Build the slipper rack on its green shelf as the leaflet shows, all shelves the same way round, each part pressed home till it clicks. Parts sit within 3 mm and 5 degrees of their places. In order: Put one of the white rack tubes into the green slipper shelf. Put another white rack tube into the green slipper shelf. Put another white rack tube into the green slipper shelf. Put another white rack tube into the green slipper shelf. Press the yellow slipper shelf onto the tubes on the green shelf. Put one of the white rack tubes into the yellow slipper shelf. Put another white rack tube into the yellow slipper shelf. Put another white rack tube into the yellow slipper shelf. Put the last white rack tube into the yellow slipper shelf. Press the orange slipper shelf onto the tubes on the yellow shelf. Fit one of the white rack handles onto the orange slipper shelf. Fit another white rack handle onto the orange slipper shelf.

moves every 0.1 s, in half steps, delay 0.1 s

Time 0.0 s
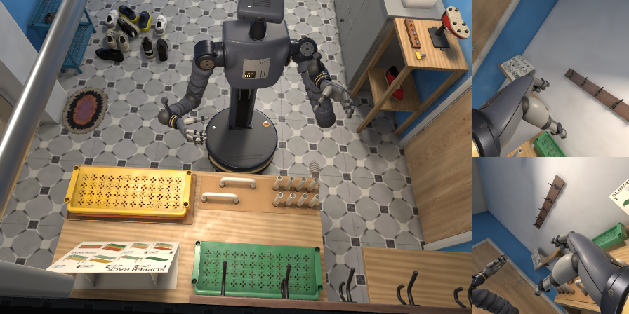C564 R477773420599484500495470405096t515488623i521606624m504606625r487607622l472604602e453838502 L593723409468509406411532533096t515512623i521394624m504394625r487393622l472396602e618801453

hold
R500496500 L500496500
R500488500e500488500 L500488500e500488500
R500476500e502476501 L500478500e500478503
R500466500e502464501 L499466502e500466503
R502456501e498458499 L500456503e500456497
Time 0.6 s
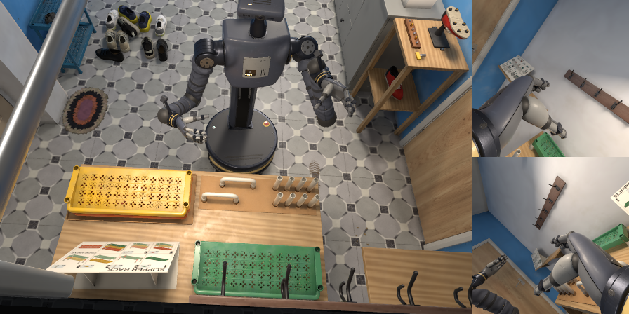C564 R477768420599484500495470405096t515488623i521606624m504606625r487607622l472604602e453833502 L593718409468509406411532533096t515512623i521394624m504394625r487393622l472396602e618796453

R502448501e495456496 L500448500e498448493
R500448500e495456496 L500450500e498450493
R498454499e498458499 L500454500e500454497
R500458500e500458500 L500458500e500458500
R499458502e502458501 L500458500e500458500
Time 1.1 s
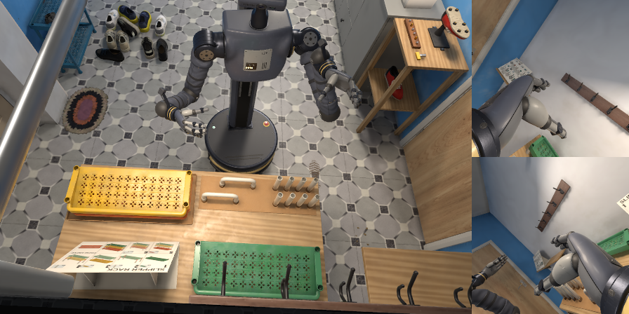C564 R477755420599484500495470405096t515488623i521606624m504606625r487607622l472604602e452822501 L593705409468509406411532533096t515512623i521394624m504394625r487393622l472396602e617783452

R500458500e502458501 L500456500e500458500
R500458500e500458500 L500456500e500456500
R500460500e502458501 L500460500e502460501
R500460500e502458501 L502460501e500460503
R500456500e500458500 L502456501e500456500
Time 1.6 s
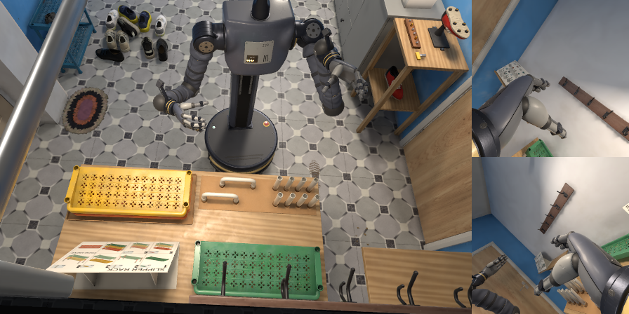C564 R477743420599484500495470405096t515488623i521606624m504606625r487607622l472604602e452810502 L593693409468509406411532533096t515512623i521394624m504394625r487393622l472396602e618772452

R502456501e500458500 L500456500e498456499
R500458500e502458501 L500460500e500460500
R500460500e502458501 L500460500e500462503
R500458500e500458500 L500456500e500456500
R500458500e500458500 L499456502e500456500
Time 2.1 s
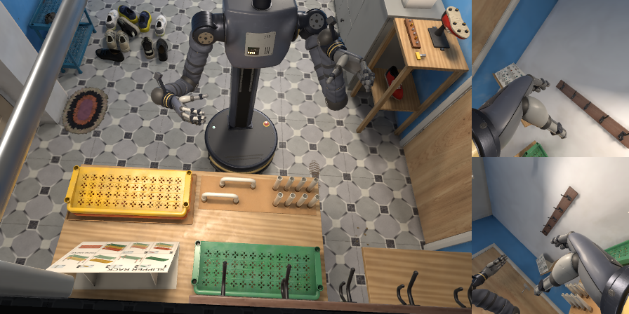C564 R477733420599484500495470405096t515488623i521606624m504606625r487607622l472604602e452799502 L593682409468509406411532533096t515512623i521394624m504394625r487393622l472396602e618760452

R500460500e502458501 L499462502e500462503
R499470502e505460507 L500470500e503472510
R499482502e505472507 L500482500e503482510
R502492501 L502492501
hold
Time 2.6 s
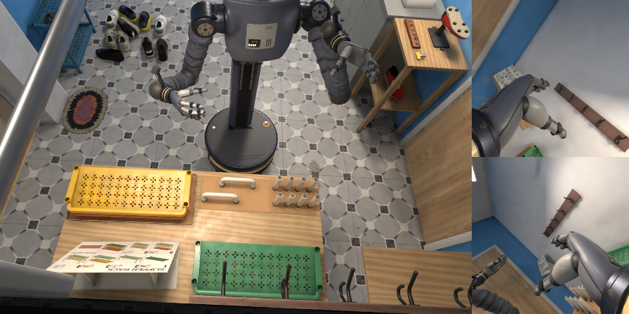C564 R477726420599484500495470405096t515488623i521606624m504606625r487607622l472604602e453791503 L593676410468509406411532533096t515512623i521394624m504394625r487393622l472396602e618754453

hold
hold
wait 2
L500500500r500503501
Li501500500m501500500r500525500l501510505
Li502500500m502500500r501555484l504540505
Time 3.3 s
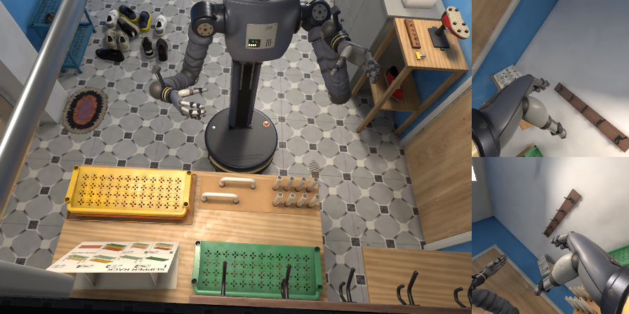C564 R477726420599484500495470405096t515488623i521606624m504606625r487607622l472604602e453791502 L593676409468509406411532533096t515512623i521394624m504394625r487395622l472396602e618754453

Li502500500r502558458l507562483
Lr502537446l506551456
Lr501512463l503523457
Lr501501485l500502474
Lr501500496l500500494
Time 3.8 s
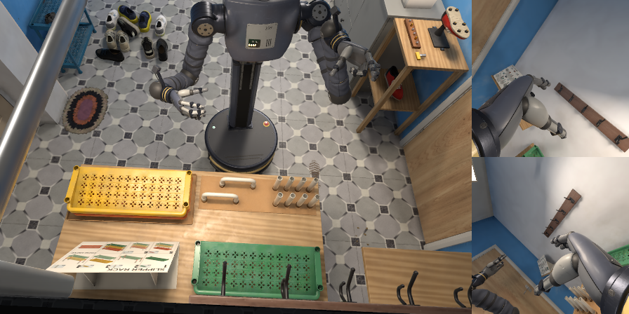C564 R477726420599484500495470405096t515488623i521606624m504606625r487607622l472604602e453791502 L593676409468509406411532533096t515512623i523394624m506394625r490460568l479462566e618754453

Ll501500498
Rr500498500 Lr500500499l501500498
Ri501500500m501500500r500475500l501490505
Ri502500500m502500500r501445484l504460505
Ri502500500r502441458l507438483
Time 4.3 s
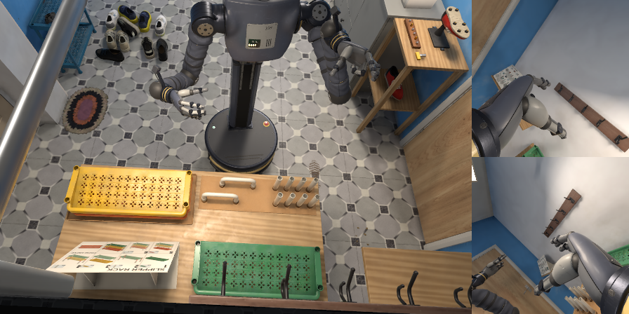C564 R477726420599484500495470405096t515488623i522605624m505606625r488577620l473589609e453791502 L593676409468509406411532533096t515512623i523394624m506394625r490460566l479461560e618754453

Rr502463446l506449456
Rr501488463l503477457
Rr501499485l500498474
Rr500501497l500500494
R500502497500502503500t500505501i500492501m500495500r500500498l500500496 L498506496502500497500t500495501i500508501m500505500
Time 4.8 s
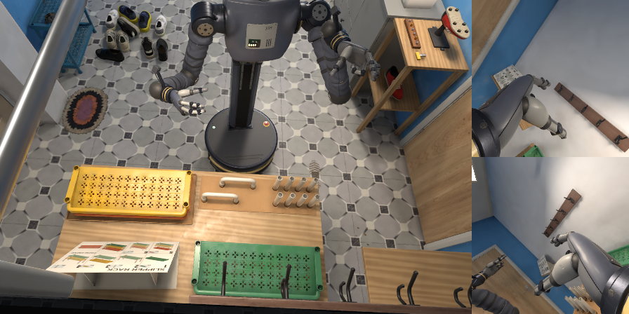C564 R477726420599484500495470405096t515488623i523606624m506606625r490540567l478539562e453791502 L593676409468509406411532533096t515512623i523394624m506394625r490460566l479461560e618754453

R501514488507508513500t500512501i500485501m500488500r500500499 L489532479513504490500t500488501i500515501m500512500
R506526479514512524500t500512501i501486501m500488500 L479558458525508484500t500488501i501514501m500512500
R507530475518516529500t500513500i501489500m500488500 L479572453529510482500t500487500i501511500m500512500
R507530475517516531500t500512500i500489500m500488500 L483580454529508482500t500488500i500511500m500512500e516522525
R509530476515516530500t500513500i500489500m500488500 L488586460531508483500t500487500i500511500m500512500e519522528
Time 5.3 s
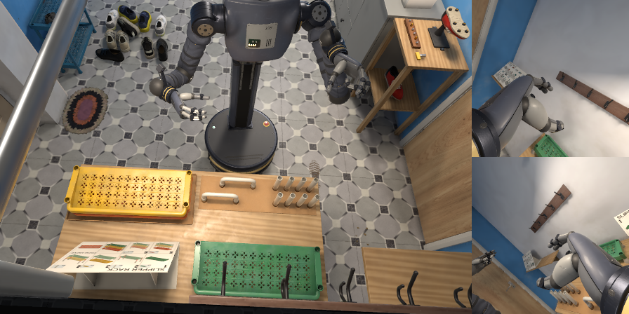C564 R478733414599505489490480403067t515505624i524585626m506589625r490540566l478539560e444788504 L588692400465532412418535545067t515495624i524414626m506411625r490460566l479461560e620758457

R510530475517516531500t500513500i500489500m500488500 L494590465532508485500t500487500i500511500m500512500e513522528
R510530475517518531500t500511500i500494500m500488500 L498596470534508486500t500489500m500512500e512522530
R508530473517518531500t500508500i500494500m501495500 L500598474534506486500t500492500i500506500m500505500e515520530
R508532473517516531500t500502500i500496500m501495500 L505598481533506488500t500498500i500504500m500505500e515520530
R511532473517516531500t500502500m500497500 L510598485533504490500t500498500e514520531
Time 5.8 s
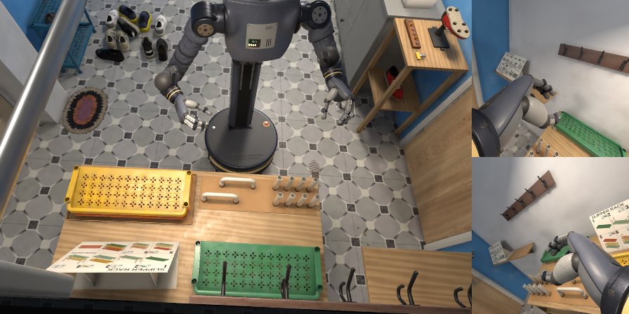C564 R480743407591534478480491403039t515520624i524573626m507575625r490540566l478539560e435783501 L588718393466561428426530560039t515480624i524427626m506425625r490460566l479461560e624764466

R511530473515516530500t500506499i500496499m500495499r500500499l501501499 L515600491535502492500t500494499i499504499m500505499r500500499l500500499e514518531
R511530473517516531500t500502500i500499500m500499500r500500501l501500500 L518600496535502492500t500498500i500501500m501501500r499500500e515518532
R511530473517516531500r500500501 L523600503533502493500i500499500r500500501e516518535
R511530473517516531500e496488446 L525598507531502493500r500500501e517516536
R511532473517518531500e503488444 L527596514532500495500i500499500
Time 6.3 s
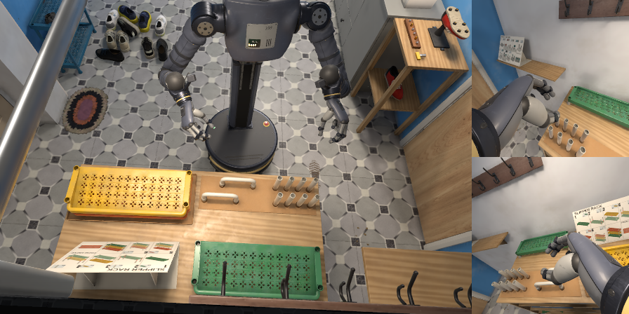C564 R483753399572564473466498406034t515522624i524571626m507572625r490540567l479539560e431779490 L594749394471583453429514569035t515478624i524428625m507428625r490460566l479461559e628769475

R511532473517518531500 L531594519532498495500
R512530471517516531500r500500499 L534592524532498495500
R512532471517516531500 L531584525528498497500
R512532471515516530500 L519548515517498498500
R512532471515516530500 L506516505
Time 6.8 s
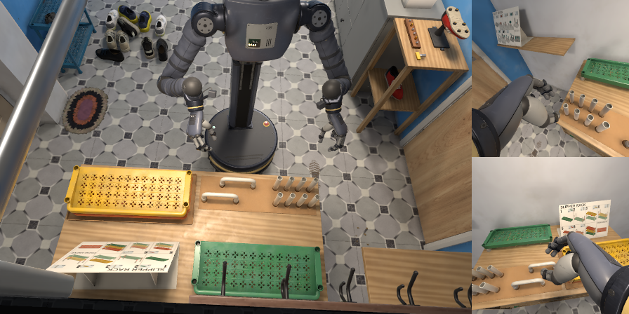C564 R485762392550583474453501412034t515522624i524571626m507572625r490540566l479539560e433775474 L601768399474592472428500569035t515478624i524428625m507428625r490460566l479461559e631772484

R512532471517516531500
R511530473516514528500
R507518485509508517500
hold
hold
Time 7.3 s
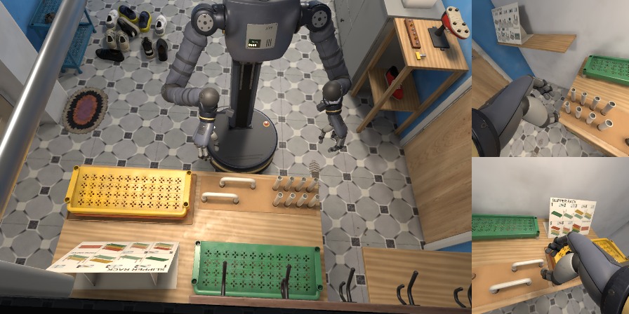C564 R486768387531593479444500417034t515522624i524571626m507572625r490540566l479539560e439772463 L601768399474593473428500569035t515478624i524428625m507428625r490460566l479461559e631772484

hold
R500500500
hold
R504502498
hold
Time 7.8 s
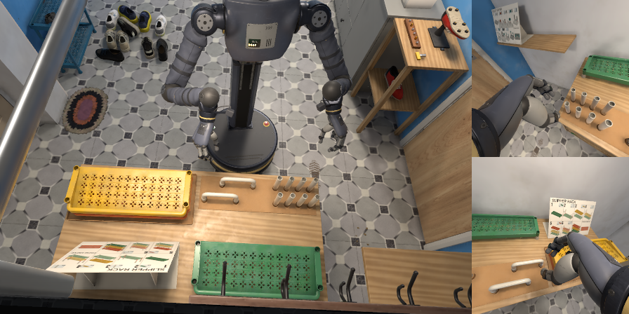C564 R486768387531593479444500417034t515522624i524571626m507572625r490540566l479539560e439772463 L601768399474593473428500569035t515478624i524428625m507428625r490460566l479461559e631772484

R500500500
hold
hold
R540512516500486500500 L510512516500498500500
R581522533500472500500 L521522532500494500500
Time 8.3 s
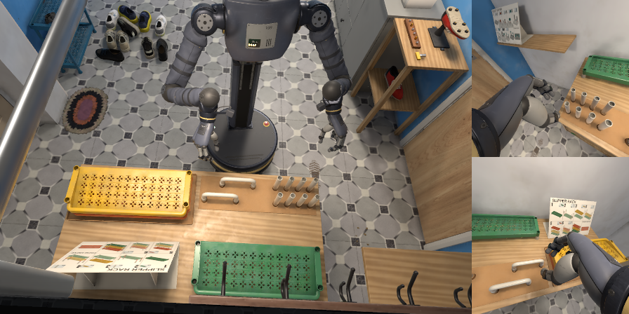C564 R489769388532593480448500415034t515522624i524571626m507572625r490540566l479539560e440773463 L601769400474593473428500569035t515478624i524428625m507428625r490460566l479461559e632773485

R600526541500466500500 L526528538500492500500
R600526541501466498500 L526526538499492502500
R599528539500464497500e526514503 L524528537499494502500
R597528538498464499500e526512500 L523528536500494500500
R596526537500466500500 L522528537500494500500
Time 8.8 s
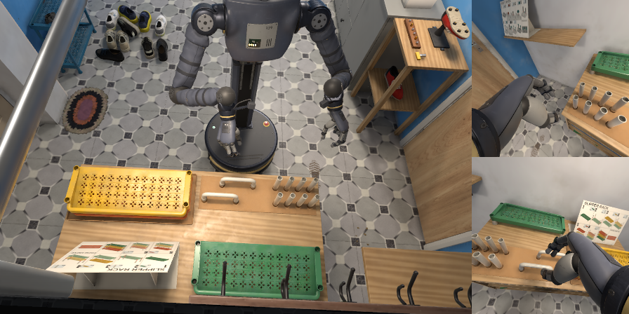C564 R516777399536593491477500403034t515522624i524571626m507572625r490540566l479539560e448778464 L608776410475592470423500564035t515478624i524428625m507428625r490460566l479461559e636775499

R597526538501466498500 L524528537500492500500
R599526539501464498500 L524528537500492500500e515496555
R599528539500464500500 L524528537500492500500
R597528538498466499500 L524526537499494502500
R597528538500466497500 L522528537499494502500
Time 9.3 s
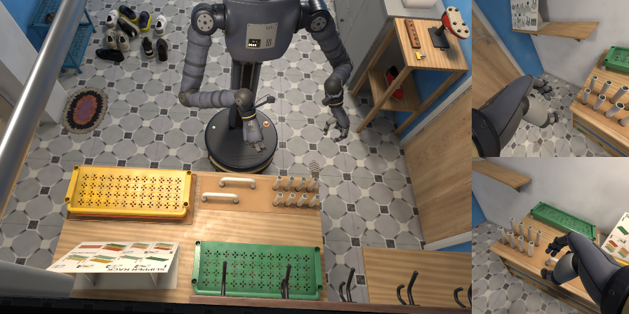C564 R545785410537593505513500401034t515522624i524571626m507572625r490540566l479539560e459780463 L615785421477592468419500559035t515478624i524428625m507428625r490460566l479461559e640775515

R597526538501466498500 L522528537500492500500
R597526538500466500500e547500486 L524528537500492500500
R597528538500466500500e548496484 L524528537500494500500
R597528538501466498500 L523528536500494500500
R599526539500466497500 L523526536500492500500
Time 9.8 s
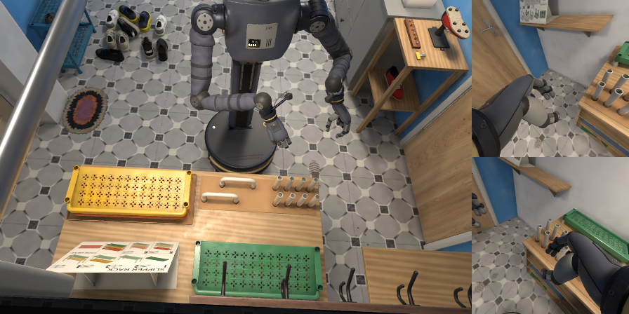C564 R572792421534592517543501410034t515522624i524571626m507572625r490540566l479539560e473780460 L622792431479592466415500553035t515478624i524428625m507428625r490460566l479461559e640773530

R599526539500466497500 L523526539500492500500
R598526537500466500500 L523528539500492500500
R598526537500466500500e561474474 L523528536499492502500e495482555
R600526538500466497500e553456455 L523528536499494502500
R592526534500468497500e551446448 L521526534498494499500
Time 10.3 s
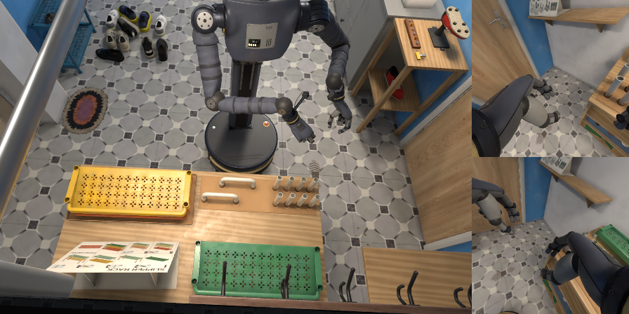C564 R596799430528592526567500426034t515522624i524571626m507572625r490540566l479539560e489774454 L628799439480591465412499548035t515478624i524428625m507428625r490460566l479461559e639769545

R555516520500480500500e534462466 L513518523
R518504506e513486487 L504506508
R500500500501500498500e498498499 L500498500
hold
hold
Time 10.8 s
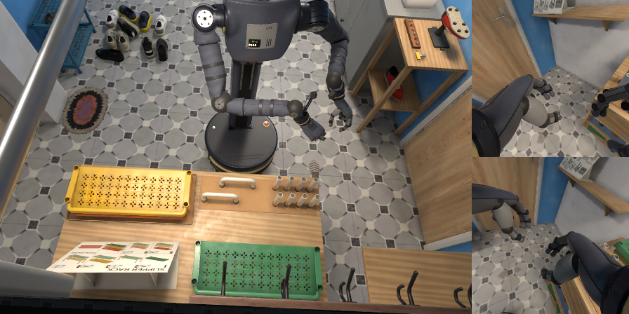C564 R603801433526592529574500432034t515522624i524571626m507572625r490540566l479539560e494769449 L629801442481591464411500546035t515478624i524428625m507428625r490460566l479461559e638768549

B501500501
R500498500 B509500511
B523501529
L501502496 B536501546
R505506491 L503506492 B543502554
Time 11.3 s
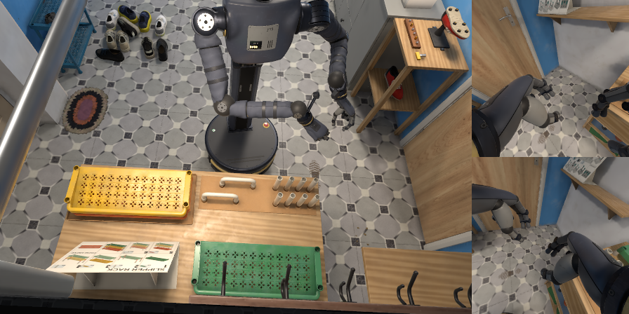C564 R611800431524592530578500438034t515522624i524571626m507572625r490540566l479539560e501769438 L636800442484591462408501540035t515478624i524428625m507428625r490460566l479461559e637768549

B543502553
B535501544
L499496507 B521501525
B510500509
R492494507 L493494505 B512500499
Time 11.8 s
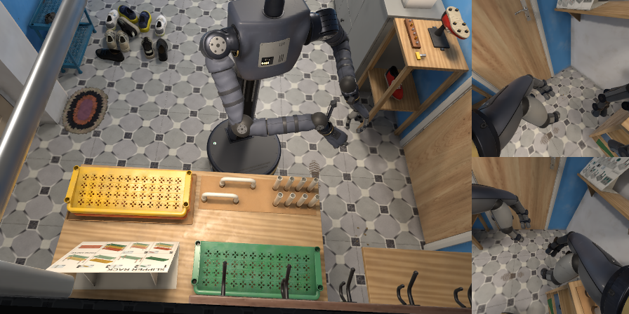C564 R626801427519592534586500449034t515522624i524571626m507572625r490540566l479539560e515769420 L650801441489591461404500527035t515478624i524428625m507428625r490460566l479461559e636768548

B519500498
B519500499
B510500497
B505500489
L495494513 B506500476
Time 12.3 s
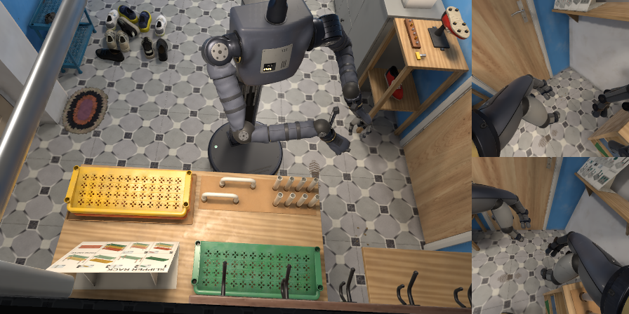C564 R627801418520592534585501447034t515522624i524571626m507572625r490540566l479539560e516769414 L652801432488591461404500529035t515478624i524428625m507428625r490460566l479461559e639768539

R494494508 B511500461
L496502492 B515499448
R500506484 B518499438
L500502490 B520499431
B522499427
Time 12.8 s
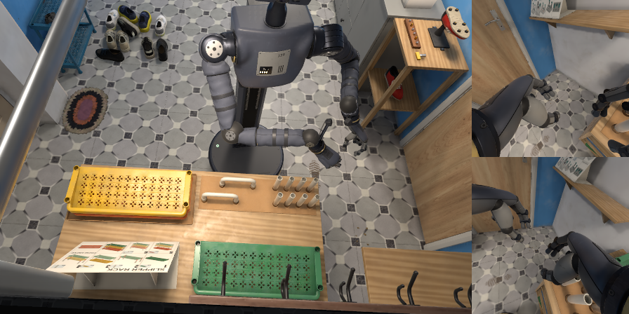C564 R611801394526592529573500432034t515522624i524571626m507572625r490540566l479539560e501769412 L638801403481591464412500547035t515478624i524428625m507428625r490460566l479461559e646768510

R496496505 B522499425
B522499427
R500502497 B520499431
B518499438
B515499448
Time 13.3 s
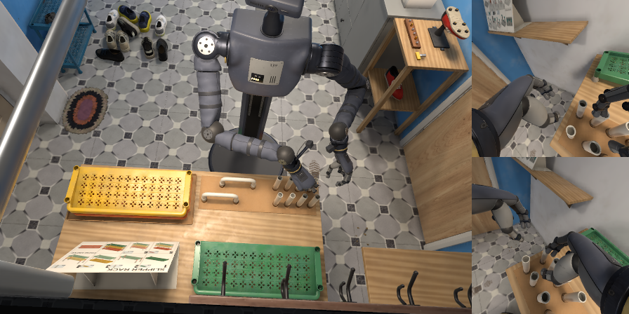C564 R583801367533592521553500415034t515522624i524571626m507572625r490540566l479539560e482769413 L611801369472591470427500568035t515478624i524428625m507428625r490460566l479461559e648768470

L501498506 B512499462
R502498504 B508500476
L503500502
R506500502 L505500504
hold
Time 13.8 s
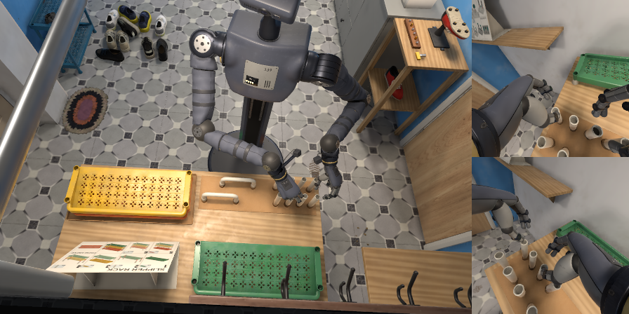C564 R573801361534592518546500411034t515522624i524571626m507572625r490540566l479539560e476769414 L601801360470591472433500574035t515478624i524428625m507428625r490460566l479461559e646768458

hold
hold
hold
hold
hold
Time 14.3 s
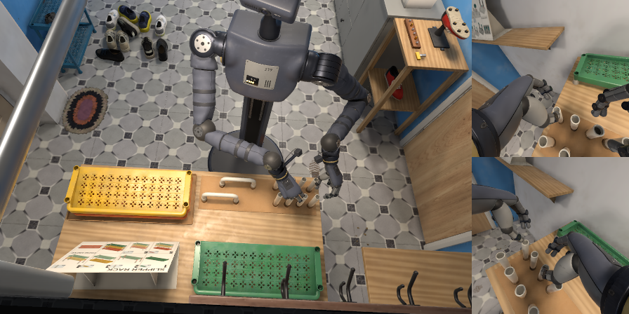C564 R574801361534592518546500411034t515522624i524571626m507572625r490540566l479539560e476769414 L602801361470591472432500574035t515478624i524428625m507428625r490460566l479461559e646768459

hold
hold
R497510500 L525504481500486500500
R497522500e492498497 L551510464500474500500
R497528500e489494494 L559516460500470500500
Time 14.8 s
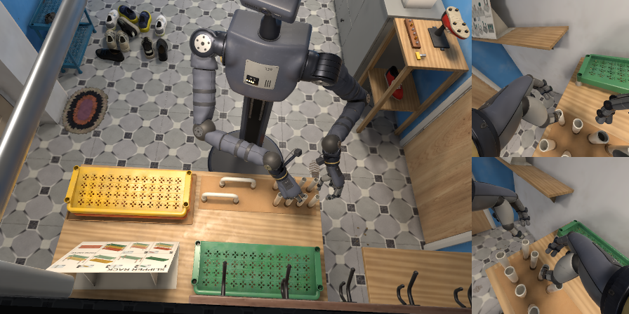C564 R574804362534592518546500411034t515522624i524571626m507572625r490540566l479539560e476770414 L609802356474591469424500565035t515478624i524428625m507428625r490460566l479461559e644770457

R497526498e491494495 L554522464500472500500
R496526499e492496497 L539530472500480500500
R497524500e492496497 L525536484500486500500
R499514502e497498498 L511524493
Re498498499
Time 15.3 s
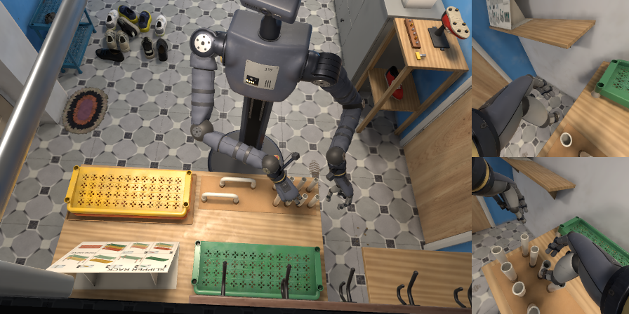C564 R573809361534592518546500411034t515522624i524571626m507572625r490540566l479539560e474768413 L617809351478591466416500554035t515478624i524428625m507428625r490460566l479461559e641774454

R500500500
hold
R500496500 L499498502
R500480500e493486487 L500484500
R500466500e486472476 L500470500
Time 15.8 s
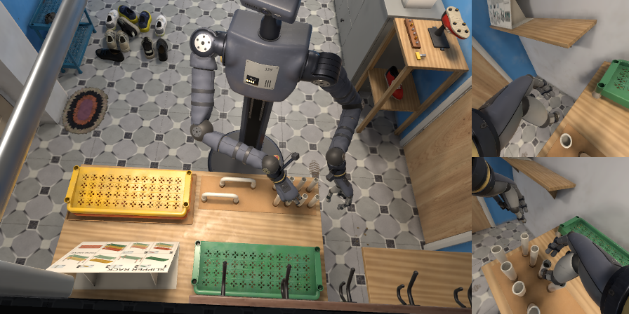C564 R573808361534592518546500411034t515522624i524571626m507572625r490540566l479539560e473767412 L617808351478591466416500554035t515478624i524428625m507428625r490460566l479461559e641774454

R500474500e489478481 L500474500
Re495492493
R499500502
hold
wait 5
B502500500
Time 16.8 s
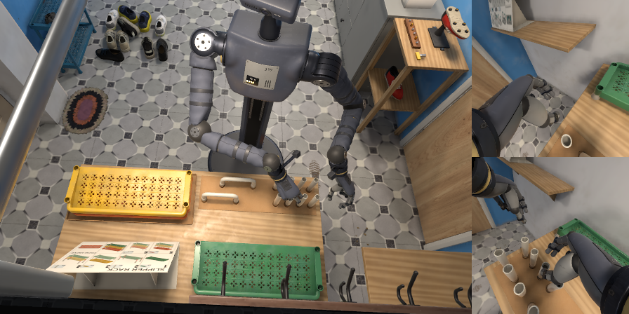C564 R573804361534592518546500411034t515522624i524571626m507572625r490540566l479539560e472764409 L617805351478591466416500554035t515478624i524428625m507428625r490460566l479461559e642773453

R499498502 B506500500
B508500500
B506500499
B506500499
B508500500
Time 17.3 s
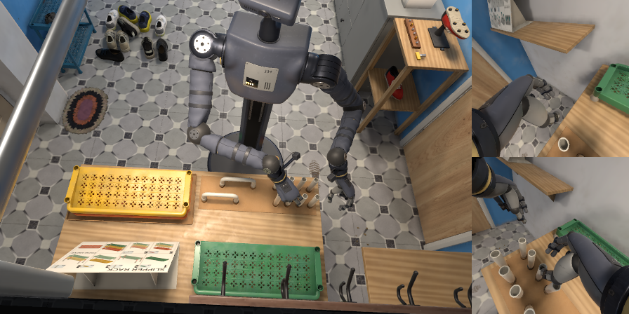C564 R572804358534592518546500411034t515522624i524571626m507572625r490540566l479539560e471764406 L616805347478591466416500554035t515478624i524428625m507428625r490460566l479461559e641773450

B507500500
R500502497 B503500507
B500500523
R502498504 L502498504 B500500541
L505498507 B500500552
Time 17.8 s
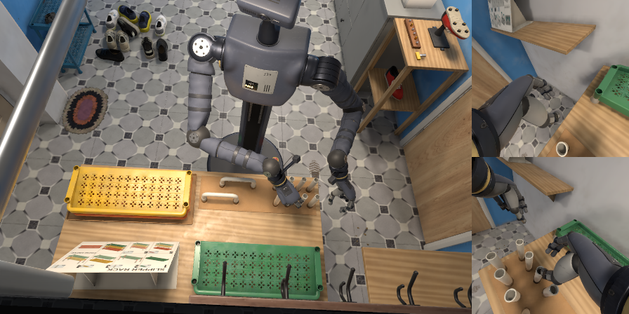C564 R578804359533592520552500414034t515522624i524571626m507572625r490540566l479539560e475764401 L623805351480591464413500549035t515478624i524428625m507428625r490460566l479461559e642773455

L505500504500500500500 B500500551
R501502498 L501502498 B500500539
L497500498 B500500520
hold
R496498499 L494498498
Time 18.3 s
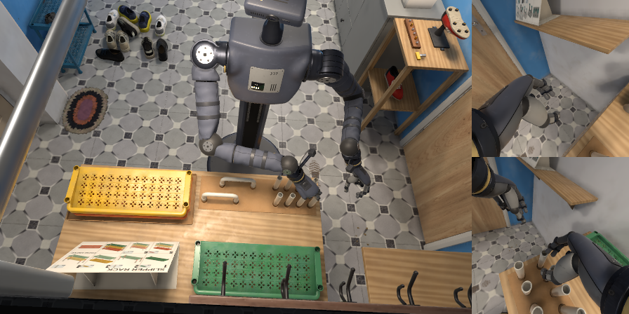C564 R592804365530592524561500421034t515522624i524571626m507572625r490540566l479539560e484764394 L637805362484591462408500538035t515478624i524428625m507428625r490460566l479461559e643773467

hold
hold
R500500500
hold
hold
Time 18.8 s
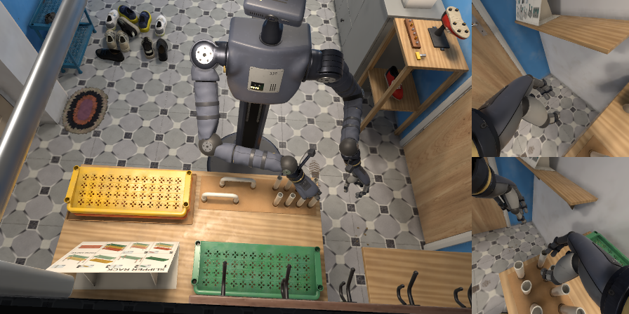C564 R591804365531592524561500421034t515522624i524571626m507572625r490540566l479539560e483764394 L636805362484591462408500538035t515478624i524428625m507428625r490460566l479461559e643773467

R487500487500514500500e490496497 L483498466500514500500
R476504476500528500500e481496495 L471500437500528500500
R477520477500526500500e483504502 L473516441500526500500
R486534486500516500500 L481532462500516500500
R494526495500508500500 L491524485
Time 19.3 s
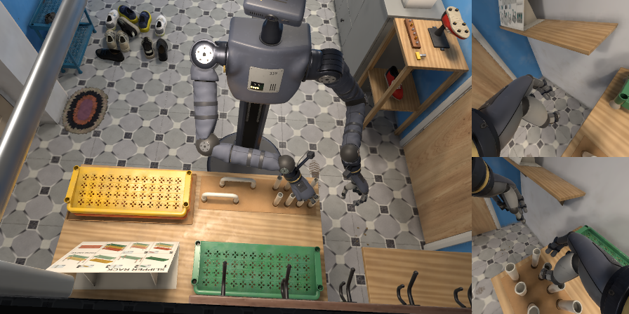C564 R587807360534592519548500412034t515522624i524571626m507572625r490540566l479539560e481765395 L631807351479591466415500552035t515478624i524428625m507428625r490460566l479461559e644774458

R497510500 L497508498
hold
L500500500
L507498498
L541490494500488500500
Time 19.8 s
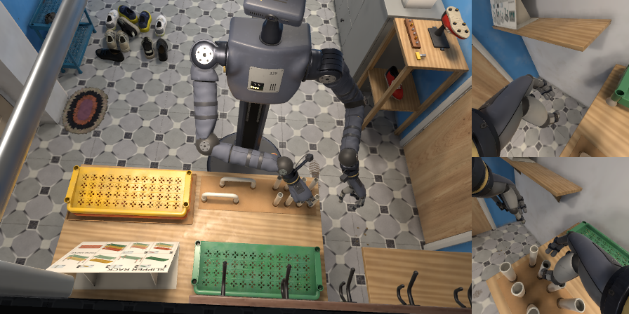C564 R587809360534592518546500411034t515522624i524571626m507572625r490540566l479539560e481766395 L630809350478591466415500553035t515478624i524428625m507428625r490460566l479461559e644774457

L577482489500474500500
R500500500 L590482486500470500500e509494482
L584490487500472500500e509494482
L563508491500480500500e501500486
R498500499 L539522495500486500500e493506492
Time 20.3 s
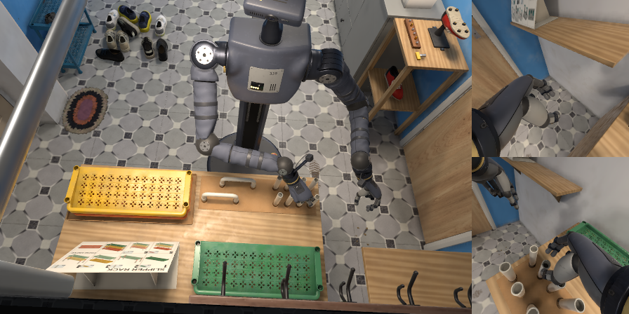C564 R587809360534592518546500411034t515522624i524571626m507572625r490540566l479539560e481766395 L651807347486591462406499533035t515478624i524428625m507428625r490460566l479461559e645773454

R498500499 L517518498
hold
L500500500
L500500500
R497498500 L493500502
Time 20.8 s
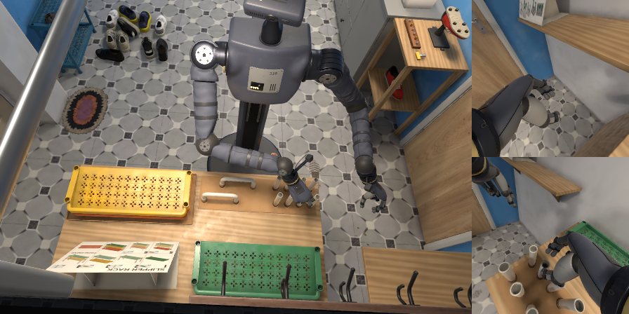C564 R587810360534592518546500411034t515522624i524571626m507572625r490540566l479539560e480766395 L653809346487591461405500530035t515478624i524428625m507428625r490460566l479461559e645774453

R492490501 L461494510501510498500
R482482501 L427490519500522500500
R473480502 L407488524500528500500e500496526
R469482504 L402488525500528500500e501496521
R469486504 L405488524500528500500e499498517
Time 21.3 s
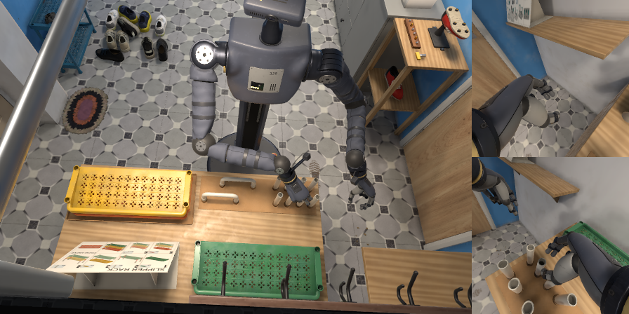C564 R582806360534592518546500411034t515522624i524571626m507572625r490540566l479539560e475765395 L635807351481591464412500547035t515478624i524428625m507428625r490460566l479461559e644774458

R470492502 L406490523500528500500e497502513
R473498502 L409490522500528500500e497502508
R476502501 L409490522500528500500e496502505
R480506502 L414494522500526503500e493504502
R484512500 L424500519500522503500e492508501
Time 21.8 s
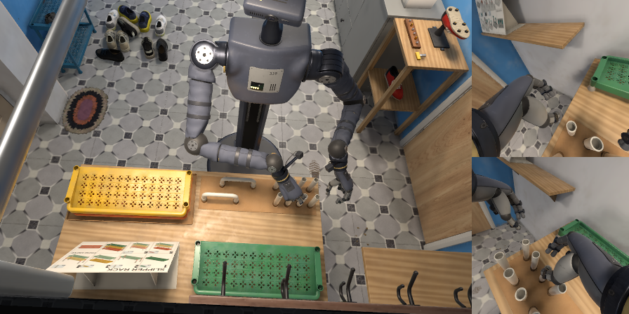C564 R575805361535592518546500411034t515522624i524571626m507572625r490540566l479539560e468765396 L610805358473591470426500567035t515478624i524428625m507428625r490460566l479461559e643775460

R492518501 L443514514500516500500e490508503
R494520501 L463526509500512500500e489508507
R497514500 L482522504e492504507
hold
hold
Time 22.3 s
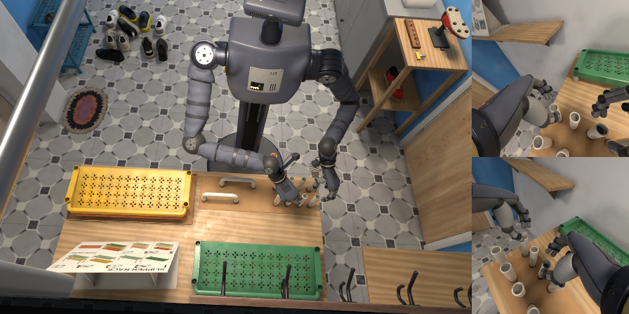C564 R573809361534592518546500411034t515522624i524571626m507572625r490540566l479539560e467766397 L601809360470591472432500574035t515478624i524428625m507428625r490460566l479461559e640776461

hold
R500520497 L501522498
R498540496 L502544497
R500548497 L501550498
R500544500 L500542500
R500532500 L499532502
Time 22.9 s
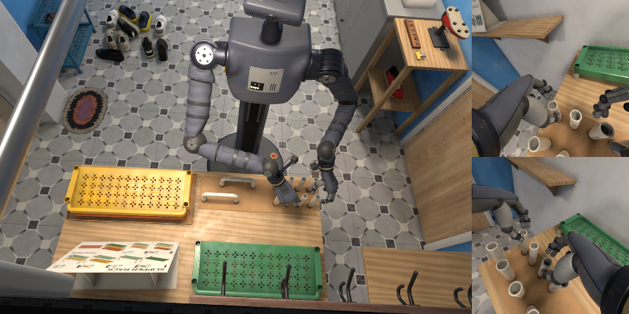C564 R573817360534592518546500411034t515522624i524571626m507572625r490540566l479539560e469769399 L602817360470591473432500574035t515478624i524428625m507428625r490460566l479461559e638778463

R500522500 L499522502
R500510500 L500512500
hold
hold
hold
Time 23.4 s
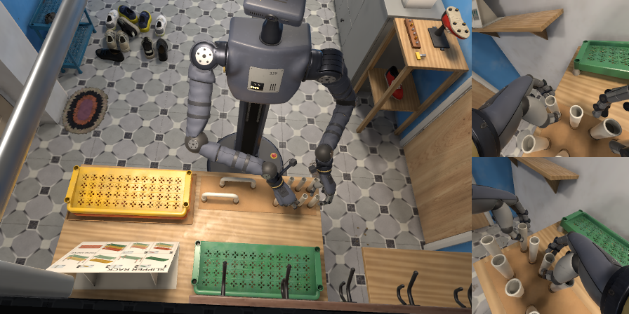C564 R573821360534592518546500411034t515522624i524571626m507572625r490540566l479539560e469770400 L602821360470591472432500574035t515478624i524428625m507428625r490460566l479461559e637778463

hold
Rt500504500i500495500m500496500 Lt500496500i500504500m500504500
Rt500505500i500494500m500495500 Lt500495500i500505500m500505500
Rt500505500i500494500m500495500 Lt500495500i500505500m500505500
Rt500504500i500494500m500495500 Lt500496500i500505500m500505500
Rt500504500i500494500m500495500 Lt500496500i500505500m500505500
Rt500504500i500494500m500495500 Lt500496500i500505500m500505500
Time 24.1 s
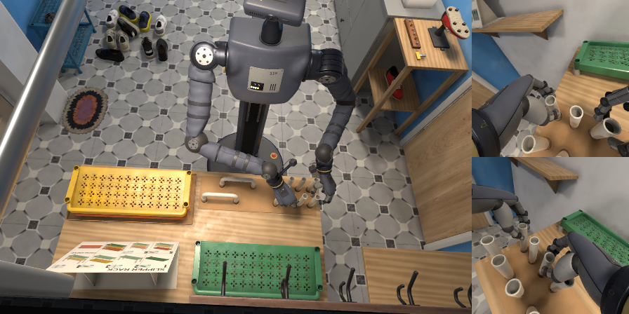C564 R573821360534592518546500411020t515528625i524563626m507564625r490540566l479539560e469770400 L602821360470591472432500574021t515471624i524436626m507435626r490460566l479461559e637778463

Rt500499500i500499500m500495500 Lt500501500i500506500m500501500
Rt500502499i499497499m500499499 Li500506500
Rt501510497i499494498m500497498r500500499l500501499 Lt500495499i500502499m499503499
Rt501517496i499492498m499496498r500500497l500500497 Lt501487497i499502498m499506498r500500498l500499499
R500494500t502517495i499491497m499494497l501500497 L500496500t501486497r500500497l501500497
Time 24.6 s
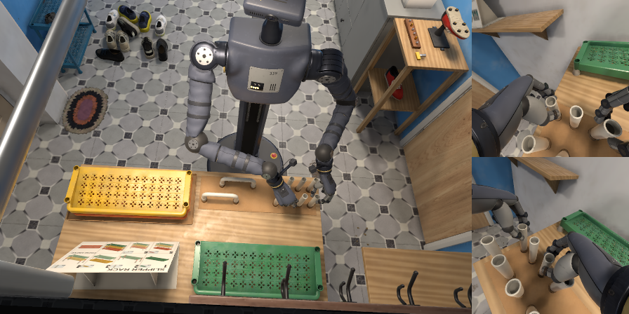C564 R573821360534592518546500411017t515530624i524561626m506562625r490540564l479539558e469770400 L602821360470591472432500574017t515470624i524439625m506438625r490460565l479461559e637778463

R500464500m499493497r500500497l501500497e493486487 L498474499t501487497i499504499m500506498r500500497l501500497e512494491
R498432499i498490497r500500497l501501497e489474476 L499448494t501487496i499506498r500500497l501500497
R496410499t502516496e488468473 L500436484m500507497r500500497
R494400498500502500500r500500497l500500498e488466473 L499434472r500500497l500500498
R491396495500504500500t502517495i498490496m500492497l500500498e489464471 L498436458i499506498r500500497l500500498
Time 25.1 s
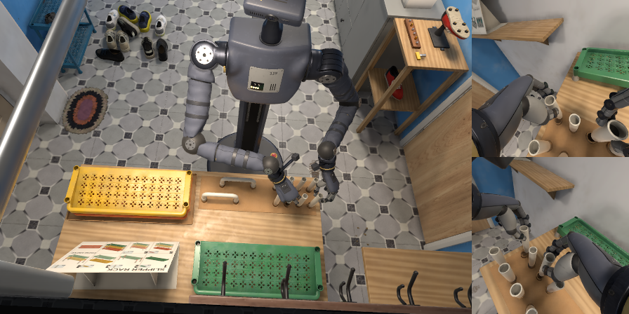C564 R573803360535592517545500411016t514530624i525561626m506562625r490540560l479540554e466764395 L601809356470591472432500574017t516470624i524439625m506438625r490460561l479461555e640777457

R483398492500506500500t503517495r500501497l500500498e489462471 L498438448t501486496l500499498
R467412484502512501500l500501498 L497438439m500507497r500499497l500499498
R447430476502518501500 L498440435i499506498
R426454465500526500500r500501499l500501499 L496440434i499507498m500508497l500499499
R411476458500532500500 L496440434t501485496r499499499l500499499
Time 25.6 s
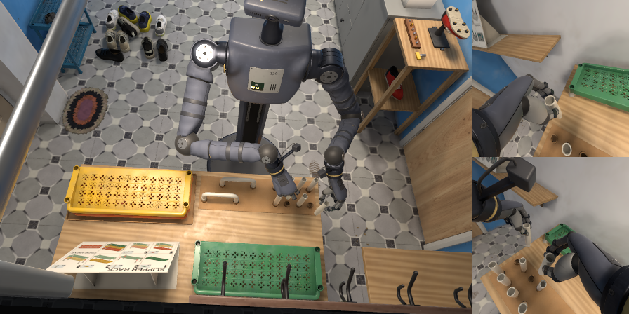C564 R559781353537592511529500404016t515530624i525560625m506562625r490541557l478541551e459757391 L601791338470591473432500574016t516470624i524439625m507438625r490459557l479459552e638778437

R403490455500536500500e438494517 L495438435
R401496455500536500500r499501499l500501499 L498440435t501484495r500499499l500499499
R401498455500536500500 L498440435
R402500453500536500500 L498440435m499509496r500499499
R400500452500538500500 L498440435t501484495
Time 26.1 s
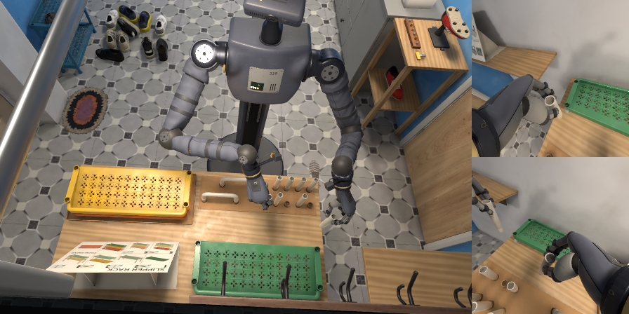C564 R535780342539592499499500400016t515530624i525560625m506562625r490542556l478542551e443756397 L600776323470591473432500574016t516469624i524439625m507438625r490458556l478458551e633773415

R407498457500534500500e457490519 L497444439t501483495i499508498r499499499e485466432
R441498474502522501500 L497464462
L500486487
R502500501
hold
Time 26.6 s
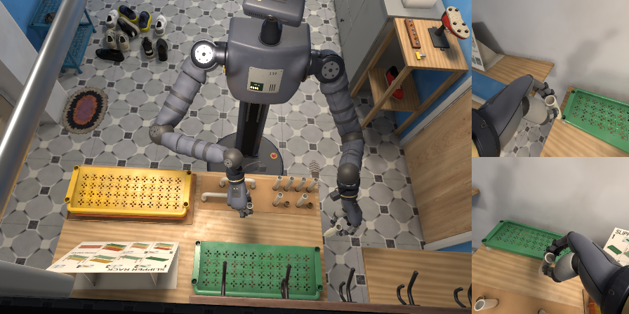C564 R522780336538592493482500402016t515530624i525560625m506562625r490542556l478542551e438755400 L599768314470591473432500574016t516469624i524439625m506438625r489457556l478458551e630768405

L502500501
hold
R498504499 L500504500
R500514500e500514500 L500514500e502514501
R502528501e500530500 L502528501e501530498
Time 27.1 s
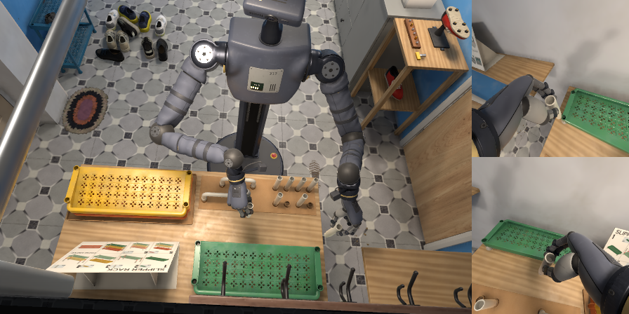C564 R522781336538592493482500402016t515530624i525560625m506562625r490542556l478542551e438756400 L600770314470591472432500574016t516469624i524439625m506438625r489457556l478458551e630770406

R502542501e499542502 L500542500e500542500
R498552499e499546504 L498552499e499546504
R498552499e499546504 L498552499e499546504
R500544500e499542502 L499544502e500544503
R502538501t504518495i497489497m500493498r500501500e500540500 L500538503e500540500
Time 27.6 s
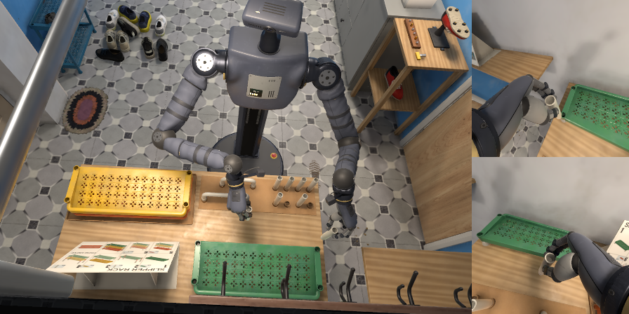C564 R522794336538592494482500402016t515530624i525560625m506562625r490542556l478542551e438767401 L599782314470591472432500574016t516469624i524439625m506438625r489457556l478458551e630781406

R502536501e500540500 L502538501e500540500
R500538500e500540500 L501540498e500540500
R500540500e498540499 L500540500e500540500
R500540500e497540500 L499540502e500540500
R499536502e498540499 L500536500e501540498
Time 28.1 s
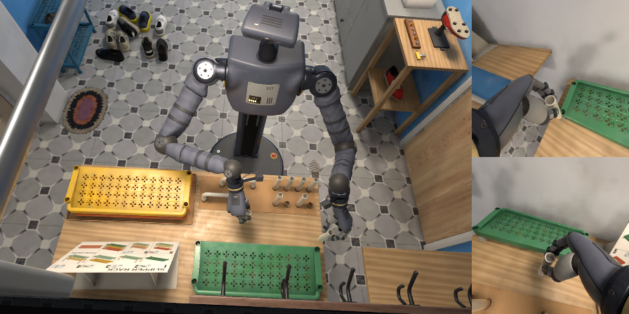C564 R522805336538592494482500402016t516530624i524561626m506562625r490543556l478542551e438778400 L600793314470591472432500574016t516469624i524439625m506438625r489457556l478458551e630792407

R499528502e498536496 L500528500e501536493
R500514500t502517495i498488496m500493497e500522497 L500514500e501522493
Re498506499
hold
hold
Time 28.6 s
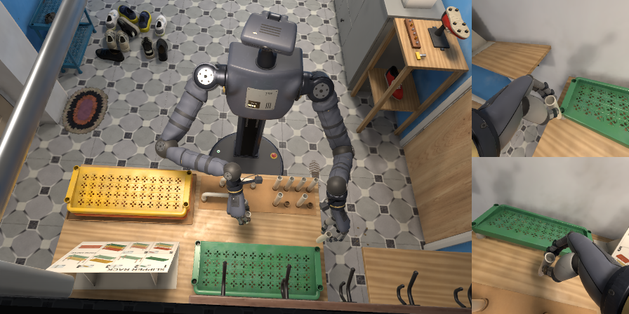C564 R522808336538592493483500402016t515530624i524561626m506562625r490543556l478542551e438783400 L600797314470591472432500574016t516469624i524439625m506438625r489457556l478458551e630797406

hold
R465492483500512500500 L499500469
R432480467500526500500 L498498438
R415476459500532500500 L495498422
R414476461500530500500 L495498422
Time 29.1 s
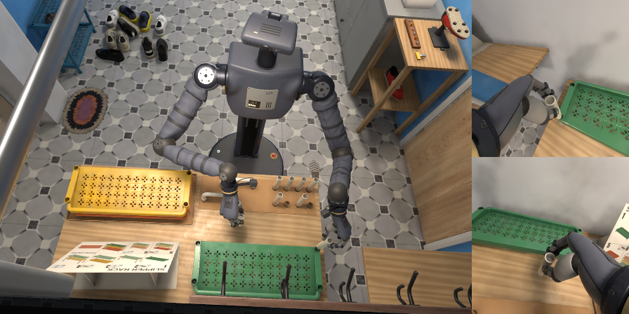C564 R511805330537592488468500405016t515530624i524561626m506562625r490543556l478542551e434781401 L599797304470591473432499574016t516469624i524439625m506438625r489457556l478458551e626794399

R418474461500530500500 L496498424
R420474463499532502500e478478503 L498498425
R418476461499532502500 L498498425
R417480460500532500500 L498498425498500499500
R420484460500530500500 L497502426
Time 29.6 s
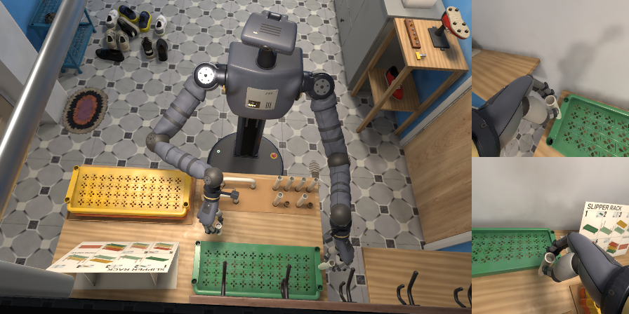C564 R486798318531592477440500420016t515530624i524561626m506562625r490543556l478542551e428776403 L598797281470592473433499574016t516469624i524439625m506438625r489457556l478458551e617785386

R422492464500530500500 L496506431
R429504467499526502500 L498512438
R443516473499522502500 L498516448
R467512484500514500500e497496500 L498512470
R488504496 L500504490
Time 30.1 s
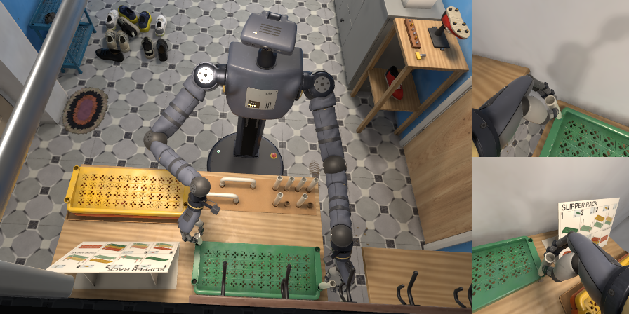C564 R471800311526592471426500433016t515530624i524561626m506562625r490543556l478542551e427775403 L597800269470592473433500574016t516469624i524439625m506438625r489457556l478458551e609776378

L503500500i498508497
hold
hold
hold
R502506501501500506500 L497508500501500496500
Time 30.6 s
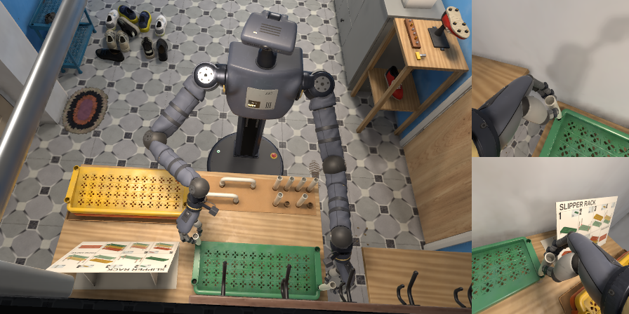C564 R471800312526592471426500433016t515530624i524561626m506562625r490543556l478542551e427775403 L598800269470591473432500574016t515470624i524439625m506438625r489457556l478458551e609776378

R502510501500500510500 L497512500503500492500
R503510500501500508500 L497514500503500492500
R500510500 L498510499
R502510501 L499510502
R499512502 L499510502
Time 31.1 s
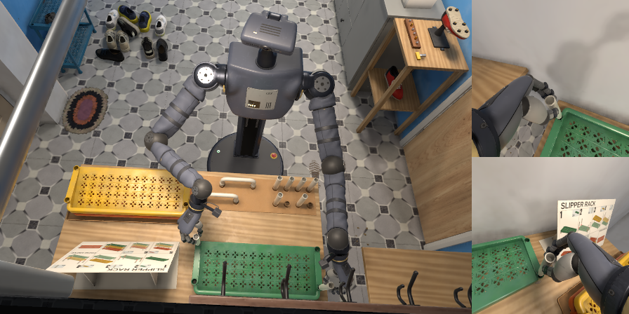C564 R471803312521594472426497433016t515530624i524561626m506562625r490543556l478542551e428775403 L597803269474593474433502574016t515470624i524439625m506438625r489457556l478458551e607776378

R500512500 L500512500
R500512500 L500514500
R500508500
L500502500
hold
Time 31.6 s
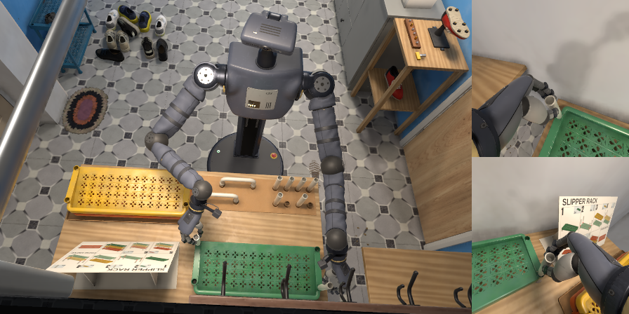C564 R471805312521594472426497433016t515530624i524561626m506562625r490543556l478542551e428776403 L597805269474593474432502574016t515470624i524439625m506438625r489457556l478458551e607777378

hold
hold
R500512500t502521493i497486495m500491496l500500501 L500512500t501480493i498510496m500511495
R500524500t503531487i496481492m499486494 L500524500t502469487i497515494m499516493r500500501
R502530501t504534485i496480491m499485493 L499532502t503467485i497516493m499517492
R502528501t505535485i497478491m499484493 L500530500t503466485i498517494
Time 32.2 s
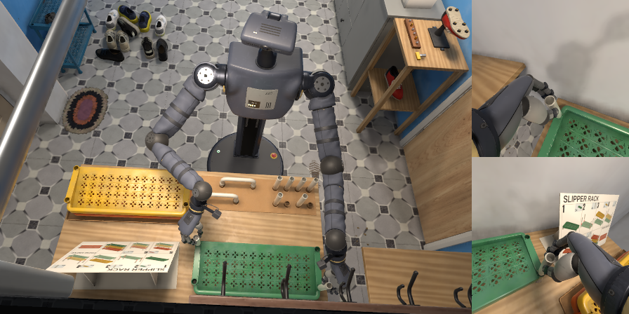C564 R471809312521593472426497433015t514531624i522561626m505561625r490543556l478542551e428778404 L597809269474593474433502574015t515469624i523440625m506438625r490457556l478458551e607778379

R499530502m500484492l501500500 L502530501m500517492r500499499
R500536500 L502538501
R500536497 L501538498
R501532496i493481492m499483492 L500534497
R501520496 L500522497
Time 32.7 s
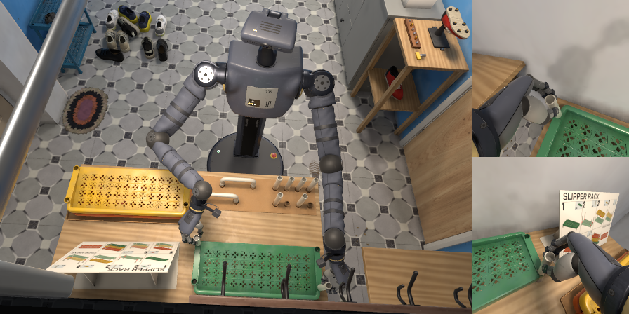C564 R471809312522593470426495433014t516532624i527560626m507562625r490543556l478542551e428779405 L597810269474592472433504574014t517468624i525440625m507438625r490457556l478458551e606779379

R501508496 L500510497
R501496496 L500496497
R501484498e497486495 L498484499
R501484498 L498482499t503467485i496516493m498517492
hold
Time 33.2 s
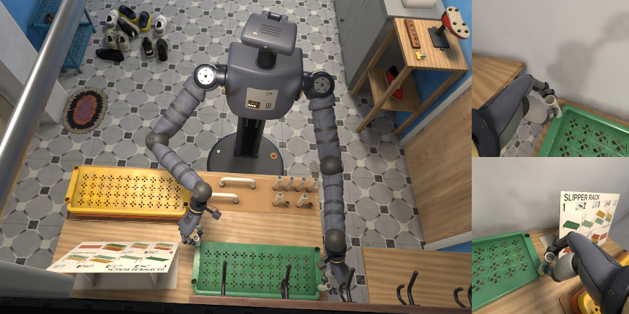C564 R471808311521594472426497433015t515531624i524561626m507562625r490543556l478542551e428777404 L597808268474593474432502574015t516468624i525440625m507438625r490457556l478458551e607778378

hold
R502496501 L499498502
hold
hold
hold
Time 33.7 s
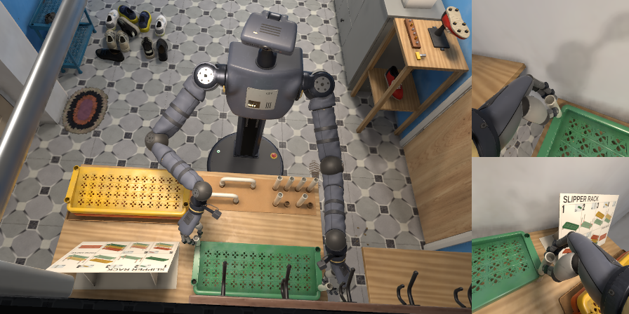C564 R471807312521594472426497433015t515531624i524561626m507562625r490543556l478542551e428777404 L597808268475593474432502574014t516468624i525440625m506438625r490457556l478458551e607777378

R502506501t504530487i497482493m498485493 L499508502t503471488i496514495m499515493
R502516501t501513497i499492498m499493498 L499516502t501487496i498506498m500506497
Rt500499500i500501500m501500500 L499514502t500501500i501500500m500499500
Rt500498500i499502500m501502500 Lt500502500i501498500m500498500
R500500500t500497500i499503500m501503500 L500500500t500503500i501498500m500498500
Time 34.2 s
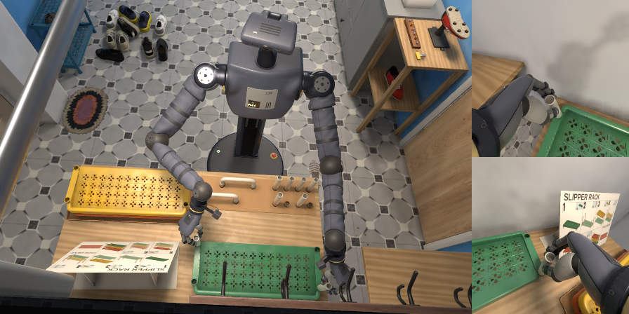C564 R471809312521594472426497433019t515530624i524563627m507563626r490543556l478542551e428778404 L597809269474593474432502574019t516470624i526438626m506436625r490457556l478458551e606778379

R501496498t500496500i499503500m500504500 L500496500t500504500i500497500m500497500
R500488500t500491500i500511499m500510500r500499502l500498502 L500488500t500508500i499491500m500491500r500502503l500501503
R500476500t500493500i500508499m500508499r500497504l500499503 L502478501m500491500r500501503e511492496
R500454503t500496500i500505499m500504499r500498506l501498506 L503456502m500496500r500502506l501502506
R506436505500498500500r500499503 L501438506502502501500l500501504
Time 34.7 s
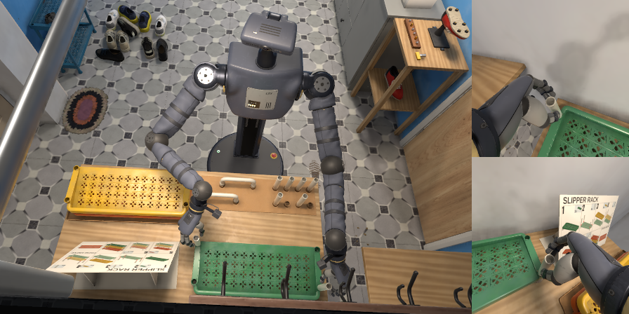C564 R472804312522594472426497433036t515521624i524573626m507573625r490540560l478540555e428776403 L597805269474593474432502574036t515478624i525428626m506426625r490458560l478460554e608777378

R521434512500492500500r500500502l500500503e496474489 L498432519499504502500i499500500l500500503
R540448524501486498500i500499500r500500502l500500502e497480490 L497444536500506500500r500500502l500500502
R561472535501478498500e501494496 L494466559500510500500r500500502
R579492545500472497500r500500502e506508499 L494486579502514501500r500500502
R590506550500470497500r500500502l500500501e510514500 L491504592502516501500r500500502l501500501
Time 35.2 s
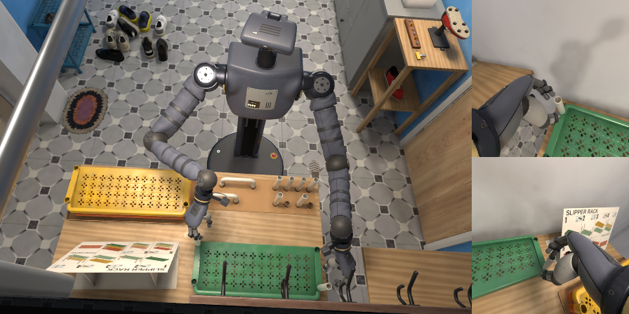C564 R484793319527593475437498422036t515521624i524572625m507572625r490540564l478539559e428773401 L596792281472593476438502578036t515479624i524428626m506428625r490459564l478460558e616781383

R593510553500468497500r500500502e514516498 L491512599502516501500
R592514554501466498500e518518496 L488516603502518501500
R592514554501466498500e521518493 L488516603502518501500l500501501
R593514553500468497500e525516491 L489516601500518503500r500501501
R596514553500468497500 L489516601502518504500
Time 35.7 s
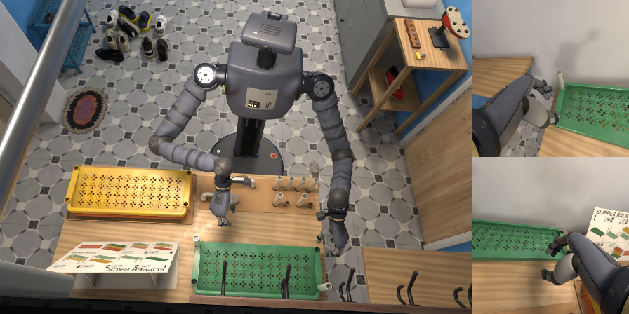C564 R510796333534593485463498407036t515521624i524571625m507572625r490540566l478540559e434778399 L593796308468593480451502587036t515479624i524428626m506428625r490460566l478461560e629794400

R593514553500468497500 L489516601503518502500
R593514553501468498500 L489516601502516501500
R593514553501466498500 L489516601502516501500
R594514551500466497500e542512482 L489516601502518501500
R594514551500468497500e544510483 L489516601502518501500
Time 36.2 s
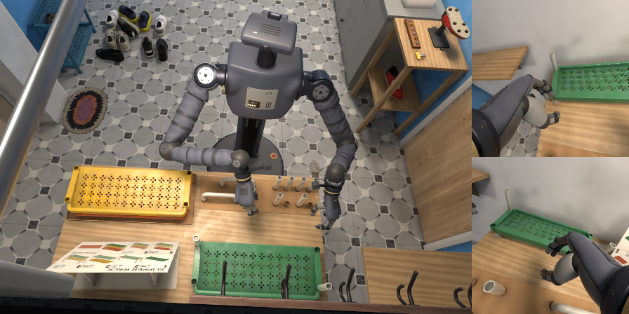C564 R538800349539592497496499400036t515521624i524571625m507572625r490540566l478540559e444782395 L590800338465592486466501594036t515479624i524428626m506428625r490460566l478461560e639800420

R592514552501468498500e548512484 L489516601502518501500
R587516551502470497500e550512488 L490518594502516501500
R579520545502474497500 L490524584502514501500
R561530533501480498500 L492532562502510501500
R540540521500486500500 L496538540502508501500
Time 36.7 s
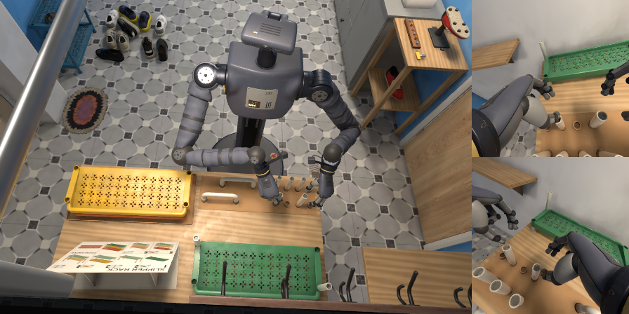C564 R557805360540592507518500402036t515521624i524571625m507572625r490540566l478540559e457786393 L588805358463592490477501597036t515479624i524428626m506428625r490460566l478461560e646800441

R517528511500492500500 L498526519
R505510504 L498510506
hold
hold
R498520499 L501522498
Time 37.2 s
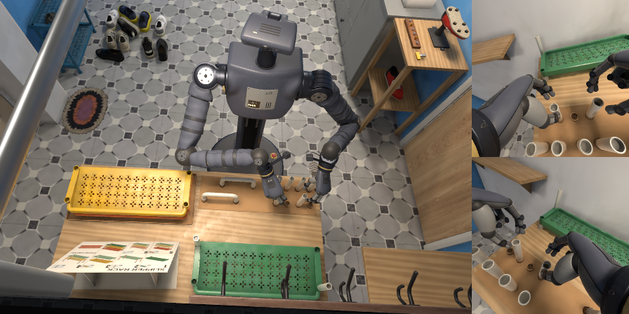C564 R560809361539592509522500402036t515521624i524571625m507572625r490540566l478540559e458787393 L588809361462592492479500598036t515479624i524428626m506428625r490460566l478461560e647800446

R500540497 L500542497
R500548497 L498548499
R498542499 L498542499
R497532500 L500532500
R500520500 L500520500
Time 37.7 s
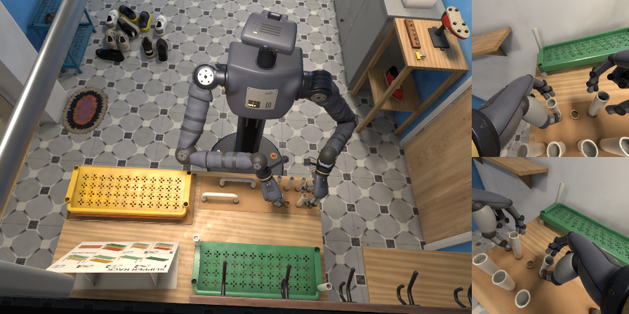C564 R560819361539592509522500402036t515521624i524571625m507572625r490540566l478540559e457792397 L588819360462592492479500598036t515479624i524428626m506428625r490460566l478461560e645802451

R500510500 L500510500
L500504500
hold
hold
Rt500504500i500496500m499496500 Lt500497500i500505500m500504500
Rt500505500i500495500 Lt500496500i500506500m500505500
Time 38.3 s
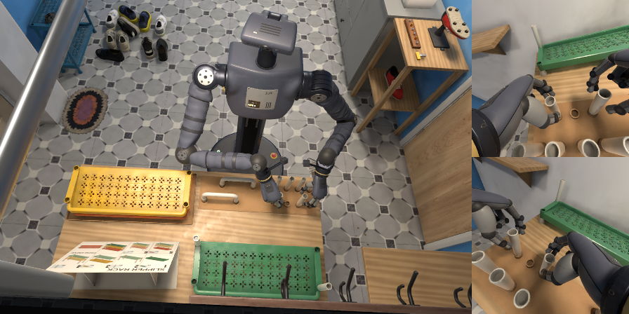C564 R560821361539592509521500402034t515522624i524571625m507572625r490540566l478540559e457792398 L588821360462592492479500598034t515478624i524429626m506428625r490460566l478461560e644802452

Rt500505500i500495500m500496500 Li500506500m500505500
Rt500504500i500495500m500496500 Lt499497501i500506500m500505500
Rt500504500i500495500m500496500 Lt499497501i500506500m500505500
Rt500504500i500495500m500496500 Lt500496500i500506500m500505500
Rt500504500i500495500m500496500 Lt500494500i500506500m500505500
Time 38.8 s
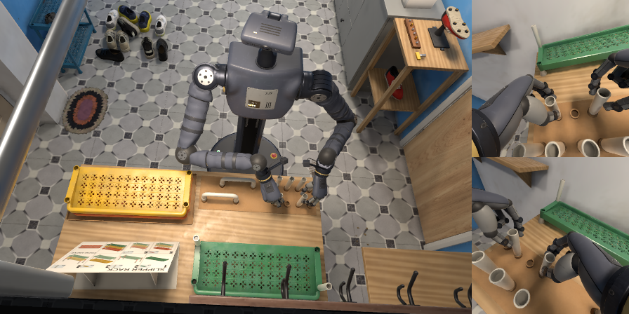C564 R560821361539592509521500402020t515529624i524563626m506565625r490540566l478540559e457792398 L588821360462592492479500598020t515473625i524439626m506437626r490460566l478461560e644802452

Rt500499500i500499500m500496501 Lt500498500i500506500m500505500
Rm500496500 Lt500494499i499503499m500502499
Rt501505499i499496499m500499499 Lt501487496i499505497m500504497r500500498l501499498
Rt501514497i499493498m500498498r500500498l501500498 Lt502480493i498507496m500506496r500500497
Rr500500497 Lt502481494m500507497r500500497l501499497
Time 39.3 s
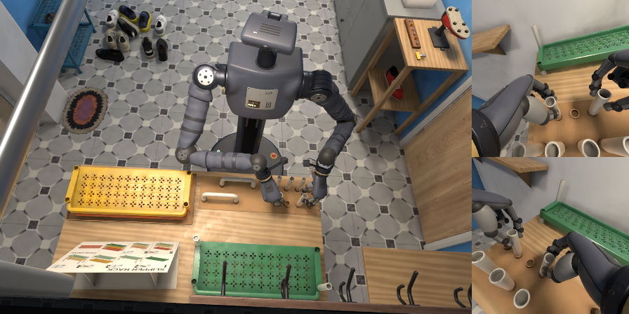C564 R560821361539592508521500402017t515529625i524561626m506562625r490540565l478540559e457792398 L588821360462592492479500598016t515471624i524441625m506438625r490460565l479460558e644802452

R500496500t501513496i499493498m500496498l501501497 L500498500i498509497m500509497r500500497
R497470498t502513496m500495498r500500497e497484488 L500486500r500500497l500500498
R491446493500504500500i499492497r500500497l500500498e494474478 L500472497i499510497r500500497l500500498
R474440477500508500500t502514496l500500498 L501466496500498500500r500500497l500500498
R460450461500514500500i498491497m499494498r500500497l500500498 L501466493
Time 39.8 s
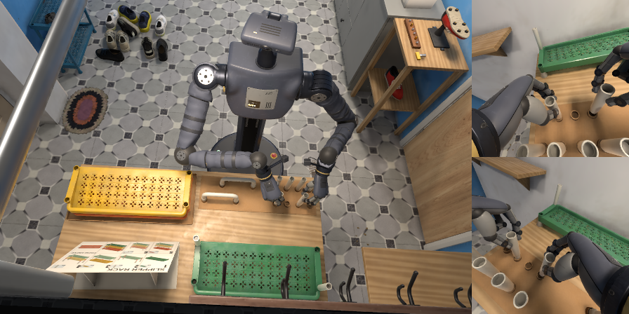C564 R556810358540591507517500402016t515530624i524561625m507563625r490540561l479540555e456788394 L588815359462592491478500597016t515470624i524441625m506438625r490460560l479460554e645802449

R444462446500518500500l500501498 L501468488500496500500r500499497l500499498
R433474437500522500500t502515496r500501497l500501498 L504470482
R428478430500524500500l500501498 L504474475500494500500
R426480429500526500500r500501498l500501498e466478501 L508478468500490500500r500499498l500499498
R426480429500526500500t502516495r500501499e467476500 L508482463500488500500
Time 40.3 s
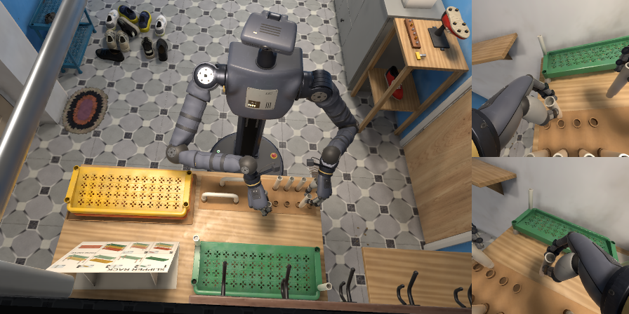C564 R540804342541591499498500400016t515530624i524561626m506562625r490541557l478542552e447783394 L589809354463592489473500596016t515470624i525441625m506438625r490459557l478459552e644802440

R427480428500524500500i499490497r500501499e472478501 L508484461500488500500
R426480429500524500500e477480500 L509486456500488500500r500498499
R426480429500526500500m500493497r500501499e480480500 L510486455500488500500
R426480429499526502500t502517495e485480496 L509486453500488500500
R426480429499526502500e488480496 L509486453498486499500
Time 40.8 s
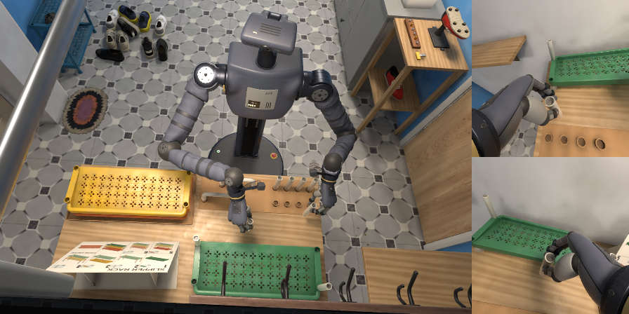C564 R520799322539591490475500403016t515531624i524561626m506562625r490543556l478542551e441777394 L591805342464592486462500593016t515470624i525441625m506438625r490457556l478458551e640802429

R426480429500526500500e491478493 L510488455498486499500
R427480428498524499500 L510488455500486500500
R428484430500524500500 L511488453500488500500
R426482429499526502500 L510486452500488500500
R427482428499526502500 L509486453500486500500
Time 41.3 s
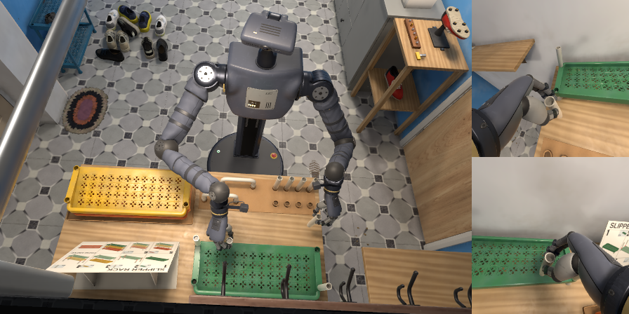C564 R499794303536591481454500411016t515531624i524561626m506562625r490543556l478542551e440772392 L594802329466592481451500587016t515470624i525441625m506438625r490457556l478458551e635801418

R429482429500526500500 L510486455500486500500
R428484430500526500500 L510488455498486499500
R426484429497526500500 L510490455498488499500
R429484429497524500500e523466477 L509490456500488500500t503483495m499509496e487484465
R432490434499524502500e527462475 L509492456500488500500
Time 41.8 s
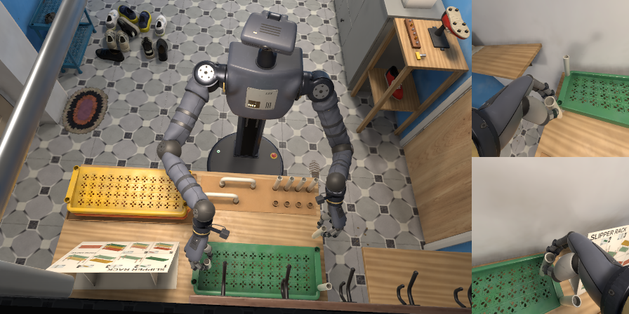C564 R480790283531591473435500424016t515531624i524561626m506562625r490543556l478542551e445765386 L597799317469592478441500581016t515470624i525441625m506438625r490457556l478458551e630798407

R445508447499520502500 L509496459498488499500
R458528459499516502500t503517495i498489496 L508500463498488499500
R476546476 L506506467500490500500
R490556490500504500500 L505510471500492500500
R497540498 L504508482500494500500
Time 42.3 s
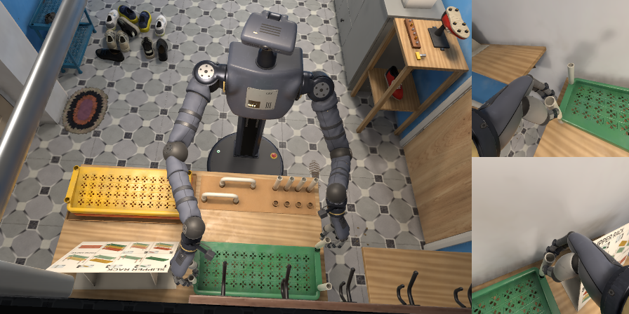C564 R470798274527591470426500433015t515530624i525560625m506562625r490543556l478542551e451763383 L599799307471592475434500575016t516471624i525441625m506439625r490457556l478458551e626796401

R500512500
R502500501 L502498501
hold
hold
hold
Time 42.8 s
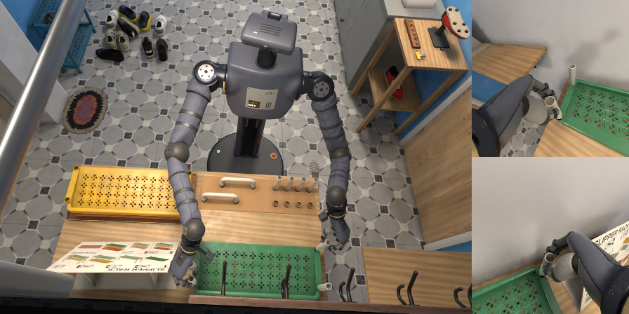C564 R470800274527591470426500433015t515530624i525560625m506562625r490543556l478542551e452764383 L599800306471592474433500574016t516471624i525441625m506439625r490457556l478458551e626796401

R502506501500500503500 L498506499501500496500
R503510502502500504500 L498510499503500492500
R503510502502500504500 L498512499
R500508500 L498510499
R499510502 L499510502
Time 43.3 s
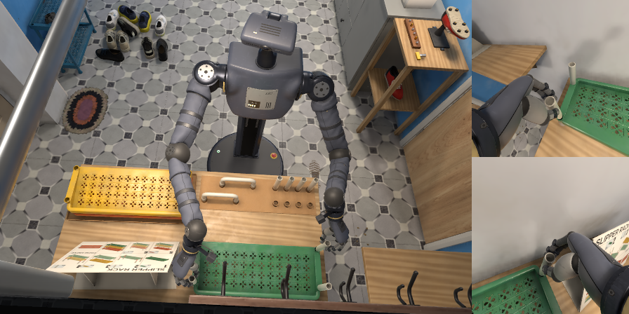C564 R470802274525592471426499433015t515530624i525560625m506562625r490543556l478542551e453764383 L599802306475594476433501574016t516471624i525441625m506439625r490457556l478458551e625796400

R499512502 L499510502t501482495i497510497
R499512502 L500512500
R500512500 L500514500
hold
R500502500
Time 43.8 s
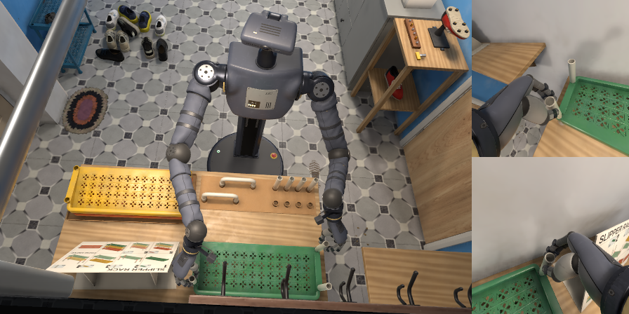C564 R470805274525592471426499433015t515530624i525560625m506562625r490543556l478542551e453766383 L599805306475594476433501574016t515471624i523441626m506439625r490457556l478458551e625797402

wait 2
L502500501
R500502500t504521493i497487495m500492497 L502502501t502478493i498511496m500510496
R500512500t505531487i496482493m500487494 L500512500t503468487i497517493m500515493r499500501
R500522500t505534485i496481492m499486493 L500522500t503466485i497518492m500516492
R500528500t505534485i496480492m499485494 L500530500t504465485i497519492m499517492
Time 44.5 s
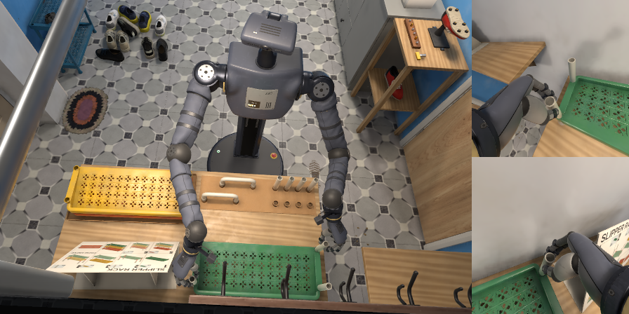C564 R470807274525592471426499433015t515531624i524560625m506562625r490543556l478542551e454766383 L599807306475594476433501574015t515470624i523442626m507439625r490457556l478458551e625798403

R500530500 L500528500
R502528501m500485493 L500526500r500500499
R502538501 L500534500
R500538497 L500534497
R500534497t503534485i496481493
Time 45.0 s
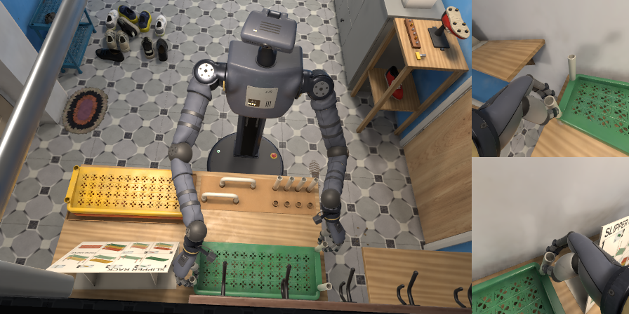C564 R470809274525592469426497433014t516532624i525560626m507562625r490543556l478542551e455768384 L599810306474593473433503574014t516469624i525442625m505439625r490457556l478458551e625799404

R501522498 L500520497
R501508498 L500506497
R501496496 L498494496
R501484498 L500484497
R502482501 L500482500
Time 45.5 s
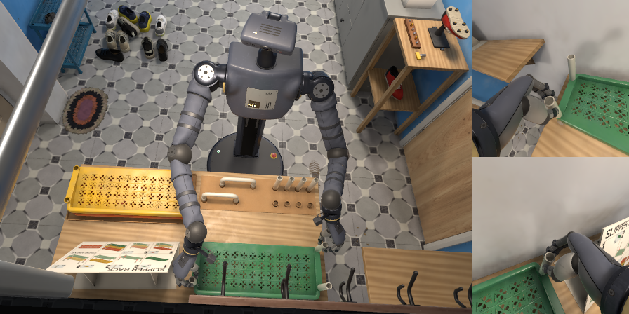C564 R470809274525592471426499433014t515532624i525561626m507562625r490543556l478542551e454767383 L599809306475594476433501574014t515469624i525443625m505439625r490457556l478458551e625799403

hold
hold
hold
hold
Lt505465485i496517493
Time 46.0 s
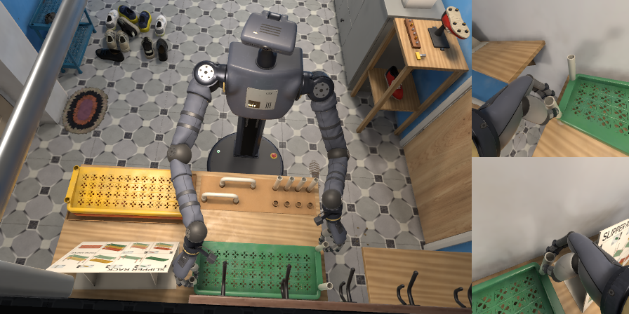C564 R470807274525592471426499433014t515532624i525561626m507562625r490543556l478542551e454767383 L599807306475594476433501574014t515469624i525443625m505439625r490457556l478458551e625798403

hold
hold
hold
hold
R500508500t502520493i498489496m499491496 L500508500t502480494i496509497m500510496
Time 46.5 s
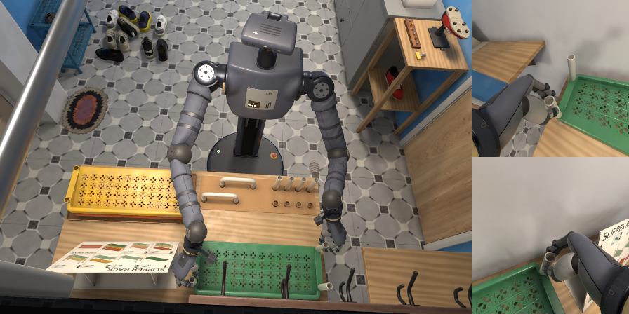C564 R470807274525592471426499433014t515532624i525561626m507562625r490543556l478542551e454767383 L599807306475594476433501574013t515469624i526443625m505438625r490457556l478458551e625798403

R500514500t500502500i500499500m500499500 L499516502t500498500i500501500m500501500
R499512502t500499500i500501500m500501500 L499514502t500501500i500499500m500499500e506502505
Rt500498500i500503500m500503500 Lt500502500i501498500m500498500
R502500501t500497500i499503500m500504500 L500500500t500503499i500497499m500497499
R500496500t500494500i500508499m500507500r500499502l500499501 L500496500t500506499i501490499m500493499r500501502l500501501
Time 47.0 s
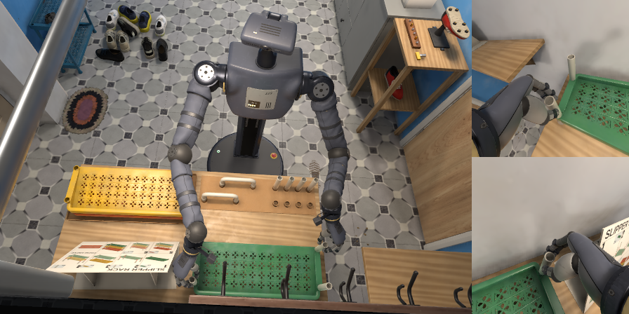C564 R470809274525592471426499433022t515528624i525565626m507566625r490543556l478542551e454768383 L599809306475594476433501574020t515473624i526440625m505435625r490457556l478458551e625798403

R500486500t500492500i499511499m500510500r500499504l501498503e494488498 L500488500t500509500i499484499m501488500r500501504l500502504
R499476502i499507499m500505500l501498506 L500478500t500506500i498489500m501493500l501503504
R499460502r500499506l500499504 L499454502t500502500m501498500r500501506l501501505
R497446500 L496436502500502500500
R496432502m499499500r500499505l500500502 L486432505501508498500i499501500r500501505l501500503
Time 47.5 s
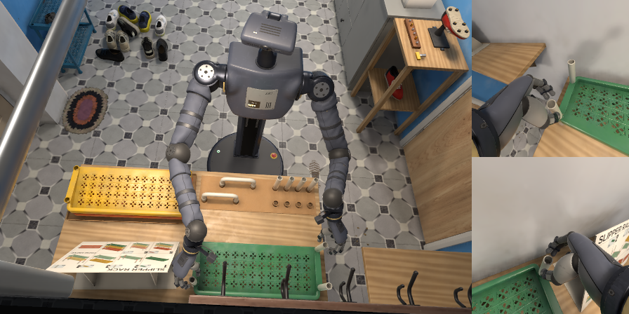C564 R470801274525592471426499433037t515521624i524573625m507573625r490541563l478540556e452764383 L598800306474594475433501574037t515479624i525427625m506427625r490459563l478461557e625795400

R493428505r500500502 L474444510504514495500
R485426509500502500500r500500502 L455464515505522494500l500500502
R472428513500504500500i500499500l500500501 L441484520506530492500r500500501
R460434519500506497500 L434500522505534491500l500500501
R450442525500508497500e456482517 L430506524505534491500
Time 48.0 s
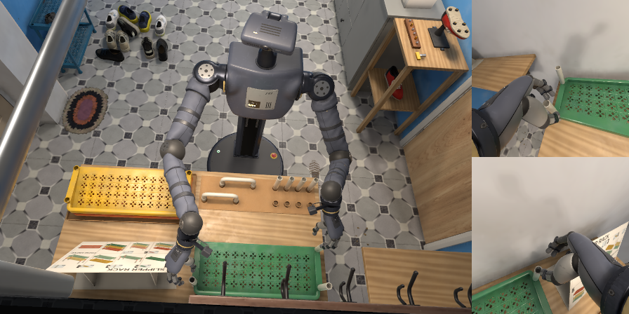C564 R464782277525592470424499435036t515521624i524572625m506572625r490540566l478540558e447757383 L586792310476596485451502587036t515479624i524428625m506428625r490460566l478461559e623792395

R441454530498508499500l501499501e448486520 L427510524506534489500
R434468535498508499500e445496528 L429510523504536488500
R429484536497510498500e444504532 L430510524503536490500
R426496536497510498500 L429510526503536490500
R425506538500510497500 L427510524501536488500
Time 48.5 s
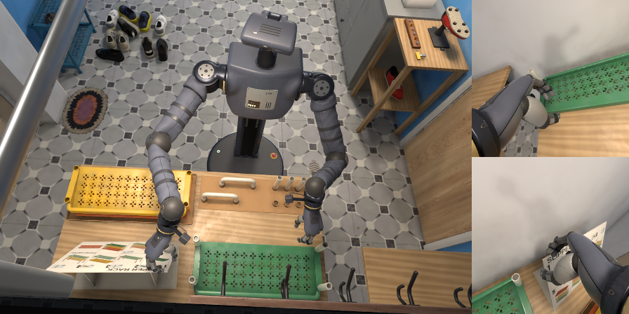C564 R446774286523591465419498442036t515521624i524572625m506572625r490540566l479539559e432757391 L568795318483598495482502598036t515479624i524428625m506428625r490460566l478461559e618793393

R425512540500510497500 L429510523500534490500
R425518540497510498500 L429510526500534490500e483496489
R426524539497510498500 L429510526499536489500
R428526537498512499500 L429510526499536489500
R428528537498510499500 L429512526499536489500
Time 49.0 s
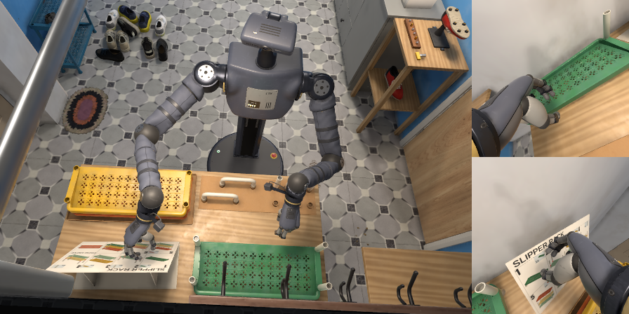C564 R427779296521590461413499450036t515521624i524572625m506572625r490540566l479539559e420761403 L549798324493600498515503599036t515479624i524428625m506428625r490460566l478461559e612792390

R426528536497510498500 L429512526497534490500
R428530537497510498500e463506550 L429510526495534491500
R428528537498510499500e465500551 L431510527495536491500
R428528537498510499500 L431510527495536491500
R428530537497510498500 L431512527495534491500
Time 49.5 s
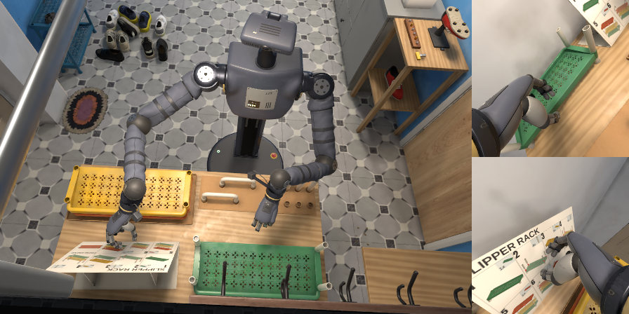C564 R407787306519588457409500458036t515521624i524572625m506572625r490540566l479539559e411763416 L530801331502600495546503589036t515479624i524428625m506428625r490460566l478461559e604791387

R428530537496512499500 L429510526495534491500
R428528537497512500500 L428510527493536492500
R428528537498510499500 L429510528491536493500
R428530537497510498500 L432512528491534493500
R429528538496510499500 L432510528492534494500
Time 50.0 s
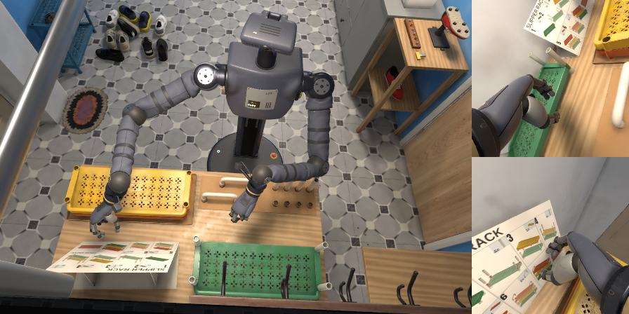C564 R387795316516587453405500468036t515521624i524572625m506572625r490540566l479539559e405763428 L511804338508599486572504569036t515479624i524428625m506428625r490460566l478461559e595790385

R428528537497510500500 L431510527492536494500
R428528537498510499500e485488532 L431512527489536494500
R429528536497512498500 L432512528489536494500
R428530537497512500500 L432510528490536497500
R429530538497510500500 L432510528490534497500
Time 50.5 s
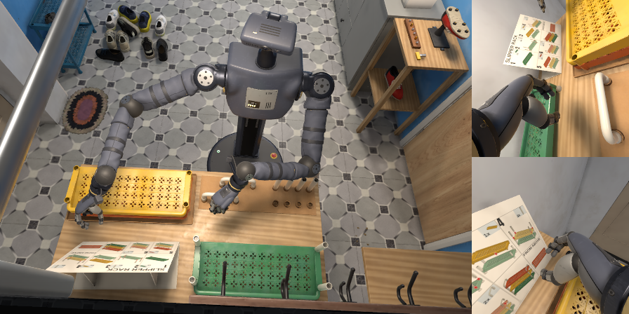C564 R368803326512585449403500477036t515521624i524572625m506572625r490540566l479539559e401761436 L493807345507597475591504541036t515479624i524428625m506428625r490460566l478461559e585788383

R429528538497510500500 L432512528490534497500e467486494
R428528537496510499500 L432510528488536499500e474470485
R432526535496510499500 L437508525490534500500e479460478
R459516523 L462506516494520501500e487472485
R487506507
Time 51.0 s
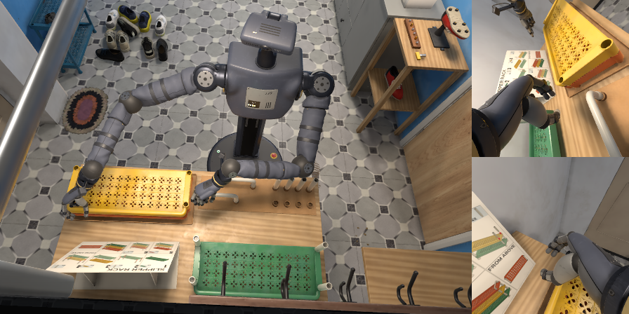C564 R350810335508584446401500485036t515521624i524572625m506572625r490540566l479539559e400761440 L476810352500594465599504513036t515479624i524428625m506428625r490460566l478461559e577781380

hold
hold
hold
hold
B500500495
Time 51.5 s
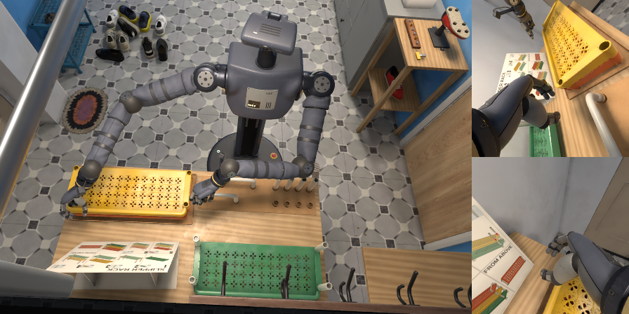C564 R350810335508584446401500485036t515521624i524572625m506572625r490540566l479539559e400761440 L476809352500594466599505513036t515479624i524428625m506428625r490460566l478461559e578781380

B500500481
R500498503500502500500 L499500502 B500500462
R495500506 B500500449
L495500503498502499500 B500500448
B500500458
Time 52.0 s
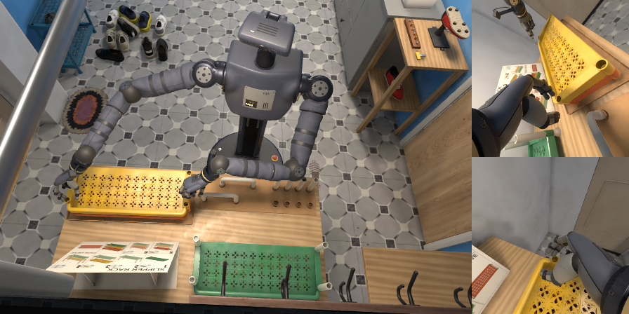C564 R334810361500584445400500499036t515521624i524572625m506572625r490540566l479539559e397761458 L461810361495594466600505499036t515479624i524428625m506428625r490460566l478461559e565781375

B500500476
R507496495
R506496492 L505498497
hold
L500500500
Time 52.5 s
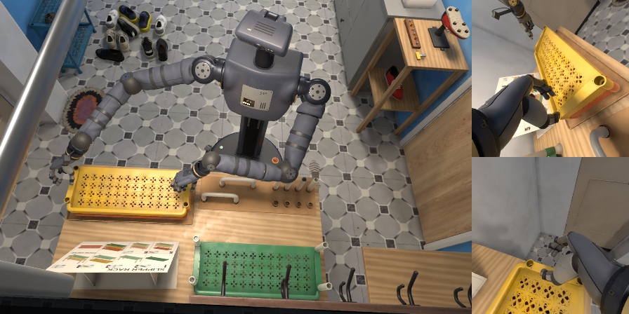C564 R330810369498584445400500503036t515521624i524572625m506572625r490540566l479539559e397761464 L456809364494594466600505495036t515479624i524428625m506428625r490460566l478461559e561781374

hold
hold
R502500501
hold
hold
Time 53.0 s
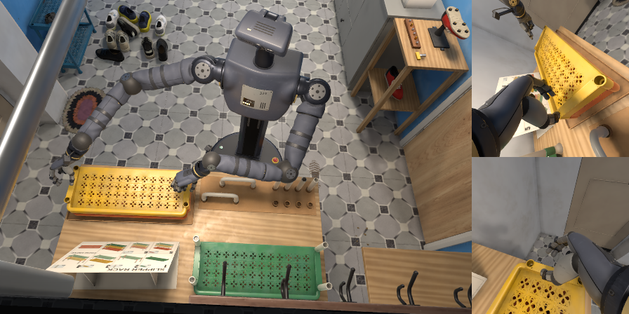C564 R330810369498584445400500503036t515521624i524572625m506572625r490540566l479539559e397761464 L456810364494594466600505495036t515479624i524428625m506428625r490460566l478461559e561781374

R500504500 L500504500
R503528500 L501528498e507496495
R504554498 L501554498500498500500e511500496
R501560498 L502560497
R500552500 L500554500
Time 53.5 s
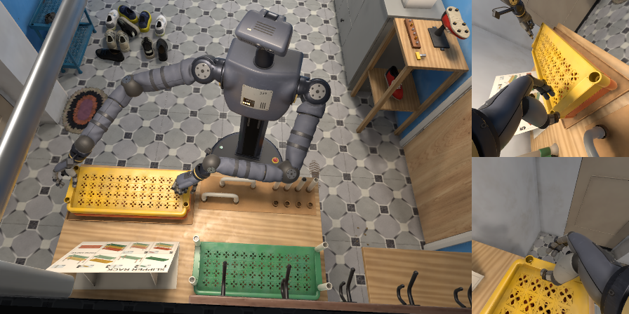C564 R330819369498584445400500503036t515521624i524572625m506572625r490540566l479539559e398765462 L457819363494594466600504496036t515479624i524428625m506428625r490460566l478461559e562782374

R502540501 L502540501
R502526501 L502528504
R500512500
R500504500 L500504500
hold
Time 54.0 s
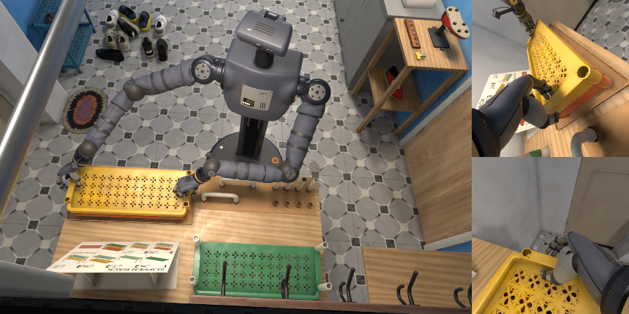C564 R330825369498584445400500503036t515521624i524572625m506572625r490540566l479539559e399768460 L457825364494594466600505496036t515479624i524428625m506428625r490460566l478461559e563785375

hold
Rt500504500i500496500m500496500 Lt500497500i500503500m501503500
Rt500505500 Lt500496500m501504500
Rt500505500i500496500m500495500 Li500504500m500504500
Rt500504500i500496500m500496500 Lt500497500i500504500m500504500
Rt500504500i500496500m500496500 Lt500497500i500504500m500504500
Rt499501500i500496500m500495500 Lt500497500i500505500m500504500
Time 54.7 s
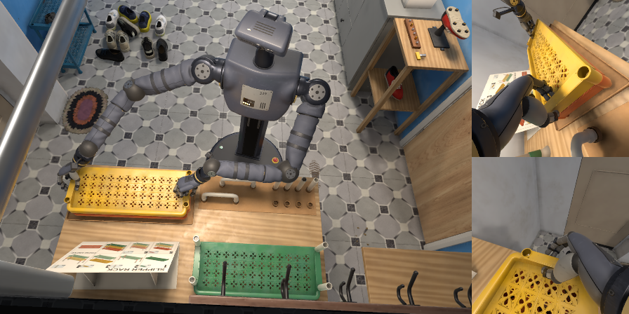C564 R330825369498584445400500503025t515526624i524566625m506566625r490540566l479539559e399768460 L456825364494594466600505496028t515474624i524431625m506433625r490460566l478461559e563785376

Rt500499500i500495500m500495500 Lt500497500i500505500m500504500
Rt500507498i500497499m500498499 Lt500501500i500505500m500499500
Rt502522493i499492497m500493496r500500498l500501498 Li500506500
Rt503534487i498487495m500487493r500500497l500500497 Lt500501500i500506500
Rt504535485i497485494m499485493l501500497 Li500507499
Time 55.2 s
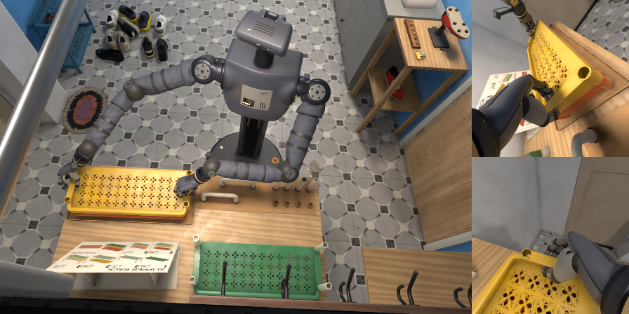C564 R330825369498584445400500503020t515528624i524563625m506564625r490540565l479539558e399768460 L456825364494594466600505496025t515475624i523435626m507434625r490460566l478461559e563785375

Ri497484494r500500497l501500497 Li500508499
R500498500500500500500t504534486r500500497 Lt500493499i500506498m500503499
Rm500485493l500500498 Lt502480495i498512496m499509497r500500497l501500498
Rr499500497l500500498 Lt503468488i497518493m499514494
Lt504467486i497520492m499514494r500500497l501499497
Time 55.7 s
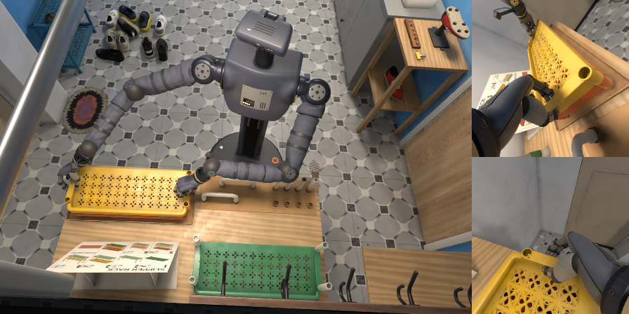C564 R330825369498584446400500503019t515529624i523563625m506564625r491540561l479539554e399768460 L456825364494594466600505496021t515472624i524437626m506436624r490460565l479461558e563785376

R500494500r500501497l500501498 L503498500t504467486i497522492m499514494r500500497
R504468498 L505474497l501500498
R509440495 L511444493m500515494r500500497l500500498
R525426487r499501498l500501499 L527426485l500500498
R544426476 L547428476r500499497l500500498
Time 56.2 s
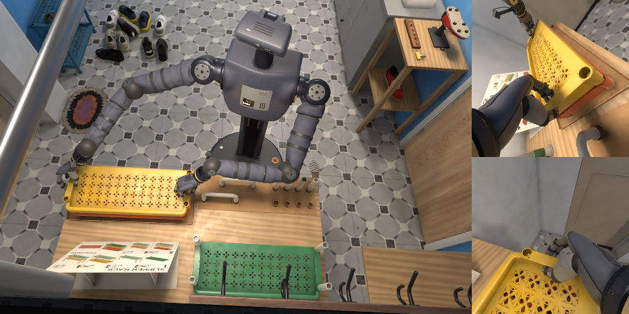C564 R331818368498584446400500503019t515529624i523563625m506564625r491541558l479540552e398764463 L458817363494594466600505496019t516471624i524437626m506437624r490460560l479460555e565781372

R560430466 L564434464
R572436460r500502499l500501499 L575440457t503468486r500499497l500499498
R577440456e497488488 L579442455e571464472
R577440456 L580442456
R577440456 L579442455r500499499l500499499
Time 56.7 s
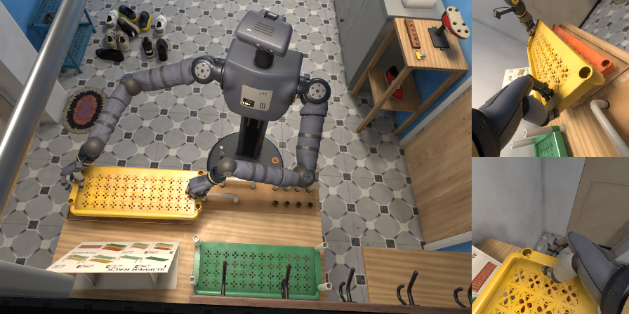C564 R349801358498584445400500503019t515529624i523563625m506563625r490543556l478542551e397761461 L475801352494594465600505496019t516471624i524437626m507437624r490459557l478459552e582773365

R579440455 L580444453
R580442453 L581446455
R580444453 L583448453
R583450453 L584454451
R585456453 L587458451501502498500
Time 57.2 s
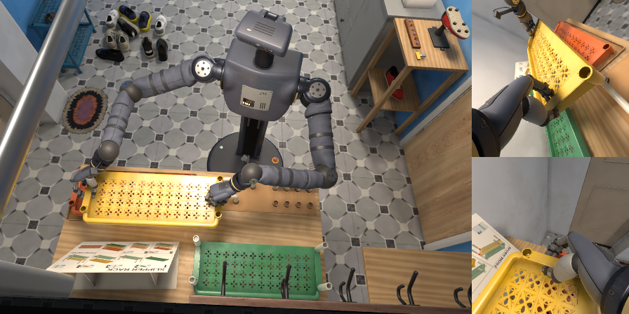C564 R370786346498584445400500503019t515529624i523563625m506563625r490543556l478542551e400763449 L497786340494594466600505496019t516471624i524437626m507437625r490458556l478458551e600766363

R587464451e521502435 L590466451
R588468450 L591470449
R589470448 L592472448
R591472449 L590474446
R591470449 L590474446
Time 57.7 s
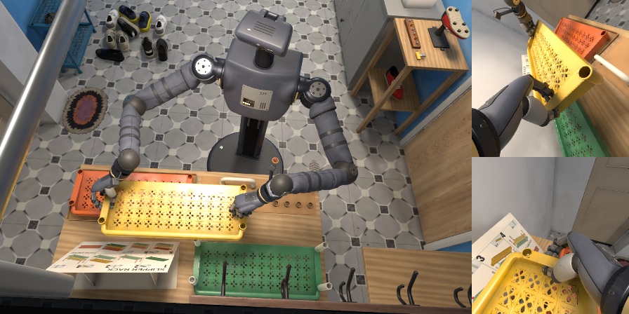C564 R394778332498584445400500503019t515529624i523563625m506563624r490543556l478542551e407765431 L520777326493594466600505495019t516471624i524437626m507437625r490458556l478458551e617761367

R591470449e544492425 L592474448
R591472449e546484425 L592472448
R591472449 L591472449
R589472448 L591474449
R589470448500502500500 L591474449
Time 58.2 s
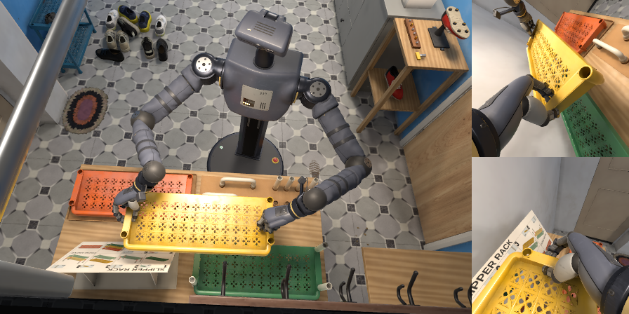C564 R418771319498584446400500503019t515529624i523563625m506563625r490543556l478542551e420762412 L544770312493594466600505495019t516471624i524437626m507437625r490458556l478458551e627757371

R590472451 L591474449t502471489i496520492m498513494r499499499
R590474451e568472439 L591476449t502468487i496522491m498515493e515474504
R591478449e572470444 L591478449
R591484449e576470448 L592486448
R590500451 L591500449
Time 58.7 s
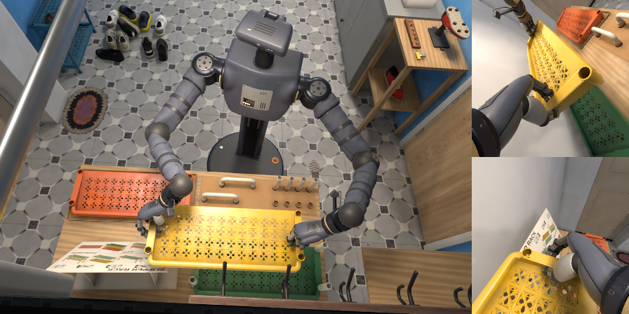C564 R442765305498584446400500504019t515529624i523563625m506563625r490543556l478542551e439755396 L568764298493594466600505495019t515471624i523437626m505437624r489457556l478458551e630751372

R587514451 L588514450t502475491i498518493m500511495
R581532455 L581532455t502478492i498517494m500510496
R573550458 L575550460t502474490i498518493m500512495
R563562465 L566562465t502470488i497520492m500513494
R553568471e558502487 L555568469t503467486i496521491m500515493
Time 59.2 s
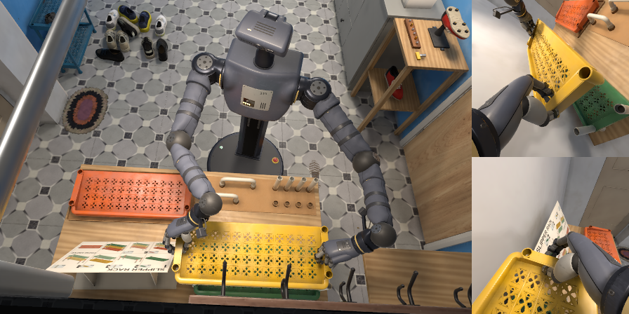C564 R465774291498584446400500504019t515529624i523563625m506563624r490543556l478542551e460755388 L591775284493594466600506495020t515471624i524437626m506437624r489457556l478458551e627751370

R539572477e541498494 L540570478
R524566486e525500497 L525564487
R508540496e510500497 L512538494t503468487
R500512500e503500500
hold
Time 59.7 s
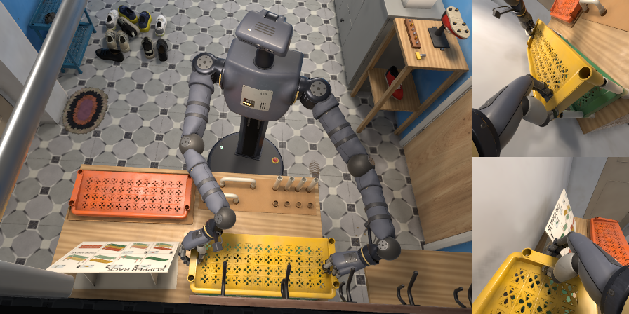C564 R471787288498584446400500504019t515529624i523563625m506563625r490543556l478542551e466754387 L598788280493594466600505495019t515471624i522437626m507437624r489457556l478458551e625754369

hold
R496506502503500500500 L499502502501500498500
R494514501 L497506500504500498500
R494514501e496494499 L497506500
R496510502501500498500 L499504502
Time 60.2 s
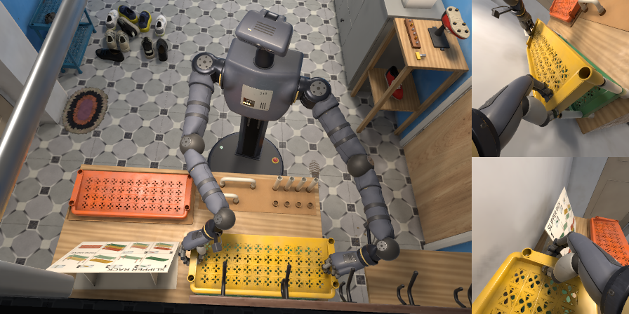C564 R471789288498584447400500504019t515529624i523563625m506563625r490543556l478542551e467754387 L597789281494594468600504495019t515471624i522437626m507437624r489457556l478458551e624754368

R496506502 L498506503
R496510502e498500499 L499508502
R497512500e498496499 L500512500
R497512500e498496499 L500512500
R498508503e496498499
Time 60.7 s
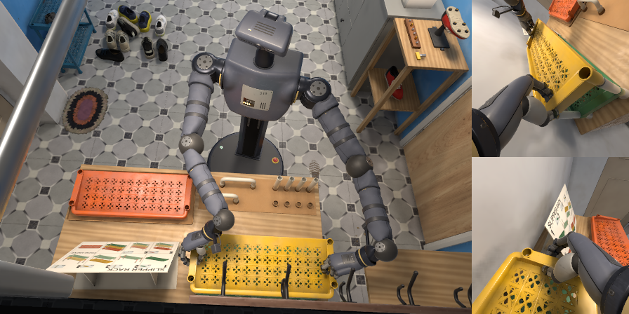C564 R471792288499585447400501503019t515529624i523563625m506563625r490543556l478542551e466754387 L597792281494595468600504495019t515471624i522437626m507437624r489457556l478458551e623755369

R498502503t505534485i499485495 L500500503
hold
hold
R499506502 L502506501
R499512502 L502512501
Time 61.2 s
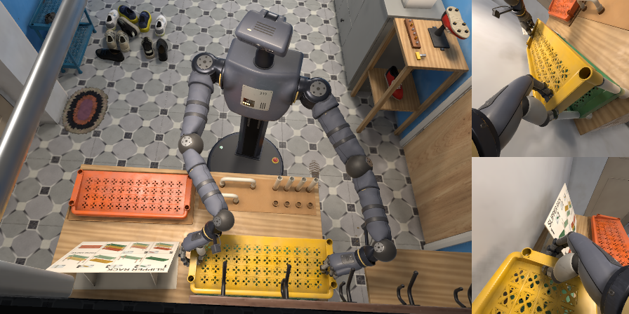C564 R471793288499585447400501504019t516529624i524563625m507563625r490543556l478542551e466754387 L597793281494594468600504495019t515471624i522437626m507437624r489457556l478458551e624755369

R499520502e501498498 L502518501
R497524500 L500522503
R496524502 L500524503
R497532500 L500532500i499520492
hold
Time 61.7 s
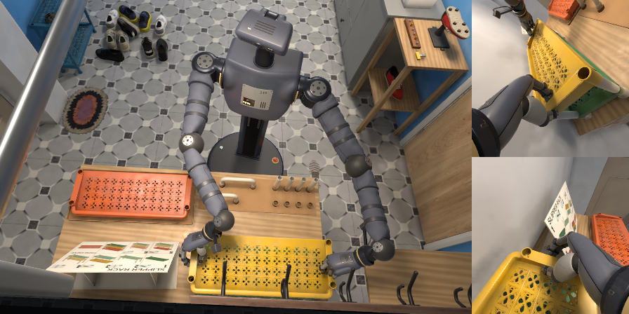C564 R471796288499584446400500503019t517529624i525563625m507563624r490543556l478542550e466754387 L597795281494594466600505495019t514472624i522438626m507437624r489457556l478458551e623757369

Lt505466486m499514494
R497518498 L503520500
R498508499e493494499 L502508501
R498496499e492482497 L502498501
R497486500 L502488501
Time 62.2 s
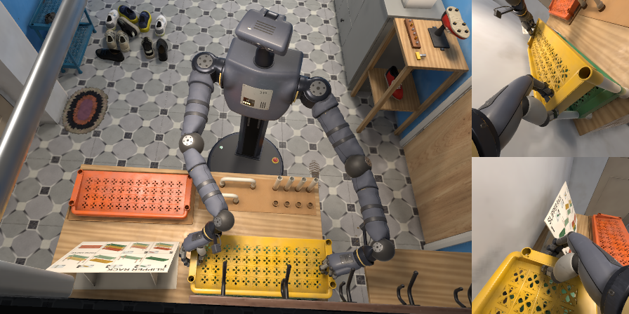C564 R471795288499585447400500503019t517529624i525563625m507563624r490543556l478542550e466752387 L597795281494594467600505495019t515472624i524438626m507437624r489457556l478458551e624757369

R497484500 L502486501
hold
hold
hold
hold
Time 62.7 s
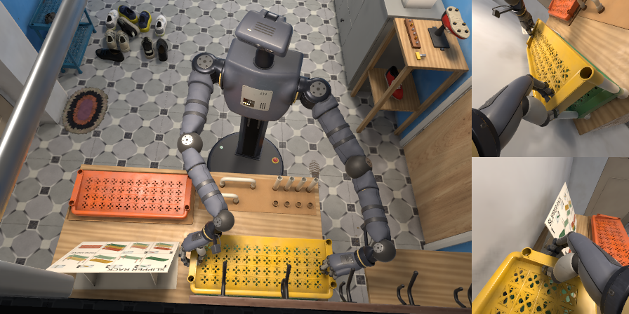C564 R471794288499585447400501503019t516529624i524563625m507563625r490543556l478542550e465751387 L597793281494594468600504495019t516472624i525438626m507437624r489457556l478458551e624756369

R497504500t503526490i498488496m499488495 L500502503t502474491i496516495m499511496
R498508503t501509498i499496499m500496499 L500506503t500491498i499505499m499504499
Rt500499500i500501500m500501500 L500504503t500501500i500499500m500499500
Rt500498500i500502500m500502500 Lt500502500i501498500m500498500
R499496502t500498500i500504500m500504500 L500496503t500503499i500497499m500497499
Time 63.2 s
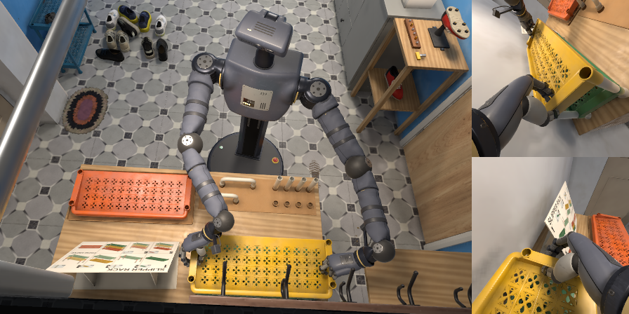C564 R471795288499585447400501504023t516526624i524564625m507564625r490543556l478542550e465752387 L597794281494594468600504495023t516474624i525436626m507436625r489457556l478458551e623756369

R500492500t500498500i500505500m500504500 L502492501t500504500i500496500m500496500
R500488500t500495499i500506500m500506500r500498504l500498504 L500486500t500506500i499491499m500493500r500502504l501502502
R502478501t500495499r500499503l500499503 L497478500t500504501i499494500r500501504l501503503
R502452501t500497500r500498507l501498505 L497456500r500502507l501502505
R500434500t500500501i499501500r500499504l500499502 L499438502t499500500m499499501
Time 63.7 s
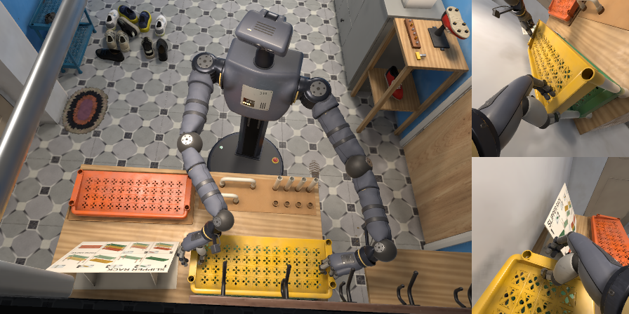C564 R471791288499585447400501504036t515520624i524571625m507571625r490542559l478541553e464749386 L597791281495595468600504495037t516479624i524427626m507428625r490459559l479461554e623754368

R500450500m500501500r500500504l500500502 L500452503r500500504
Rt500501500r500500502l500500502 Lr500500502l500500502
Rr500500502 Lr500500502
Rr500500502 Ll500500502
Rr500500502l500500502 Lr500500502
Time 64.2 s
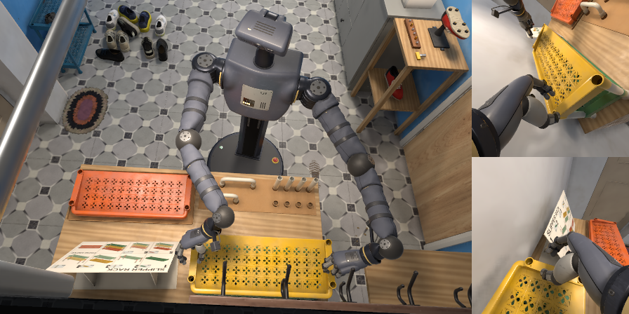C564 R471783288499585447400501504036t515521624i523572625m507572625r490541564l478540557e464746386 L597783281494594468600504495037t515479624i524427626m506427626r490460565l478461558e624751368

Rr500499501 Ll501500502
R500498503r500499501l501500501 L499498502
Rl501500501
R499500502
Rl500499501
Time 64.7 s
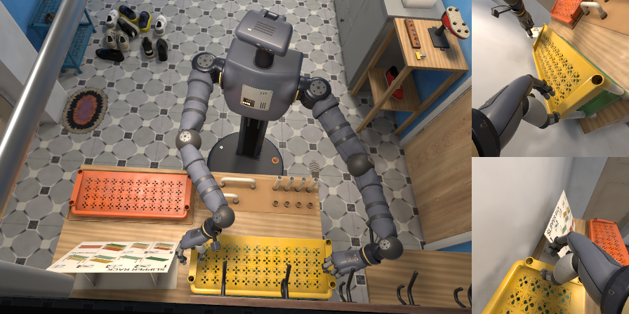C564 R471783288499585447400501504036t515521624i523572625m507572625r490540566l479540559e464746386 L597783281494594468600504495037t515479624i524427626m506427626r490459566l479461560e623751368

hold
hold
R500496500 L499496502e506492502
R500488500e503484500 L499488502e506484502
R502476501e501472498 L502476501e502474501
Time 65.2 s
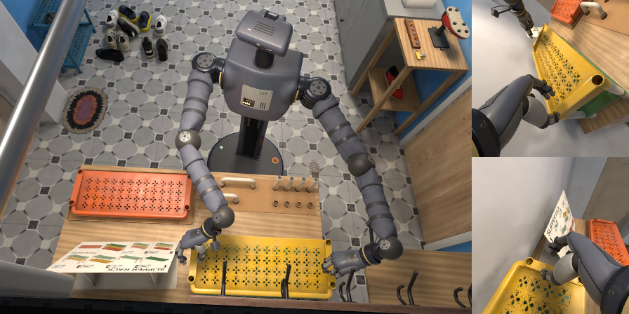C564 R471782288499585447400501504036t515521624i523572625m507572625r490540566l478539560e464745386 L597782281495595468600504495037t515479624i524427626m506427626r490459566l479461560e624750368

R500464503e500462500 L500464500e500464500
R499454502e500458500 L499454502e500458500
R497444500e501450498 L499444502e498452499
R500446500e501450498 L500446500e498450499
R500450500e501452498 L500450500e500452500
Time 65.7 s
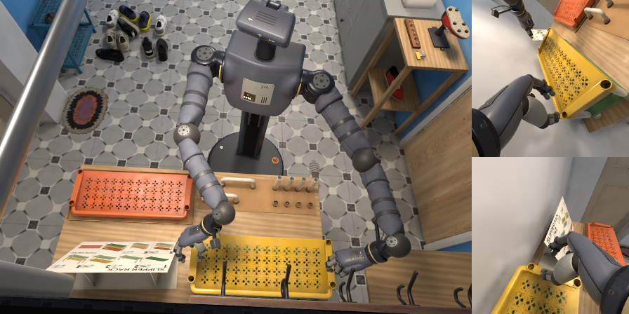C564 R471769288499585447400501504036t515521624i523572625m507572625r490540566l478539560e464733386 L597769281494594468600504495037t515479624i524427626m506427626r490459566l479461560e624738368

R500458500e501458498 L500458500e500458500
R500464500e500462500 L500462500e500462500
R502466501e500464500 L500466500e500464500
R499466502e500466500 L499466502e500466500
R499458502e500460500 L499458502e500460500
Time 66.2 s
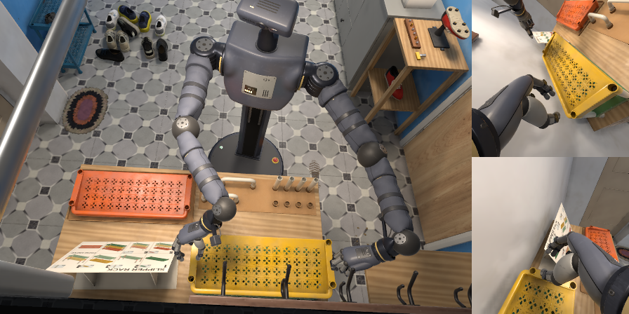C564 R471759288499585447400501504036t515521624i523572625m507572625r490540566l478539560e464722386 L597759281494594468600504495037t515479624i524427626m506427626r490459566l479461560e624728368

R499454502e501454498 L499452502e500454500
R500452500e503452500 L500452500e500454500
R500460500e503458500 L502460501e500460500
R500458500e500460500 L500460500e500458500
R500458500e500458500 L500458500e500456500
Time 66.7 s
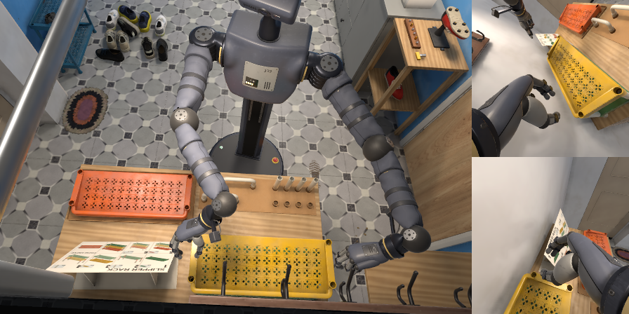C564 R471747288499585447400501504036t515521624i523572625m507572625r490540566l478539560e464711386 L597747281494595468600504495037t515479624i524427626m506427626r490459566l479461560e624716368

R499462502e500458500 L500460500e502458501
R499474502e500466500 L499474502e502466501
R500486500 L499486502
hold
L501500498
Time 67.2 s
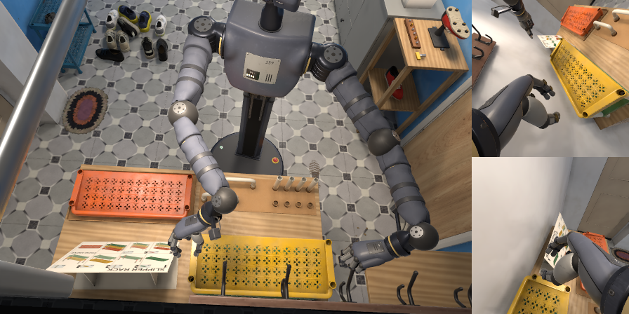C564 R471741288499585447400501504036t515521624i523572625m507572625r490540566l478539560e464704386 L597741281495595468600504495037t515479624i524427626m506427626r490459566l479461560e624709368

hold
hold
R503500505500498500500 L499500504500498500500t500499500i500501500m500501500
R524512524502486501500t500503500m500499500r500500499l500500499 L500512526504490501500
R547528547502472501500t500508499i500497500m499497500r500500497l501501498 L503528548510478500500
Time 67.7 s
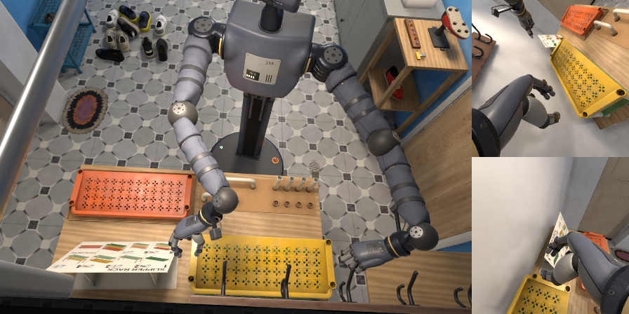C564 R474743291502585448400500497034t515523624i523572625m507572625r490540566l478539559e461705387 L597743284496595470600504500035t515478624i524428626m506428625r490459566l479461560e627711370

R557536560503464500500t499500500i500500501m499500500r499500500l501500500 L503536561513472500500
R560536560503462500500t500498500i500501500m500501500r500500501e440524521 L502536562514472501500
R560538560503462500500l500500501 L500536561513474503500
R561540558504462501500 L500536561513474503500
R561540555504464501500 L501538560513472503500
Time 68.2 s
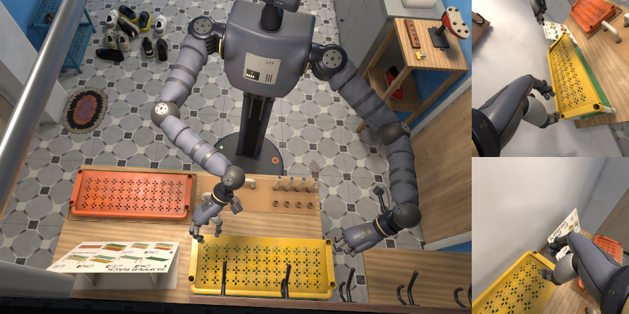C564 R490752305517586452406500466035t515522624i523572625m506572625r490540566l479539560e447713392 L598752299502598480597503524035t515478624i524428626m506428625r490459566l479461560e644718385

R561538555504464501500 L503538558513472505500
R560536557503462500500e477514513 L504538559513472505500
R560536557502462501500 L503536561513472505500
R560536557502464501500 L501536560513472505500
R561538555503464502500 L501538560512474507500
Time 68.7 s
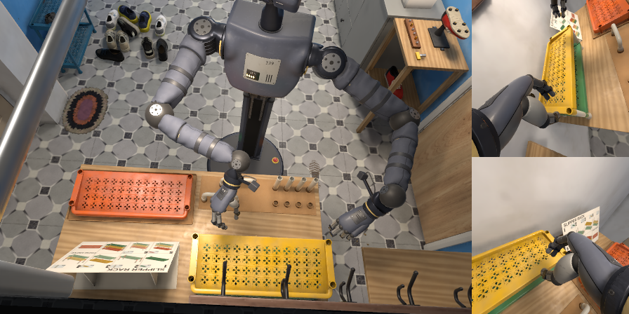C564 R507762321531587462423500437035t515522624i523572625m506572625r490540566l479539560e442718395 L599763316501600493587503549035t515478624i524428626m506428625r490459566l479461560e655716399

R561538555503462502500 L504538559512474507500
R562536554502462501500e499512504 L504538559511472509500
R561538555502464501500 L504536559509472507500
R561536555502464501500 L504536559509472507500
R561536555503462502500 L504538559511474509500
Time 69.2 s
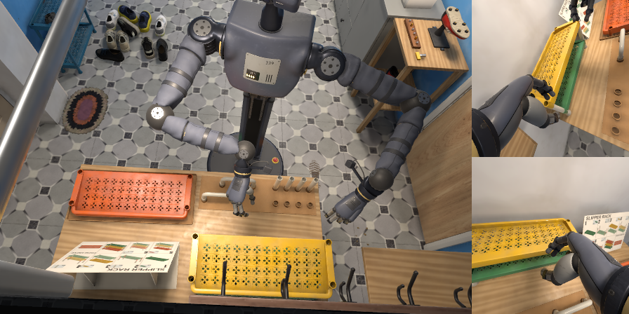C564 R524773336539589476448500414035t515522624i523572625m506572625r490540566l479539560e442723397 L600773332495600502572502569035t515478624i524428626m506428625r490459566l479461560e663708411

R561536555503462502500e511512499 L503538561510474510500
R564538555502464501500e515512497 L504538559510472510500
R564536555502464501500e518512496 L506538561510472510500
R561536555500464503500e522516497 L506538561507472511500
R561536555500464503500e522516497 L504538559507472511500
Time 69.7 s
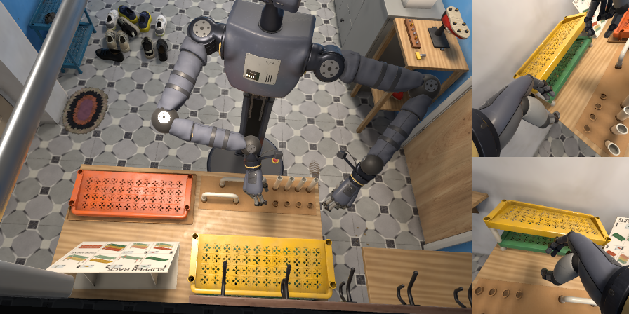C564 R542784353542590493483500401035t515522624i523572625m506572625r490540566l479539560e447727396 L601784350483598507550502587035t515478624i524428626m506428625r490459566l479461560e666697418

R557534550500466503500e527514495 L502534555507474511500
R552530544500470503500e524510496 L502530550507478511500
R546528541500472500500e524510496 L504530547505480509500
R545526540500474500500 L504528544504480508500
R543526539500474503500 L501526544503480510500
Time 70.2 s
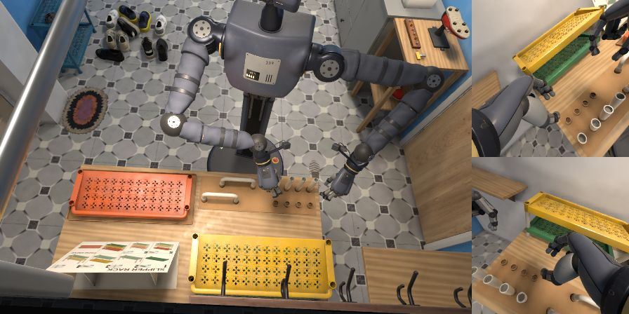C564 R556792365541591504510500401035t515522624i523572625m506572625r490540566l479539560e454730395 L601792363473596508531501595035t515478624i524428626m506428625r490459566l479461560e666694422

R545526540499474502500 L503526545503480510500
R546528541499472502500 L503530548503478510500
R551530542499472502500e538504494 L505534549503478510500
R553534546500470503500 L503538551503478510500
R553540546500470503500e540522504 L505542549503478510500
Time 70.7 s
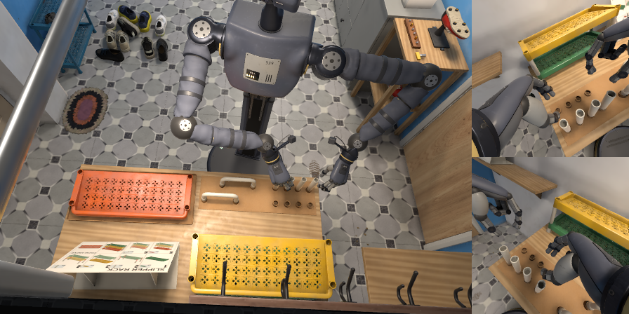C564 R568799375537592513534500406035t515522624i523572625m506572625r490540566l479539560e464732394 L602800374464593504514501599035t515478624i524428626m506428625r490459566l479461560e667697427

R543546536500476500500e530550521 L502546540503482510500
R529548525500484500500e517560531 L500546526502488507500
R513532513500492500500e507542523 L499530514
hold
hold
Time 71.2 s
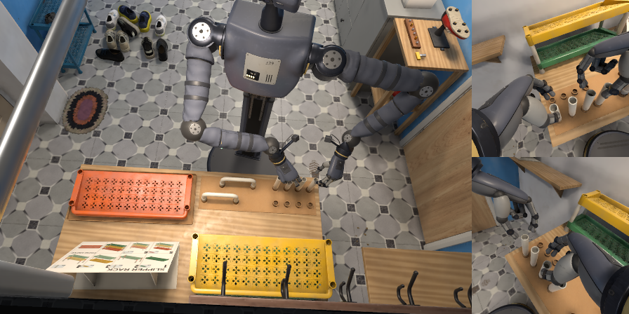C564 R574808381534592518546500411035t515522624i523572625m506572625r490540566l479539560e468742398 L602808380460591502504500600035t515478624i524428626m506428625r490459566l479461560e667701422

hold
R500520500e500522516 L500522497
R500542497e502542530 L499542494
R500550497e503548535 L498548496
R500544497e504544534 L498544499e488532470
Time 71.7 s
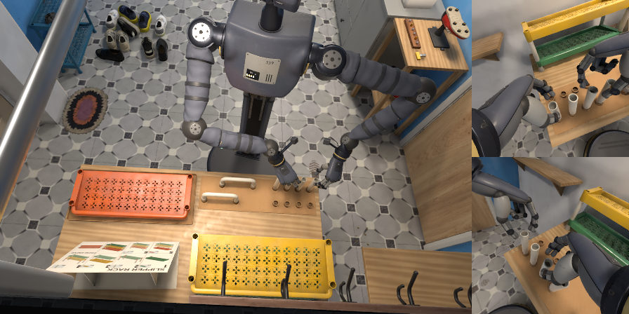C564 R574815381534592518546500411035t515522624i523572625m506572625r490540566l479539560e469749403 L602815379460591502505500600035t515478624i524428626m506428625r490459566l479461560e664705416

R500532500e502534530 L499534502e491526483
R499520502e501524521 L500522503
R499508502
L500502500
R500500500
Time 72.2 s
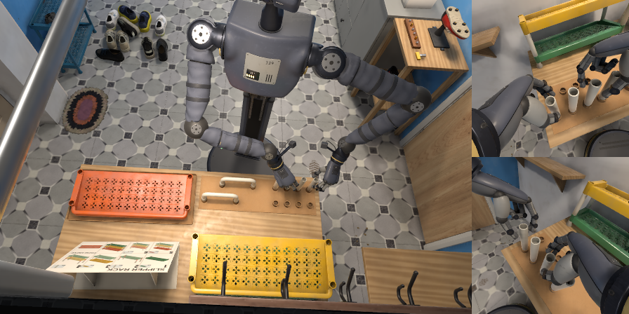C564 R574820381535592518546500411035t515522624i523572625m506572625r490540566l479539560e469755408 L602820380460591502504500600035t515478624i524428626m506428625r490459566l479461560e663710413

hold
Rt500504500i500497500m500496500 Lt500496500i500506500m500505500
Ri500496500 Lt500495500i500507500
Rt500504500m500496500 Li500507500m500506500
Rt500503500i500496500m500496500 Lt500496500i500507500m500506500
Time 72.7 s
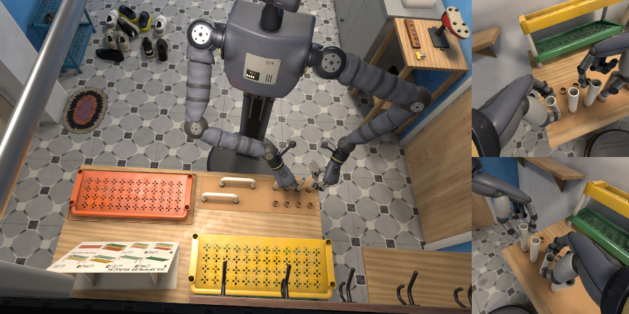C564 R574820381535592518546500411027t515526624i523569625m506568625r490540566l479539560e469755408 L602820380460592502504500600025t515474624i524435626m506433626r490459566l479461560e663710413

Rt500503500i500496500m500496500 Lt500496500i500507500m500505500
Rt500503500i500496500m500496500 Lt500496500i500507500m500506500
Rt499503500i500496500m500496500 Lt500501500i500507499m500501499
Rt499504500i500496500m500495500 Lt500495499i499503499m500502499r500500499l500500499
Rt500499500i500496500m500501500 Lt501487497i499504498m500504498r500500497l500500498
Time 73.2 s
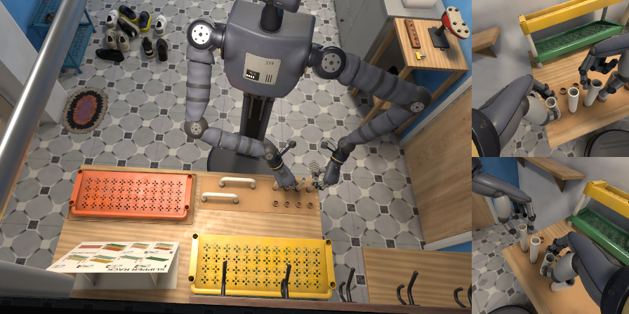C564 R574820381535592518546500411020t515528625i524563625m507564626r490540566l479539560e469755408 L602820380460592502504500600019t515474625i524442626m506438625r490459566l479461560e663710413

Rt500501500i500501500m500499500 Lt502482495i498505497m500507497l501500497
Rt501508498i500498499m500496498r500500499l500500499 Lt501487497i499505498m500506498r500500497
R500500500t501515496i499496498m499493497r500500497l500500497 Lt501487497i499507498m499508498r500500497l501499497
R500494500t501516495i499493498m499492497l501500497 L500496500m499508497r500500497
R500464500r500500497 L500472497t501487496r500500497l500500498
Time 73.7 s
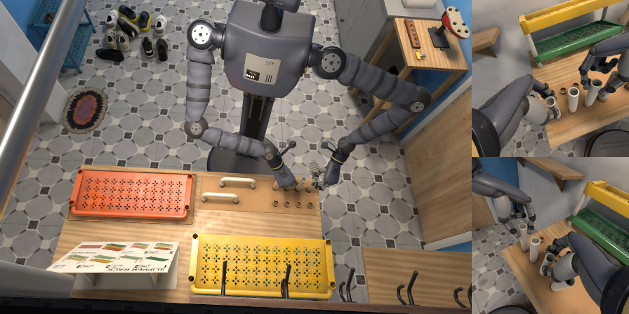C564 R575820381535592518546500411017t515530624i524562625m506563625r490540564l479539557e469754408 L602820380460592502504500600016t515471625i524442626m506438626r490460562l479460555e663709413

R498432499t501514496r500500497l501501498 L499446492500498500500t501486496r500500497l500500498
R494410498t501510498i499495499m500494498l501500498e479462471 L499432479500494500500t501485496i498507498l500500498
R489400494500502500500r500500497l500500498e479456468 L497432465500492500500r500499497l500499498
R485396490500506500500t501511497i499494498m500493497r500500497l500500498e478454470 L496434446499490502500m500508497l500499498
R480398487500508500500t501513496i499493498m500492497l500500498e475454473 L496438434499488502500t502484495r500499498
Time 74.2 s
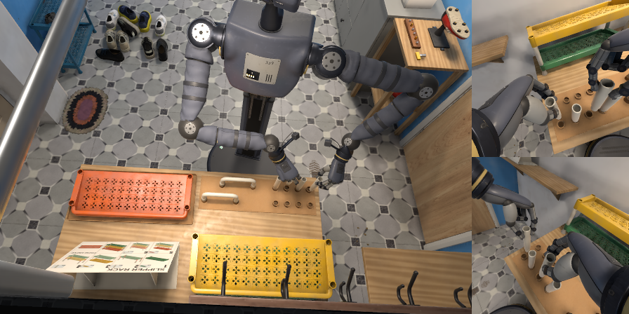C564 R573797380535592517544500410017t515530624i523562625m506563625r490540560l479540554e464745401 L602804372460591499499500600016t515471624i524442626m506439625r490459558l479460552e666700422

R466412476500512500500t501515495r500501498l500501498e468458480 L497440426500486500500r500499499l500499499
R449428465500518500500t501516495i499493498m500492497l500501498 L498442425500484500500i499508497r500499499
R431448456502524501500r499501498 L496440424500484500500t501484495m500509496r500499499l500499499
R418462449502528501500i499492497m500491496r499501499l500501499 L496440424500484500500i498508497r500499499
R412472441500532500500t500512496i499493498m500492497e440482511 L495442425500484500500t501483495
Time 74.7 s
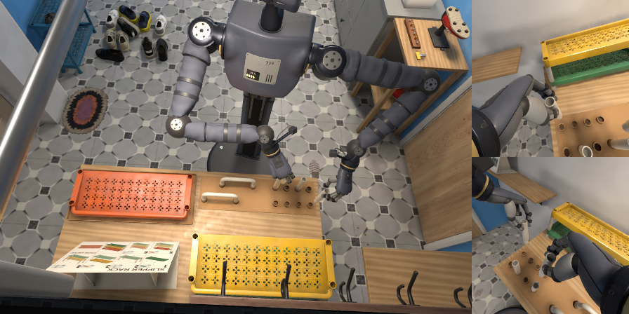C564 R558779370537592510526500404016t515531624i524562625m506563625r490541557l478541551e452737399 L601788351460591493485500599015t515471624i524443626m506439625r490458556l478458551e667698422

R410476440500532500500t500511497i499494498m500493497r500502499l500501499e442482513 L496442424500482500500
R410478440500532500500t500510498i499495499m499494498e445482515 L496442424500482500500t501482495
R410478442500532500500t501511497e448484518 L496442424500484500500
R410478442500534500500e455482515 L496440424500484500500
R410478440500534500500 L496440424498484499500
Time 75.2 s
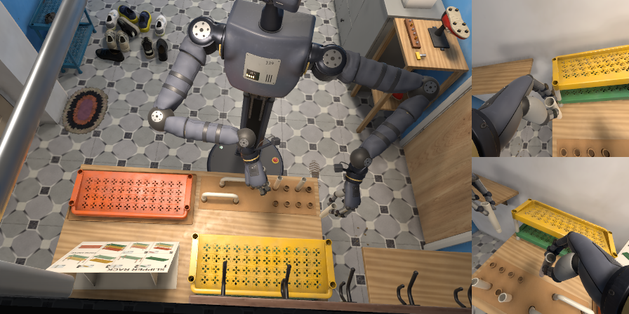C564 R533773353539592498496500400017t515531624i524562625m506563625r490543556l478542551e438732403 L600772331461591488470500595015t515471624i524442626m506439625r490457556l478458551e664701415

R410476440500532500500 L496444424498484499500
R410476440500532500500 L498448422500484500500
R410476440499534502500 L497456419500482500500
R412478441500534503500e477478507 L497466414500482500500
R412478441502532501500e478474506 L495480409500482500500
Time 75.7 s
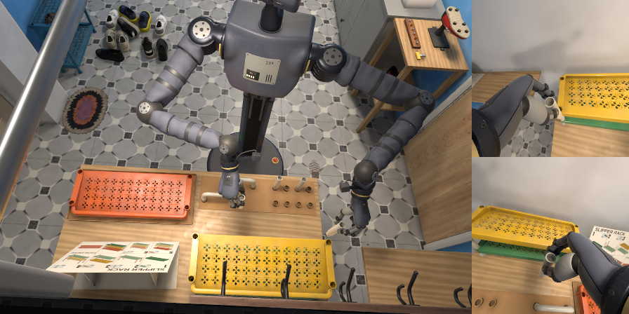C564 R509767337536592487466500406017t515531624i524562625m506563625r490543556l478542551e429728407 L599760309464591482456500590015t515471624i524442626m506439625r490457556l478458551e658705401

R410476440500532500500e481478505 L494490407498480499500
R410478440500534500500e486480502 L496494405498480499500
R412478441499534502500 L496496405498480499500
R412478441499532502500 L497498406498480499500e439510435
R415482443500532500500 L496504411498480499500e434506435
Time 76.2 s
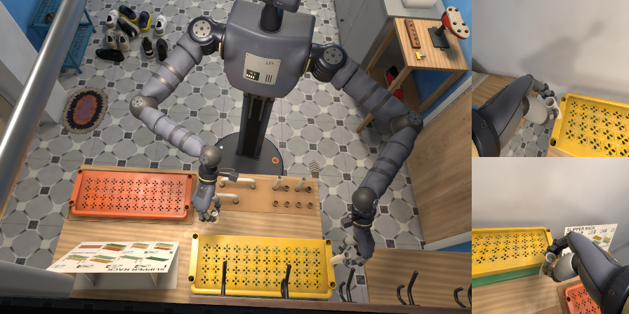C564 R485761321531592477440500420017t515531624i524562625m506563625r490543556l478542551e426723407 L598758283467591476441500581015t515471624i524442626m506439625r490457556l478458551e644709383

R422496447500530500500 L497512419498482499500
R435512457499524502500t500510497i499494498 L497520432498484499500
R461512475499514502500t500511497m500493497 L499516459
Rt500510497
hold
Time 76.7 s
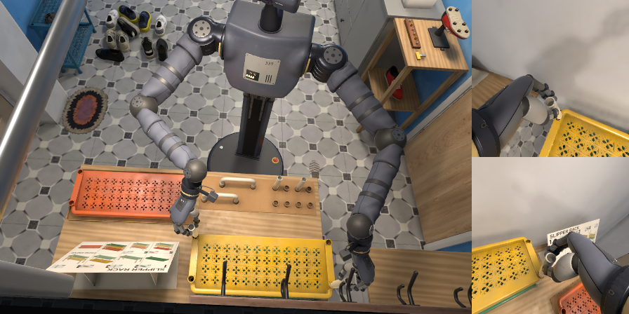C564 R471762311526592472427500432017t515530624i524562625m506563625r490543556l478542551e427722406 L597761269470592473433500574015t515471624i524442626m506439625r490457556l478458551e632711373

Rm500494498
hold
Lm499510495
R500502497 L500502497
R500502497 L500502497
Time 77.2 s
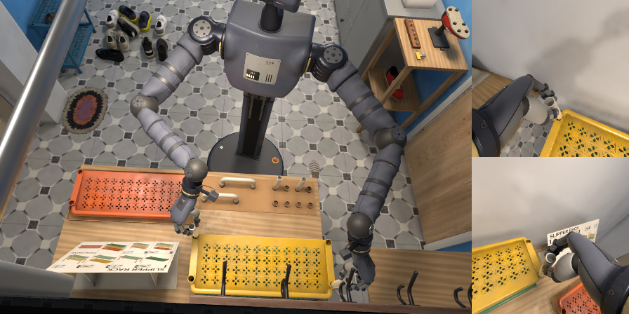C564 R471762311526592471427500432017t515530624i524562625m506563625r490543556l478542551e427722406 L597761269471591472432501574015t515471624i524442626m506439625r490457556l478458551e632711373

hold
hold
hold
hold
R502506501499500504500 L498508499504500498500
R504514501500500510500 L498514499507500495500
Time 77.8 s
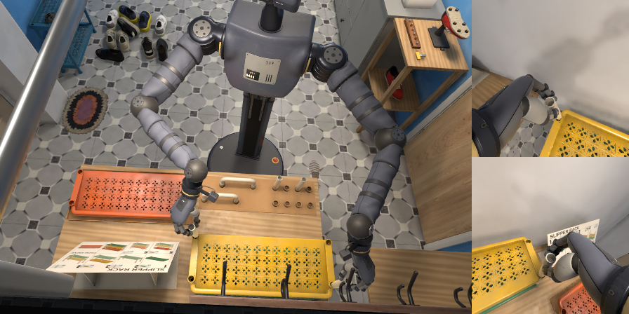C564 R471762311526592471427499432017t515530624i524562625m506563625r490543556l478542551e427722406 L597762269471592472433501574015t515471624i524442626m506439625r490457556l478458551e631711372

R504514501 L498514499505500494500
R501512498 L500510500
R500510500499500502500 L500510500
R499510502 L500510500
R499510502 L499512502
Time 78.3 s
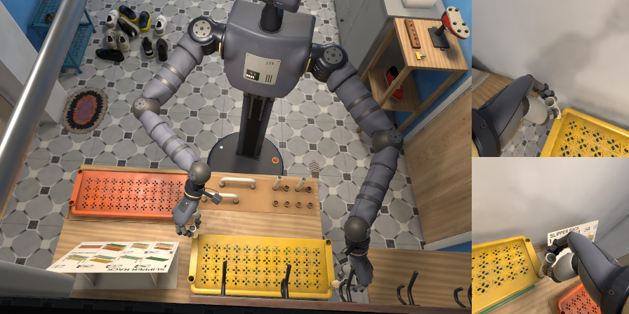C564 R472765311521593471427496432017t515530624i524562625m506563625r490543556l478542551e429724406 L597765268474593475433500574015t515471624i524442626m506439625r490457556l478458551e629712371

R500512500 L500512500
R500508500 L500508500
R500504500
hold
hold
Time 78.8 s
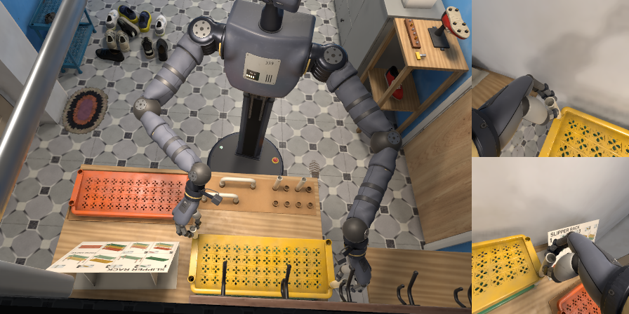C564 R472768311521593471427496432017t515530624i524562625m506563625r490543556l478542551e429725406 L597768268474593475433500574015t515471624i524442626m506439625r490457556l478458551e629713371

hold
hold
R502498501 L502498501
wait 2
R499498502
hold
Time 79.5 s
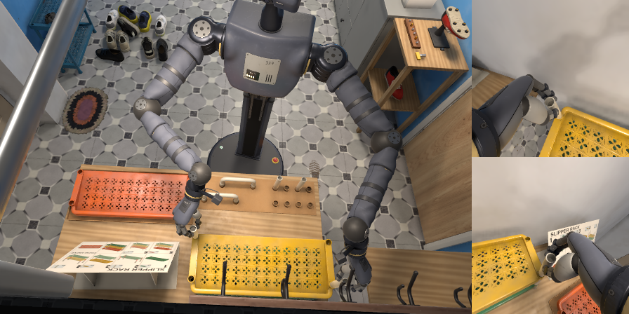C564 R472767311521593471427496432017t515530624i524562625m506563625r490543556l478542551e429725406 L597767269474593475433501574015t515471624i524442626m506439625r490457556l478458551e629713372

hold
R500512500t502517495i498492497m500491496l500500501 L500512500t502473490i498511496m500514494l500500501
R500524500t502523492i498489496m500488495 L500524500t503466485i497515494m500517492
R502530501 L499530502m499518491
R500528500t502523492i499488496m499488495e502506501 L499528502t503465484i497517493m499519490
R499528502l501500500 L502528501t503466485l501500500
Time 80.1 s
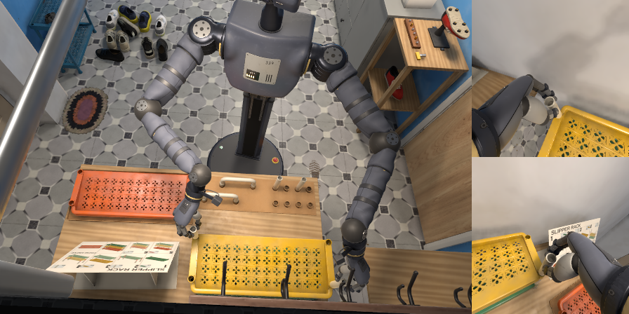C564 R472771311522593471427495432016t515531624i523561625m507563625r490543556l478542551e429726406 L597771269473593475433501574014t515469624i523442626m505439625r490457556l478458551e628715372

R499534502t502526490i498487495m499486494 L502536501
R500534497t502529488i497486494m499485493 L500536497
R499530494t503532486i497485494m499483493 L499532494t503466485i495518493m494518493
R499518494 L499520494e500494500
R499506494 L498508496
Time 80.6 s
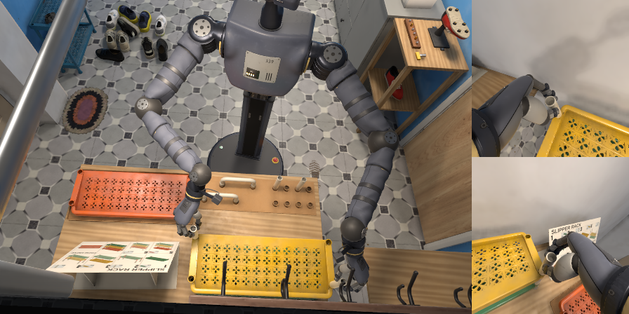C564 R472772312522593469427494432014t516532623i524561625m507563625r490543556l478542551e430727406 L597772269473593473433501574014t516469624i526443626m508438625r490457556l478458551e628715371

R501492496 L500494497
R501482498 L501484498
R500480500t503529488i497486495m498484493 L502482501
Rt503530487 Lt505466485i495517492m499519490
Rt504532486i497485494m499483492
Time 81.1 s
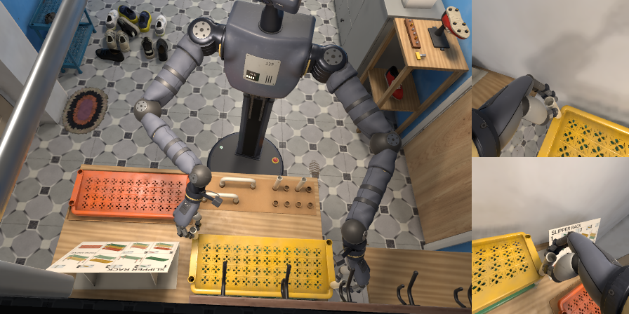C564 R472770311521593471427496432015t515532624i524561625m506563625r490543556l478542551e429725406 L597770268474593476433500574013t514469624i525444626m506438626r490457556l478458551e629713371

hold
R499498502
hold
hold
hold
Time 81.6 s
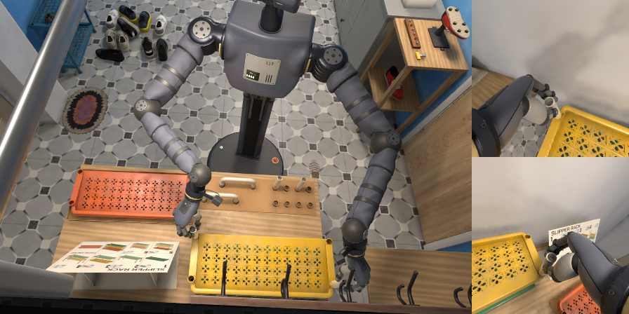C564 R472770311521593471427496432014t515532624i524561625m507563625r490543556l478542551e429725406 L597770268474593475433500574013t514469624i525445625m505439626r490457556l478458551e629713372

hold
L500496503
hold
hold
hold
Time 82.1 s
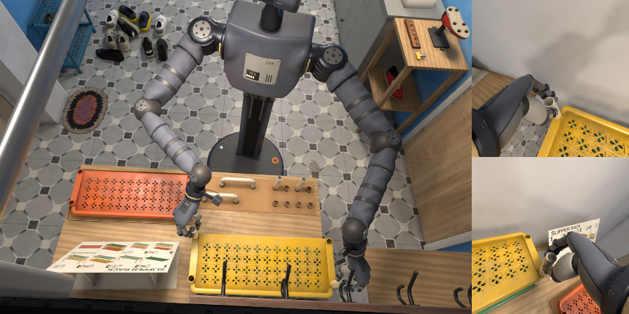C564 R472769311521593471427496432014t515532624i524560625m507563625r490543556l478542551e429725406 L597769268474593475433500574013t514469624i525445625m505439626r490457556l478458551e629713372

R499504504t504525490i498489495m499486494 L500504503t505473490i496512495m501514494
R499512504t501509498i499496499m500495499 L500510503t501491497i498504498m501505498
R499510502t500499500i500501500m500501500 L500508503t500501500i500499500m500499500
Rt500498500i500502500m500502500 Lt500502500i501499500m499498500
R499496502t500498500i500503500m500503500 L499496502t500502500i501497500m499497500
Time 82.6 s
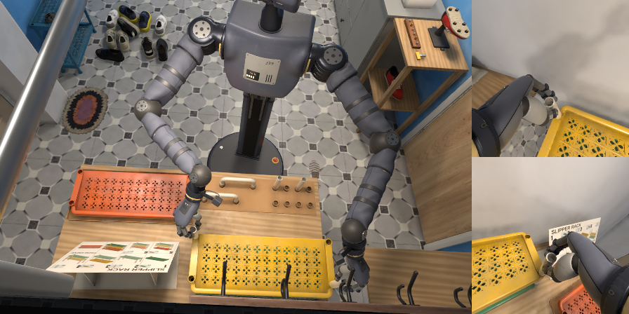C564 R472771311521593471427496432018t515530624i524562625m507564625r490543556l478542551e429726406 L597771269474593475433500574017t513472624i525443626m505437626r490457556l478458551e628714371

R500492503t500497500i500504500m500504500 L499492502t500503500i500496500m499496500
R499486502t500492500i499508500m500507500r500499502l501498502 L500486500t501509500i499485500m500490500r500500503l501502502
R500480500m500505500r500498506l500499503 L502478501t501507500i499487500m501493500r500501504l501503503
R502466501t500495500r500499504l500498506 L499456504t501503500r500502507l500502505
R502452504t500499500r500499503e490472497 L494436508m501500499r500501504
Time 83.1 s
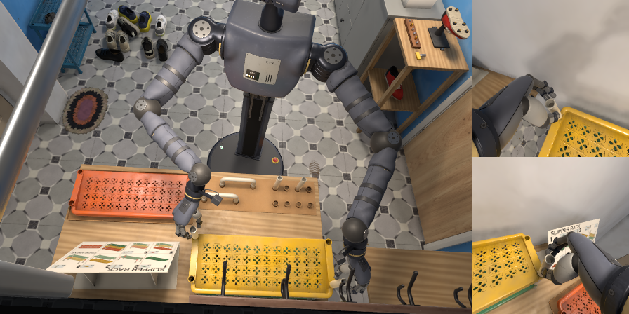C564 R472768311521593471427496432034t515522624i523571625m507571626r490541560l478541554e429724406 L598767269474593475432501574036t514480624i524429626m505428626r490458559l479461554e629712372

R503446510500498500500r500500502l500500503 L482434519500504500500r499500503l500500503
R505448517501496498500l500500502 L470446535500508500500i499500500r500500502
R509462530501492498500r500500502 L452474554500512500500r500500502l500500502
R512476543500490500500r500500502 L440500567502514501500r500500502e526492518
R515498555498488499500r500500502l501500501 L434524575502516501500l500500502
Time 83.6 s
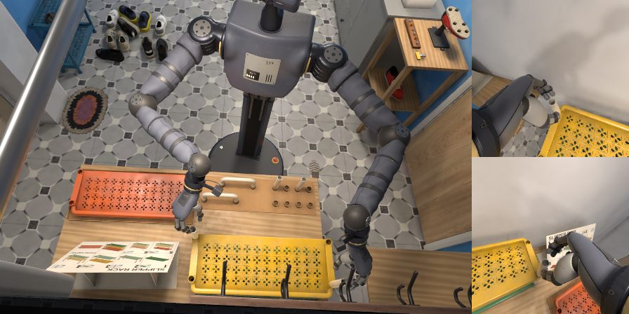C564 R473756316523593472430496429035t515522624i523571625m507572626r490541563l478539558e424719408 L589755278472593476437501578036t514479624i524428626m506428625r490459564l478461558e635708375

R517514562500486497500r500500502 L434534578500516500500r500501501l501500501
R518528565501484498500e469512537 L433544579500518500500r500501501
R517538562501484498500r500499501e472514536 L432544577500518503500
R519546560501484498500e476522537 L434546575500516503500
R517548559500484497500e479522537 L434546575502516501500
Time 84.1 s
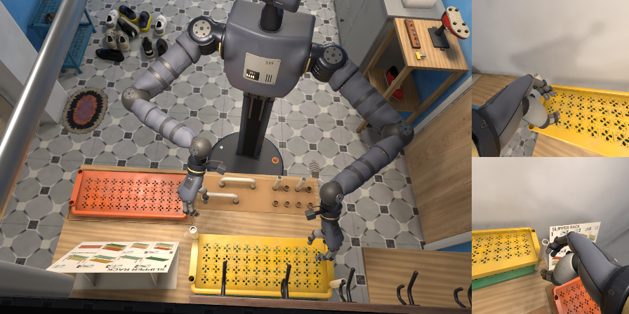C564 R478762332528593475439496421035t515522624i523571625m507572626r490540566l479539559e417724417 L572765299468593481450501587036t514479624i523428626m506428625r490460566l479461559e639712379

R517548559500486497500 L434546575500516500500
R517550559501486498500 L432546577500516500500
R517550559501486498500 L432546577502518501500
R517550559501486498500 L434546575502518501500
R517548559501484498500 L434546575500516500500e475530490
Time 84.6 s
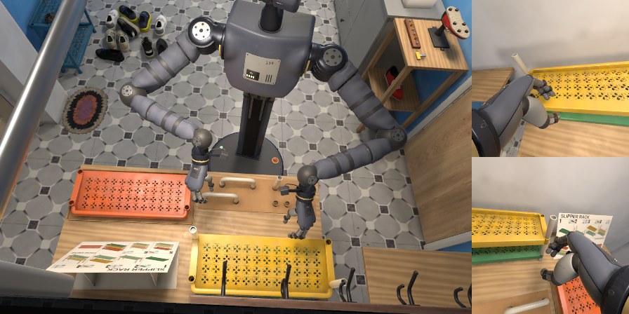C564 R483775348532592479451497413035t515522624i523571625m507572626r490540566l479539559e412730427 L554777319465593486464500593036t514479624i523428626m506428625r490460566l479461559e635720378

R517548559501484498500 L432544577500516500500e471528488
R517550559500486497500 L432544577500516500500
R517550559500486497500e492516532 L432546577500516500500
R517548559501486498500e491512531 L434546578502516501500
R518548558501486498500e494516531 L434544575500518503500
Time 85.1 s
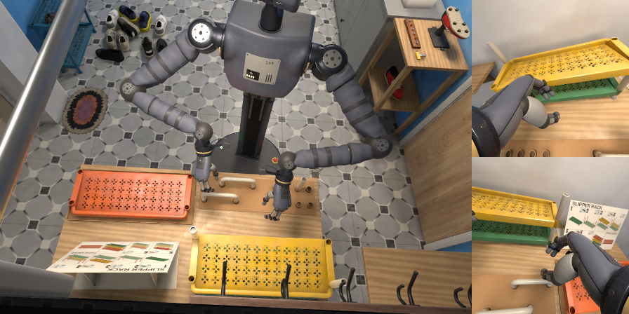C564 R488788364536592484463498407035t515522624i523571625m507572626r490540566l479539559e410735436 L536789340464593491478501597036t514479624i523428626m506428625r490460566l479461559e626730375

R517550559501486498500e494518533 L434544575499518502500
R517550559501484498500 L434546575500516500500
R517550559501484498500 L434546578500516500500
R517546556501486498500 L439542571500514500500e446542504
R511528534 L461526546500510500500
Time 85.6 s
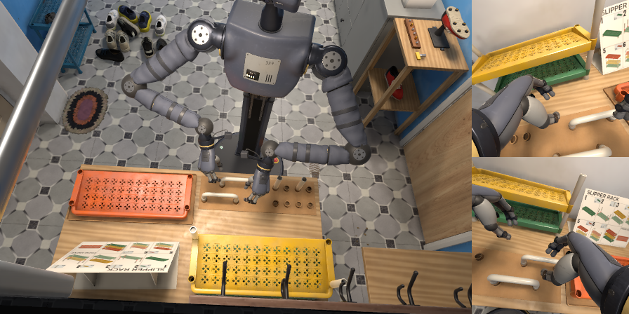C564 R493801380539592490476500403035t515522624i523571625m507572626r490540566l479539559e409740445 L518801361462592497493501600036t514479624i523428626m506428625r490460566l479461559e612742376

R504510511 L486508514
hold
L502500497502500501500
hold
hold
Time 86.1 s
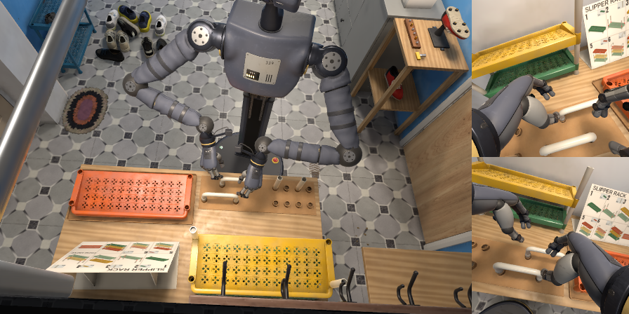C564 R494803383539591491478500402035t515522624i523571625m507572626r490540566l479539559e409740446 L515803364462592498496500600036t514479624i523428626m506428625r490460566l479461559e610743376

B500500501
B499500509
B498500523
B497500540
R504500501 L504500501 B497500554
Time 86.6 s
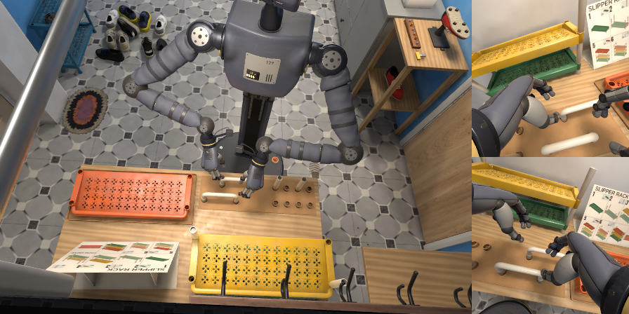C564 R498803382540591493482500402035t515522624i523571625m507572626r490540566l479539559e411740439 L519803364462592497492500600036t514479624i523428626m506428625r490460566l479461559e616743381

R504500501500498500500 B496500565
B495500570
L502500501 B495500570
R502498501 B495500566
B496500557
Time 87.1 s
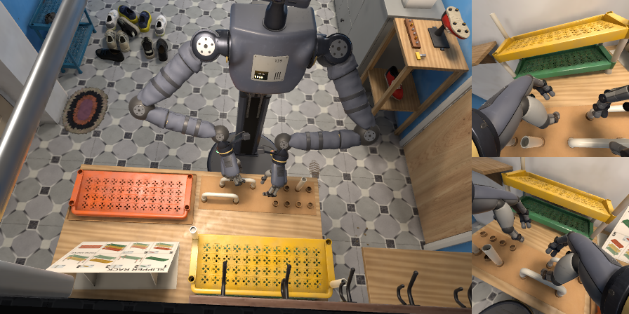C564 R521804378540591503507500400035t515522624i523571625m507572626r490540566l479539559e424740411 L547803366464592487468500595036t514479624i523428626m506428625r490460566l479461559e636743407

B496500545
R497500500 B498500530
R496500499 L496500499 B499500515
B500500511
B500500523
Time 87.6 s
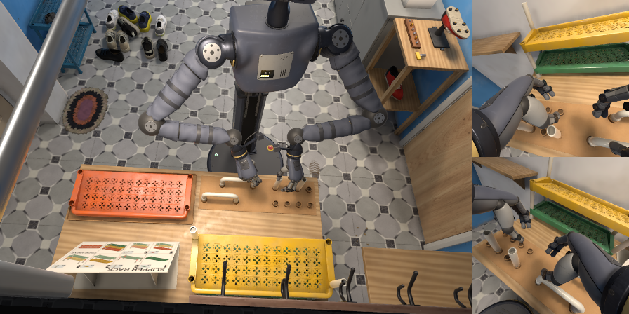C564 R533803378540591508520500402035t515522624i523571625m507572626r490540566l479539559e431740401 L560803369465592483456500590036t514479624i523428626m506428625r490460566l479461559e643743418

R500500500 B500500542
B499500556
R506500502 L506498502 B499500562
B500500562
B500500554
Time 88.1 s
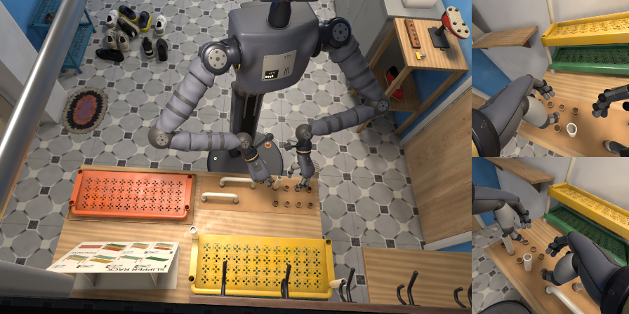C564 R551803379538591515537500407035t515522624i523571625m507572626r490540566l479539559e447740382 L578803376469592477441500581036t514479624i523428626m506428625r490460566l479461559e652743441

L498500499 B500500541
B500500523
L497500500
R497500500 L496500499
hold
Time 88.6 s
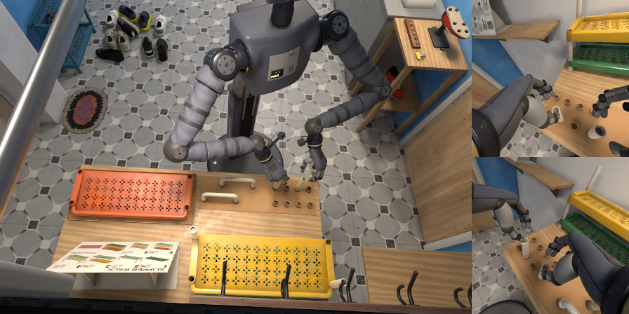C564 R560803381536591519546500411035t515522624i523571625m507572626r490540566l479539559e455740375 L588803380471592474433500574036t514479624i523428626m506428625r490460566l479461559e654743450

hold
R500498500500502500500
hold
R500500500
L500500500
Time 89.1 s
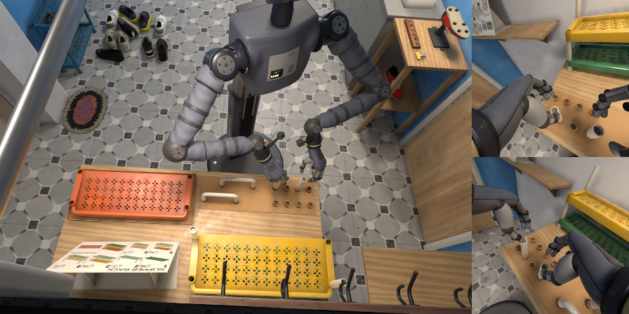C564 R560803381536591518545500411035t515522624i523571625m507572626r490540566l479539559e455740375 L588803380471592474433500574036t514479624i523428626m506428625r490460566l479461559e654743450

hold
hold
R498532506 L502532501
R497562510500498500500 L504562501500498500500
R498568509 L503570502e484526508
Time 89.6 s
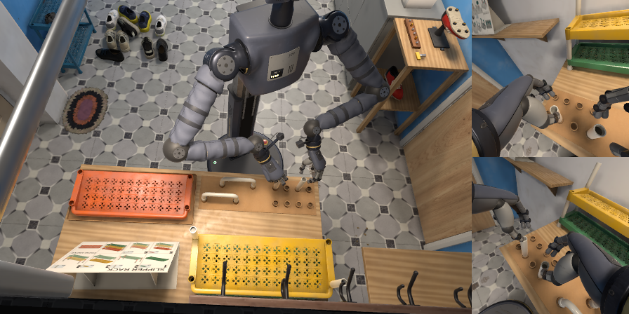C564 R559810382536591519546500411035t515522624i523571625m507572626r490540566l479539559e455743377 L588810380472592474433500574036t514479624i523428626m506428625r490460566l479461559e652746451

R499556502 L502556501e488518503
R500544500 L500544500e488514503
R500530500 L500532500e490512503
R500516500 L499516502
hold
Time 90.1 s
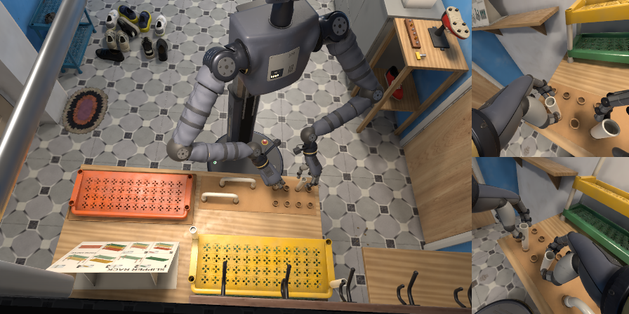C564 R559820383536591519546500411035t515522624i523571625m507572626r490540566l479539559e457748380 L588821380472592474432500574036t514479624i523428626m506428625r490460566l479461559e650750452

hold
hold
Rt500504500i500497500m500495500 Lt501496500i500505500m500504500
Ri500496500 Lt501495500i500506500
Rt500504500i500496500m500494499 Li500506500m500504500
Rt500503500i500496500m500494499 Lt500496500i500506500m500504500
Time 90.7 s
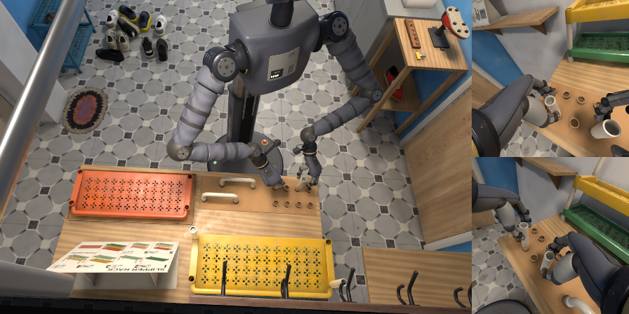C564 R559820383536591519546500411028t515525624i523568625m507567626r490540566l479539559e457748380 L588821380472592474432500574028t515475624i523433626m506432625r490460566l479461559e650750452

Rt500503500i500496500m500495500 Lt500497500i500506500m501504500
Rt500503500i500496500m500496500 Lt500496500i500506499m501504500
Rt500504500i500496500m500498500 Lt500496500i500506499m500504500
Rt500499500i500496500m500501500 Lt500501500i500502500m500505500
Ri500496500 Lt500496499i500502499m500501499
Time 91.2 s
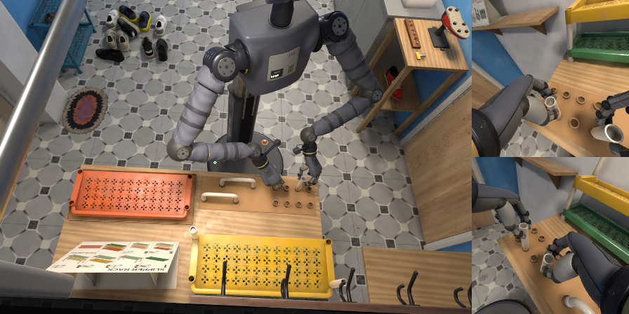C564 R559820383536591519546500411020t515527624i524562625m507563625r490540566l479539559e457748380 L588820380472592474432500574019t515472625i524440626m506437625r490460566l479461559e650750452

Rt500505499i500499499m499497499 Lt501488497i499504498m500503498r500500498l500500498
Rt501514497i499498499m499494498r500501498l500500498 Lt501483495i499506498m499504498r500500497
Rt501515497i499497499m500494498r500500497 Lt501488497i499505499r500500497l501500497
R500494500t501512497i499495499r500500497l501500497 L500498500t501489497i499506498m500506498r500500497
R497468498i499493498m500494498r500500497 L501480498i499507498r500500497l501499497
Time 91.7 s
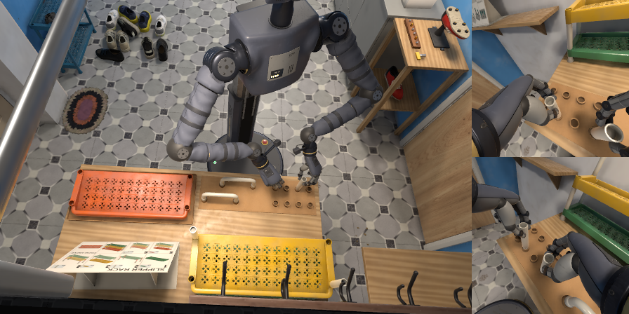C564 R559820382536591519546500411017t515530624i523563625m506562625r490540564l479540557e457748380 L588820380472592474432500574017t515470624i524440625m506437625r490460563l479461557e650750452

R492442491500502500500r500500497l501501498e485468483 L501462496r500500497
R480430477500508500500r500500497l500500498e475458483 L502452491
R468432462500514500500e465454490 L503452487r500499497l500500498
R455438447500518500500t501513496m500493497r500501497l500500498e455448495 L504452475
R447442435500522500500t501514496i499493498l500501498e452444500 L504454465
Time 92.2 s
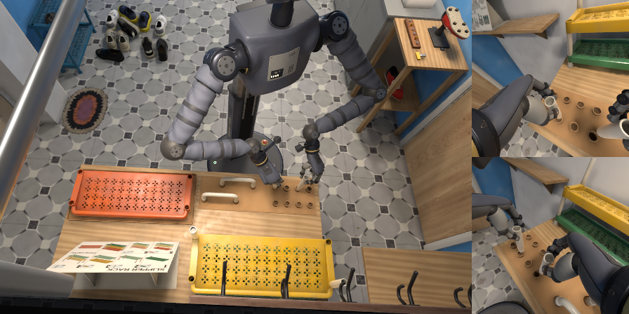C564 R554805376537591516539500408017t515530624i523562625m506562625r490540560l479540554e449737377 L589810378472592474432500574017t515470624i524440625m507437625r490459559l479460553e652745449

R443444430500524500500r500501498l500501498e451442505 L505456458r500499498l500499498
R443446430500524500500m499492497r499501498l500501498 L507458452
R443446430500524500500t501514496i499492498 L508458448
R443446430500524500500t501515496r500501499l500501499 L508458448r499499499l500499499e499474469
R442444429500524500500 L509458446e498472468
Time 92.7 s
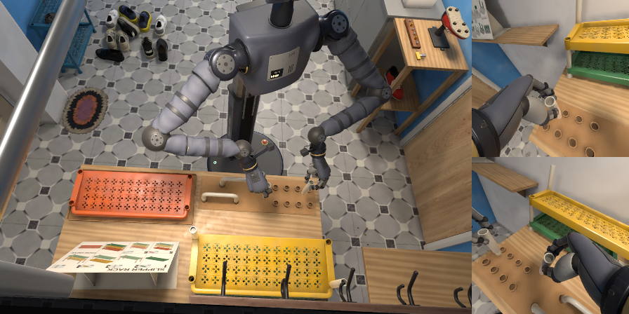C564 R539790357540591507518500402017t515530624i523562625m506561625r490542556l478541551e436722380 L590799366472592474432500574017t515470624i524440625m507437625r490458556l479459551e652739442

R440444430500526500500t501516495i499492497r500502499 L509460446e495474471
R442444432500526500500 L508458448e492474471
R442446432500524500500 L508458448e492474471
R443446430500524500500 L509458446e491474470
R442446429500524500500 L509458446e489476471
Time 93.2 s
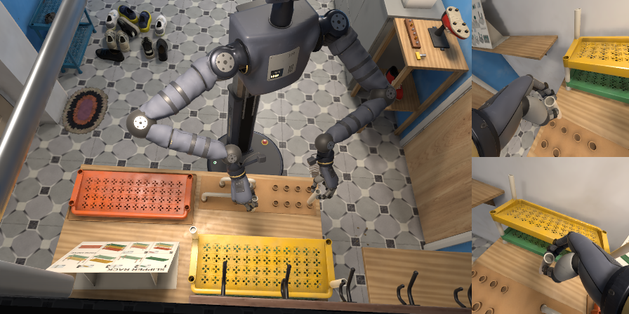C564 R523775339541591498495500400016t515530624i524562625m506561625r490543556l478542551e428710385 L592787351472592474433500574017t515470624i524440625m507437625r490458556l478458551e650732434

R442446429500524500500 L508460448e488476473
R442446429499526502500 L508460448e487474472
R442452429499526502500 L509458446
R440460427500526500500 L509458446
R438472423500526500500 L508458448
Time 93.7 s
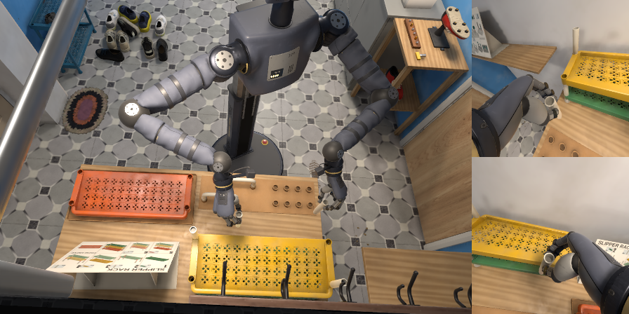C564 R505761317539591488470500405016t515530624i524562625m506561625r490543556l478542551e425704388 L595776335472592474433500574017t515470624i524440625m507437625r490458556l478458551e646725426

R435484421500528500500 L508460448
R435492418499528502500 L506460447
R435496418499528502500 L509460446e478468470
R435498418500530500500 L509460446
R433498420500530500500 L509464446
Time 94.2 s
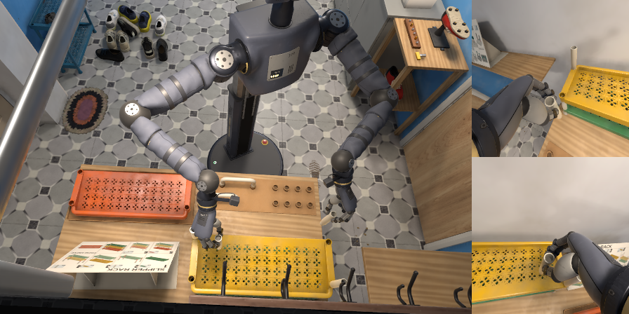C564 R487758295535591478446500416016t515530624i524562625m506561625r490543556l478542551e428706384 L597765321472592474433500574017t515470624i524440625m507437625r490458556l478458551e640718419

R435500421499528502500 L508472448
R436502422499528502500e527510473 L510482449
R443514430499526502500e532506466 L509494453t502488497r500499500
R453522440497522500500e529512472 L506504459t502487497i498507498
R473516466 L503506477t502485496i498508497m499507497
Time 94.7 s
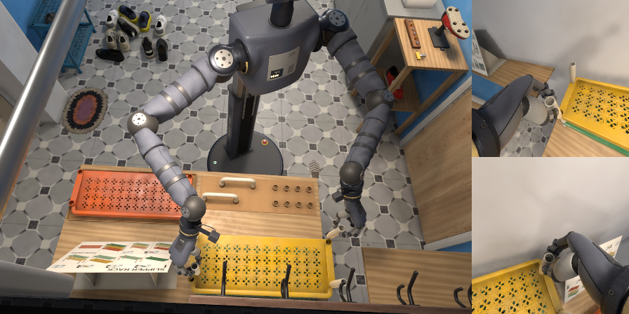C564 R472761277529591472429500430016t515530624i524562625m506561625r490543556l478542551e435709377 L599761309472592474433500574017t516470624i524440625m507437625r490457556l478458550e631715412

R490506490499504502500
L500500503i499509497m499508497
Lt502484495
L502500501
Lm500507497
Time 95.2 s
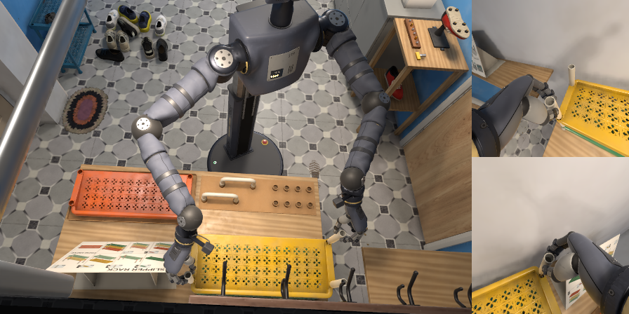C564 R470762274527591470427500432016t515530624i524562625m506561625r490543556l478542551e436709376 L599762307472592474433500574016t516470624i524440625m506438625r490457556l478458550e630715412

L501500498500498500500
R501500498 L500500500
hold
hold
hold
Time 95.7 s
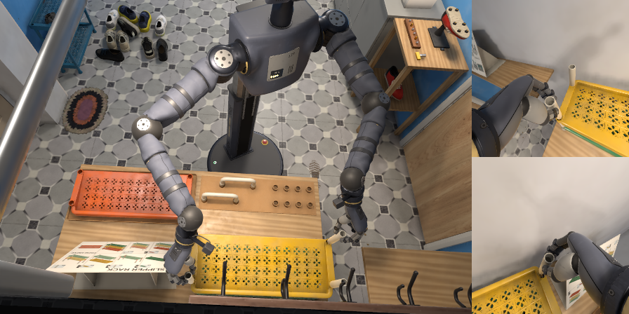C564 R470762274527591470427500432016t515530624i524562625m506561625r490543556l478542551e436709376 L599762307472592474432500573016t516470624i524440625m506438625r490457556l478458550e630715412

R500500500
R499502502503500500500 L499504502
R498502503510500500500t500515495 L497510500501500496500
R498504503510500500500 L497512500502500494500
R500510503 L498510499t501484495i498509497
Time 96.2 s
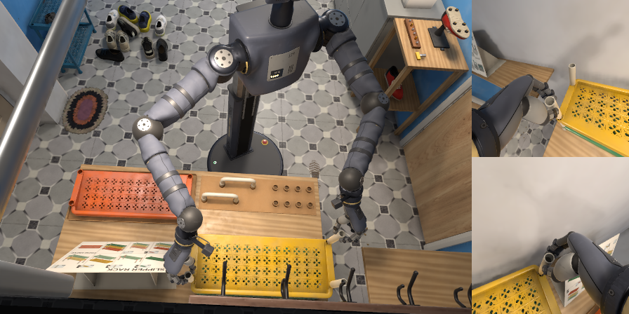C564 R470762274527593474427503432016t515530624i524562625m506561625r490543556l478542551e437709375 L599764307474593474432501573016t516470624i524440625m506438625r490457556l478458550e628716411

R502516501 L503510500
R500514500 L502510501
R500512500 L502512501
R502514501 L502514501
R502512501 L500510500
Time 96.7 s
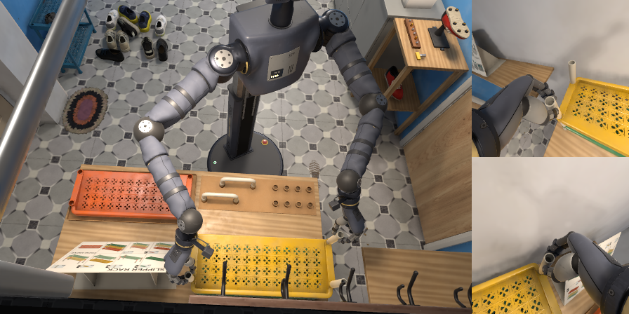C564 R470766274527593475427503432016t515530624i524562625m506561625r490543556l478542551e438711375 L599767307474593475432501573016t516470624i524440625m506438625r490457556l478458550e628717411

hold
hold
L500500503
hold
hold
L500500500
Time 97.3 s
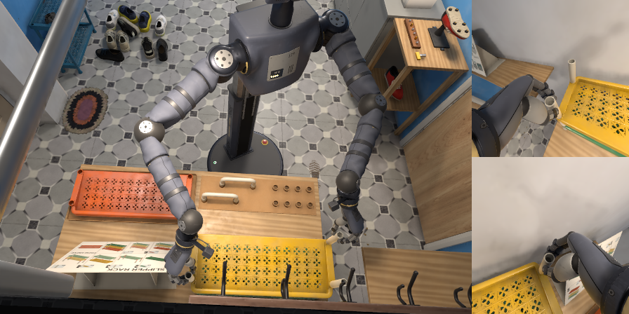C564 R470767274527593475427503432016t515530624i524562625m506561625r490543556l478542551e438711375 L599767307474593475432501573016t516470624i524440625m506438625r490457556l478458550e628718411

hold
R499498502
hold
Lt500484495
hold
hold
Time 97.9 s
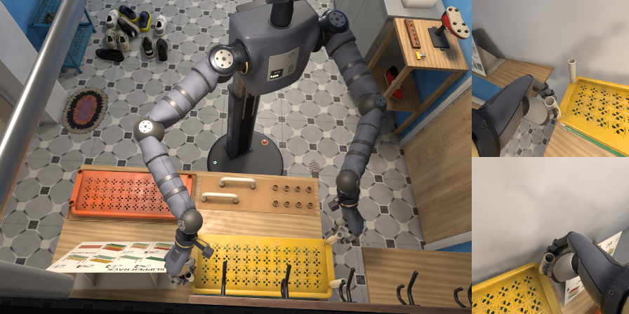C564 R470767274527593475427503432016t515530624i524562625m506561625r490543556l478542551e438711375 L599767307474593475432501573016t515470624i524440625m506437625r490457556l478458550e628718411

R500512500t502524492i498487496m500487494r500500501 L500512500t502476491i497513495m500512495l500500501
R500524500t503531487i497483493m500484491 L500524500t503468486i497517493m500515493
R502530501t504532486 L500530500t504468486
R500528500t504533486i497483493m498483491 L500526500t504468486i497519493m499517493
R500526500r500500499 L500528503i496519492
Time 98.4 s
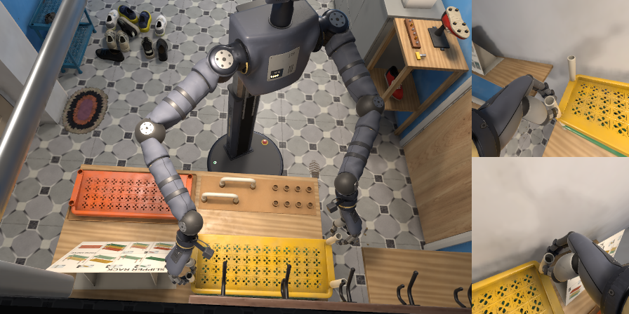C564 R470771274528593474427503432016t515530624i523561625m507561625r490543557l478542551e438712375 L599771307474593474432502573015t515468624i524441625m507437625r490457556l478458551e627720411

R500534503 L502536501
R501536498504500501500 L502538497
R501532496 L501532496t504468486i497517493
R501520496 L501522496e502498501
R501506496 L501510496
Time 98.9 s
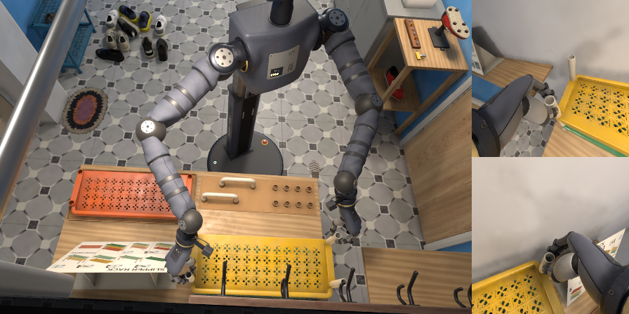C564 R470772275528592473427502432015t515531624i523562625m505561624r490543556l478542551e438713375 L599772307474593473432503573014t516468624i525441625m507437625r490457556l478458551e626720411

R501494496 L501496496
R501482498 L501486498
R502480501 L500484500
hold
hold
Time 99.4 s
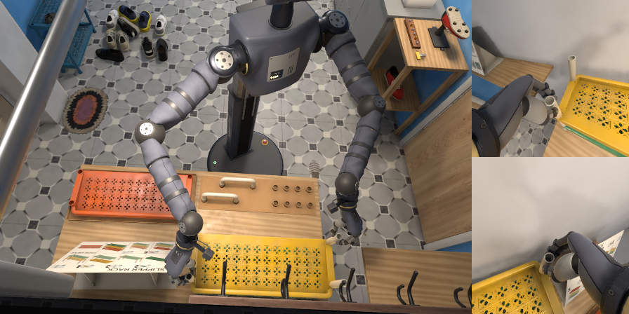C564 R470770274527593475427504432015t515531624i523562625m504561625r490543556l478542551e438712375 L599770306474593475432501573014t515468624i525441625m507437625r490457556l478458551e627718411

hold
hold
hold
hold
hold
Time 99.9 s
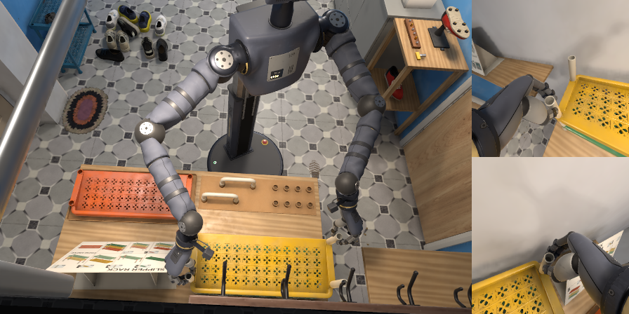C564 R470769274527593475427504432015t515531624i523562625m504561625r490543556l478542551e438712375 L599770306474593475432501573014t515468624i525441625m507437625r490457556l478458551e627718411

hold
hold
R500506503t503524491i499488496m501488495 L500504503t503476491i497512495m499512494
R500514503t501507498i500496499m501496499 L500510503t501493498i499504499m500504499
R500510503t500499500i500501500m500501500 L500508503t500501500i500499500m500499500
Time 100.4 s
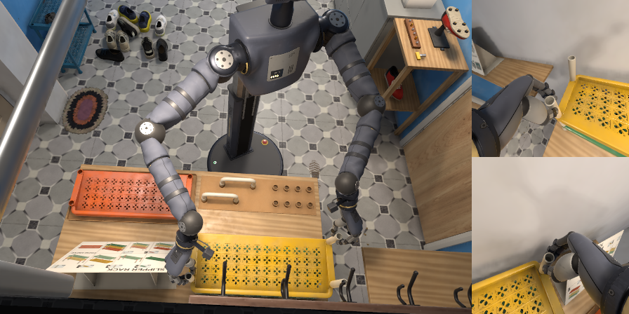C564 R470771274527593475427504432017t515530624i523563625m505561625r490543556l478542551e438712375 L599771306474593475432501573016t515470624i525440626m507437626r490457556l478458551e627719411

Rt500498500i499502500m499502500 Lt500502500i500498500m500498500
R499498502t500497500i499503500m499504500 L499498502t500502500i500497500m500497500
R500494500t500496500i500504500m500505500r500500501 L500494500t500503500i500495500m500496500
R500488500t500492500i500508500m501509500r500499502l500500503 L500486500t500509500i499489500m500490500r500500503l500500503
R499478502t500494500i501506500m502507500r500498506l500499504 L502478501t500507500m500493499r500503506l501502505
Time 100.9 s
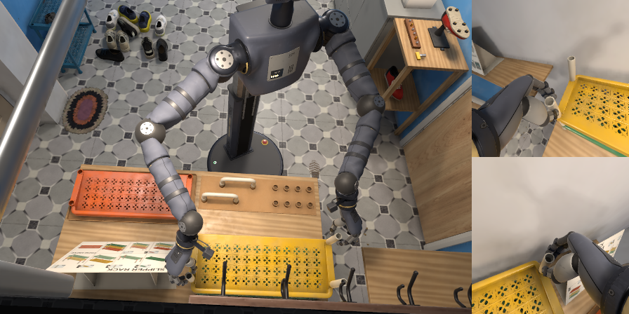C564 R470770274528593475427504432028t515525624i523569626m504568625r490543557l478542552e438712375 L599770307474593475432501573028t515474624i525433626m507431626r490457557l478458552e627719411

R500462503r500499503l501498506 L502460504m500497499r500501504l501503504
R501446506r500498506l500499503 L499444507r500502504l501502504
R504442511r500499505 L495440516r500502503l501501504e522470504
R507442521l500500502 L489448530i499500500r500502503l500500503e530472511
R512452537 L483472548r500500502e536488518
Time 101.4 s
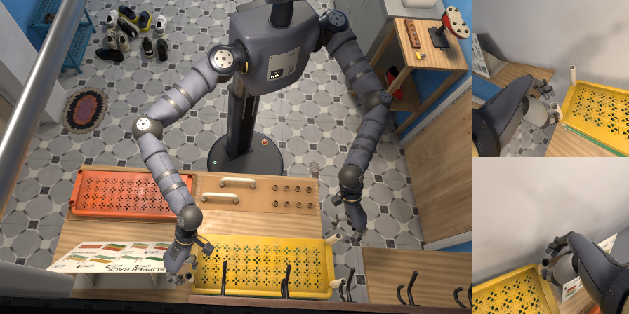C564 R470757277527593475427503432036t515521624i524572626m506572625r490540565l478540557e435708377 L597757310474593474432502573037t515479624i524427626m507427625r490461564l479461559e632712412

R518464555r500500501 L478496564e538502522
R521476570 L474522571r500499501
R524482577l500499501 L473542570r500500501
R527486579 L474558569r500500501
R525488575l501499501 L477560561
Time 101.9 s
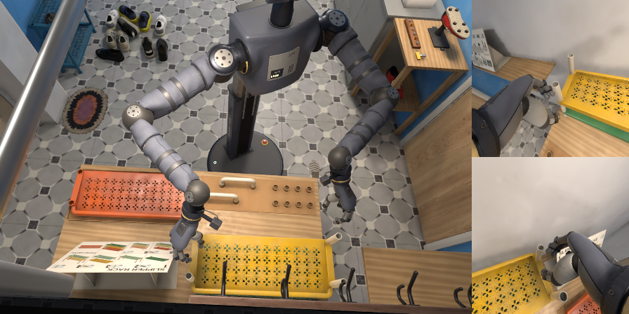C564 R476750295527593475427503432036t515521624i524572626m506572625r490540566l478539559e428704385 L591763328475593474432502573037t515479624i524427626m507427625r490460566l478461559e641718419

R514492547 L486538537
R505498517 L495514513
hold
L500502497
hold
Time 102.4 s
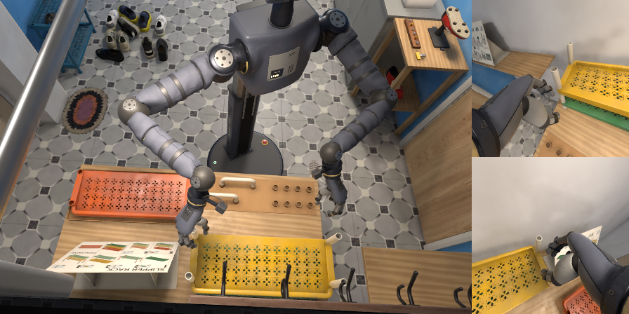C564 R478749300527593475427503432036t515521624i524572626m506572625r490540566l479539560e426702387 L589768332474593474432501573037t515479624i524427626m507427625r490460566l478461559e642721421

hold
B500500502
B498500510
B496500521
R504498501 B495500532
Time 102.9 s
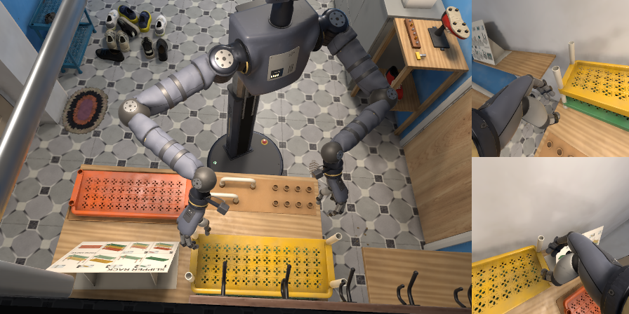C564 R482749299528593476429504430036t515521624i524572626m506572625r490540566l479539560e428702385 L593768335475593474430501571037t515479624i524427626m507427625r490460566l478461559e643721425

L503498502 B494500542
B492500551
L505500504 B490499559
R502500501 B488499566
B487499572
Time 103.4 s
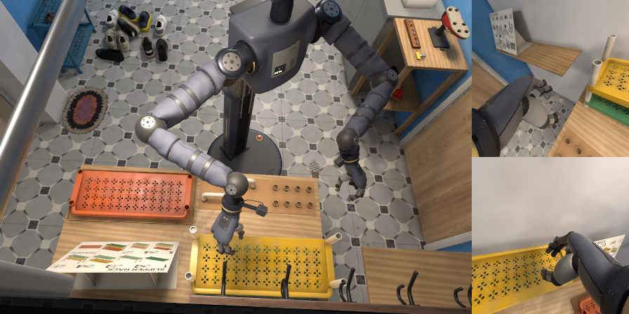C564 R521749297533593483446504416036t515521624i524572626m506572625r490540566l479539560e446703369 L620768356482593469416501554037t515479624i524427626m507427625r490460566l478461559e649721451

B487499576
R502498501 B487499579
L502500501 B487499581
B487499581
B487499579
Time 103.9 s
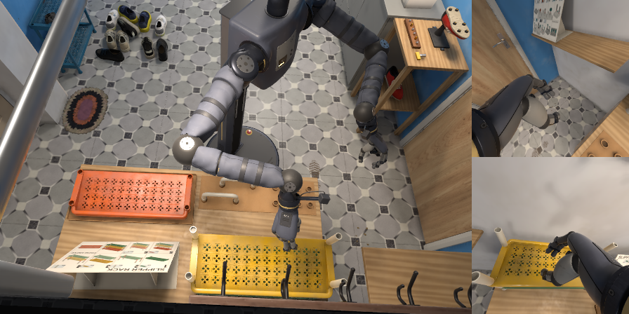C564 R571749306536593493473504404036t515521624i524572626m506572625r490540566l479539560e477703353 L648768392491593465404501527037t515479624i524427626m507427625r490460566l478461559e647721491

B487499575
B488499571
R497500500 B489499565
L500500497 B490499557
R498502499 B492499549
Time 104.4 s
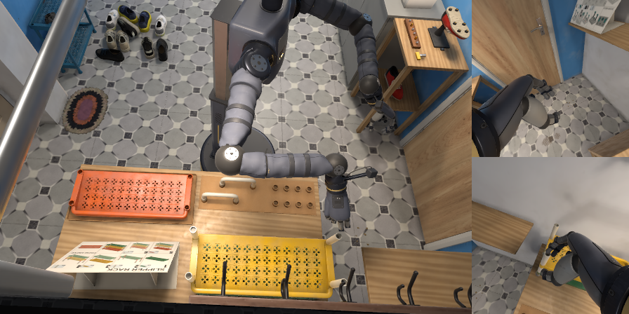C564 R607749325537593502497503400036t515521624i524572626m506572625r490540566l479539560e506703347 L661768426500593464400501503037t515479624i524427626m507427625r490460566l478461559e636721524

R497500498 B494500540
B495500530
L500500497 B496500519
R497500498
L498500496 B496500501
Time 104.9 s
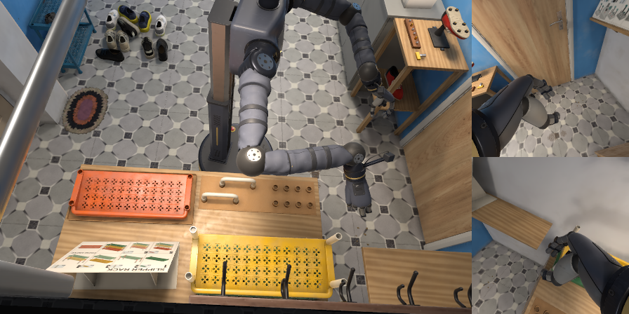C564 R617749332537593505505503400036t515521624i524572626m506572625r490540566l479539560e518703347 L664768438503593464400501495037t515479624i524427626m507427625r490460566l478461559e630721535

B488500499
R497500500 B478500500
L492494504 B469500499
B460500499
B452500499
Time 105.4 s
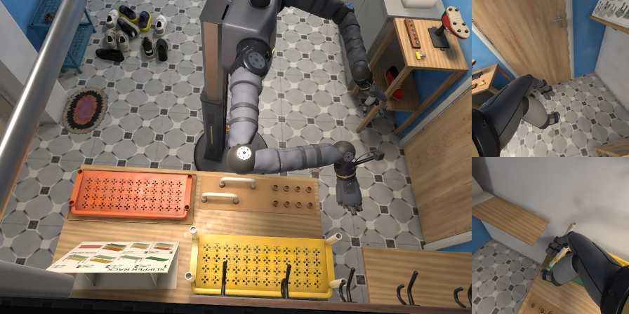C564 R605749335536593505505504400036t515521624i524572626m506572625r490540566l479539560e505702350 L652768441503593464400501495037t515479624i524427626m507427625r490460566l478461559e617721538

B445500499
B440500499
B435500500
B432500500
B430500500
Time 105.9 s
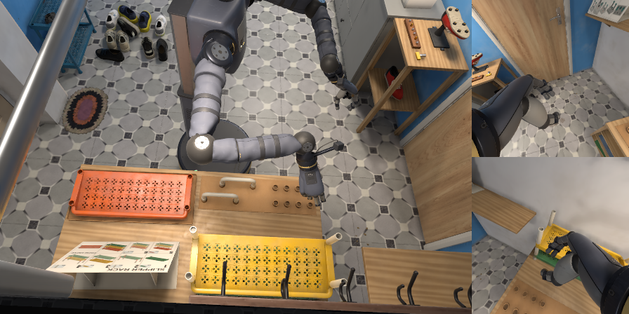C564 R573749343536593505505504400036t515521624i524572626m506572625r490540566l479539560e473702359 L620768449503593464400501495037t515479624i524427626m507427625r490460566l478461559e586721546

B429500500
B430500500
B433500500
B437500500
L503502500 B442500500
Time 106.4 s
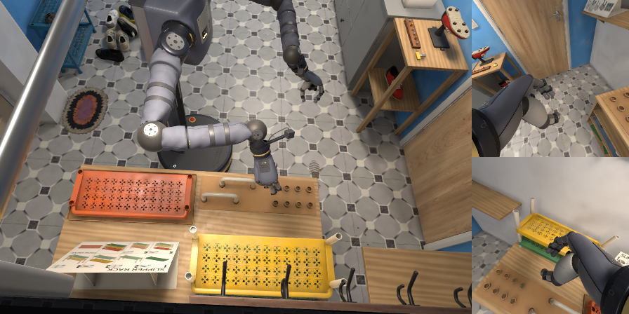C564 R537749352537593505505504400036t515521624i524572626m506572625r490540566l479539560e437702367 L584768458503593464400501495037t515479624i524427626m507427625r490460566l478461559e550721555

B447500500
B454500499
B463500499
B472500500
B481500500
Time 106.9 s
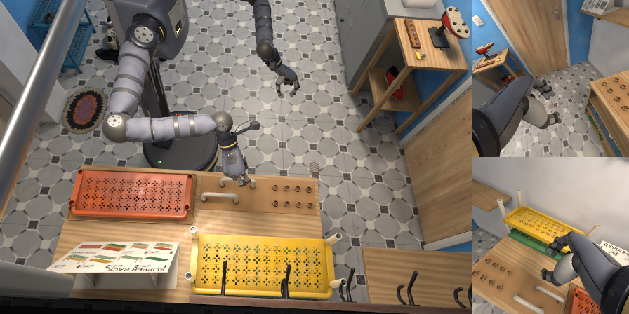C564 R514749358537593505505503400036t515521624i524572626m506572625r490540566l479539560e415702373 L561768463503593464400502495037t515479624i524427626m507427625r490460566l478461559e528721560

B491500500
B498500498
B500500493
B500500484
B501500475
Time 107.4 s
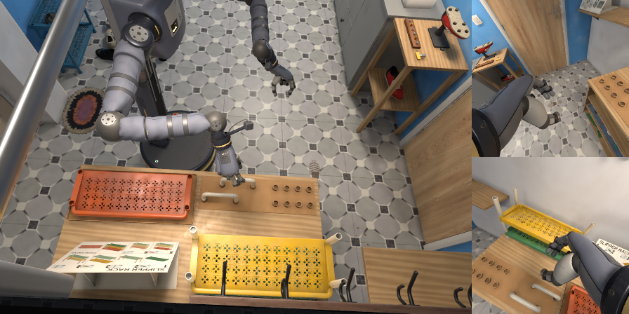C564 R510749356536593504503504400036t515521624i524572626m506572625r490540566l479539560e410702374 L559769460502593464400501497037t515479624i524427626m507427625r490460566l478461559e527721558

R492498497 L494496498 B501500467
B500500460
L500500497500502500500 B500500454
B500500447
R499500502 B500500441
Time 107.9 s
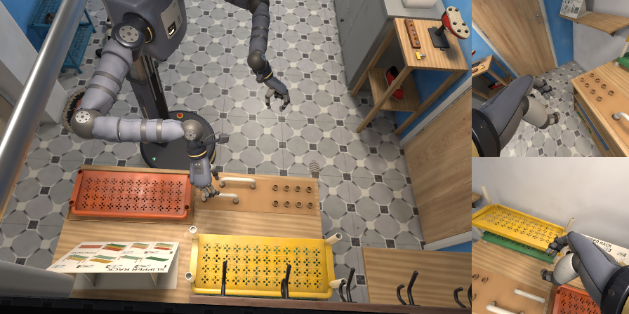C564 R484749343537593498487504401036t515521624i524572626m506572625r490540566l479539560e388702376 L549768439496593464401501514037t515479624i524427626m507427625r490460566l478461559e533721540

B500500435
R496500499 B500500431
L497500498 B500500426
R497498500500502500500 B500500422
R499498502 B500500419
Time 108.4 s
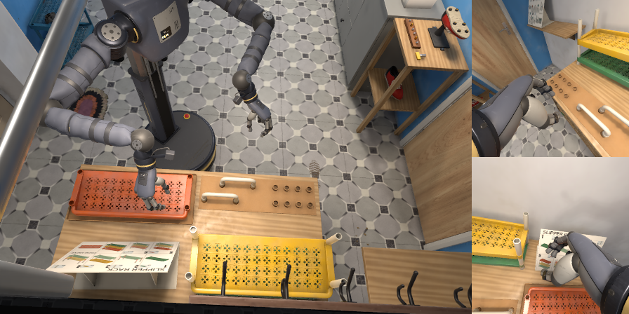C564 R436749331535593489461504408036t515521624i524572626m506572625r490540566l479539560e353702389 L524768406487593466408501539037t515479624i524427626m507427625r490460566l478461559e535721509

B500500418
B500500416
B500500415
B500500415
B500500416
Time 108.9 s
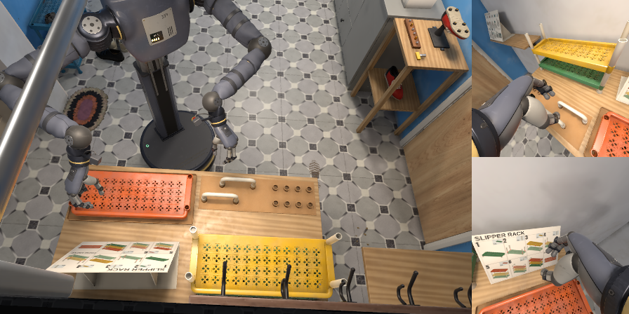C564 R373749336529593477432504427036t515521624i524572626m506572625r490540566l479539560e317702414 L481768376476593473427501568037t515479624i524427626m507427625r490460566l478461559e527721472

B500500417
B500500419
B500500423
B500500427
B500500431
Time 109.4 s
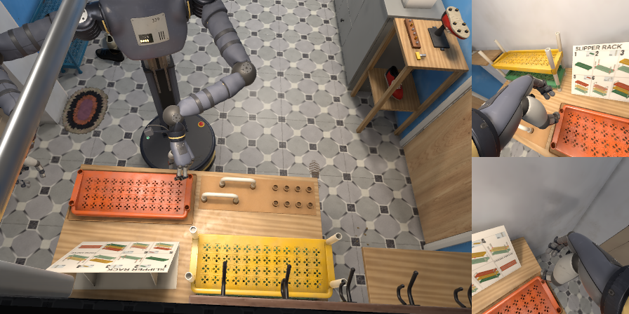C564 R328749353522593471415504447036t515521624i524572626m506572625r490540566l479539560e292702447 L443768364470593480447501585037t515479624i524427626m507427625r490460566l478461559e510721442

B500500436
B500500442
R503500500 L503500502 B500500448
Le504490498 B500500455
B500500462
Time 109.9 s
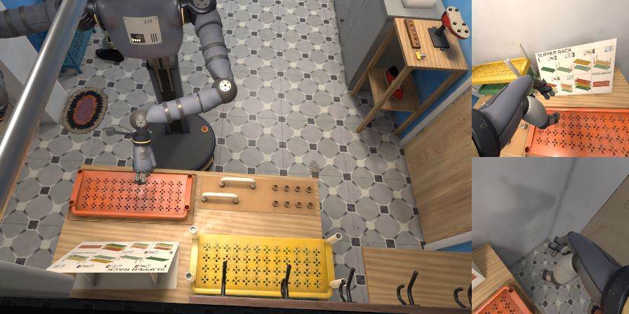C564 R296749375516593467406504466036t515521624i524572626m506572625r490540566l479539560e281702475 L411768362467593487466501594037t515479624i524427626m507427625r490460566l478461559e493721424

R503498500 L504498498 B500499469
L503500500 B500499477
R504498498 B500499485
R505500497500498500500 L503500500 B500499492
hold
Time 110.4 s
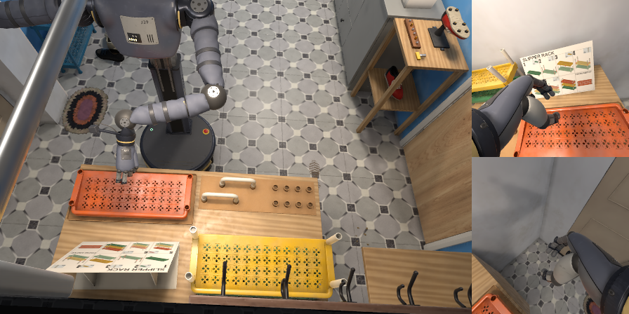C564 R286749384513593465404504473036t515521624i524572626m506572625r490540566l479539560e278703485 L399768363466593489473501596037t515479624i524427626m507427625r490460566l478461559e486720418

hold
R521530493500504500500 L526520503500484500500 B500500500
R540560488499508502500 L548542504500470500500
R548574484499510502500 L558554504499464502500
R548572484499510502500 L559552503499462502500
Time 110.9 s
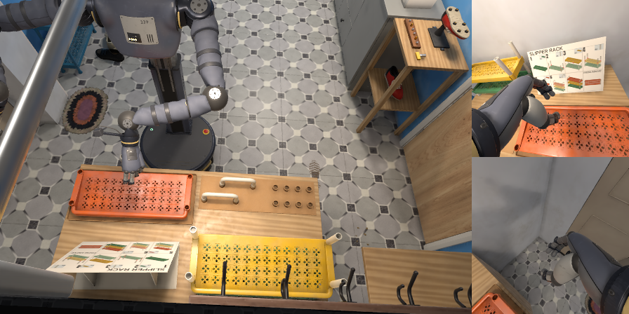C564 R292759382511593464403503477036t515521624i524572626m506572625r490540566l479539560e280707479 L407775363467593483457501590037t515479624i524427626m507427625r490460566l478461559e489725420

R548572484499508502500 L559552506502462501500e513526513
R547570486499508502500 L556550506502464501500
R545572487500510500500 L558550504500464500500
R547572486500510500500 L556550506500464500500
R548572484499510502500e531540453 L558550504500462500500
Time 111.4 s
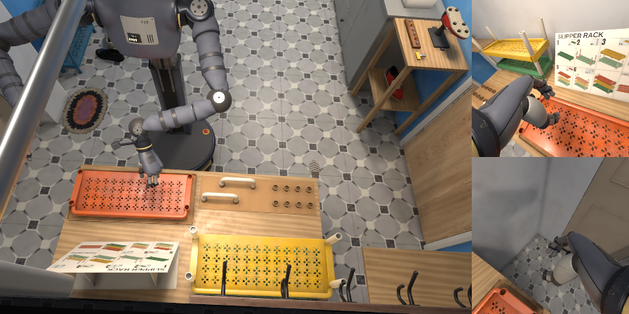C564 R305779378508593463401502485036t515521624i524572626m506572625r490540566l479539560e286718467 L423789364474593473429500570037t515479624i524427626m507427625r490460566l478461559e492733424

R548572484499510502500 L558552504500462500500
R548570484499508502500 L556552503499464502500
R547572486499508502500 L555550505497464500500e500524513
R545572487499510502500 L556550506498462499500e499520512
R547570486500510500500 L556550506500462500500
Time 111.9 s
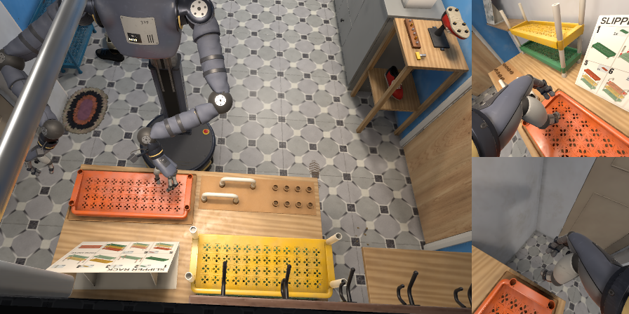C564 R317798374503592462400501494036t515521624i524572626m506572625r490540566l479539560e296731456 L439803365484592465409501542037t515479624i524427626m507427625r490460566l478461559e492740428

R547570486500508500500 L556550503500464500500
R547570486499508502500 L556552503500464500500
R541568486499508502500e556538470 L552552505500466500500
R534566489499508502500e554532474 L548552504499468502500
R525562491 L537556501499476502500
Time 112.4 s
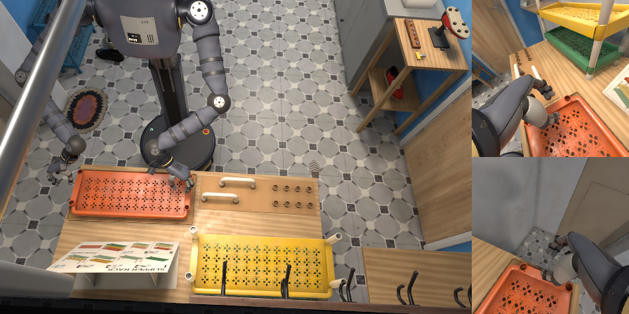C564 R329819370499592461400500502036t515521624i524572626m506572625r490540566l479539560e311742448 L455818366496592461400500508037t515479624i524427626m507427625r490460566l478461559e490747432

R518556496500502500500 L526556503500482500500
R508532499500502500500 L512534501
hold
hold
hold
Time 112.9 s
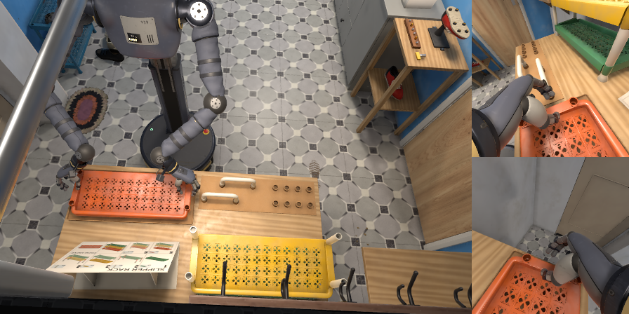C564 R330824369499592461400500503036t515521624i524572626m506572625r490540566l479539560e316746447 L457824366499592461400500503037t515479624i524427626m507427625r490460566l478461559e487750434

R500526500 L500520500
R498554499 L500540500
R500556500 L500546503
R500538500 L502540501e476508501
R502520501 L500530500
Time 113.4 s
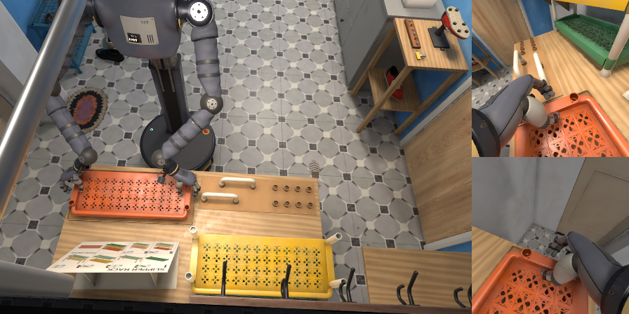C564 R330835369499592461400500503036t515521624i524572626m506572625r490540566l479539560e322750447 L457834366499592461400500503037t515479624i524427626m507427625r490460566l478461559e482753435

L500518500
hold
hold
hold
Rt500504501i500495500m500495500 Lt500496501i500506500m500504501
hold
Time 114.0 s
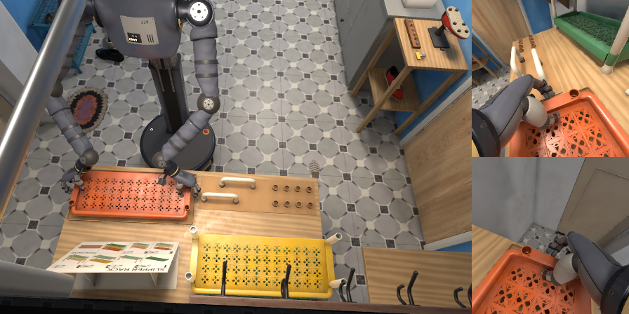C564 R330835369499592461400500503034t515522624i524571626m506571625r490540566l479539560e322751447 L457836366499592461400500503035t515478624i524428626m507428625r490460566l478461559e481753435

Rt500504500i500495500m500495500 L500500500t500495500i500506500m500505500
Rt500505500i500494500m500495500 Lt500494500i500506500m500506500
Rt500505500i500495500m500495500 Lt500494500i500506500m500506500
Rt500505500i500494500m500498500 Lt500495500m500505500
R500500500t500507498i500496499m500497499 Lt501493498i500505498m499503498
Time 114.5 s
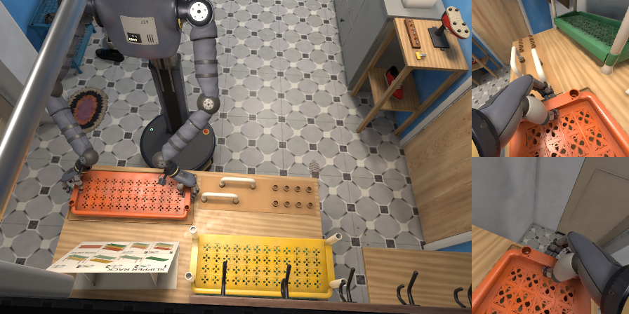C564 R330835369499592461400500503022t515527625i524564626m506565626r490540566l479539560e322751447 L457835366499592461400500503022t515473625i524436626m507435626r490460566l478461559e481753435

Rt502520493i498490496m500491496r500500498l500500498 Lt502480493i498511496m499509496r500499498l501500498
Rt503531487i497484494m500485493r500500497 Lt503468487i497517494m499514493r500500497
Rt504534485i497483493m499484492l501500497 Lt504465485i497519493m499516493r500500497l501499497
R500482500i498482494m499483493r500500497 L502482501m499517493r500500497
R501450498t504533486i498481493r500500497l501501497e471476498 L503450500r500500497l501500498
R504420495e461464495 L504420495i497519493r500500497l500500498
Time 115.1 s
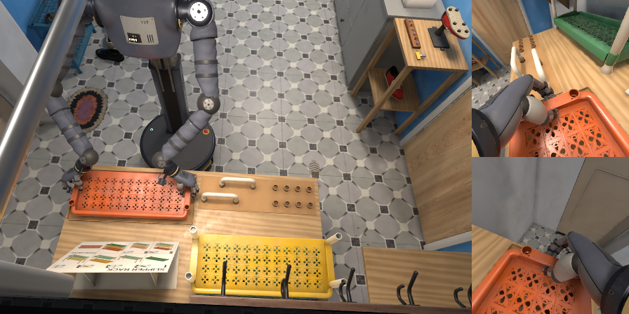C564 R330833369499592461400500503019t515530624i524564625m506564625r490540562l479539556e320749446 L457833366499592461400500503019t515471624i524437626m506437625r490460562l479460556e484752435

R507406491i497482493r500500497l500500498e464462494 L507406491r500500497l500500498
R512400484l500500498e472462491 L513400487
R516396480r499500497l500500498e480460484 L518398481500498500500m499516492r500499497l500499498
R519396476500498500500e486462482 L519396479
R517396475e492464481 L517396478
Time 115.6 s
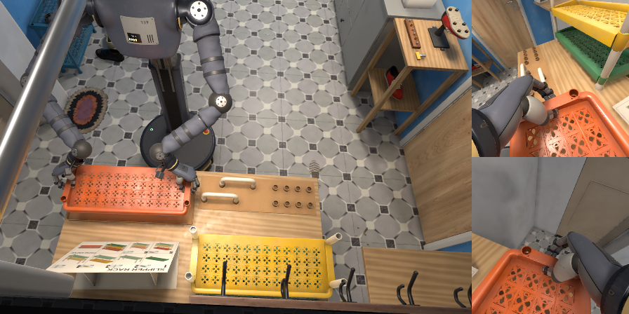C564 R333807365499592461400500503019t515529624i523563625m506564625r490540558l479540553e313739443 L460808362499592461400500502019t514471624i523437626m506436625r490459558l479460553e495742430

R517396475r500501499l500501499e496462479 L517396478r500499499l500499498
R519396476e499460476 L519396479
R519396476e503460474 L519396479
R519396476r500501499l500501499e507464475 L519396479500498500500r499499499
R520396475e510460475 L519396479
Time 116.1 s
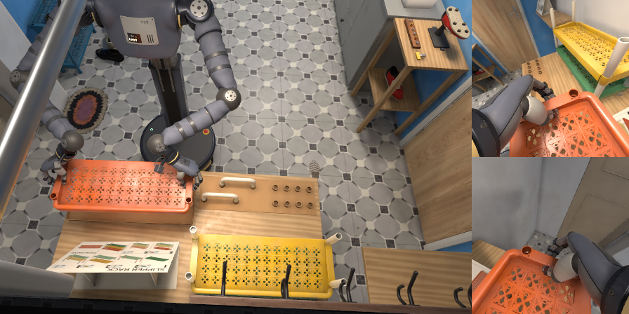C564 R338780359499592461400500502019t515529624i523563625m506564625r490541557l478541552e313728437 L465780357499592461400500502019t514471624i523437626m506437625r490458557l478458551e502730426

R519396476e512456471 L519396479
R519394476500498500500r500502499e514454473 L519394479
R519394476e519456472 L519396479
R519396476e522452472 L519396479
R519396476e525450471 L519396479500498500500
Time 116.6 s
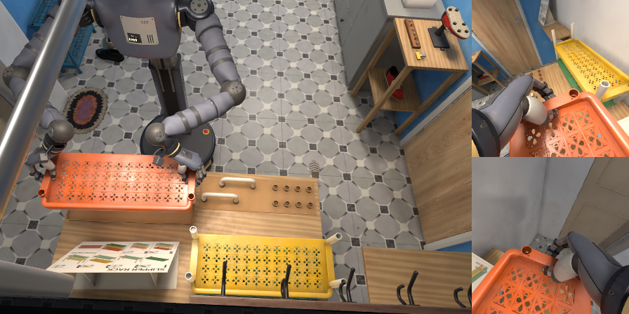C564 R343752352499592461400500501019t515529624i523563625m506564625r490543556l478542551e317716430 L470752351499592461400500501019t514471624i523437626m506437625r490458556l478458551e504716422

R515418481e520462480 L515418484
R506460492e510480490 L508460493
L500490500
hold
hold
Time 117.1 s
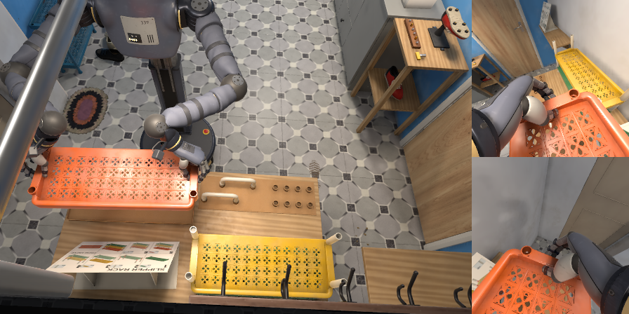C564 R345739349499592461400500501019t515529624i523563625m506564625r490543556l478542551e320711427 L472739348499592461400500501019t514471624i523437626m506437625r490458556l478458551e504710421

hold
R502498501 L502500501
hold
L502500501
hold
hold
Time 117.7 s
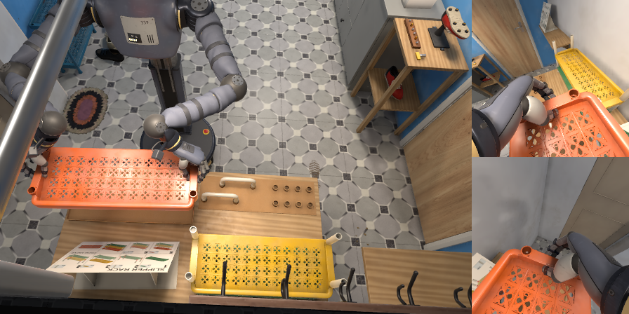C564 R345739349499592461400500501019t515529624i523563625m506564625r490543556l478542551e320711427 L472739348499592461400500501019t514471624i523437626m506437625r490458556l478458551e504710421

hold
B500500502
B500500507
B500500515
B500500524
R504498501 L506500502t503466485r500499500 B500500533
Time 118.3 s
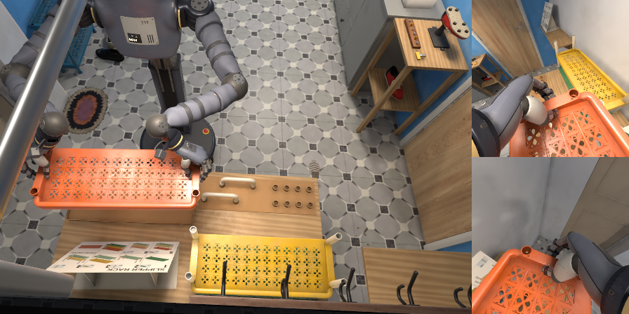C564 R350739347501592461400500498019t515529624i523563625m506564625r490543556l478542551e324711423 L477739350501592461400500498019t514471624i523437626m506437625r490458556l478458551e507710424

B500500540
R504498501 B500500547
B500500553
B500500559
L502498504 B500500565
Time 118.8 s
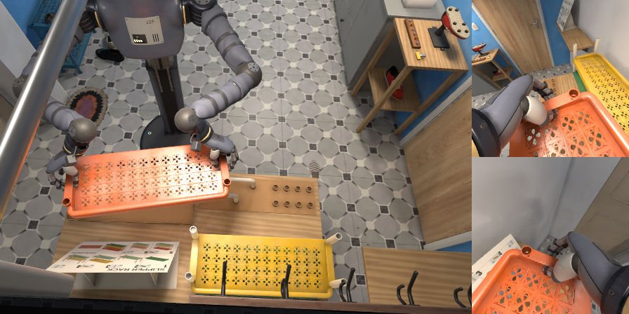C564 R384739337508592462402500479019t515529624i523563625m506564625r490543556l478542551e342711408 L507739364508592462402500479019t514471624i523437626m506437625r490457556l478458551e522711442

R502498501 B500500570
R503496502 B500500574
B500500578
B500500581
B500500583
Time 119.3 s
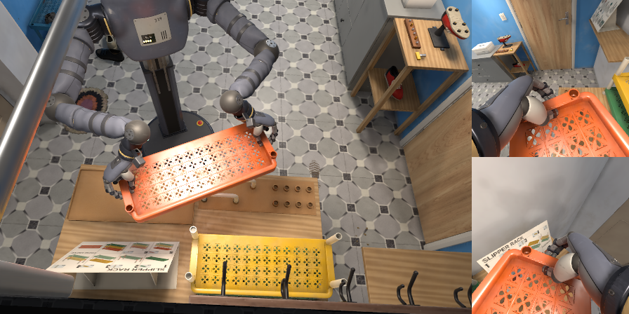C564 R429739335517592465410500456019t515529624i523563625m506564625r490543556l478542551e375711391 L542739392517592465411500455019t514471624i523437626m506437625r490457556l478458551e538711475

B500500584
B500500585
R500498503 L500498503 B500500584
B500500583
B500500581
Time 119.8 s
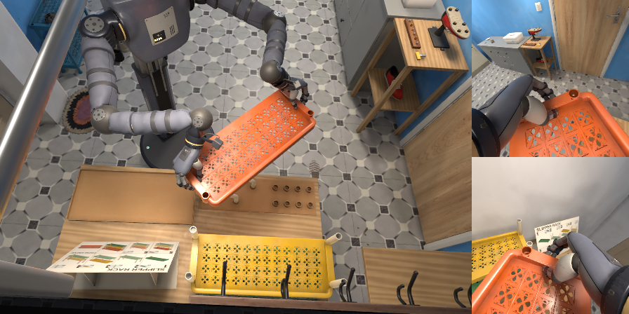C564 R484739347527592472428500430019t515529624i523563625m506564625r490543556l478542551e415711385 L574739437527592472429500430019t514471624i523437626m506437625r490457556l478458551e545711515

R497498500 B500500578
B500500574
B500500570
R496498499 B500500566
Ri498483494m499483491 B500500560
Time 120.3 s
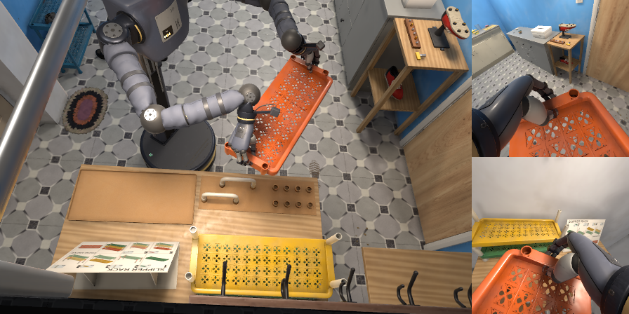C564 R527739373533592480450500413019t515529624i523563625m506564625r490543556l478542551e450711389 L589739483534592480451500413019t514471624i523437626m506437625r490457556l478458551e540711549

L498496499 B500500553
B500500546
L497498498 B500500539
R497498498 B500500532
R497498498 L497498498 B500500524
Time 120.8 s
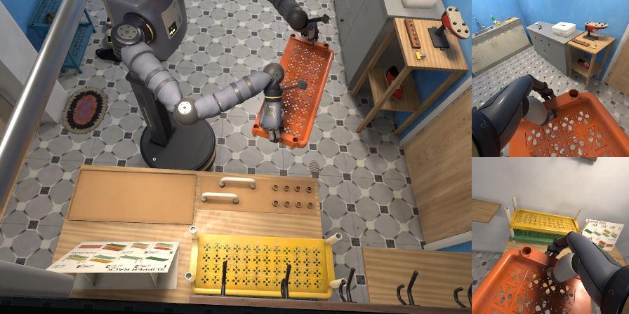C564 R551739395536592487467500406019t515529624i524563625m506563625r490543556l478542551e470711396 L592739514537592487467500406019t514471624i523437626m506437625r490457556l478458551e533711569

R497500498 B500500516
R495500496 L498498496 B500500508
B503500502
B508500500
B516500500
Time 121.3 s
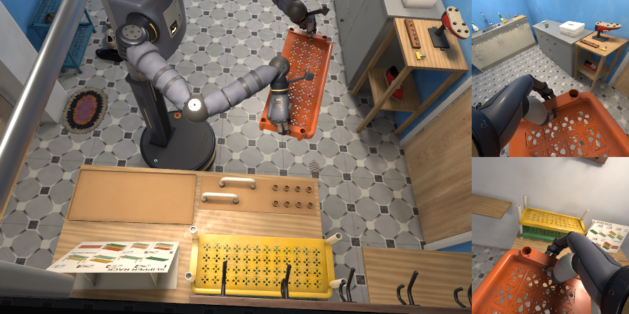C564 R555738400537592488471500404019t515529624i524563625m506563625r490543556l478542551e475711397 L592739521538592488471500404019t514471624i523437626m506437625r490457556l478458551e532711572

B524500500
B531500500
B537500500
B544500501
B549500501
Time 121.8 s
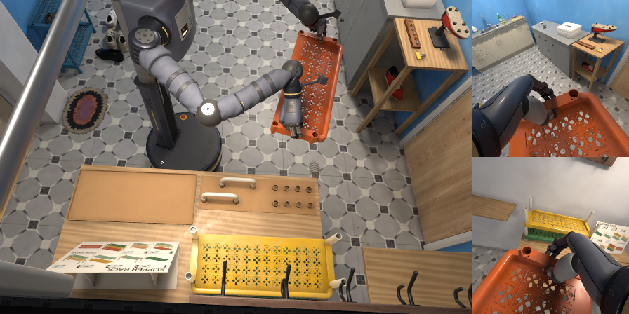C564 R570739395537592488471500404019t515529624i524563625m506563625r490543556l478542551e491711392 L607739516537592488471500404019t514471624i523437626m506437625r490457556l478458551e549711567

B554500501
B558500501
B562500502
B564500502
B566500501
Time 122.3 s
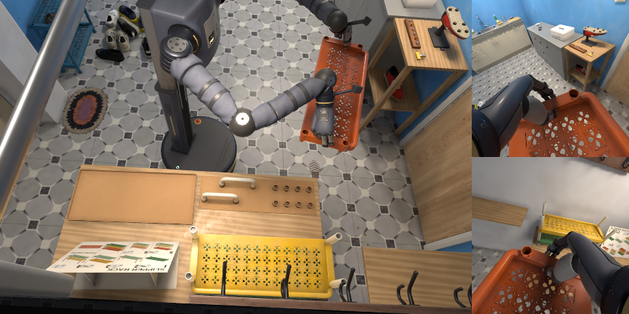C564 R604739385537592489471500404019t515529624i524563625m506563625r490543556l478542551e522711383 L640739507537592489472500404019t514471624i523437626m506437625r490457556l478458551e579711558

B567500501
B567500501
B565500501
B563500501
B560500502
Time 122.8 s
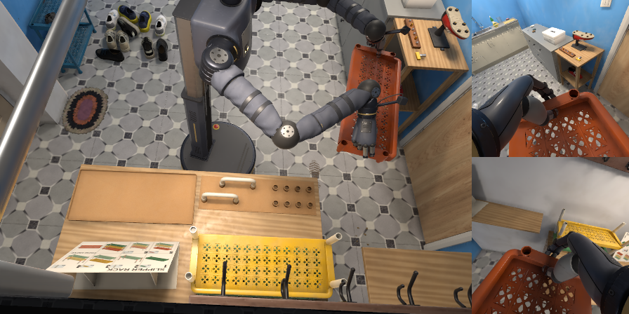C564 R635739376537592489471500404019t515529624i524563625m506563625r490543556l478542551e556711373 L670739498537592489472500404019t514471624i523437626m506437625r490457556l478458551e612711548

B557500502
B552500501
B547500501
B541500501
B534500501
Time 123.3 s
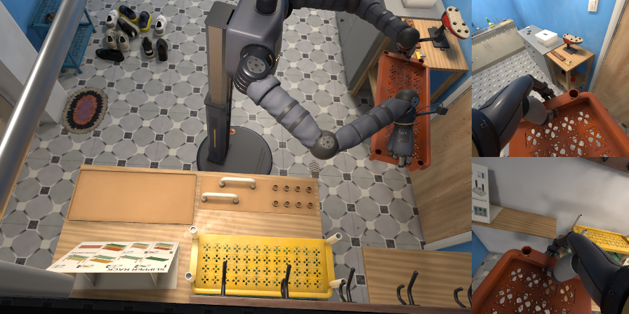C564 R662739369537592489472500404019t515529624i524563625m506563625r490543556l478542551e582711365 L698739491537592489472500404019t514471624i523437626m506437625r490457556l478458551e638711540

B527500500
B520500500
B513500500
hold
B501500496
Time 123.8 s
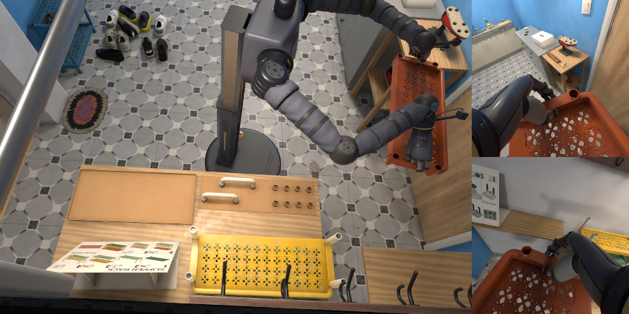C564 R674739366537592489472500404019t515529624i524563625m506563625r490543556l478542551e591711362 L709739488537592489473500404019t514471624i523437626m506437625r490457556l478458551e647711538

B500500488
B501500479
R498500496 L501498496 B501500471
B501500464
L499498494 B502500457
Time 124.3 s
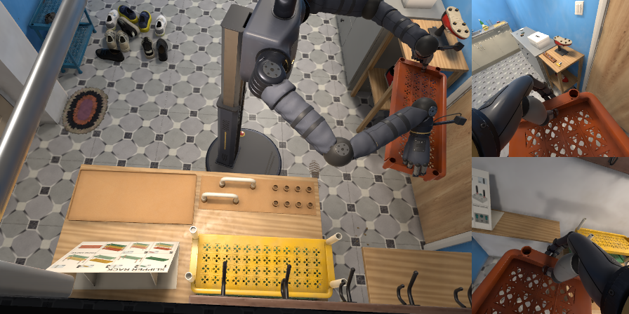C564 R666739357536592486466500406019t515529624i524563625m506563625r490543556l478542551e582711358 L709739476537592486466500406019t514471624i523437626m506437625r490457556l478458551e651711528

R497498498 B503500450
R496496499 B503500443
B503500438
B503500433
L498498499 B503500428
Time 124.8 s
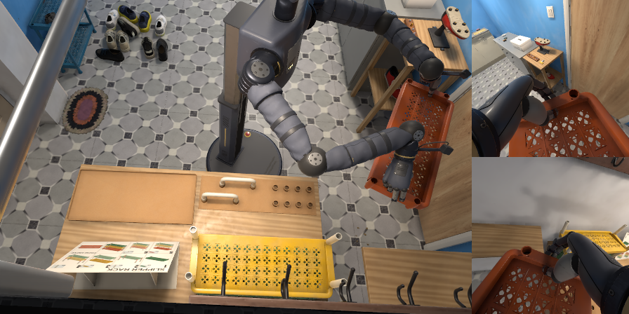C564 R639739331533592479447500415019t515529624i524563625m506563625r490543556l478542551e556711349 L706739439533592479448500415019t514471624i523437626m506437625r490457556l478458551e661711501

R496498499 B504500423
L496498499500502500500 B504500420
B504500418
B504500416
B504500415
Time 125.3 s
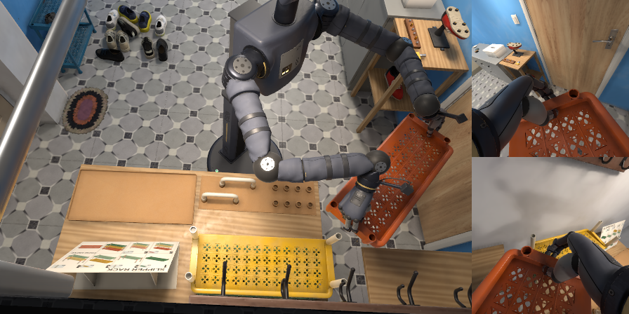C564 R588739304525592470423500436019t515529624i524563625m506563625r490543556l478542551e519711347 L686739385524592470423500436019t514471624i523437626m506437625r490457556l478458551e663711461

B504500415
B504500416
R499498502 B504500418
B504500420
B504500423
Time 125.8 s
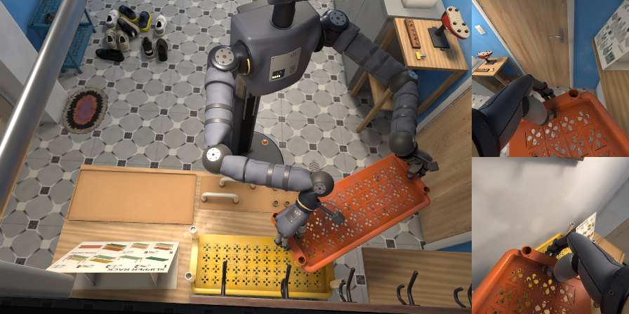C564 R540739294515592464408500460019t515529624i524563625m506563625r490543556l478542551e481711357 L656739345515592464408500460019t514471624i523437626m506437625r490457556l478458551e653711421

B504500426
B504500431
B503500437
L503498502 B503500443
R503498502t505534486m500484493 B503500449
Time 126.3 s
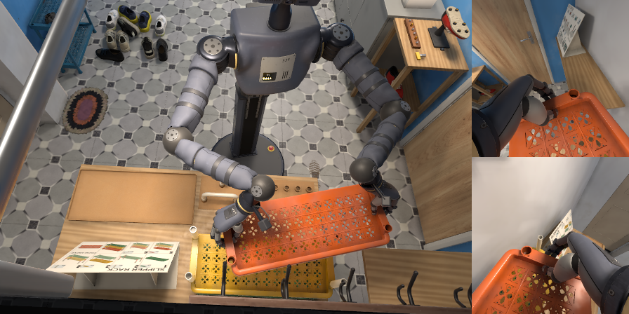C564 R494739298506592462401500485019t515529624i524563625m506563625r490543556l478542551e454711372 L619739317506592462401500485019t514471624i523437626m506437625r490457556l478458551e637711392

B502500456
B502500464
R503498502 L503498502 B502500472
B501500479
B500500487
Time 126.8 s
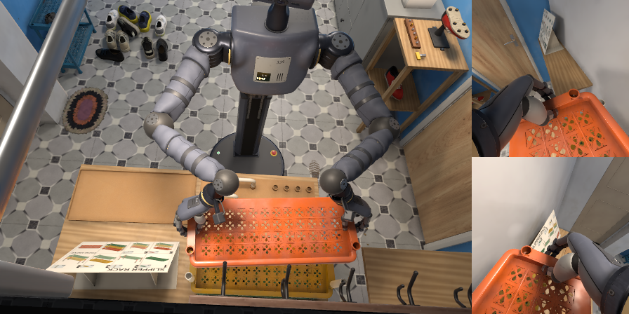C564 R470739305500592461400500499019t515529624i524563625m507564625r490543556l478542551e443711383 L597739306500592461400500499019t514471624i523437626m506437625r490457556l478458551e626711379

R504496501 L505498504
hold
L503500502500500500500
hold
hold
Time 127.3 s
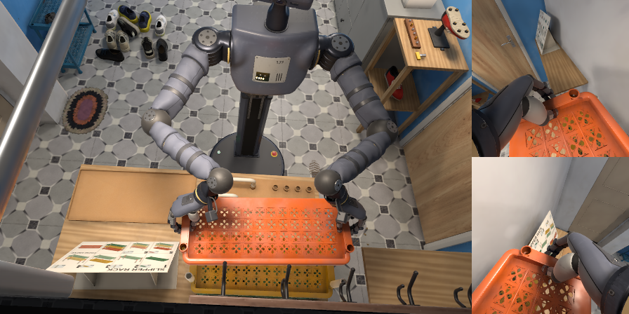C564 R468738306500592461400500500019t515529624i524563625m507564625r490543556l478542551e442711383 L595739306500592461400500500019t514471624i523437626m506437625r490457556l478458551e626711379

hold
hold
hold
R502500497 L502500494
R506508469500502500500 L506506459500502500500
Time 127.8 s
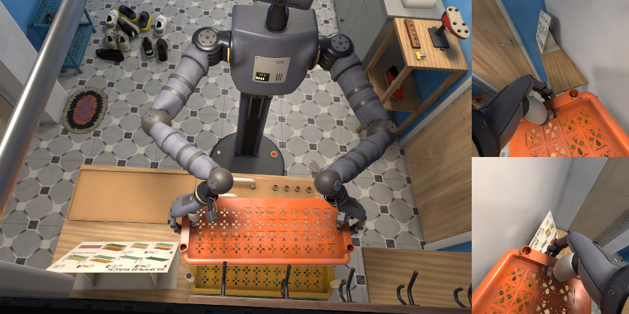C564 R468739306500592461400500500019t515529624i524563625m507564625r490543556l478542551e442711383 L595739306500592461400500500019t514471624i523437626m506437625r490457556l478458551e626711379

R511516440500504500500 L511514425500504500500
R513524429500504500500 L514524411500506500500
R513530434500504500500 L513530416
R509538453 L509536441498502499500
R505542474497502500500 L505538468498502499500
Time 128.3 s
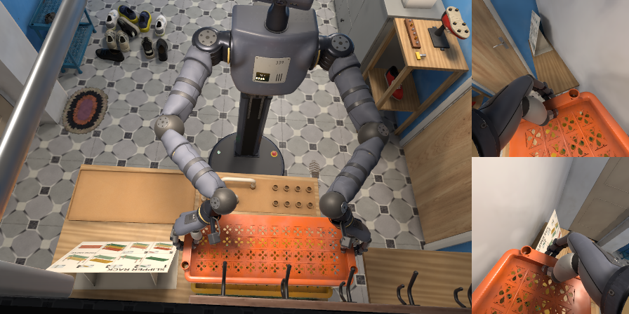C564 R471745290499592462400500504019t515529624i524563625m507564625r490543556l478542551e457711377 L597745287498592462400500503019t514471624i523437626m506437625r490457556l478458551e613710375

R502528491 L501524488
R500508500
hold
hold
R502506501 L501508498
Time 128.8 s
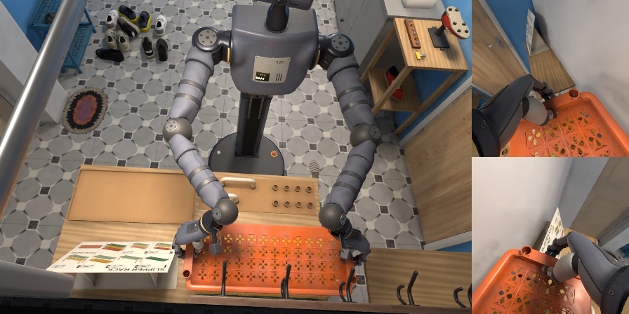C564 R471750288498592461400500504019t515529624i524563625m507564625r490543556l478542551e459713377 L598750284499592461400500504019t514471624i523437626m506437625r490457556l478458551e611711374

R502512501 L501516498
R500512500503500500500 L500516500500502500500
R499508502 L500508500
R500508503500500500500t505534485m498483492 L502506501
R500510503 L500508503t502466486i498519493e503496500
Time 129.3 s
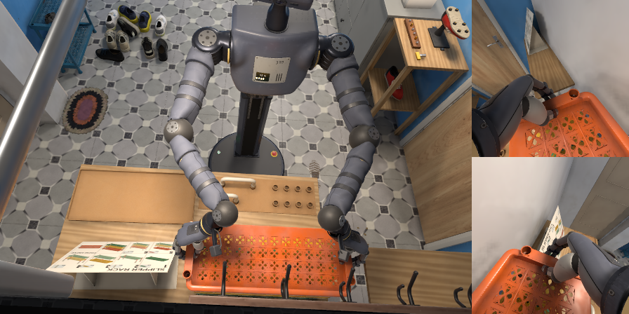C564 R471752288498592462400500504019t515529624i524563625m507564625r490543556l478542551e460714377 L598753283498592461400500504019t514471624i523437626m506437625r490457556l478458551e611713375

R499512502 L499512502
R500512500 L499510502
L499508502
hold
hold
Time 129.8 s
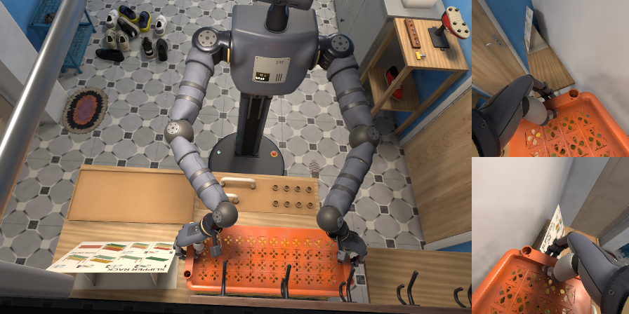C564 R471755288498592462400500504019t515529624i524564625m504564625r490543556l478542551e460715377 L598756283498592461400500504019t514471624i523437626m506437625r490457556l478458551e611713375

hold
hold
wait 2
L499496502
hold
hold
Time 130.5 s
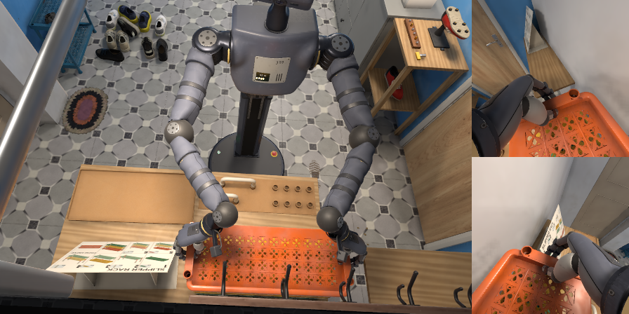C564 R471755288498592462400500504019t515529624i524564625m504564625r490543556l478542551e460715377 L598755283498592461400500504019t514471624i523437626m506437625r490457556l478458551e611713375

hold
R500506503 L499506502
R500512503e498498499 L499512502
R502518501 L499520502
R500522500 L499522502
R502526501 L499526502
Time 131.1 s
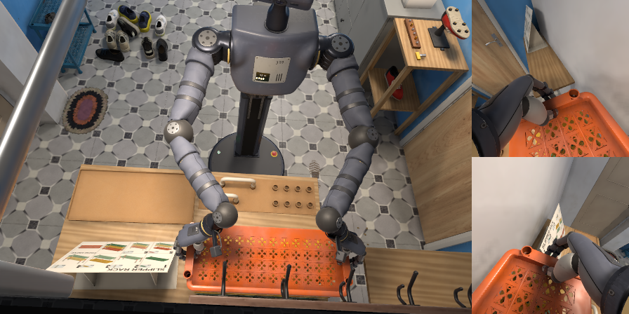C564 R471757288498592461400500504019t515530624i524564625m504564625r490543556l478542551e460716377 L598757283498592460400500504019t514471624i523437626m506437625r490457556l478458551e611714375

R500532500 L500534500
R501532498 L498534499
R501530498t503533486m501484493 L500532497t504466485
R500520497 L500522497
R500508497 L500510497
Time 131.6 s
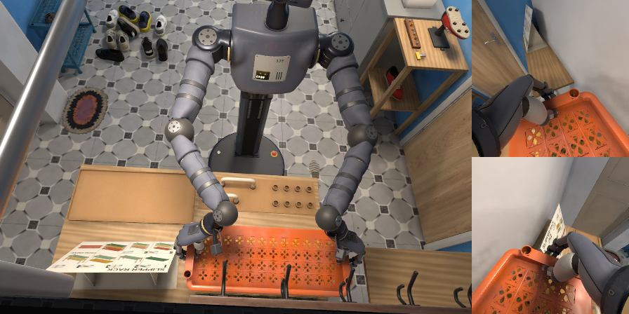C564 R471758289498591460400499504019t516530624i524564625m506564625r490543556l478542551e460716377 L598758284498591459400500505019t516470624i524436626m506436625r490457556l478458551e611715375

R500496497 L500498497
R500488497 L498488499
R501486498 L500486500
hold
R501490506
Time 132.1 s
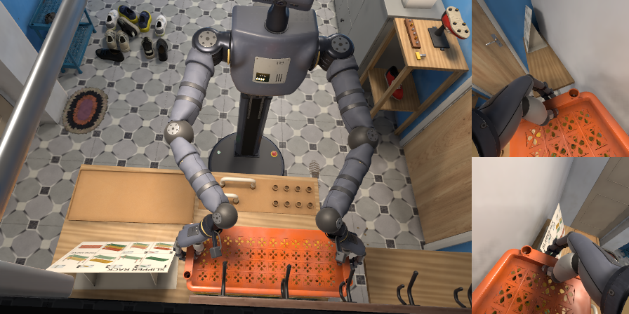C564 R471757288498592462400500504019t515530624i524564626m507564625r490543556l478542551e460715377 L598757283498592461400500505019t515471624i523436626m506436625r490457556l478458551e611714375

L501492506500500500500
L499494504
hold
hold
Rt505533485i497482493m499483492
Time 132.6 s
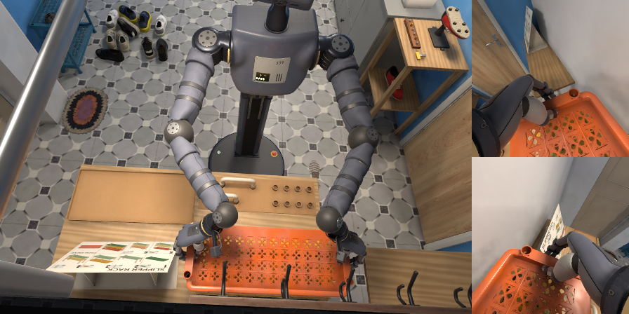C564 R471756288498592462400500504019t515530624i524564626m507564625r490543556l478542551e460715377 L598757283498592462400500504019t515471624i523436626m506436625r490457556l478458551e611714375

hold
hold
hold
hold
hold
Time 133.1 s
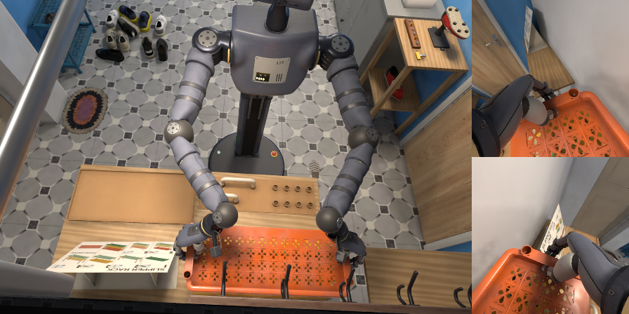C564 R471756288498592462400500504019t515530624i523564625m507564625r490543556l478542551e460715377 L598757283498592461400500504019t515471624i523436626m506436625r490457556l478458551e611714375

hold
hold
hold
hold
hold
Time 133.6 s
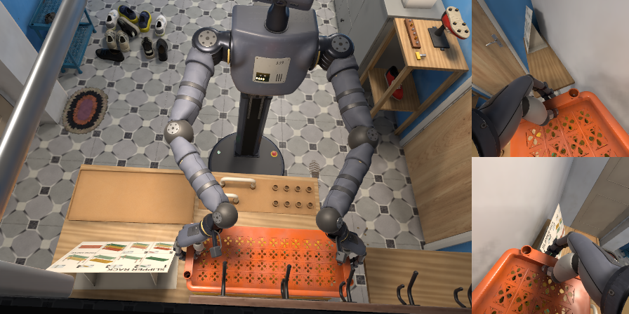C564 R471756288498592462400500504019t515530624i523564625m507564625r490543556l478542551e460715377 L598757283498592461400500504019t515471624i523436626m506436625r490457556l478458551e611714375

Lt506466485
hold
hold
R500500503t505530488i498484495m498484493 L500500503t505469487i498517494m500515493
R500506503t502514496i499493498m499493497 L500506503t502485496i499508498m500507498
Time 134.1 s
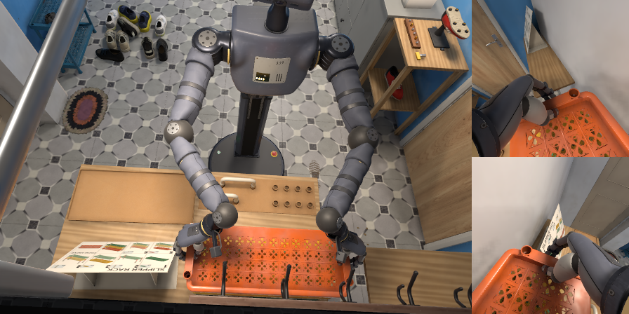C564 R471756288498592462400500504019t515530624i523564625m507564625r490543556l478542551e460715377 L598757283498592461400500505019t515471624i523436626m506436625r490457556l478458551e611714375

Rt500499500i500501500m501500500 L500506503t500501500i500499500m499500500
Rt500498500i500502500m501502500 L499502504t499502500i499498500m499498500
R500496503t500498500i500503500m501503500 L499496504t500502500i500497500m500497500
R500494503t500497500i500503500m500504500 L500494503t500503500i500497500m500497500
R500488503t500491500i500508500m500508500r500499502l500499501 L502486501t500508499i500491499m500491499r500501502l500501501
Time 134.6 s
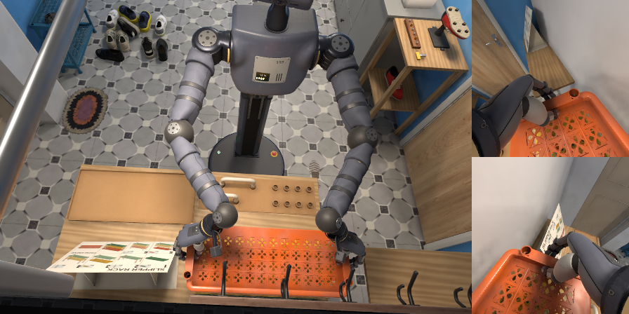C564 R471757288498592462400500504025t515527624i524567626m507567626r490543556l478542551e460716377 L597757283498592461400500505025t515473624i523433626m506433626r490457556l478458551e610714375

R499480502t500490500i500509500m499509500r500498506l501498505 L499478502t500510500i500490500m500491500r500500504l501502505
R501466506500496500500t500493500r500499504l500499504 L493464509500502500500t500507500i500493500r500501504l500501504
R505456514500492500500r500497504l500499503 L485454519500508500500r500503505l500500504
R506462528500484500500r500498504l500500502 L469458537500518500500r500503504l500501504e543488511
R509474540500478500500 L456472557500526500500r500501505l501501504e553498516
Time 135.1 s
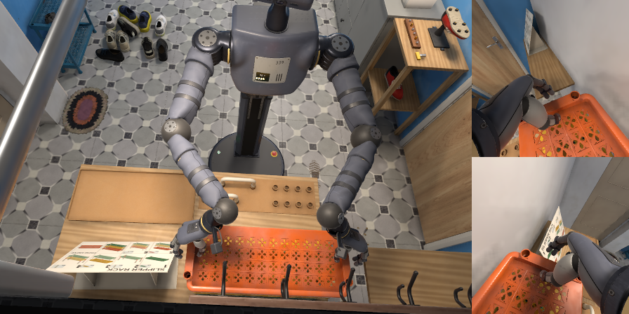C564 R472749290500592461400500500044t515517624i524576626m506576626r490540561l478540555e455713378 L595749286497592461400500509044t515483624i524424626m506424626r490460562l478460556e616711375

R510486551500472500500l500500502 L443486572500530500500e554506519
R512494555501468498500r500500502e434504529 L435496579502534501500
R514498557501466498500l500500502 L434500581502538501500
R515498555502466501500r500501501 L434502581503538500500l500500501
R515500555502466501500r500501501l501499502 L434508581503536500500
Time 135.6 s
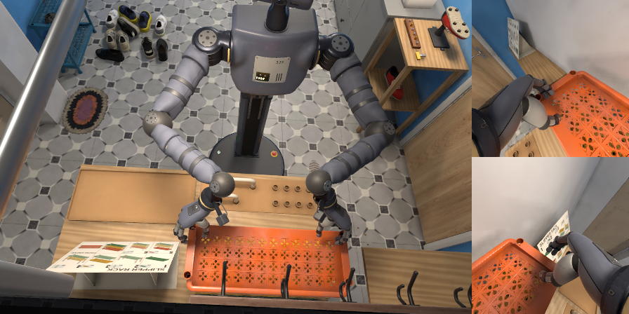C564 R476746304510592463404500472045t515517624i524576626m506577626r490539565l478540558e438715387 L579746306485592464408500538045t515483624i524424626m506424626r490460566l479461559e628714380

R515500555501466498500 L435516579502536501500
R514502557501466498500 L436530575502536501500
R514504557500466500500 L440542570500534500500e507522511
R515512555500466500500 L444554568500532500500e504526511
R515524555503468500500 L447562565502530501500e501530511
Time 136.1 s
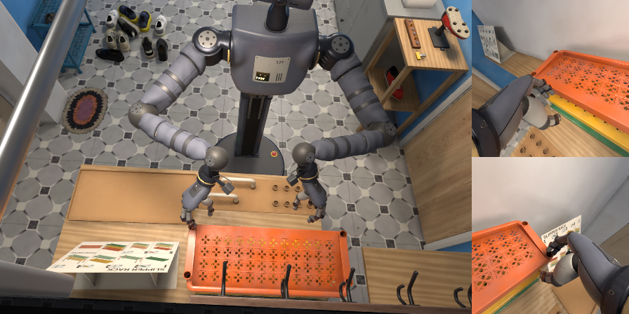C564 R480747319521592468417499444045t515517624i524576626m506577626r490540566l479539560e425716397 L562753326475592470425501566045t515483624i524424626m506424626r490460566l478461560e631720383

R515540555503468500500 L447566565503530500500
R515556552500468500500 L445564564500530500500
R513570551500468500500e464512546 L445564564500530500500
R513576551501468498500e470514545 L445564564502530501500
R513580551501468498500e474520546 L447564565502530501500
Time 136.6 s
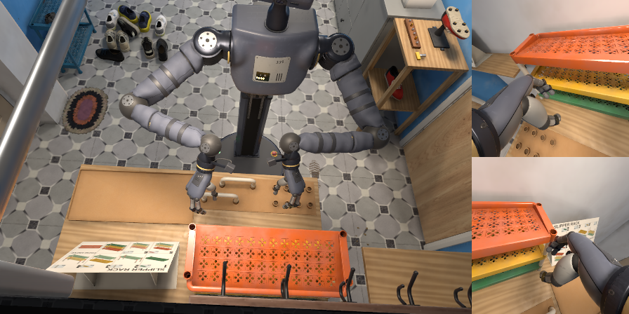C564 R485761334529593476437499422045t515517624i524576626m506577626r490540566l479539560e417720408 L548770344469593479445500584045t515483624i524424626m506424626r490460566l478461560e628730386

R515582550500470500500e477520543 L447564565500530500500
R515582550500470500500 L448564563500528500500
R515580550500470500500 L448564563500528500500e477532507
R513580551500470500500 L445564564500530500500e475530506
R513582551500470500500 L445566564500530500500e471532508
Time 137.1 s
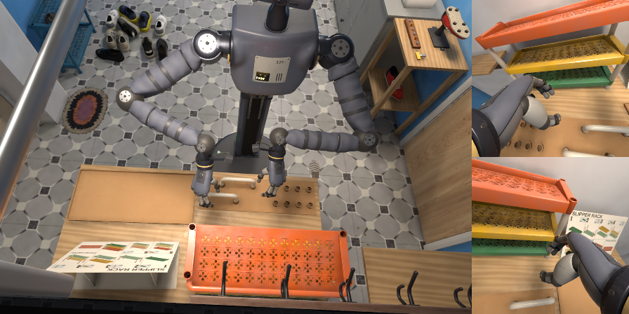C564 R489785349535593486464500407045t515517624i524576626m506577626r490540566l479539560e412725419 L532790363464593489473500596045t515483624i524424626m506424626r490460566l478461560e622739388

R515582550500470500500 L447564565500530500500e470534509
R513582548501470498500 L448564563502530501500e469534511
R513580545501472498500 L452564559502528501500e469532511
R512576540500476500500 L456562552500524500500e467530512
R509572530500482500500 L465562541500518500500e472528513
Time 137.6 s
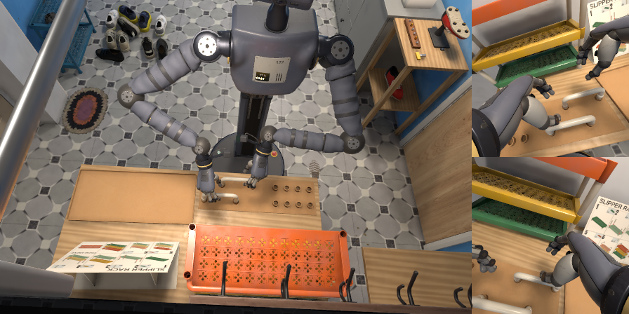C564 R493805361537593496488500401045t515517624i524576626m506577626r490540566l479539560e412731424 L519805378462593499496500600045t515483624i524424626m506424626r490460566l478461560e614748391

R507562521500488500500 L476560527500512500500
R504538511500494500500 L490538513500506500500
hold
hold
R500500500
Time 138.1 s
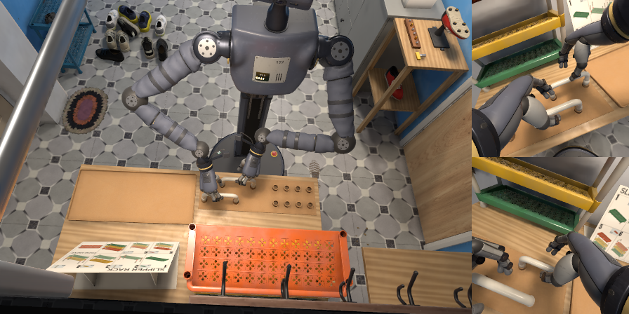C564 R494815364537593499496500400045t515517624i524576626m506577626r490540566l479539560e414735425 L515815384463593502504500600045t515483624i524424626m506424626r490460566l478461560e611752393

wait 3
L501500498
hold
L501500498
hold
hold
R500520500 L500522500
R500540500 L497542500
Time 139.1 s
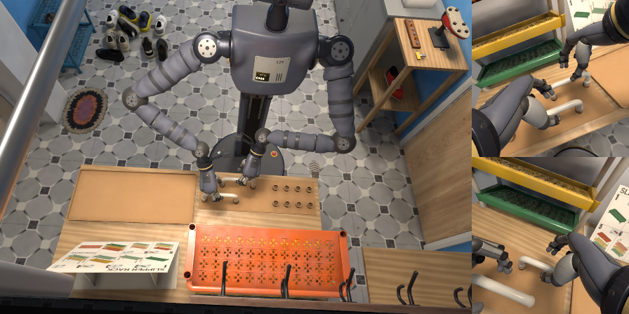C564 R494816364537593499496500400045t515517624i524576626m506577626r490540566l479539560e414736425 L515815383462593501504500600045t515483624i524424626m506424626r490460566l478461560e611752394

R500548500 L499548502e490516513
R498542499 L500542500e491510508
R500532500 L502532501
R499520502 L500522503
R500508500 L500510500
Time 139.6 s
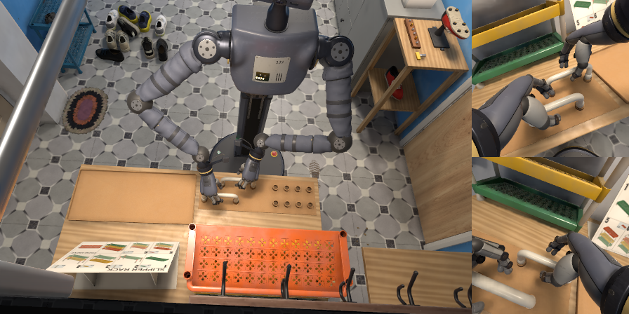C564 R494826364537593499496500400045t515517624i524576626m506577626r490540566l479539560e417741425 L515826383463593502504500600045t515483624i524424626m506424626r490460566l478461560e609756397

R500502500
L500500500
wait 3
Rt500505500i500494500m500494500 Lt500495500i500506500m500505500
hold
Rt500505500i500494500m500494500 Lt500495500i500507500m500506500
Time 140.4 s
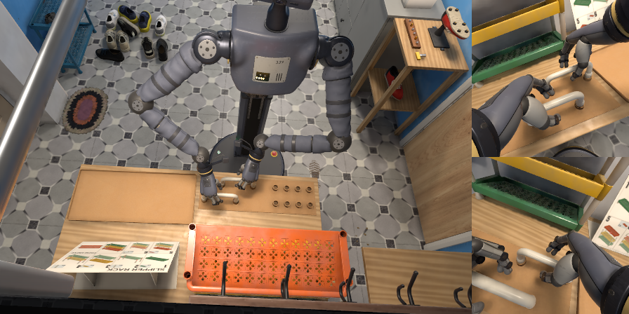C564 R494827364537593499496500400039t515519624i524573626m506574626r490540566l479539560e417741425 L515827383463593502504500600040t515481624i524427626m506426626r490460566l478461560e609756397

Rt500504500i500494500m500494500 Lt500496500i500507500m500506500
Rt500504500i500494500m500494500 Lt500496500i500507500m500506500
Rt500504500i500493500m500494500 Lt500496500i500507500m500506500
Rt500504500i500493500m500494500 Lt500496500i500507500m500506500
Rt500504500i500493500m500494500 Lt500496500i500507500m500506500
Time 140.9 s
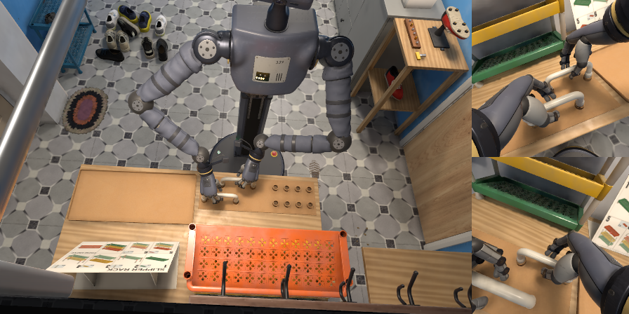C564 R494827364537593499496500400022t516526624i524562626m506563626r490540566l479539560e417741425 L515827383463593502504500600022t515474624i524438626m506437626r490460566l478461560e609756397

Rt499505500i500493500m500494500 Lt500495500i500507499m500506499
Rt499505500i500493500m500494500 Lt500495500i500507499m500506499
Rt499500500i500498499m500494500 Lt500500499i500502499m500505500
Rm500496500 Lt500500499m500504500
Rt501510498i499494498m500497498r500500499l500501499 Lt500492498i499504498m500500499l501500499
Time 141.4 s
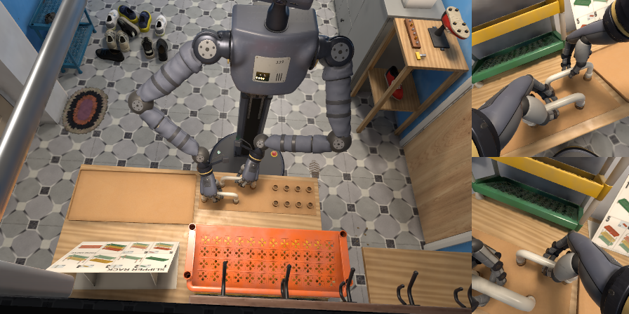C564 R494827364537593499496500400015t515526625i524557626m506556626r490540566l479539560e417741425 L515827383463593501504500600015t515473625i524443626m506444626r490460566l478461560e609756397

Rt502518496i498491498m500496497r500500497l500500498 Lt501484497i499507498m500502498r500500498l501500498
Rt502522494i498489497m499493496l501500497 Lt502479495i498509498m500505497r500500497l501500497
Rm499492496r500500497l501500497 Li498511497m500507497r500500497
R500482500r500500497 L501482498i497512496m499508496r500500497l501500497
R500452497500502500500t502519494l500500498 L502450497500498500500i497512495m499508496r500500497e511480483
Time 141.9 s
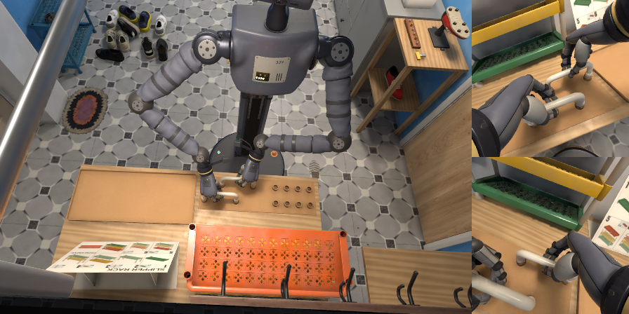C564 R494827364537593499496500400012t515529625i524556626m506556626r491540563l479539556e417741425 L515827383463593502504500600012t515470624i525443626m506443625r490460563l479461557e609755397

R499424492500506500500r499500497l500500498 L511424489500494500500l500500498e519470476
R497410485500510500500e479454491 L522414479500490500500r500500497l500500498e526466477
R493404477500514500500r500500497l500501498e480454490 L532414466500484500500e529464479
R491402470500518500500e485460490 L539414457500480500500r500499497l500499498e530462481
R490400467500522500500e489464489 L543414452500476500500e530462481
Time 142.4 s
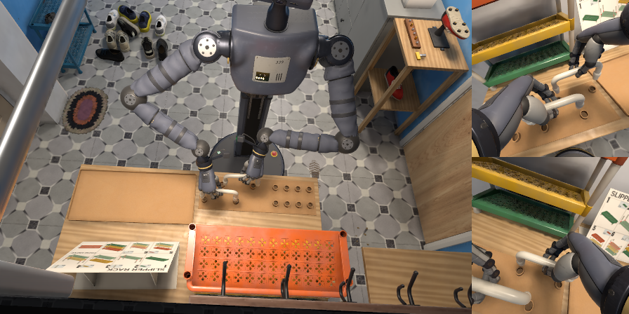C564 R492805360537593495486500401012t515529625i525556626m506556626r490540559l479540553e412730424 L520806377462593498494500600012t514470624i524443626m506443625r490460559l479461554e616746391

R490400464500522500500i497489496r500501498l500501498e492466484 L544414451500476500500e529460482
R490400464500522500500e496468482 L544414451500476500500r500499499l500499499e527460485
R490400464500522500500e499470479 L545414449500476500500e523460487
R490400464500524500500r499502499l500501499e501472476 L545414449501476498500e522458484
R490402464500524500500e505472474 L544414451501476498500r499499499l500499499e520458485
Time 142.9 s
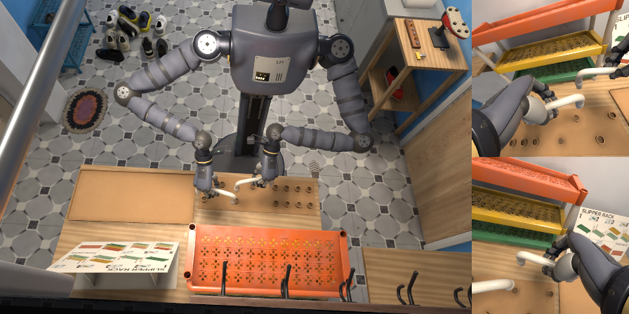C564 R489778351536593487466500406012t515529625i524556626m506556626r490541556l478541551e411721419 L532783364464593489472500596012t514470624i524443626m506443625r490459557l478459552e624736387

R490402464500522500500 L544414451500476500500e518456486
R490400464500522500500 L544414451498476499500e515456487
R490400464502522501500 L547414450498474499500e513456487
R490400464502524501500 L545414449500474500500e510456487
R490402464500524500500 L545414449500476500500e511454489
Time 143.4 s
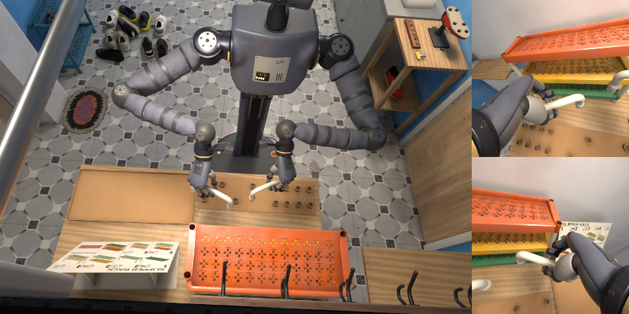C564 R486752341532593480447500415012t515529625i524556626m506556626r490542556l478542551e414713410 L544760350467593481451500587012t514470624i524443626m506443625r490458556l478458551e628724383

R490404464500524500500 L544414451500476500500e509454489
R488416460500526500500 L544414451500476500500e506450489
R487434455500528500500 L545416449500474500500e507428488
R485454450500532500500 L549424447500474500500e512408491
R485474445499534502500 L553434442498472499500e511402496
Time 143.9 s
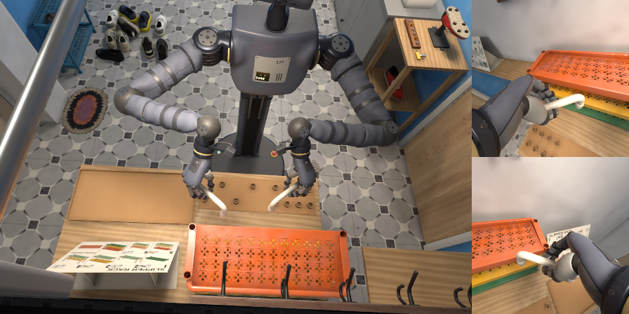C564 R483730330527593473428501431012t515529625i524556626m506556626r490542556l478542551e422706398 L556737336472593474432500574012t514470624i524443626m506443625r490458556l478458551e631707381

R483490444499536502500 L559448434498468499500e504432498
R483498444500536500500 L564468428500464500500e500470497
R484498442500536500500 L566484425500464500500
R484500442499538502500 L568494423500464500500
R484498442499538502500 L566498422500462500500
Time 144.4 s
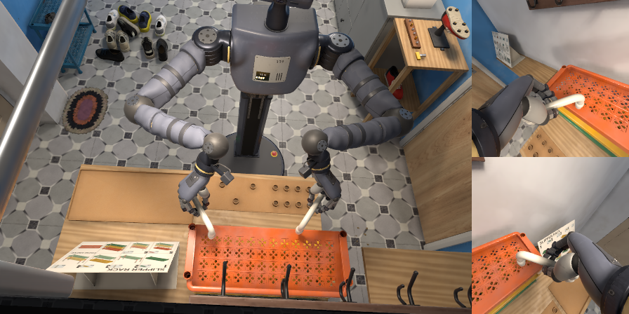C564 R478728314516593466409501458012t515529625i524556626m506556626r490542556l478542551e433705388 L573728317481593468413500550012t514470624i524443626m506443625r490458556l478458551e631697380

R484498442499536502500 L566498422498462499500
R483500444500536500500 L568498423498462499500
R485502445500536500500 L568500423498462499500
R485508448499534502500 L562506427498466499500e455488483
R487518452499530502500 L555518436498470499500e454494484
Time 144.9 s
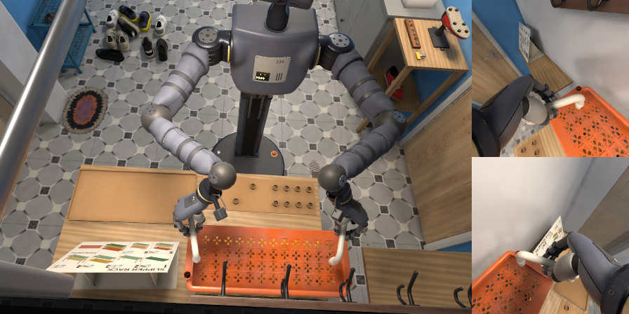C564 R473728299504593463400501491012t515529625i524556626m506556626r490542556l478542551e449702379 L591728296494593464401500517012t514470624i524443626m506443625r490458556l478458551e621696376

R490518467497522500500e544494483 L539518454498478499500e460498489
R495508486 L517510478498488499500e476502491
R498500499
R499502504500500500500 Lt504482494r500499500
hold
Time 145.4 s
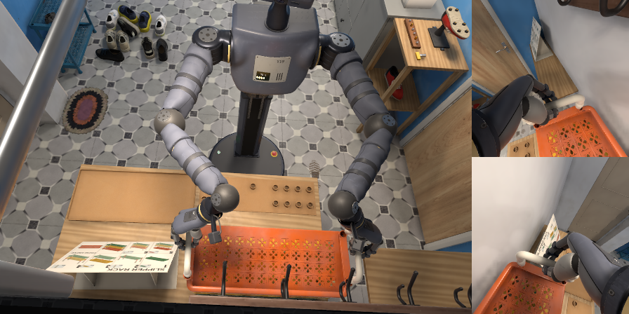C564 R471731293499593462400500504012t515529625i524556626m506556626r490542556l478542551e455701377 L598731288499593463400500503012t514470624i524443626m506443625r490458556l478458551e616696374

hold
R496504499495504493500 L507506498497496508500
R490508500491508488500 L510512497492494514500
R492512501495508491500 L507514501494496511500
R496514502 L502514501
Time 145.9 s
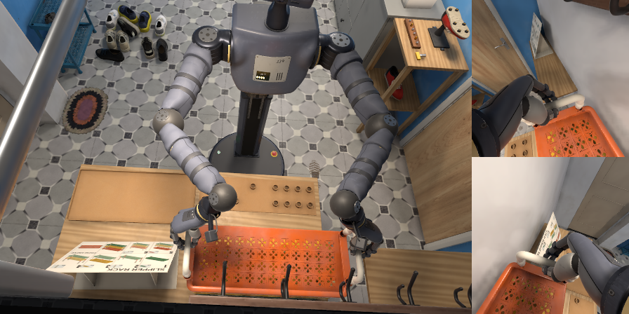C564 R470732292502591459400506507012t515529625i524556626m506556626r490542556l478542551e453703378 L599732287495591459400494500012t515470624i524443626m506444625r490457556l478458551e619698375

R500514500 L499514502
R500512500 L500514500
R500512500 L500514500
R500512500 L500514500
R499508502
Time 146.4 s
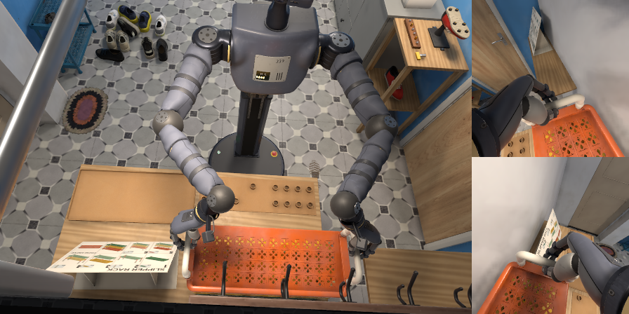C564 R470736292502591459401506508012t515529625i524556626m506556626r490542556l478542551e453705378 L599736287494591459400494500012t515470624i524443626m506444625r490457556l478458551e619700375

hold
hold
hold
R500512500t504528489i497485493m499488493l500500501 L500512500t504474491i497515494m500511494
R502524501t505534485i496481492m499485491 L500524500t505467486i496519492m499514492
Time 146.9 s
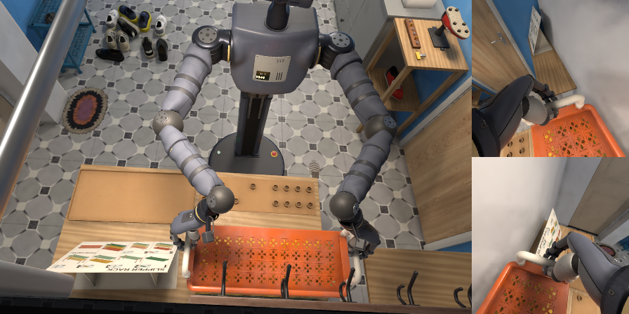C564 R470737292502591459401506508012t515529625i524556626m506556626r490542556l478542551e453705378 L599738287494591459400494500012t515470624i524443626m506444625r490457556l478458551e619700375

R502530501t506535485 L500530500
R500528500l501500500 L500528500t505466486i496520491m499515492
R499528502t505534485 L500528503m501514493
R500536500 L502536501502498501500
R499536494i494480491 L500536497
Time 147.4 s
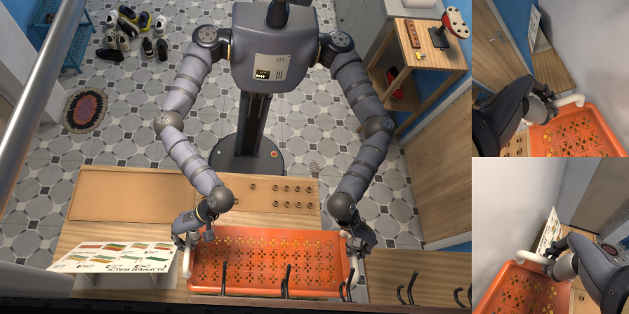C564 R470741293502590457401506508010t517531624i526557626m505555625r490543556l478542551e453708378 L599743289494591458400493500000t517462622i523447625m505452621r490457556l478458551e619704376

Lt502474487i497516493m501506497
Rt502529487i495481492m500495499
Rm500496500 L501516496t503473487
Rt501522491i498486494m500497499 Lt501478491i493511495m499502499r500500501
R495520496t501508498i502495498m500500499 L502520494t500492498i497503499m499500500
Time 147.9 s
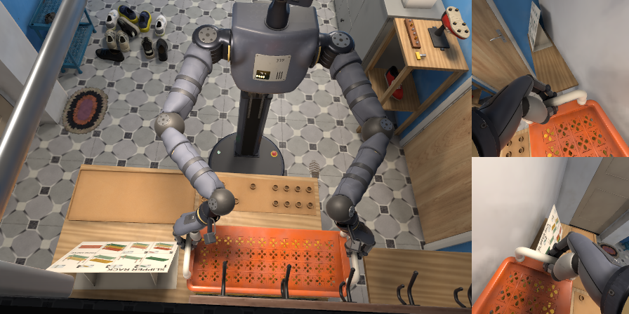C564 R471744293503591459400506508000t516536623i521553626m505546621r490543556l478542551e453709378 L599744288494592461400493500000t517464623i527449624m506456619r490456555l478458550e618704375

R495526496t500499500i501501500m500502499 L502528494t499500500i500499500m500499500
R495532496t500498500i500503500m500503500 L502534494t499501500i502498500m501497500
R497536495t500498499i500505500m500504500 L501538493t500501499i502496499m501496500r500500501
R501536493t500498499i501506500m500505500 L499538492t500501499i501495500m500495501
Rt499496500i501509500m500511502r500499504l500498504 Lt499504500i500490501m500488504r500501504l501502504
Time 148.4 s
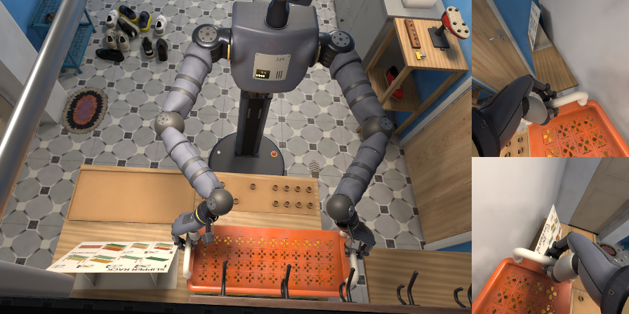C564 R469745294502591459401506508008t517530623i523557625m505550620r490543553l478542551e453710378 L600745289494591460400493500006t517470623i528445624m506451620r490457553l478458550e618705375

Rt499496501m501512504r500498510l500499503 L496532492t498504500i498491501m500487504r500503511l501503504
Rt498496501m501510504r500498511l501498506 Lt498505501m500489504r499501511l500501505
Rt499499501m501506502r500498512l501500504 Li497497500m500494502r499502511l500501504
Rt499503500m500503501r499499511l500500503 Lt499499501r499500515
R504532488r499499511l500500502 L496534489t500496500m500498500r499500515l500500502
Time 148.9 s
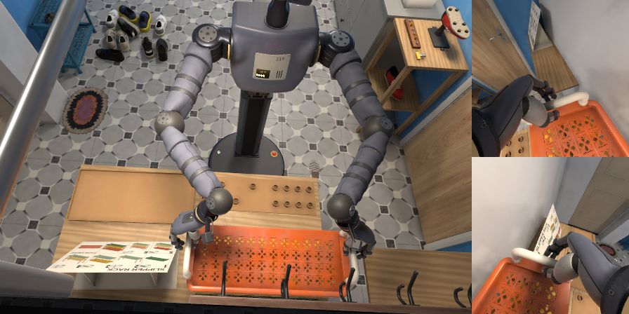C564 R469744294503592460401507508022t515527624i524564625m506563625r491540558l478540557e453710378 L600745289493591460400493500024t515475624i525436625m506437625r490460558l478461556e618705375

R503520487r499501516 L496522489m500499501r499499516l500500502
R503504487r499502516l501500501e494494501 L497506488r499498515e504492501
R503488487r499503515l501500501 L498494486r499498513l501500502
R500478487 L500482487496500499500r499498510
R499482492r500502507l500499501 L501484493r500499507
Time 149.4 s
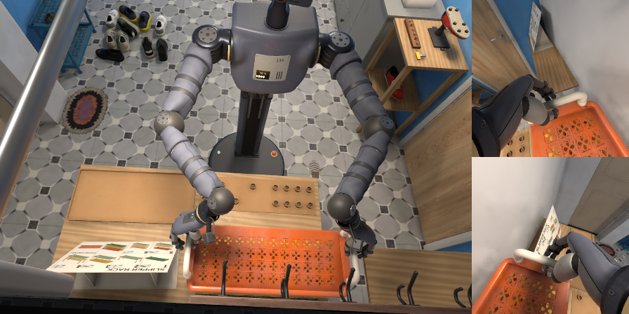C564 R470741292502592460401506508020t514528624i524564625m506564625r489542576l479540559e453707378 L599741287494591460400493500021t515471624i524436625m506436626r489459575l479460559e618702375

Rt501501500r500500497 L501490498r500500498l500501501
Rr501499493 Lr501501492
Rr501498492 Lr501501491
Rt501502500r500499495 Lt500499500r501501494
Rr500500497 Lr500500498
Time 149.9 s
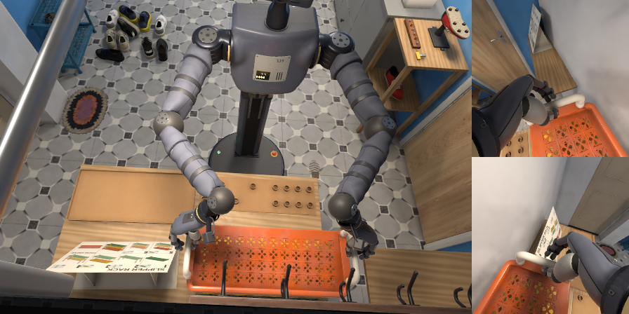C564 R470740293502591459401506508021t515528624i524564625m506564625r490540569l478539559e453707378 L599740288494591459400493500021t515471624i524436625m506436626r490460567l479461560e619701375

R500504497t501503500r500500498 Lr500500499
R498504499r500500498 L500504500
hold
Rt500503500
hold
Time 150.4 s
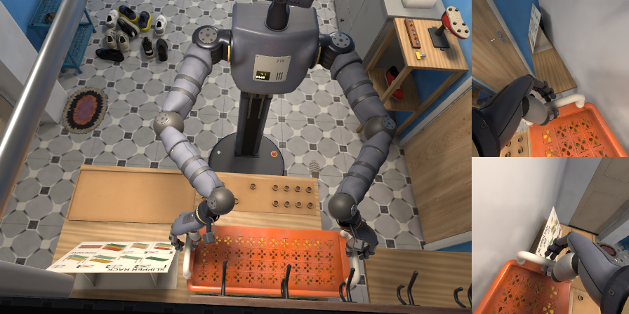C564 R470740292502591459401506508020t515529625i524564625m506564625r490540567l478539559e453707378 L599741288494591459400493500020t515471624i524436625m506436626r490460567l479461560e619702375

hold
Ri500495500m500496500 Li499503501m500506500
Rt500502499 Lt499500500
Ri500495500m500496500 Lt499500500i500505500m500506500
Ri500495500m500496500 Lt499500500i500506500m500506500
R498502499t500502500i500495500m500496500 Lt501500500i500506500m500506500
Rt500501500i500498500m500495500 Lt500499500i500506500m500501499
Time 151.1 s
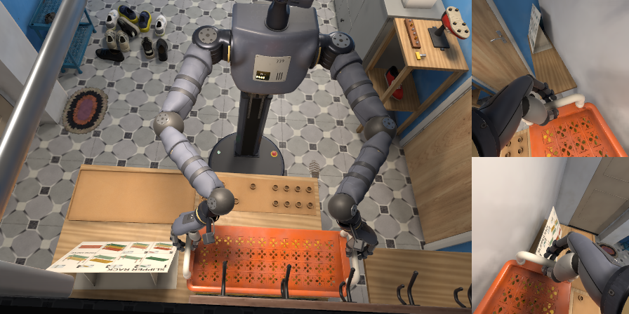C564 R470740292502591459401506508015t515528625i524558626m506559625r490540567l478539559e453707378 L599741288494591459400493500015t515472625i524441626m506444626r490460567l479461560e619702375

Rt500507498i499498499m500499499r500500499 Lt500497500m500502499
Rt501515496i499496498m500497498r500500497l501501498 Lt501490498i499503499m500504498r500500499
Rt502521494i498493497m500494496 Lt501484496i498505497m499508497r500500497l501499498
Rt502519495i499492497r500500497l501500497 Lt502479493i498508496m499510495
R497498500i498491497m500493497r500500497l500500498 L498498499t502481494r500500497l501499497
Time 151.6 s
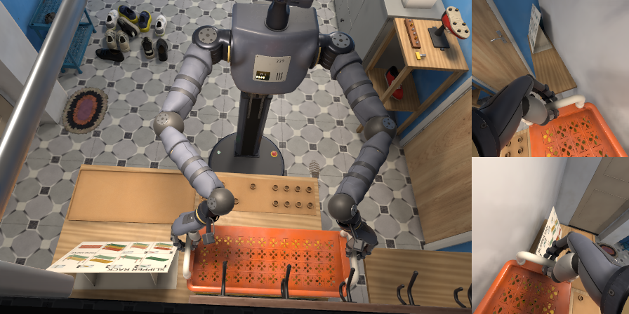C564 R470740292502591459401506508012t515530624i523557625m506558625r490540564l479540557e453707378 L599741287494591459400493500012t515471625i523444626m506445626r490460565l479461558e619702375

R497492500r500500497l500500498 L498490499t502481494i498510496r500500497
R498488499i498491497r500500497l500500498 L498486499r500500497l500500498
Lr500500497l500500498
Rm499492496r500501497l501501498
Lm499509496r500500497l500499498
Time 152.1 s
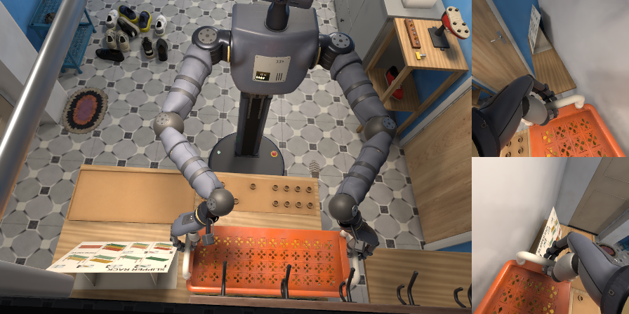C564 R470740292502591459401506508012t515530625i523557626m507558625r490540560l479540554e453706378 L599739287494591459400493500011t515471624i523444625m507446625r490460561l479460555e619701375

Rr500501497l500501498
Lr500499497l500499498
hold
Rr500501499l500501499 L501498506
L499496507r499499499l500499499
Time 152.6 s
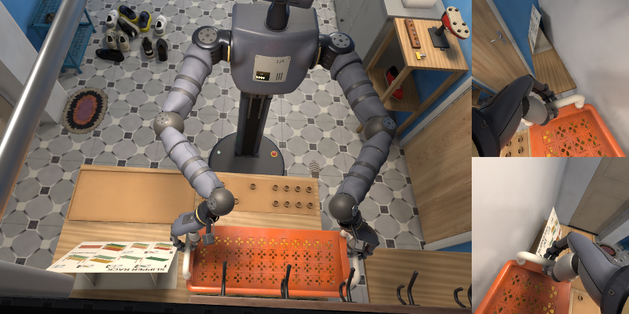C564 R470739292502591459401506508012t515530625i523557626m506558625r490541557l478541552e453706378 L599739287494591459400493500011t515471624i523444625m506446626r491459557l479459552e619701375

R499494504
Rr499501499
Lr500498499l500500499
hold
R500500503 L500490503
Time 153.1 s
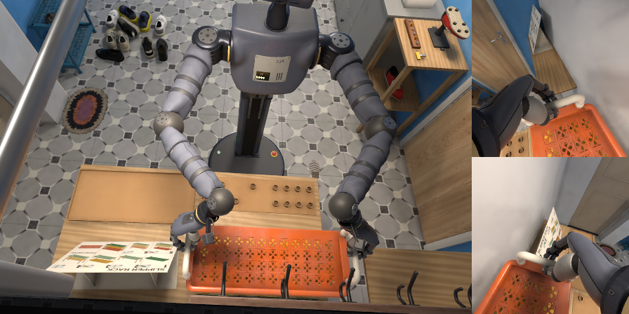C564 R470739292502591459401506508012t515530625i523557626m506558625r490543556l478542551e453706378 L599739288494591459400493500011t515471624i523444625m506446626r490457556l478458551e619701375

R500506503 L500476503
R500506503 L500466503
L500466503
L502474501
L502486501
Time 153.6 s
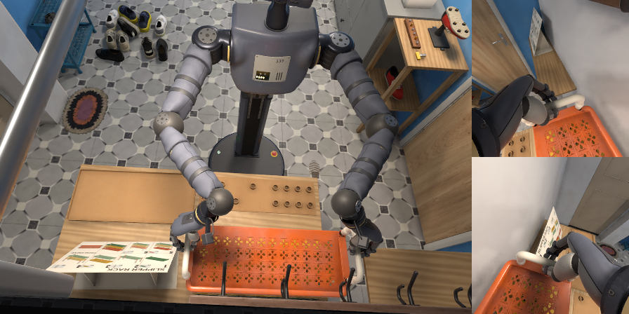C564 R469740292502591459401506508012t515530625i524557626m506558625r490543556l478542551e453707378 L599731288494591459400493500011t515471624i523444625m506446626r490457556l478458551e619698375

R502502501
hold
L500500500
L498506499498500499500
L496514499498502496500
R502502501 L497516500498502496500
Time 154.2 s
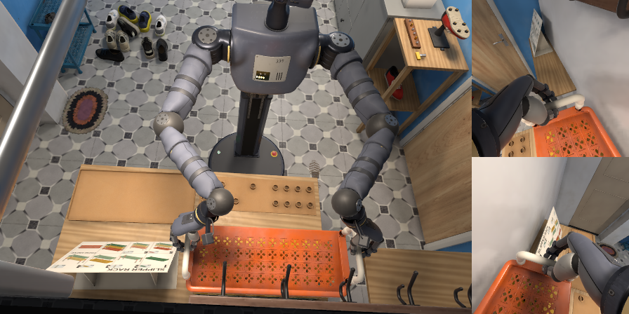C564 R469740292502591459401506508012t515530625i524557626m506558625r490543556l478542551e453707378 L599732288495591458400495500011t515471624i523444625m506446626r490457556l478458551e619698375

L499512502
L502510501t501481494i499510497
L500510500
L500510500
L500512500
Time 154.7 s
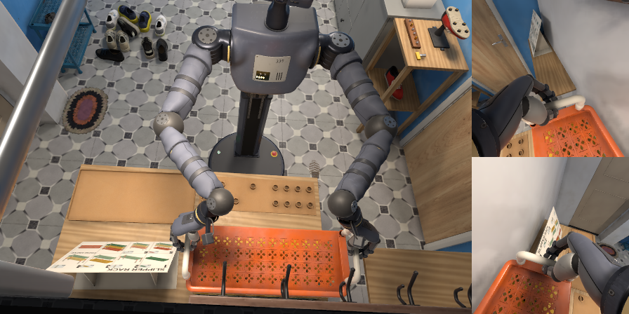C564 R469740292502591459401506508012t515530625i524557626m506558625r490543556l478542551e453707378 L599736288496591458400495501011t514471624i525444626m506446626r490457556l478458551e619700375

L502512501
L502510501500500500500
hold
hold
hold
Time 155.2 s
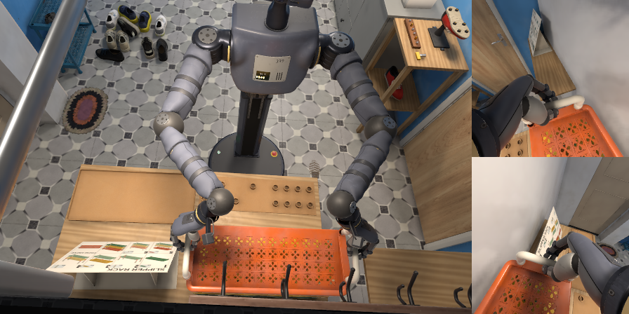C564 R470740292502591459401506508012t515530625i524557626m506558625r490543556l478542551e453707378 L599737288496590457400495501010t515470624i525444626m506446626r490457556l478458551e619701375

L502512501
L502522501
L502528501
L501524498i497511496m500504499e500504500
L501524498
Lt500482495m500501500
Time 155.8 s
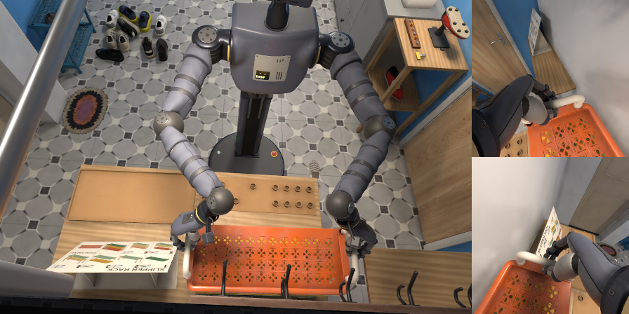C564 R470740293502591459401506508012t515530625i524557626m506558625r490543556l478542551e453707378 L598739288495591458400495501005t515469624i525445626m506452624r490457556l478458550e619701375

Li497510496
L505522497t501483495i497509496m499504497
Rt502513496i499493497m500493497 Lt501487496i498507497m500503498
R500504497t500505499i500498499m500498499 L504518498t500496499i500502499m500501500
Rt500499500i500501500m500501500 L502516497t500501500i501499500m500498501l500500501
R501506496t500498500i500503500m500503500 L504514495t500502500i500497500m500497501l500500501
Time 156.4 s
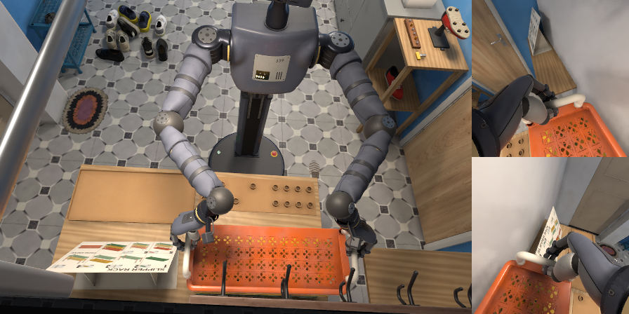C564 R469740293502591459401506508014t515529625i524558626m506559625r490543556l478542551e453707378 L598739288495591459400495501006t516470624i524446625m506453623r490457555l478458550e619701375

R502506491t500497500i500504500m500504500 L503514490t500502500i500496501m500495501l501500500
R501508476t500497500i500504500m500505500 L501516476t500503499i500495500m500495500l501500500
R500510462i500506500m500505500r500500503l501498502 L500518462t500505500i500491500m500486501r500501502l500501502
R500514454t500502500m500503500r500499504l500499503 L500516454t500504500m500487501r500502506l501502505
R500514462r500498507l501498506 L498516460t500501500r500502504l501503505
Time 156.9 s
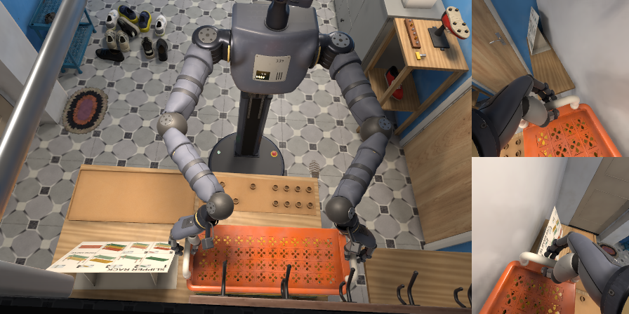C564 R469743286502591459401506508024t515525625i524565625m507565625r490542559l478540553e460706376 L599743281495591458400495501024t515476624i524436625m506438625r490458558l479459552e612702374

R499518479l500500504 L497518478t500496500r500502506l500502506
R501522493r500500504l500500502 L498524493r500501506l500501504
R502534497r500501504l500500502 L498534496r500501507
R502542494r500501505 L499542492r499500507l500500502
R503544492r500500506 L499544492r499500508l500500502
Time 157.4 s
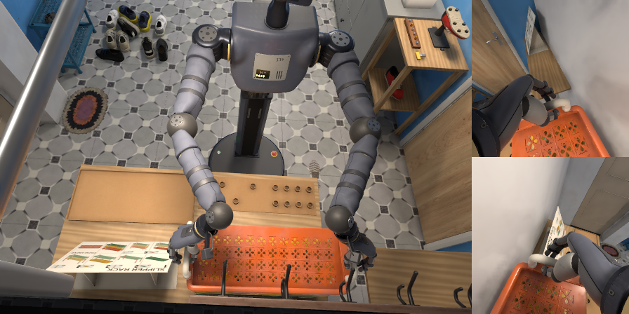C564 R469744284502591459401506508022t515528625i524565625m507565625r490541560l478540557e464706375 L599744279496590457400496501023t515472624i524434625m506435625r491460560l479461557e607703373

Rr500500507l500500502 Lr499500509l500500503
Rr500500508l500500503 Lr499500510l501500503
Rr499500509 Lr499500511l501500503
Rr499500510l500500503 Lr499499512l500499503
Rr499499509l500499503 Lr499498511l500499503
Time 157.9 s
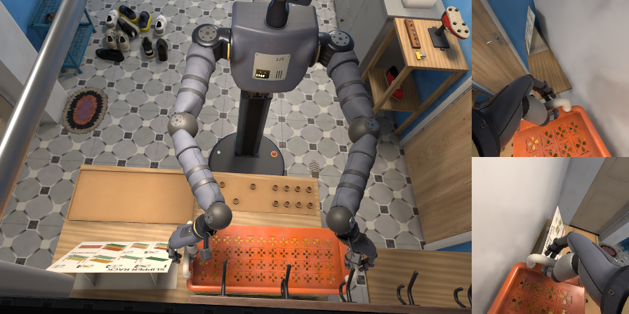C564 R469744284503592461401506508022t515528625i524566625m507565625r490541561l479540558e465706375 L599744279495591459400495501023t515472624i524434625m506435625r490461561l479462559e606702372

R504538488r499500510 Lr499499510
R504522488r499500511l500499503 L497528490r499499511
R505504491r499500511e485500503 L498508493r499499511
R503494500r500500512l501500500e472496506 L499496502r500498511l500500499
R501490511 L503490512
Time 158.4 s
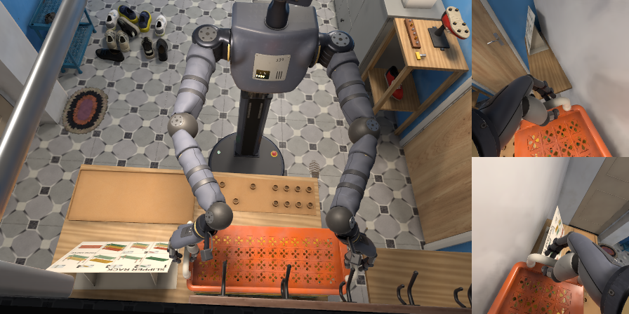C564 R469743284503592461401506508022t515528625i524566625m507565625r489539568l478538562e463705375 L598743280495591460400495501023t515472624i524434625m506435625r489461568l479461562e608702373

R499490530r500500507 L505488529
R501490544l500501498 L504488544r500498503l500500499
R501492541r500500501 L502488542r500501497e547498514
R501494528r500500494 L502494530r500501494e528494507
R500500513r501500492 L500500513t499499500
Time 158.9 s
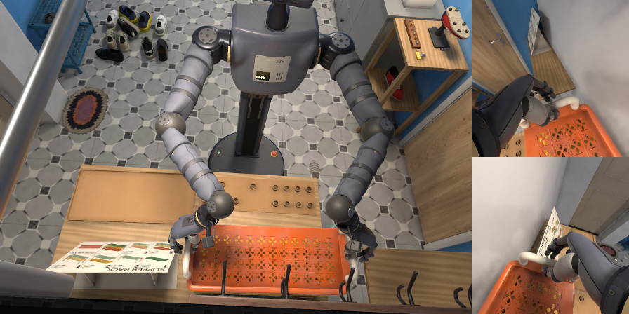C564 R470740292502591459401506508022t515528625i524566625m507565625r490539576l479539559e453707378 L599740288496590457400496501023t515473624i524434625m506435625r490459573l479461560e619701376

hold
Rr500500498 Lr500500498
Rr500500498 Lt500499500r500500498
R500500503t500501499 Lr500500498
Lr500500498
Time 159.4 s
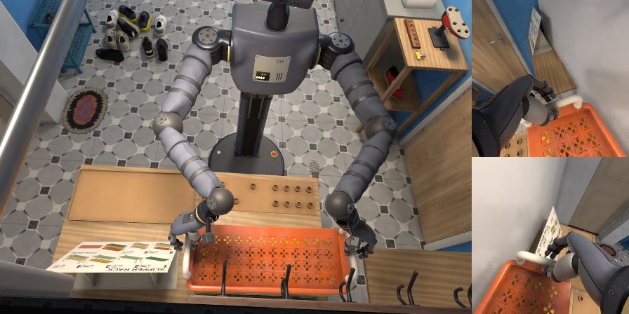C564 R470740293502591459401506508023t515528625i524566625m507565625r490539568l479539559e452707378 L599740288496590458400495501023t514472624i524434625m506435625r490459568l479461560e620702376

Ri500495500m500495500r500501498 Li500505500m500505500
hold
Rt500499500i500494500m500495500 Li499505500m500505500
Ri500494500m500495500 Li499506500m500505500
Ri500494500m500495500 Li500505500m500505500
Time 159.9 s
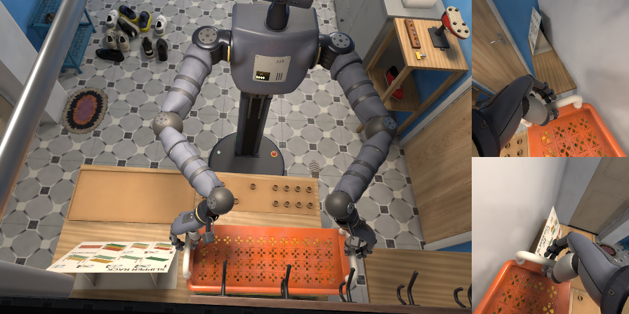C564 R470740293502591459401506508017t515527624i524560626m507560625r490540566l479539559e452707378 L599740288496590458400495501017t515472625i524439626m506440625r490459566l478461560e620702376

Ri500494500m500495500 Li500506500m500505500
Rt500503500i499498499m500498499 Lt501495499i500502499m500502499
R503500500t501510498i498496498m499496498r500500498l500500499 Lt501488497i499504498m500504497r500500498l500500498
Rt501517496i498493497m499494496r500500497l500500497 Lt502482495i498507497m500506496r500500497l501500497
Rt501517495i498491496m499492495 Lt502482495i498508497m500508496r500500497
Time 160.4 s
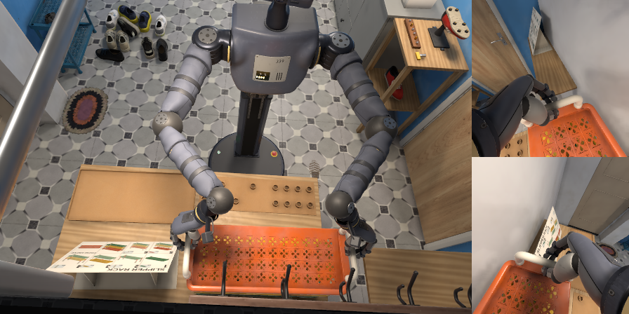C564 R469740293502591459401506508013t515528624i524557626m506557626r490540565l479540559e452707378 L599740288496590458400495501013t515471624i524442626m506442625r490459565l478461559e620702376

R502496501t502517495i498489496m500490495r500500497l501500498 L502496501i498509497m500509496r500500497l501499497
R502490501m500490496r500500497l501501498 L502490501r500500497
R502486501l501501498 L502486501m499509496r500500497l500500498
R502486501r500500497l500500498 Lr500500497l500500498
Rl500500498 L499490504
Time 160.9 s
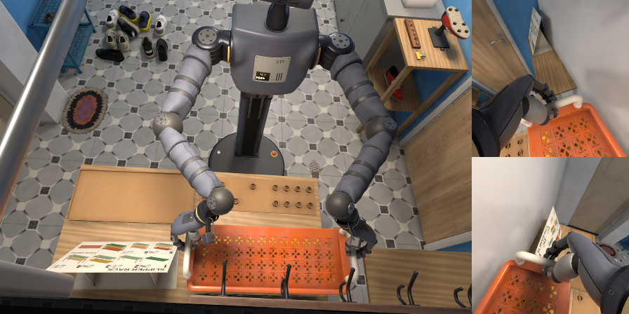C564 R470740292502591459401506508012t515529624i524556626m507557626r491540561l479540555e453707378 L599739288496591458400495501013t515470624i523443626m507442626r490460561l479460555e620701376

Rr500500497l500500498 Lr500499497l500499498
hold
Rr499501498l500501498
R500492503 L500494503r500499498l500499498
hold
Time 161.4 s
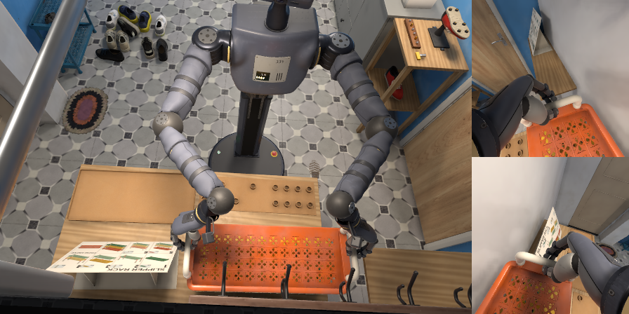C564 R470739293502591459401506508012t515529624i524556626m507557626r490540557l479541552e453706378 L599739288496591458400496501013t515470624i523442626m506442626r490459557l478459552e620701376

Ri498490497r500502499l500501499
hold
L499494504
R499496504
hold
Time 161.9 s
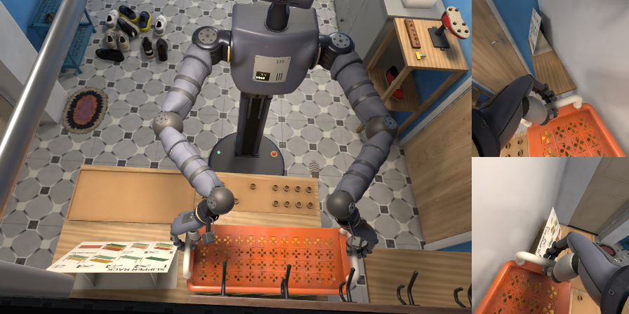C564 R470739293502591459401506508012t515529624i524556626m507557626r490542556l478542551e453706378 L599738288496591458400495501013t515470624i523442626m506442626r490458556l478458551e620701376

hold
hold
hold
hold
hold
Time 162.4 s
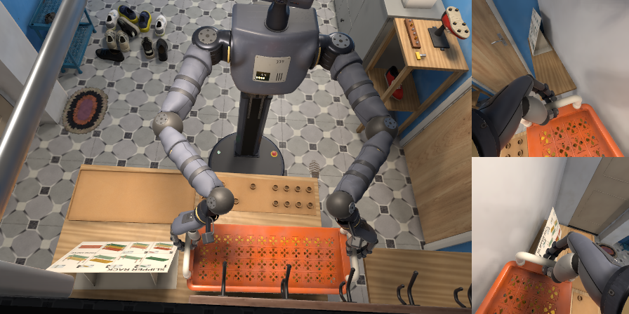C564 R470739293502591459401506508012t515529624i524556626m507556626r490542556l478542551e452706378 L599738288496591458400495501013t515470624i523443626m506442626r490458556l478458551e620701376

hold
hold
R502504504t501513496i499493497m499493496 L499506504t501487497i499507498m499507497r500499500
R502510504t500505499i500498499m500498499 L499512504t500496499i500502499m500502499
R500508503t500499500i500501500m500501500 Lt500501500i500499500m500499500r500501500
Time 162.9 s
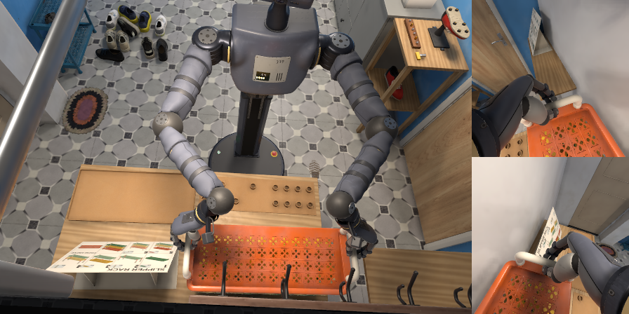C564 R470740293502591459401506509012t515529624i524556626m507557625r490542556l478542551e453707378 L599739288496590457400496501013t515470624i524442626m506442626r490458556l478458551e620701376

Rt500498500i499502500m500502500 Lt500502500i500498500m500498500r500501500
R501502498t500497500i499503500m500503500 L501502498t500503500i499497500m500497500
R500498497t500496500i500504500m500504500 L500498497t500504500i500496500m500496500
R500488500t500489500i500516499m500514499r500500503l500498504 L501488498t500511500i500486500m500487500r500501502l500502503
R499478502t500488500i500517499m500516499r500499504l500499503 L502476501t500511500i500485500m500485500r500501506l500501503
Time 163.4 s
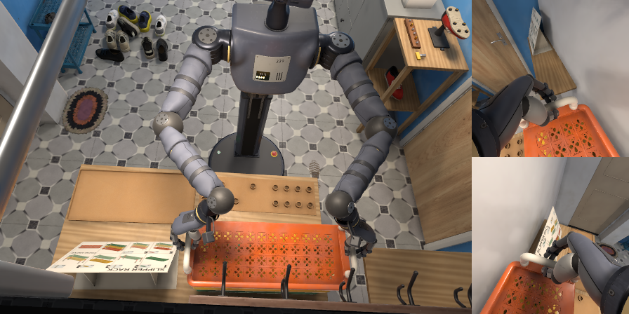C564 R470739293502591459401506508026t515523624i524564626m507564626r490542557l478542551e452707378 L599739288495590458400495501026t514476625i524435626m506435626r490459556l478459551e620701376

R498458506t500493500m499513500r500500505l501498506 L504458508t500507500l501502506
R494444511t500499500i500505500r500500504l500500503e490472503 L507446513l501501503
R484446523r500500504l500500503e473472509 L517448526r500500502l500500502
R474458540r500500502l500500502 L529458543r500500502l500500502
R462474559r500500502 L543474562
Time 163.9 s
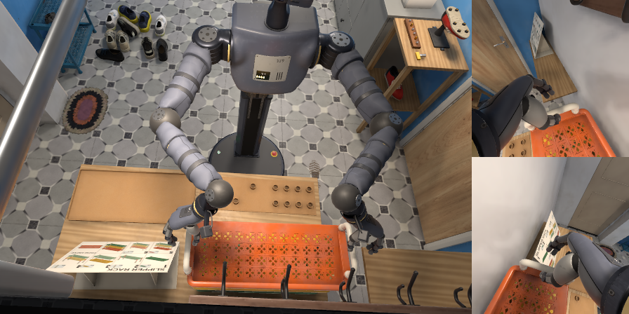C564 R467728296502591459401506508045t515516624i524577625m506577626r490542563l478540557e447701380 L601728292496590457400495501045t514483624i523424626m506423626r491460562l478460556e626696378

R453482570e422496541 L552484574r500500502
R447490578r500499501l500500501e415480550 L555492582r500500502l500500502e584502548
R446492582r500499501e412462558 L557494583e581500556
R445494584l500499501e417454567 L557494586e576500559
R443496582r500499501e424466570 L559494584e573492565
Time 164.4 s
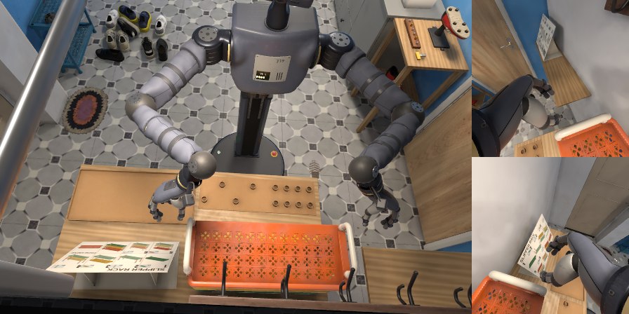C564 R455724316502591458401506508045t515517624i524577625m506577626r490541565l478540559e425695394 L616724312496590457400496501045t514483625i523424626m506423626r490460565l478461559e648697392

R444496581l501499501e432482571 L559494584e569482574
R449498577 L554496578e560486570
R469498549 L533498549
R488498516
R498502496 L500502497
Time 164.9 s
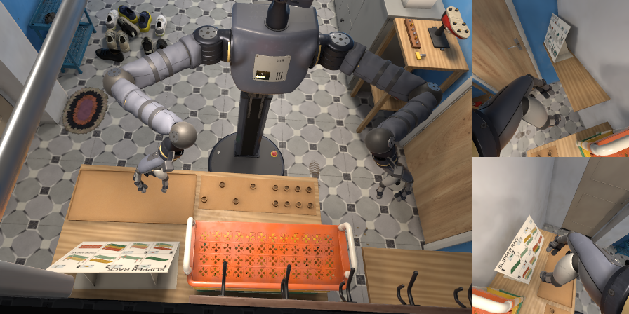C564 R443723334502591458401506508045t515517624i524577625m506577626r490540566l479539560e414693408 L628723330496590457400495501045t514483625i523424626m506423626r490460565l478461559e660695405

hold
L500502497
hold
R501496506
R501494506
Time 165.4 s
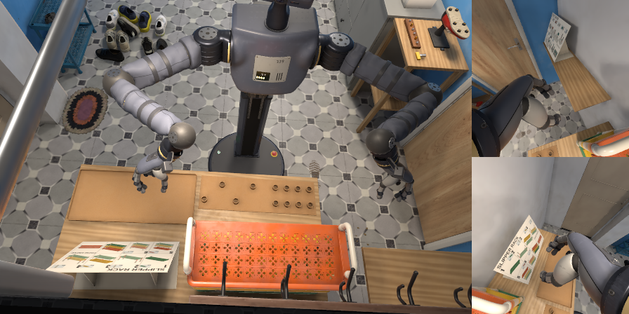C564 R443724333502591459401506508045t515517624i524577625m506577626r490540566l479539560e414693407 L628723330496590458400495501045t514483625i523424626m506423626r490460565l478461559e660695405

hold
hold
R500500500
hold
hold
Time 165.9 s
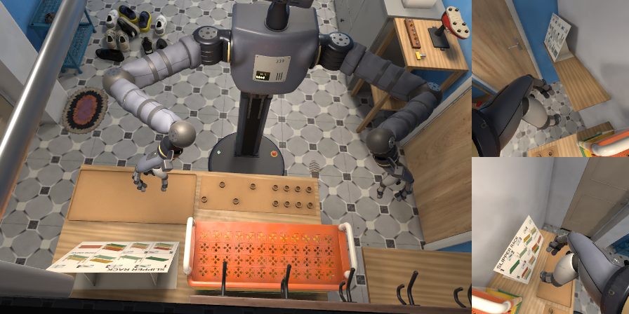C564 R443723333502591459401506508045t515517624i524577625m506577626r490540566l479539560e414693408 L628723329496590458400495501045t514483625i523424626m506423626r490460565l478461559e660695405

hold
hold
hold
hold
hold
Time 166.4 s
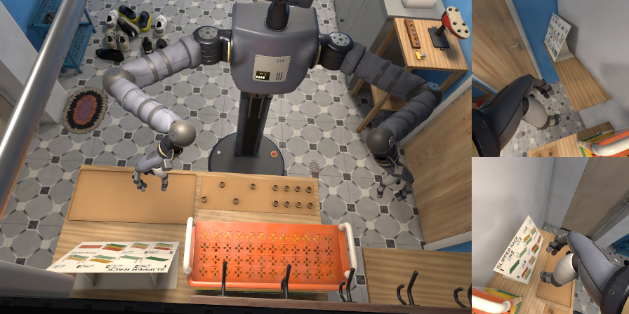C564 R443723333502591459401506508045t515517624i524577625m506577626r490540566l479539560e413693408 L628723330496590458400495501045t514483625i523424626m506423626r490460565l478461559e660695405

hold
hold
hold
hold
hold
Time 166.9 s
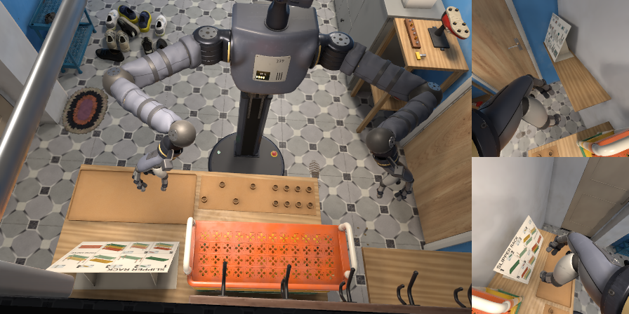C564 R443723333502591459401506508045t515517624i524577625m506577626r490540566l479539560e413693408 L628723330496590458400495501045t514483625i523424626m506423626r490460565l478461559e660695405

hold
hold
hold
hold
hold
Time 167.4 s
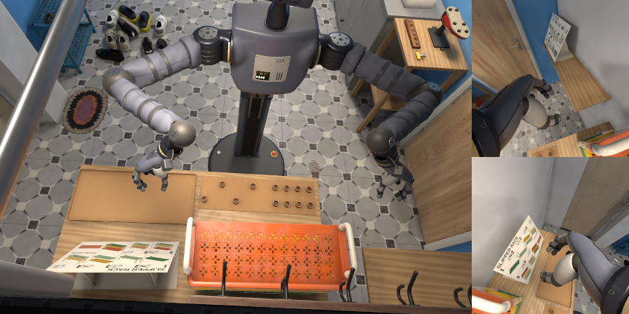C564 R443723333502591459401506508045t515517624i524577625m506577626r490540566l479539560e413693408 L628723330496590458400495501045t514483625i523424626m506423626r490460565l478461559e660695405

done
